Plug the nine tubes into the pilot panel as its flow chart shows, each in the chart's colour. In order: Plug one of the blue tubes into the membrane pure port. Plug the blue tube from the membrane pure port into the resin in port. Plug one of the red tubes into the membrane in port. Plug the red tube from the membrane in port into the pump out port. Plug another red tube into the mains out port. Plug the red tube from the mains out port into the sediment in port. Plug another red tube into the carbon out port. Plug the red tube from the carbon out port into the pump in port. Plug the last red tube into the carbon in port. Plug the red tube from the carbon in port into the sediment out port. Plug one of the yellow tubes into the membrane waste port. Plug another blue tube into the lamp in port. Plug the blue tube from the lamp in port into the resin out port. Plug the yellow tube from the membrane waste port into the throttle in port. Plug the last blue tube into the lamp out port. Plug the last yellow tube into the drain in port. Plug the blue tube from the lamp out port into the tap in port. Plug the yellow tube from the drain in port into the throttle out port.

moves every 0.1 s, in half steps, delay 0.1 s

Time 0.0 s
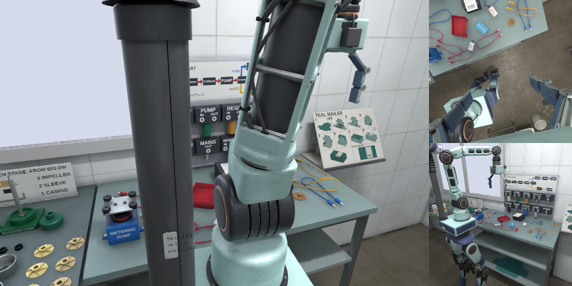C522 R566536401500600500598500520138e523474324

hold
B501498500
B502494502
B504489504
B506483505
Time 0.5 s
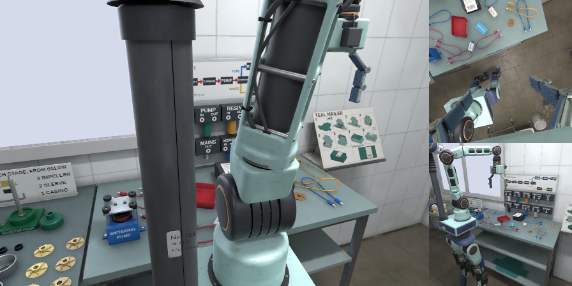C522 R567536402500600500598500521138e525474326

B509477506
B511473508
B512470510
B512467510
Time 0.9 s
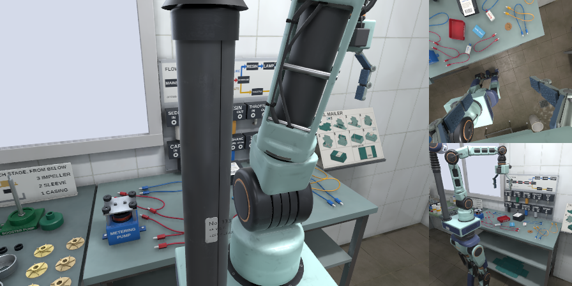C522 R576536410500600500597500523138e536474333

B513465510
B514465511
B514465511
B513466510
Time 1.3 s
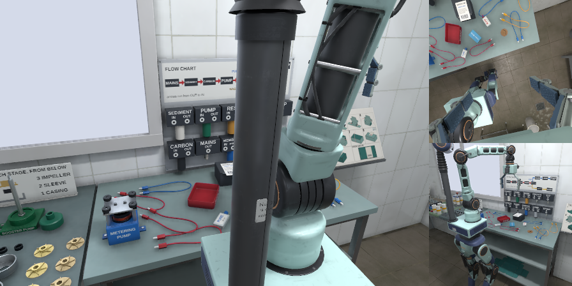C522 R587536421500600500596500526138e550474342

B512468510
B511471509
B510474508
B508478506
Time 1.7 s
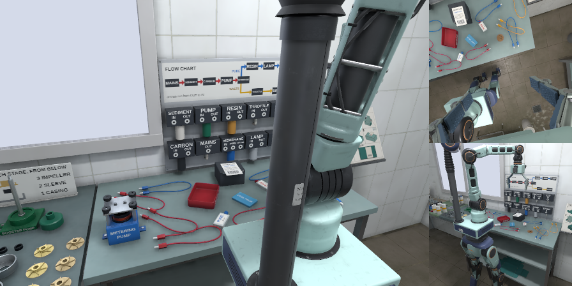C522 R597536431500600500596500529138e561474351

B506484505
B504490503
B502495502
hold
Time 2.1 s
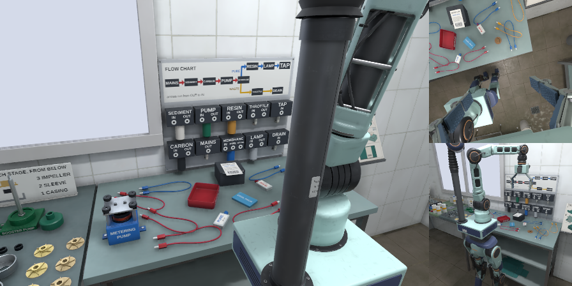C522 R600536435500600500595500530138e566474354

hold
hold
hold
hold
R482510505495500498460
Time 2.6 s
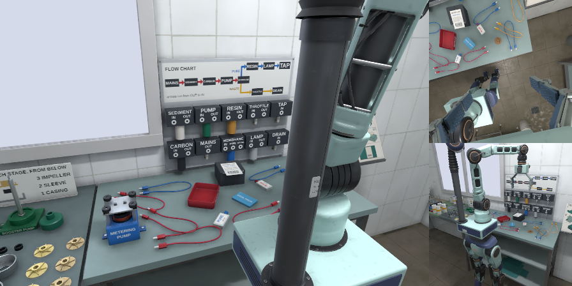C522 R600536434500600500595500530138e565474354

R463520511488500495460
R441532521483500494460
R426540527481500495460
R415546532478500494460
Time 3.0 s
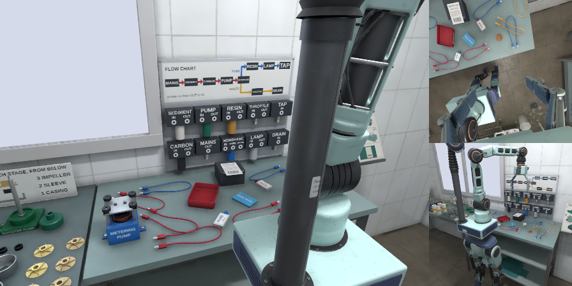C522 R591541437503599490595500530109e563473362

R408550533476500493460
R405552535478500494460
R407552534478498494460
R407550531481492495469
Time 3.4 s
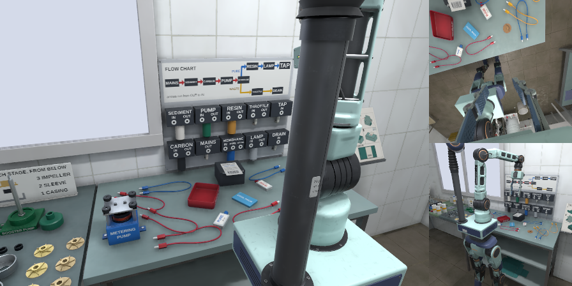C522 R571552445509596473595500530051e554474379

R408550533484486495500
R408550533486478496500
R407550534488472495500
R407550534491470496500
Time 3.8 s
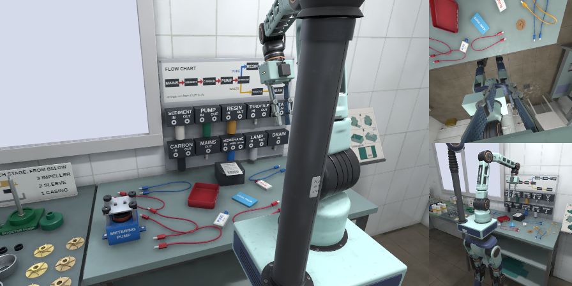C522 R550564452517591462591500542028e542478395

R408552533496470497500
R409552534500470500500
R409550534501470502500
R408552535502470503500
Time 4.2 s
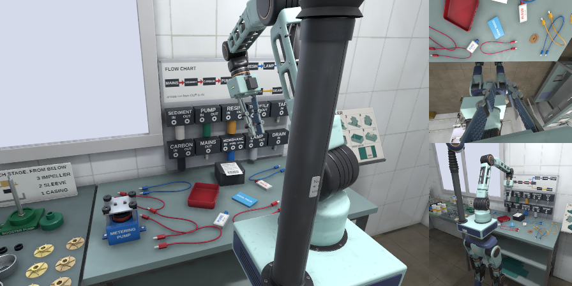C522 R530575459528589464579500562028e531485405

R409552534505470504500
R408552533505470504500e446534523
R408552533506470506500
R406554536509470511500
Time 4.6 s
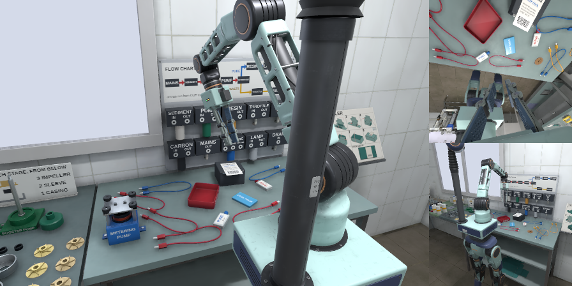C522 R510586467533590473562500578028e519493412

R409554537511470515500
R409554534512470521500
R408554535512468525500
R408554535513468527500
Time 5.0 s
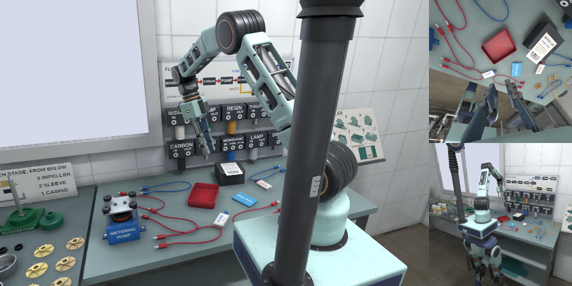C522 R489599474527595486543501590027e513499415

R408556535512470530500
R408554535510472531500
R410554536508470530500
R410558536506470531500
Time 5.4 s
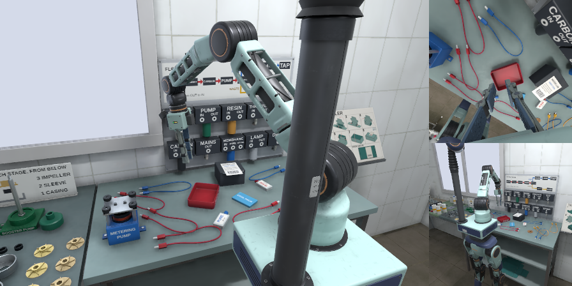C522 R469611481509600497521501598028e510505420

R409560537505470534500
R412558535502470533500
R413560533502470533500
R414566534500470532500
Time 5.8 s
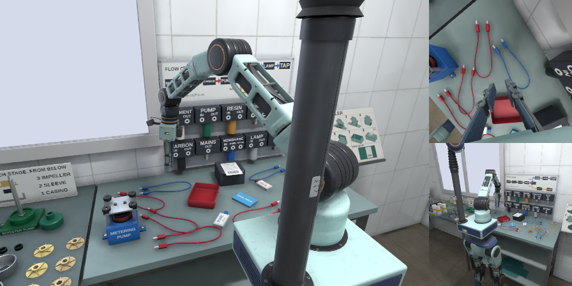C522 R449624488486599498498501600028e510517431

R419568531497470531500
R441566526497470531500
R461562517496470530500
R483550510496476525500
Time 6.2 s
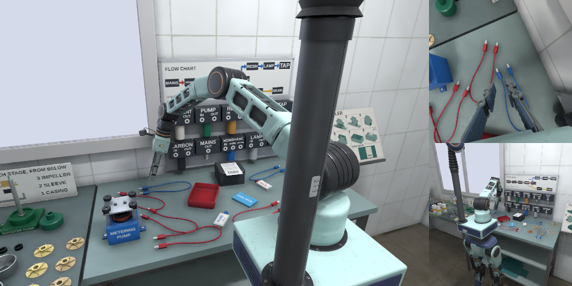C522 R433639494466594490475501597027e511538443

R496538505496484518500
R500518504499492510500
R501506502
R500500500
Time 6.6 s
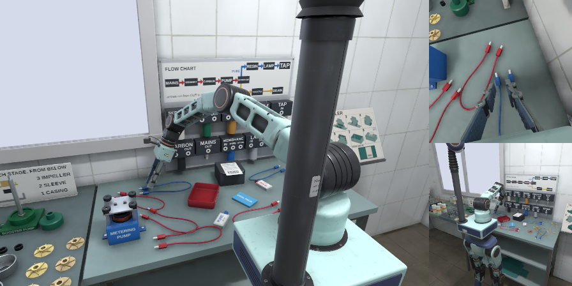C522 R432645495458589484465500594027e514546446

hold
R500500500
R494510494498500505500
R490520487495498512500
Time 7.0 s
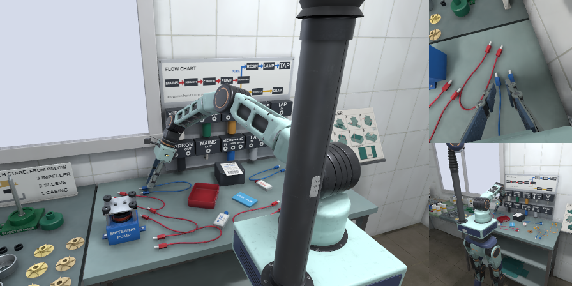C522 R432645494457589484465500594028e515546446

R490524487495498512500
R491522489496500509500
R494520494
R499518498
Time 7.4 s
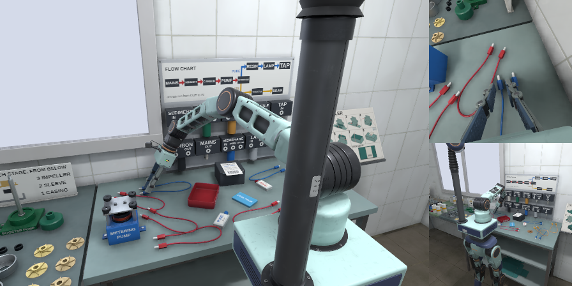C522 R430650492451585481464500593027e517550448

R500514500
hold
hold
R500502500500500500472
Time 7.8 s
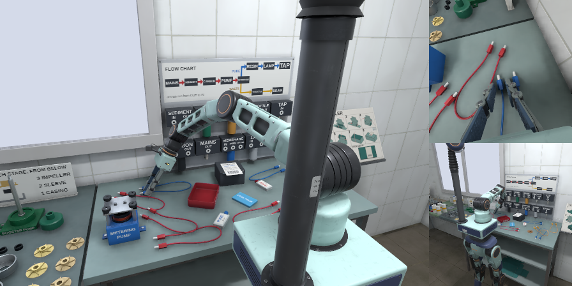C522 R430652492451585481464500593027e517551448

hold
hold
hold
hold
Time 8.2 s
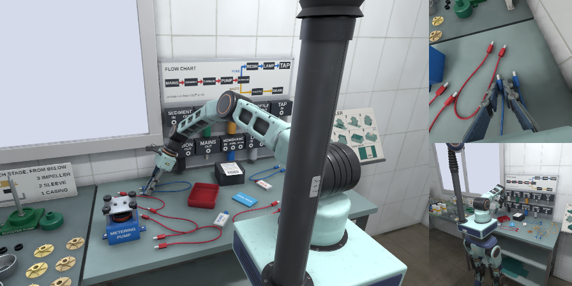C522 R430653492451585481464500593015e517551448

hold
R500496500
R502482492
R505462484
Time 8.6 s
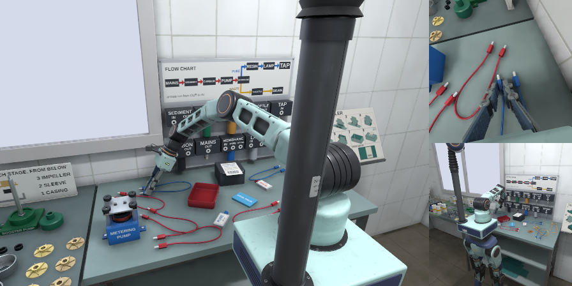C522 R430651491451585481464500593014e517549448

R510436476500508500500e516416487
R510416474500516500500
R513400479499522498500
R515394489499526498500
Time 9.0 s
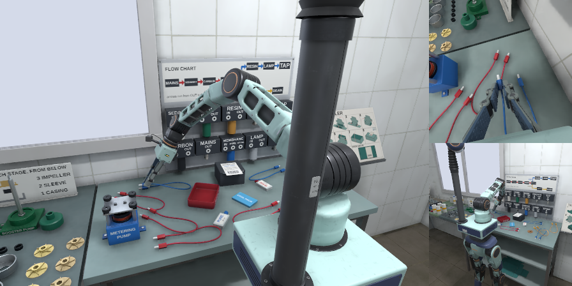C522 R432634486449585487475499597014e522528444

R516392500499530498500
R521396504499530498500
R545410502499530498500
R574436498499530498500
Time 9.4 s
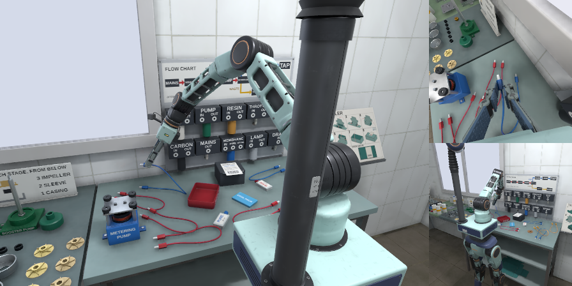C522 R438612486448586499497500600014e528507433

R596466492499530498500
R604490486498530497500
R605508483498530497500
R606518480499530498500
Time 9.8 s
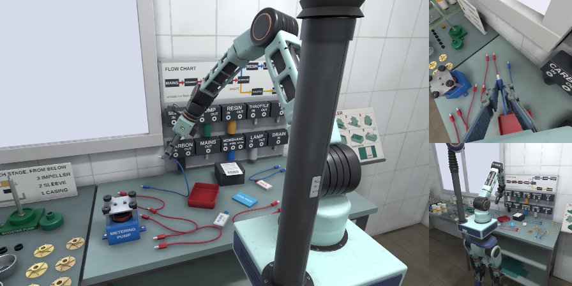C522 R460608483450586511521500598014e540494423

R606524480499528498500
R606528480498530497500
R605530478498530497500
R604532481499530498500
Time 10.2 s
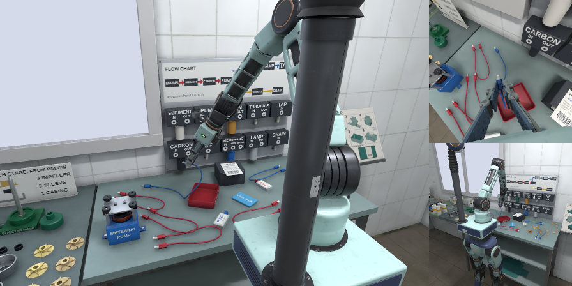C522 R483614479455587522543500590014e551488418

R604534486499530498500
R605532492496530497500
R605532499496530497500
R605530508499530498500
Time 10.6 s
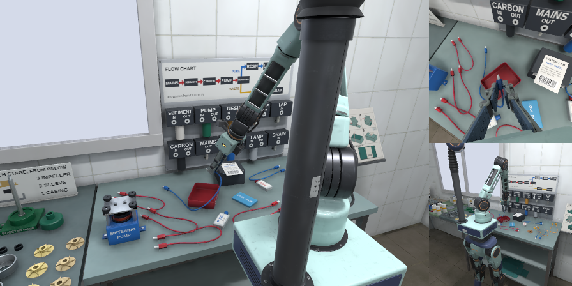C522 R506621477462587530562500578014e565488417

R603526525499530498500
R596522545499532498500
R574512571498532497500
R554504589498530497500
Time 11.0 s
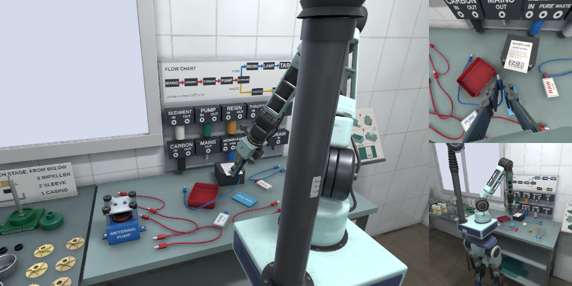C522 R526626486470588537579501562014e572491419

R532494603498530497500
R516490608499532498500e399512529
R507488611501532497500e391522531
R502490606501530497500e398532531
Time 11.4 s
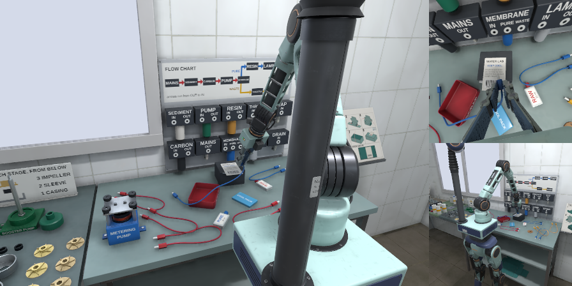C522 R531624510480589541591501542014e553494426

R497490593501524497500e415536529
R490494577502516499500e436536524
R488498557502510499500e459530521
R490500540e479522516
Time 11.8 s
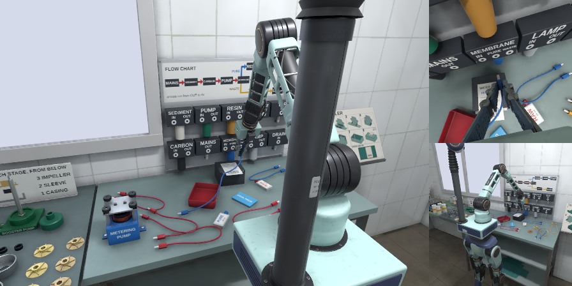C522 R530623527487589543596500529014e538502432

R496500521
R498500505
hold
hold
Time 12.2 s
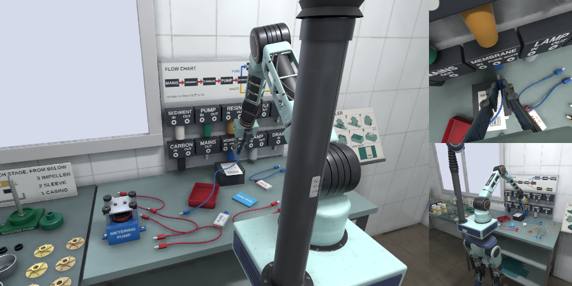C522 R529623530487589543596500529014e537503433

hold
hold
hold
hold
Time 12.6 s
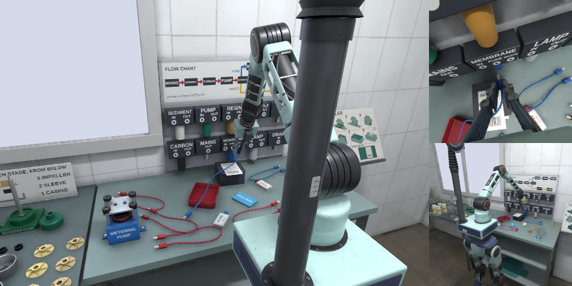C522 R529623530487589543596500529014e537503433

R499502510
R499502519
R499502523
R497502523499502498500
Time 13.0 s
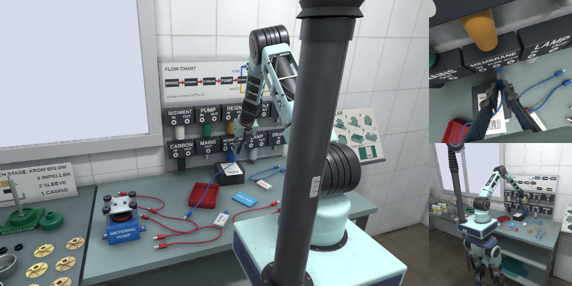C522 R529623533487589543596500529014e536506434

R495500524
R493502520500500500500
R494500517
R496500514
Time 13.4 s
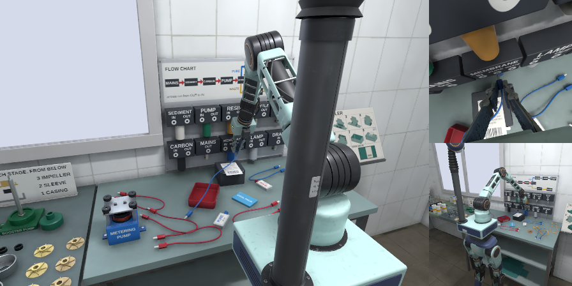C522 R528624537487589543596500528014e534509437

R496500514
R495500516
R493498520503500501500
R491498528
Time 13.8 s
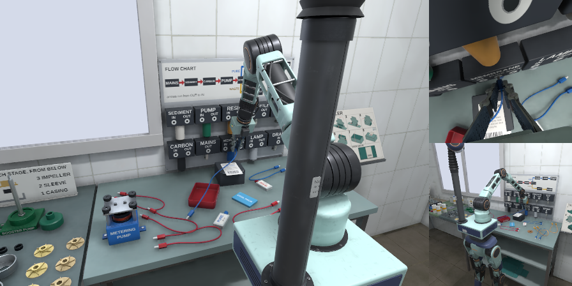C522 R527624540487590543596500528014e533511438

R490498531505500502500
R488498536508500502500
R489498538
R489498538511500503500
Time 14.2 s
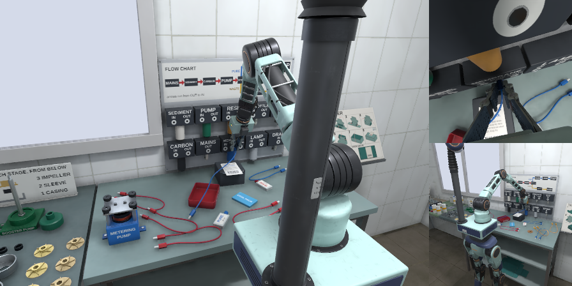C522 R527624541487590542596500529014e533514440

R487498539
R488498536510502501500
R493498524507502501500
R497498511505502502500
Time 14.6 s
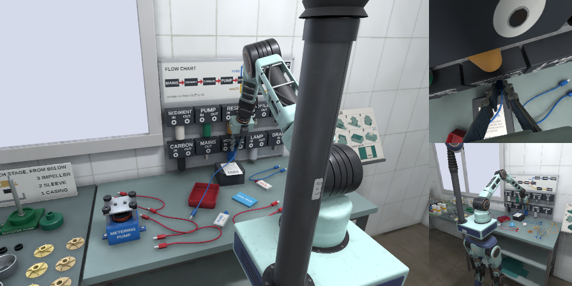C522 R527624542487590542596500529014e533513439

R499498503
R501498497503502501500
R502498495
hold
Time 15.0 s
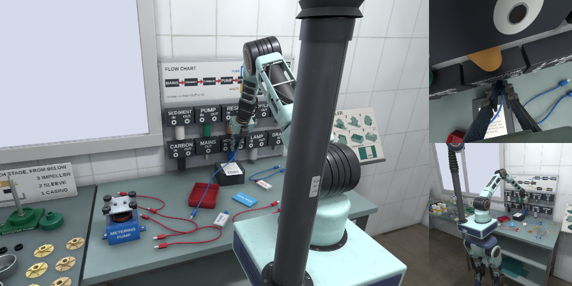C522 R527624541487589543596500528014e533512438

hold
R501498497500500500514
hold
R506494478
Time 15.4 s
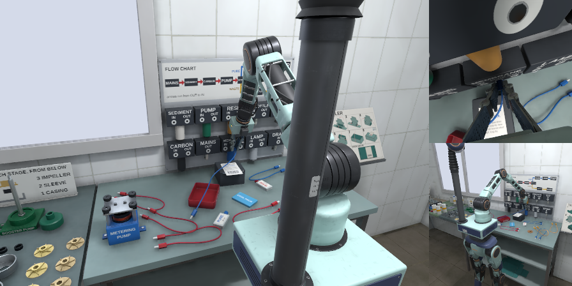C522 R527624541487589544596500528020e533512438

R511488457
R511484430
R505482410500498500500
R487486398497488499500
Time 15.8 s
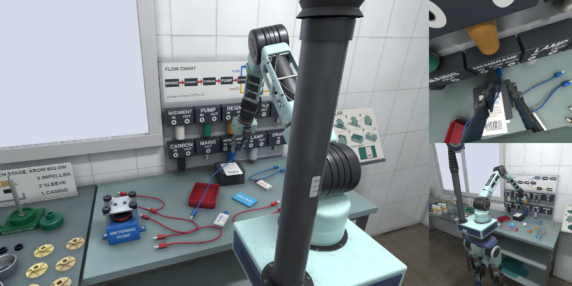C522 R529620527487589544596499529028e537500430

R470492397492474498500e517452452
R456498401489460497500e515464462
R449502405488450495500
R445504409489446492500
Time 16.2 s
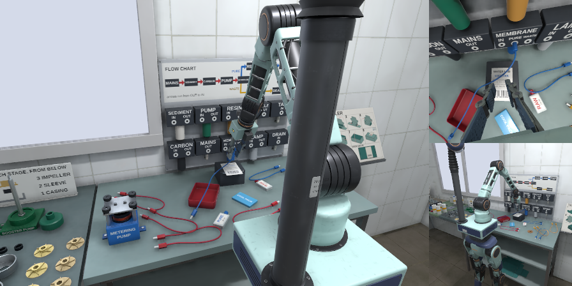C522 R520619505479591535584499554028e541492421

R443504415489446492500
R442504420489444492500
R444506424491446491500
R444508428492448490500
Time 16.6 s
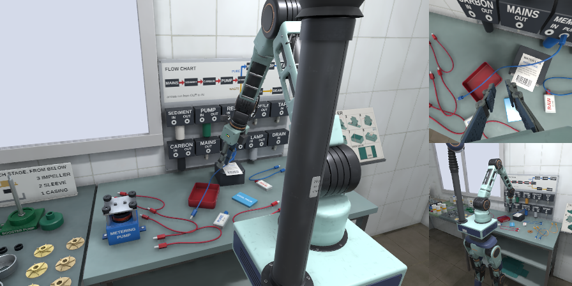C522 R508620488474595519556499583028e540489417

R445508430492446490500
R447508433494446490500
R451510436496446489500
R453512439498446488500
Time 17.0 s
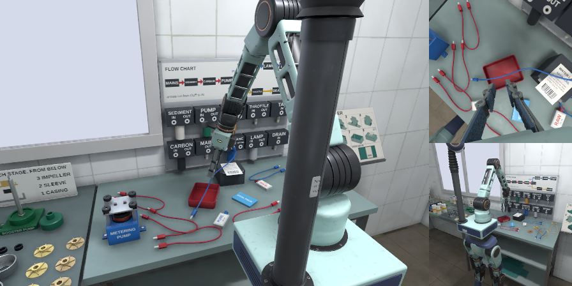C522 R496622473477597505518499598028e536489415

R454514441498446488500
R458518445499448489500
R460522449501448490500
R463526454503446489500
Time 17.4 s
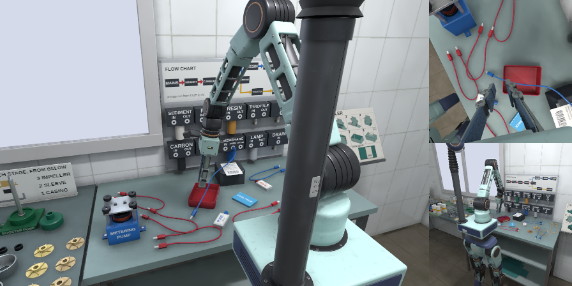C522 R487626460485599497478499598028e529490414

R468532458503446489500e458516498
R476540470503448489500
R485544481506448490500
R492542490507448492500
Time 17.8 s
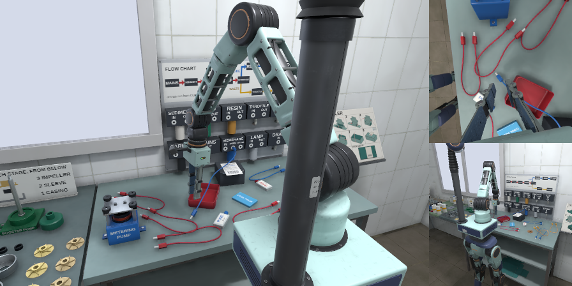C522 R481634454495600497441500581028e520495415

R498534497508448493500
R500524500506458494500
R500516500504470495500
R498508501503484498500
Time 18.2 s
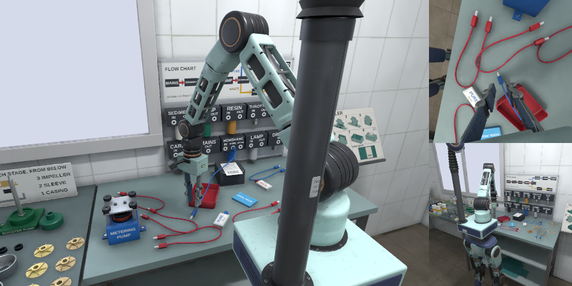C522 R481640453501600500418500558028e517498417

R500502500
hold
hold
R501516502500500500500
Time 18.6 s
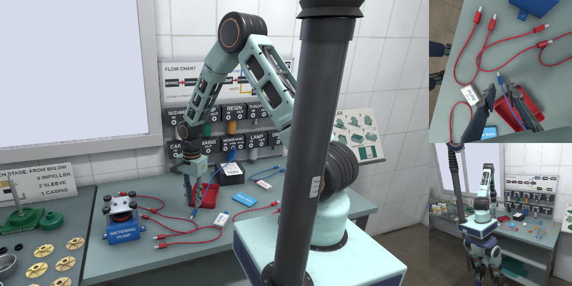C522 R481640453501600501417500556028e516498417

R504530503500498500500
R504536503
R502532503500498500500
R501530502
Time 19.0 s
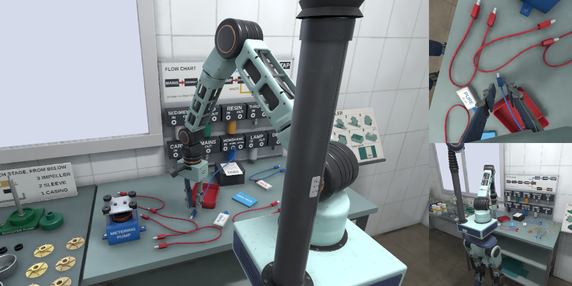C522 R482647454501600501416500555028e514503421

R500526500
R500516500
R500508500500500500472
hold
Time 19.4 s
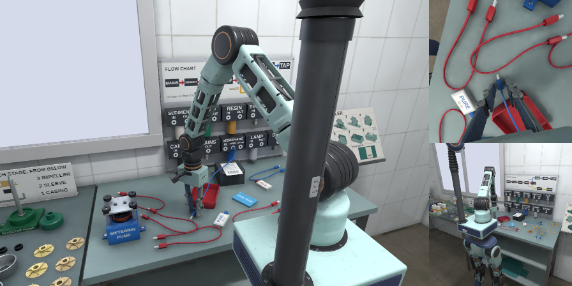C522 R482651454501600501416500555027e513505422

hold
hold
hold
hold
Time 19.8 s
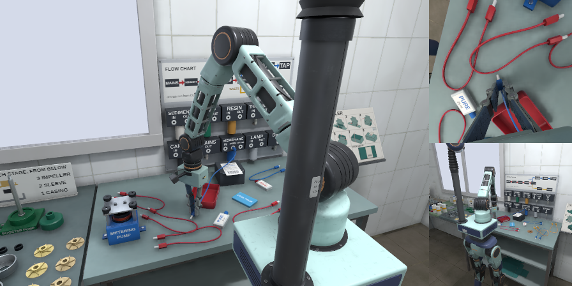C522 R482651454501600501416500555013e513505422

R500496500
R500482500
R501464502498502501500
R508442510497514502500
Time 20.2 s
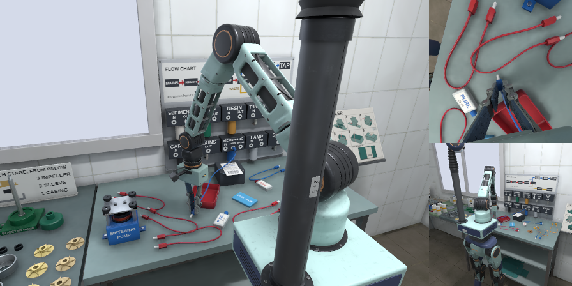C522 R482647454501600501417500555012e515503421

R516428521496526505500
R526424534494540506500e547462485
R534426545492550507500e547468490
R538430552491554509500e549474493
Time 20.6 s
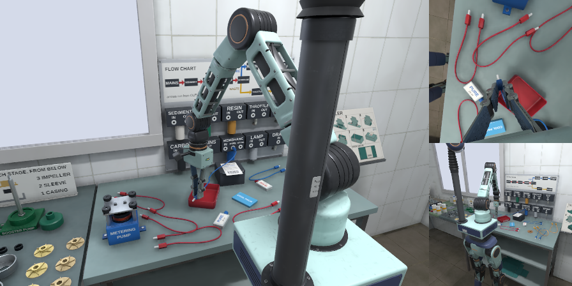C522 R487631461496600497435500576012e525494418

R544434554492554511500
R545436555494552510500
R547438556496552509500
R548440558497554511500
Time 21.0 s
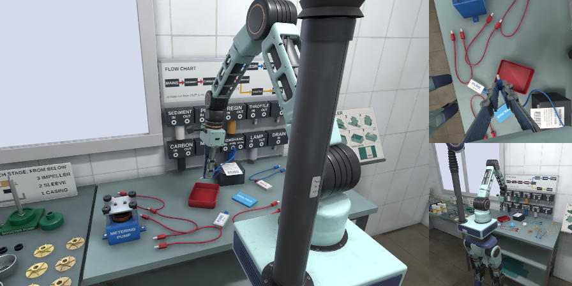C522 R497617473487599496471500596012e535490416

R548440558499554510500
R548442558499554510500
R546442559501552511500
R549442560501554511500
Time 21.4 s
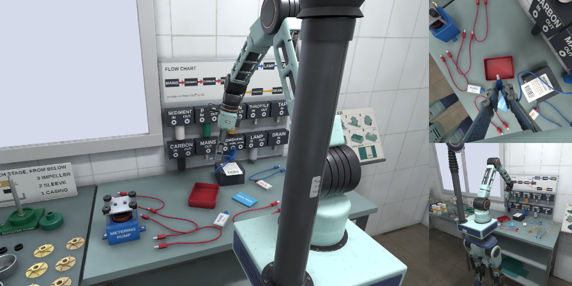C522 R507604486478597503511500599012e542487413

R547442561503554510500
R548444565506554510500
R544448567506552510500
R544454574506554510500
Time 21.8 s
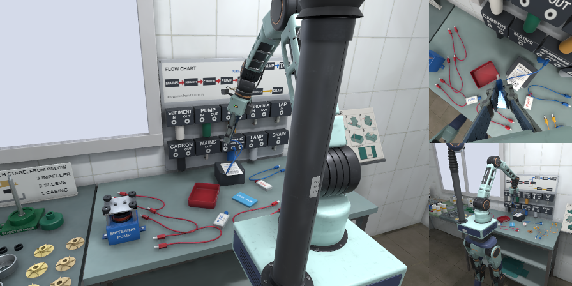C522 R518591500473595515550500587012e545485411

R538464580507554508500
R525476587508552507500
R511484590511552508500
R501492584513554507500
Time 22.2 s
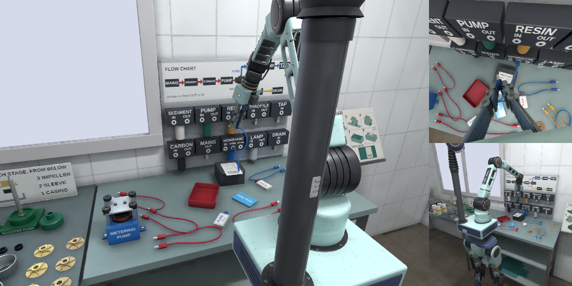C522 R524585518477592530580501560012e544488416

R493496570512552505500
R488496552511544503500
R488498536508532502500
R494500517504516500500
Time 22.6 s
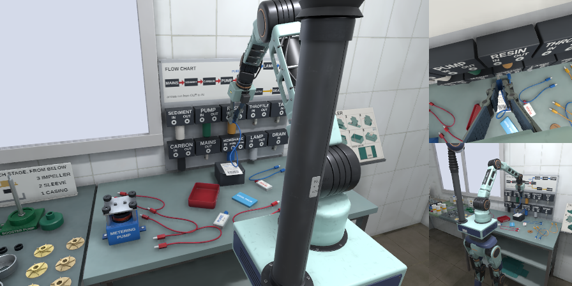C522 R522585530486589543595500531012e536491419

hold
hold
R500498500
hold
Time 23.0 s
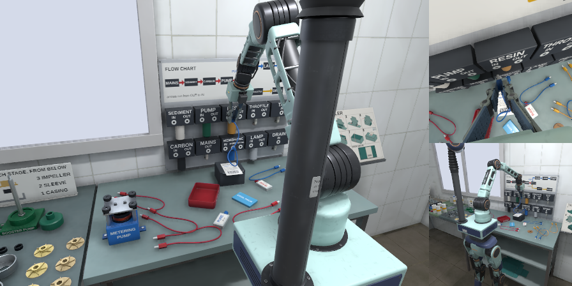C522 R522585531487589543596500529012e536491419

hold
R499500507498502501500
R499500514
R499502519497502499500
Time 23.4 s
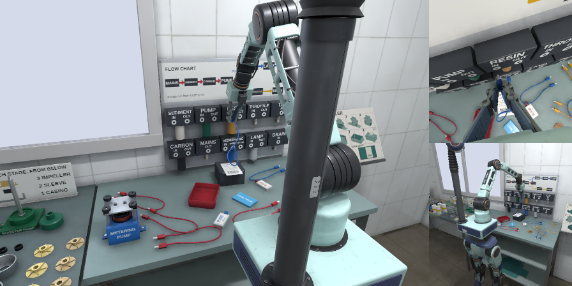C522 R521585532487589543596500528012e535492420

R496502518
R495500516
R497500511
R498498513
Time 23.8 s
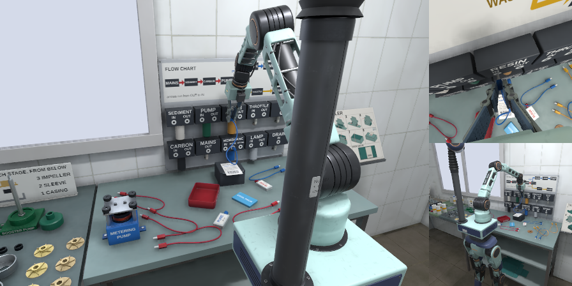C522 R521585536488590542596500528012e534495423

R495498516
R493500520503500501500
R491500528
R490500535505500502500
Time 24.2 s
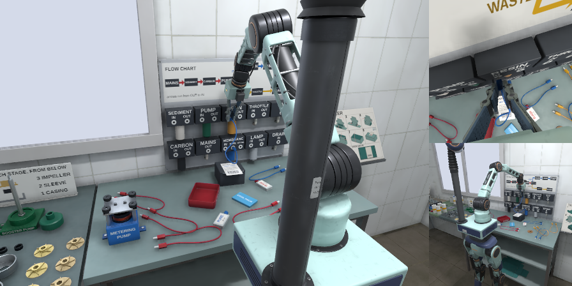C522 R520585538488590541596501528012e534497426

R489498538508500502500
R487498542e490514510
R486498544510500501500
R487498542510500501500
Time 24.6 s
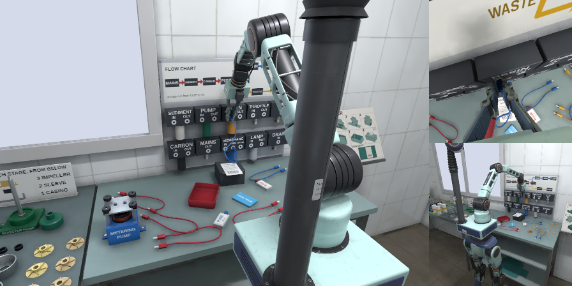C522 R520585539487590541596501528012e533499427

R488498536
R491498525508502502500
R495498512505502502500
R499498503504500500500
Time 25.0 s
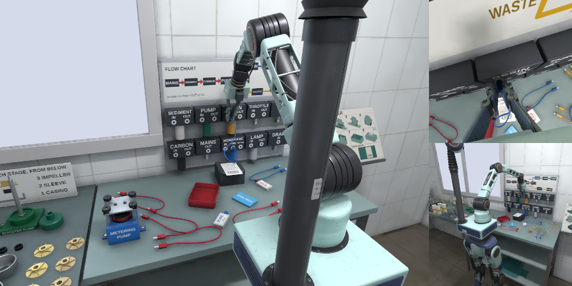C522 R520585539487590541596501528012e533498426

R501500497502500499500
R501498497
R501498497
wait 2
R501500497500500500515
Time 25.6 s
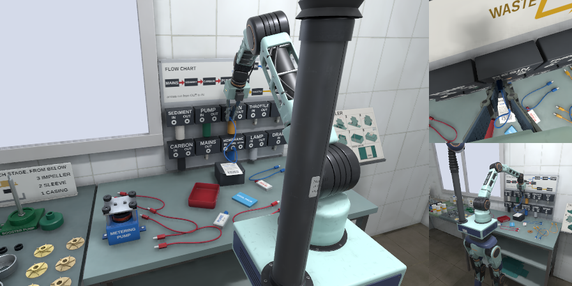C522 R520585539487590542596500528012e533497425

hold
R505494481
R511490462
R519482439
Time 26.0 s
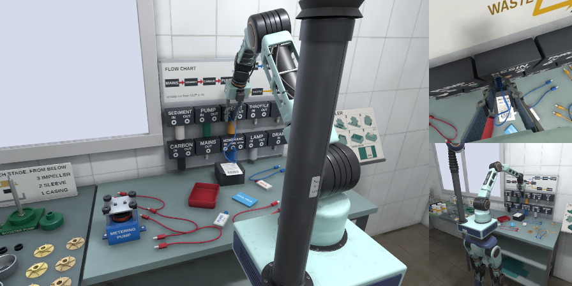C522 R521584535487590542596500528028e534494422

R524478420498502501500
R530478406498512501500
R534482401500524500500
R536492400500536500500
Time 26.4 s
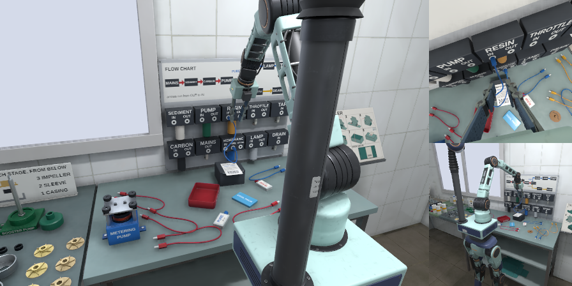C522 R527579516490589544598501520028e538483405

R540502400497546499500
R542516403497550499500
R542528408497550499500
R545546416497550499500
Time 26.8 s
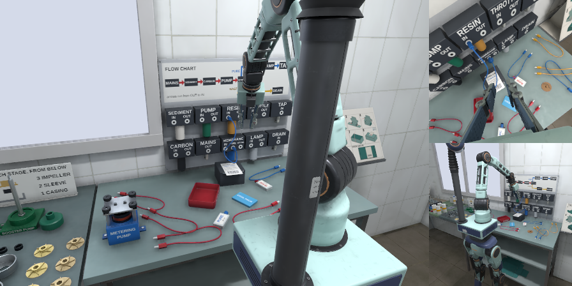C522 R536582495505590544599502485028e540477388

R547560424499550498500
R545574434501550497500e452508492
R542580444503550496500
R538586454504550495500
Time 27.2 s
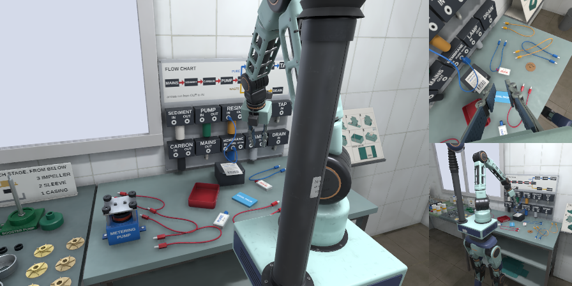C522 R546598480522589540586501450028e531478385

R538590458508550493500
R538592461508550493500
R534594463507546492500
R532596466505538493500
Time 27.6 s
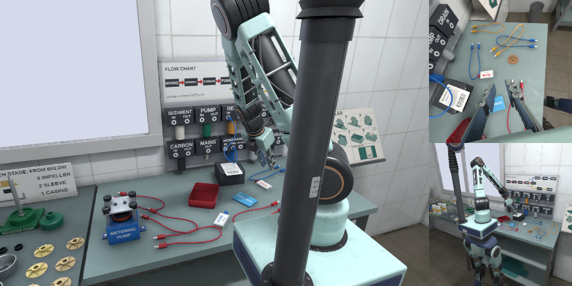C522 R554618471540585533563501422028e506492394

R527598471505528493500
R517588481505514493500
R506572490505504493500
R502554495503500494500
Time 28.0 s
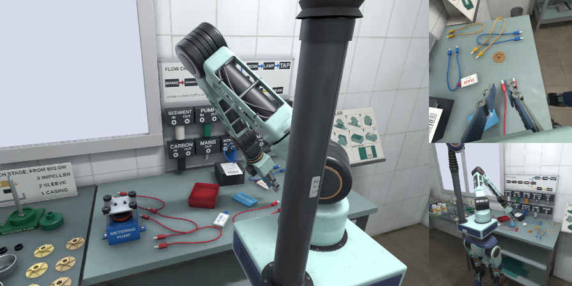C522 R558637467550581530551501414028e489512402

R499538498
R500520500
R500506500500500500500
R500500500
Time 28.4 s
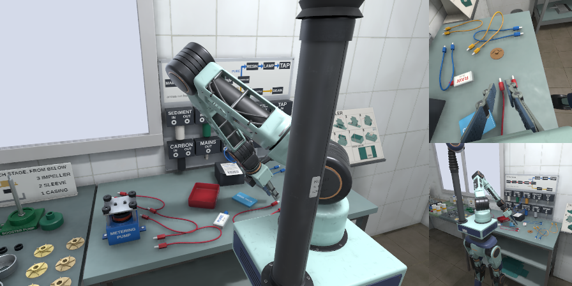C522 R558643466551580531552500414028e486517404

hold
R501502502
R500514504503500496500
R500528504505500493500
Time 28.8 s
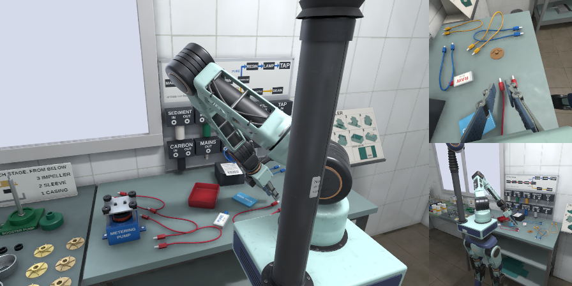C522 R558644467552579532551500414028e485520404

R500534504505500493500
R502532503503500494500
R501528502
R500526500
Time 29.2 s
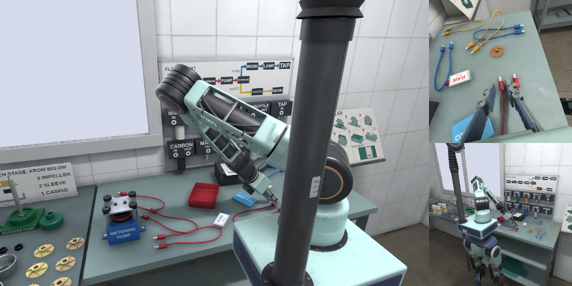C522 R558651467556576533551500414028e479531404

R500516500
R500508500500500500472
hold
hold
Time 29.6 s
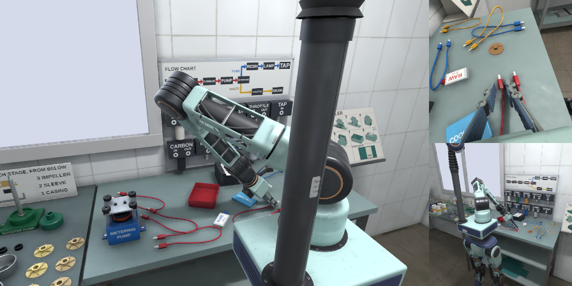C522 R558653467556576533551500414016e478533405

hold
hold
hold
R500498500
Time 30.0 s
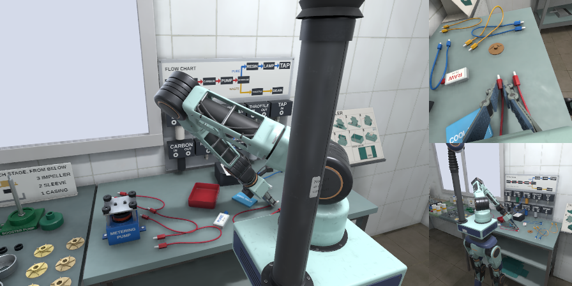C522 R558653467556576533551500414014e478533405

R500486500
R500470500
R497454502499500503500
R488442502497498506500
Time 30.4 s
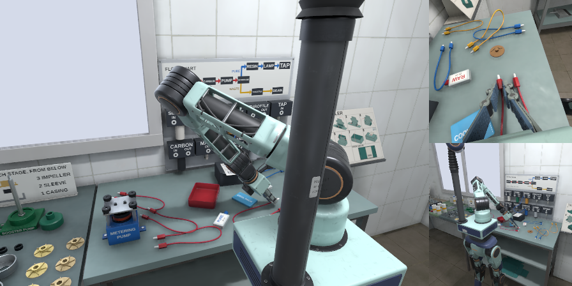C522 R558647468555576533552500414014e480527403

R468442509493490508500
R449450515493482508500
R434464521493472508500
R425478521491464509500
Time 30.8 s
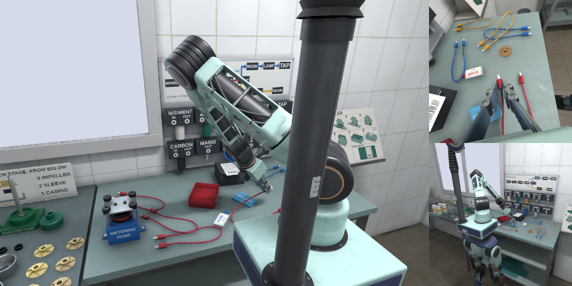C522 R548636470545582536563500422014e488510398

R417486523490462510500
R415492524490462510500
R412494524489462509500
R412490519490462508500
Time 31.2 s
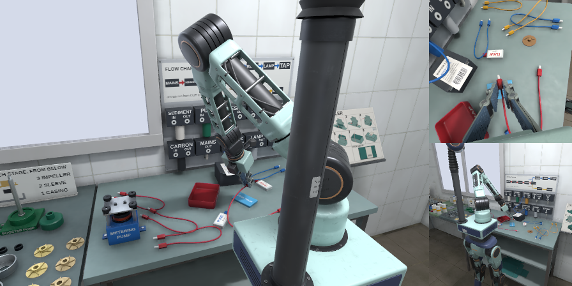C522 R529634476528587540582499443014e497501398

R414480509490462508500
R417470496491462505500
R415468488495462503500
R413470491497462502500
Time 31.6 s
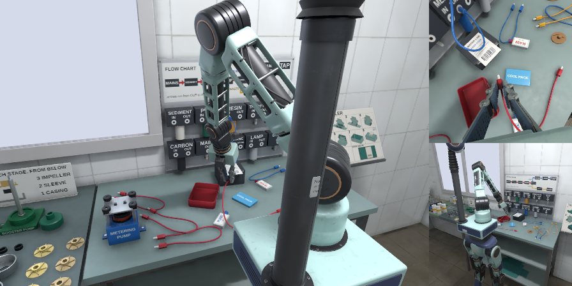C522 R510628475513590541595500469014e505494396

R421476523497462502500
R437484560498462501500
R462492588500462500500
R478498599504462503500
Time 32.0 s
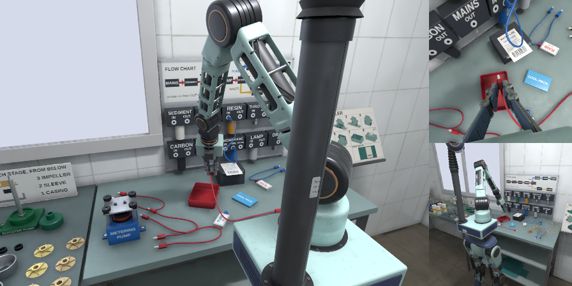C522 R496624486502591542600499498014e512493404

R489500604506460503500
R499500608508462502500
R512500608509470504500
R526500604512478505500
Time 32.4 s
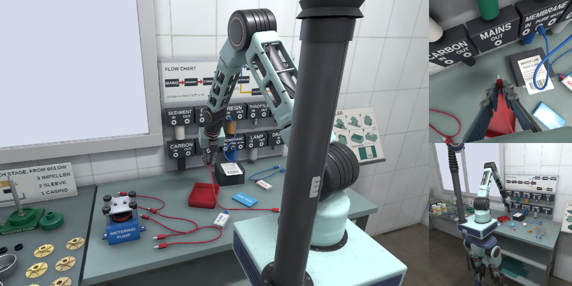C522 R495624509489588545597500524014e526498422

R553502592512488505500
R577502576514496504500
R582502553514500504500
R575500536512500505500
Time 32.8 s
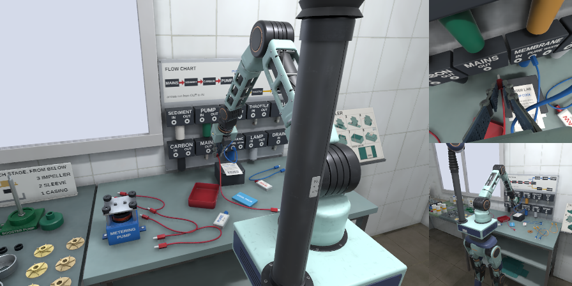C522 R509624526484583553595500530014e540502432

R559500524509500504500
R543500515508500502500
R520502507
hold
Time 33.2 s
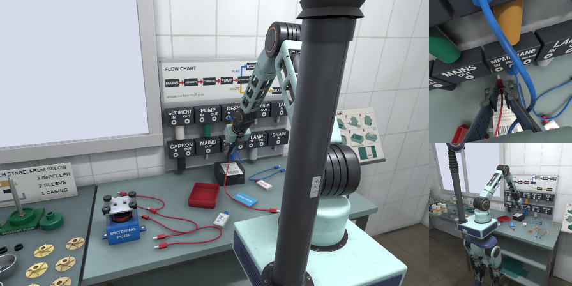C522 R519624530482580558595500530014e548502434

hold
R500500500
hold
hold
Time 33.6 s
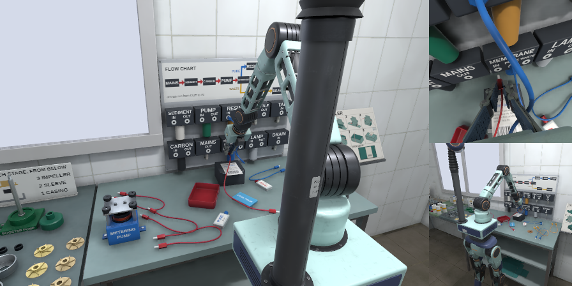C522 R519624530482580558595500530014e547502434

hold
hold
hold
hold
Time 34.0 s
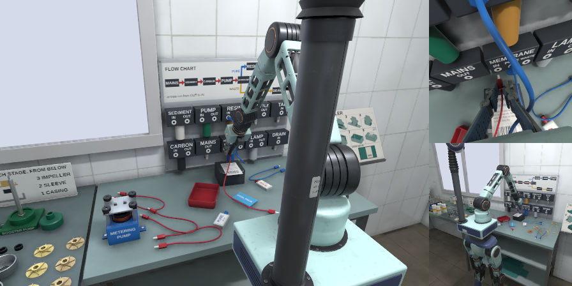C522 R519624530482580558595500530014e547502434

hold
R501498506497502499500
R501496513
R500498516497502499500
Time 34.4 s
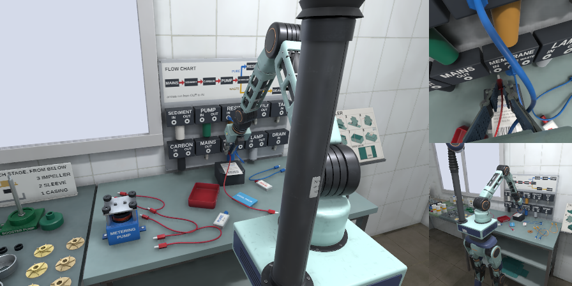C522 R519624531483581557596500529014e548503434

R498500517
R497498515
R496498514
R495500512
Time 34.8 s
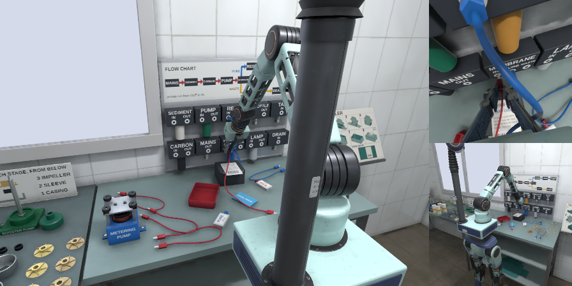C522 R518623534483581556596500528014e548504436

R495502516
R493500524
R492498534504500503500
R490494540508500502500
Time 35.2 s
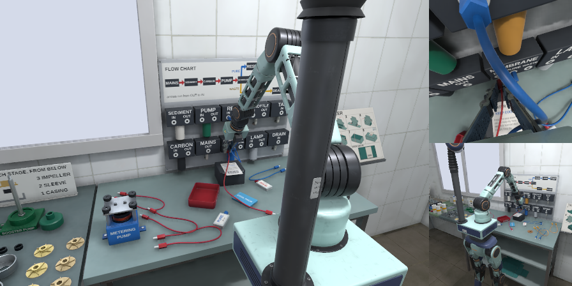C522 R518624536483582554596500529014e549506437

R489494543
R488494548511500503500
R486492553514500504500
hold
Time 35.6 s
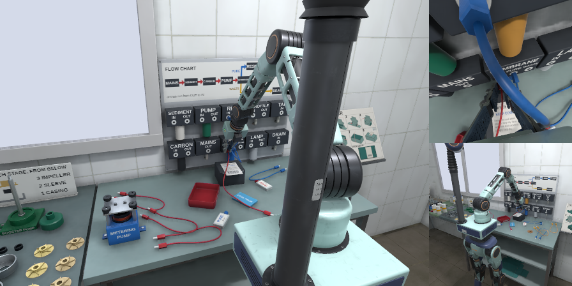C522 R517624536484583554596500529014e549507438

hold
R490494540512500505500
R494496526509500504500
R498496517506500503500
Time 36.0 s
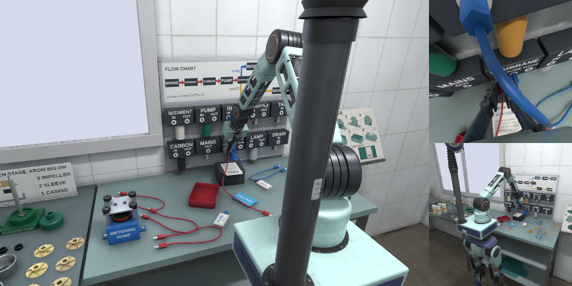C522 R517624536483583554596500529014e549507438

R499496510505500502500
R500496509
hold
hold
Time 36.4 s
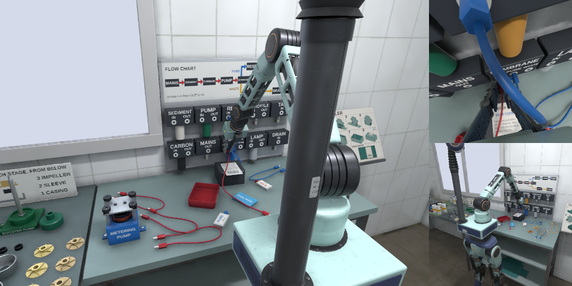C522 R517624536483582555596500529014e549506437

hold
R500498504503500501510
R502500499500500500507
R506504485
R507506476
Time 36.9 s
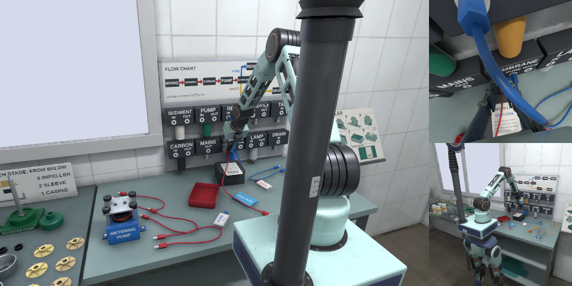C522 R518624535483582554596500529021e549506437

R509506475
R508506477
hold
hold
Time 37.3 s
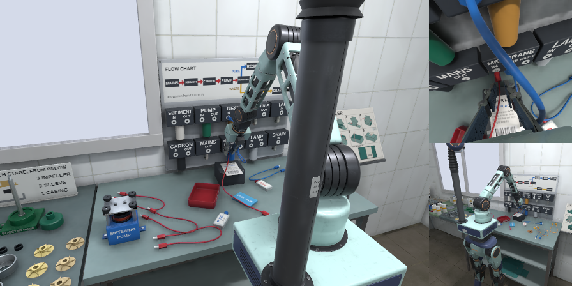C522 R520625531483582555596500529021e549504435

R500500500
R500500500500500500487
R499500498
hold
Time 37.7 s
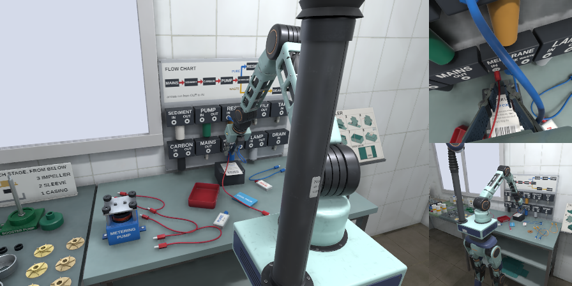C522 R519625531483582555596500529010e548503435

hold
R503500501
R502500503
R497500511
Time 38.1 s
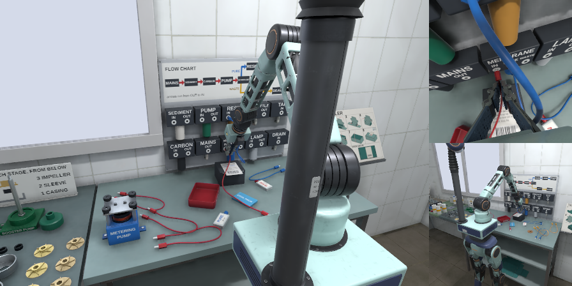C522 R519625531483582555596500529006e549504435

R496498521503500501500
R494496526505500502500
R492492534
R489490543508500502500
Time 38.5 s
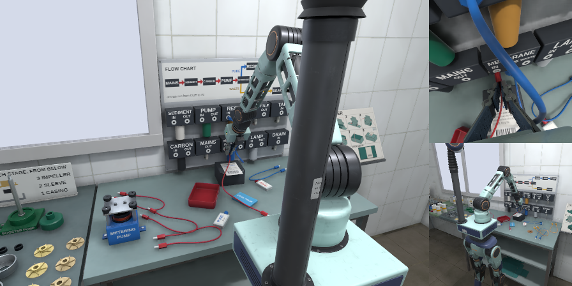C522 R519625532483582555596500529006e549505436

R489490545
R488490548
hold
R492498534
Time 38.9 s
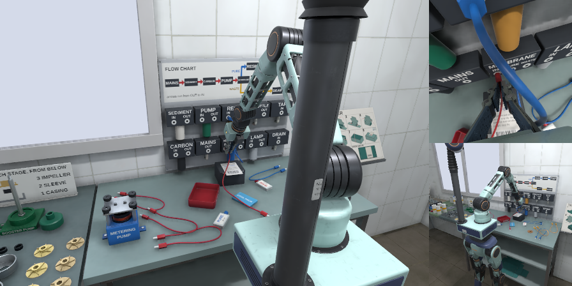C522 R519624533483582555596500530006e549505437

R494500522505502502500
R498502508503502501500
R502506492500500500500
R504506486498500501500
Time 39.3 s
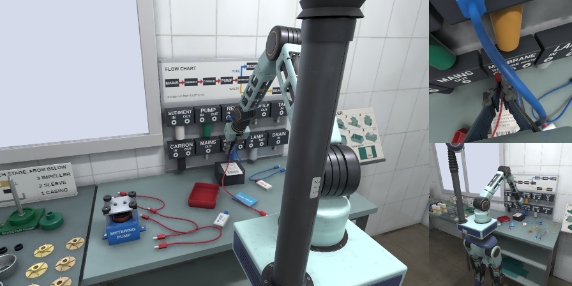C522 R519624533483582555596500530006e549504436

hold
hold
R502502499
hold
hold
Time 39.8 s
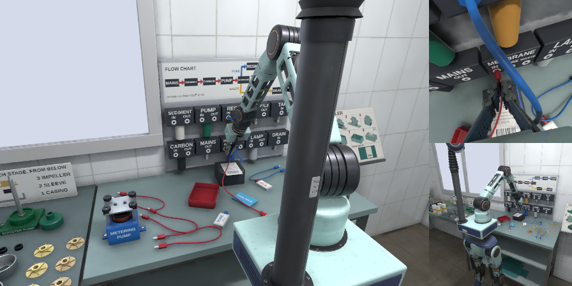C522 R519625531483582554596501529006e549504435

hold
R501500497
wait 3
R502500499500500500522
R503500496
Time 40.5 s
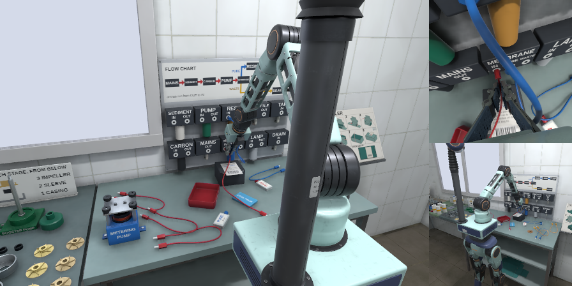C522 R519625531483582554596501529006e549504435

R503496485
R502490474
R500482459
R500482443
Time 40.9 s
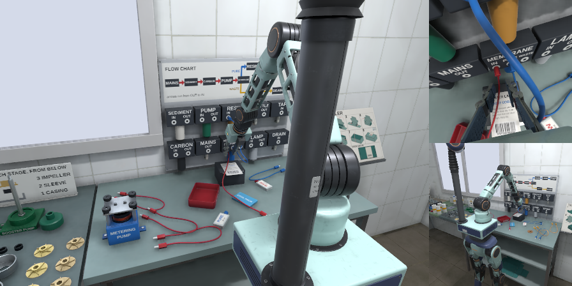C522 R520624527483582555596501529028e549500432

R500484434
R499488432
R494492432
R495494434
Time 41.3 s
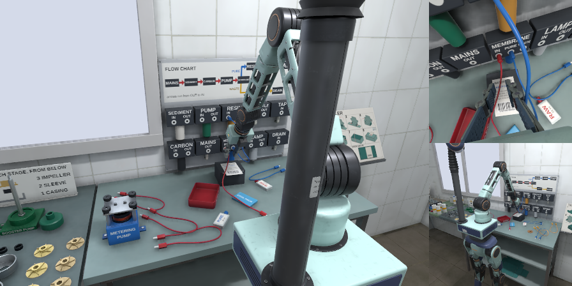C522 R520621512483582555596500529028e545492422

R495496434e473474460
R496496436497502499500e469478460
R495498438493514499500
R498500439487526498500
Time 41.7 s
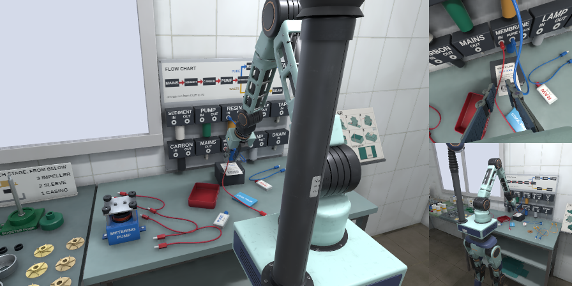C522 R519620498484583554596501527028e538487413

R503502439482538496500
R506502442477548497500
R511504441476554497500
R515506444478554501500
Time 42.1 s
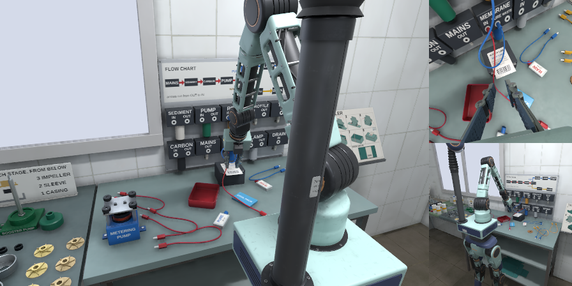C522 R520620485500590544600501497028e524486402

R519506448483552503500
R526508451486552503500
R529508457490552503500
R532510459496554500500
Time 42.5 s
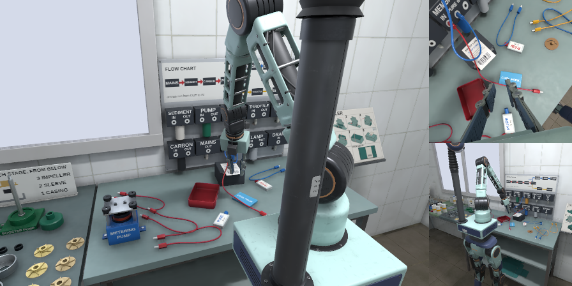C522 R525621473513595530591501458028e518486398

R532512464499552498500
R533512465499552498500
R535512469500552500500
R535512472501552497500
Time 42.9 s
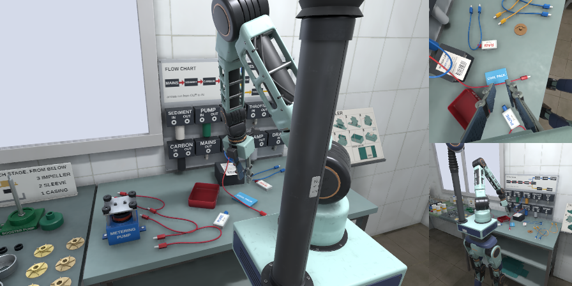C522 R532624465523595521567500426028e510490395

R533516473503552496500
R530518476503550496500
R529520477502550495500
R525522479502552495500
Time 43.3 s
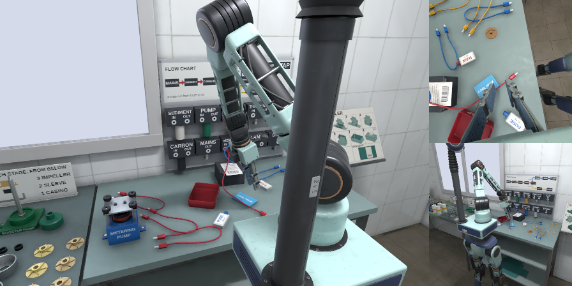C522 R539627459532594512533500406028e501496396

R522524481501552493500
R520526482499552494500
R516530487499552494500
R511532491499552494500
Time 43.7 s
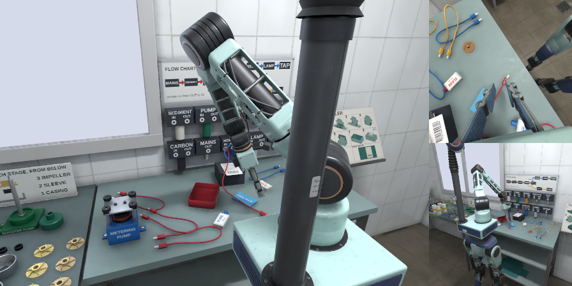C522 R544633455539592497494500400028e493507402

R506532494499552494500
R503530496499552494500
R501524497499550494500
R499520498498550497500
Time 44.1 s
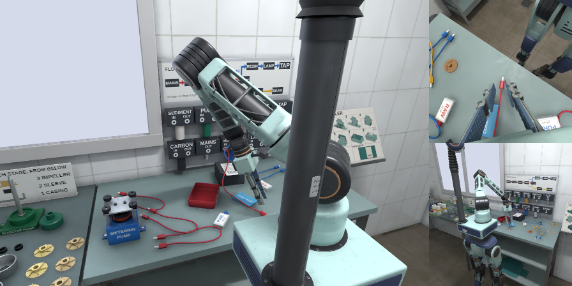C522 R545640454539590481456500410028e489519410

R500516500499540498500
R500510500499528498500
R499504498499516498500
hold
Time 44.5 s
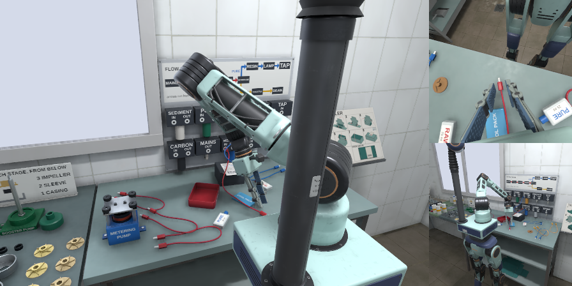C522 R545642454535589469433500426028e489524416

hold
hold
hold
R498500501
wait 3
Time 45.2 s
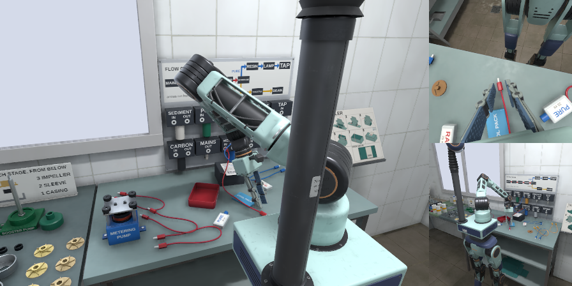C522 R544642454534589469432500426028e489524416

R502514503503500505500
R504528507509500511500
R507534508510500510500
R505532504508498510500
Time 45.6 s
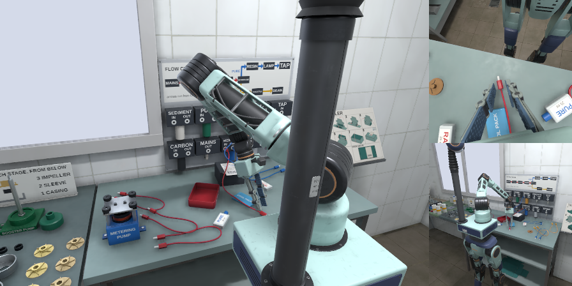C522 R545647455529592473432500426028e492523419

R502530503
R501526502
R500516500
R499506498503500501472
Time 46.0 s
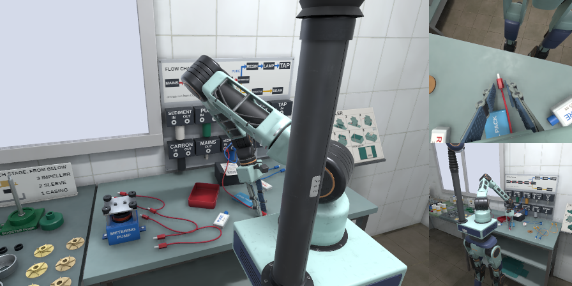C522 R545653456527593475433499426028e493525421

R500502500
R500500500500500500500
hold
hold
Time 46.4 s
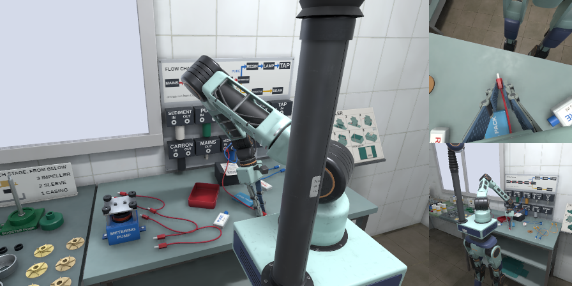C522 R545653455527593475433500426015e493525421

hold
R500498500
R500484500
R500468500500498500500
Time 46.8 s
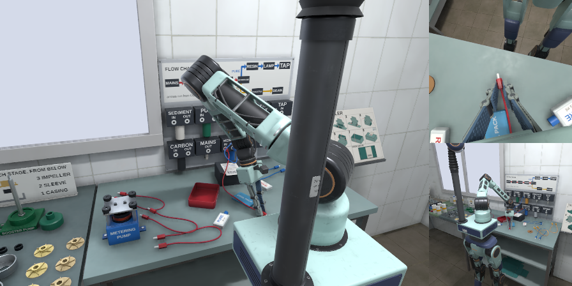C522 R545652456527593476433500426014e493524421

R500448500499486498500
R499432503498472497500
R494424510496458497500
R489422517495450496500
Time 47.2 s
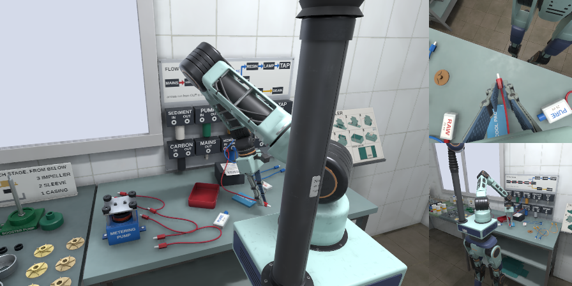C522 R545638456532593481449500414014e493514412

R483422528497444495500
R477426538499442494500
R472434545499444494500
R469438552499444494500
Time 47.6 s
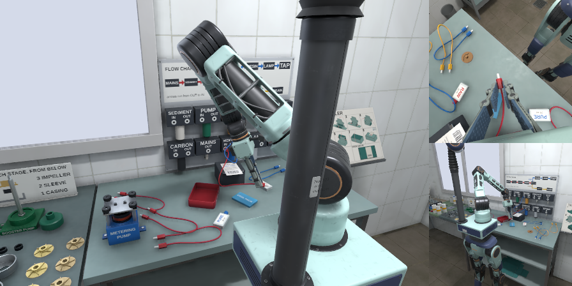C522 R540622464541591495489500401014e494505400

R467442555501442493500
R466446558502442495500
R464450559500444496500
R462452560501444497500
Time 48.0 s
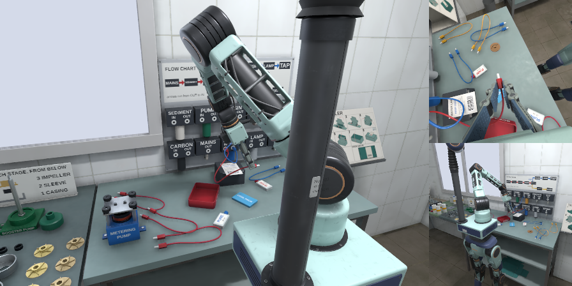C522 R533610476542590514532499405014e497499394

R462456563502444499500
R460458564502444499500
R460460564500444500500
R460460564500444500500
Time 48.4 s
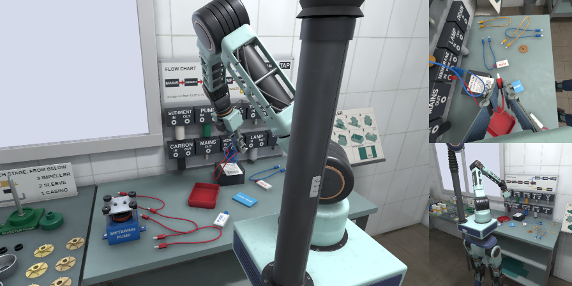C522 R524600490533589531569499427014e505493394

R463460564501444502500
R461460565501444502500
R459462566500444500500
R460464568500442500500
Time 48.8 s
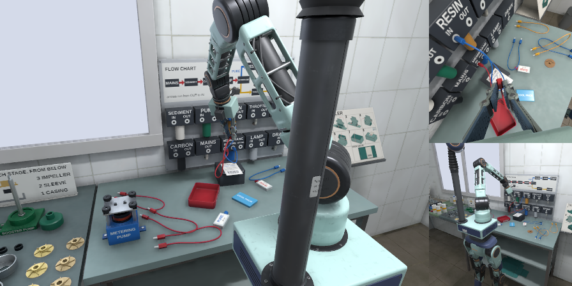C522 R515591505518589542593499462014e515488399

R462466567501442502500
R464470568501444502500
R469478563500442500500
R475488553500444500500
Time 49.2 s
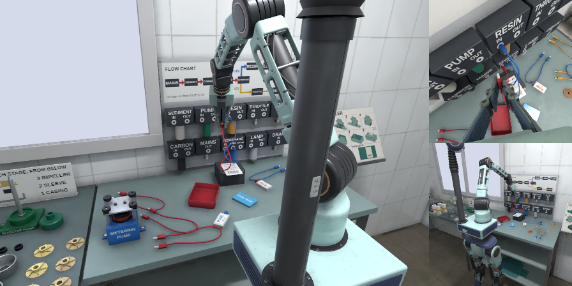C522 R507585519499589545600499504014e525488409

R484496541501454502500
R491500528499468503500
R493502513499482503500
R497500504500494500500
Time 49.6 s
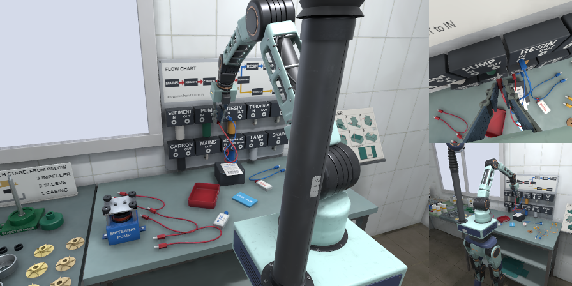C522 R505584526486589543596500530014e532490416

hold
hold
hold
hold
R500502500
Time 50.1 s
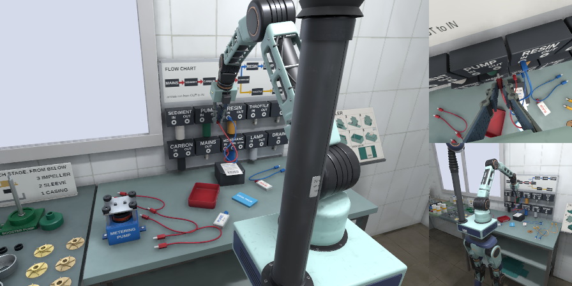C522 R505584526487589543595500530014e532490416

hold
hold
hold
R501500506497498499500
R500498512496498500500
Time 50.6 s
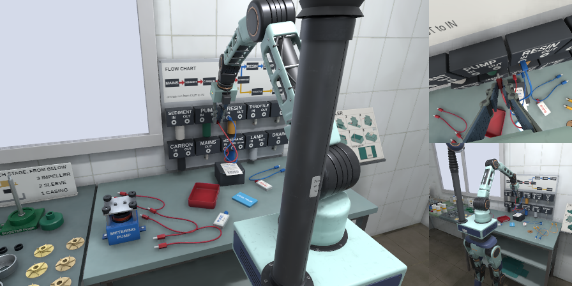C522 R505584526487589543595500530014e532491416

R498500517
R497500515
R496500514500500500500
R495498512
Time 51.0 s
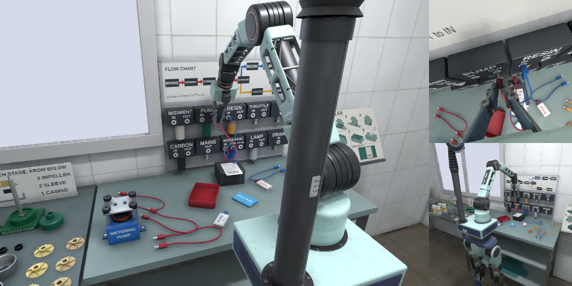C522 R505584529486590541595500531014e531493420

R496500514
R494500517
R493502524
R491502530503500501500
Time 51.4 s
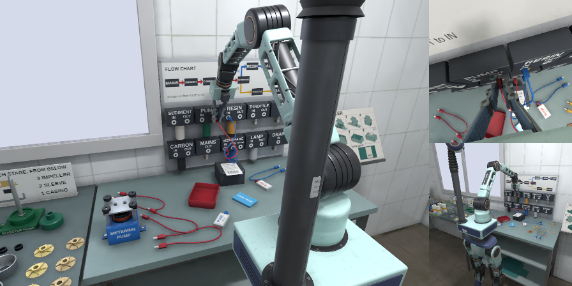C522 R504584532487590541595500531014e531495422

R491502533505500502500
R489502538508500502500
R488500536
R487500542510500501500
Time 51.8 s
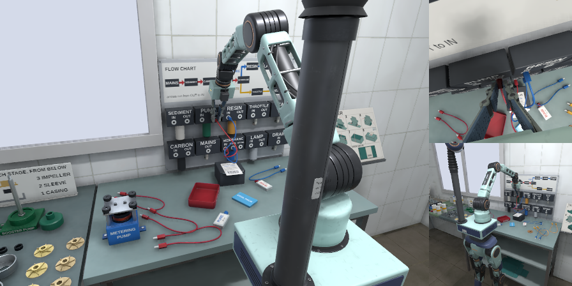C522 R503584533486591540595501531014e530497424

hold
hold
R493502524508500502500
R498502508505500502500
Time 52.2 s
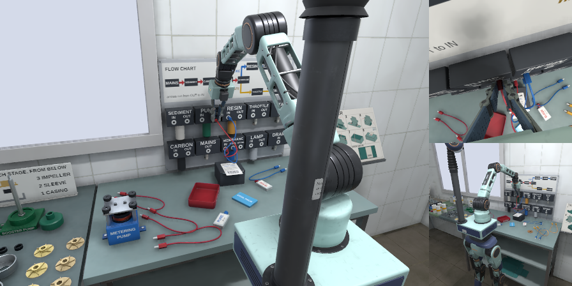C522 R503584534487591540595500531014e530497424

R500502500503500501500
R502502495
R502502492500500500500
hold
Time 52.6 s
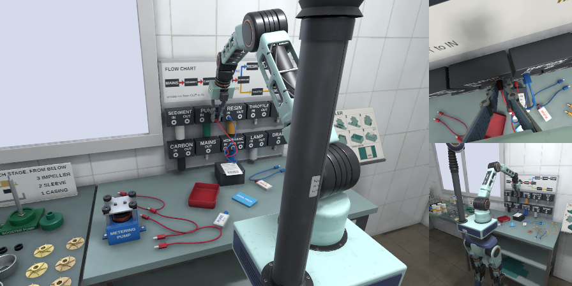C522 R503584534487590542595500531014e531496423

hold
R501500497500500500514
hold
R506494483
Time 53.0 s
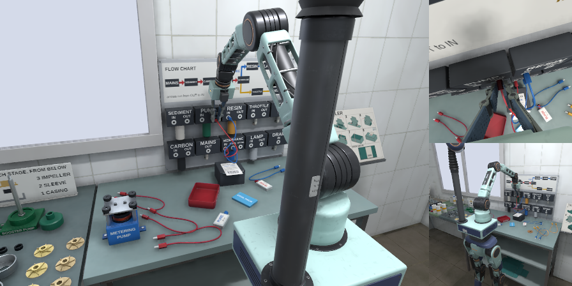C522 R503584534487590542595500531024e531495422

R512490464
R518482437
R523478418
R525478406
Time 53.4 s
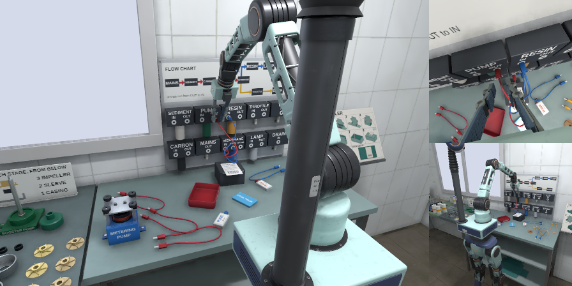C522 R507581521486590542595500531028e534487411

R520482400
R507492398497496499500
R493504396497490499500
R474518400497486499500
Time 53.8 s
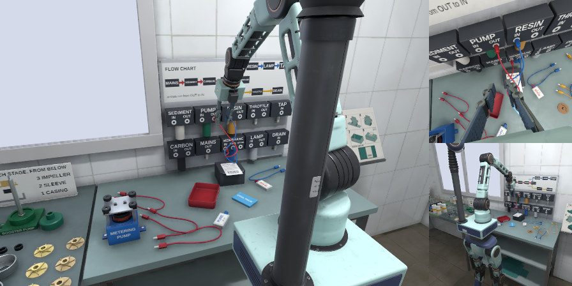C522 R508579499485590542594500534028e541478394

R458528409500484500500
R442538420500482500500
R434546431497482499500
R426554441497482499500
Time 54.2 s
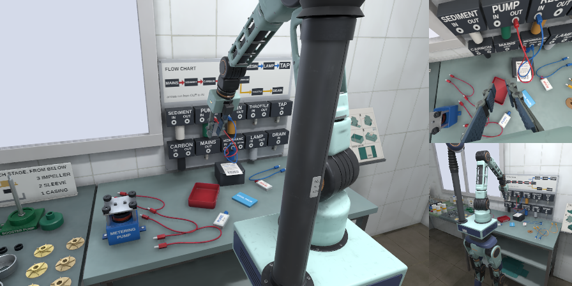C522 R497587481480589540589500546028e542476387

R422556450498482501500
R421558457501482502500
R420558462504480503500
R419558465505482504500
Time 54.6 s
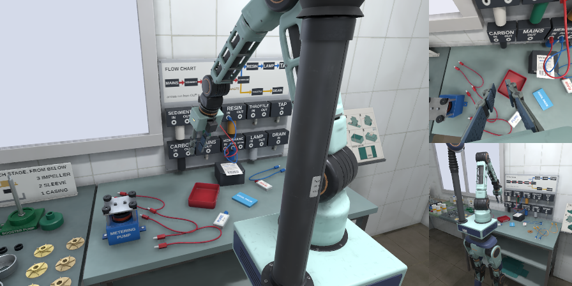C522 R480599471474589538582499558028e535478391

R417562466505482504500
R418562468506482506500
R419564470506482506500
R423568469506480506500
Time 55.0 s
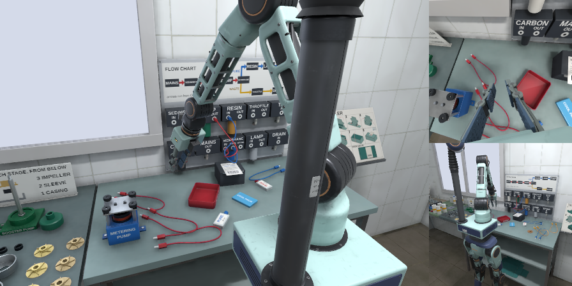C522 R462613464466586537573499568028e523484398

R426570470507480508500
R432576472505482509500
R438578475504482507500e457556558
R456574483504482507500e474556565
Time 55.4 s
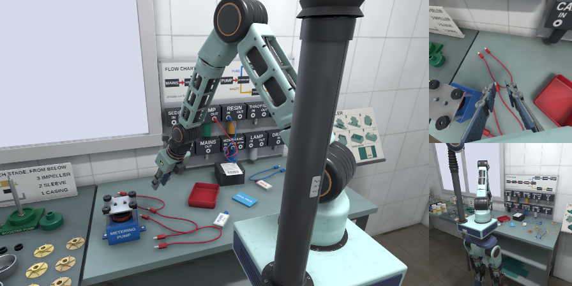C522 R447630458457583535563500578028e511495408

R477568492505482509500e486554565
R492552498504484507500e496546555
R497540499503488505500e502534545
R500520500
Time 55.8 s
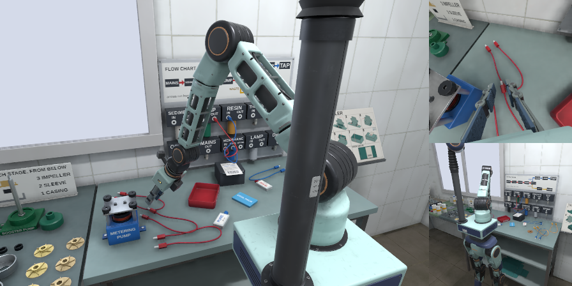C522 R443642456449580532554500584028e509505419

hold
hold
hold
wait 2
R499498503
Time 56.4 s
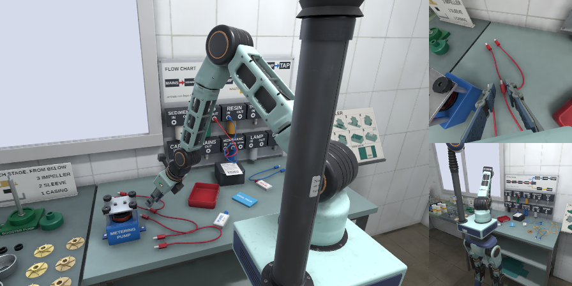C522 R443643456449580532553500585028e509505420

hold
hold
hold
R509516495502498503493
R517530490504498507500
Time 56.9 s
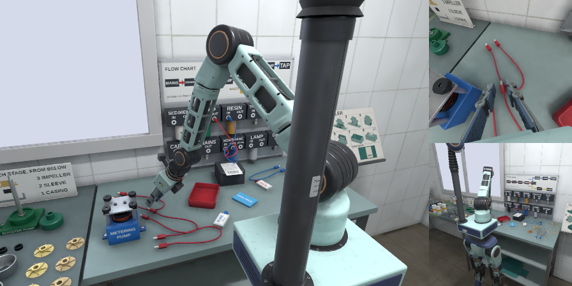C522 R443642457449579532553500585028e509506421

R521536488505498509500
R516532491504498507500
R510530494
R503528498501500502500
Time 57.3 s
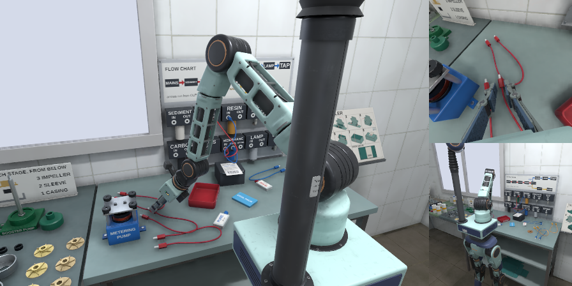C522 R447650455444576534552500585021e508513426

R500518500
R498508501500500500497
R494502506
R489502509
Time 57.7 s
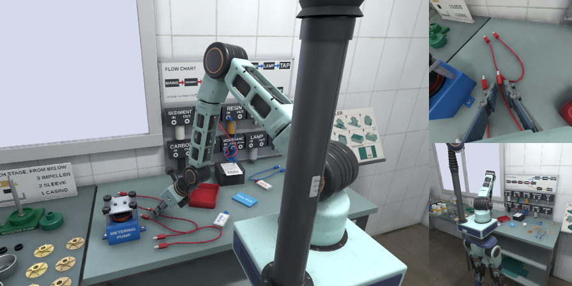C522 R447653455444575534552500586018e507515427

R484502509
R483502510
R490502506
hold
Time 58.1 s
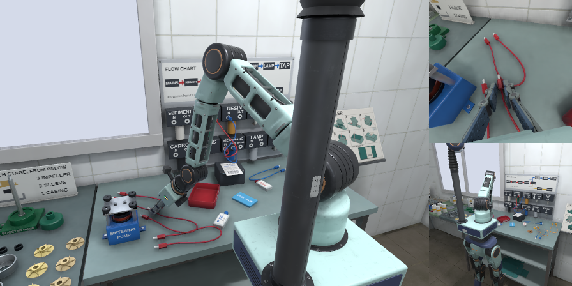C522 R444653456444575534552500586018e506516427

hold
R500500500500500500482
R502500499499502498500
hold
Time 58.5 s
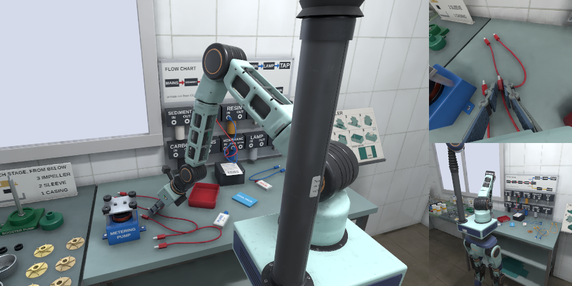C522 R444653456444576534552500585015e506515427

hold
hold
hold
hold
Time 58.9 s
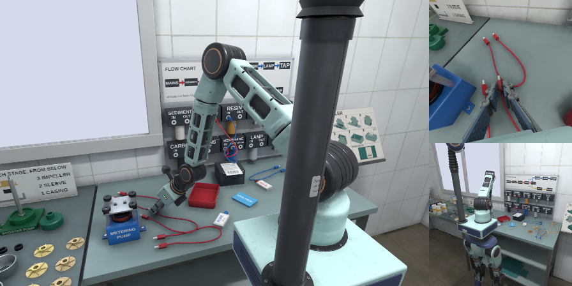C522 R444653456445576534553500585014e506515427

R500480500
R503458501
R513434507499506498500
R525424516498514497500
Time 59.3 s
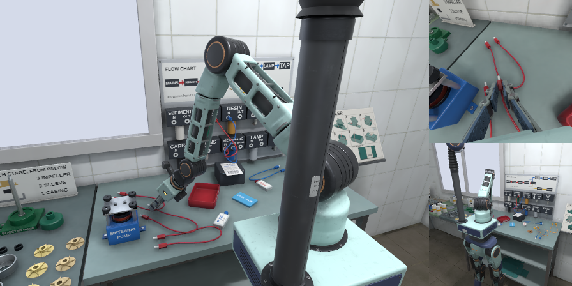C522 R445645457445576535554500584014e510508423

R547428531497520495500
R569442542497524495500
R582458548495528496500
R587470550495528496500
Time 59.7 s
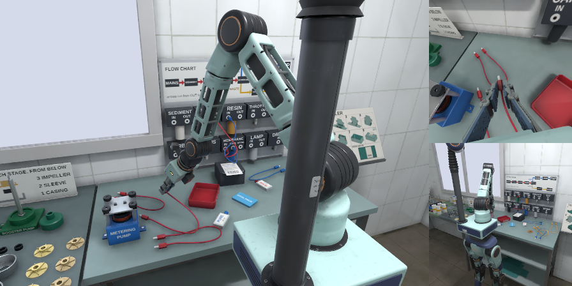C522 R459632465455579541568500573014e519496415

R591474543494526494500
R592470534494528494500
R592464508495528496500
R589462487498528497500
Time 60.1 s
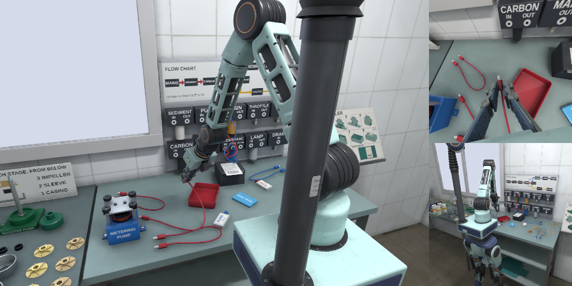C522 R479625471466582546581501558014e527488410

R592476492498528497500
R591494511496526497500
R572508547496526497500
R546512578496526497500
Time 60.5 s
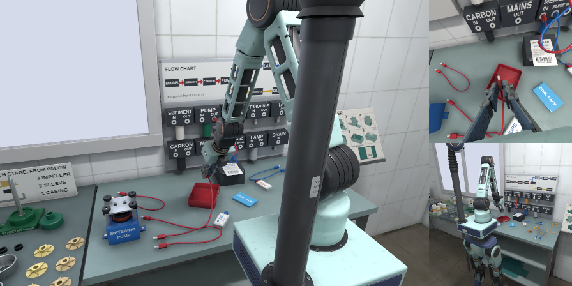C522 R498622474477583550591501540014e531485406

R516510594499522498500
R494504600502516499500
R482500599504508500500
R477500598505502502500
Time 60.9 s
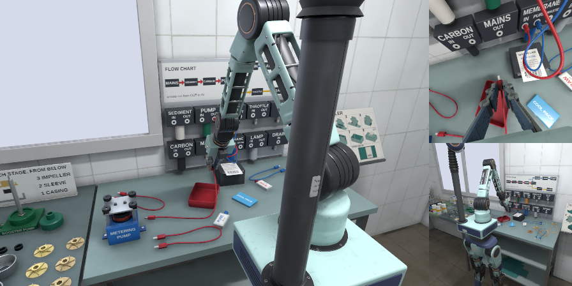C522 R498624496484584552596500529014e525491414

R480500596505500502500
R483498597505500502500
R492498585505500502500
R506500568505498502500
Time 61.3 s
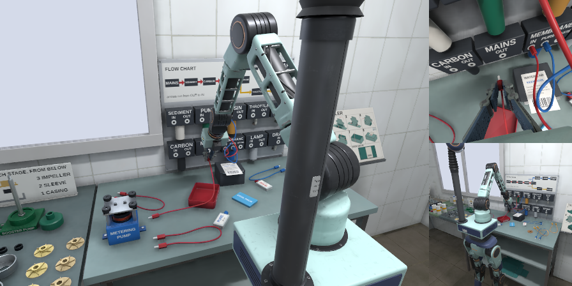C522 R495624516484582555596500528014e524499423

R517500543505498502500
R521498525505500502500
R513498511
hold
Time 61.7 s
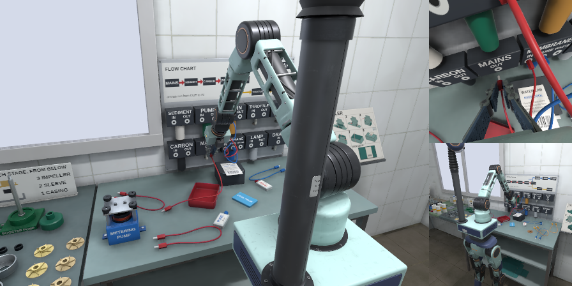C522 R498623523483580557596500529014e528501428

hold
R500500500
hold
R499500507500498500500
R499500514498496501500
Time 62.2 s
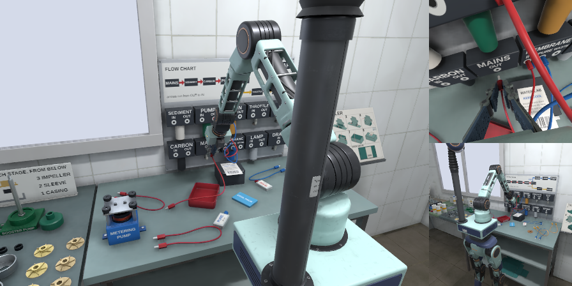C522 R498624523483580557596500529014e528502428

R497500520
R496500518
R494500515
R495500512
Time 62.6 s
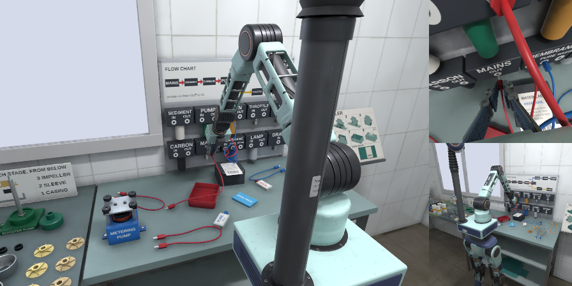C522 R497624527482581556595500530014e529504430

R495500512
R494498515
R494498522502500499500
R491498530504500500500
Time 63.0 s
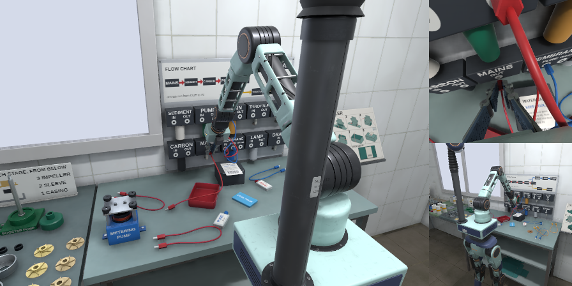C522 R497624529482581556595500530014e528505431

R490498535505500502500
R489496538508500502500
R487494542
R486494544511500503500
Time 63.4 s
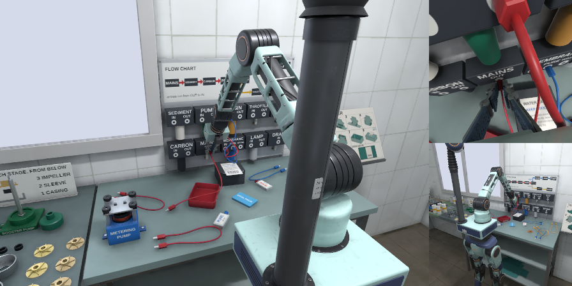C522 R496624531482581555595500530014e527507432

R487494542
R489494538
R493494524508500502500
R497496511505500502500
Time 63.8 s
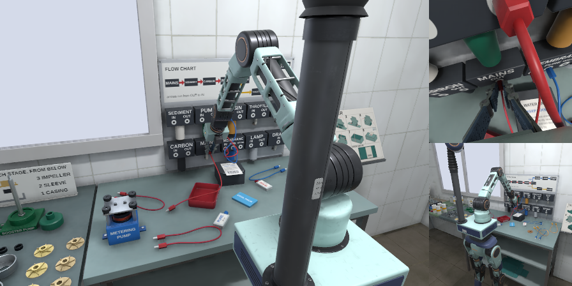C522 R496624531482581555595500530014e527507432

R499496503
R501498497503500501500
R503498496
hold
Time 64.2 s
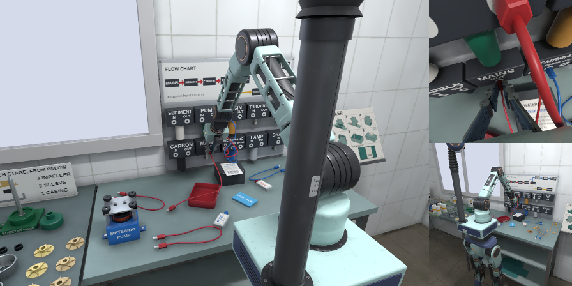C522 R496624531482581556595500530014e528506432

hold
R502498499500500500514
R501498497
R505492481
R510486460
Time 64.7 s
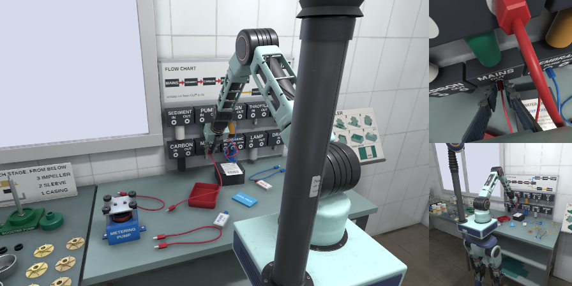C522 R496623530482581556595500530029e528505431

R514480435
R518480417
R520484404
R520490400
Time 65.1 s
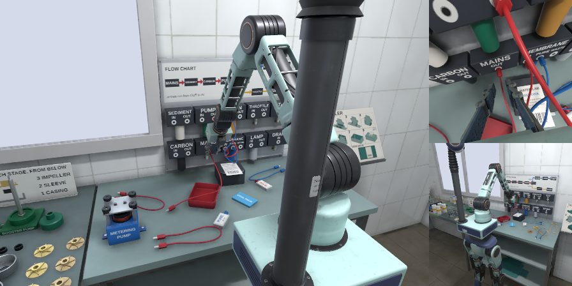C522 R500619515482580557595500530028e531494421

R517494399
R514498401
R496500406
R476504415497498499500
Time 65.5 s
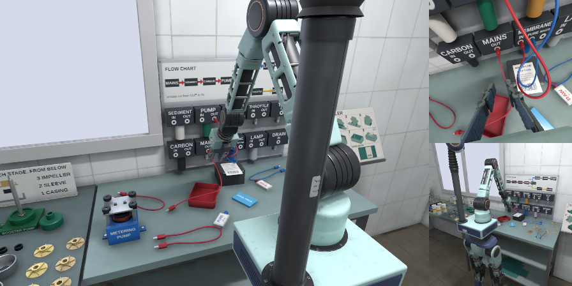C522 R503618493482580557595500530028e531486409

R456506426496488493500
R443508435495474487500
R436508446492462482500
R431508454491452475500
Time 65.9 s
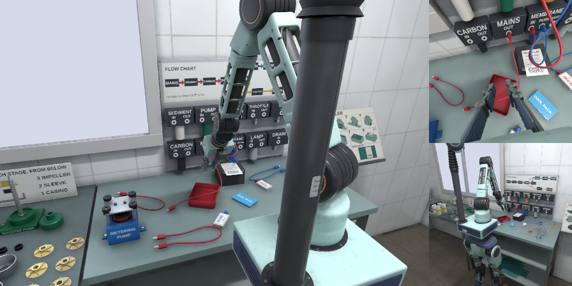C522 R493619478480583552590495543028e525485401

R429508464493450474500
R430510468496452477500
R433512471496452480500
R437516473496452480500
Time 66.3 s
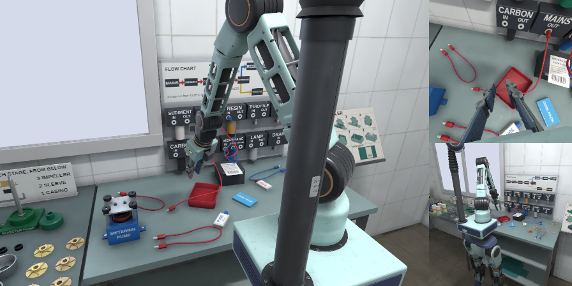C522 R477621470479589540566483573028e517487399

R443520477495452482500
R445526476491450484500
R454532480489450485500
R461538483487452484500e491534551
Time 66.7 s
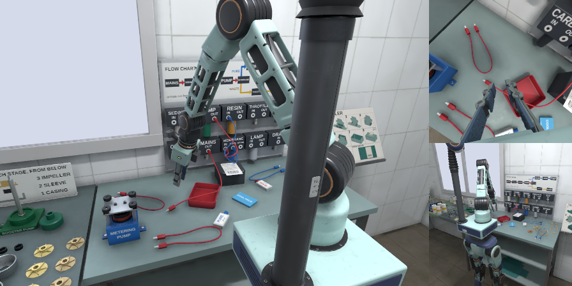C522 R465626464478594528532480593028e515492406

R472544486485452485500
R483548491484450484500
R496542497485450481500
R501534497485452481500
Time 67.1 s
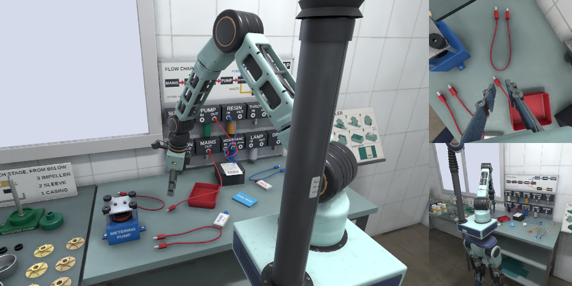C522 R460636462484598509493489599028e513501418

R502524499487462484500
R503516501490472487500
R500508500496484493500
hold
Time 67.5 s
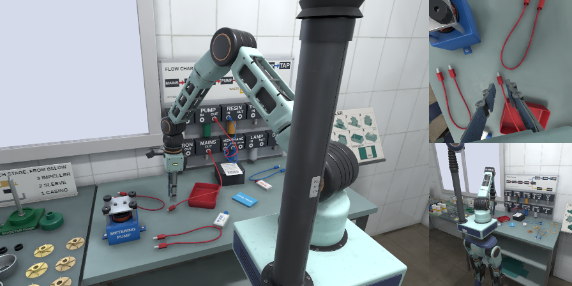C522 R460640462495600498467500594028e511508424

hold
hold
R500516500
R501530502498500501500
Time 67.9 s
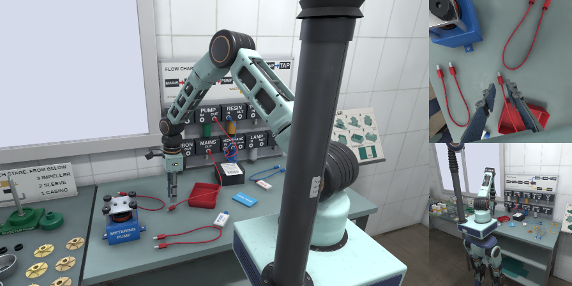C522 R460641462495600498466500594028e511508424

R501536502
R501534502501500502500
R500530500
R500526500
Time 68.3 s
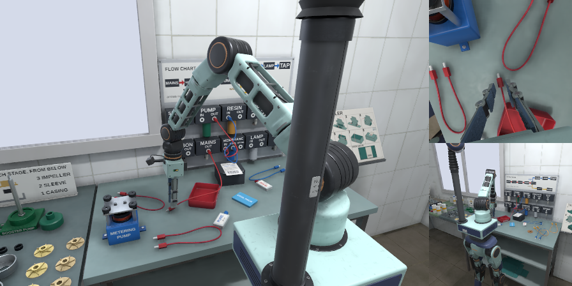C522 R460648462494600498466500594028e509513427

R500516500
R500508500500500500472
hold
hold
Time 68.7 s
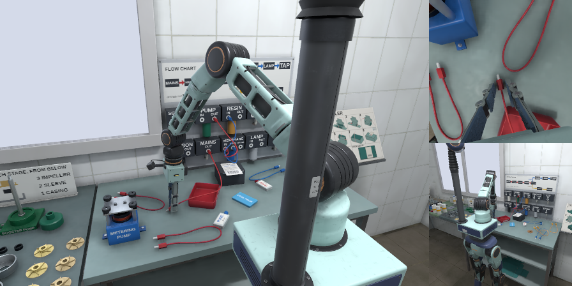C522 R460651462494600498466500594024e508514428

hold
hold
hold
R500498500
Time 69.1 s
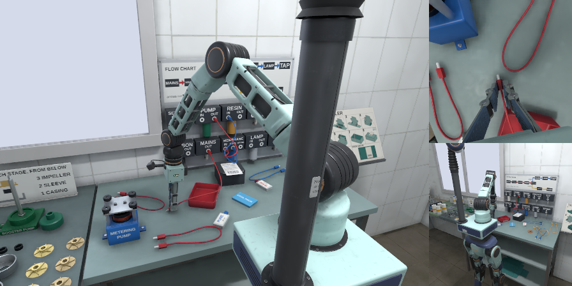C522 R460651462494600498466500594014e509514428

R500482500
R500462500498502501500
R500438500497512504500
R500420504498526505500
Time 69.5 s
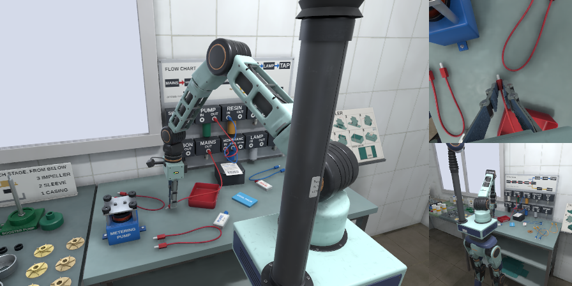C522 R460646462493600497467500594014e512509426

R501410513499540510500
R501406522498548513500
R502408533498552513500
R503412542500552512500
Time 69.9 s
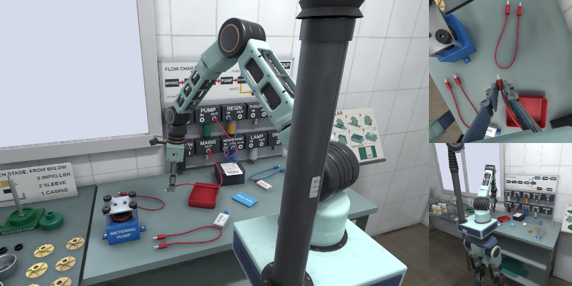C522 R460626465485599500498499600014e520498419

R503416551501552513500
R504420557503554514500
R505426563505552513500
R502426570507552512500
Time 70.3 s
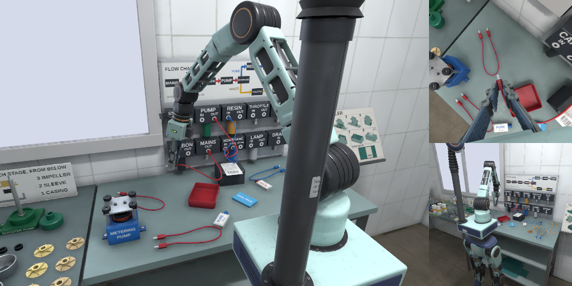C522 R461608477477597509538500593014e525491413

R503430571506552510500
R502434574508552510500
R501436580510554510500e476500481
R496444580512554509500e467506486
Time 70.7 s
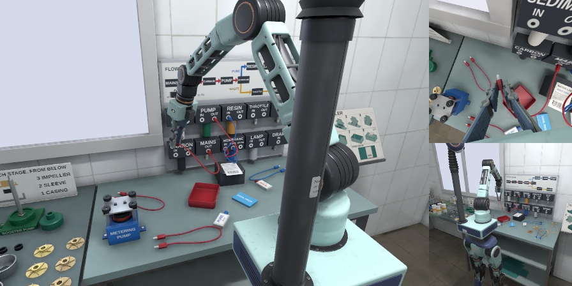C522 R462593493475594523571501571014e522490410

R492460573513552507500
R490476565512550505500
R489488550512542505500
R490496535511532503500
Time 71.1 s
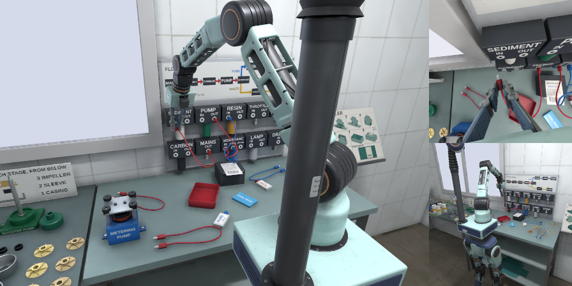C522 R460585508483591539592501539014e514494409

R495500519
hold
R503500501500500500500
hold
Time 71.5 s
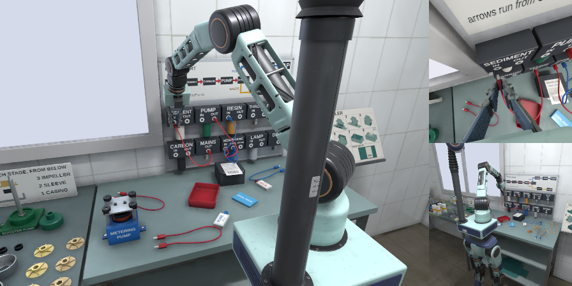C522 R459585512486589544596500529014e511496409

hold
R499500507497502499500
R499500514
R497502515497502499500
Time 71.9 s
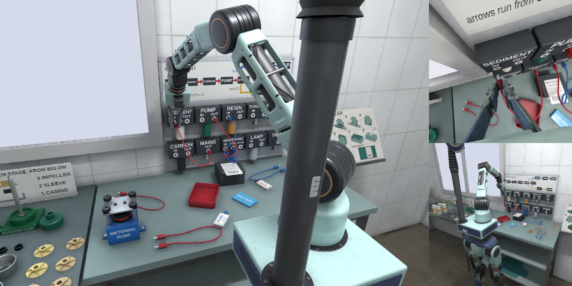C522 R460584513487589543596500528014e510497410

R496500514
R498500513
R498500513
R496500514
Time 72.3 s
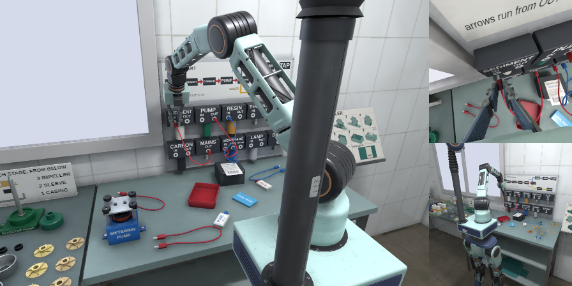C522 R459585516488590542596500528014e510499413

R494500515
R493500520
R491500528503500501500
R491500533505500502500
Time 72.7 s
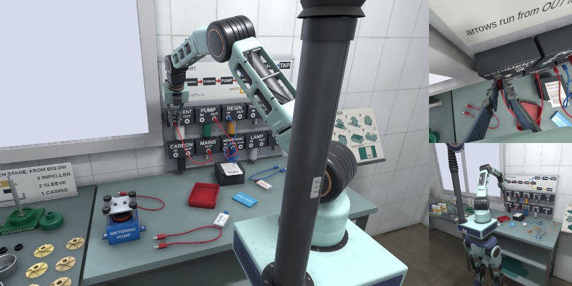C522 R458585518488590541596500528014e508502415

R488500536508500502500
R488500541509500504500
R489500538509500504500
R487500539
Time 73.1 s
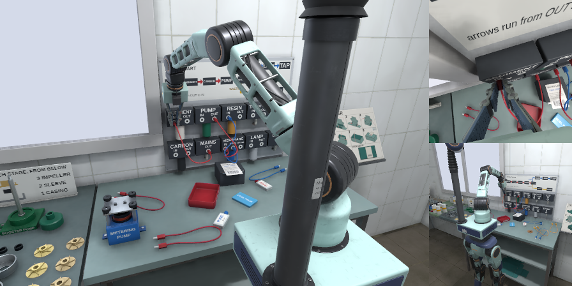C522 R458585519488590542596500528014e508504417

R488500536
R493500524506500503500
R497500511504500503500
R499500503
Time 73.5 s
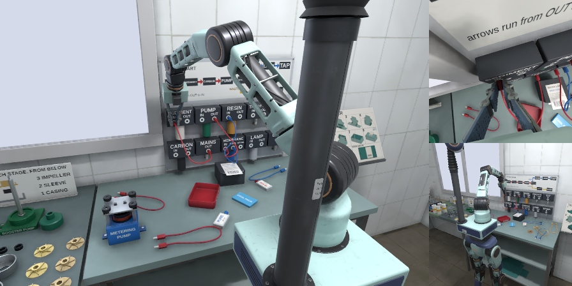C522 R458585520488590542596500528014e508503416

R503500496501500502500
R502500495
hold
hold
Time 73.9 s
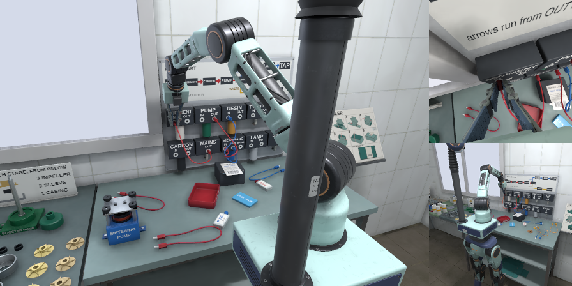C522 R458585520487590543596501528014e509502415

R502500499500502500514
R501498497
R506494483
R511490462
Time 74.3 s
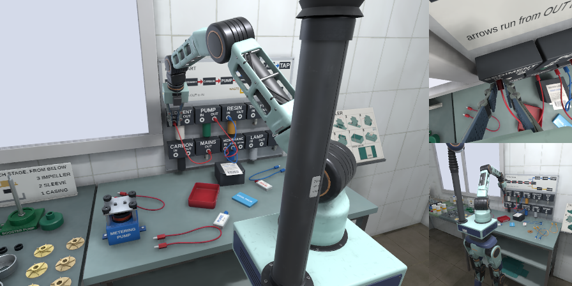C522 R458584518487590543596501528028e509500414

R510490435
R497498417500498500500
R469522419499488498500
R442546434497474499500
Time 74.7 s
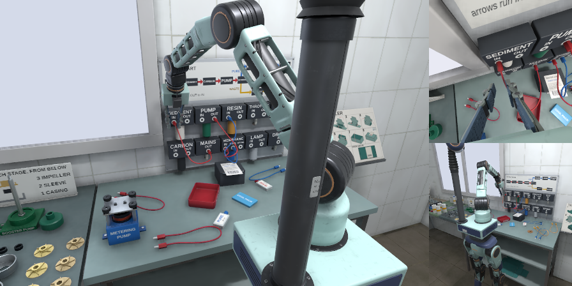C522 R457585502485589543595501531028e511492403

R424564453497462499500
R420568467499454498500
R415568474500450500500
R415568479499448503500
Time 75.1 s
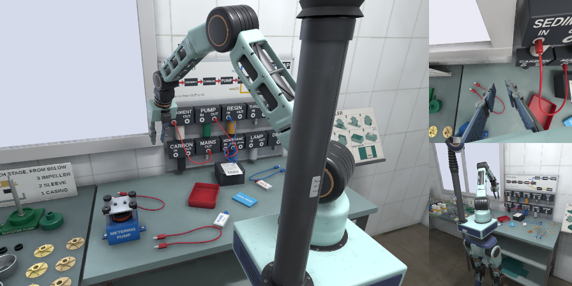C522 R439599494473590535580500560028e508498409

R415570483502448503500
R417572487503448505500
R418578484505448509500
R422580486506450510500
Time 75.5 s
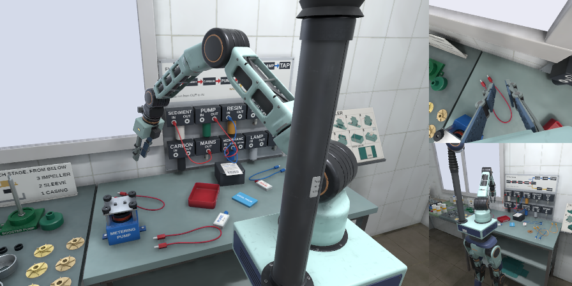C522 R421615490459588524551500586028e506510422

R427584488505458513500
R437588489505470513500
R458582494505484513500
R476572497505494513500
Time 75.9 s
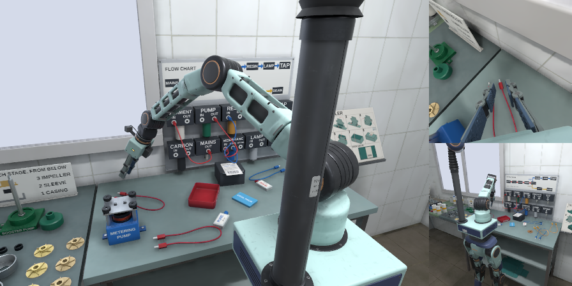C522 R407634487447584516529500596028e505527434

R492556502503500510500
R500542500502500508500
R500520500
hold
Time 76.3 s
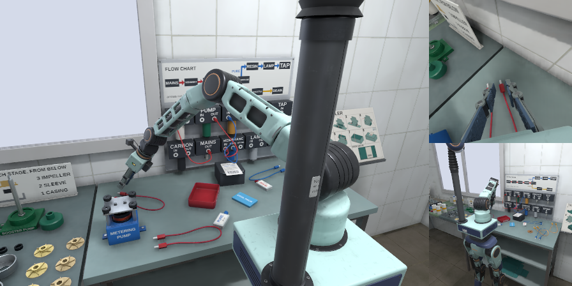C522 R406643488443580518529500596028e506534438

R500500500
hold
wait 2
R499514498
R497528499500498500500
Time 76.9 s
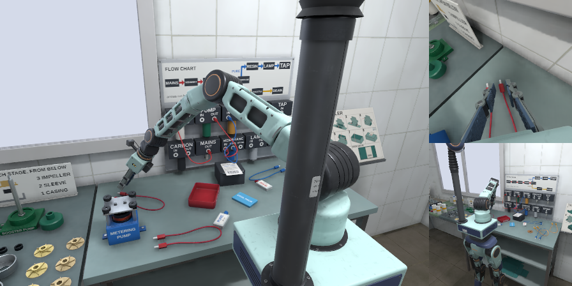C522 R406643488442580518529500596028e506535438

R497536499
R498532501500498500500
R498528501
R500524500
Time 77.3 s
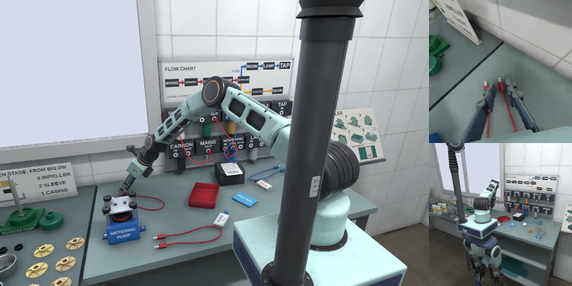C522 R406650487442580516528500596028e505541440

R500516500
R500508500
hold
hold
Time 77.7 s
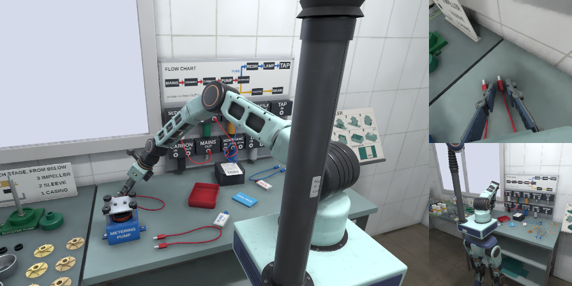C522 R406653487442580516528500596028e505543440

R500504500500500500472
hold
hold
R501502502
hold
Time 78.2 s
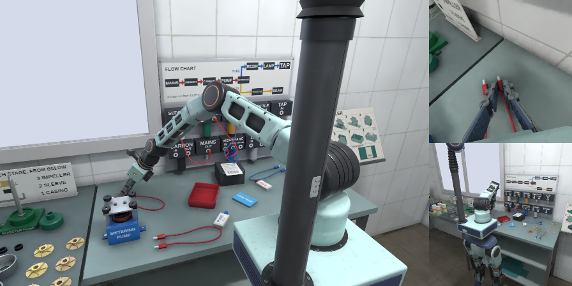C522 R405653487442580516527500596015e505543440

hold
R502492495
R504476486
R508452477500504500500
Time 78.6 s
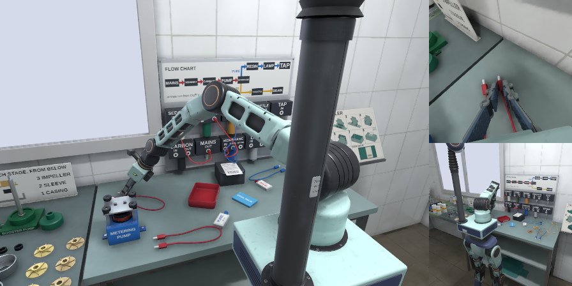C522 R406652487442580517528500596014e506540440

R516432471499510498500
R523416476499516498500
R530406488499522498500
R537402500499524498500
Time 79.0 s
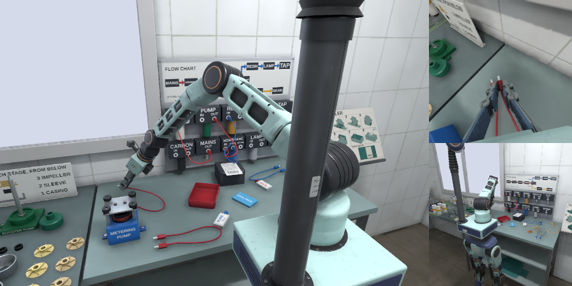C522 R410636481444580522536500593014e507520431

R541402512499526498500
R543406520499526498500
R546406525499526498500
R550410525498526497500
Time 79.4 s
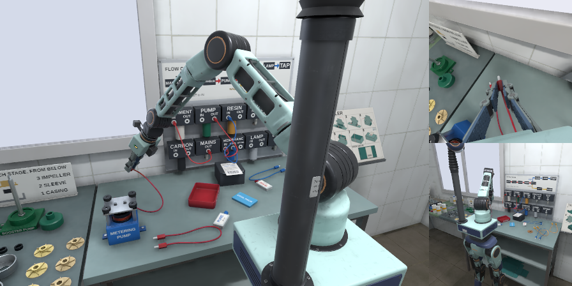C522 R419615484450580532553500585014e509503417

R557410516499528498500
R567418502499528498500
R576430485499526498500
R581448469499526498500
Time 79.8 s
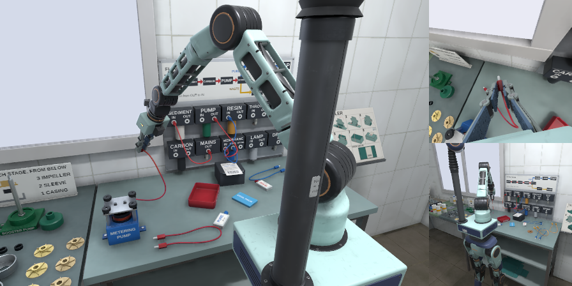C522 R433597486457581540569501572014e514490403

R581466453499526498500
R583480440499526498500
R585494434499526498500
R586506441499528498500
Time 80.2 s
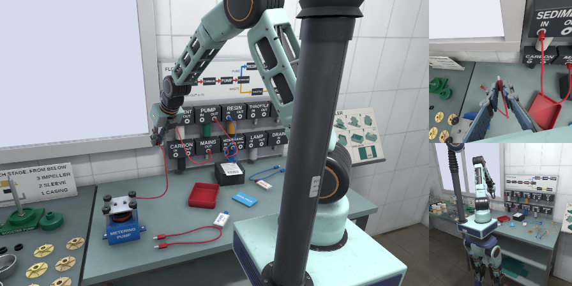C522 R451590475466581547582501558014e521481385

R591514449499528498500
R595522465501526497500
R597532485501526497500
R593542508499524498500
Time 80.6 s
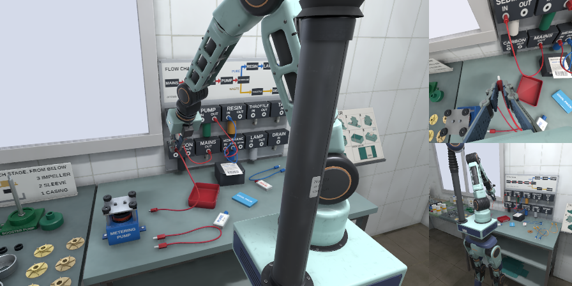C522 R471594466476581553591501540014e523479372

R587548529499518498500
R572546547499512498500
R548538558
R530532566
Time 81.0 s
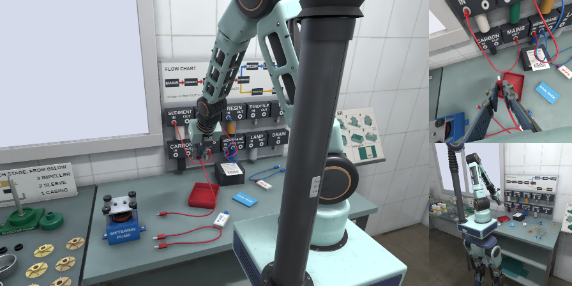C522 R488603473483582555596501529014e521481382

R510524579502500499500
R490518593
R473516600503500501500
R467518601
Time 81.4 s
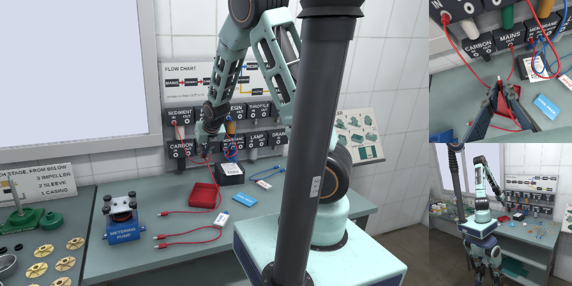C522 R489609491484581556596500529014e519487400

R464526596
R462538588
R462548567504498503500
R464550545
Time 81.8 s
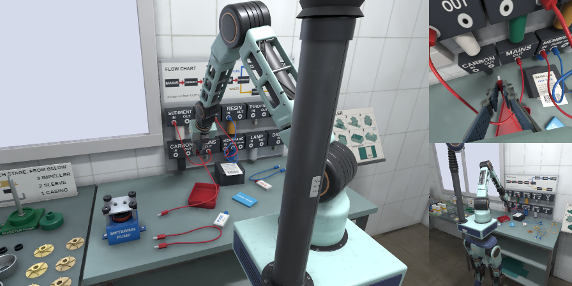C522 R481616511483581556596500529014e514498415

R469540522
R472530507
R482516501502500499500
hold
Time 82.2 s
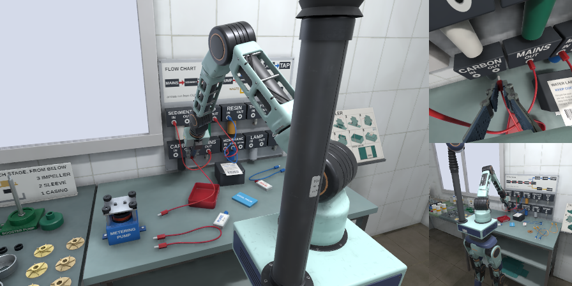C522 R474624515482580557596501529014e509505419

R499500498
hold
hold
hold
R500500509
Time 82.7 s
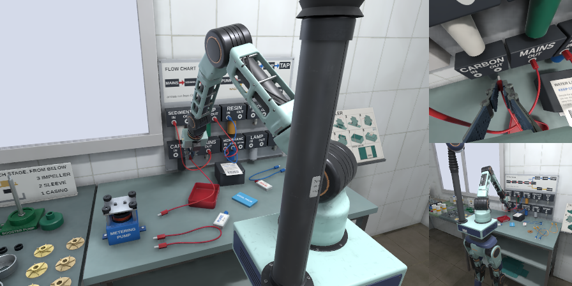C522 R474624515482580557596500529014e508505418

R500498516
R498498517
R495498516
R496500514
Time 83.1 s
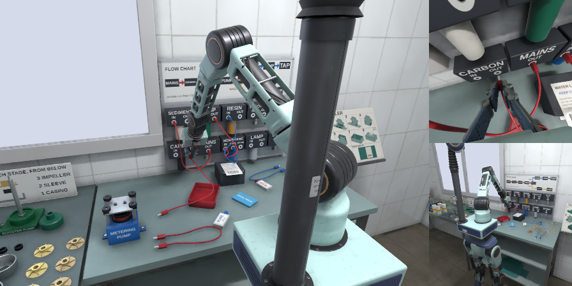C522 R474624518482580557596500529014e509506421

R496500514
R496500514
R494500515
R494498522503498501500
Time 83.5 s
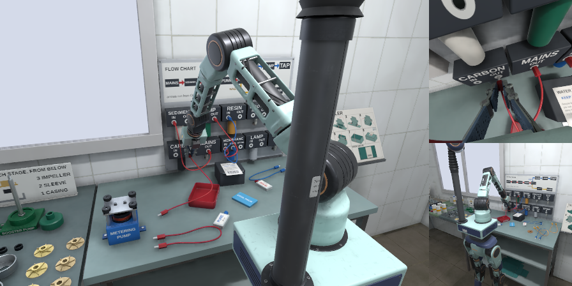C522 R473624521483580557596500529014e509508422

R492498527
R490498531505500502500
R490496535508500502500
R489494538509500504500
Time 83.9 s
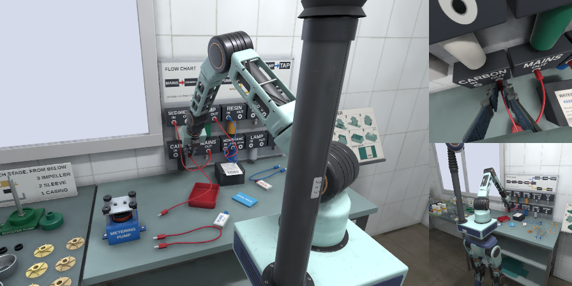C522 R472624524483580557595499530013e509510424

R489494538
R487492539
R488494536
R493494524506500503500
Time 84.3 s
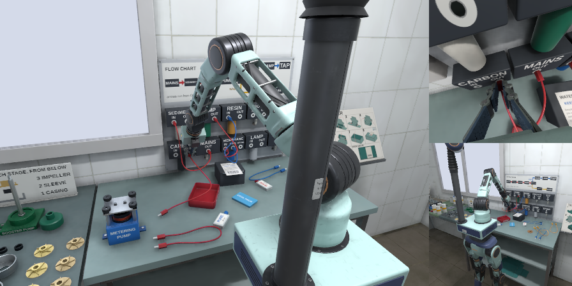C522 R472624524483581556595500530012e510510425

R497496511
R499496503504500503500
R501498497
R503498496
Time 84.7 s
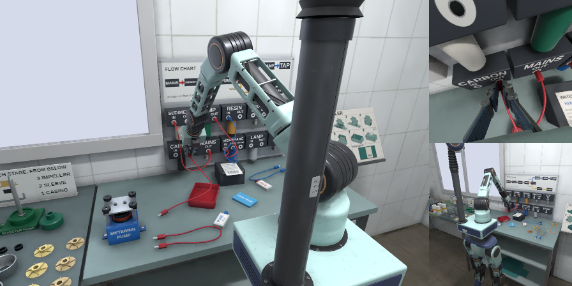C522 R472624524482580557595500530012e510509424

hold
hold
R502498499500500500515
R500498500
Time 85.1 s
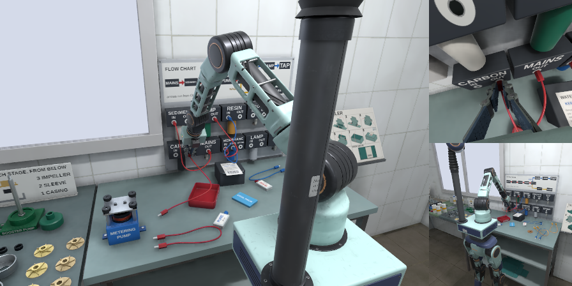C522 R472624524482580557595500530014e510509424

R502490492
R505478481
R512462468
R515450457
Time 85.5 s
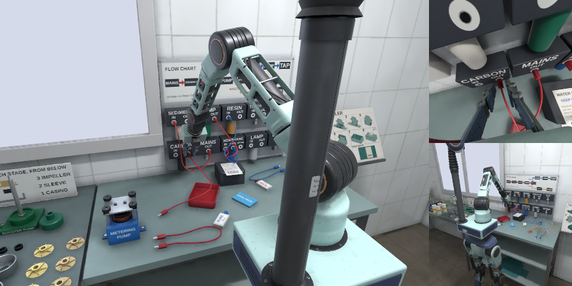C522 R474619520482580557595500530028e511504420

R521450447
R523454439
R526460435
R527466433
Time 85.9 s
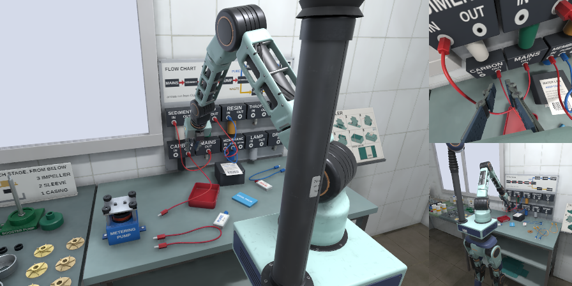C522 R479609507481580558595501530028e516493408

R529474429
R528478427
R522480424498488497500
R514482422497476490500
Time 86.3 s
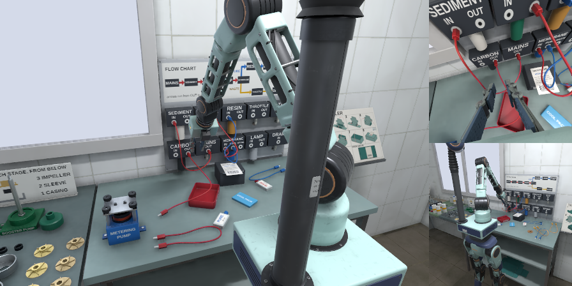C522 R484604491480580557594500534028e521484395

R499482425498464485500
R481482424497454483500
R464484431499452482500
R448486440499450482500
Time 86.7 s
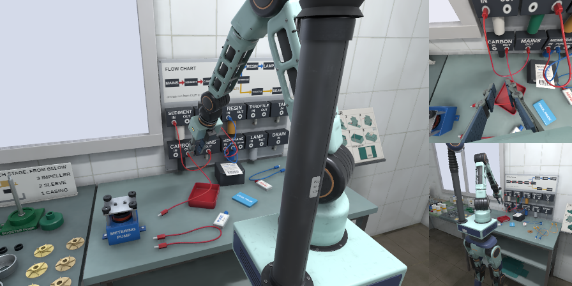C522 R481600475473583549579490561028e532478389

R433490446500450484500
R430492457501452486500
R428504460502452487500
R428520462500450488500
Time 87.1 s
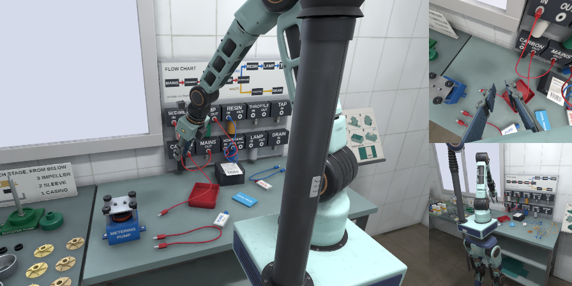C522 R466598464467586539550481585028e535478391

R439542468498450492500
R451558477496452493500
R463570484495452491500
R474580487493452492500
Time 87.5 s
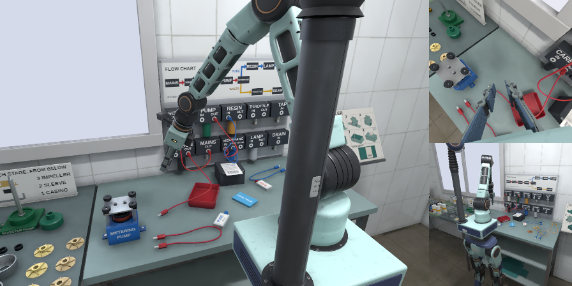C522 R455610458462589524514480597028e533485407

R484582493491452491500
R491582496489452492500
R496582497488452491500
R499582498490450490500
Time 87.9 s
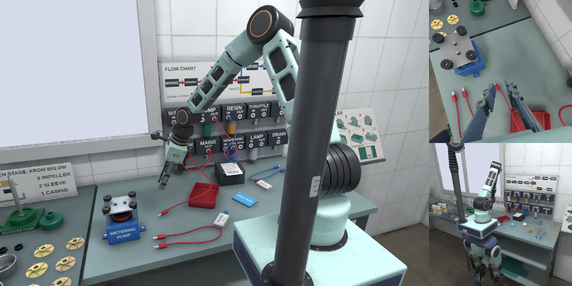C522 R453628457463593503477488597028e535501430

R502572499490450487500
R502560499492452486500
R502544499493462488500
R502532499495472491500
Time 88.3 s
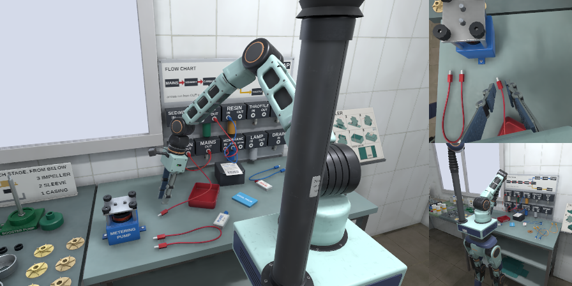C522 R453641457474596485445498583028e533518443

R500516500499486494500
hold
hold
hold
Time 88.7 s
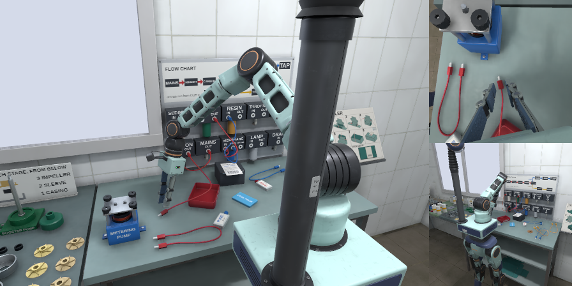C522 R453643457478596483440500580028e532520444

R503514501
R504526500502500499500
R504530500
R503528498
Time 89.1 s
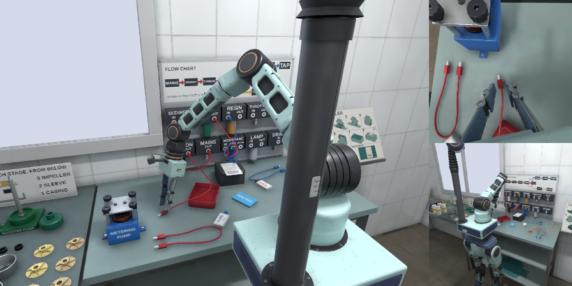C522 R453647457478596484440500580028e531522444

R504528500502502499500
R501524502
R500514500
R500506500500500500472
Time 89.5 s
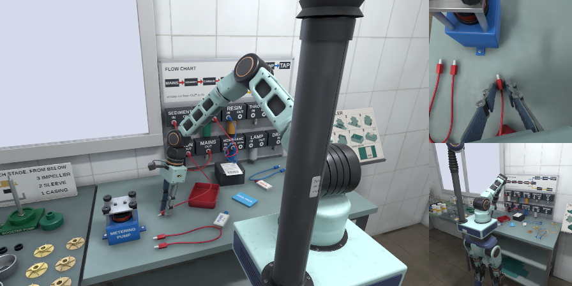C522 R454652457479596484440500580028e529525445

hold
hold
hold
hold
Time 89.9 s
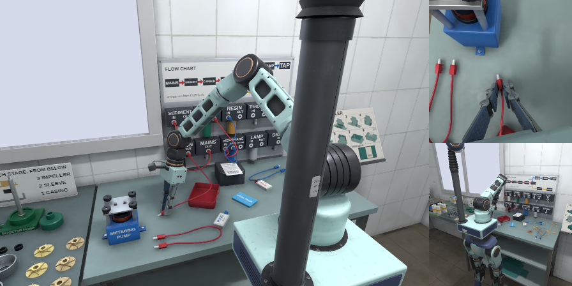C522 R454653457479596484440500580015e529525445

hold
R500498500
R500482500
R502460499
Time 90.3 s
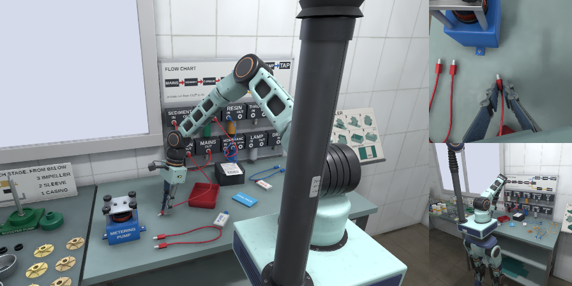C522 R454651457479596485440500580014e529524445

R511434499500512500500
R518418499500526500500
R530410501500536500500
R541410504498544501500
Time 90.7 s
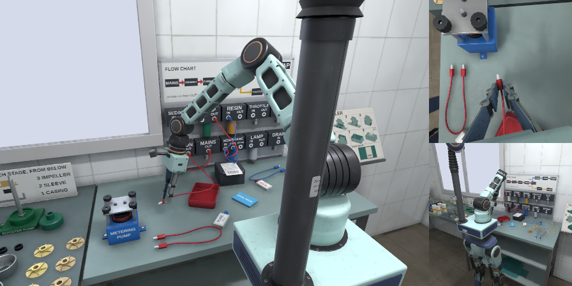C522 R458634457476597489455499589014e535509437

R550412516498550501500
R555418529497550499500
R558422539499550498500
R559426545499550498500
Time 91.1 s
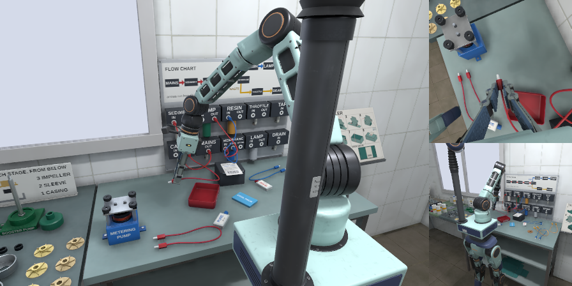C522 R470616463473596499491499600014e545494424

R559430549499548498500
R560432554500550500500
R557434557499550503500
R556438560500548504500
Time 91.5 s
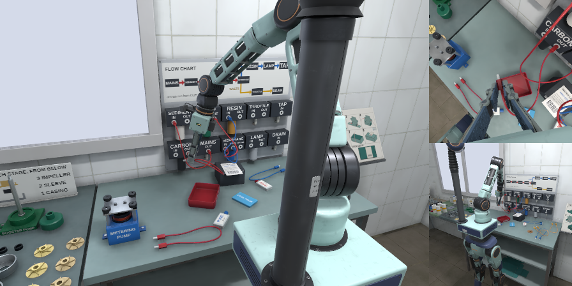C522 R483601474474596508529500596014e550486414

R550442569504550507500
R543446577507550508500
R532456585507548508500
R521466596507548508500
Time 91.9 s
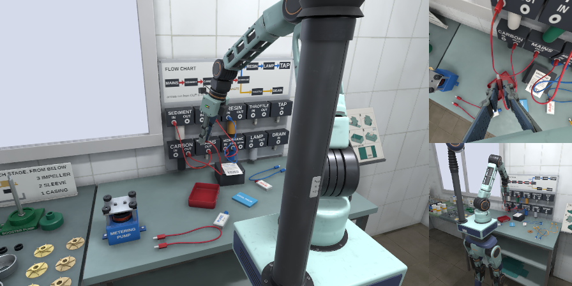C522 R492589491474594521562500578014e552483410

R508478601508550507500
R499484601510550506500
R492490589512550505500
R488494573512548505500
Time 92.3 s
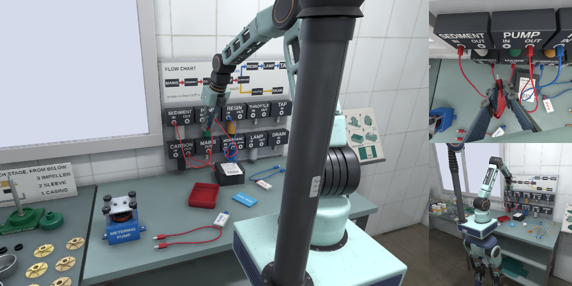C522 R493585512480591535587500549014e545487416

R488496552511538503500
R489498538508528502500
R495500519504514500500
hold
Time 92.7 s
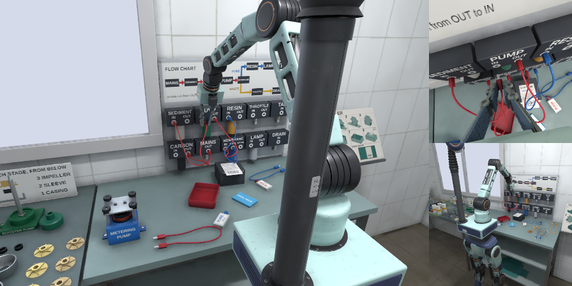C522 R491585521487589543596500529014e538490418

R500500500
hold
R498500501500500500500
R499500507498502501500
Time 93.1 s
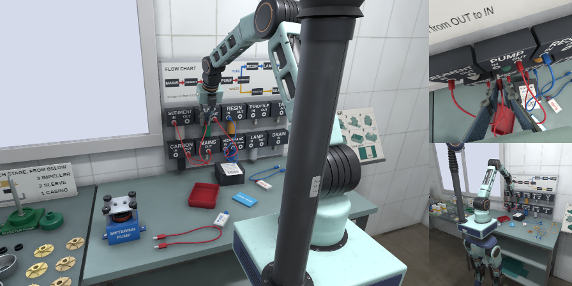C522 R491585521487589544596499529014e537490418

R499500514
R497502520
R496502518
R494498515
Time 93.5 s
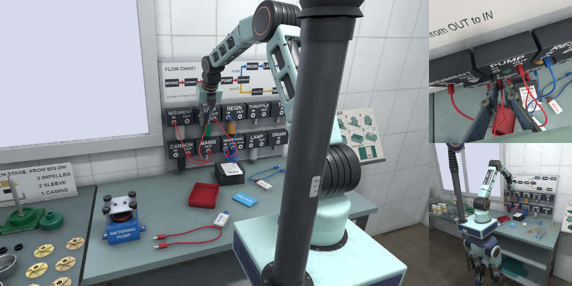C522 R490585525487589543596500529014e537492421

R495500512
R496500514
R495500516
R494500522
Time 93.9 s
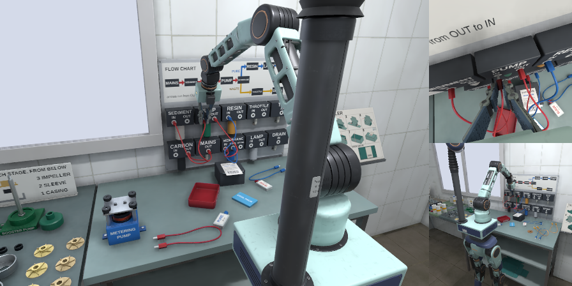C522 R489585527487590543596500529014e536494423

R491500528503500501500
R490500531505500502500
R489500538508500502500
R489500538
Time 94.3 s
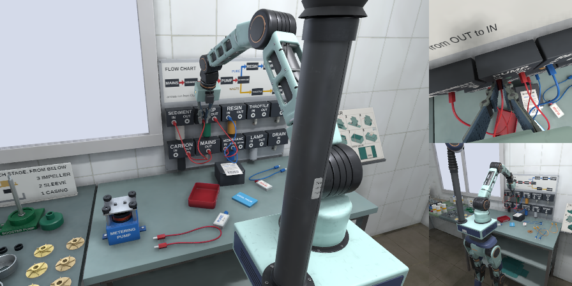C522 R489585529488590543596500528014e535497425

R489500538509500504500
R488500541
R489500538
R491500525506502503500
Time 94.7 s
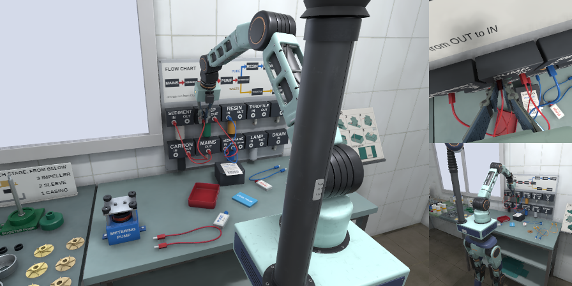C522 R489585529487590542596500529014e535497426

R497500511504502503500
R499500503
R501500497501500502500
R503500496500500500500
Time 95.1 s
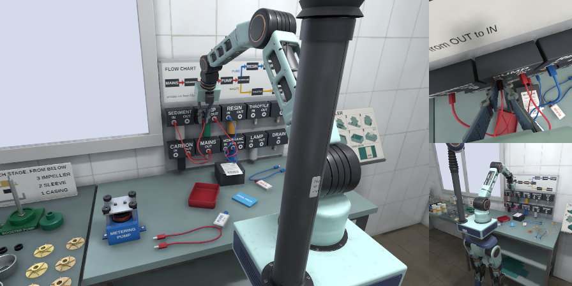C522 R489585529487589543596500529014e536496424

hold
hold
R502500499500500500514
R501500497
R504496482
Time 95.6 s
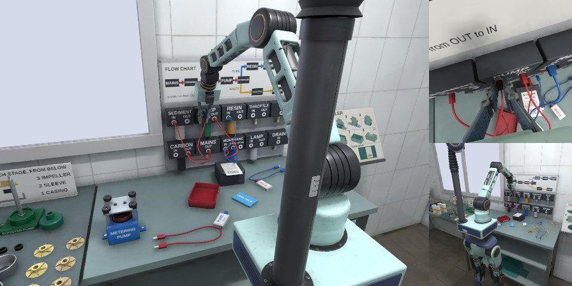C522 R489585529487589543596500529020e536495424

R509490463
R512484436
R512484415500498500500
R501490399498488501500
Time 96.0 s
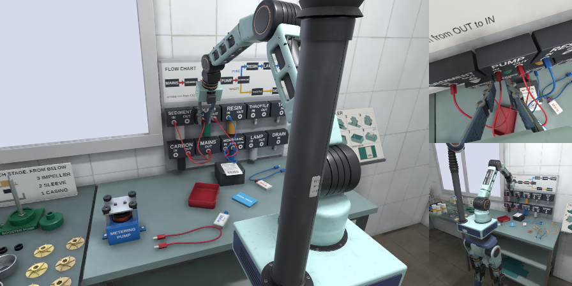C522 R491583519486589543596500529028e538487413

R486498393498474501500
R477506394497462499500
R471510395497454499500
R465512396497448499500
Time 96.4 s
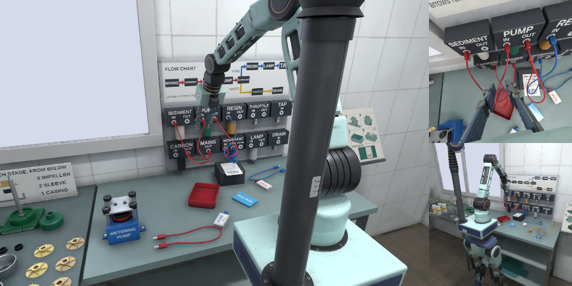C522 R488582496477589540587501549028e545479400

R460514396498446501500
R458516400498448501500
R455520399497448499500
R453522398497448499500
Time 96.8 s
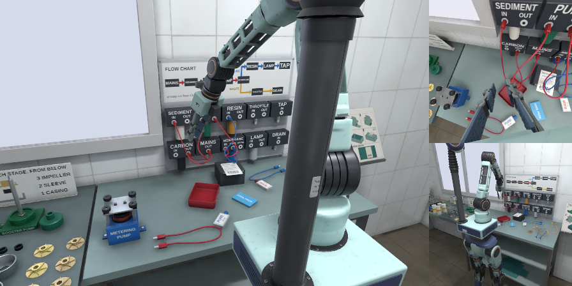C522 R479586473464589528562500578028e549477393

R454522402498448501500
R455528403499448503500
R456536405500448504500
R457546407499448507500
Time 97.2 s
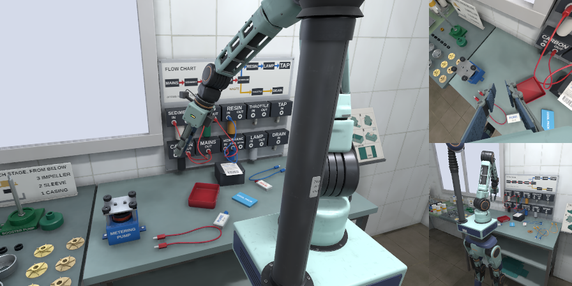C522 R470591451456589513528500596028e551477394

R460554412499448507500e516524566
R465564421499448507500
R467576429498450508500
R474588441498460508500
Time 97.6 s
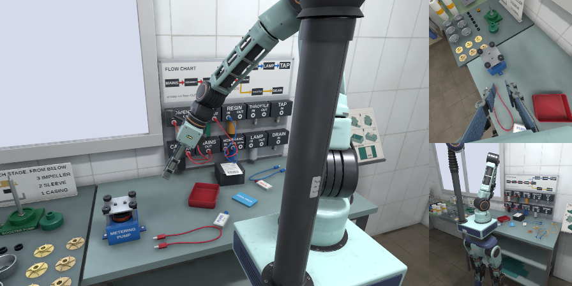C522 R461604433450586494489500599028e553485412

R480598456498472508500
R489604472498484508500
R495604487498496508500
R499592494499500507500
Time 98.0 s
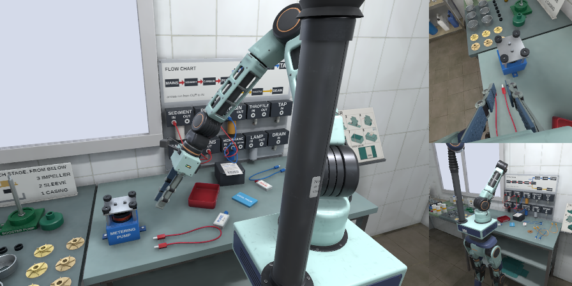C522 R457626424447583483471501596028e550503434

R502576499499500507500
R501558502498500505500
R501540502499502503500
R502520499
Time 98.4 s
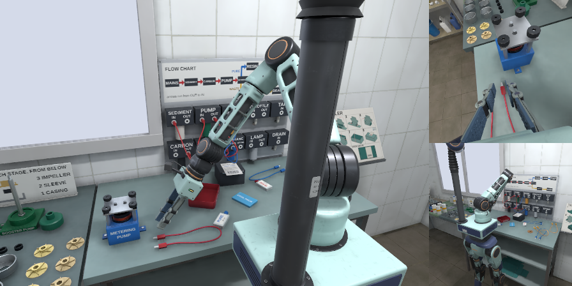C522 R457641424443580482471501596028e551517445

R501506497500500500500
hold
hold
R503514501
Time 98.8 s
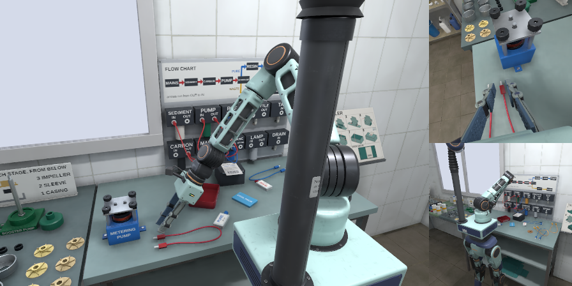C522 R457643424442580482471500596028e551518445

R504528503
R504532503
R503530501
R502528499
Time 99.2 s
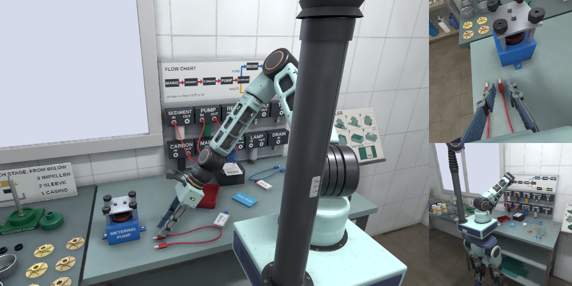C522 R458648424443580482471501596028e551524448

R502524499
R502516499
R500506500
R500502500
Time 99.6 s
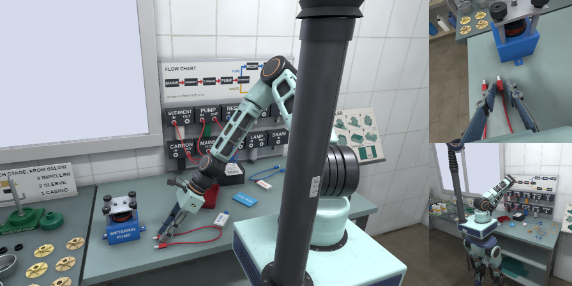C522 R458652424442580482471500596028e550527450

R500502500500500500472
hold
hold
hold
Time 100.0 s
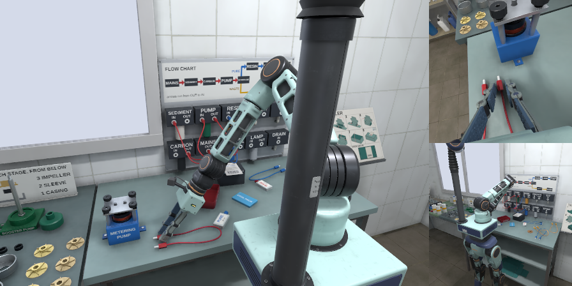C522 R458653424442580482471500596014e550527450

hold
hold
R500498500
R500480500
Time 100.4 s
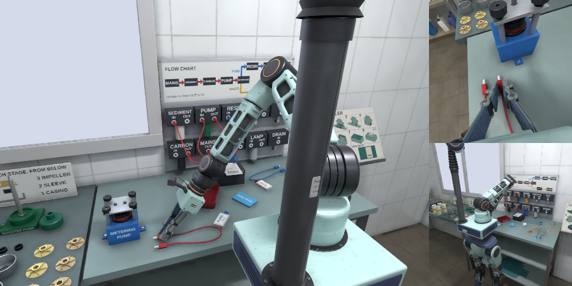C522 R458653424442580482471500596012e550527450

R498456501
R497432506502504499500
R493412513501510497500
R491400521501514497500
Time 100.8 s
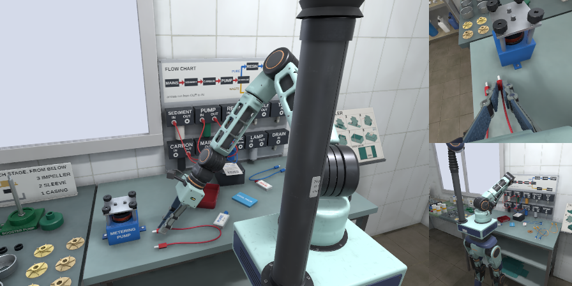C522 R458641425443580484473500596012e551513442

R486398528501518497500
R484396532500520496500
R481394536502520495500
R481398536502518495500e481424401
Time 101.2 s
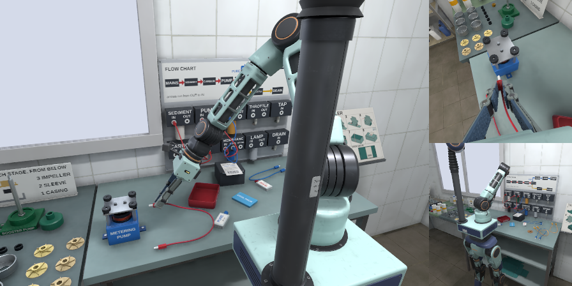C522 R455619431444582493487500599012e551493424

R480398538499520494500e479434400
R478400539499520494500
R479400541501520493500
R482402542502518495500
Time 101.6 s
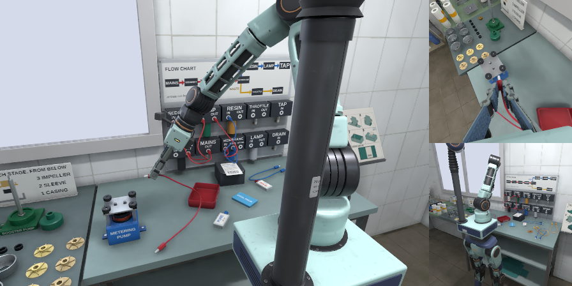C522 R451597440448585501502500600012e546481403

R480402543502518495500
R480404546499520494500
R479406548499520494500
R480408550499520494500
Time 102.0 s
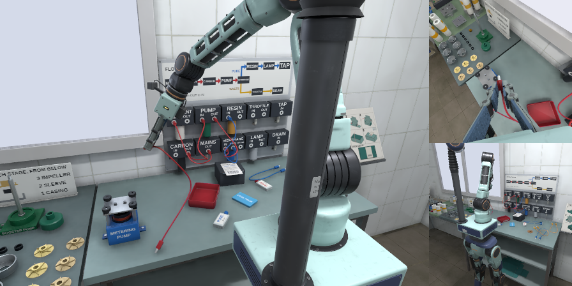C522 R447575449452588507516500599012e543478395

R481410552500520496500
R478414556500520496500
R476416559500520496500
R475420562500520496500
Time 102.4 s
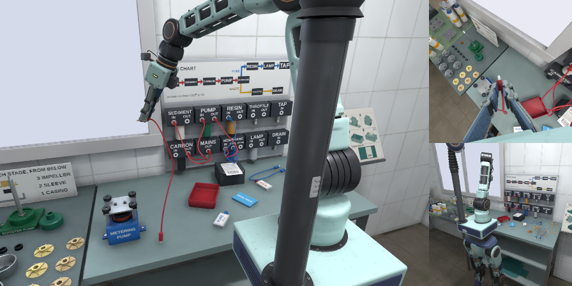C522 R442555461458590513531500595012e539480398

R475422566499520498500
R472428573499520498500
R472442573501518497500
R482486558501520497500
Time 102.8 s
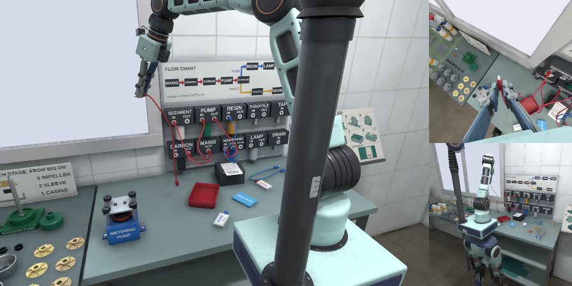C522 R437539475463591518544500590012e528487409

R493532533500520500500
R506566499501518502500
R516584471503520501500
R520592454502520499500
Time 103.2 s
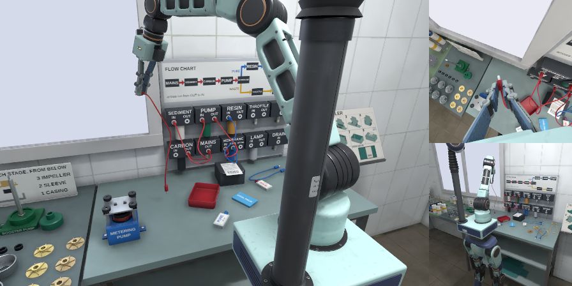C522 R436547480467591523557500582012e528486407

R522590449500518500500
R522590453498518501500
R523588455500520500500
R521590456501520502500
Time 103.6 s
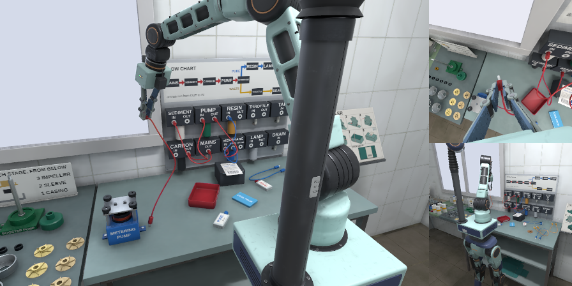C522 R441568470470591528569500573012e531482399

R520590457501518502500
R520592462503518501500
R519592464503520501500
R517594470504520503500
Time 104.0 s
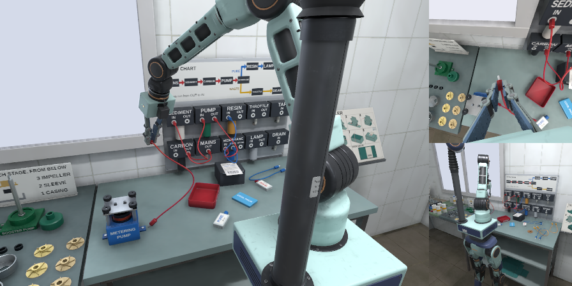C522 R445588461473590534578500562012e527482394

R517596477504520503500
R517596490504520503500
R515594506504520503500
R508588530505520504500
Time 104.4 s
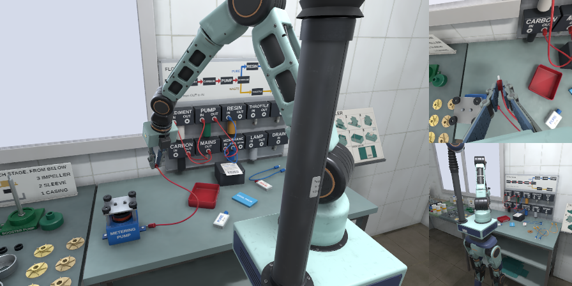C522 R449609457477589541587500550012e514486392

R502576554506520503500
R494552576506520503500
R490530593506520503500
R486512599508516502500
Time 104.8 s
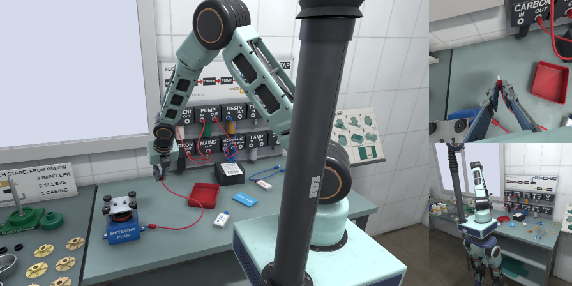C522 R449623470482586547593500536012e500498397

R487502601508510502500
R489498600508506502500
R495498599506502503500
R513498593506500503500
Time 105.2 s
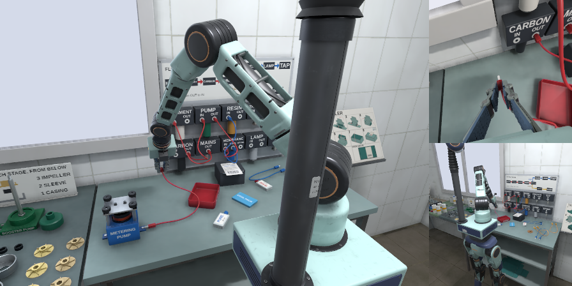C522 R446625492484584553596499529012e498506408

R533496587506500503500
R546496566505498502500
R551498543505498502500
R546498525505500502500
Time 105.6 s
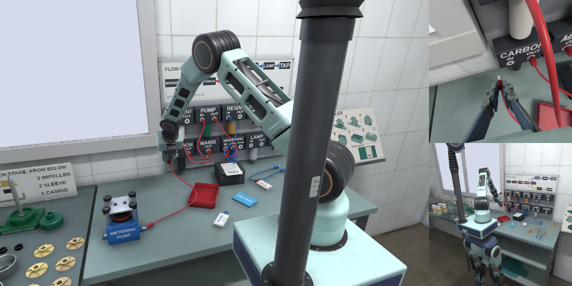C522 R454624508483581556595500530012e502508416

R534498516
R516498507
R505500502
hold
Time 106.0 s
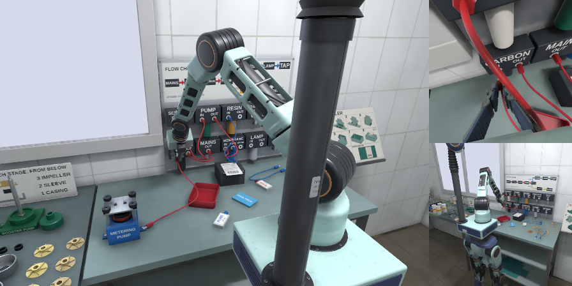C522 R460624511482580557596500530012e503507416

R500500500
R499500503
R500500509
R500500516501498502500
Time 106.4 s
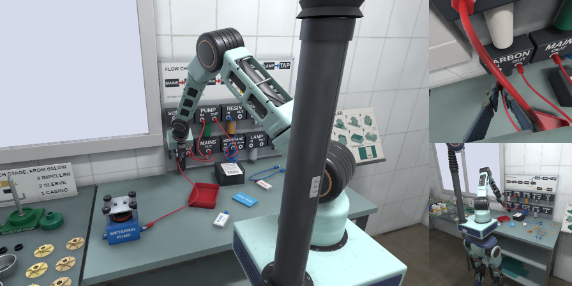C522 R460624511483580557596500529012e504507417

R499500519
R496500518
R494500515
R495502512
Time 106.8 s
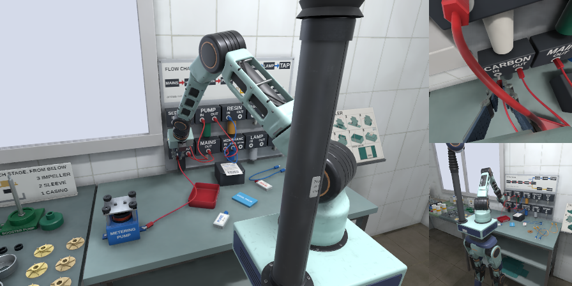C522 R459624515481580557595500530012e505509420

R498500513
R495500516
R493500524e511510519
R491498533504500503500e506514519
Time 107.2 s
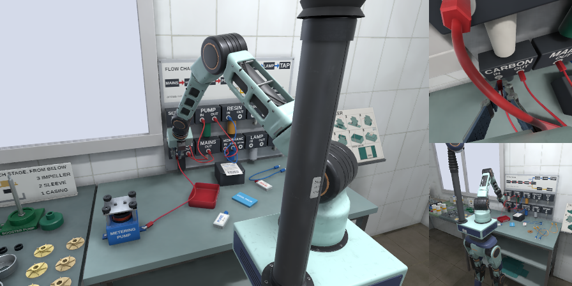C522 R459624517482580557595500530012e507510423

R487498539
R488496544508500502500
R485496547
R484496550509498504500
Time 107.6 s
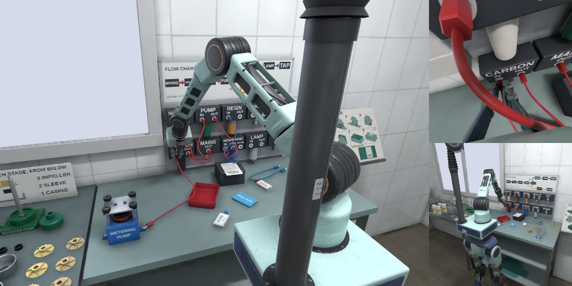C522 R458624518483580557595499530012e507512424

R485494547
R487496542
R491496530507500505500
R495498516505500504500
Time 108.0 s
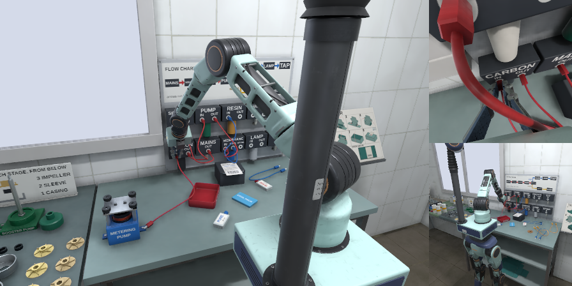C522 R458624519483581557595499530012e508512425

R498498508504500503500
R499500503
R501500502503500501500
hold
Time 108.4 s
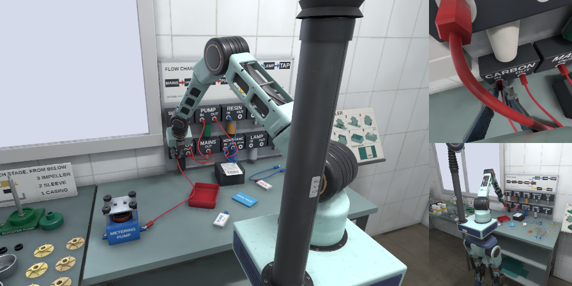C522 R458624519482580557595500530012e507511424

hold
R502500499
R501500497
hold
R503500496
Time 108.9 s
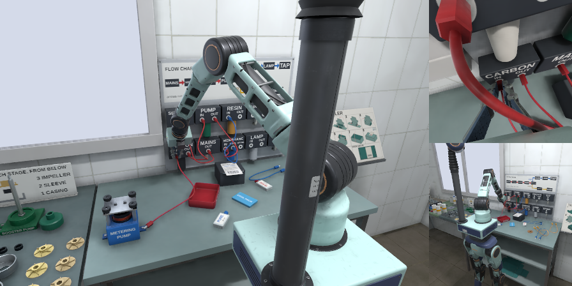C522 R458624519482580557595500530012e507511423

hold
hold
R502500499500500500515
R499498498
R501494486
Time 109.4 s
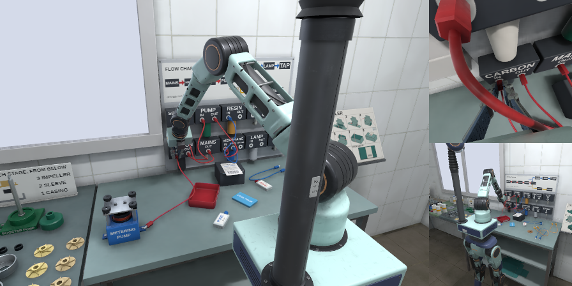C522 R458624519482580557595500530024e507511423

R503488469
R505482447
R508480432
R507484423
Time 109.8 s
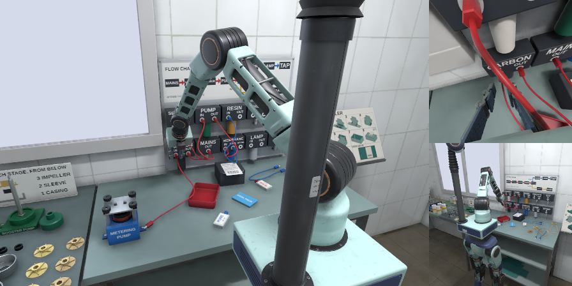C522 R459621508482580557595500530028e504504414

R507488418500500500500
R506492416
R505494419
R503498423
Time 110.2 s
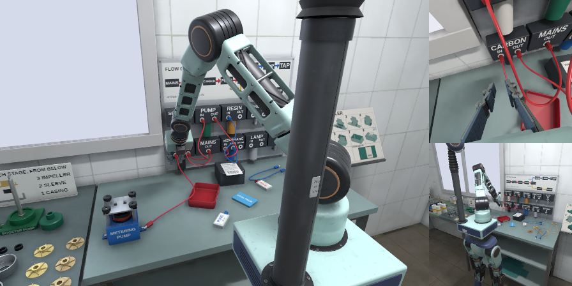C522 R461619490481580557595500531028e499498396

R500500422500498500500
R498502423500488500500
R494504428499474498500
R491506430499460498500e499492457
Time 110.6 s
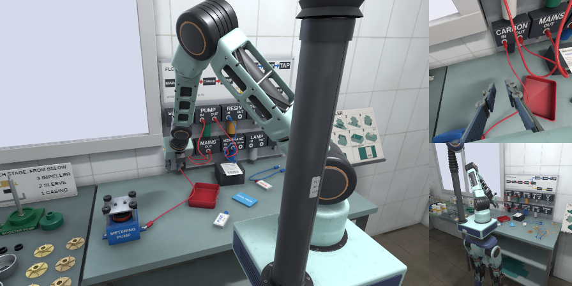C522 R460619474476580555592500540028e496496382

R489508431500452500500e500494468
R485512428500448500500e506494485
R483510436500448500500e507494501
R482512439499448498500e505496509
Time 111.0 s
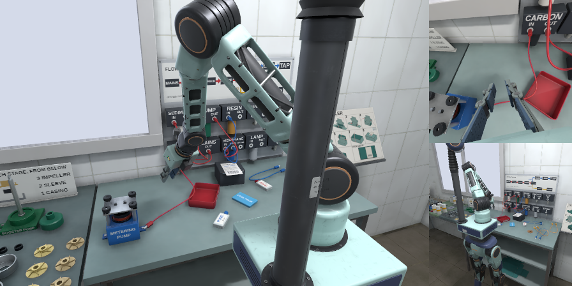C522 R457621459457579543570500571028e496495377

R481512442499446498500e502500515
R480514443499446498500
R479516445497446499500
R478518448497448499500
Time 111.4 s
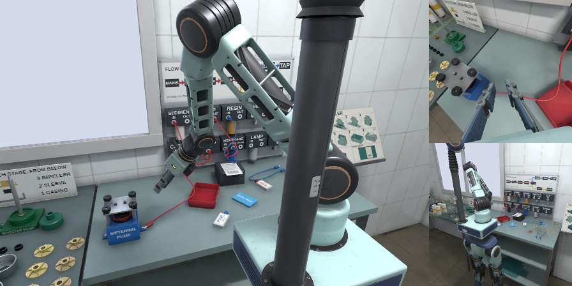C522 R453623446444580522537500593028e496495381

R478518453498448497500e487518521
R476522456500446496500e479526521
R477528463500446496500e474532528
R477534476498446497500e469542535
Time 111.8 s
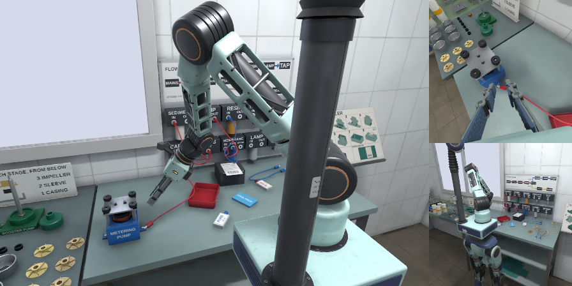C522 R448628436442581499497499600028e492500385

R478536489498448497500e467550539
R482538501501448497500e467556544
R486536512501448497500e469558547
R490532519501448497500e473560547
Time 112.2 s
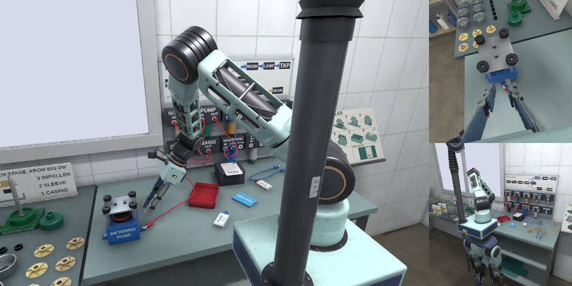C522 R444636436449583476458500591028e485512395

R492530523503448496500
R496524521503448496500
R497518515503450498500
R497512511502458499500
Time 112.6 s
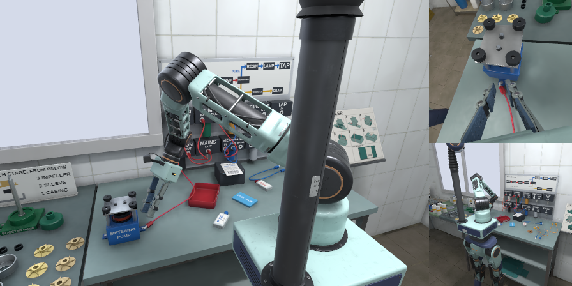C522 R443642440464585460426500567028e481525404

R498508508502470499500
R499504503502486499500
hold
R500500500
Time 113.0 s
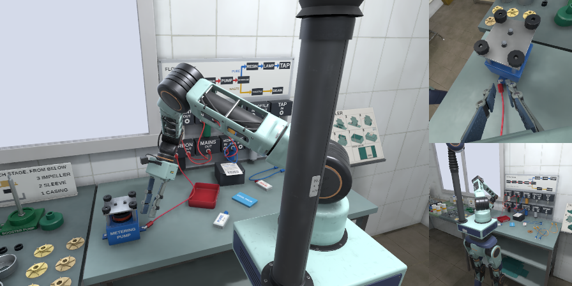C522 R442643441471585456417501556028e481528406

hold
R500502500
R503514501499502503500
R504526500497502504500
R507532501
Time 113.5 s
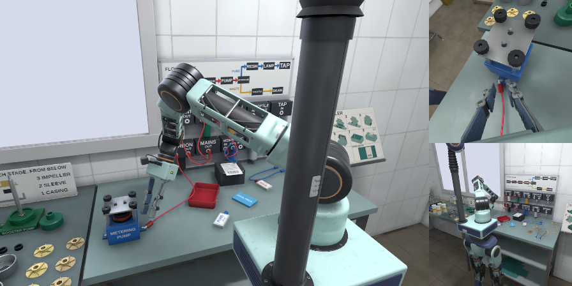C522 R443645441469584456418500557028e481530407

R504530500498502501500
R502528499
R502524499
R500516500
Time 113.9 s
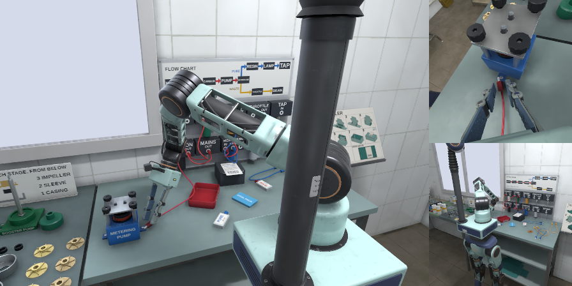C522 R444651441468584455418500558028e480534409

R500506500501500502472
R500502500
hold
hold
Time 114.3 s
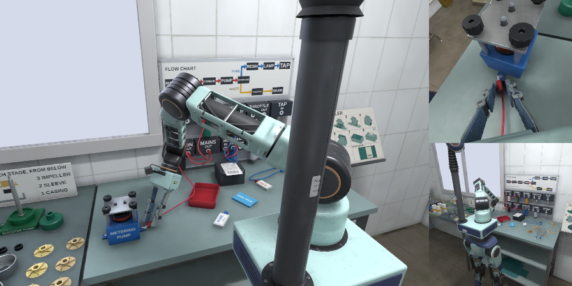C522 R444653441468584456419499558028e480534410

hold
hold
hold
hold
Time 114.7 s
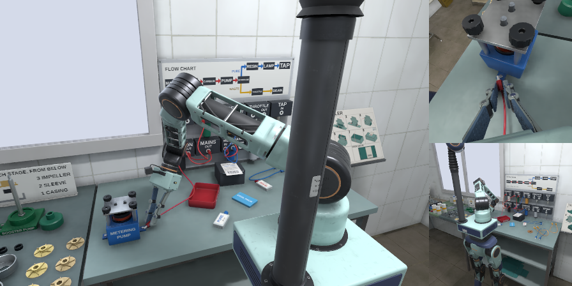C522 R444653441468584456418499558015e480534410

hold
hold
hold
R498492501
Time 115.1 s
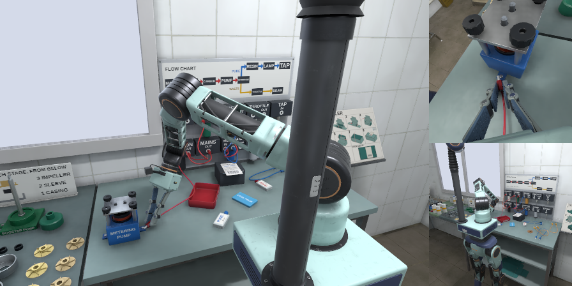C522 R444653441468584455418499558014e480534410

R499482503500502500500
R501470502502512503500
R502462503504522507500e510452476
R505454509508532510500
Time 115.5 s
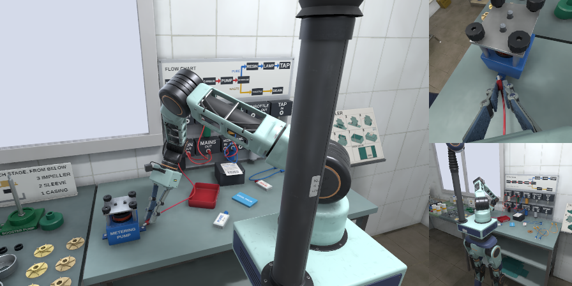C522 R443648442464583459422497563014e482528407

R508450514510540510500
R510446517512544509500
R513446523514544508500
R517446527516544507500
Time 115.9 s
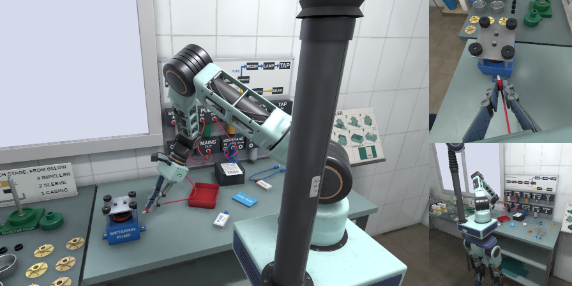C522 R445637445448583480446486583014e488512399

R521446530516544507500e531438453
R523444533516544507500e532444450
R525444537516544505500
R528442537515544503500
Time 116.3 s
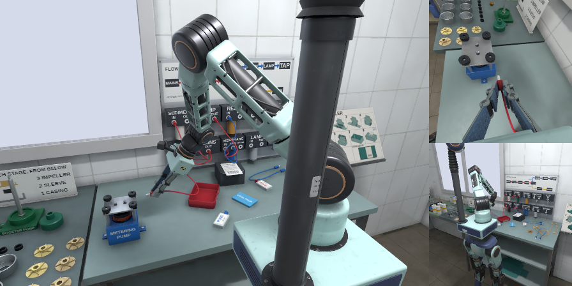C522 R450625452441580509477473593014e495499389

R532440537514544501500
R537438541515544498500
R538440543513544499500
R539438545511544499500e538466458
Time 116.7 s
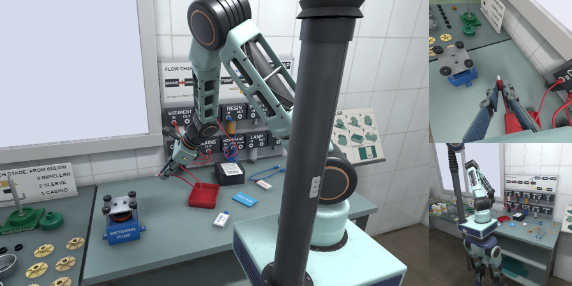C522 R458612460448578536508462592014e505489379

R541438546508544498500e542470465
R543436549506544499500e551470481
R545436553504544500500e558470502
R544438563503544501500e572470531
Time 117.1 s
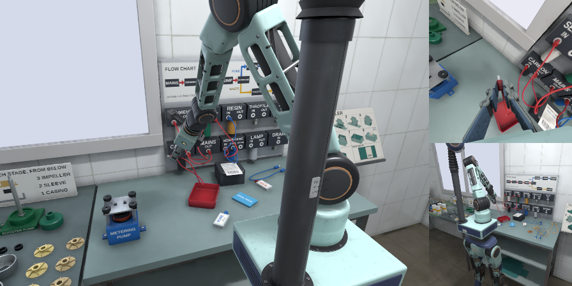C522 R467598471465576555538458582014e516482375

R543440570499546503500e570478548
R539448579492544507500
R530458586489542513500
R517480596486542519500
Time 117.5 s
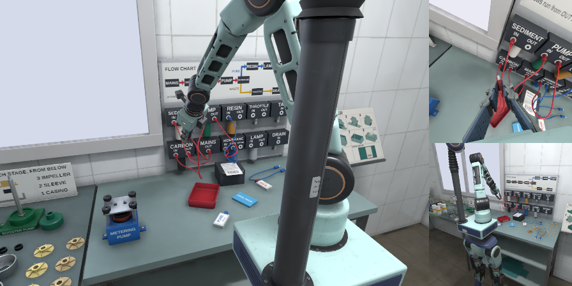C522 R476586486482576562565462566014e528479387

R505496603484542525500
R494502600484544529500
R489502584485544531500
R487500562491536528500
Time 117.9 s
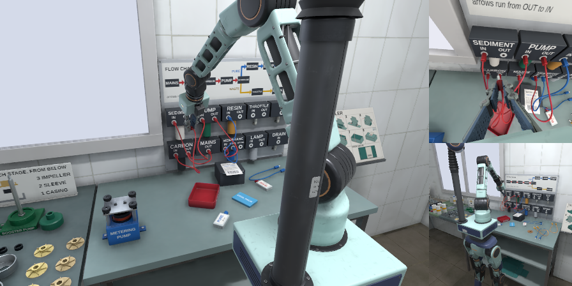C522 R476584507486581557588484544014e524486403

R486500544494526526500
R493500524497514515500
hold
R500498500501500502500
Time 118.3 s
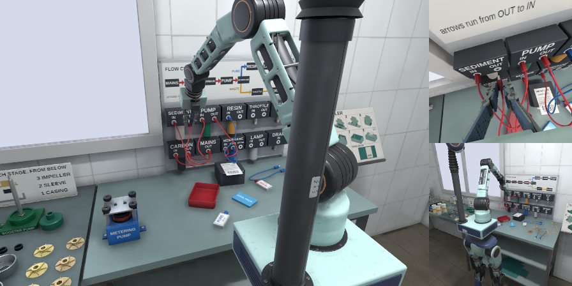C522 R474584516484582555596499529014e523489408

hold
hold
R499500507497500499500
R501498513
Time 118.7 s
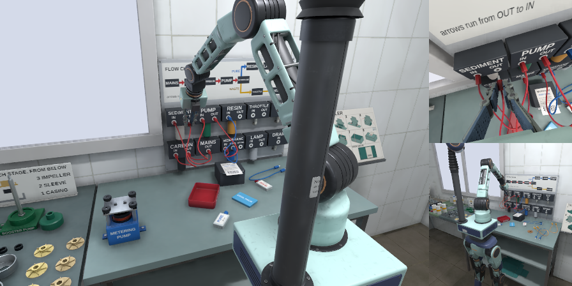C522 R474584516483582555596500529014e524489408

R500500516
R497500515
R496500514500502500500
R495500512
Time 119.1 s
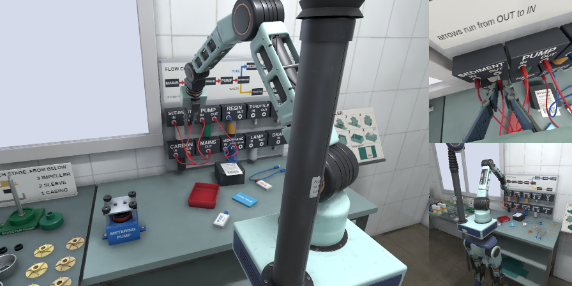C522 R474584519483582554596500529014e523491411

R495500512
R495500516
R494500522
R492498527503500501500
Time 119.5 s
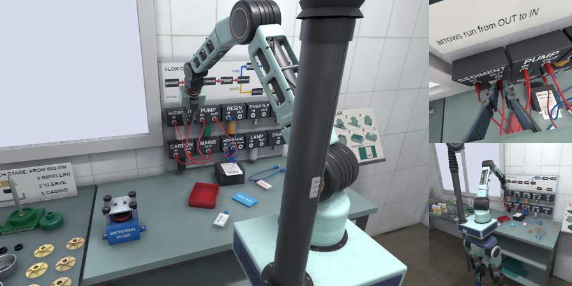C522 R473584521484583554596500529014e522493414

R491498533505500502500
R491496537508500502500
R488496541509500504500
R488496541509500504500
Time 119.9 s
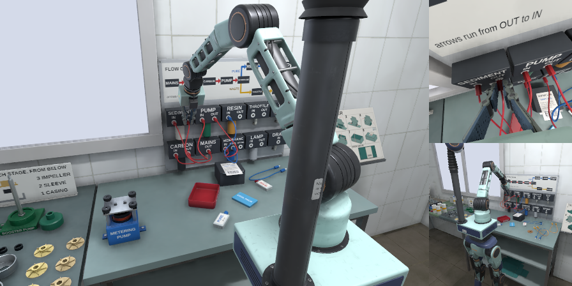C522 R472584524484583553596500528013e521495416

hold
R490496535
R494498522508498502500
R499498510505498502500
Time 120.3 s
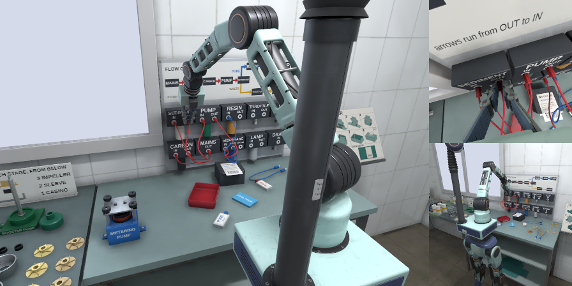C522 R472584524484583553596500529012e522494415

R500498500504500503500
R502500495503500501500
R502498495
R502498495500500500500
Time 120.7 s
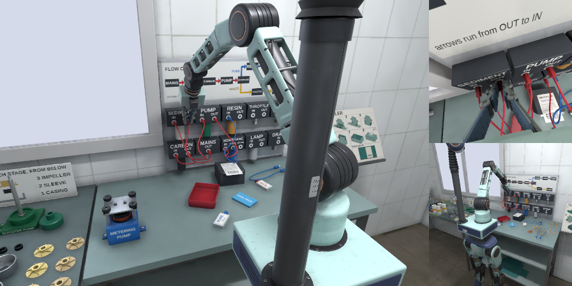C522 R472584524483582554596500529012e522493414

hold
hold
R501500497500500500515
hold
R505494484
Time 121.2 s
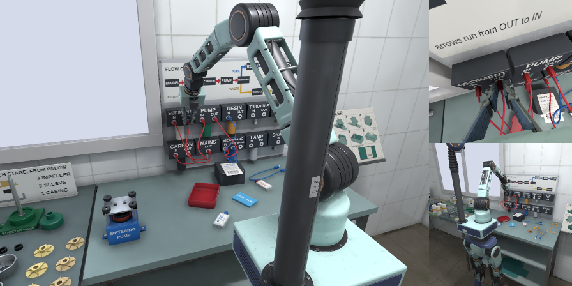C522 R472584523483582554596500529025e522493414

R513490465
R526484444
R541480434
R563482440500494500500
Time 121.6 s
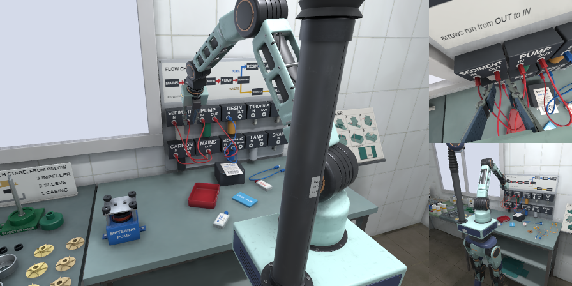C522 R477581513483582555596500529028e527486405

R581488453498486501500
R596492467497480499500
R601496476497476499500
R599498484497474499500
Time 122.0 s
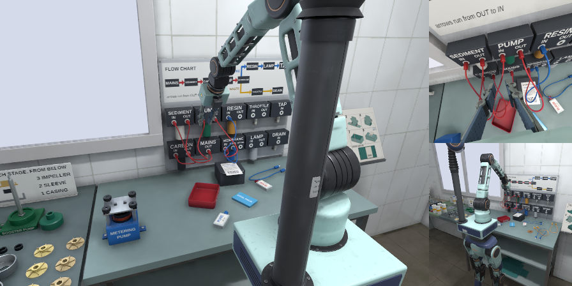C522 R497579504476582552591500542028e544479398

R600498490500474500500
R600500495500472500500
R603502495499472498500
R603502500499472498500
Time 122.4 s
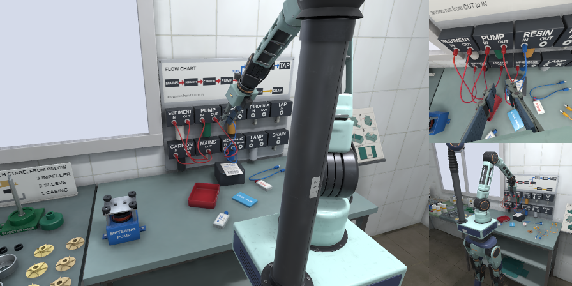C522 R519579503466582546581500559028e558478396

R601502501500472500500e539506513
R589502503500474500500
R572504501499474498500
R555504499499478498500
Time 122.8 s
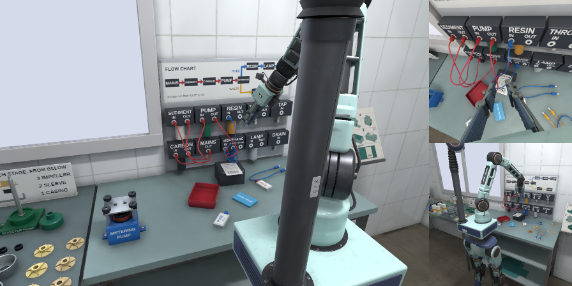C522 R538579503458582538567500574028e566479399

R539502501500486500500
R519500501500492500500
R504500500
hold
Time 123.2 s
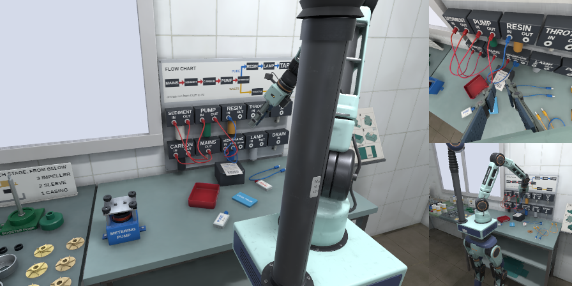C522 R543579503455582535561500579028e569481401

hold
hold
B500497500
B500492500
B499485500
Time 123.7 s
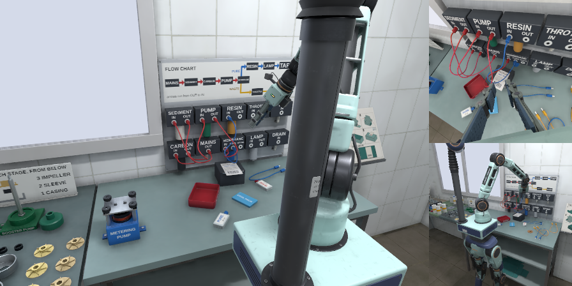C522 R544579503455582535562500579028e570480402

B499480500
B499475500
B499470500
B499467500
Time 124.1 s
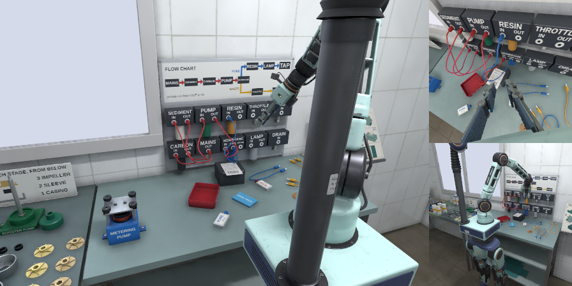C522 R553579505455582535562500579028e580480404

B499466500
B498466500
B498466501
B499466501
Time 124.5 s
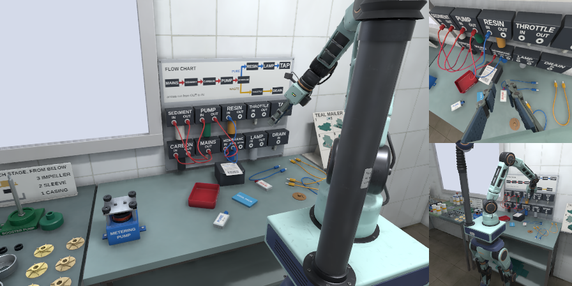C522 R567579509455582535562500579028e595480408

B499469500
B499473500
B499477500
B499482500
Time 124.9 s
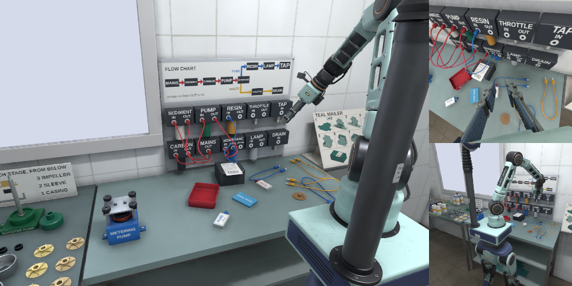C522 R580579513455582535562500579028e607480411

B499487500
B500493500
hold
hold
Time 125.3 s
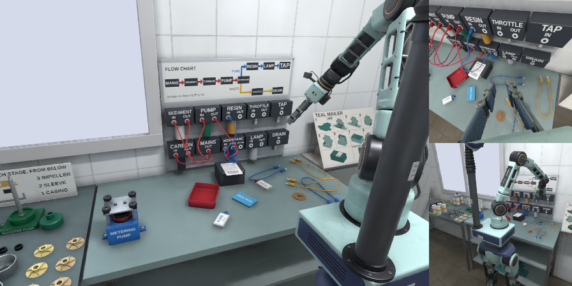C522 R585579514455582535562500579028e611480412

hold
hold
hold
hold
R503520496500496500500
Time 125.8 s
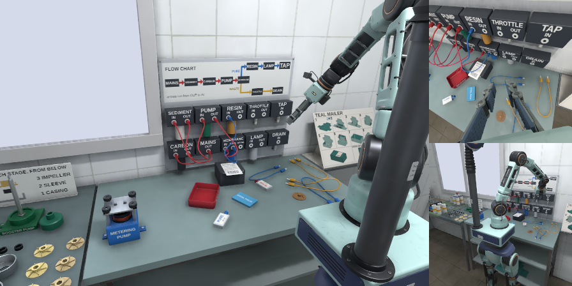C522 R585579514455582535562500579028e611480412

R506544494500494500500
R511570491500490500500
R514588488500488500500
R516600487500488500500
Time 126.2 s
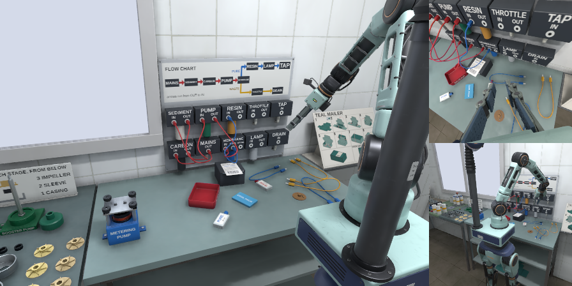C522 R586591512453582532557500582028e616485419

R516606484500488500500
R516608484500488500500
R516608484501486502500
R519608485501486502500
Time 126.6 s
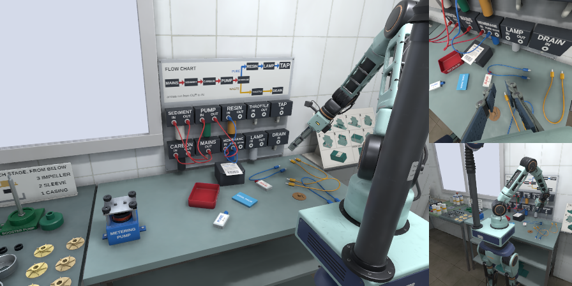C522 R590614509450582527549501587028e628496430

R517606486501488502500
R515594485504492503500
R512576489504494503500
R509554491
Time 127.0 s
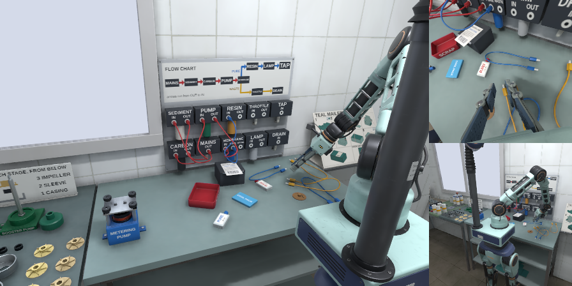C522 R593636506445580524541500591028e640510438

R506540494
R503522498500500500500
R502506499
hold
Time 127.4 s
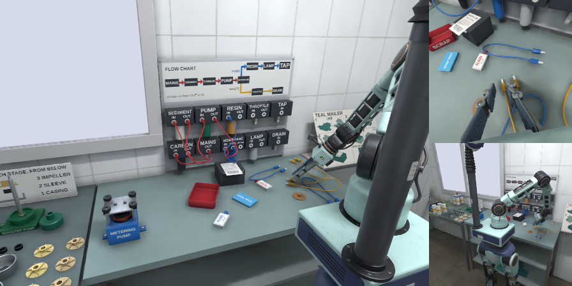C522 R594643505445580524540500592028e643515439

hold
R499514503
R499528507500498500500
R499534507
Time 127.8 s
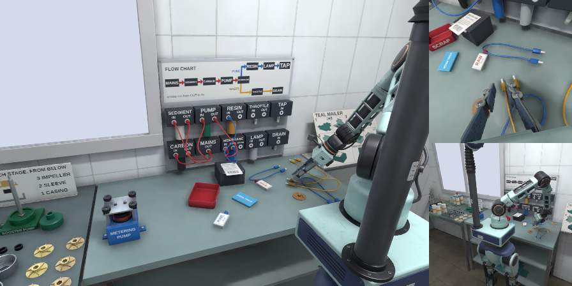C522 R594645505445580524540500592028e643517441

R498530505499498498500
R499528503
R499524503
R500516500
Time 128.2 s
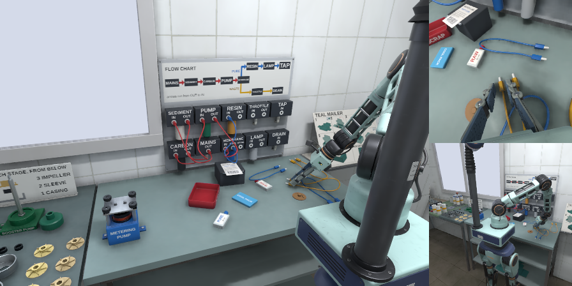C522 R594651507445580523539500592028e644523444

hold
hold
R500502500
R500502500500500500490
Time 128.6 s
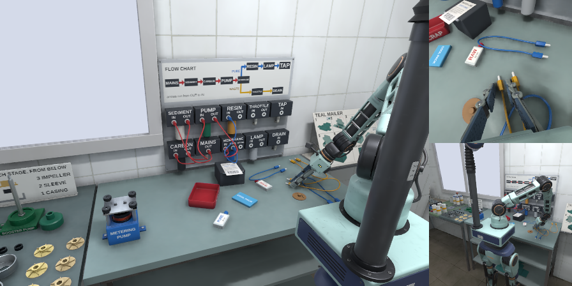C522 R594653507445580523539500592028e645523444

R500502500500500500490
R500502500500500500475
hold
hold
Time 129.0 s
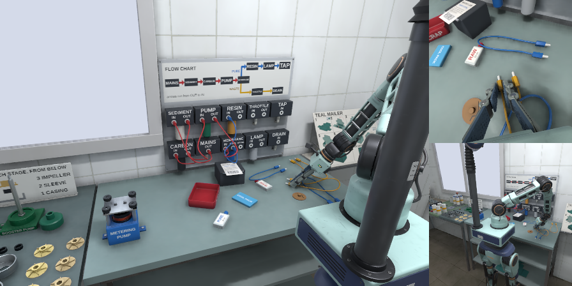C522 R594653507445580523539500592015e645523444

hold
hold
hold
R500490500
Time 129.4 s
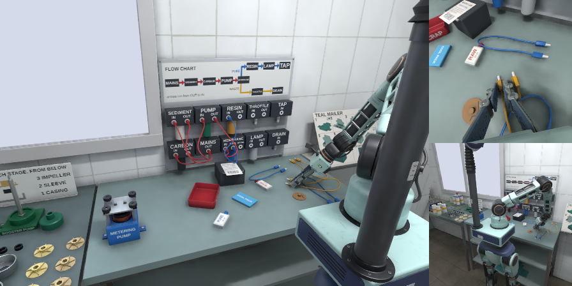C522 R594653507445580523539500592014e645523444

R500472500
R500448500501500502500e482458485
R501426502502500503500
R504410503501502506500
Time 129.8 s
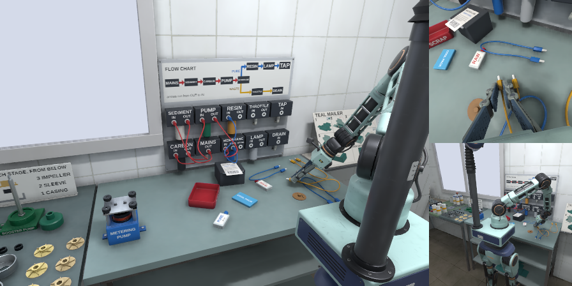C522 R594642507444579524539500592014e642515440

R507402501503504510500
R512396500504508511500
R514396501504512511500
R514398504506514510500
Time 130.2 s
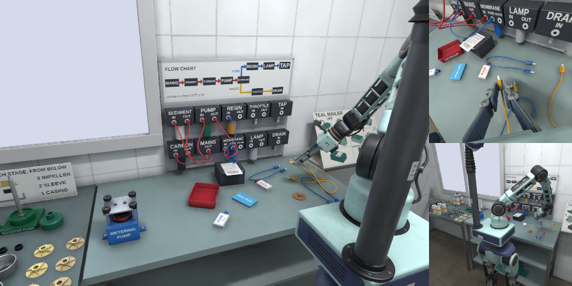C522 R596620507441575530545500589014e640502428

R512398505506514510500
R513396507506516510500
R509396509506516510500
R507396512506514510500
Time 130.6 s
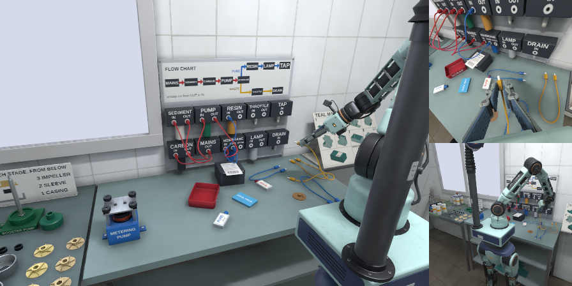C522 R599598508440569540555500583014e635490415

R505394513505514509500
R503396517504514507500
R499396519506514506500
R497396520505516504500
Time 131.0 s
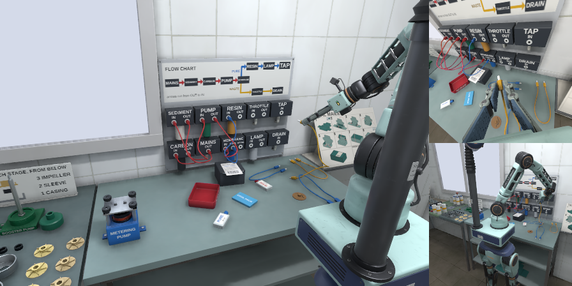C522 R600574512441565549564500577014e625482405

R495398519502516503500
R474406524501514502500
R450428530500514500500
R429468528499516498500
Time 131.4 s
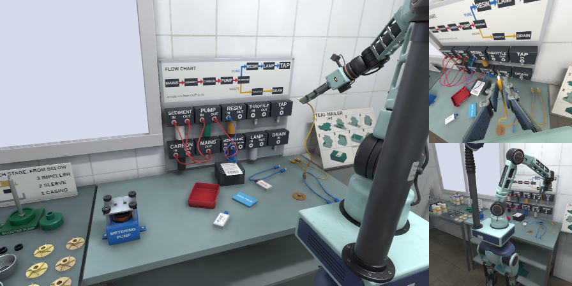C522 R594555516447564556572500569014e613477398

R418520521498516497500
R416556514495516496500
R423572511494516497500
R429580508493514495500
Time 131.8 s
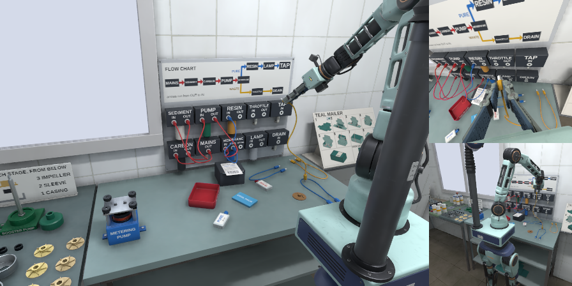C522 R576563520456567559580500560014e609476401

R429586505491514491500
R432588506489516492500
R434592505488516491500
R441594505486516492500
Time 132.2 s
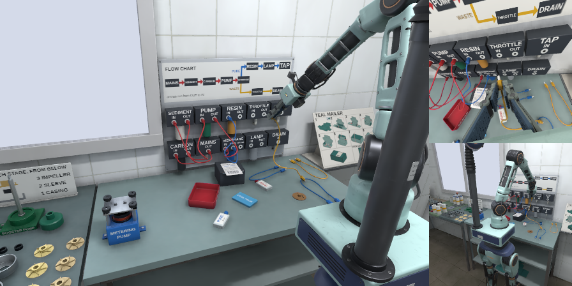C522 R562583522466574558586500550014e604480412

R445596503486516492500e431526561
R451600502486516492500
R456600504487516493500
R454600507491516496500
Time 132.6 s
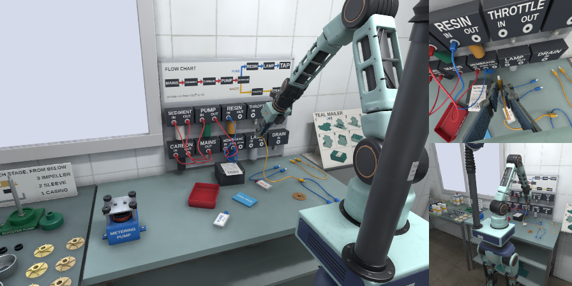C522 R550604523477581553592500540014e587486425

R454600516496516497500
R457588526500514500500
R463562541503510501500
R472534545505506502500
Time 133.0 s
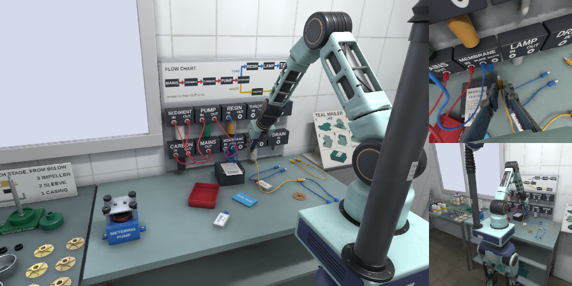C522 R541622529483582554595500530014e571498436

R482514542506502503500
R491502528505500502500
R498498513503500501500
hold
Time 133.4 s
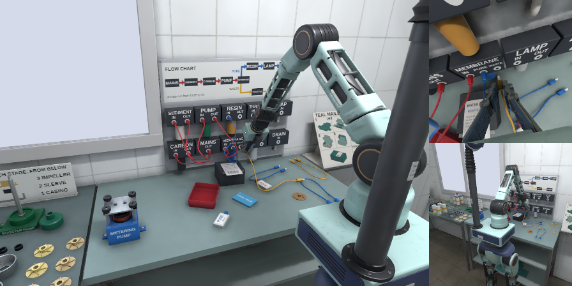C522 R539624535483580557596500529014e569502439

hold
hold
hold
hold
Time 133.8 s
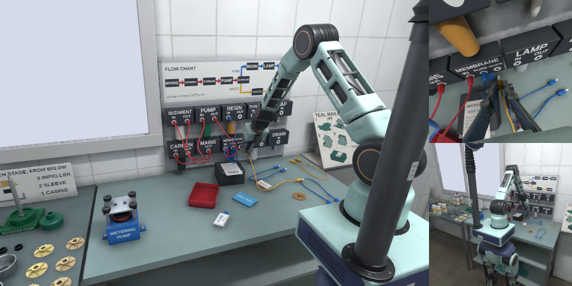C522 R539624535483580557596500529014e569502440

hold
R498498508
R498496517498500501500
R497498520
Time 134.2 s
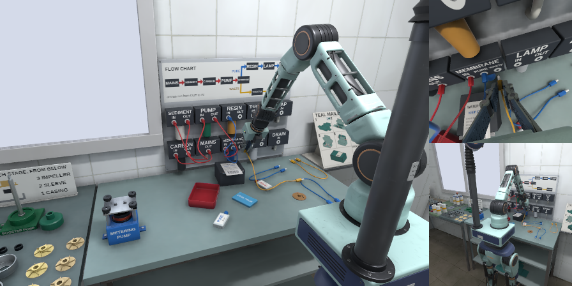C522 R539624537482580557596500529014e569503440

R496498521
R495500516
R496500514
R496500514
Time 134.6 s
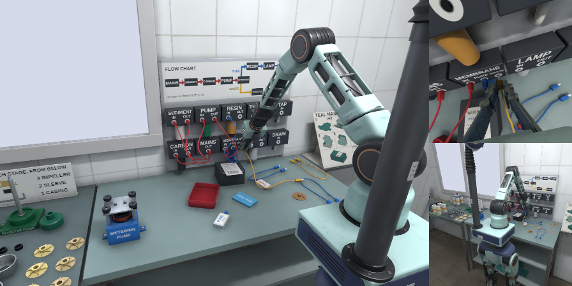C522 R538624541482580557596500529014e568505442

R494500515
R493498520
R490498531504500500500
R489496534
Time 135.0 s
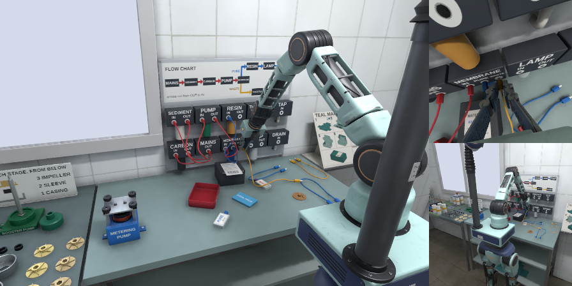C522 R537624543483581556596500529014e566507442

R487494539508500502500
R487494542
R487494542511498503500
hold
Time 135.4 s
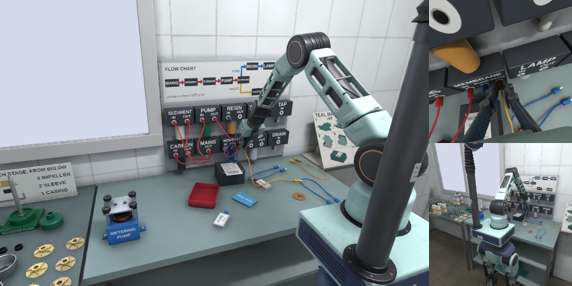C522 R537624544483582555596500530014e566508443

R487494539511500503500
R491494525508500502500
R495496512505500502500
R497498504
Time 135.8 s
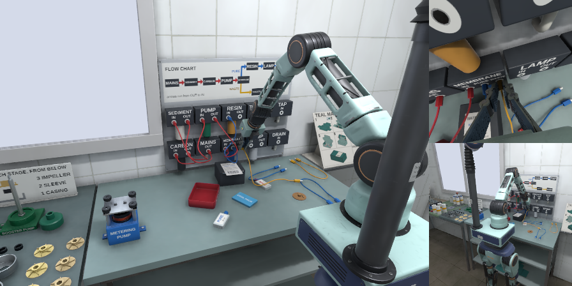C522 R537624544482581555595500530014e567508443

R499498498
R501498497503500501500
hold
hold
R499498498500500500514
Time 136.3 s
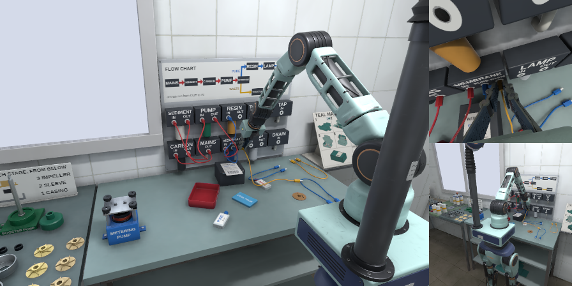C522 R537624544482580557595500530014e567507443

hold
R504496486
R510494474
R517488456
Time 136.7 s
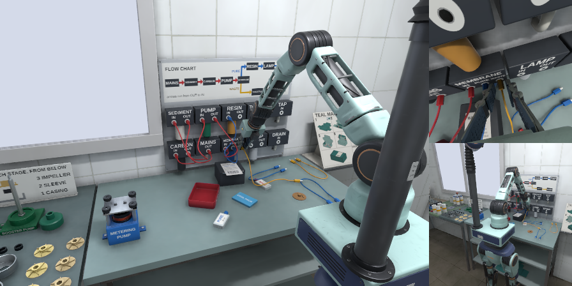C522 R537623542482580557595500530028e568505441

R524484445498502501500
R541486445489512497500
R555492455478522494500
R564498478475534496500
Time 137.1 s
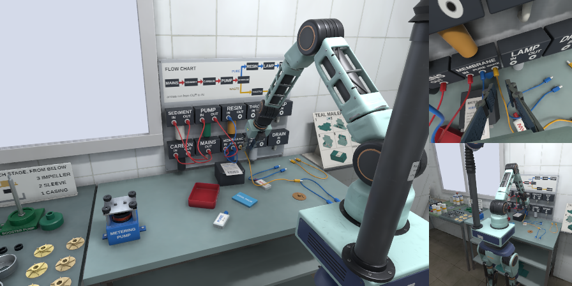C522 R545620531486583553597501524028e567498434

R576502501475544496500
R576506522482548496500
R572510531492548498500
R571514536496548500500
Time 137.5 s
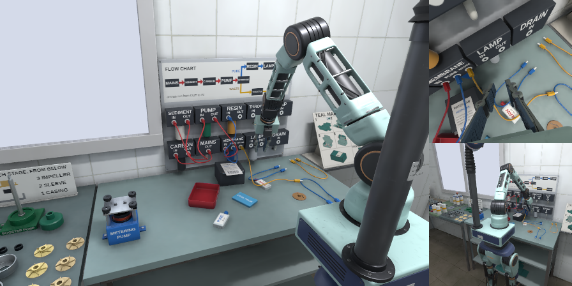C522 R560621532503591542600501492028e557504434

R568518540498546501500e464558529
R565526542499548498500e465568536
R556536540499548498500e473574538
R547546536502546499500e476582539
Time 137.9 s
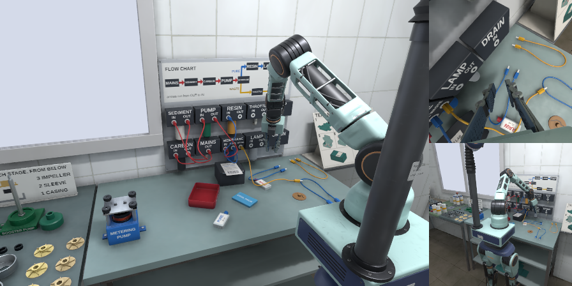C522 R575626540517592536590500457028e551518442

R536556532503546498500
R520556528505546497500
R506550519506544494500
R499538510506536494500
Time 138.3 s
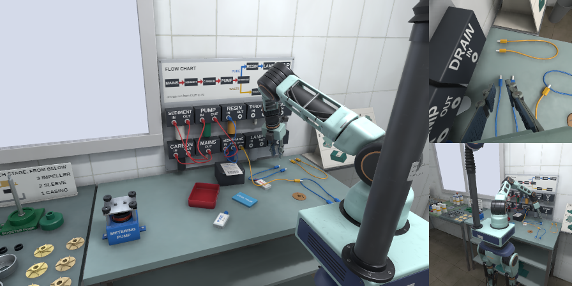C522 R581638547530591529570500429028e546538449

R497528506506526494500
R497514504505514497500
hold
hold
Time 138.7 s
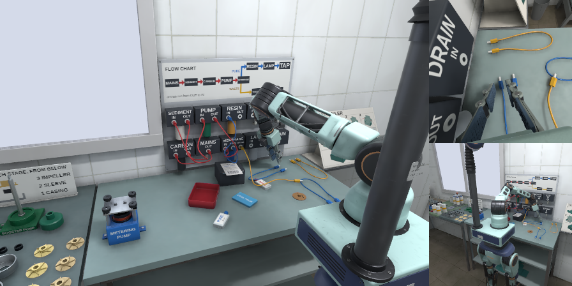C522 R581643548537589526557500418028e543546449

hold
R502516503498500501500
R503530505498502501500
R503538505498504501500
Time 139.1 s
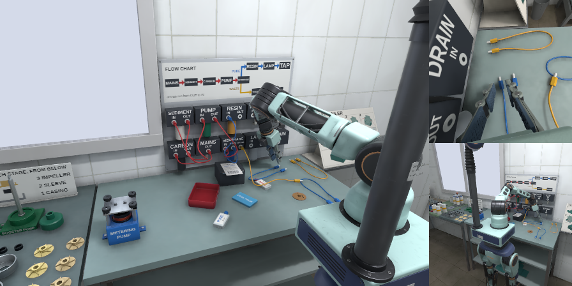C522 R581645548537589526557500418028e544548451

R499536503
R500530500
R500526500
R500516500501500502500
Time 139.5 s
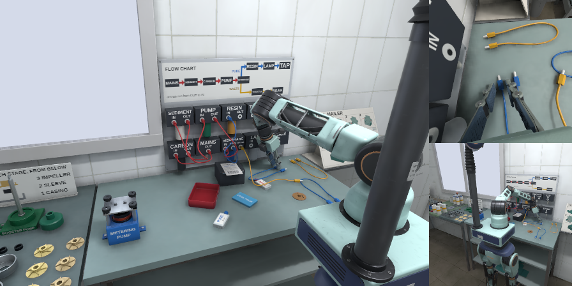C522 R581652549537590524556500417028e545553452

R500508500
hold
hold
R500504500500500500472
hold
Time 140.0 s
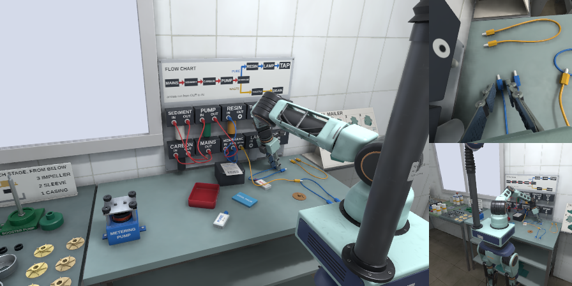C522 R581653549537590525556500417028e546553452

hold
hold
hold
hold
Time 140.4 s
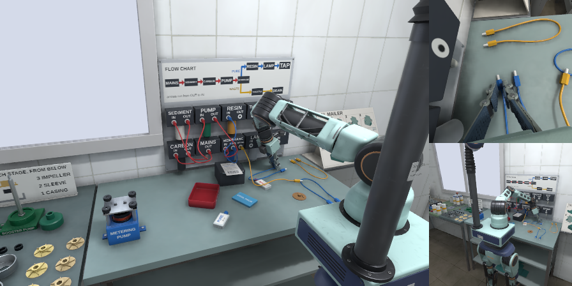C522 R581654549537590525556500417013e546554452

hold
hold
R502494495
R505480481
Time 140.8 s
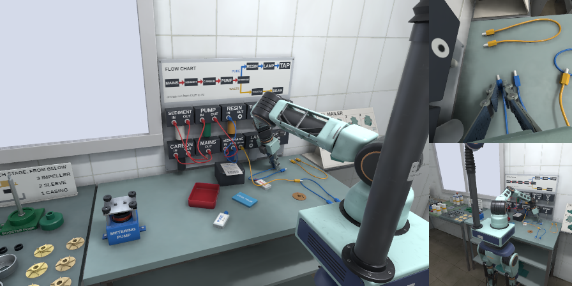C522 R581654548537590525556500417012e545553452

R511458466500496500500
R517436452499488498500
R518422451499478498500e486400455
R518408458499468498500
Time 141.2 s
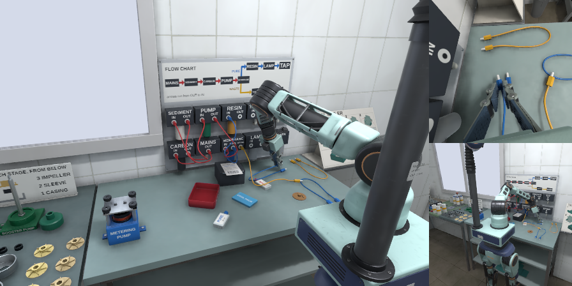C522 R584643540535589528561501421012e542535445

R517400472499466498500
R514394488501464497500
R509394504501464497500
R507394512499464498500
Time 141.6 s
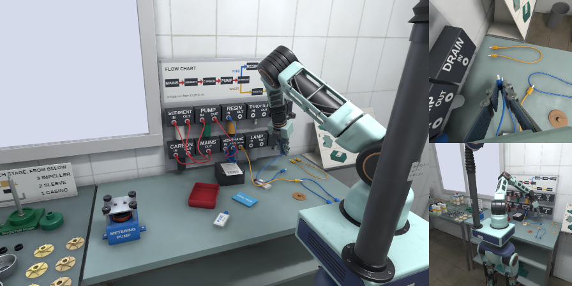C522 R587621535527589537580501440012e549512436

R489406509499464498500
R462430494500464500500
R442472478502464499500
R430520465500462500500
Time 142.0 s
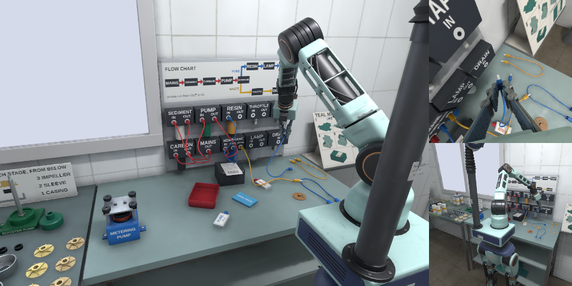C522 R582603536516588544594500465012e558498428

R426556461500462500500
R426568466498464501500
R428568481498464501500
R430566507498464501500
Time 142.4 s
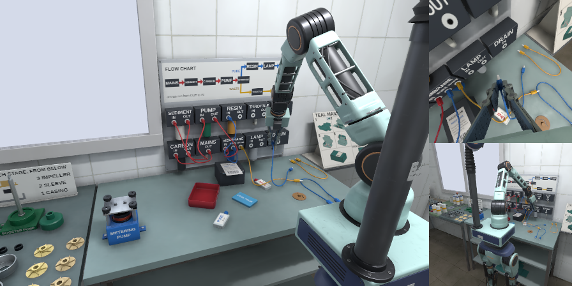C522 R566615528504588547600499492012e562497429

R441552530498462501500
R457532549498462501500
R474512551498466501500
R485502543498474501500
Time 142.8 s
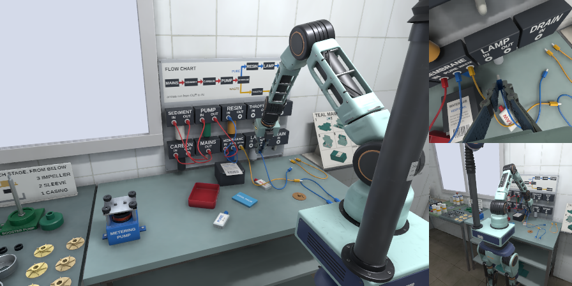C522 R554624535492589545598499520012e569504440

R492498527499484503500
R498498513
hold
hold
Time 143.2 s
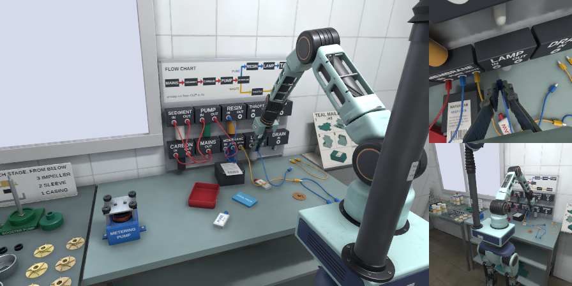C522 R553624540486589543595500530012e573505444

hold
R499500507499502498500
R497498515496502497500
R496498521
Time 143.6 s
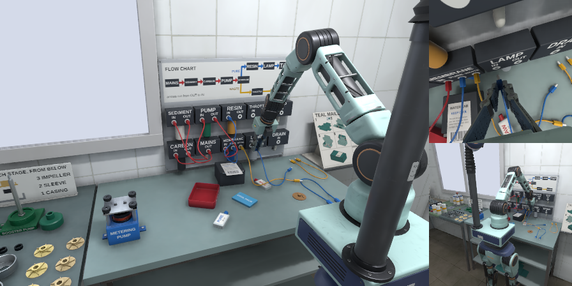C522 R553624542487590542596500529012e571507444

R496500521
R495500516
R495500512
R495500512
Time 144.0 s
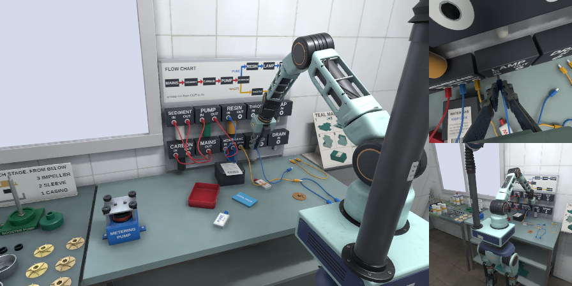C522 R552624546488590542596500529012e570509446

R496500514
R494498522503500501500
R491500530e489516509
R489500534505500502500
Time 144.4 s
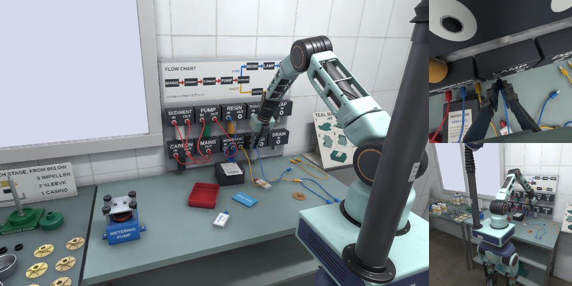C522 R551624548488590541596500529012e569512447

R489500538508500502500
R487500542510500501500
R486498544
R487498539
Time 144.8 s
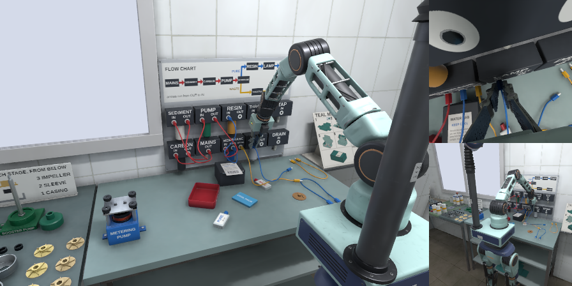C522 R551624549488590541596500529012e568513448

R488498536
R491498525508502502500
R495498512505502502500
R499498503503502501500
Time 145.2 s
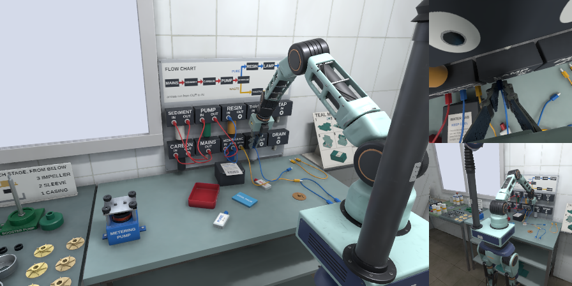C522 R551624549488590541596499529012e568512448

R501500497
R502500495
hold
hold
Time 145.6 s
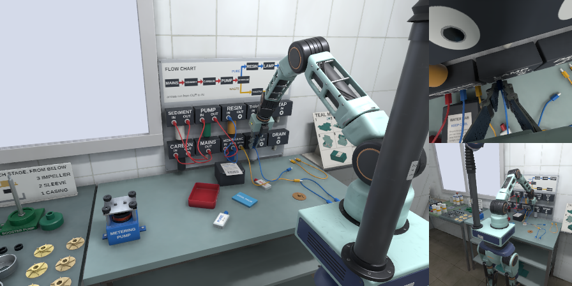C522 R551624549488590543596499529012e569511447

R499500498500500500515
hold
R504496486
R511492471
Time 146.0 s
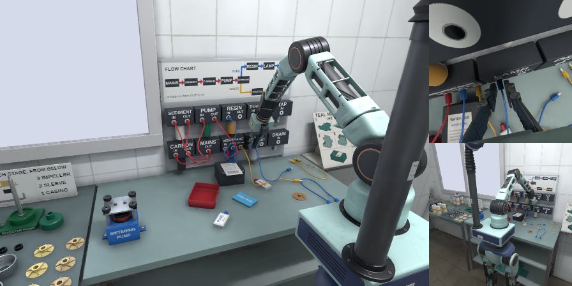C522 R551624548488590542596499529027e569510447

R518484451
R528482439500502500500
R546484442497514499500
R563492453496526500500
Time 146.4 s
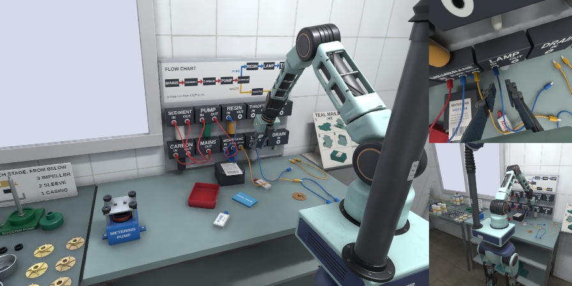C522 R557620536490590543597499525028e572501439

R576500476496538500500
R585506496496546500500
R583512513497550499500
R582516523499552498500
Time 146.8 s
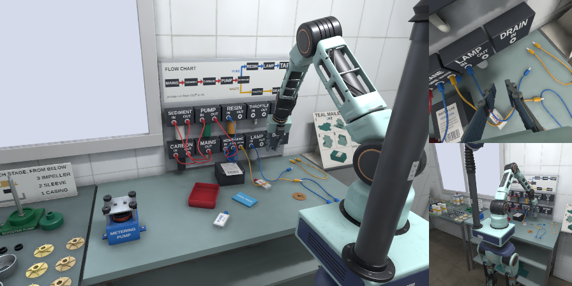C522 R575621534503591542600500492028e568501438

R579524527499550498500
R576532529499550498500
R566546525502550499500
R552558519502550499500
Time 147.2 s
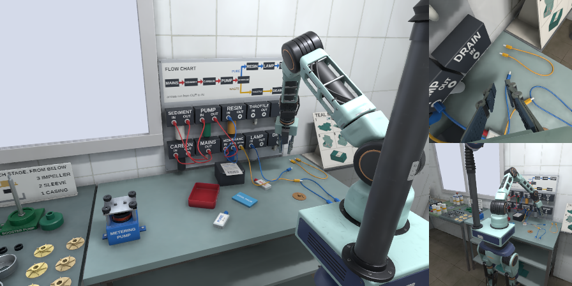C522 R591629540518591537590500456028e560513445

R534562511502552499500
R514556504502548499500
R503544501502540499500
R502532499500528500500
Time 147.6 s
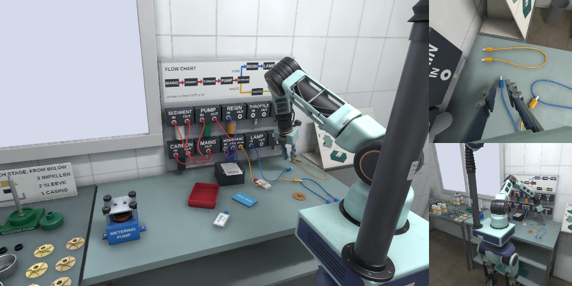C522 R596641541531591528569500427028e551531450

R502516499500514500500
hold
R497500499
R500500500500500500500
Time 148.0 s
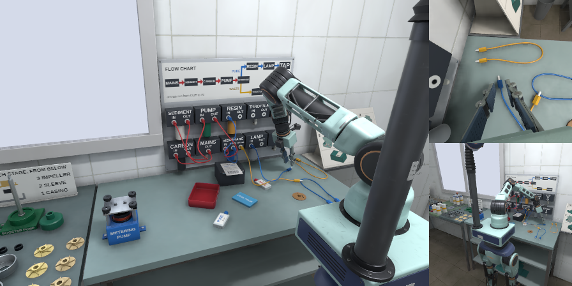C522 R596643541532591526564500423028e550534450

R500504500
R502516503502502499500
R499530507503502496500
R499534507503502496500
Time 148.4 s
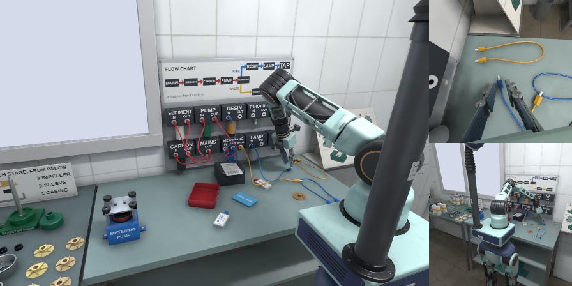C522 R596646542534590527563500422028e549538451

R499534507
R500530504e496528505
R502528499
R499518498
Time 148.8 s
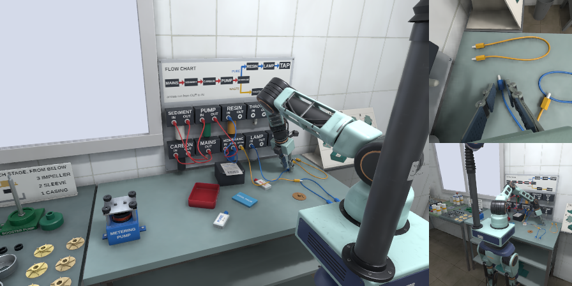C522 R596653542535590527562500422028e549544453

R500506500502500499472
hold
R500504500
hold
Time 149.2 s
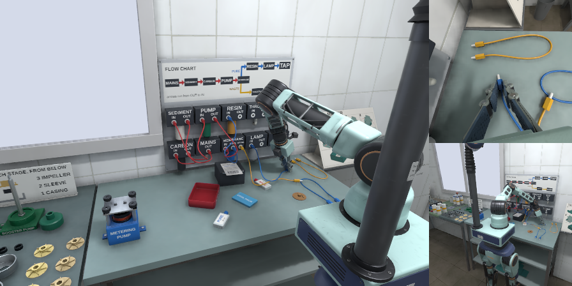C522 R596653543535589528562500422015e548544452

hold
hold
R502500499
R502484499
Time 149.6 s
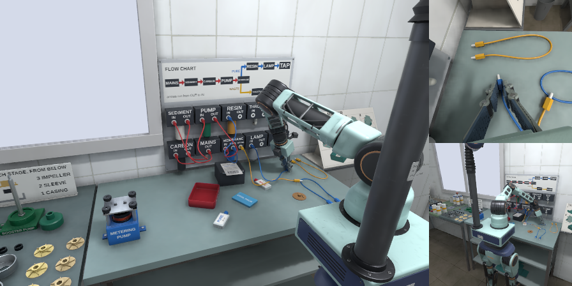C522 R596653542535589528562500422014e548544452

R500462500
R497436499500490500500
R496420497498478501500
R485408494500466500500
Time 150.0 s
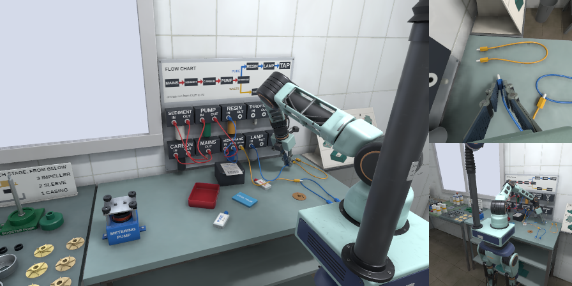C522 R595641542532590531569500427014e549533449

R472404491500460500500
R457408485499456498500
R449416483499456498500
R439424481500456500500
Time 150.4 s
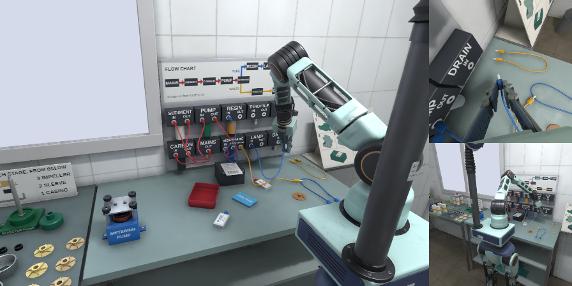C522 R587621539521589540588500453014e555511439

R433430478500458500500
R427432476500456500500
R424436474498456501500
R421442473498456501500
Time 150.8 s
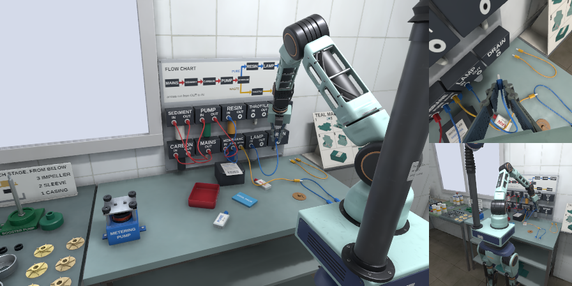C522 R571606534507589545599500485014e561497429

R419444474498456501500
R418444477500456500500
R418446479500458500500
R417446487498466501500e504486479
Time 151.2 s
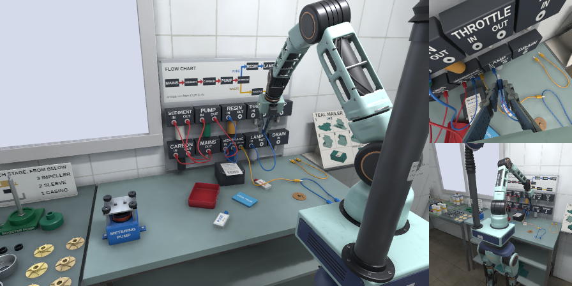C522 R553594529493589545598499517014e567489421

R416446497498474501500
R426460511
R447474527500496500500
R467488535
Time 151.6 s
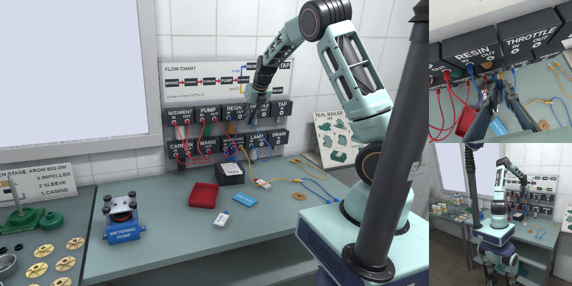C522 R538585531487589543596500529014e564490421

R485496531
R496500518
R499500507
hold
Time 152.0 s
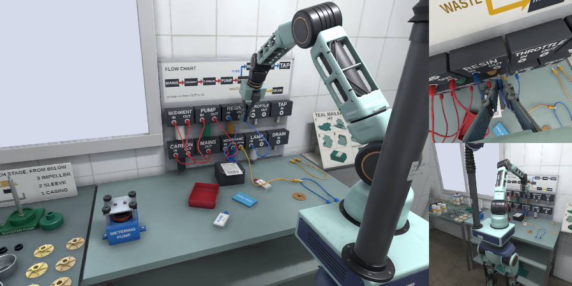C522 R536584535487589543596500529014e562493424

hold
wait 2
R499498507500498500500
R499496514500496500500
R499498519498496501500
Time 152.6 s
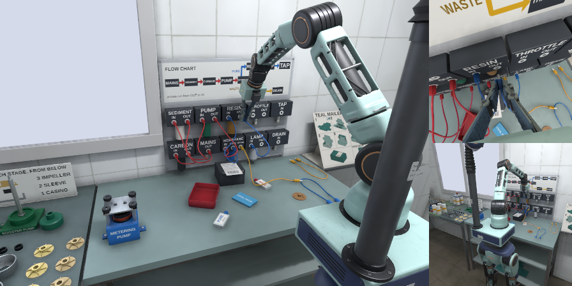C522 R536584536487589543595500530014e563494425

R496500518
R495500516
R495500512
R495500512
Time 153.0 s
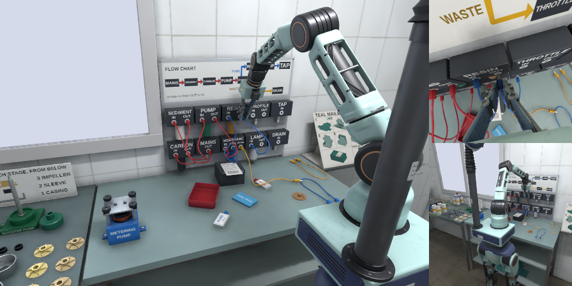C522 R535584540485589542595501531014e562496428

R495500516
R494500522503500501500
R491500530
R491500533505500502500
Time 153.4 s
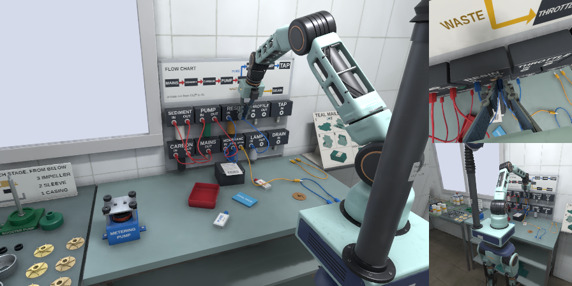C522 R534584542486590542595500531014e562498431

R487500539508500502500
R487500542
R487498539511500503500
R486500540
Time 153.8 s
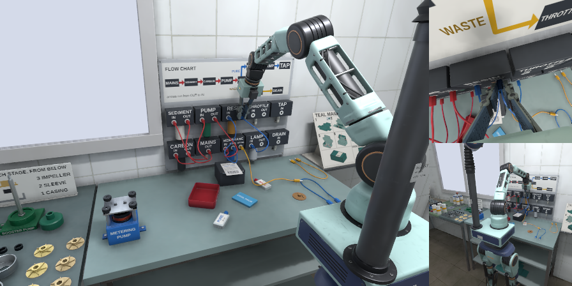C522 R534584543486590541595500532014e561500433

R486500537511500503500
R492500523506500503500
R497500506505500502500
R499500498503500501500
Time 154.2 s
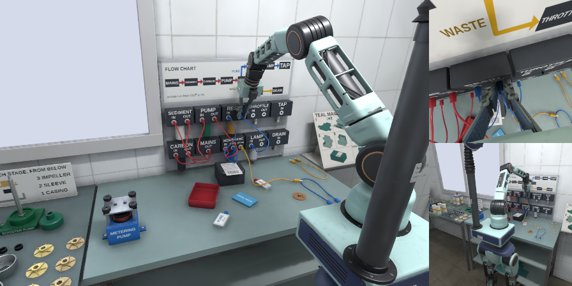C522 R534584544486590542595500531014e561499432

R502500492
R502500492500500500500
hold
hold
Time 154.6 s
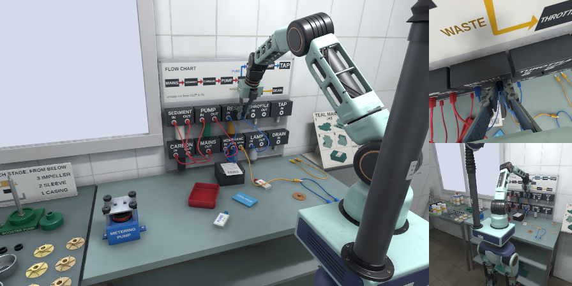C522 R534584544486589543595500531014e562498431

R500500496500500500514
R500498496
R505494484
R512490464
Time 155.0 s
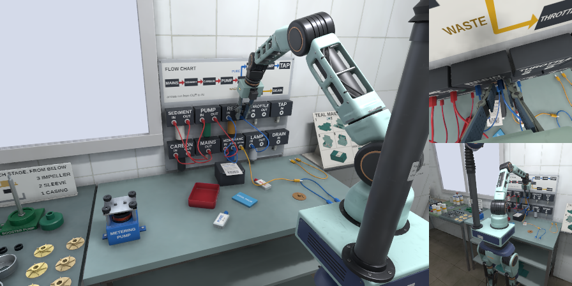C522 R534584542486589543595500531028e562497429

R520482436
R527478416
R534478405
R540484400498502501500
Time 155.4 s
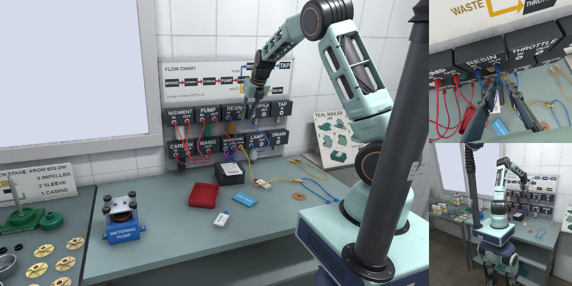C522 R540579526485589544595500531028e568485415

R548494400498514501500
R555504405499526498500
R563518412499540498500
R571530422497550499500
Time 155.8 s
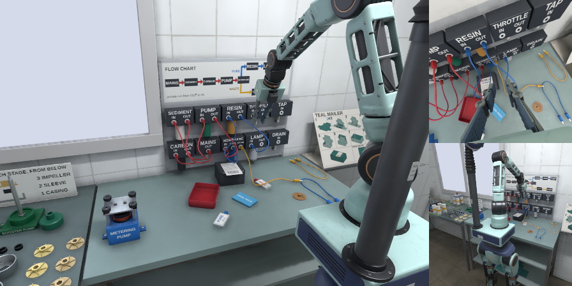C522 R552580505493588546599501514028e577477397

R577544432497552499500e500492459
R580552442499554498500
R580560451499554498500
R582566459499554498500
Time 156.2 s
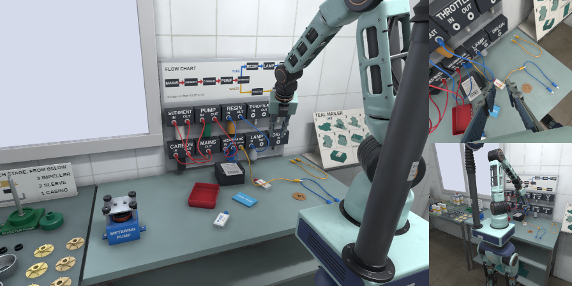C522 R569591491511589545597501475028e575476391

R581570469497552499500
R578574475497552499500
R577578482498552501500
R574582489498552501500
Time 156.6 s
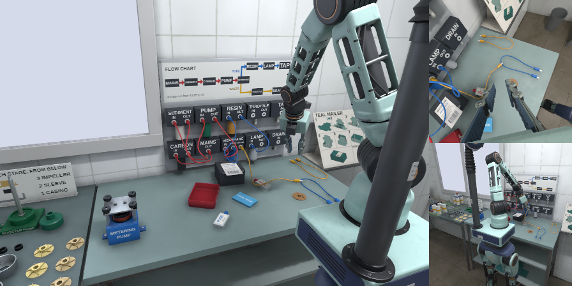C522 R586608485527589536579501439028e560483399

R570584502497550502500
R561586519497550502500
R546586538499552503500
R529580557499552503500
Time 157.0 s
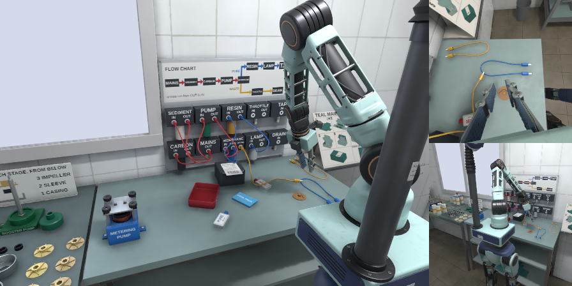C522 R599627489537590521549500413028e550498420

R508570576499550503500
R491558587499550503500
R483540580500550504500
R481528568502548503500
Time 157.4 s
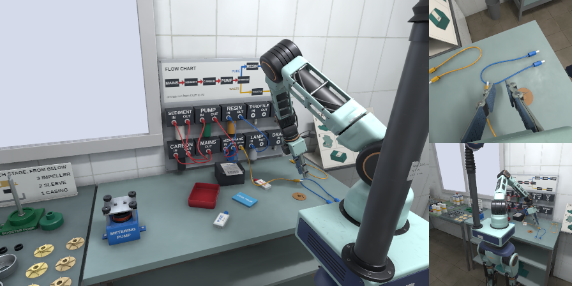C522 R599640506541591504512499401028e546520440

R483518551504538503500
R486514537504526503500
R493506520501514502500
hold
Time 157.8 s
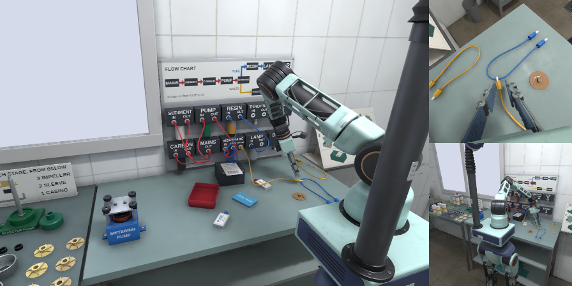C522 R596643514539592495489499401028e547531447

hold
hold
R500514504503498505500
R504530507503496510500
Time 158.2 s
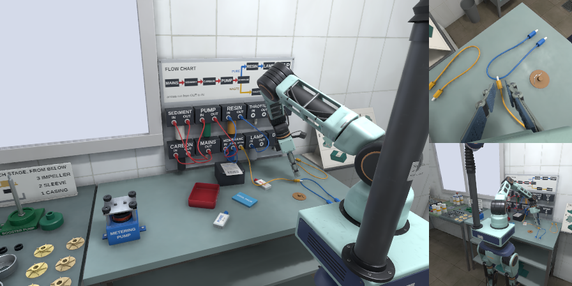C522 R596644515538592496490500401028e548531448

R507534508501496511500
R503532505500496509500
R502530503
R500526500501498502500
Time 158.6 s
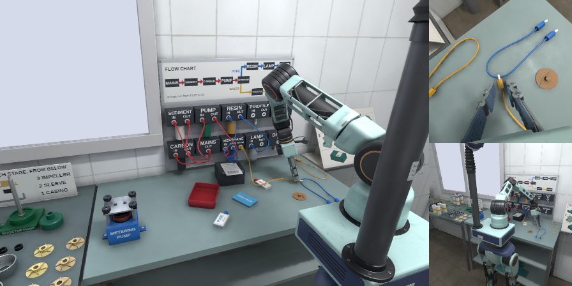C522 R597651516533594498492500400028e552533451

R500516500
R500506500500500500472
R500502500500500500500
hold
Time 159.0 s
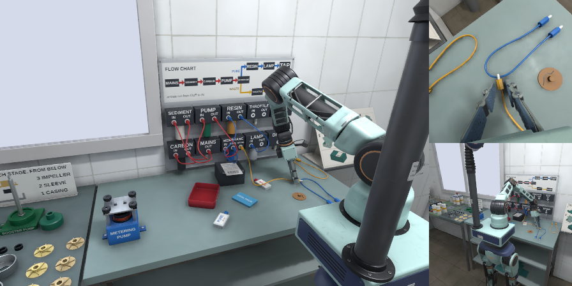C522 R597653516533595498493500400021e552534451

hold
hold
hold
R500496500
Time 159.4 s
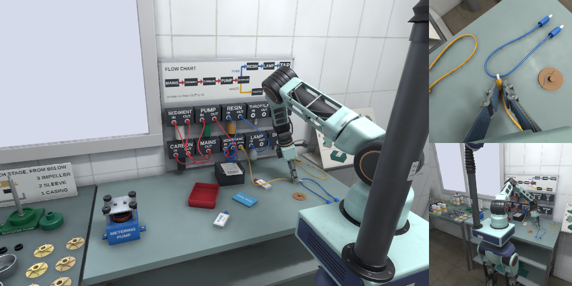C522 R597654516532595498493500400013e552534451

R500478500
R500452500501498502500
R500424500500488504500
R498404501500476509500
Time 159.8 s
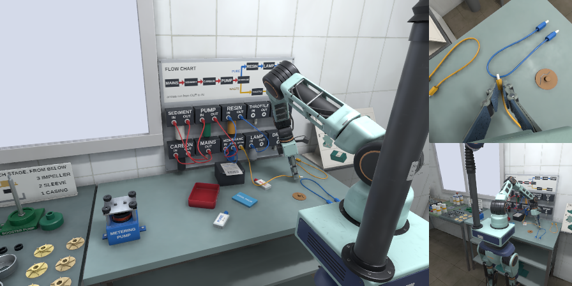C522 R597644516531595500497501400012e553526448

R492394502498462513500
R486392503495454516500
R476396506494450517500
R469402510493450516500
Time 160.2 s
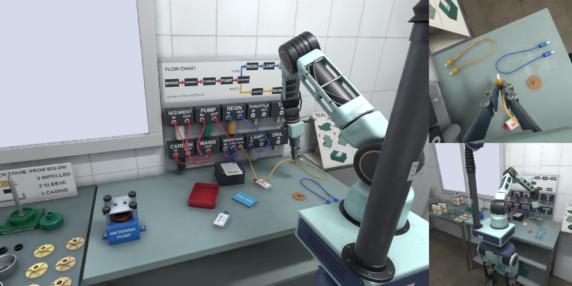C522 R594621517519598507529501404012e563506440

R457412513492450514500
R447420516493450513500
R442430519493450508500
R437440519494450506500
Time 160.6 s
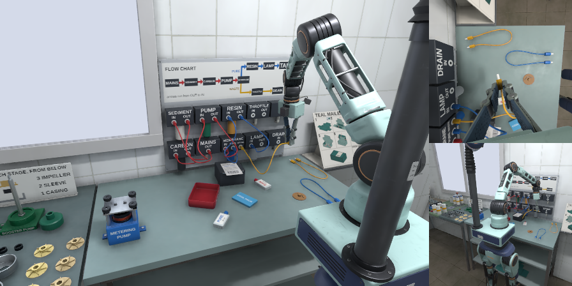C522 R583602520507599507563501422012e570498435

R435450523497450504500
R435456523499450503500
R437460523502450499500
R439464527505450497500
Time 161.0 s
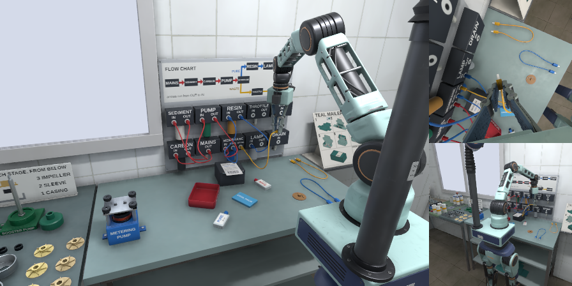C522 R569592525504600508587501452012e571498435

R441468530510450497500
R449470531514450497500
R454474537517450497500
R462480542518450499500
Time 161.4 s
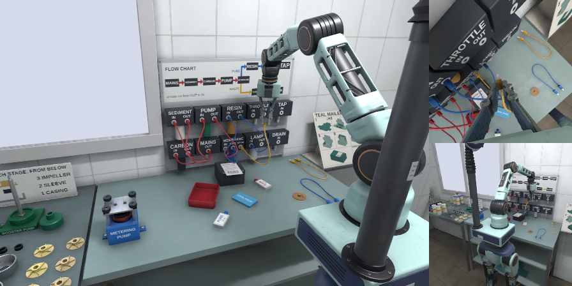C522 R557585532502598519599501488012e570498435

R474492540516450500500
R484496537517450502500
R492498527515460503500
R495498516514472504500
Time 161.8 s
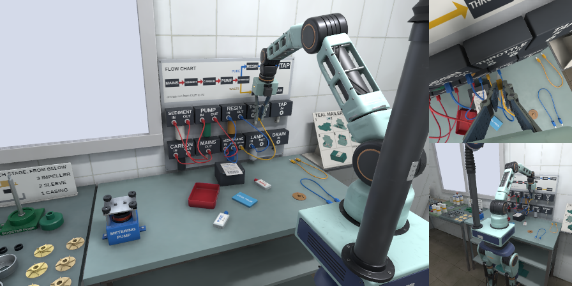C522 R553584540492595529597501523012e574497435

R495500507508486502500
R498500501503496501500
hold
hold
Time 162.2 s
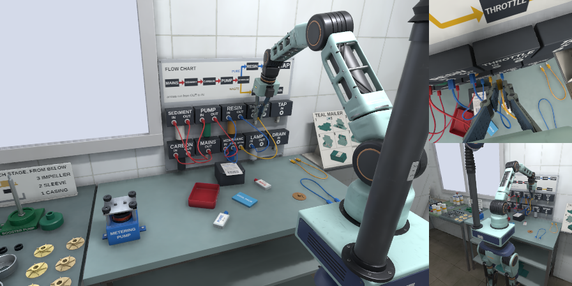C522 R552584541489594532596501530012e575496435

hold
R500498509497500499500
R500498516495500498500
R497502520
R496500518
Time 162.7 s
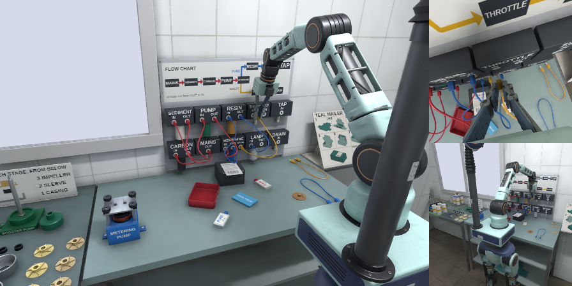C522 R552584543490595530596501530012e575499438

R496500514
R498498513
R496500514
R494500515
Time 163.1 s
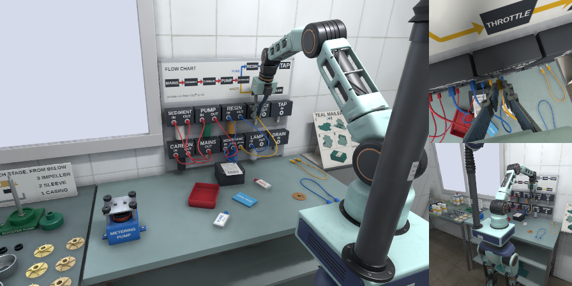C522 R552584546490595530596501530012e574502441

R493500520502500499500
R491500530504500500500
R491502533505500502500
R489502538508500502500
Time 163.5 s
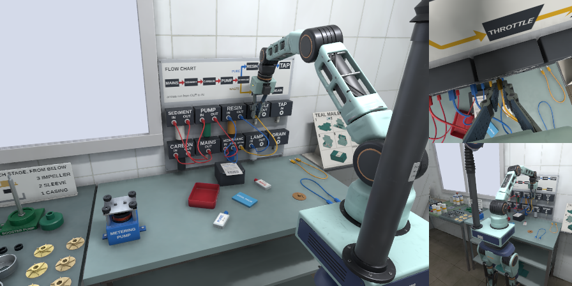C522 R551584548491595529596500530012e574505444

R487502542
R487502539510500501500
hold
hold
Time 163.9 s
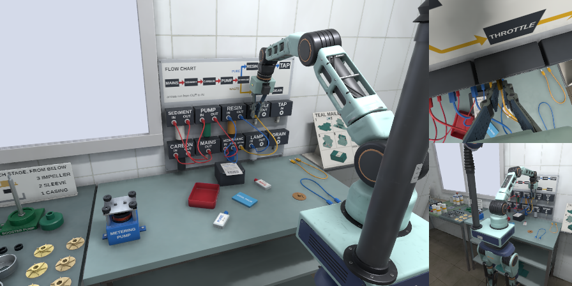C522 R551584549491595529595500530012e573507445

R491500525508500502500
R496500514505500502500
R499500503503500501500
R501500497
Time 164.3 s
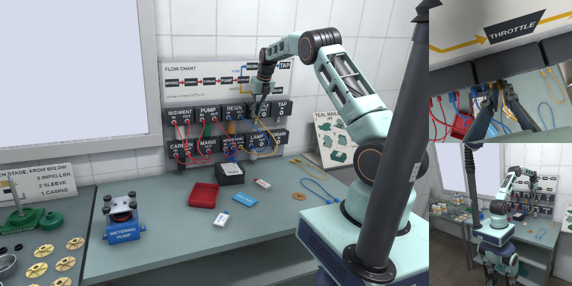C522 R551584549491595529595500530012e574505443

R501500497
hold
hold
R500500500500500500515
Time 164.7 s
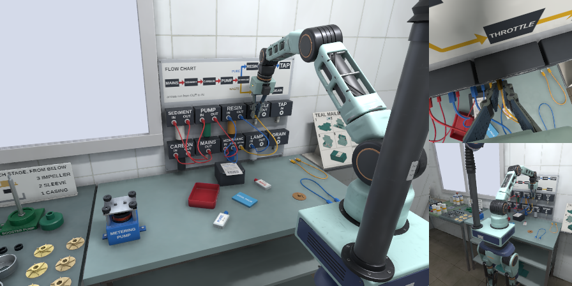C522 R551584549490595531595500530012e574503443

R501498497e493500499
R505494481
R512488459
R520480434
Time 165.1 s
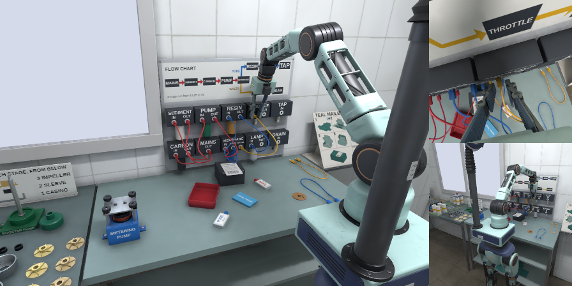C522 R552583545490595531595500530028e574499438

R528478415498502501500
R534480405500514500500
R540484402502528499500
R543492405503540501500
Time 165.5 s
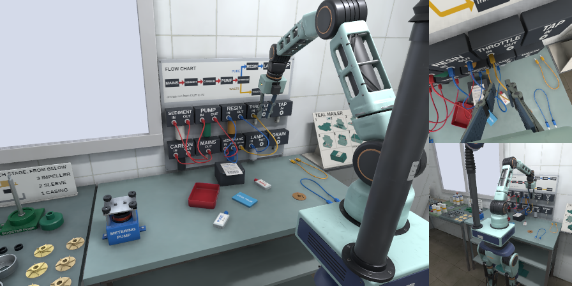C522 R559579525493594533598500520028e578485420

R552500412503550501500
R558512420502554499500
R562524427503556498500
R564532434503556498500
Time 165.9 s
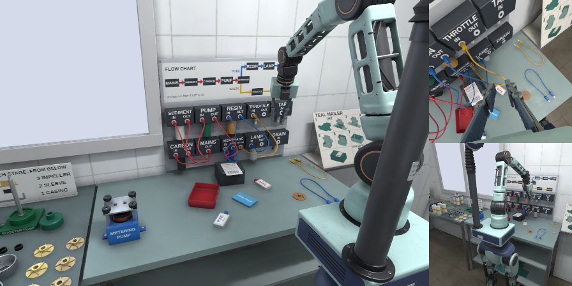C522 R571581507506593537598501481028e580478404

R566536442503554498500
R567542451504554495500
R566546459504556495500
R565548464503556496500
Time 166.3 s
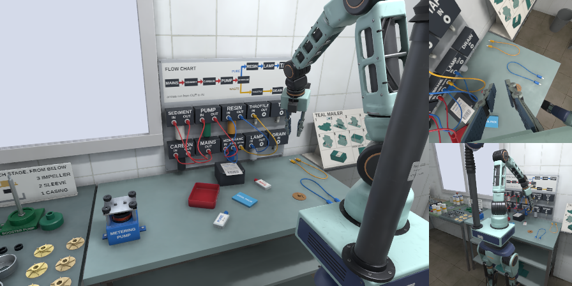C522 R586590496523591534582501443028e579477400

R565550468503556496500
R561550473504554495500
R560552476503554494500
R556550478502554495500
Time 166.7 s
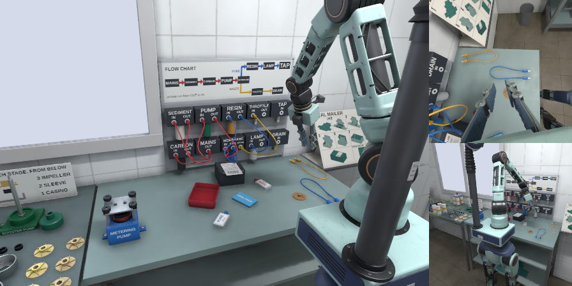C522 R599601489537590524553500415028e570481406

R556550481502556495500
R551548481502554495500
R551548481502554495500
R548548483502554495500
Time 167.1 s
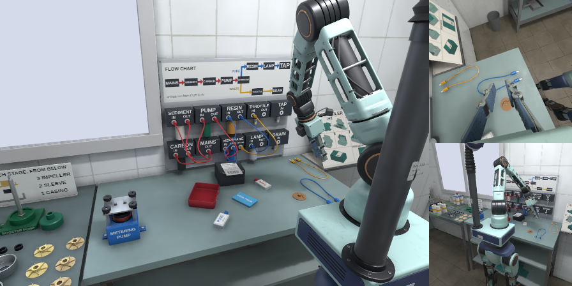C522 R611612485547588506513500401028e560491419

R545548482502554495500
R541546484501552493500
R540544485499552494500
R537546484500554496500
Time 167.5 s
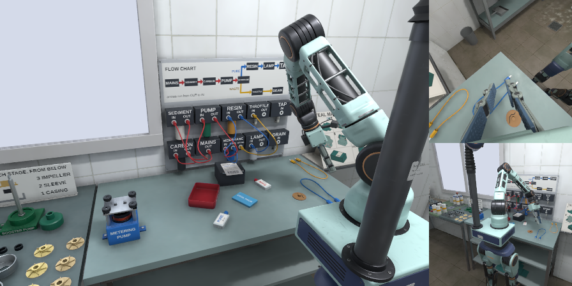C522 R620622481550585486473500404028e556504433

R535546485498554497500
R532544487498554497500
R526544490498552497500
R520546491497552495500
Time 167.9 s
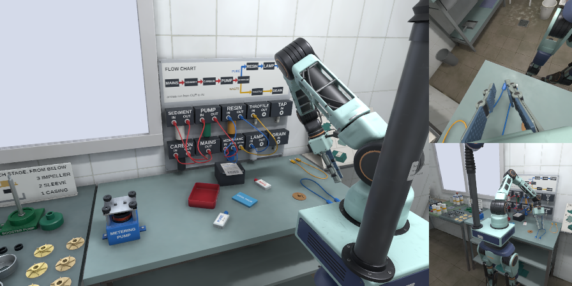C522 R627632478543583465436500423028e560518447

R512546493495554496500
R504538495496554497500
R503530496496552497500
R499522498497542499500
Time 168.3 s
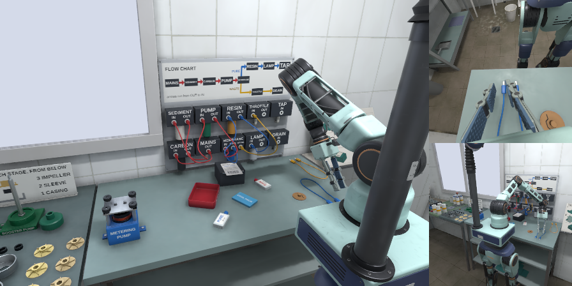C522 R629641477527581447411500455028e568532458

R498516501499530498500
R500508500500514500500
R502502499500504500500
hold
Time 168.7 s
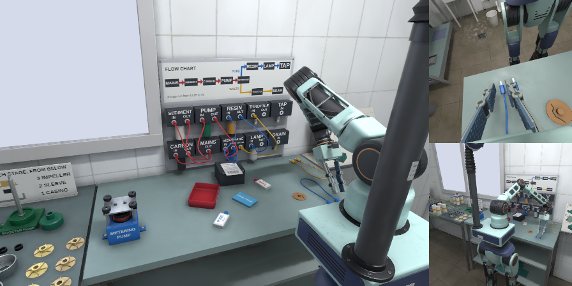C522 R629643477519580443405500468028e572535461

hold
R498514501501498502500
R497530504501496502500
R499536503
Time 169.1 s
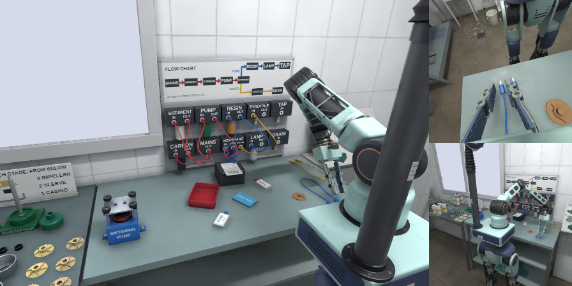C522 R629646478520580444406500467028e572537461

R499534503503498501500
R501528502
R500524500
R500518500
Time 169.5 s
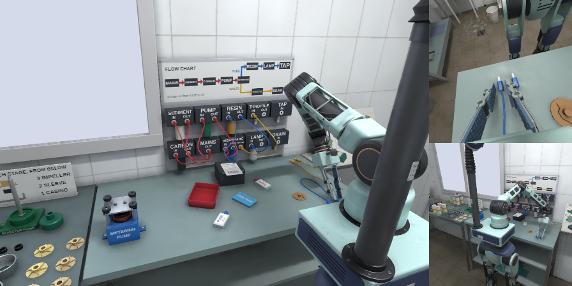C522 R628652478520581445406500466028e573541463

R500508500500500500472
hold
hold
hold
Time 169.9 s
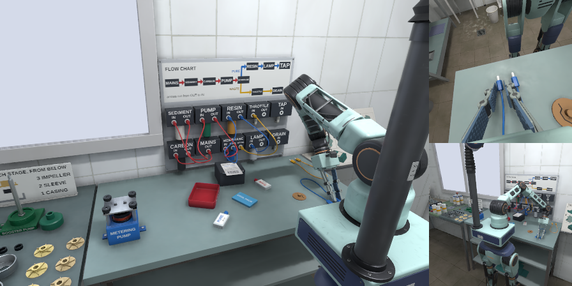C522 R628653478520581444406500466015e573542463

hold
hold
R500498500
R500482500
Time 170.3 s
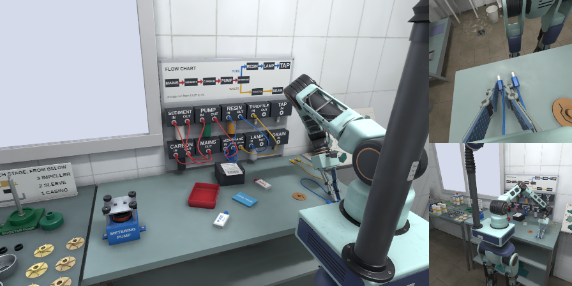C522 R628653478520581445406500466014e573541463

R500460500500498500500
R502436503500488500500
R506418506500476500500
R509406511500464500500
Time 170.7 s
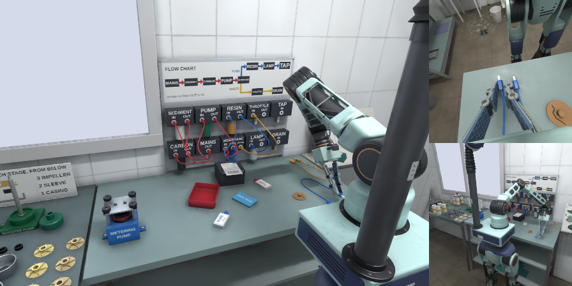C522 R629641479525581447409500458014e570532459

R511400517501456502500
R515398519501454502500
R515398519501454502500
R516400521501454502500
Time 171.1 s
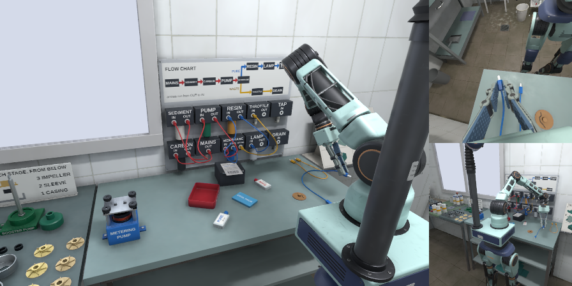C522 R632618482539583460429500429014e565514447

R516400521501452502500
R518398520501452502500
R519398522501454502500
R517402523501454502500
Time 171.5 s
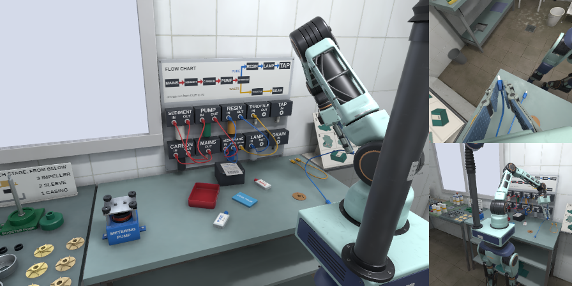C522 R636596487549584478459500409014e566498433

R518400524501454502500
R517400523499454503500
R517400523498454501500
R516400525498454501500
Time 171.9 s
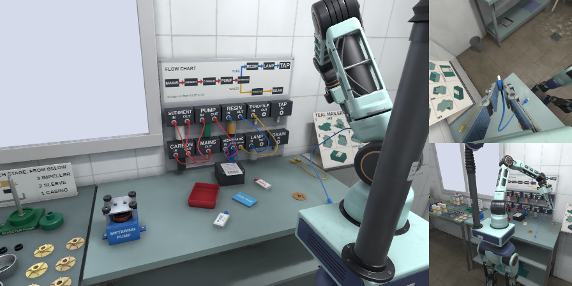C522 R640574492552585496494500400014e574485417

R516398528499452503500
R515398531501452502500
R513402532501454502500
R500412541500454500500
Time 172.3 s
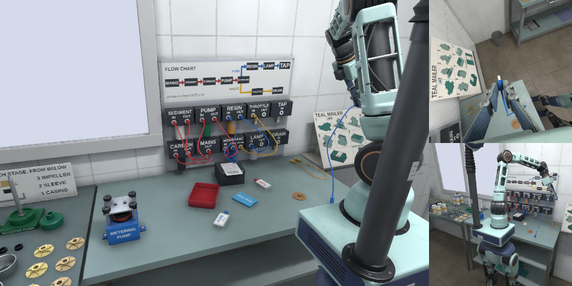C522 R643552499548586515530500404014e585478405

R489436550500452500500
R471500546500452500500
R458562535500454500500
R445590528502452499500
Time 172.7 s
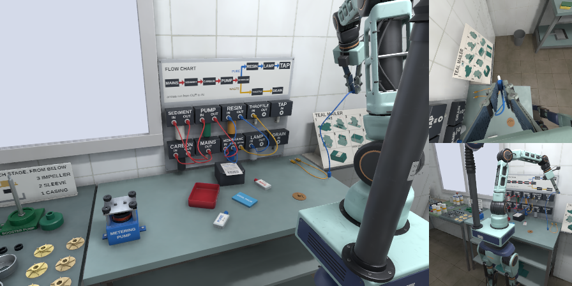C522 R637550508540586531561500421014e588476402

R439590527502452499500
R437588526500452500500
R433584528500452500500
R430582530503452501500
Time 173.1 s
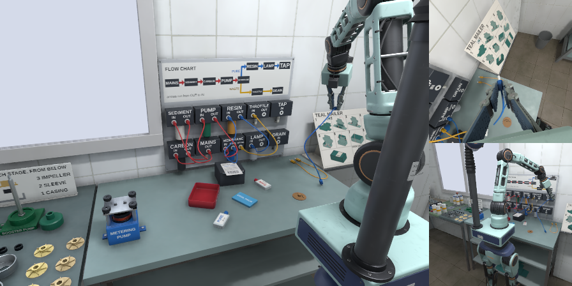C522 R623569514528586544586499448014e588477404

R427578529503452501500
R425576530503452501500
R425576535503452501500
R428578535503452501500
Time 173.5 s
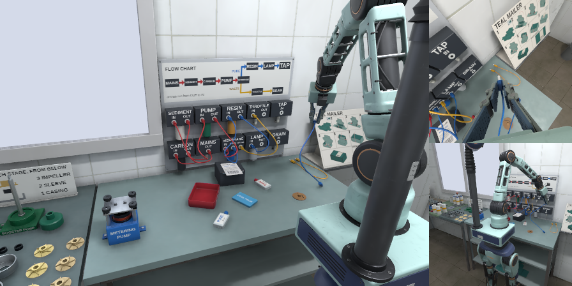C522 R607585522510584553598499482014e589479411

R432580538503452501500
R434582541503452501500
R437582547504452503500
R441582551505462504500
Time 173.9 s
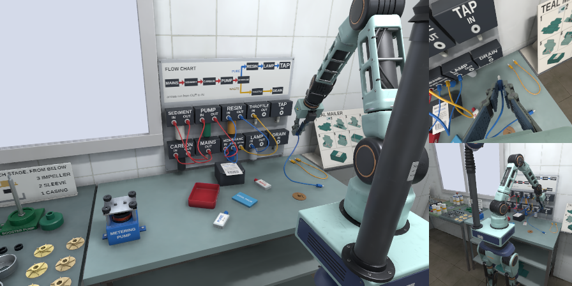C522 R593603531492584554599499517014e600487426

R444580552505472504500
R437576551505484502500
R430570548
R428552535504500503500
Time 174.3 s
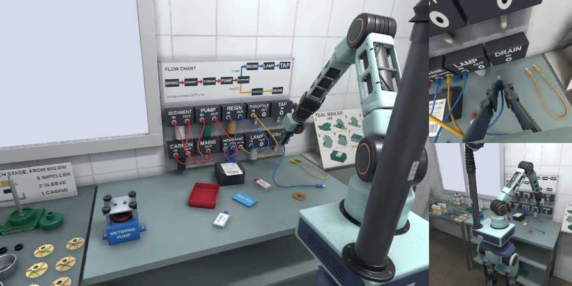C522 R580619542483582555595499530014e604500442

R431534520
R447516507503500501500
R458508498503500501500
R479502496
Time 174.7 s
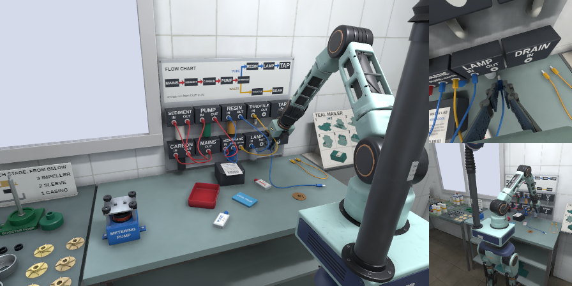C522 R568624544482580557595500530014e596504446

hold
hold
R499500503
hold
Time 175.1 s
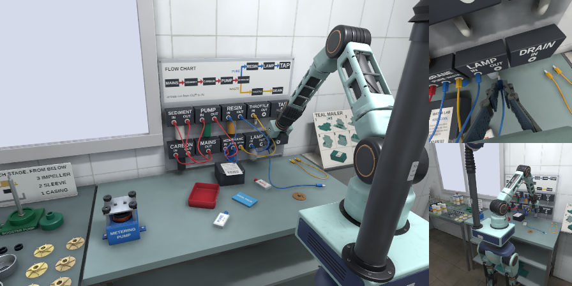C522 R567624544482580557595500530014e595504446

R500500500
hold
R500500500
R500500509
R501498518497498499500
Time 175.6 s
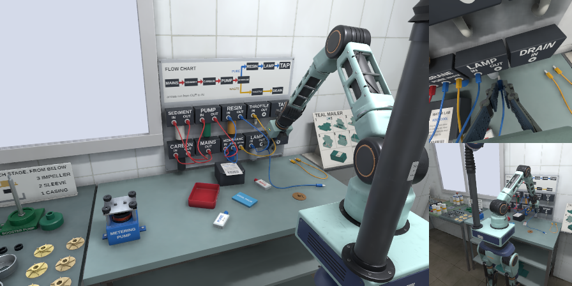C522 R567624544482580557595500530014e595504447

R498498522
R496500521
R495500516
R495500512
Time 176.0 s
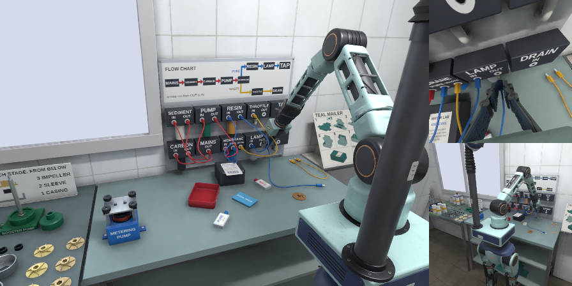C522 R566624549482581556595500531014e593506448

R496500514
R494500515
R494498522503500501500
R491498530
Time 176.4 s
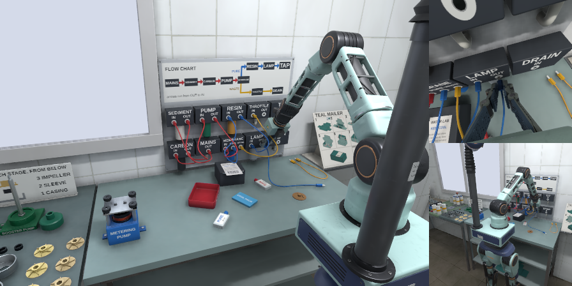C522 R566624551482581555595500531014e592508449

R490498535505500502500
R487496539508500502500
R486496544510500501500
R485494547
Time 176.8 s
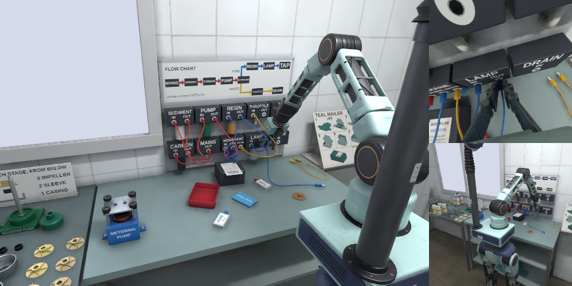C522 R565624552481582555595501531014e591509451

R485494547513500502500
R487494542
R491494525508500502500
R497496511504500500500
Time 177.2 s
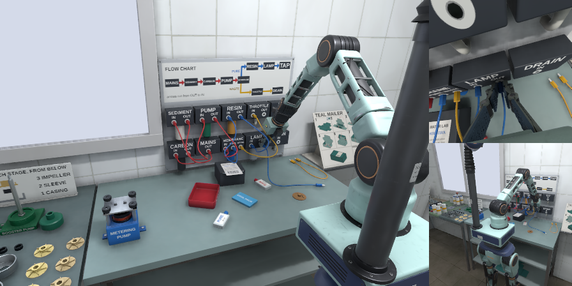C522 R565624553481581555595501531014e591509451

R499496503
R500496496503500501500
R502496495
hold
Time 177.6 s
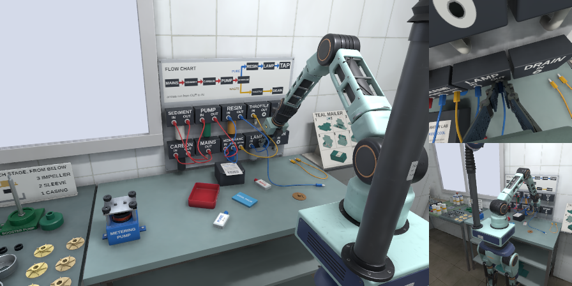C522 R565624553482581556595500531014e591508450

hold
R499498498500500500510
R499500498500500500507
R504504486500502500500
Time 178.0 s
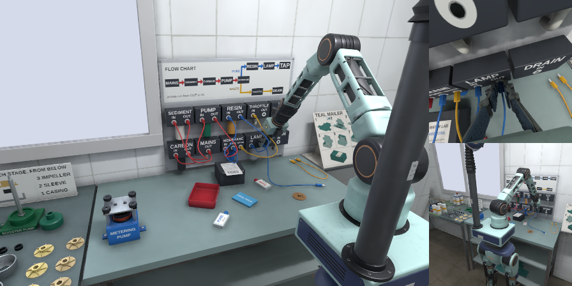C522 R565624553482581556595500531024e591508450

R508508473
R509506467500502500500
R509504472500502500500
R505504484
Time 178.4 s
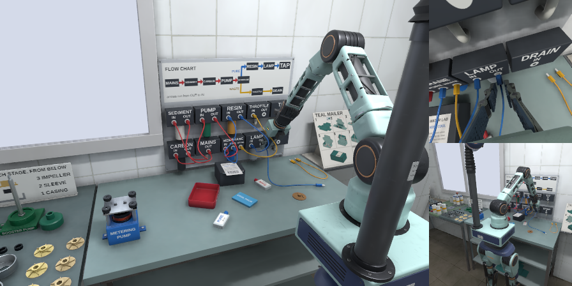C522 R567625547483581556596500529021e593506448

hold
hold
R500500500500500500487
hold
hold
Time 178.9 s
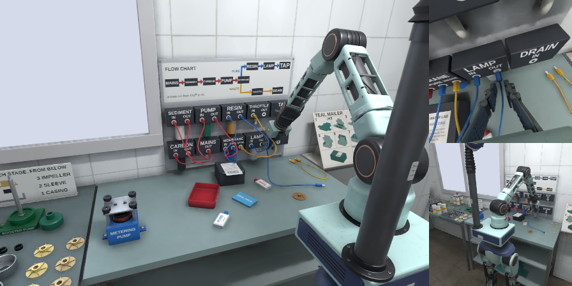C522 R567625546483581556596500529014e594505448

hold
hold
R499500503
R498500505
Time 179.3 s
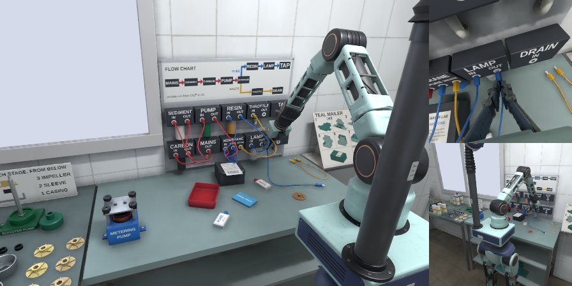C522 R567625547483581556596500529007e593506448

R496500514503500501500
R493498524
R489496534505500502500
R487496542508500502500
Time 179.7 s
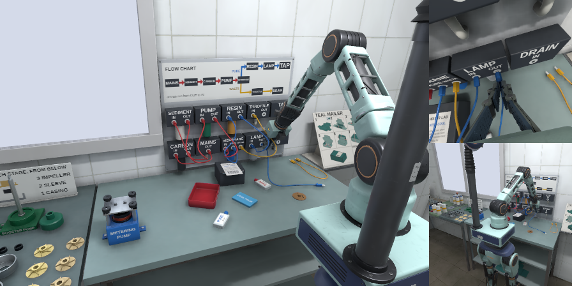C522 R567625547482581556596500529007e593507449

R485494547510500501500
R485494552
R484494553510500501500
hold
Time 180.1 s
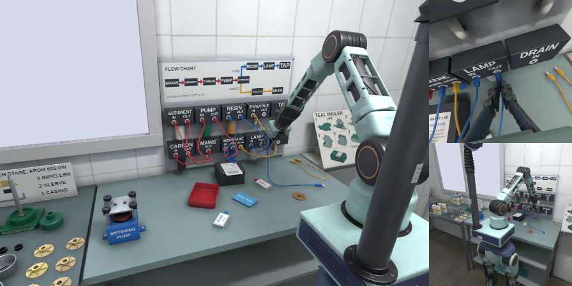C522 R567625548482580557596500529007e593507449

R489498534507500501500
R493500520503500501500
R497502506500500500500
R502504495499498498500
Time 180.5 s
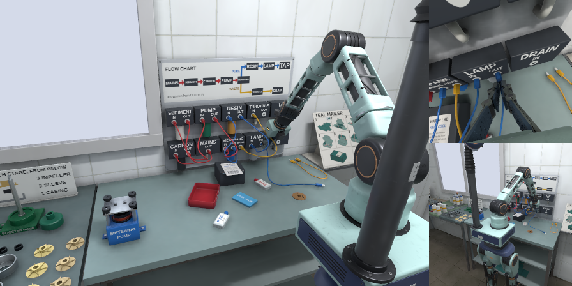C522 R566625548483581556596501529007e593506449

R501504493
R502504495
hold
hold
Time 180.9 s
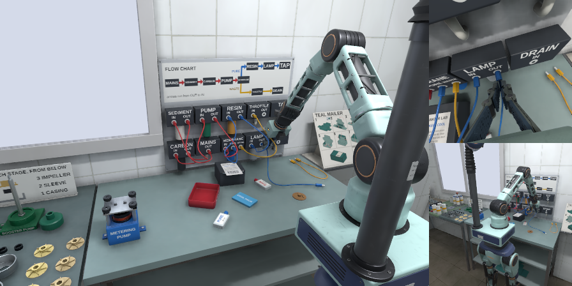C522 R567625547483581556596500529007e593506448

hold
hold
R499500498
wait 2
R500500500500500500521
R499498498
R504482495
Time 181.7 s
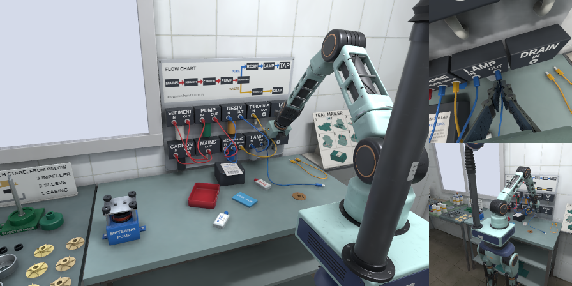C522 R567625547483581556596500529014e593506448

R516466496
R543458495
R568462494
R590478501
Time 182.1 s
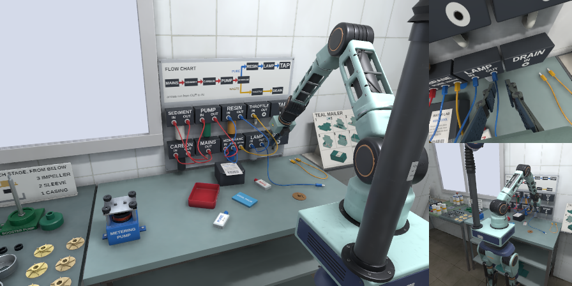C522 R575617546483581556596500529028e599501444

R601498508
R603514516
R599524522
R593534528
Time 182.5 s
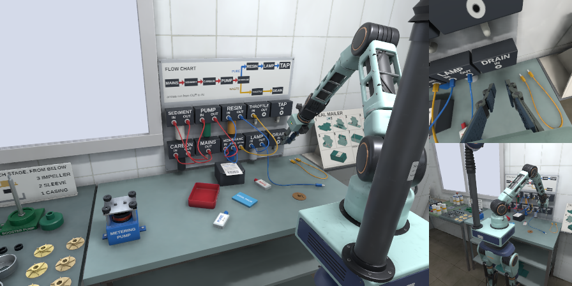C522 R597619549483581556596500530028e616504444

R590544535497500499500
R572560542484492495500e508568548
R548572544472482491500e473590567
R517570543479472491500e486598558
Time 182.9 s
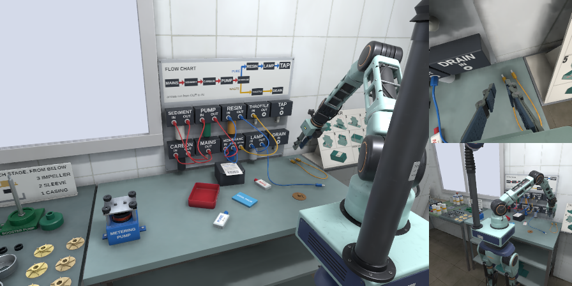C522 R613632557481587545593501536028e621520454

R501562534493468495500e511592540
R497548524501472497500e519574526
R495534519503480498500
R495516512502490499500
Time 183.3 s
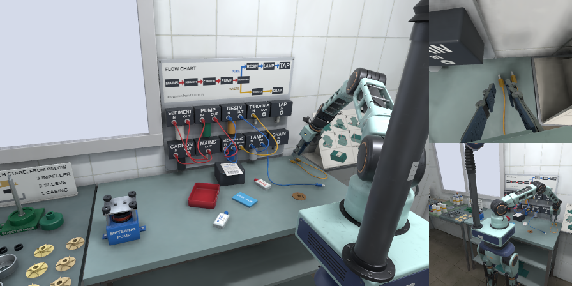C522 R613643563475589538584500554028e623537461

hold
R500498500
hold
R500502500
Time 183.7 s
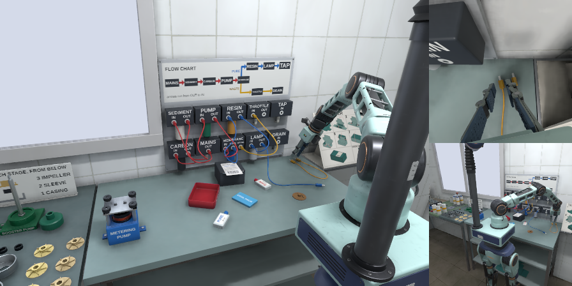C522 R612643564475589538583500556028e623538461

R499514503504498503500
R497526504507498505500
R498530501508498507500
R497528502507498505500
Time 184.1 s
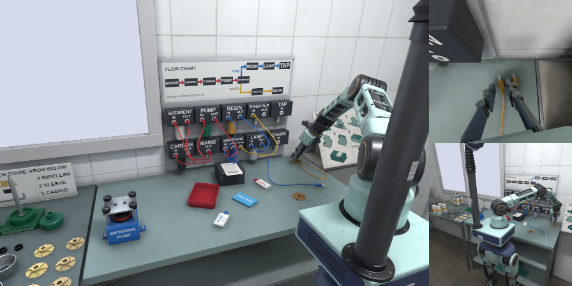C522 R612648564472587541582500557028e627541461

R498526501
R500526500
R501514502
R500506500502500499472
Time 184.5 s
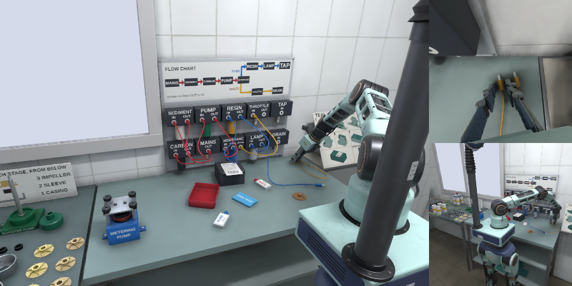C522 R612653564471586542582500557028e628545461

hold
R500502500500500500500
hold
hold
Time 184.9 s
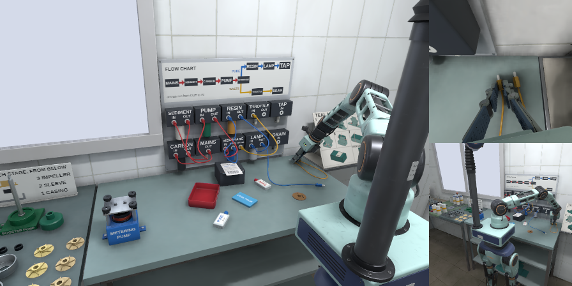C522 R612653564471586543582500557015e628545461

hold
R501498497
R503486485
R509470470497502499500
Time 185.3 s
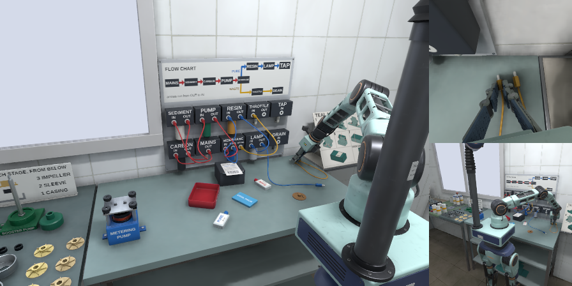C522 R612652563471586543582500557014e629543460

R515450453487504493500
R514436439476506486500
R497430437468512479500
R479428438465516478500
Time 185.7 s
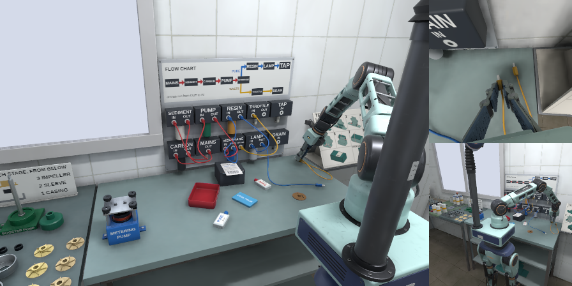C522 R614639551481593531585500552014e621525457

R467432441470516483500
R457440448480516488500
R434454472491516496500
R412468503504516503500
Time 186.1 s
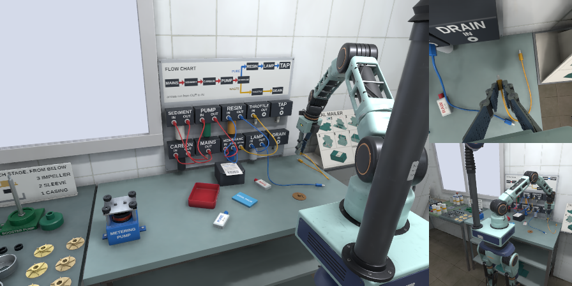C522 R604626541492598519591500542014e605513453

R422484532518516508500
R448490550529514511500
R472496548530512513500
R486498540529508511500
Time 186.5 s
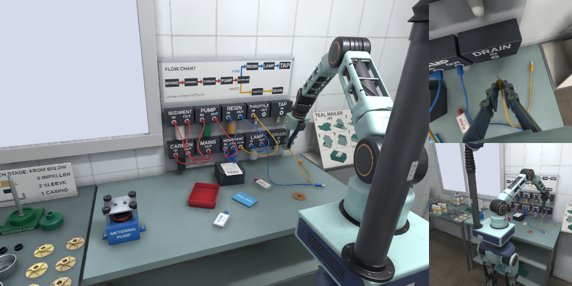C522 R591624549488593536595500531014e601510451

R495498524519504505500
R499498507
hold
hold
R500498509498502501500
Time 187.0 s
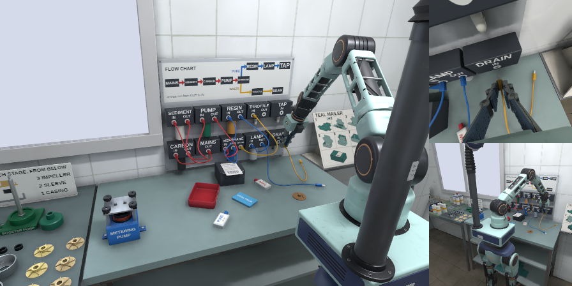C522 R591624552487589544595500530014e603509451

R498496517
R496498521498502501500
R496500521500502500500
R495500516
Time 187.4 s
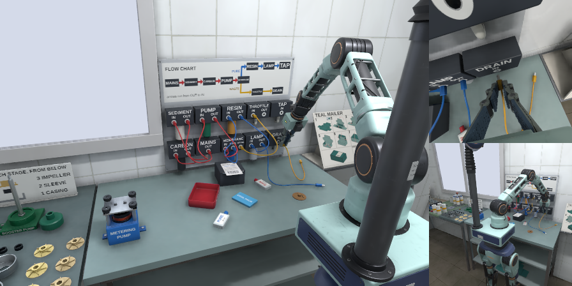C522 R590623556487589543596501528014e601512453

R496500514
R498500513
R496502514
R493500520503500501500
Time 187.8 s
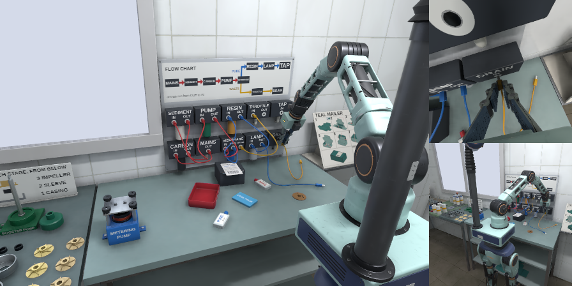C522 R590623559487589543596501528014e601514454

R491500528
R489498534505500502500
R488498536507500501500
R488498541510500501500
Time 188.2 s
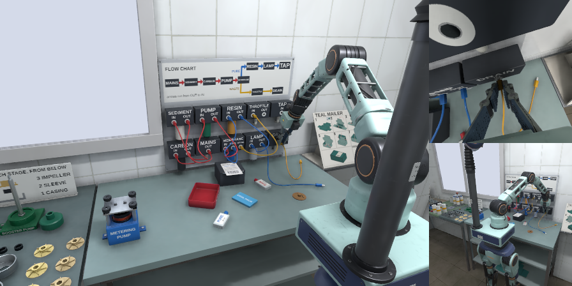C522 R589624560487590542596501528014e600517456

R489498538
hold
hold
R493498524510502501500
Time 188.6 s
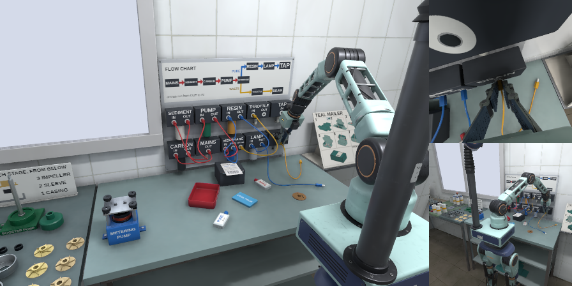C522 R589624561486590542596501529014e600518457

R497498511507502501500
R499498503504502500500
R500498496
R500498496
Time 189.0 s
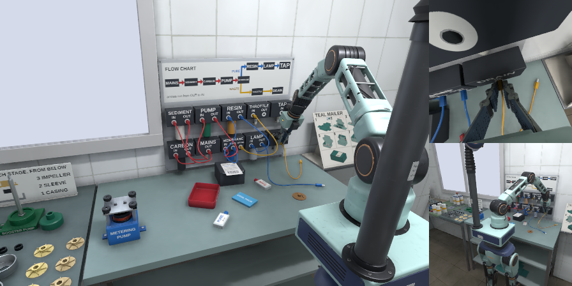C522 R589624561487589543596500528014e600516455

R500498496500500500500
R500498496498500501500
hold
R503498496498500501514
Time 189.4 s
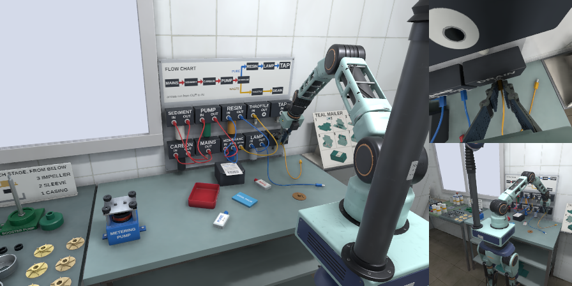C522 R589624561487589544596500528014e600516455

R501500497
R501500497500500500500
R502498487
R507494471
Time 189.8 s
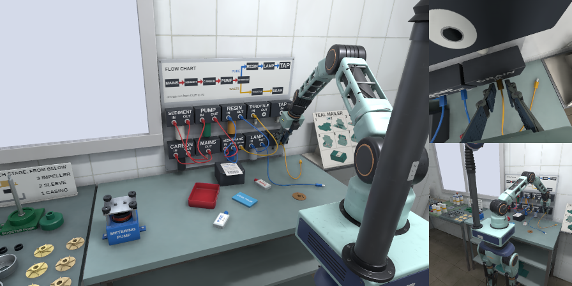C522 R589623561487589544596500528028e600515455

R515486453
R521482438500502500500
R524480427495514498500
R525480422490528499500
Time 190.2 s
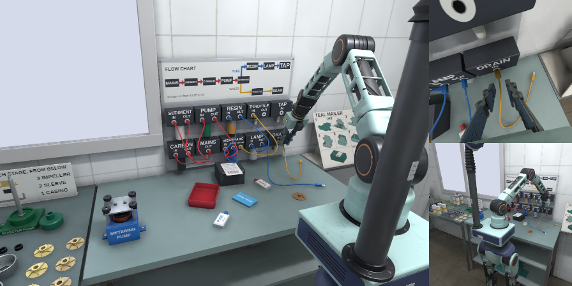C522 R592621549488589544597500526028e602504447

R525482422486540499500
R529486420483550498500
R529486420481554499500
R530488422482554501500
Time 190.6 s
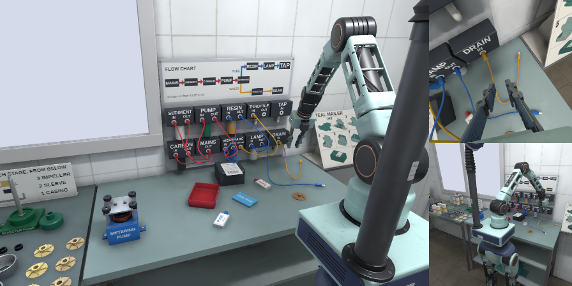C522 R598617532501593536600501495028e590495438

R532494422485554502500
R533498420486556503500
R536502421489556504500
R537508422492554502500
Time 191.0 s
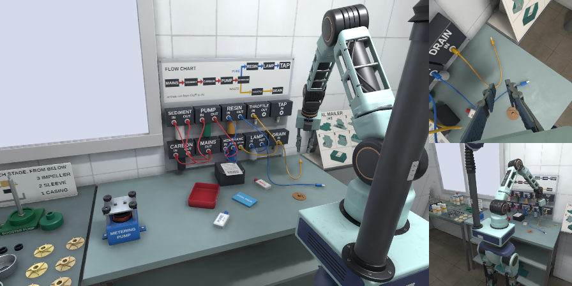C522 R605616514511597524589501455028e583491432

R538514428496552500500
R539522430499554498500
R542532435503554496500
R543542442503552494500
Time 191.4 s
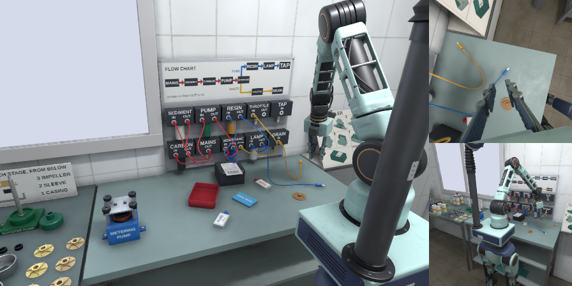C522 R614620499518597516564501423028e578490429

R539554462504552491500
R529564486504554486500
R511566519505554484500
R496558546505552481500
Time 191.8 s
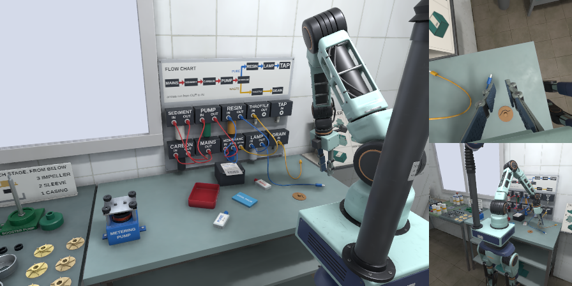C522 R621632492531595509529500404028e564504438

R487546551503552480500
R485534547501550481500
R487524535500540484500
R493516524500530488500
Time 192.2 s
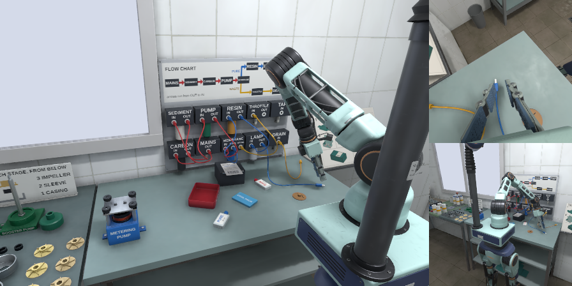C522 R619641502545589495491499400028e549528447

R498508513501516493500
hold
R500500500502500499500
hold
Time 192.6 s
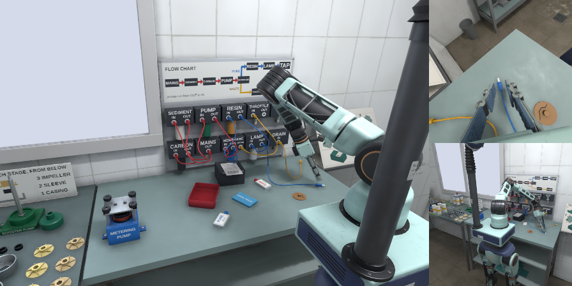C522 R618643505549587490481500402028e547533448

hold
R503516501500498504500
R505532504500496509500
R506536506500496509500
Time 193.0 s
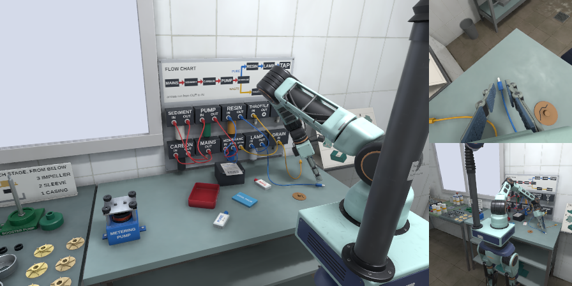C522 R618645505547588491481500402028e550534450

R503534505501496506500e515512515
R501530502502498503500e506516510
R500526500e502516508
R500516500e503510505
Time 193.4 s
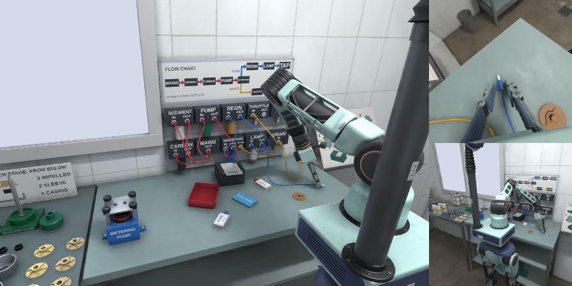C522 R619652506544590493483500401028e551537452

R500508500500500500472e501506502
Re501504502
hold
hold
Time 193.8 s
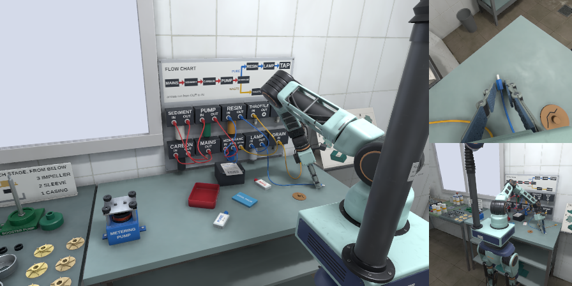C522 R619653506544590492483500401015e551537452

hold
hold
hold
R500496500
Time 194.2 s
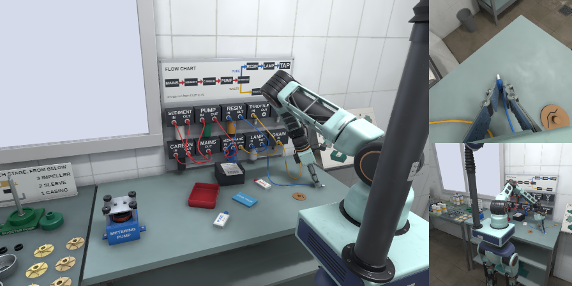C522 R619654506544590493483500401012e551537452

R500486500501498502500
R503470501500488500500
R502456499500474500500
R498446501500460500500
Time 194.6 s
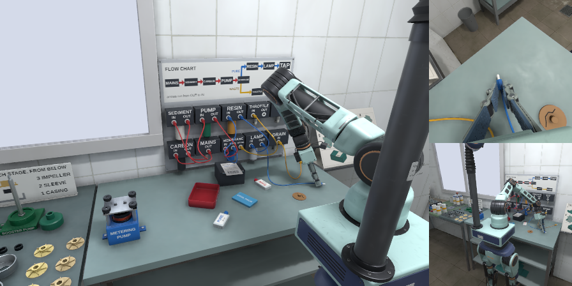C522 R619649506544590496490500401012e552531450

R497442504497452499500
R497438506497448499500
R494436510500448500500
R490434515500448500500
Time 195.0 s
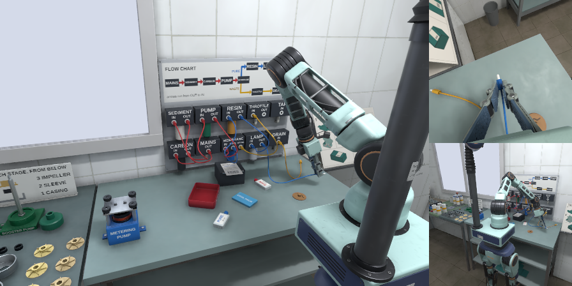C522 R619636507542590512527500404012e555513441

R487432521500448500500
R482430526498448501500
R479428532497448499500
R474430540499448498500
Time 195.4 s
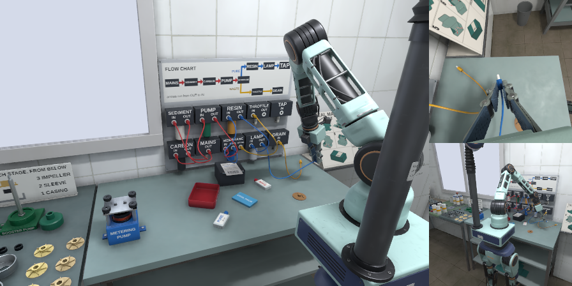C522 R615621512534590527562500422012e565498432

R468430545500448500500
R464430550501448502500
R461432554501448502500
R458430560500446500500
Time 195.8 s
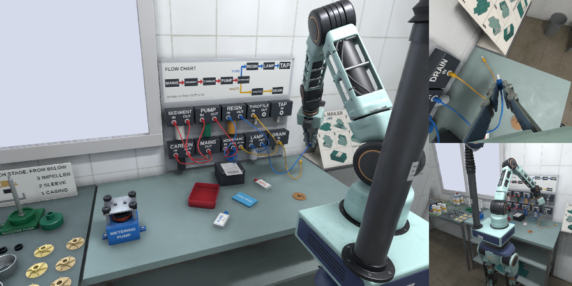C522 R608605522521590539588500452012e578489427

R456432565500446500500
R453432572501446502500
R455438575501448502500
R460454572501448502500
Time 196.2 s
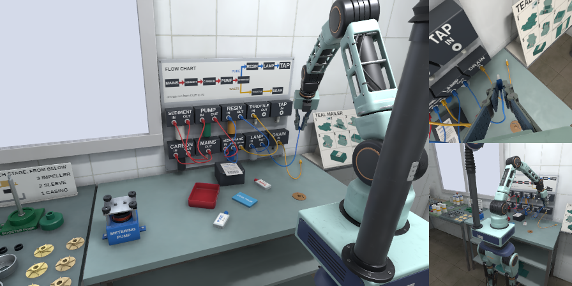C522 R598590537505590544600499491012e589489429

R464468568501448502500
R477484557501456502500
R485496543503470501500
R490502524503484501500
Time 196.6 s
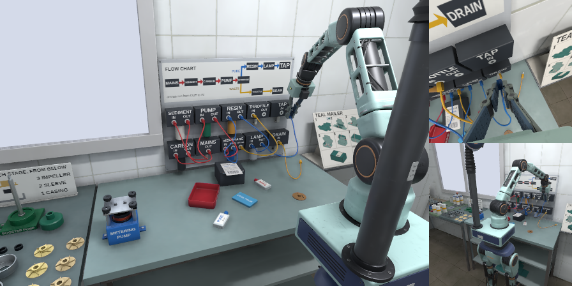C522 R592584550489590543597500525012e597495438

hold
hold
hold
hold
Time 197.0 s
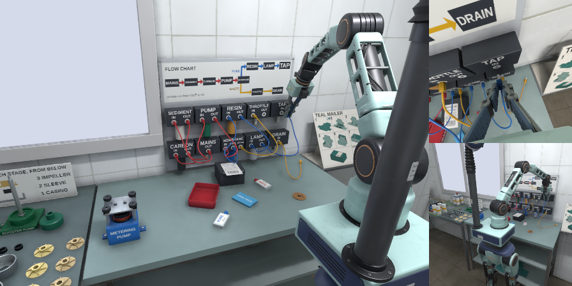C522 R591584552487589543596500529012e598495438

hold
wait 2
R500498509497498499500
R500496516
R497498520497498499500
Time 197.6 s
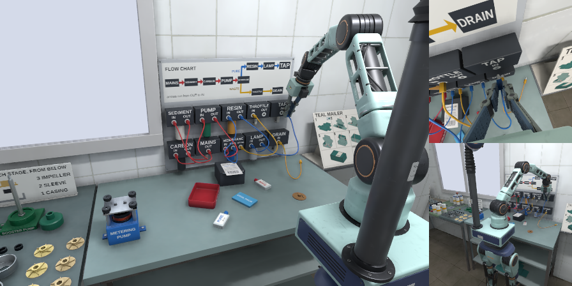C522 R591584554487590542595500530012e597497440

R495500519
R495500516
R495500512
R495498512
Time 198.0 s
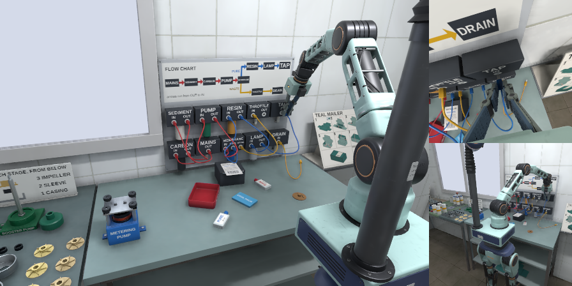C522 R590584558487590541595500530012e597500443

R496500514
R494500522503500501500
R491500528
R488500536507500501500
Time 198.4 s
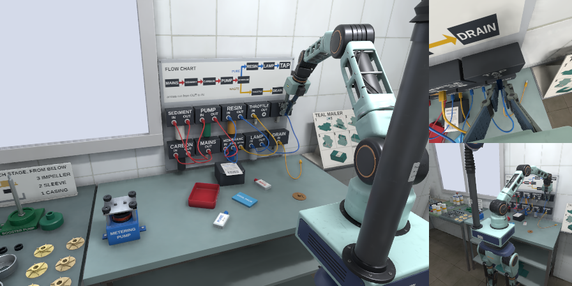C522 R589584560487590541595500530012e597503446

R488500536508500502500
R487500542511500503500
R484500545
hold
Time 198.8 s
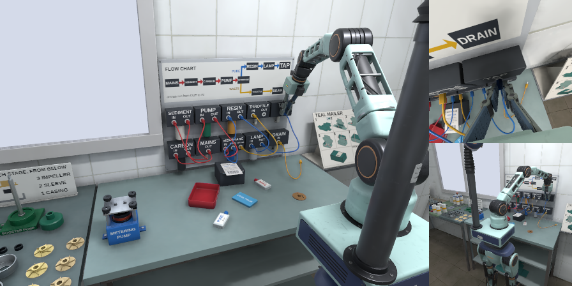C522 R589584561486590541595500531012e597505448

R488498536
R491498525507500501500
R495498512504500500500
R498500501
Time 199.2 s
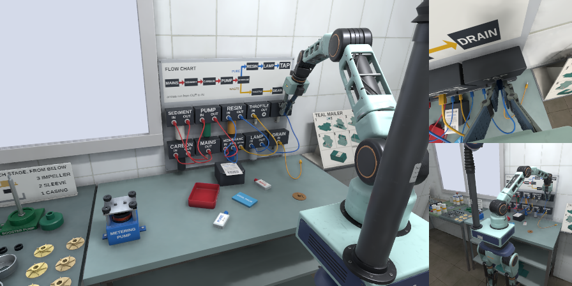C522 R589584561487590541595500531012e596504447

R500500496502500499500
R500498496
hold
hold
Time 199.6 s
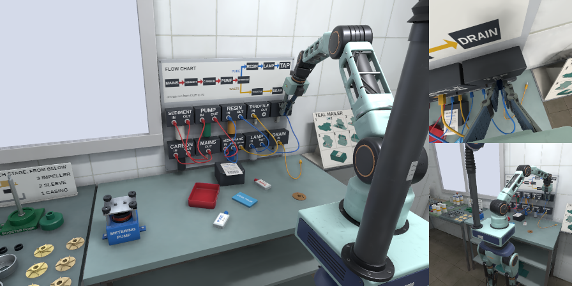C522 R589584561487590542595500530012e596503446

R499500498500500500515
R501500497
R505494481
R513490461
R521482435
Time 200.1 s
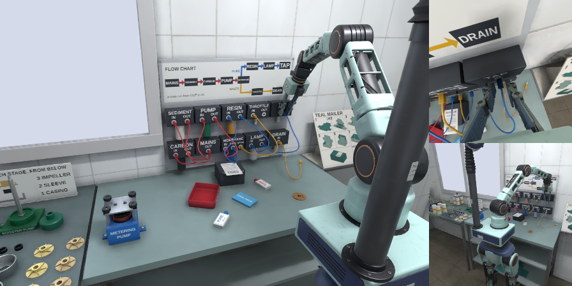C522 R589583558487590542595500530028e597499442

R528478415
R533478404497506499500
R538484399495512498500
R549504407492518498500
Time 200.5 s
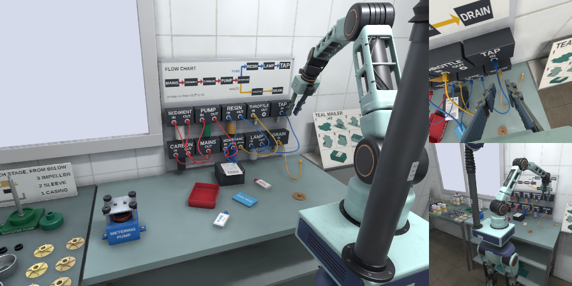C522 R596579540489590542596499527028e599486425

R561530425488524500500
R561560473488526500500
R556584515488526500500
R542592547491524500500
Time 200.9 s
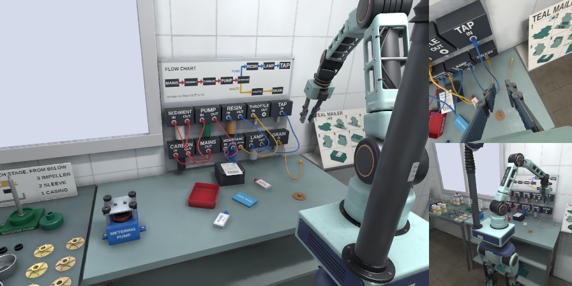C522 R608587528496593537599500510028e599486426

R536590560495524498500
R530588566497526499500
R526586568502526499500
R525588566502526499500
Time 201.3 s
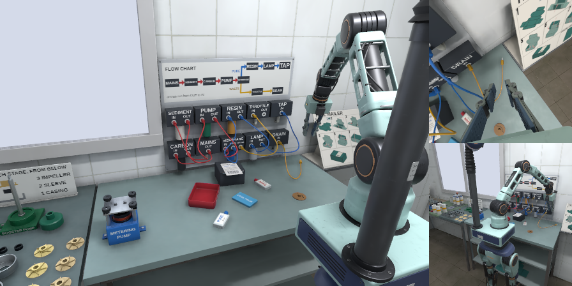C522 R616607541502594533600501491028e599501444

R523588565502524499500
R517592564502520499500
R512594559502514499500
R506582547
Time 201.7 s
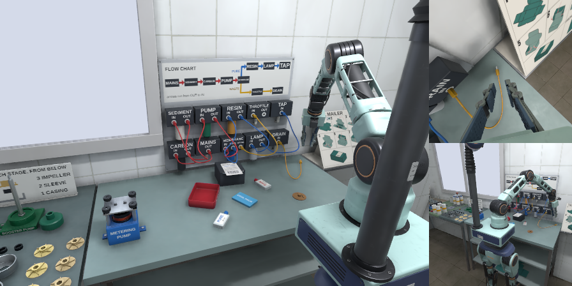C522 R620627555508594532597500475028e598521459

R500570537
R494552526
R494538517
R496520509
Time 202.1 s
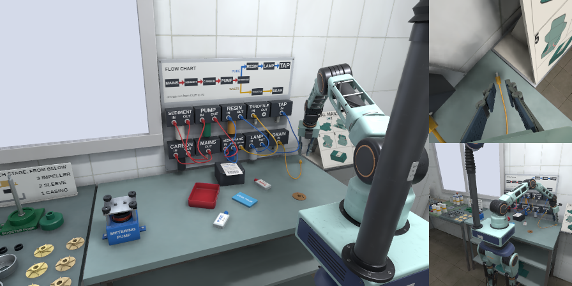C522 R621641562509594532596500474028e598534464

hold
hold
hold
R498514505502502499500
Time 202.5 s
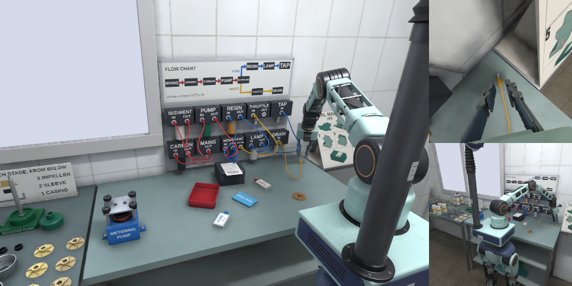C522 R620643562509594533597500474028e598535464

R498528508502504499500
R496534509502504499500
R496532509
R498530505
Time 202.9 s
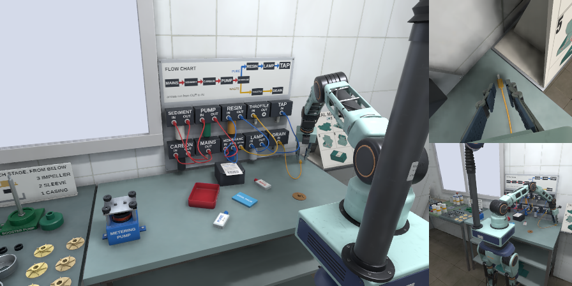C522 R620648564510594534596500472028e597540466

R501526502
R500516500
hold
R500500500
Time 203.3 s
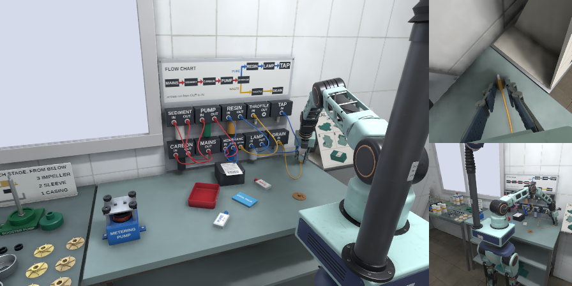C522 R620653565510594534596500471028e598543467

R500502500500502500472
hold
R500502500500500500500
hold
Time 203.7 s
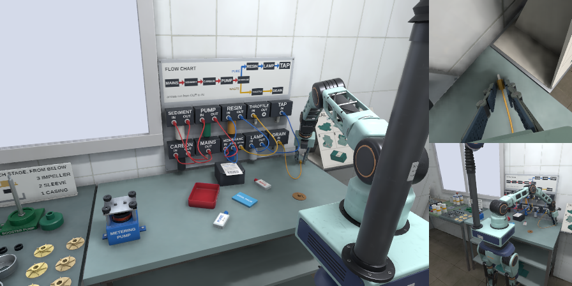C522 R620653565511594534596500471016e597543467

hold
R500500500
R500496500
R500478500
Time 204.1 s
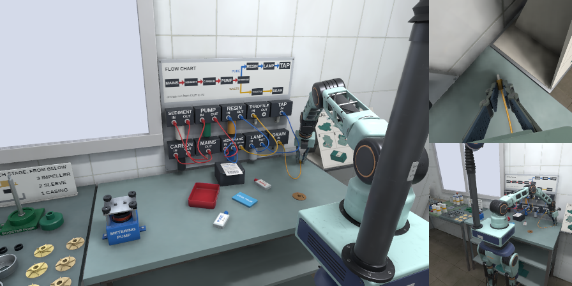C522 R620653564510594534596500471014e597543467

R501456497
R503434489500496500500
R506414483500490500500e503428477
R510400476500486500500e509418470
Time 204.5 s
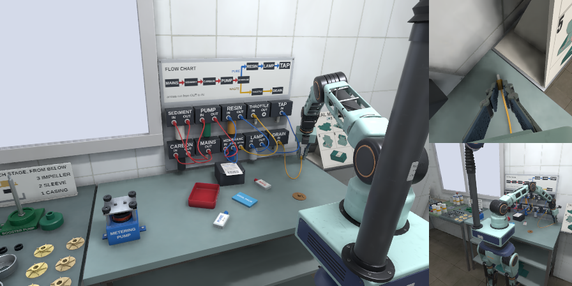C522 R620642563510593535596500473014e598531463

R509396472498482501500
R509394467498480501500
R510398465498482501500
R500398463500482500500
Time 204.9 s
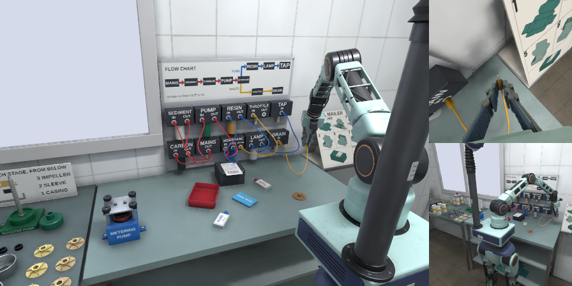C522 R622619557505593536599500486014e601513453

R490400457500480500500
R469410453498480501500
R453420448498482501500
R431436449497482499500
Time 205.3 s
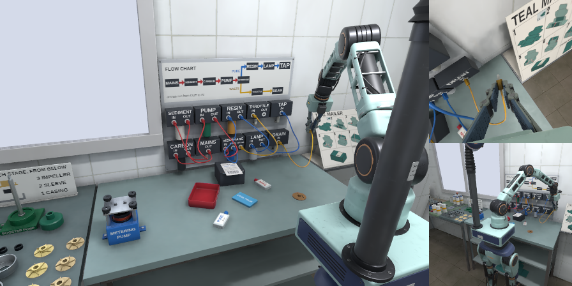C522 R618598547500593537600500501014e602497440

R417452450497480499500
R407466453498480501500
R402474456498482501500
R397478463498482501500
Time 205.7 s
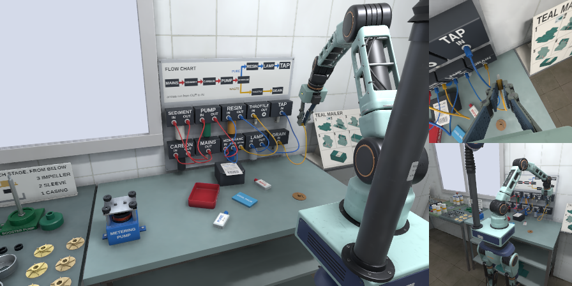C522 R599588536495593536599500515014e596488429

R395480476500482500500
R394484499500484500500
R402488525498488501500
R425496546
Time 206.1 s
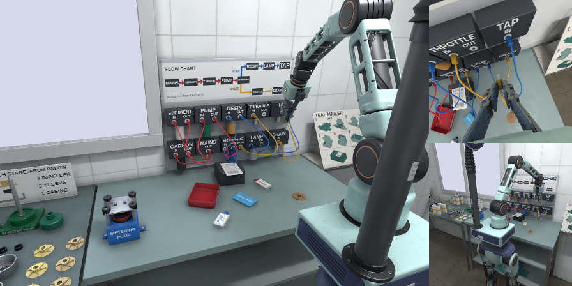C522 R577584533490593535596499527014e589488428

R451500557
R473498550
R486498537
R494500522
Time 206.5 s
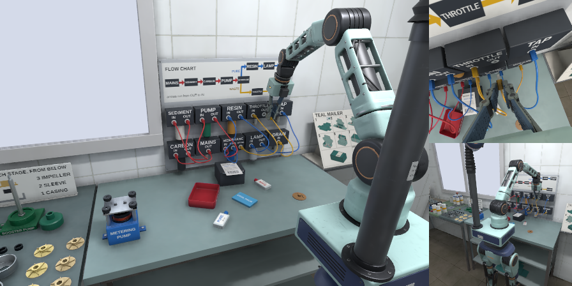C522 R567584544490594534596500529014e586495437

hold
hold
hold
R501498506500498500500
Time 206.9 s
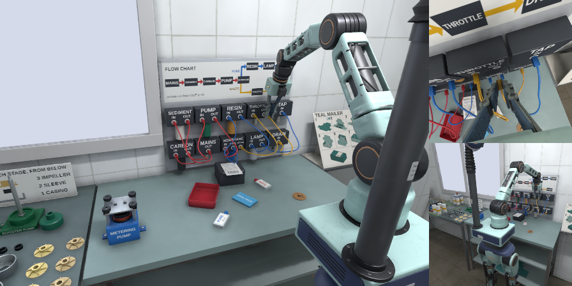C522 R567584546489593534596500529014e586496437

R501498513499498498500
R499500519497498499500
R496500518
R497498515
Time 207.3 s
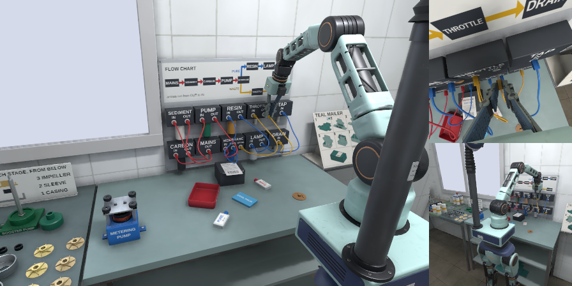C522 R566584549489594533595500530014e585499441

R497500511
R496500514
R495500516
R493500520502500499500
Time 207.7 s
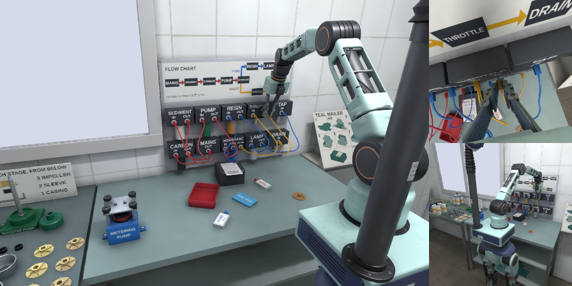C522 R566584551489594533595500530014e585501443

R491500528504500500500
R489500534507500501500
R488500536508500502500
R488500541509500504500
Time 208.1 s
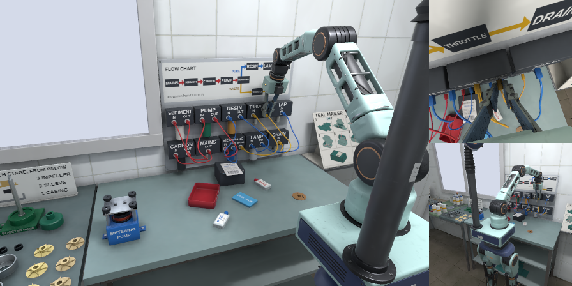C522 R565583553490594532595499530014e584505446

R489500538
R487500539511500503500
R488500536
R494498522508500502500
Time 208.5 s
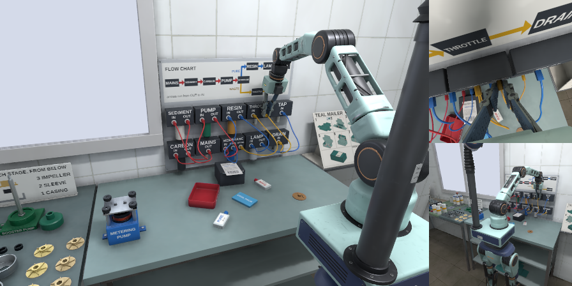C522 R565584554490594532595500530015e584506447

R498498508505500502500
R501498497504500500500
R502498492
R502498492500500500500
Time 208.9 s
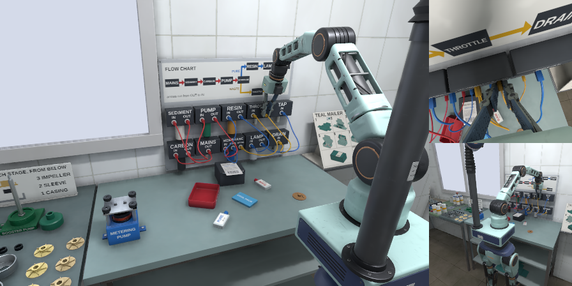C522 R565584554490594534595500530014e584503445

hold
hold
R503498496500500500514
hold
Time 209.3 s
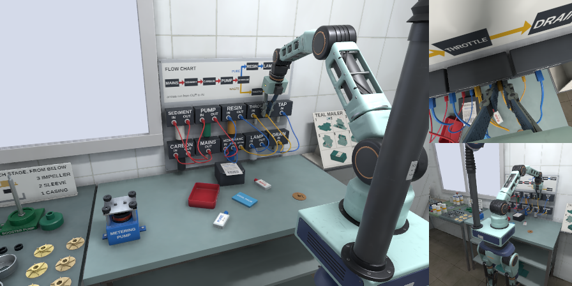C522 R565584554489593534595500530014e585503445

R506494485
R510492469
R516486447
R521480431
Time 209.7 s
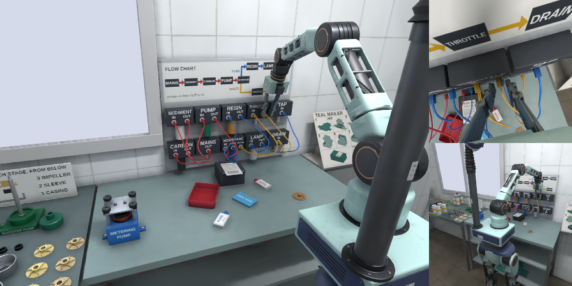C522 R566582549489593534595500530028e586497439

R524480420
R526484415
R528490414
R526494415
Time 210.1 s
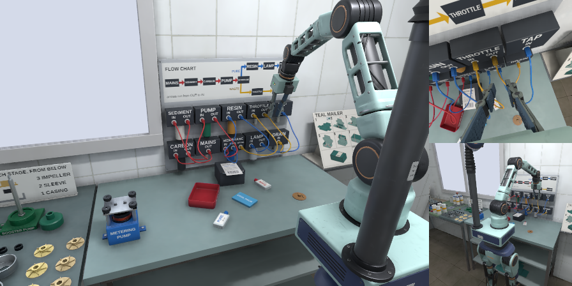C522 R572578532489593535595500530028e590485422

R523498426
R518502437
R513504454
R510502469
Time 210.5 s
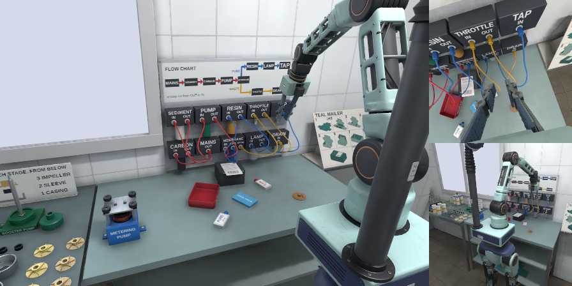C522 R576578516489593535595499530028e592479411

R505502484
R502502495
R500500500
hold
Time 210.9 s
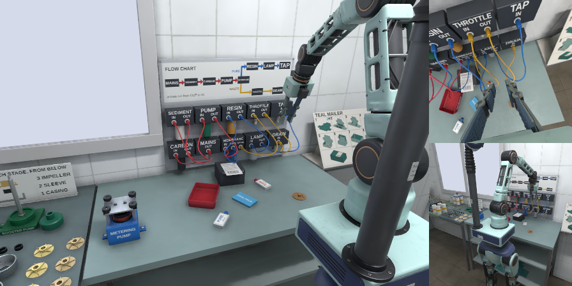C522 R577579513490593534595499530028e592478409

hold
hold
hold
hold
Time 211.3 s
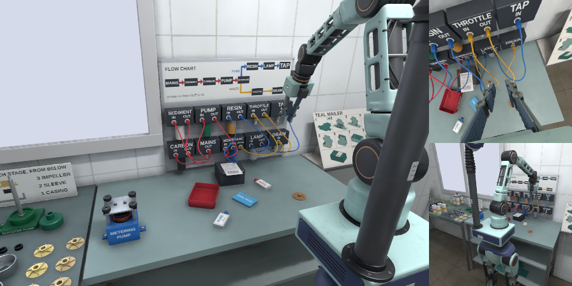C522 R577579513490593534595499530028e592478409

hold
hold
hold
hold
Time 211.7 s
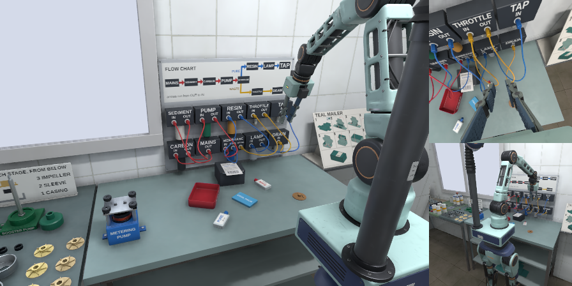C522 R577579513490593534595499530028e592478409

done
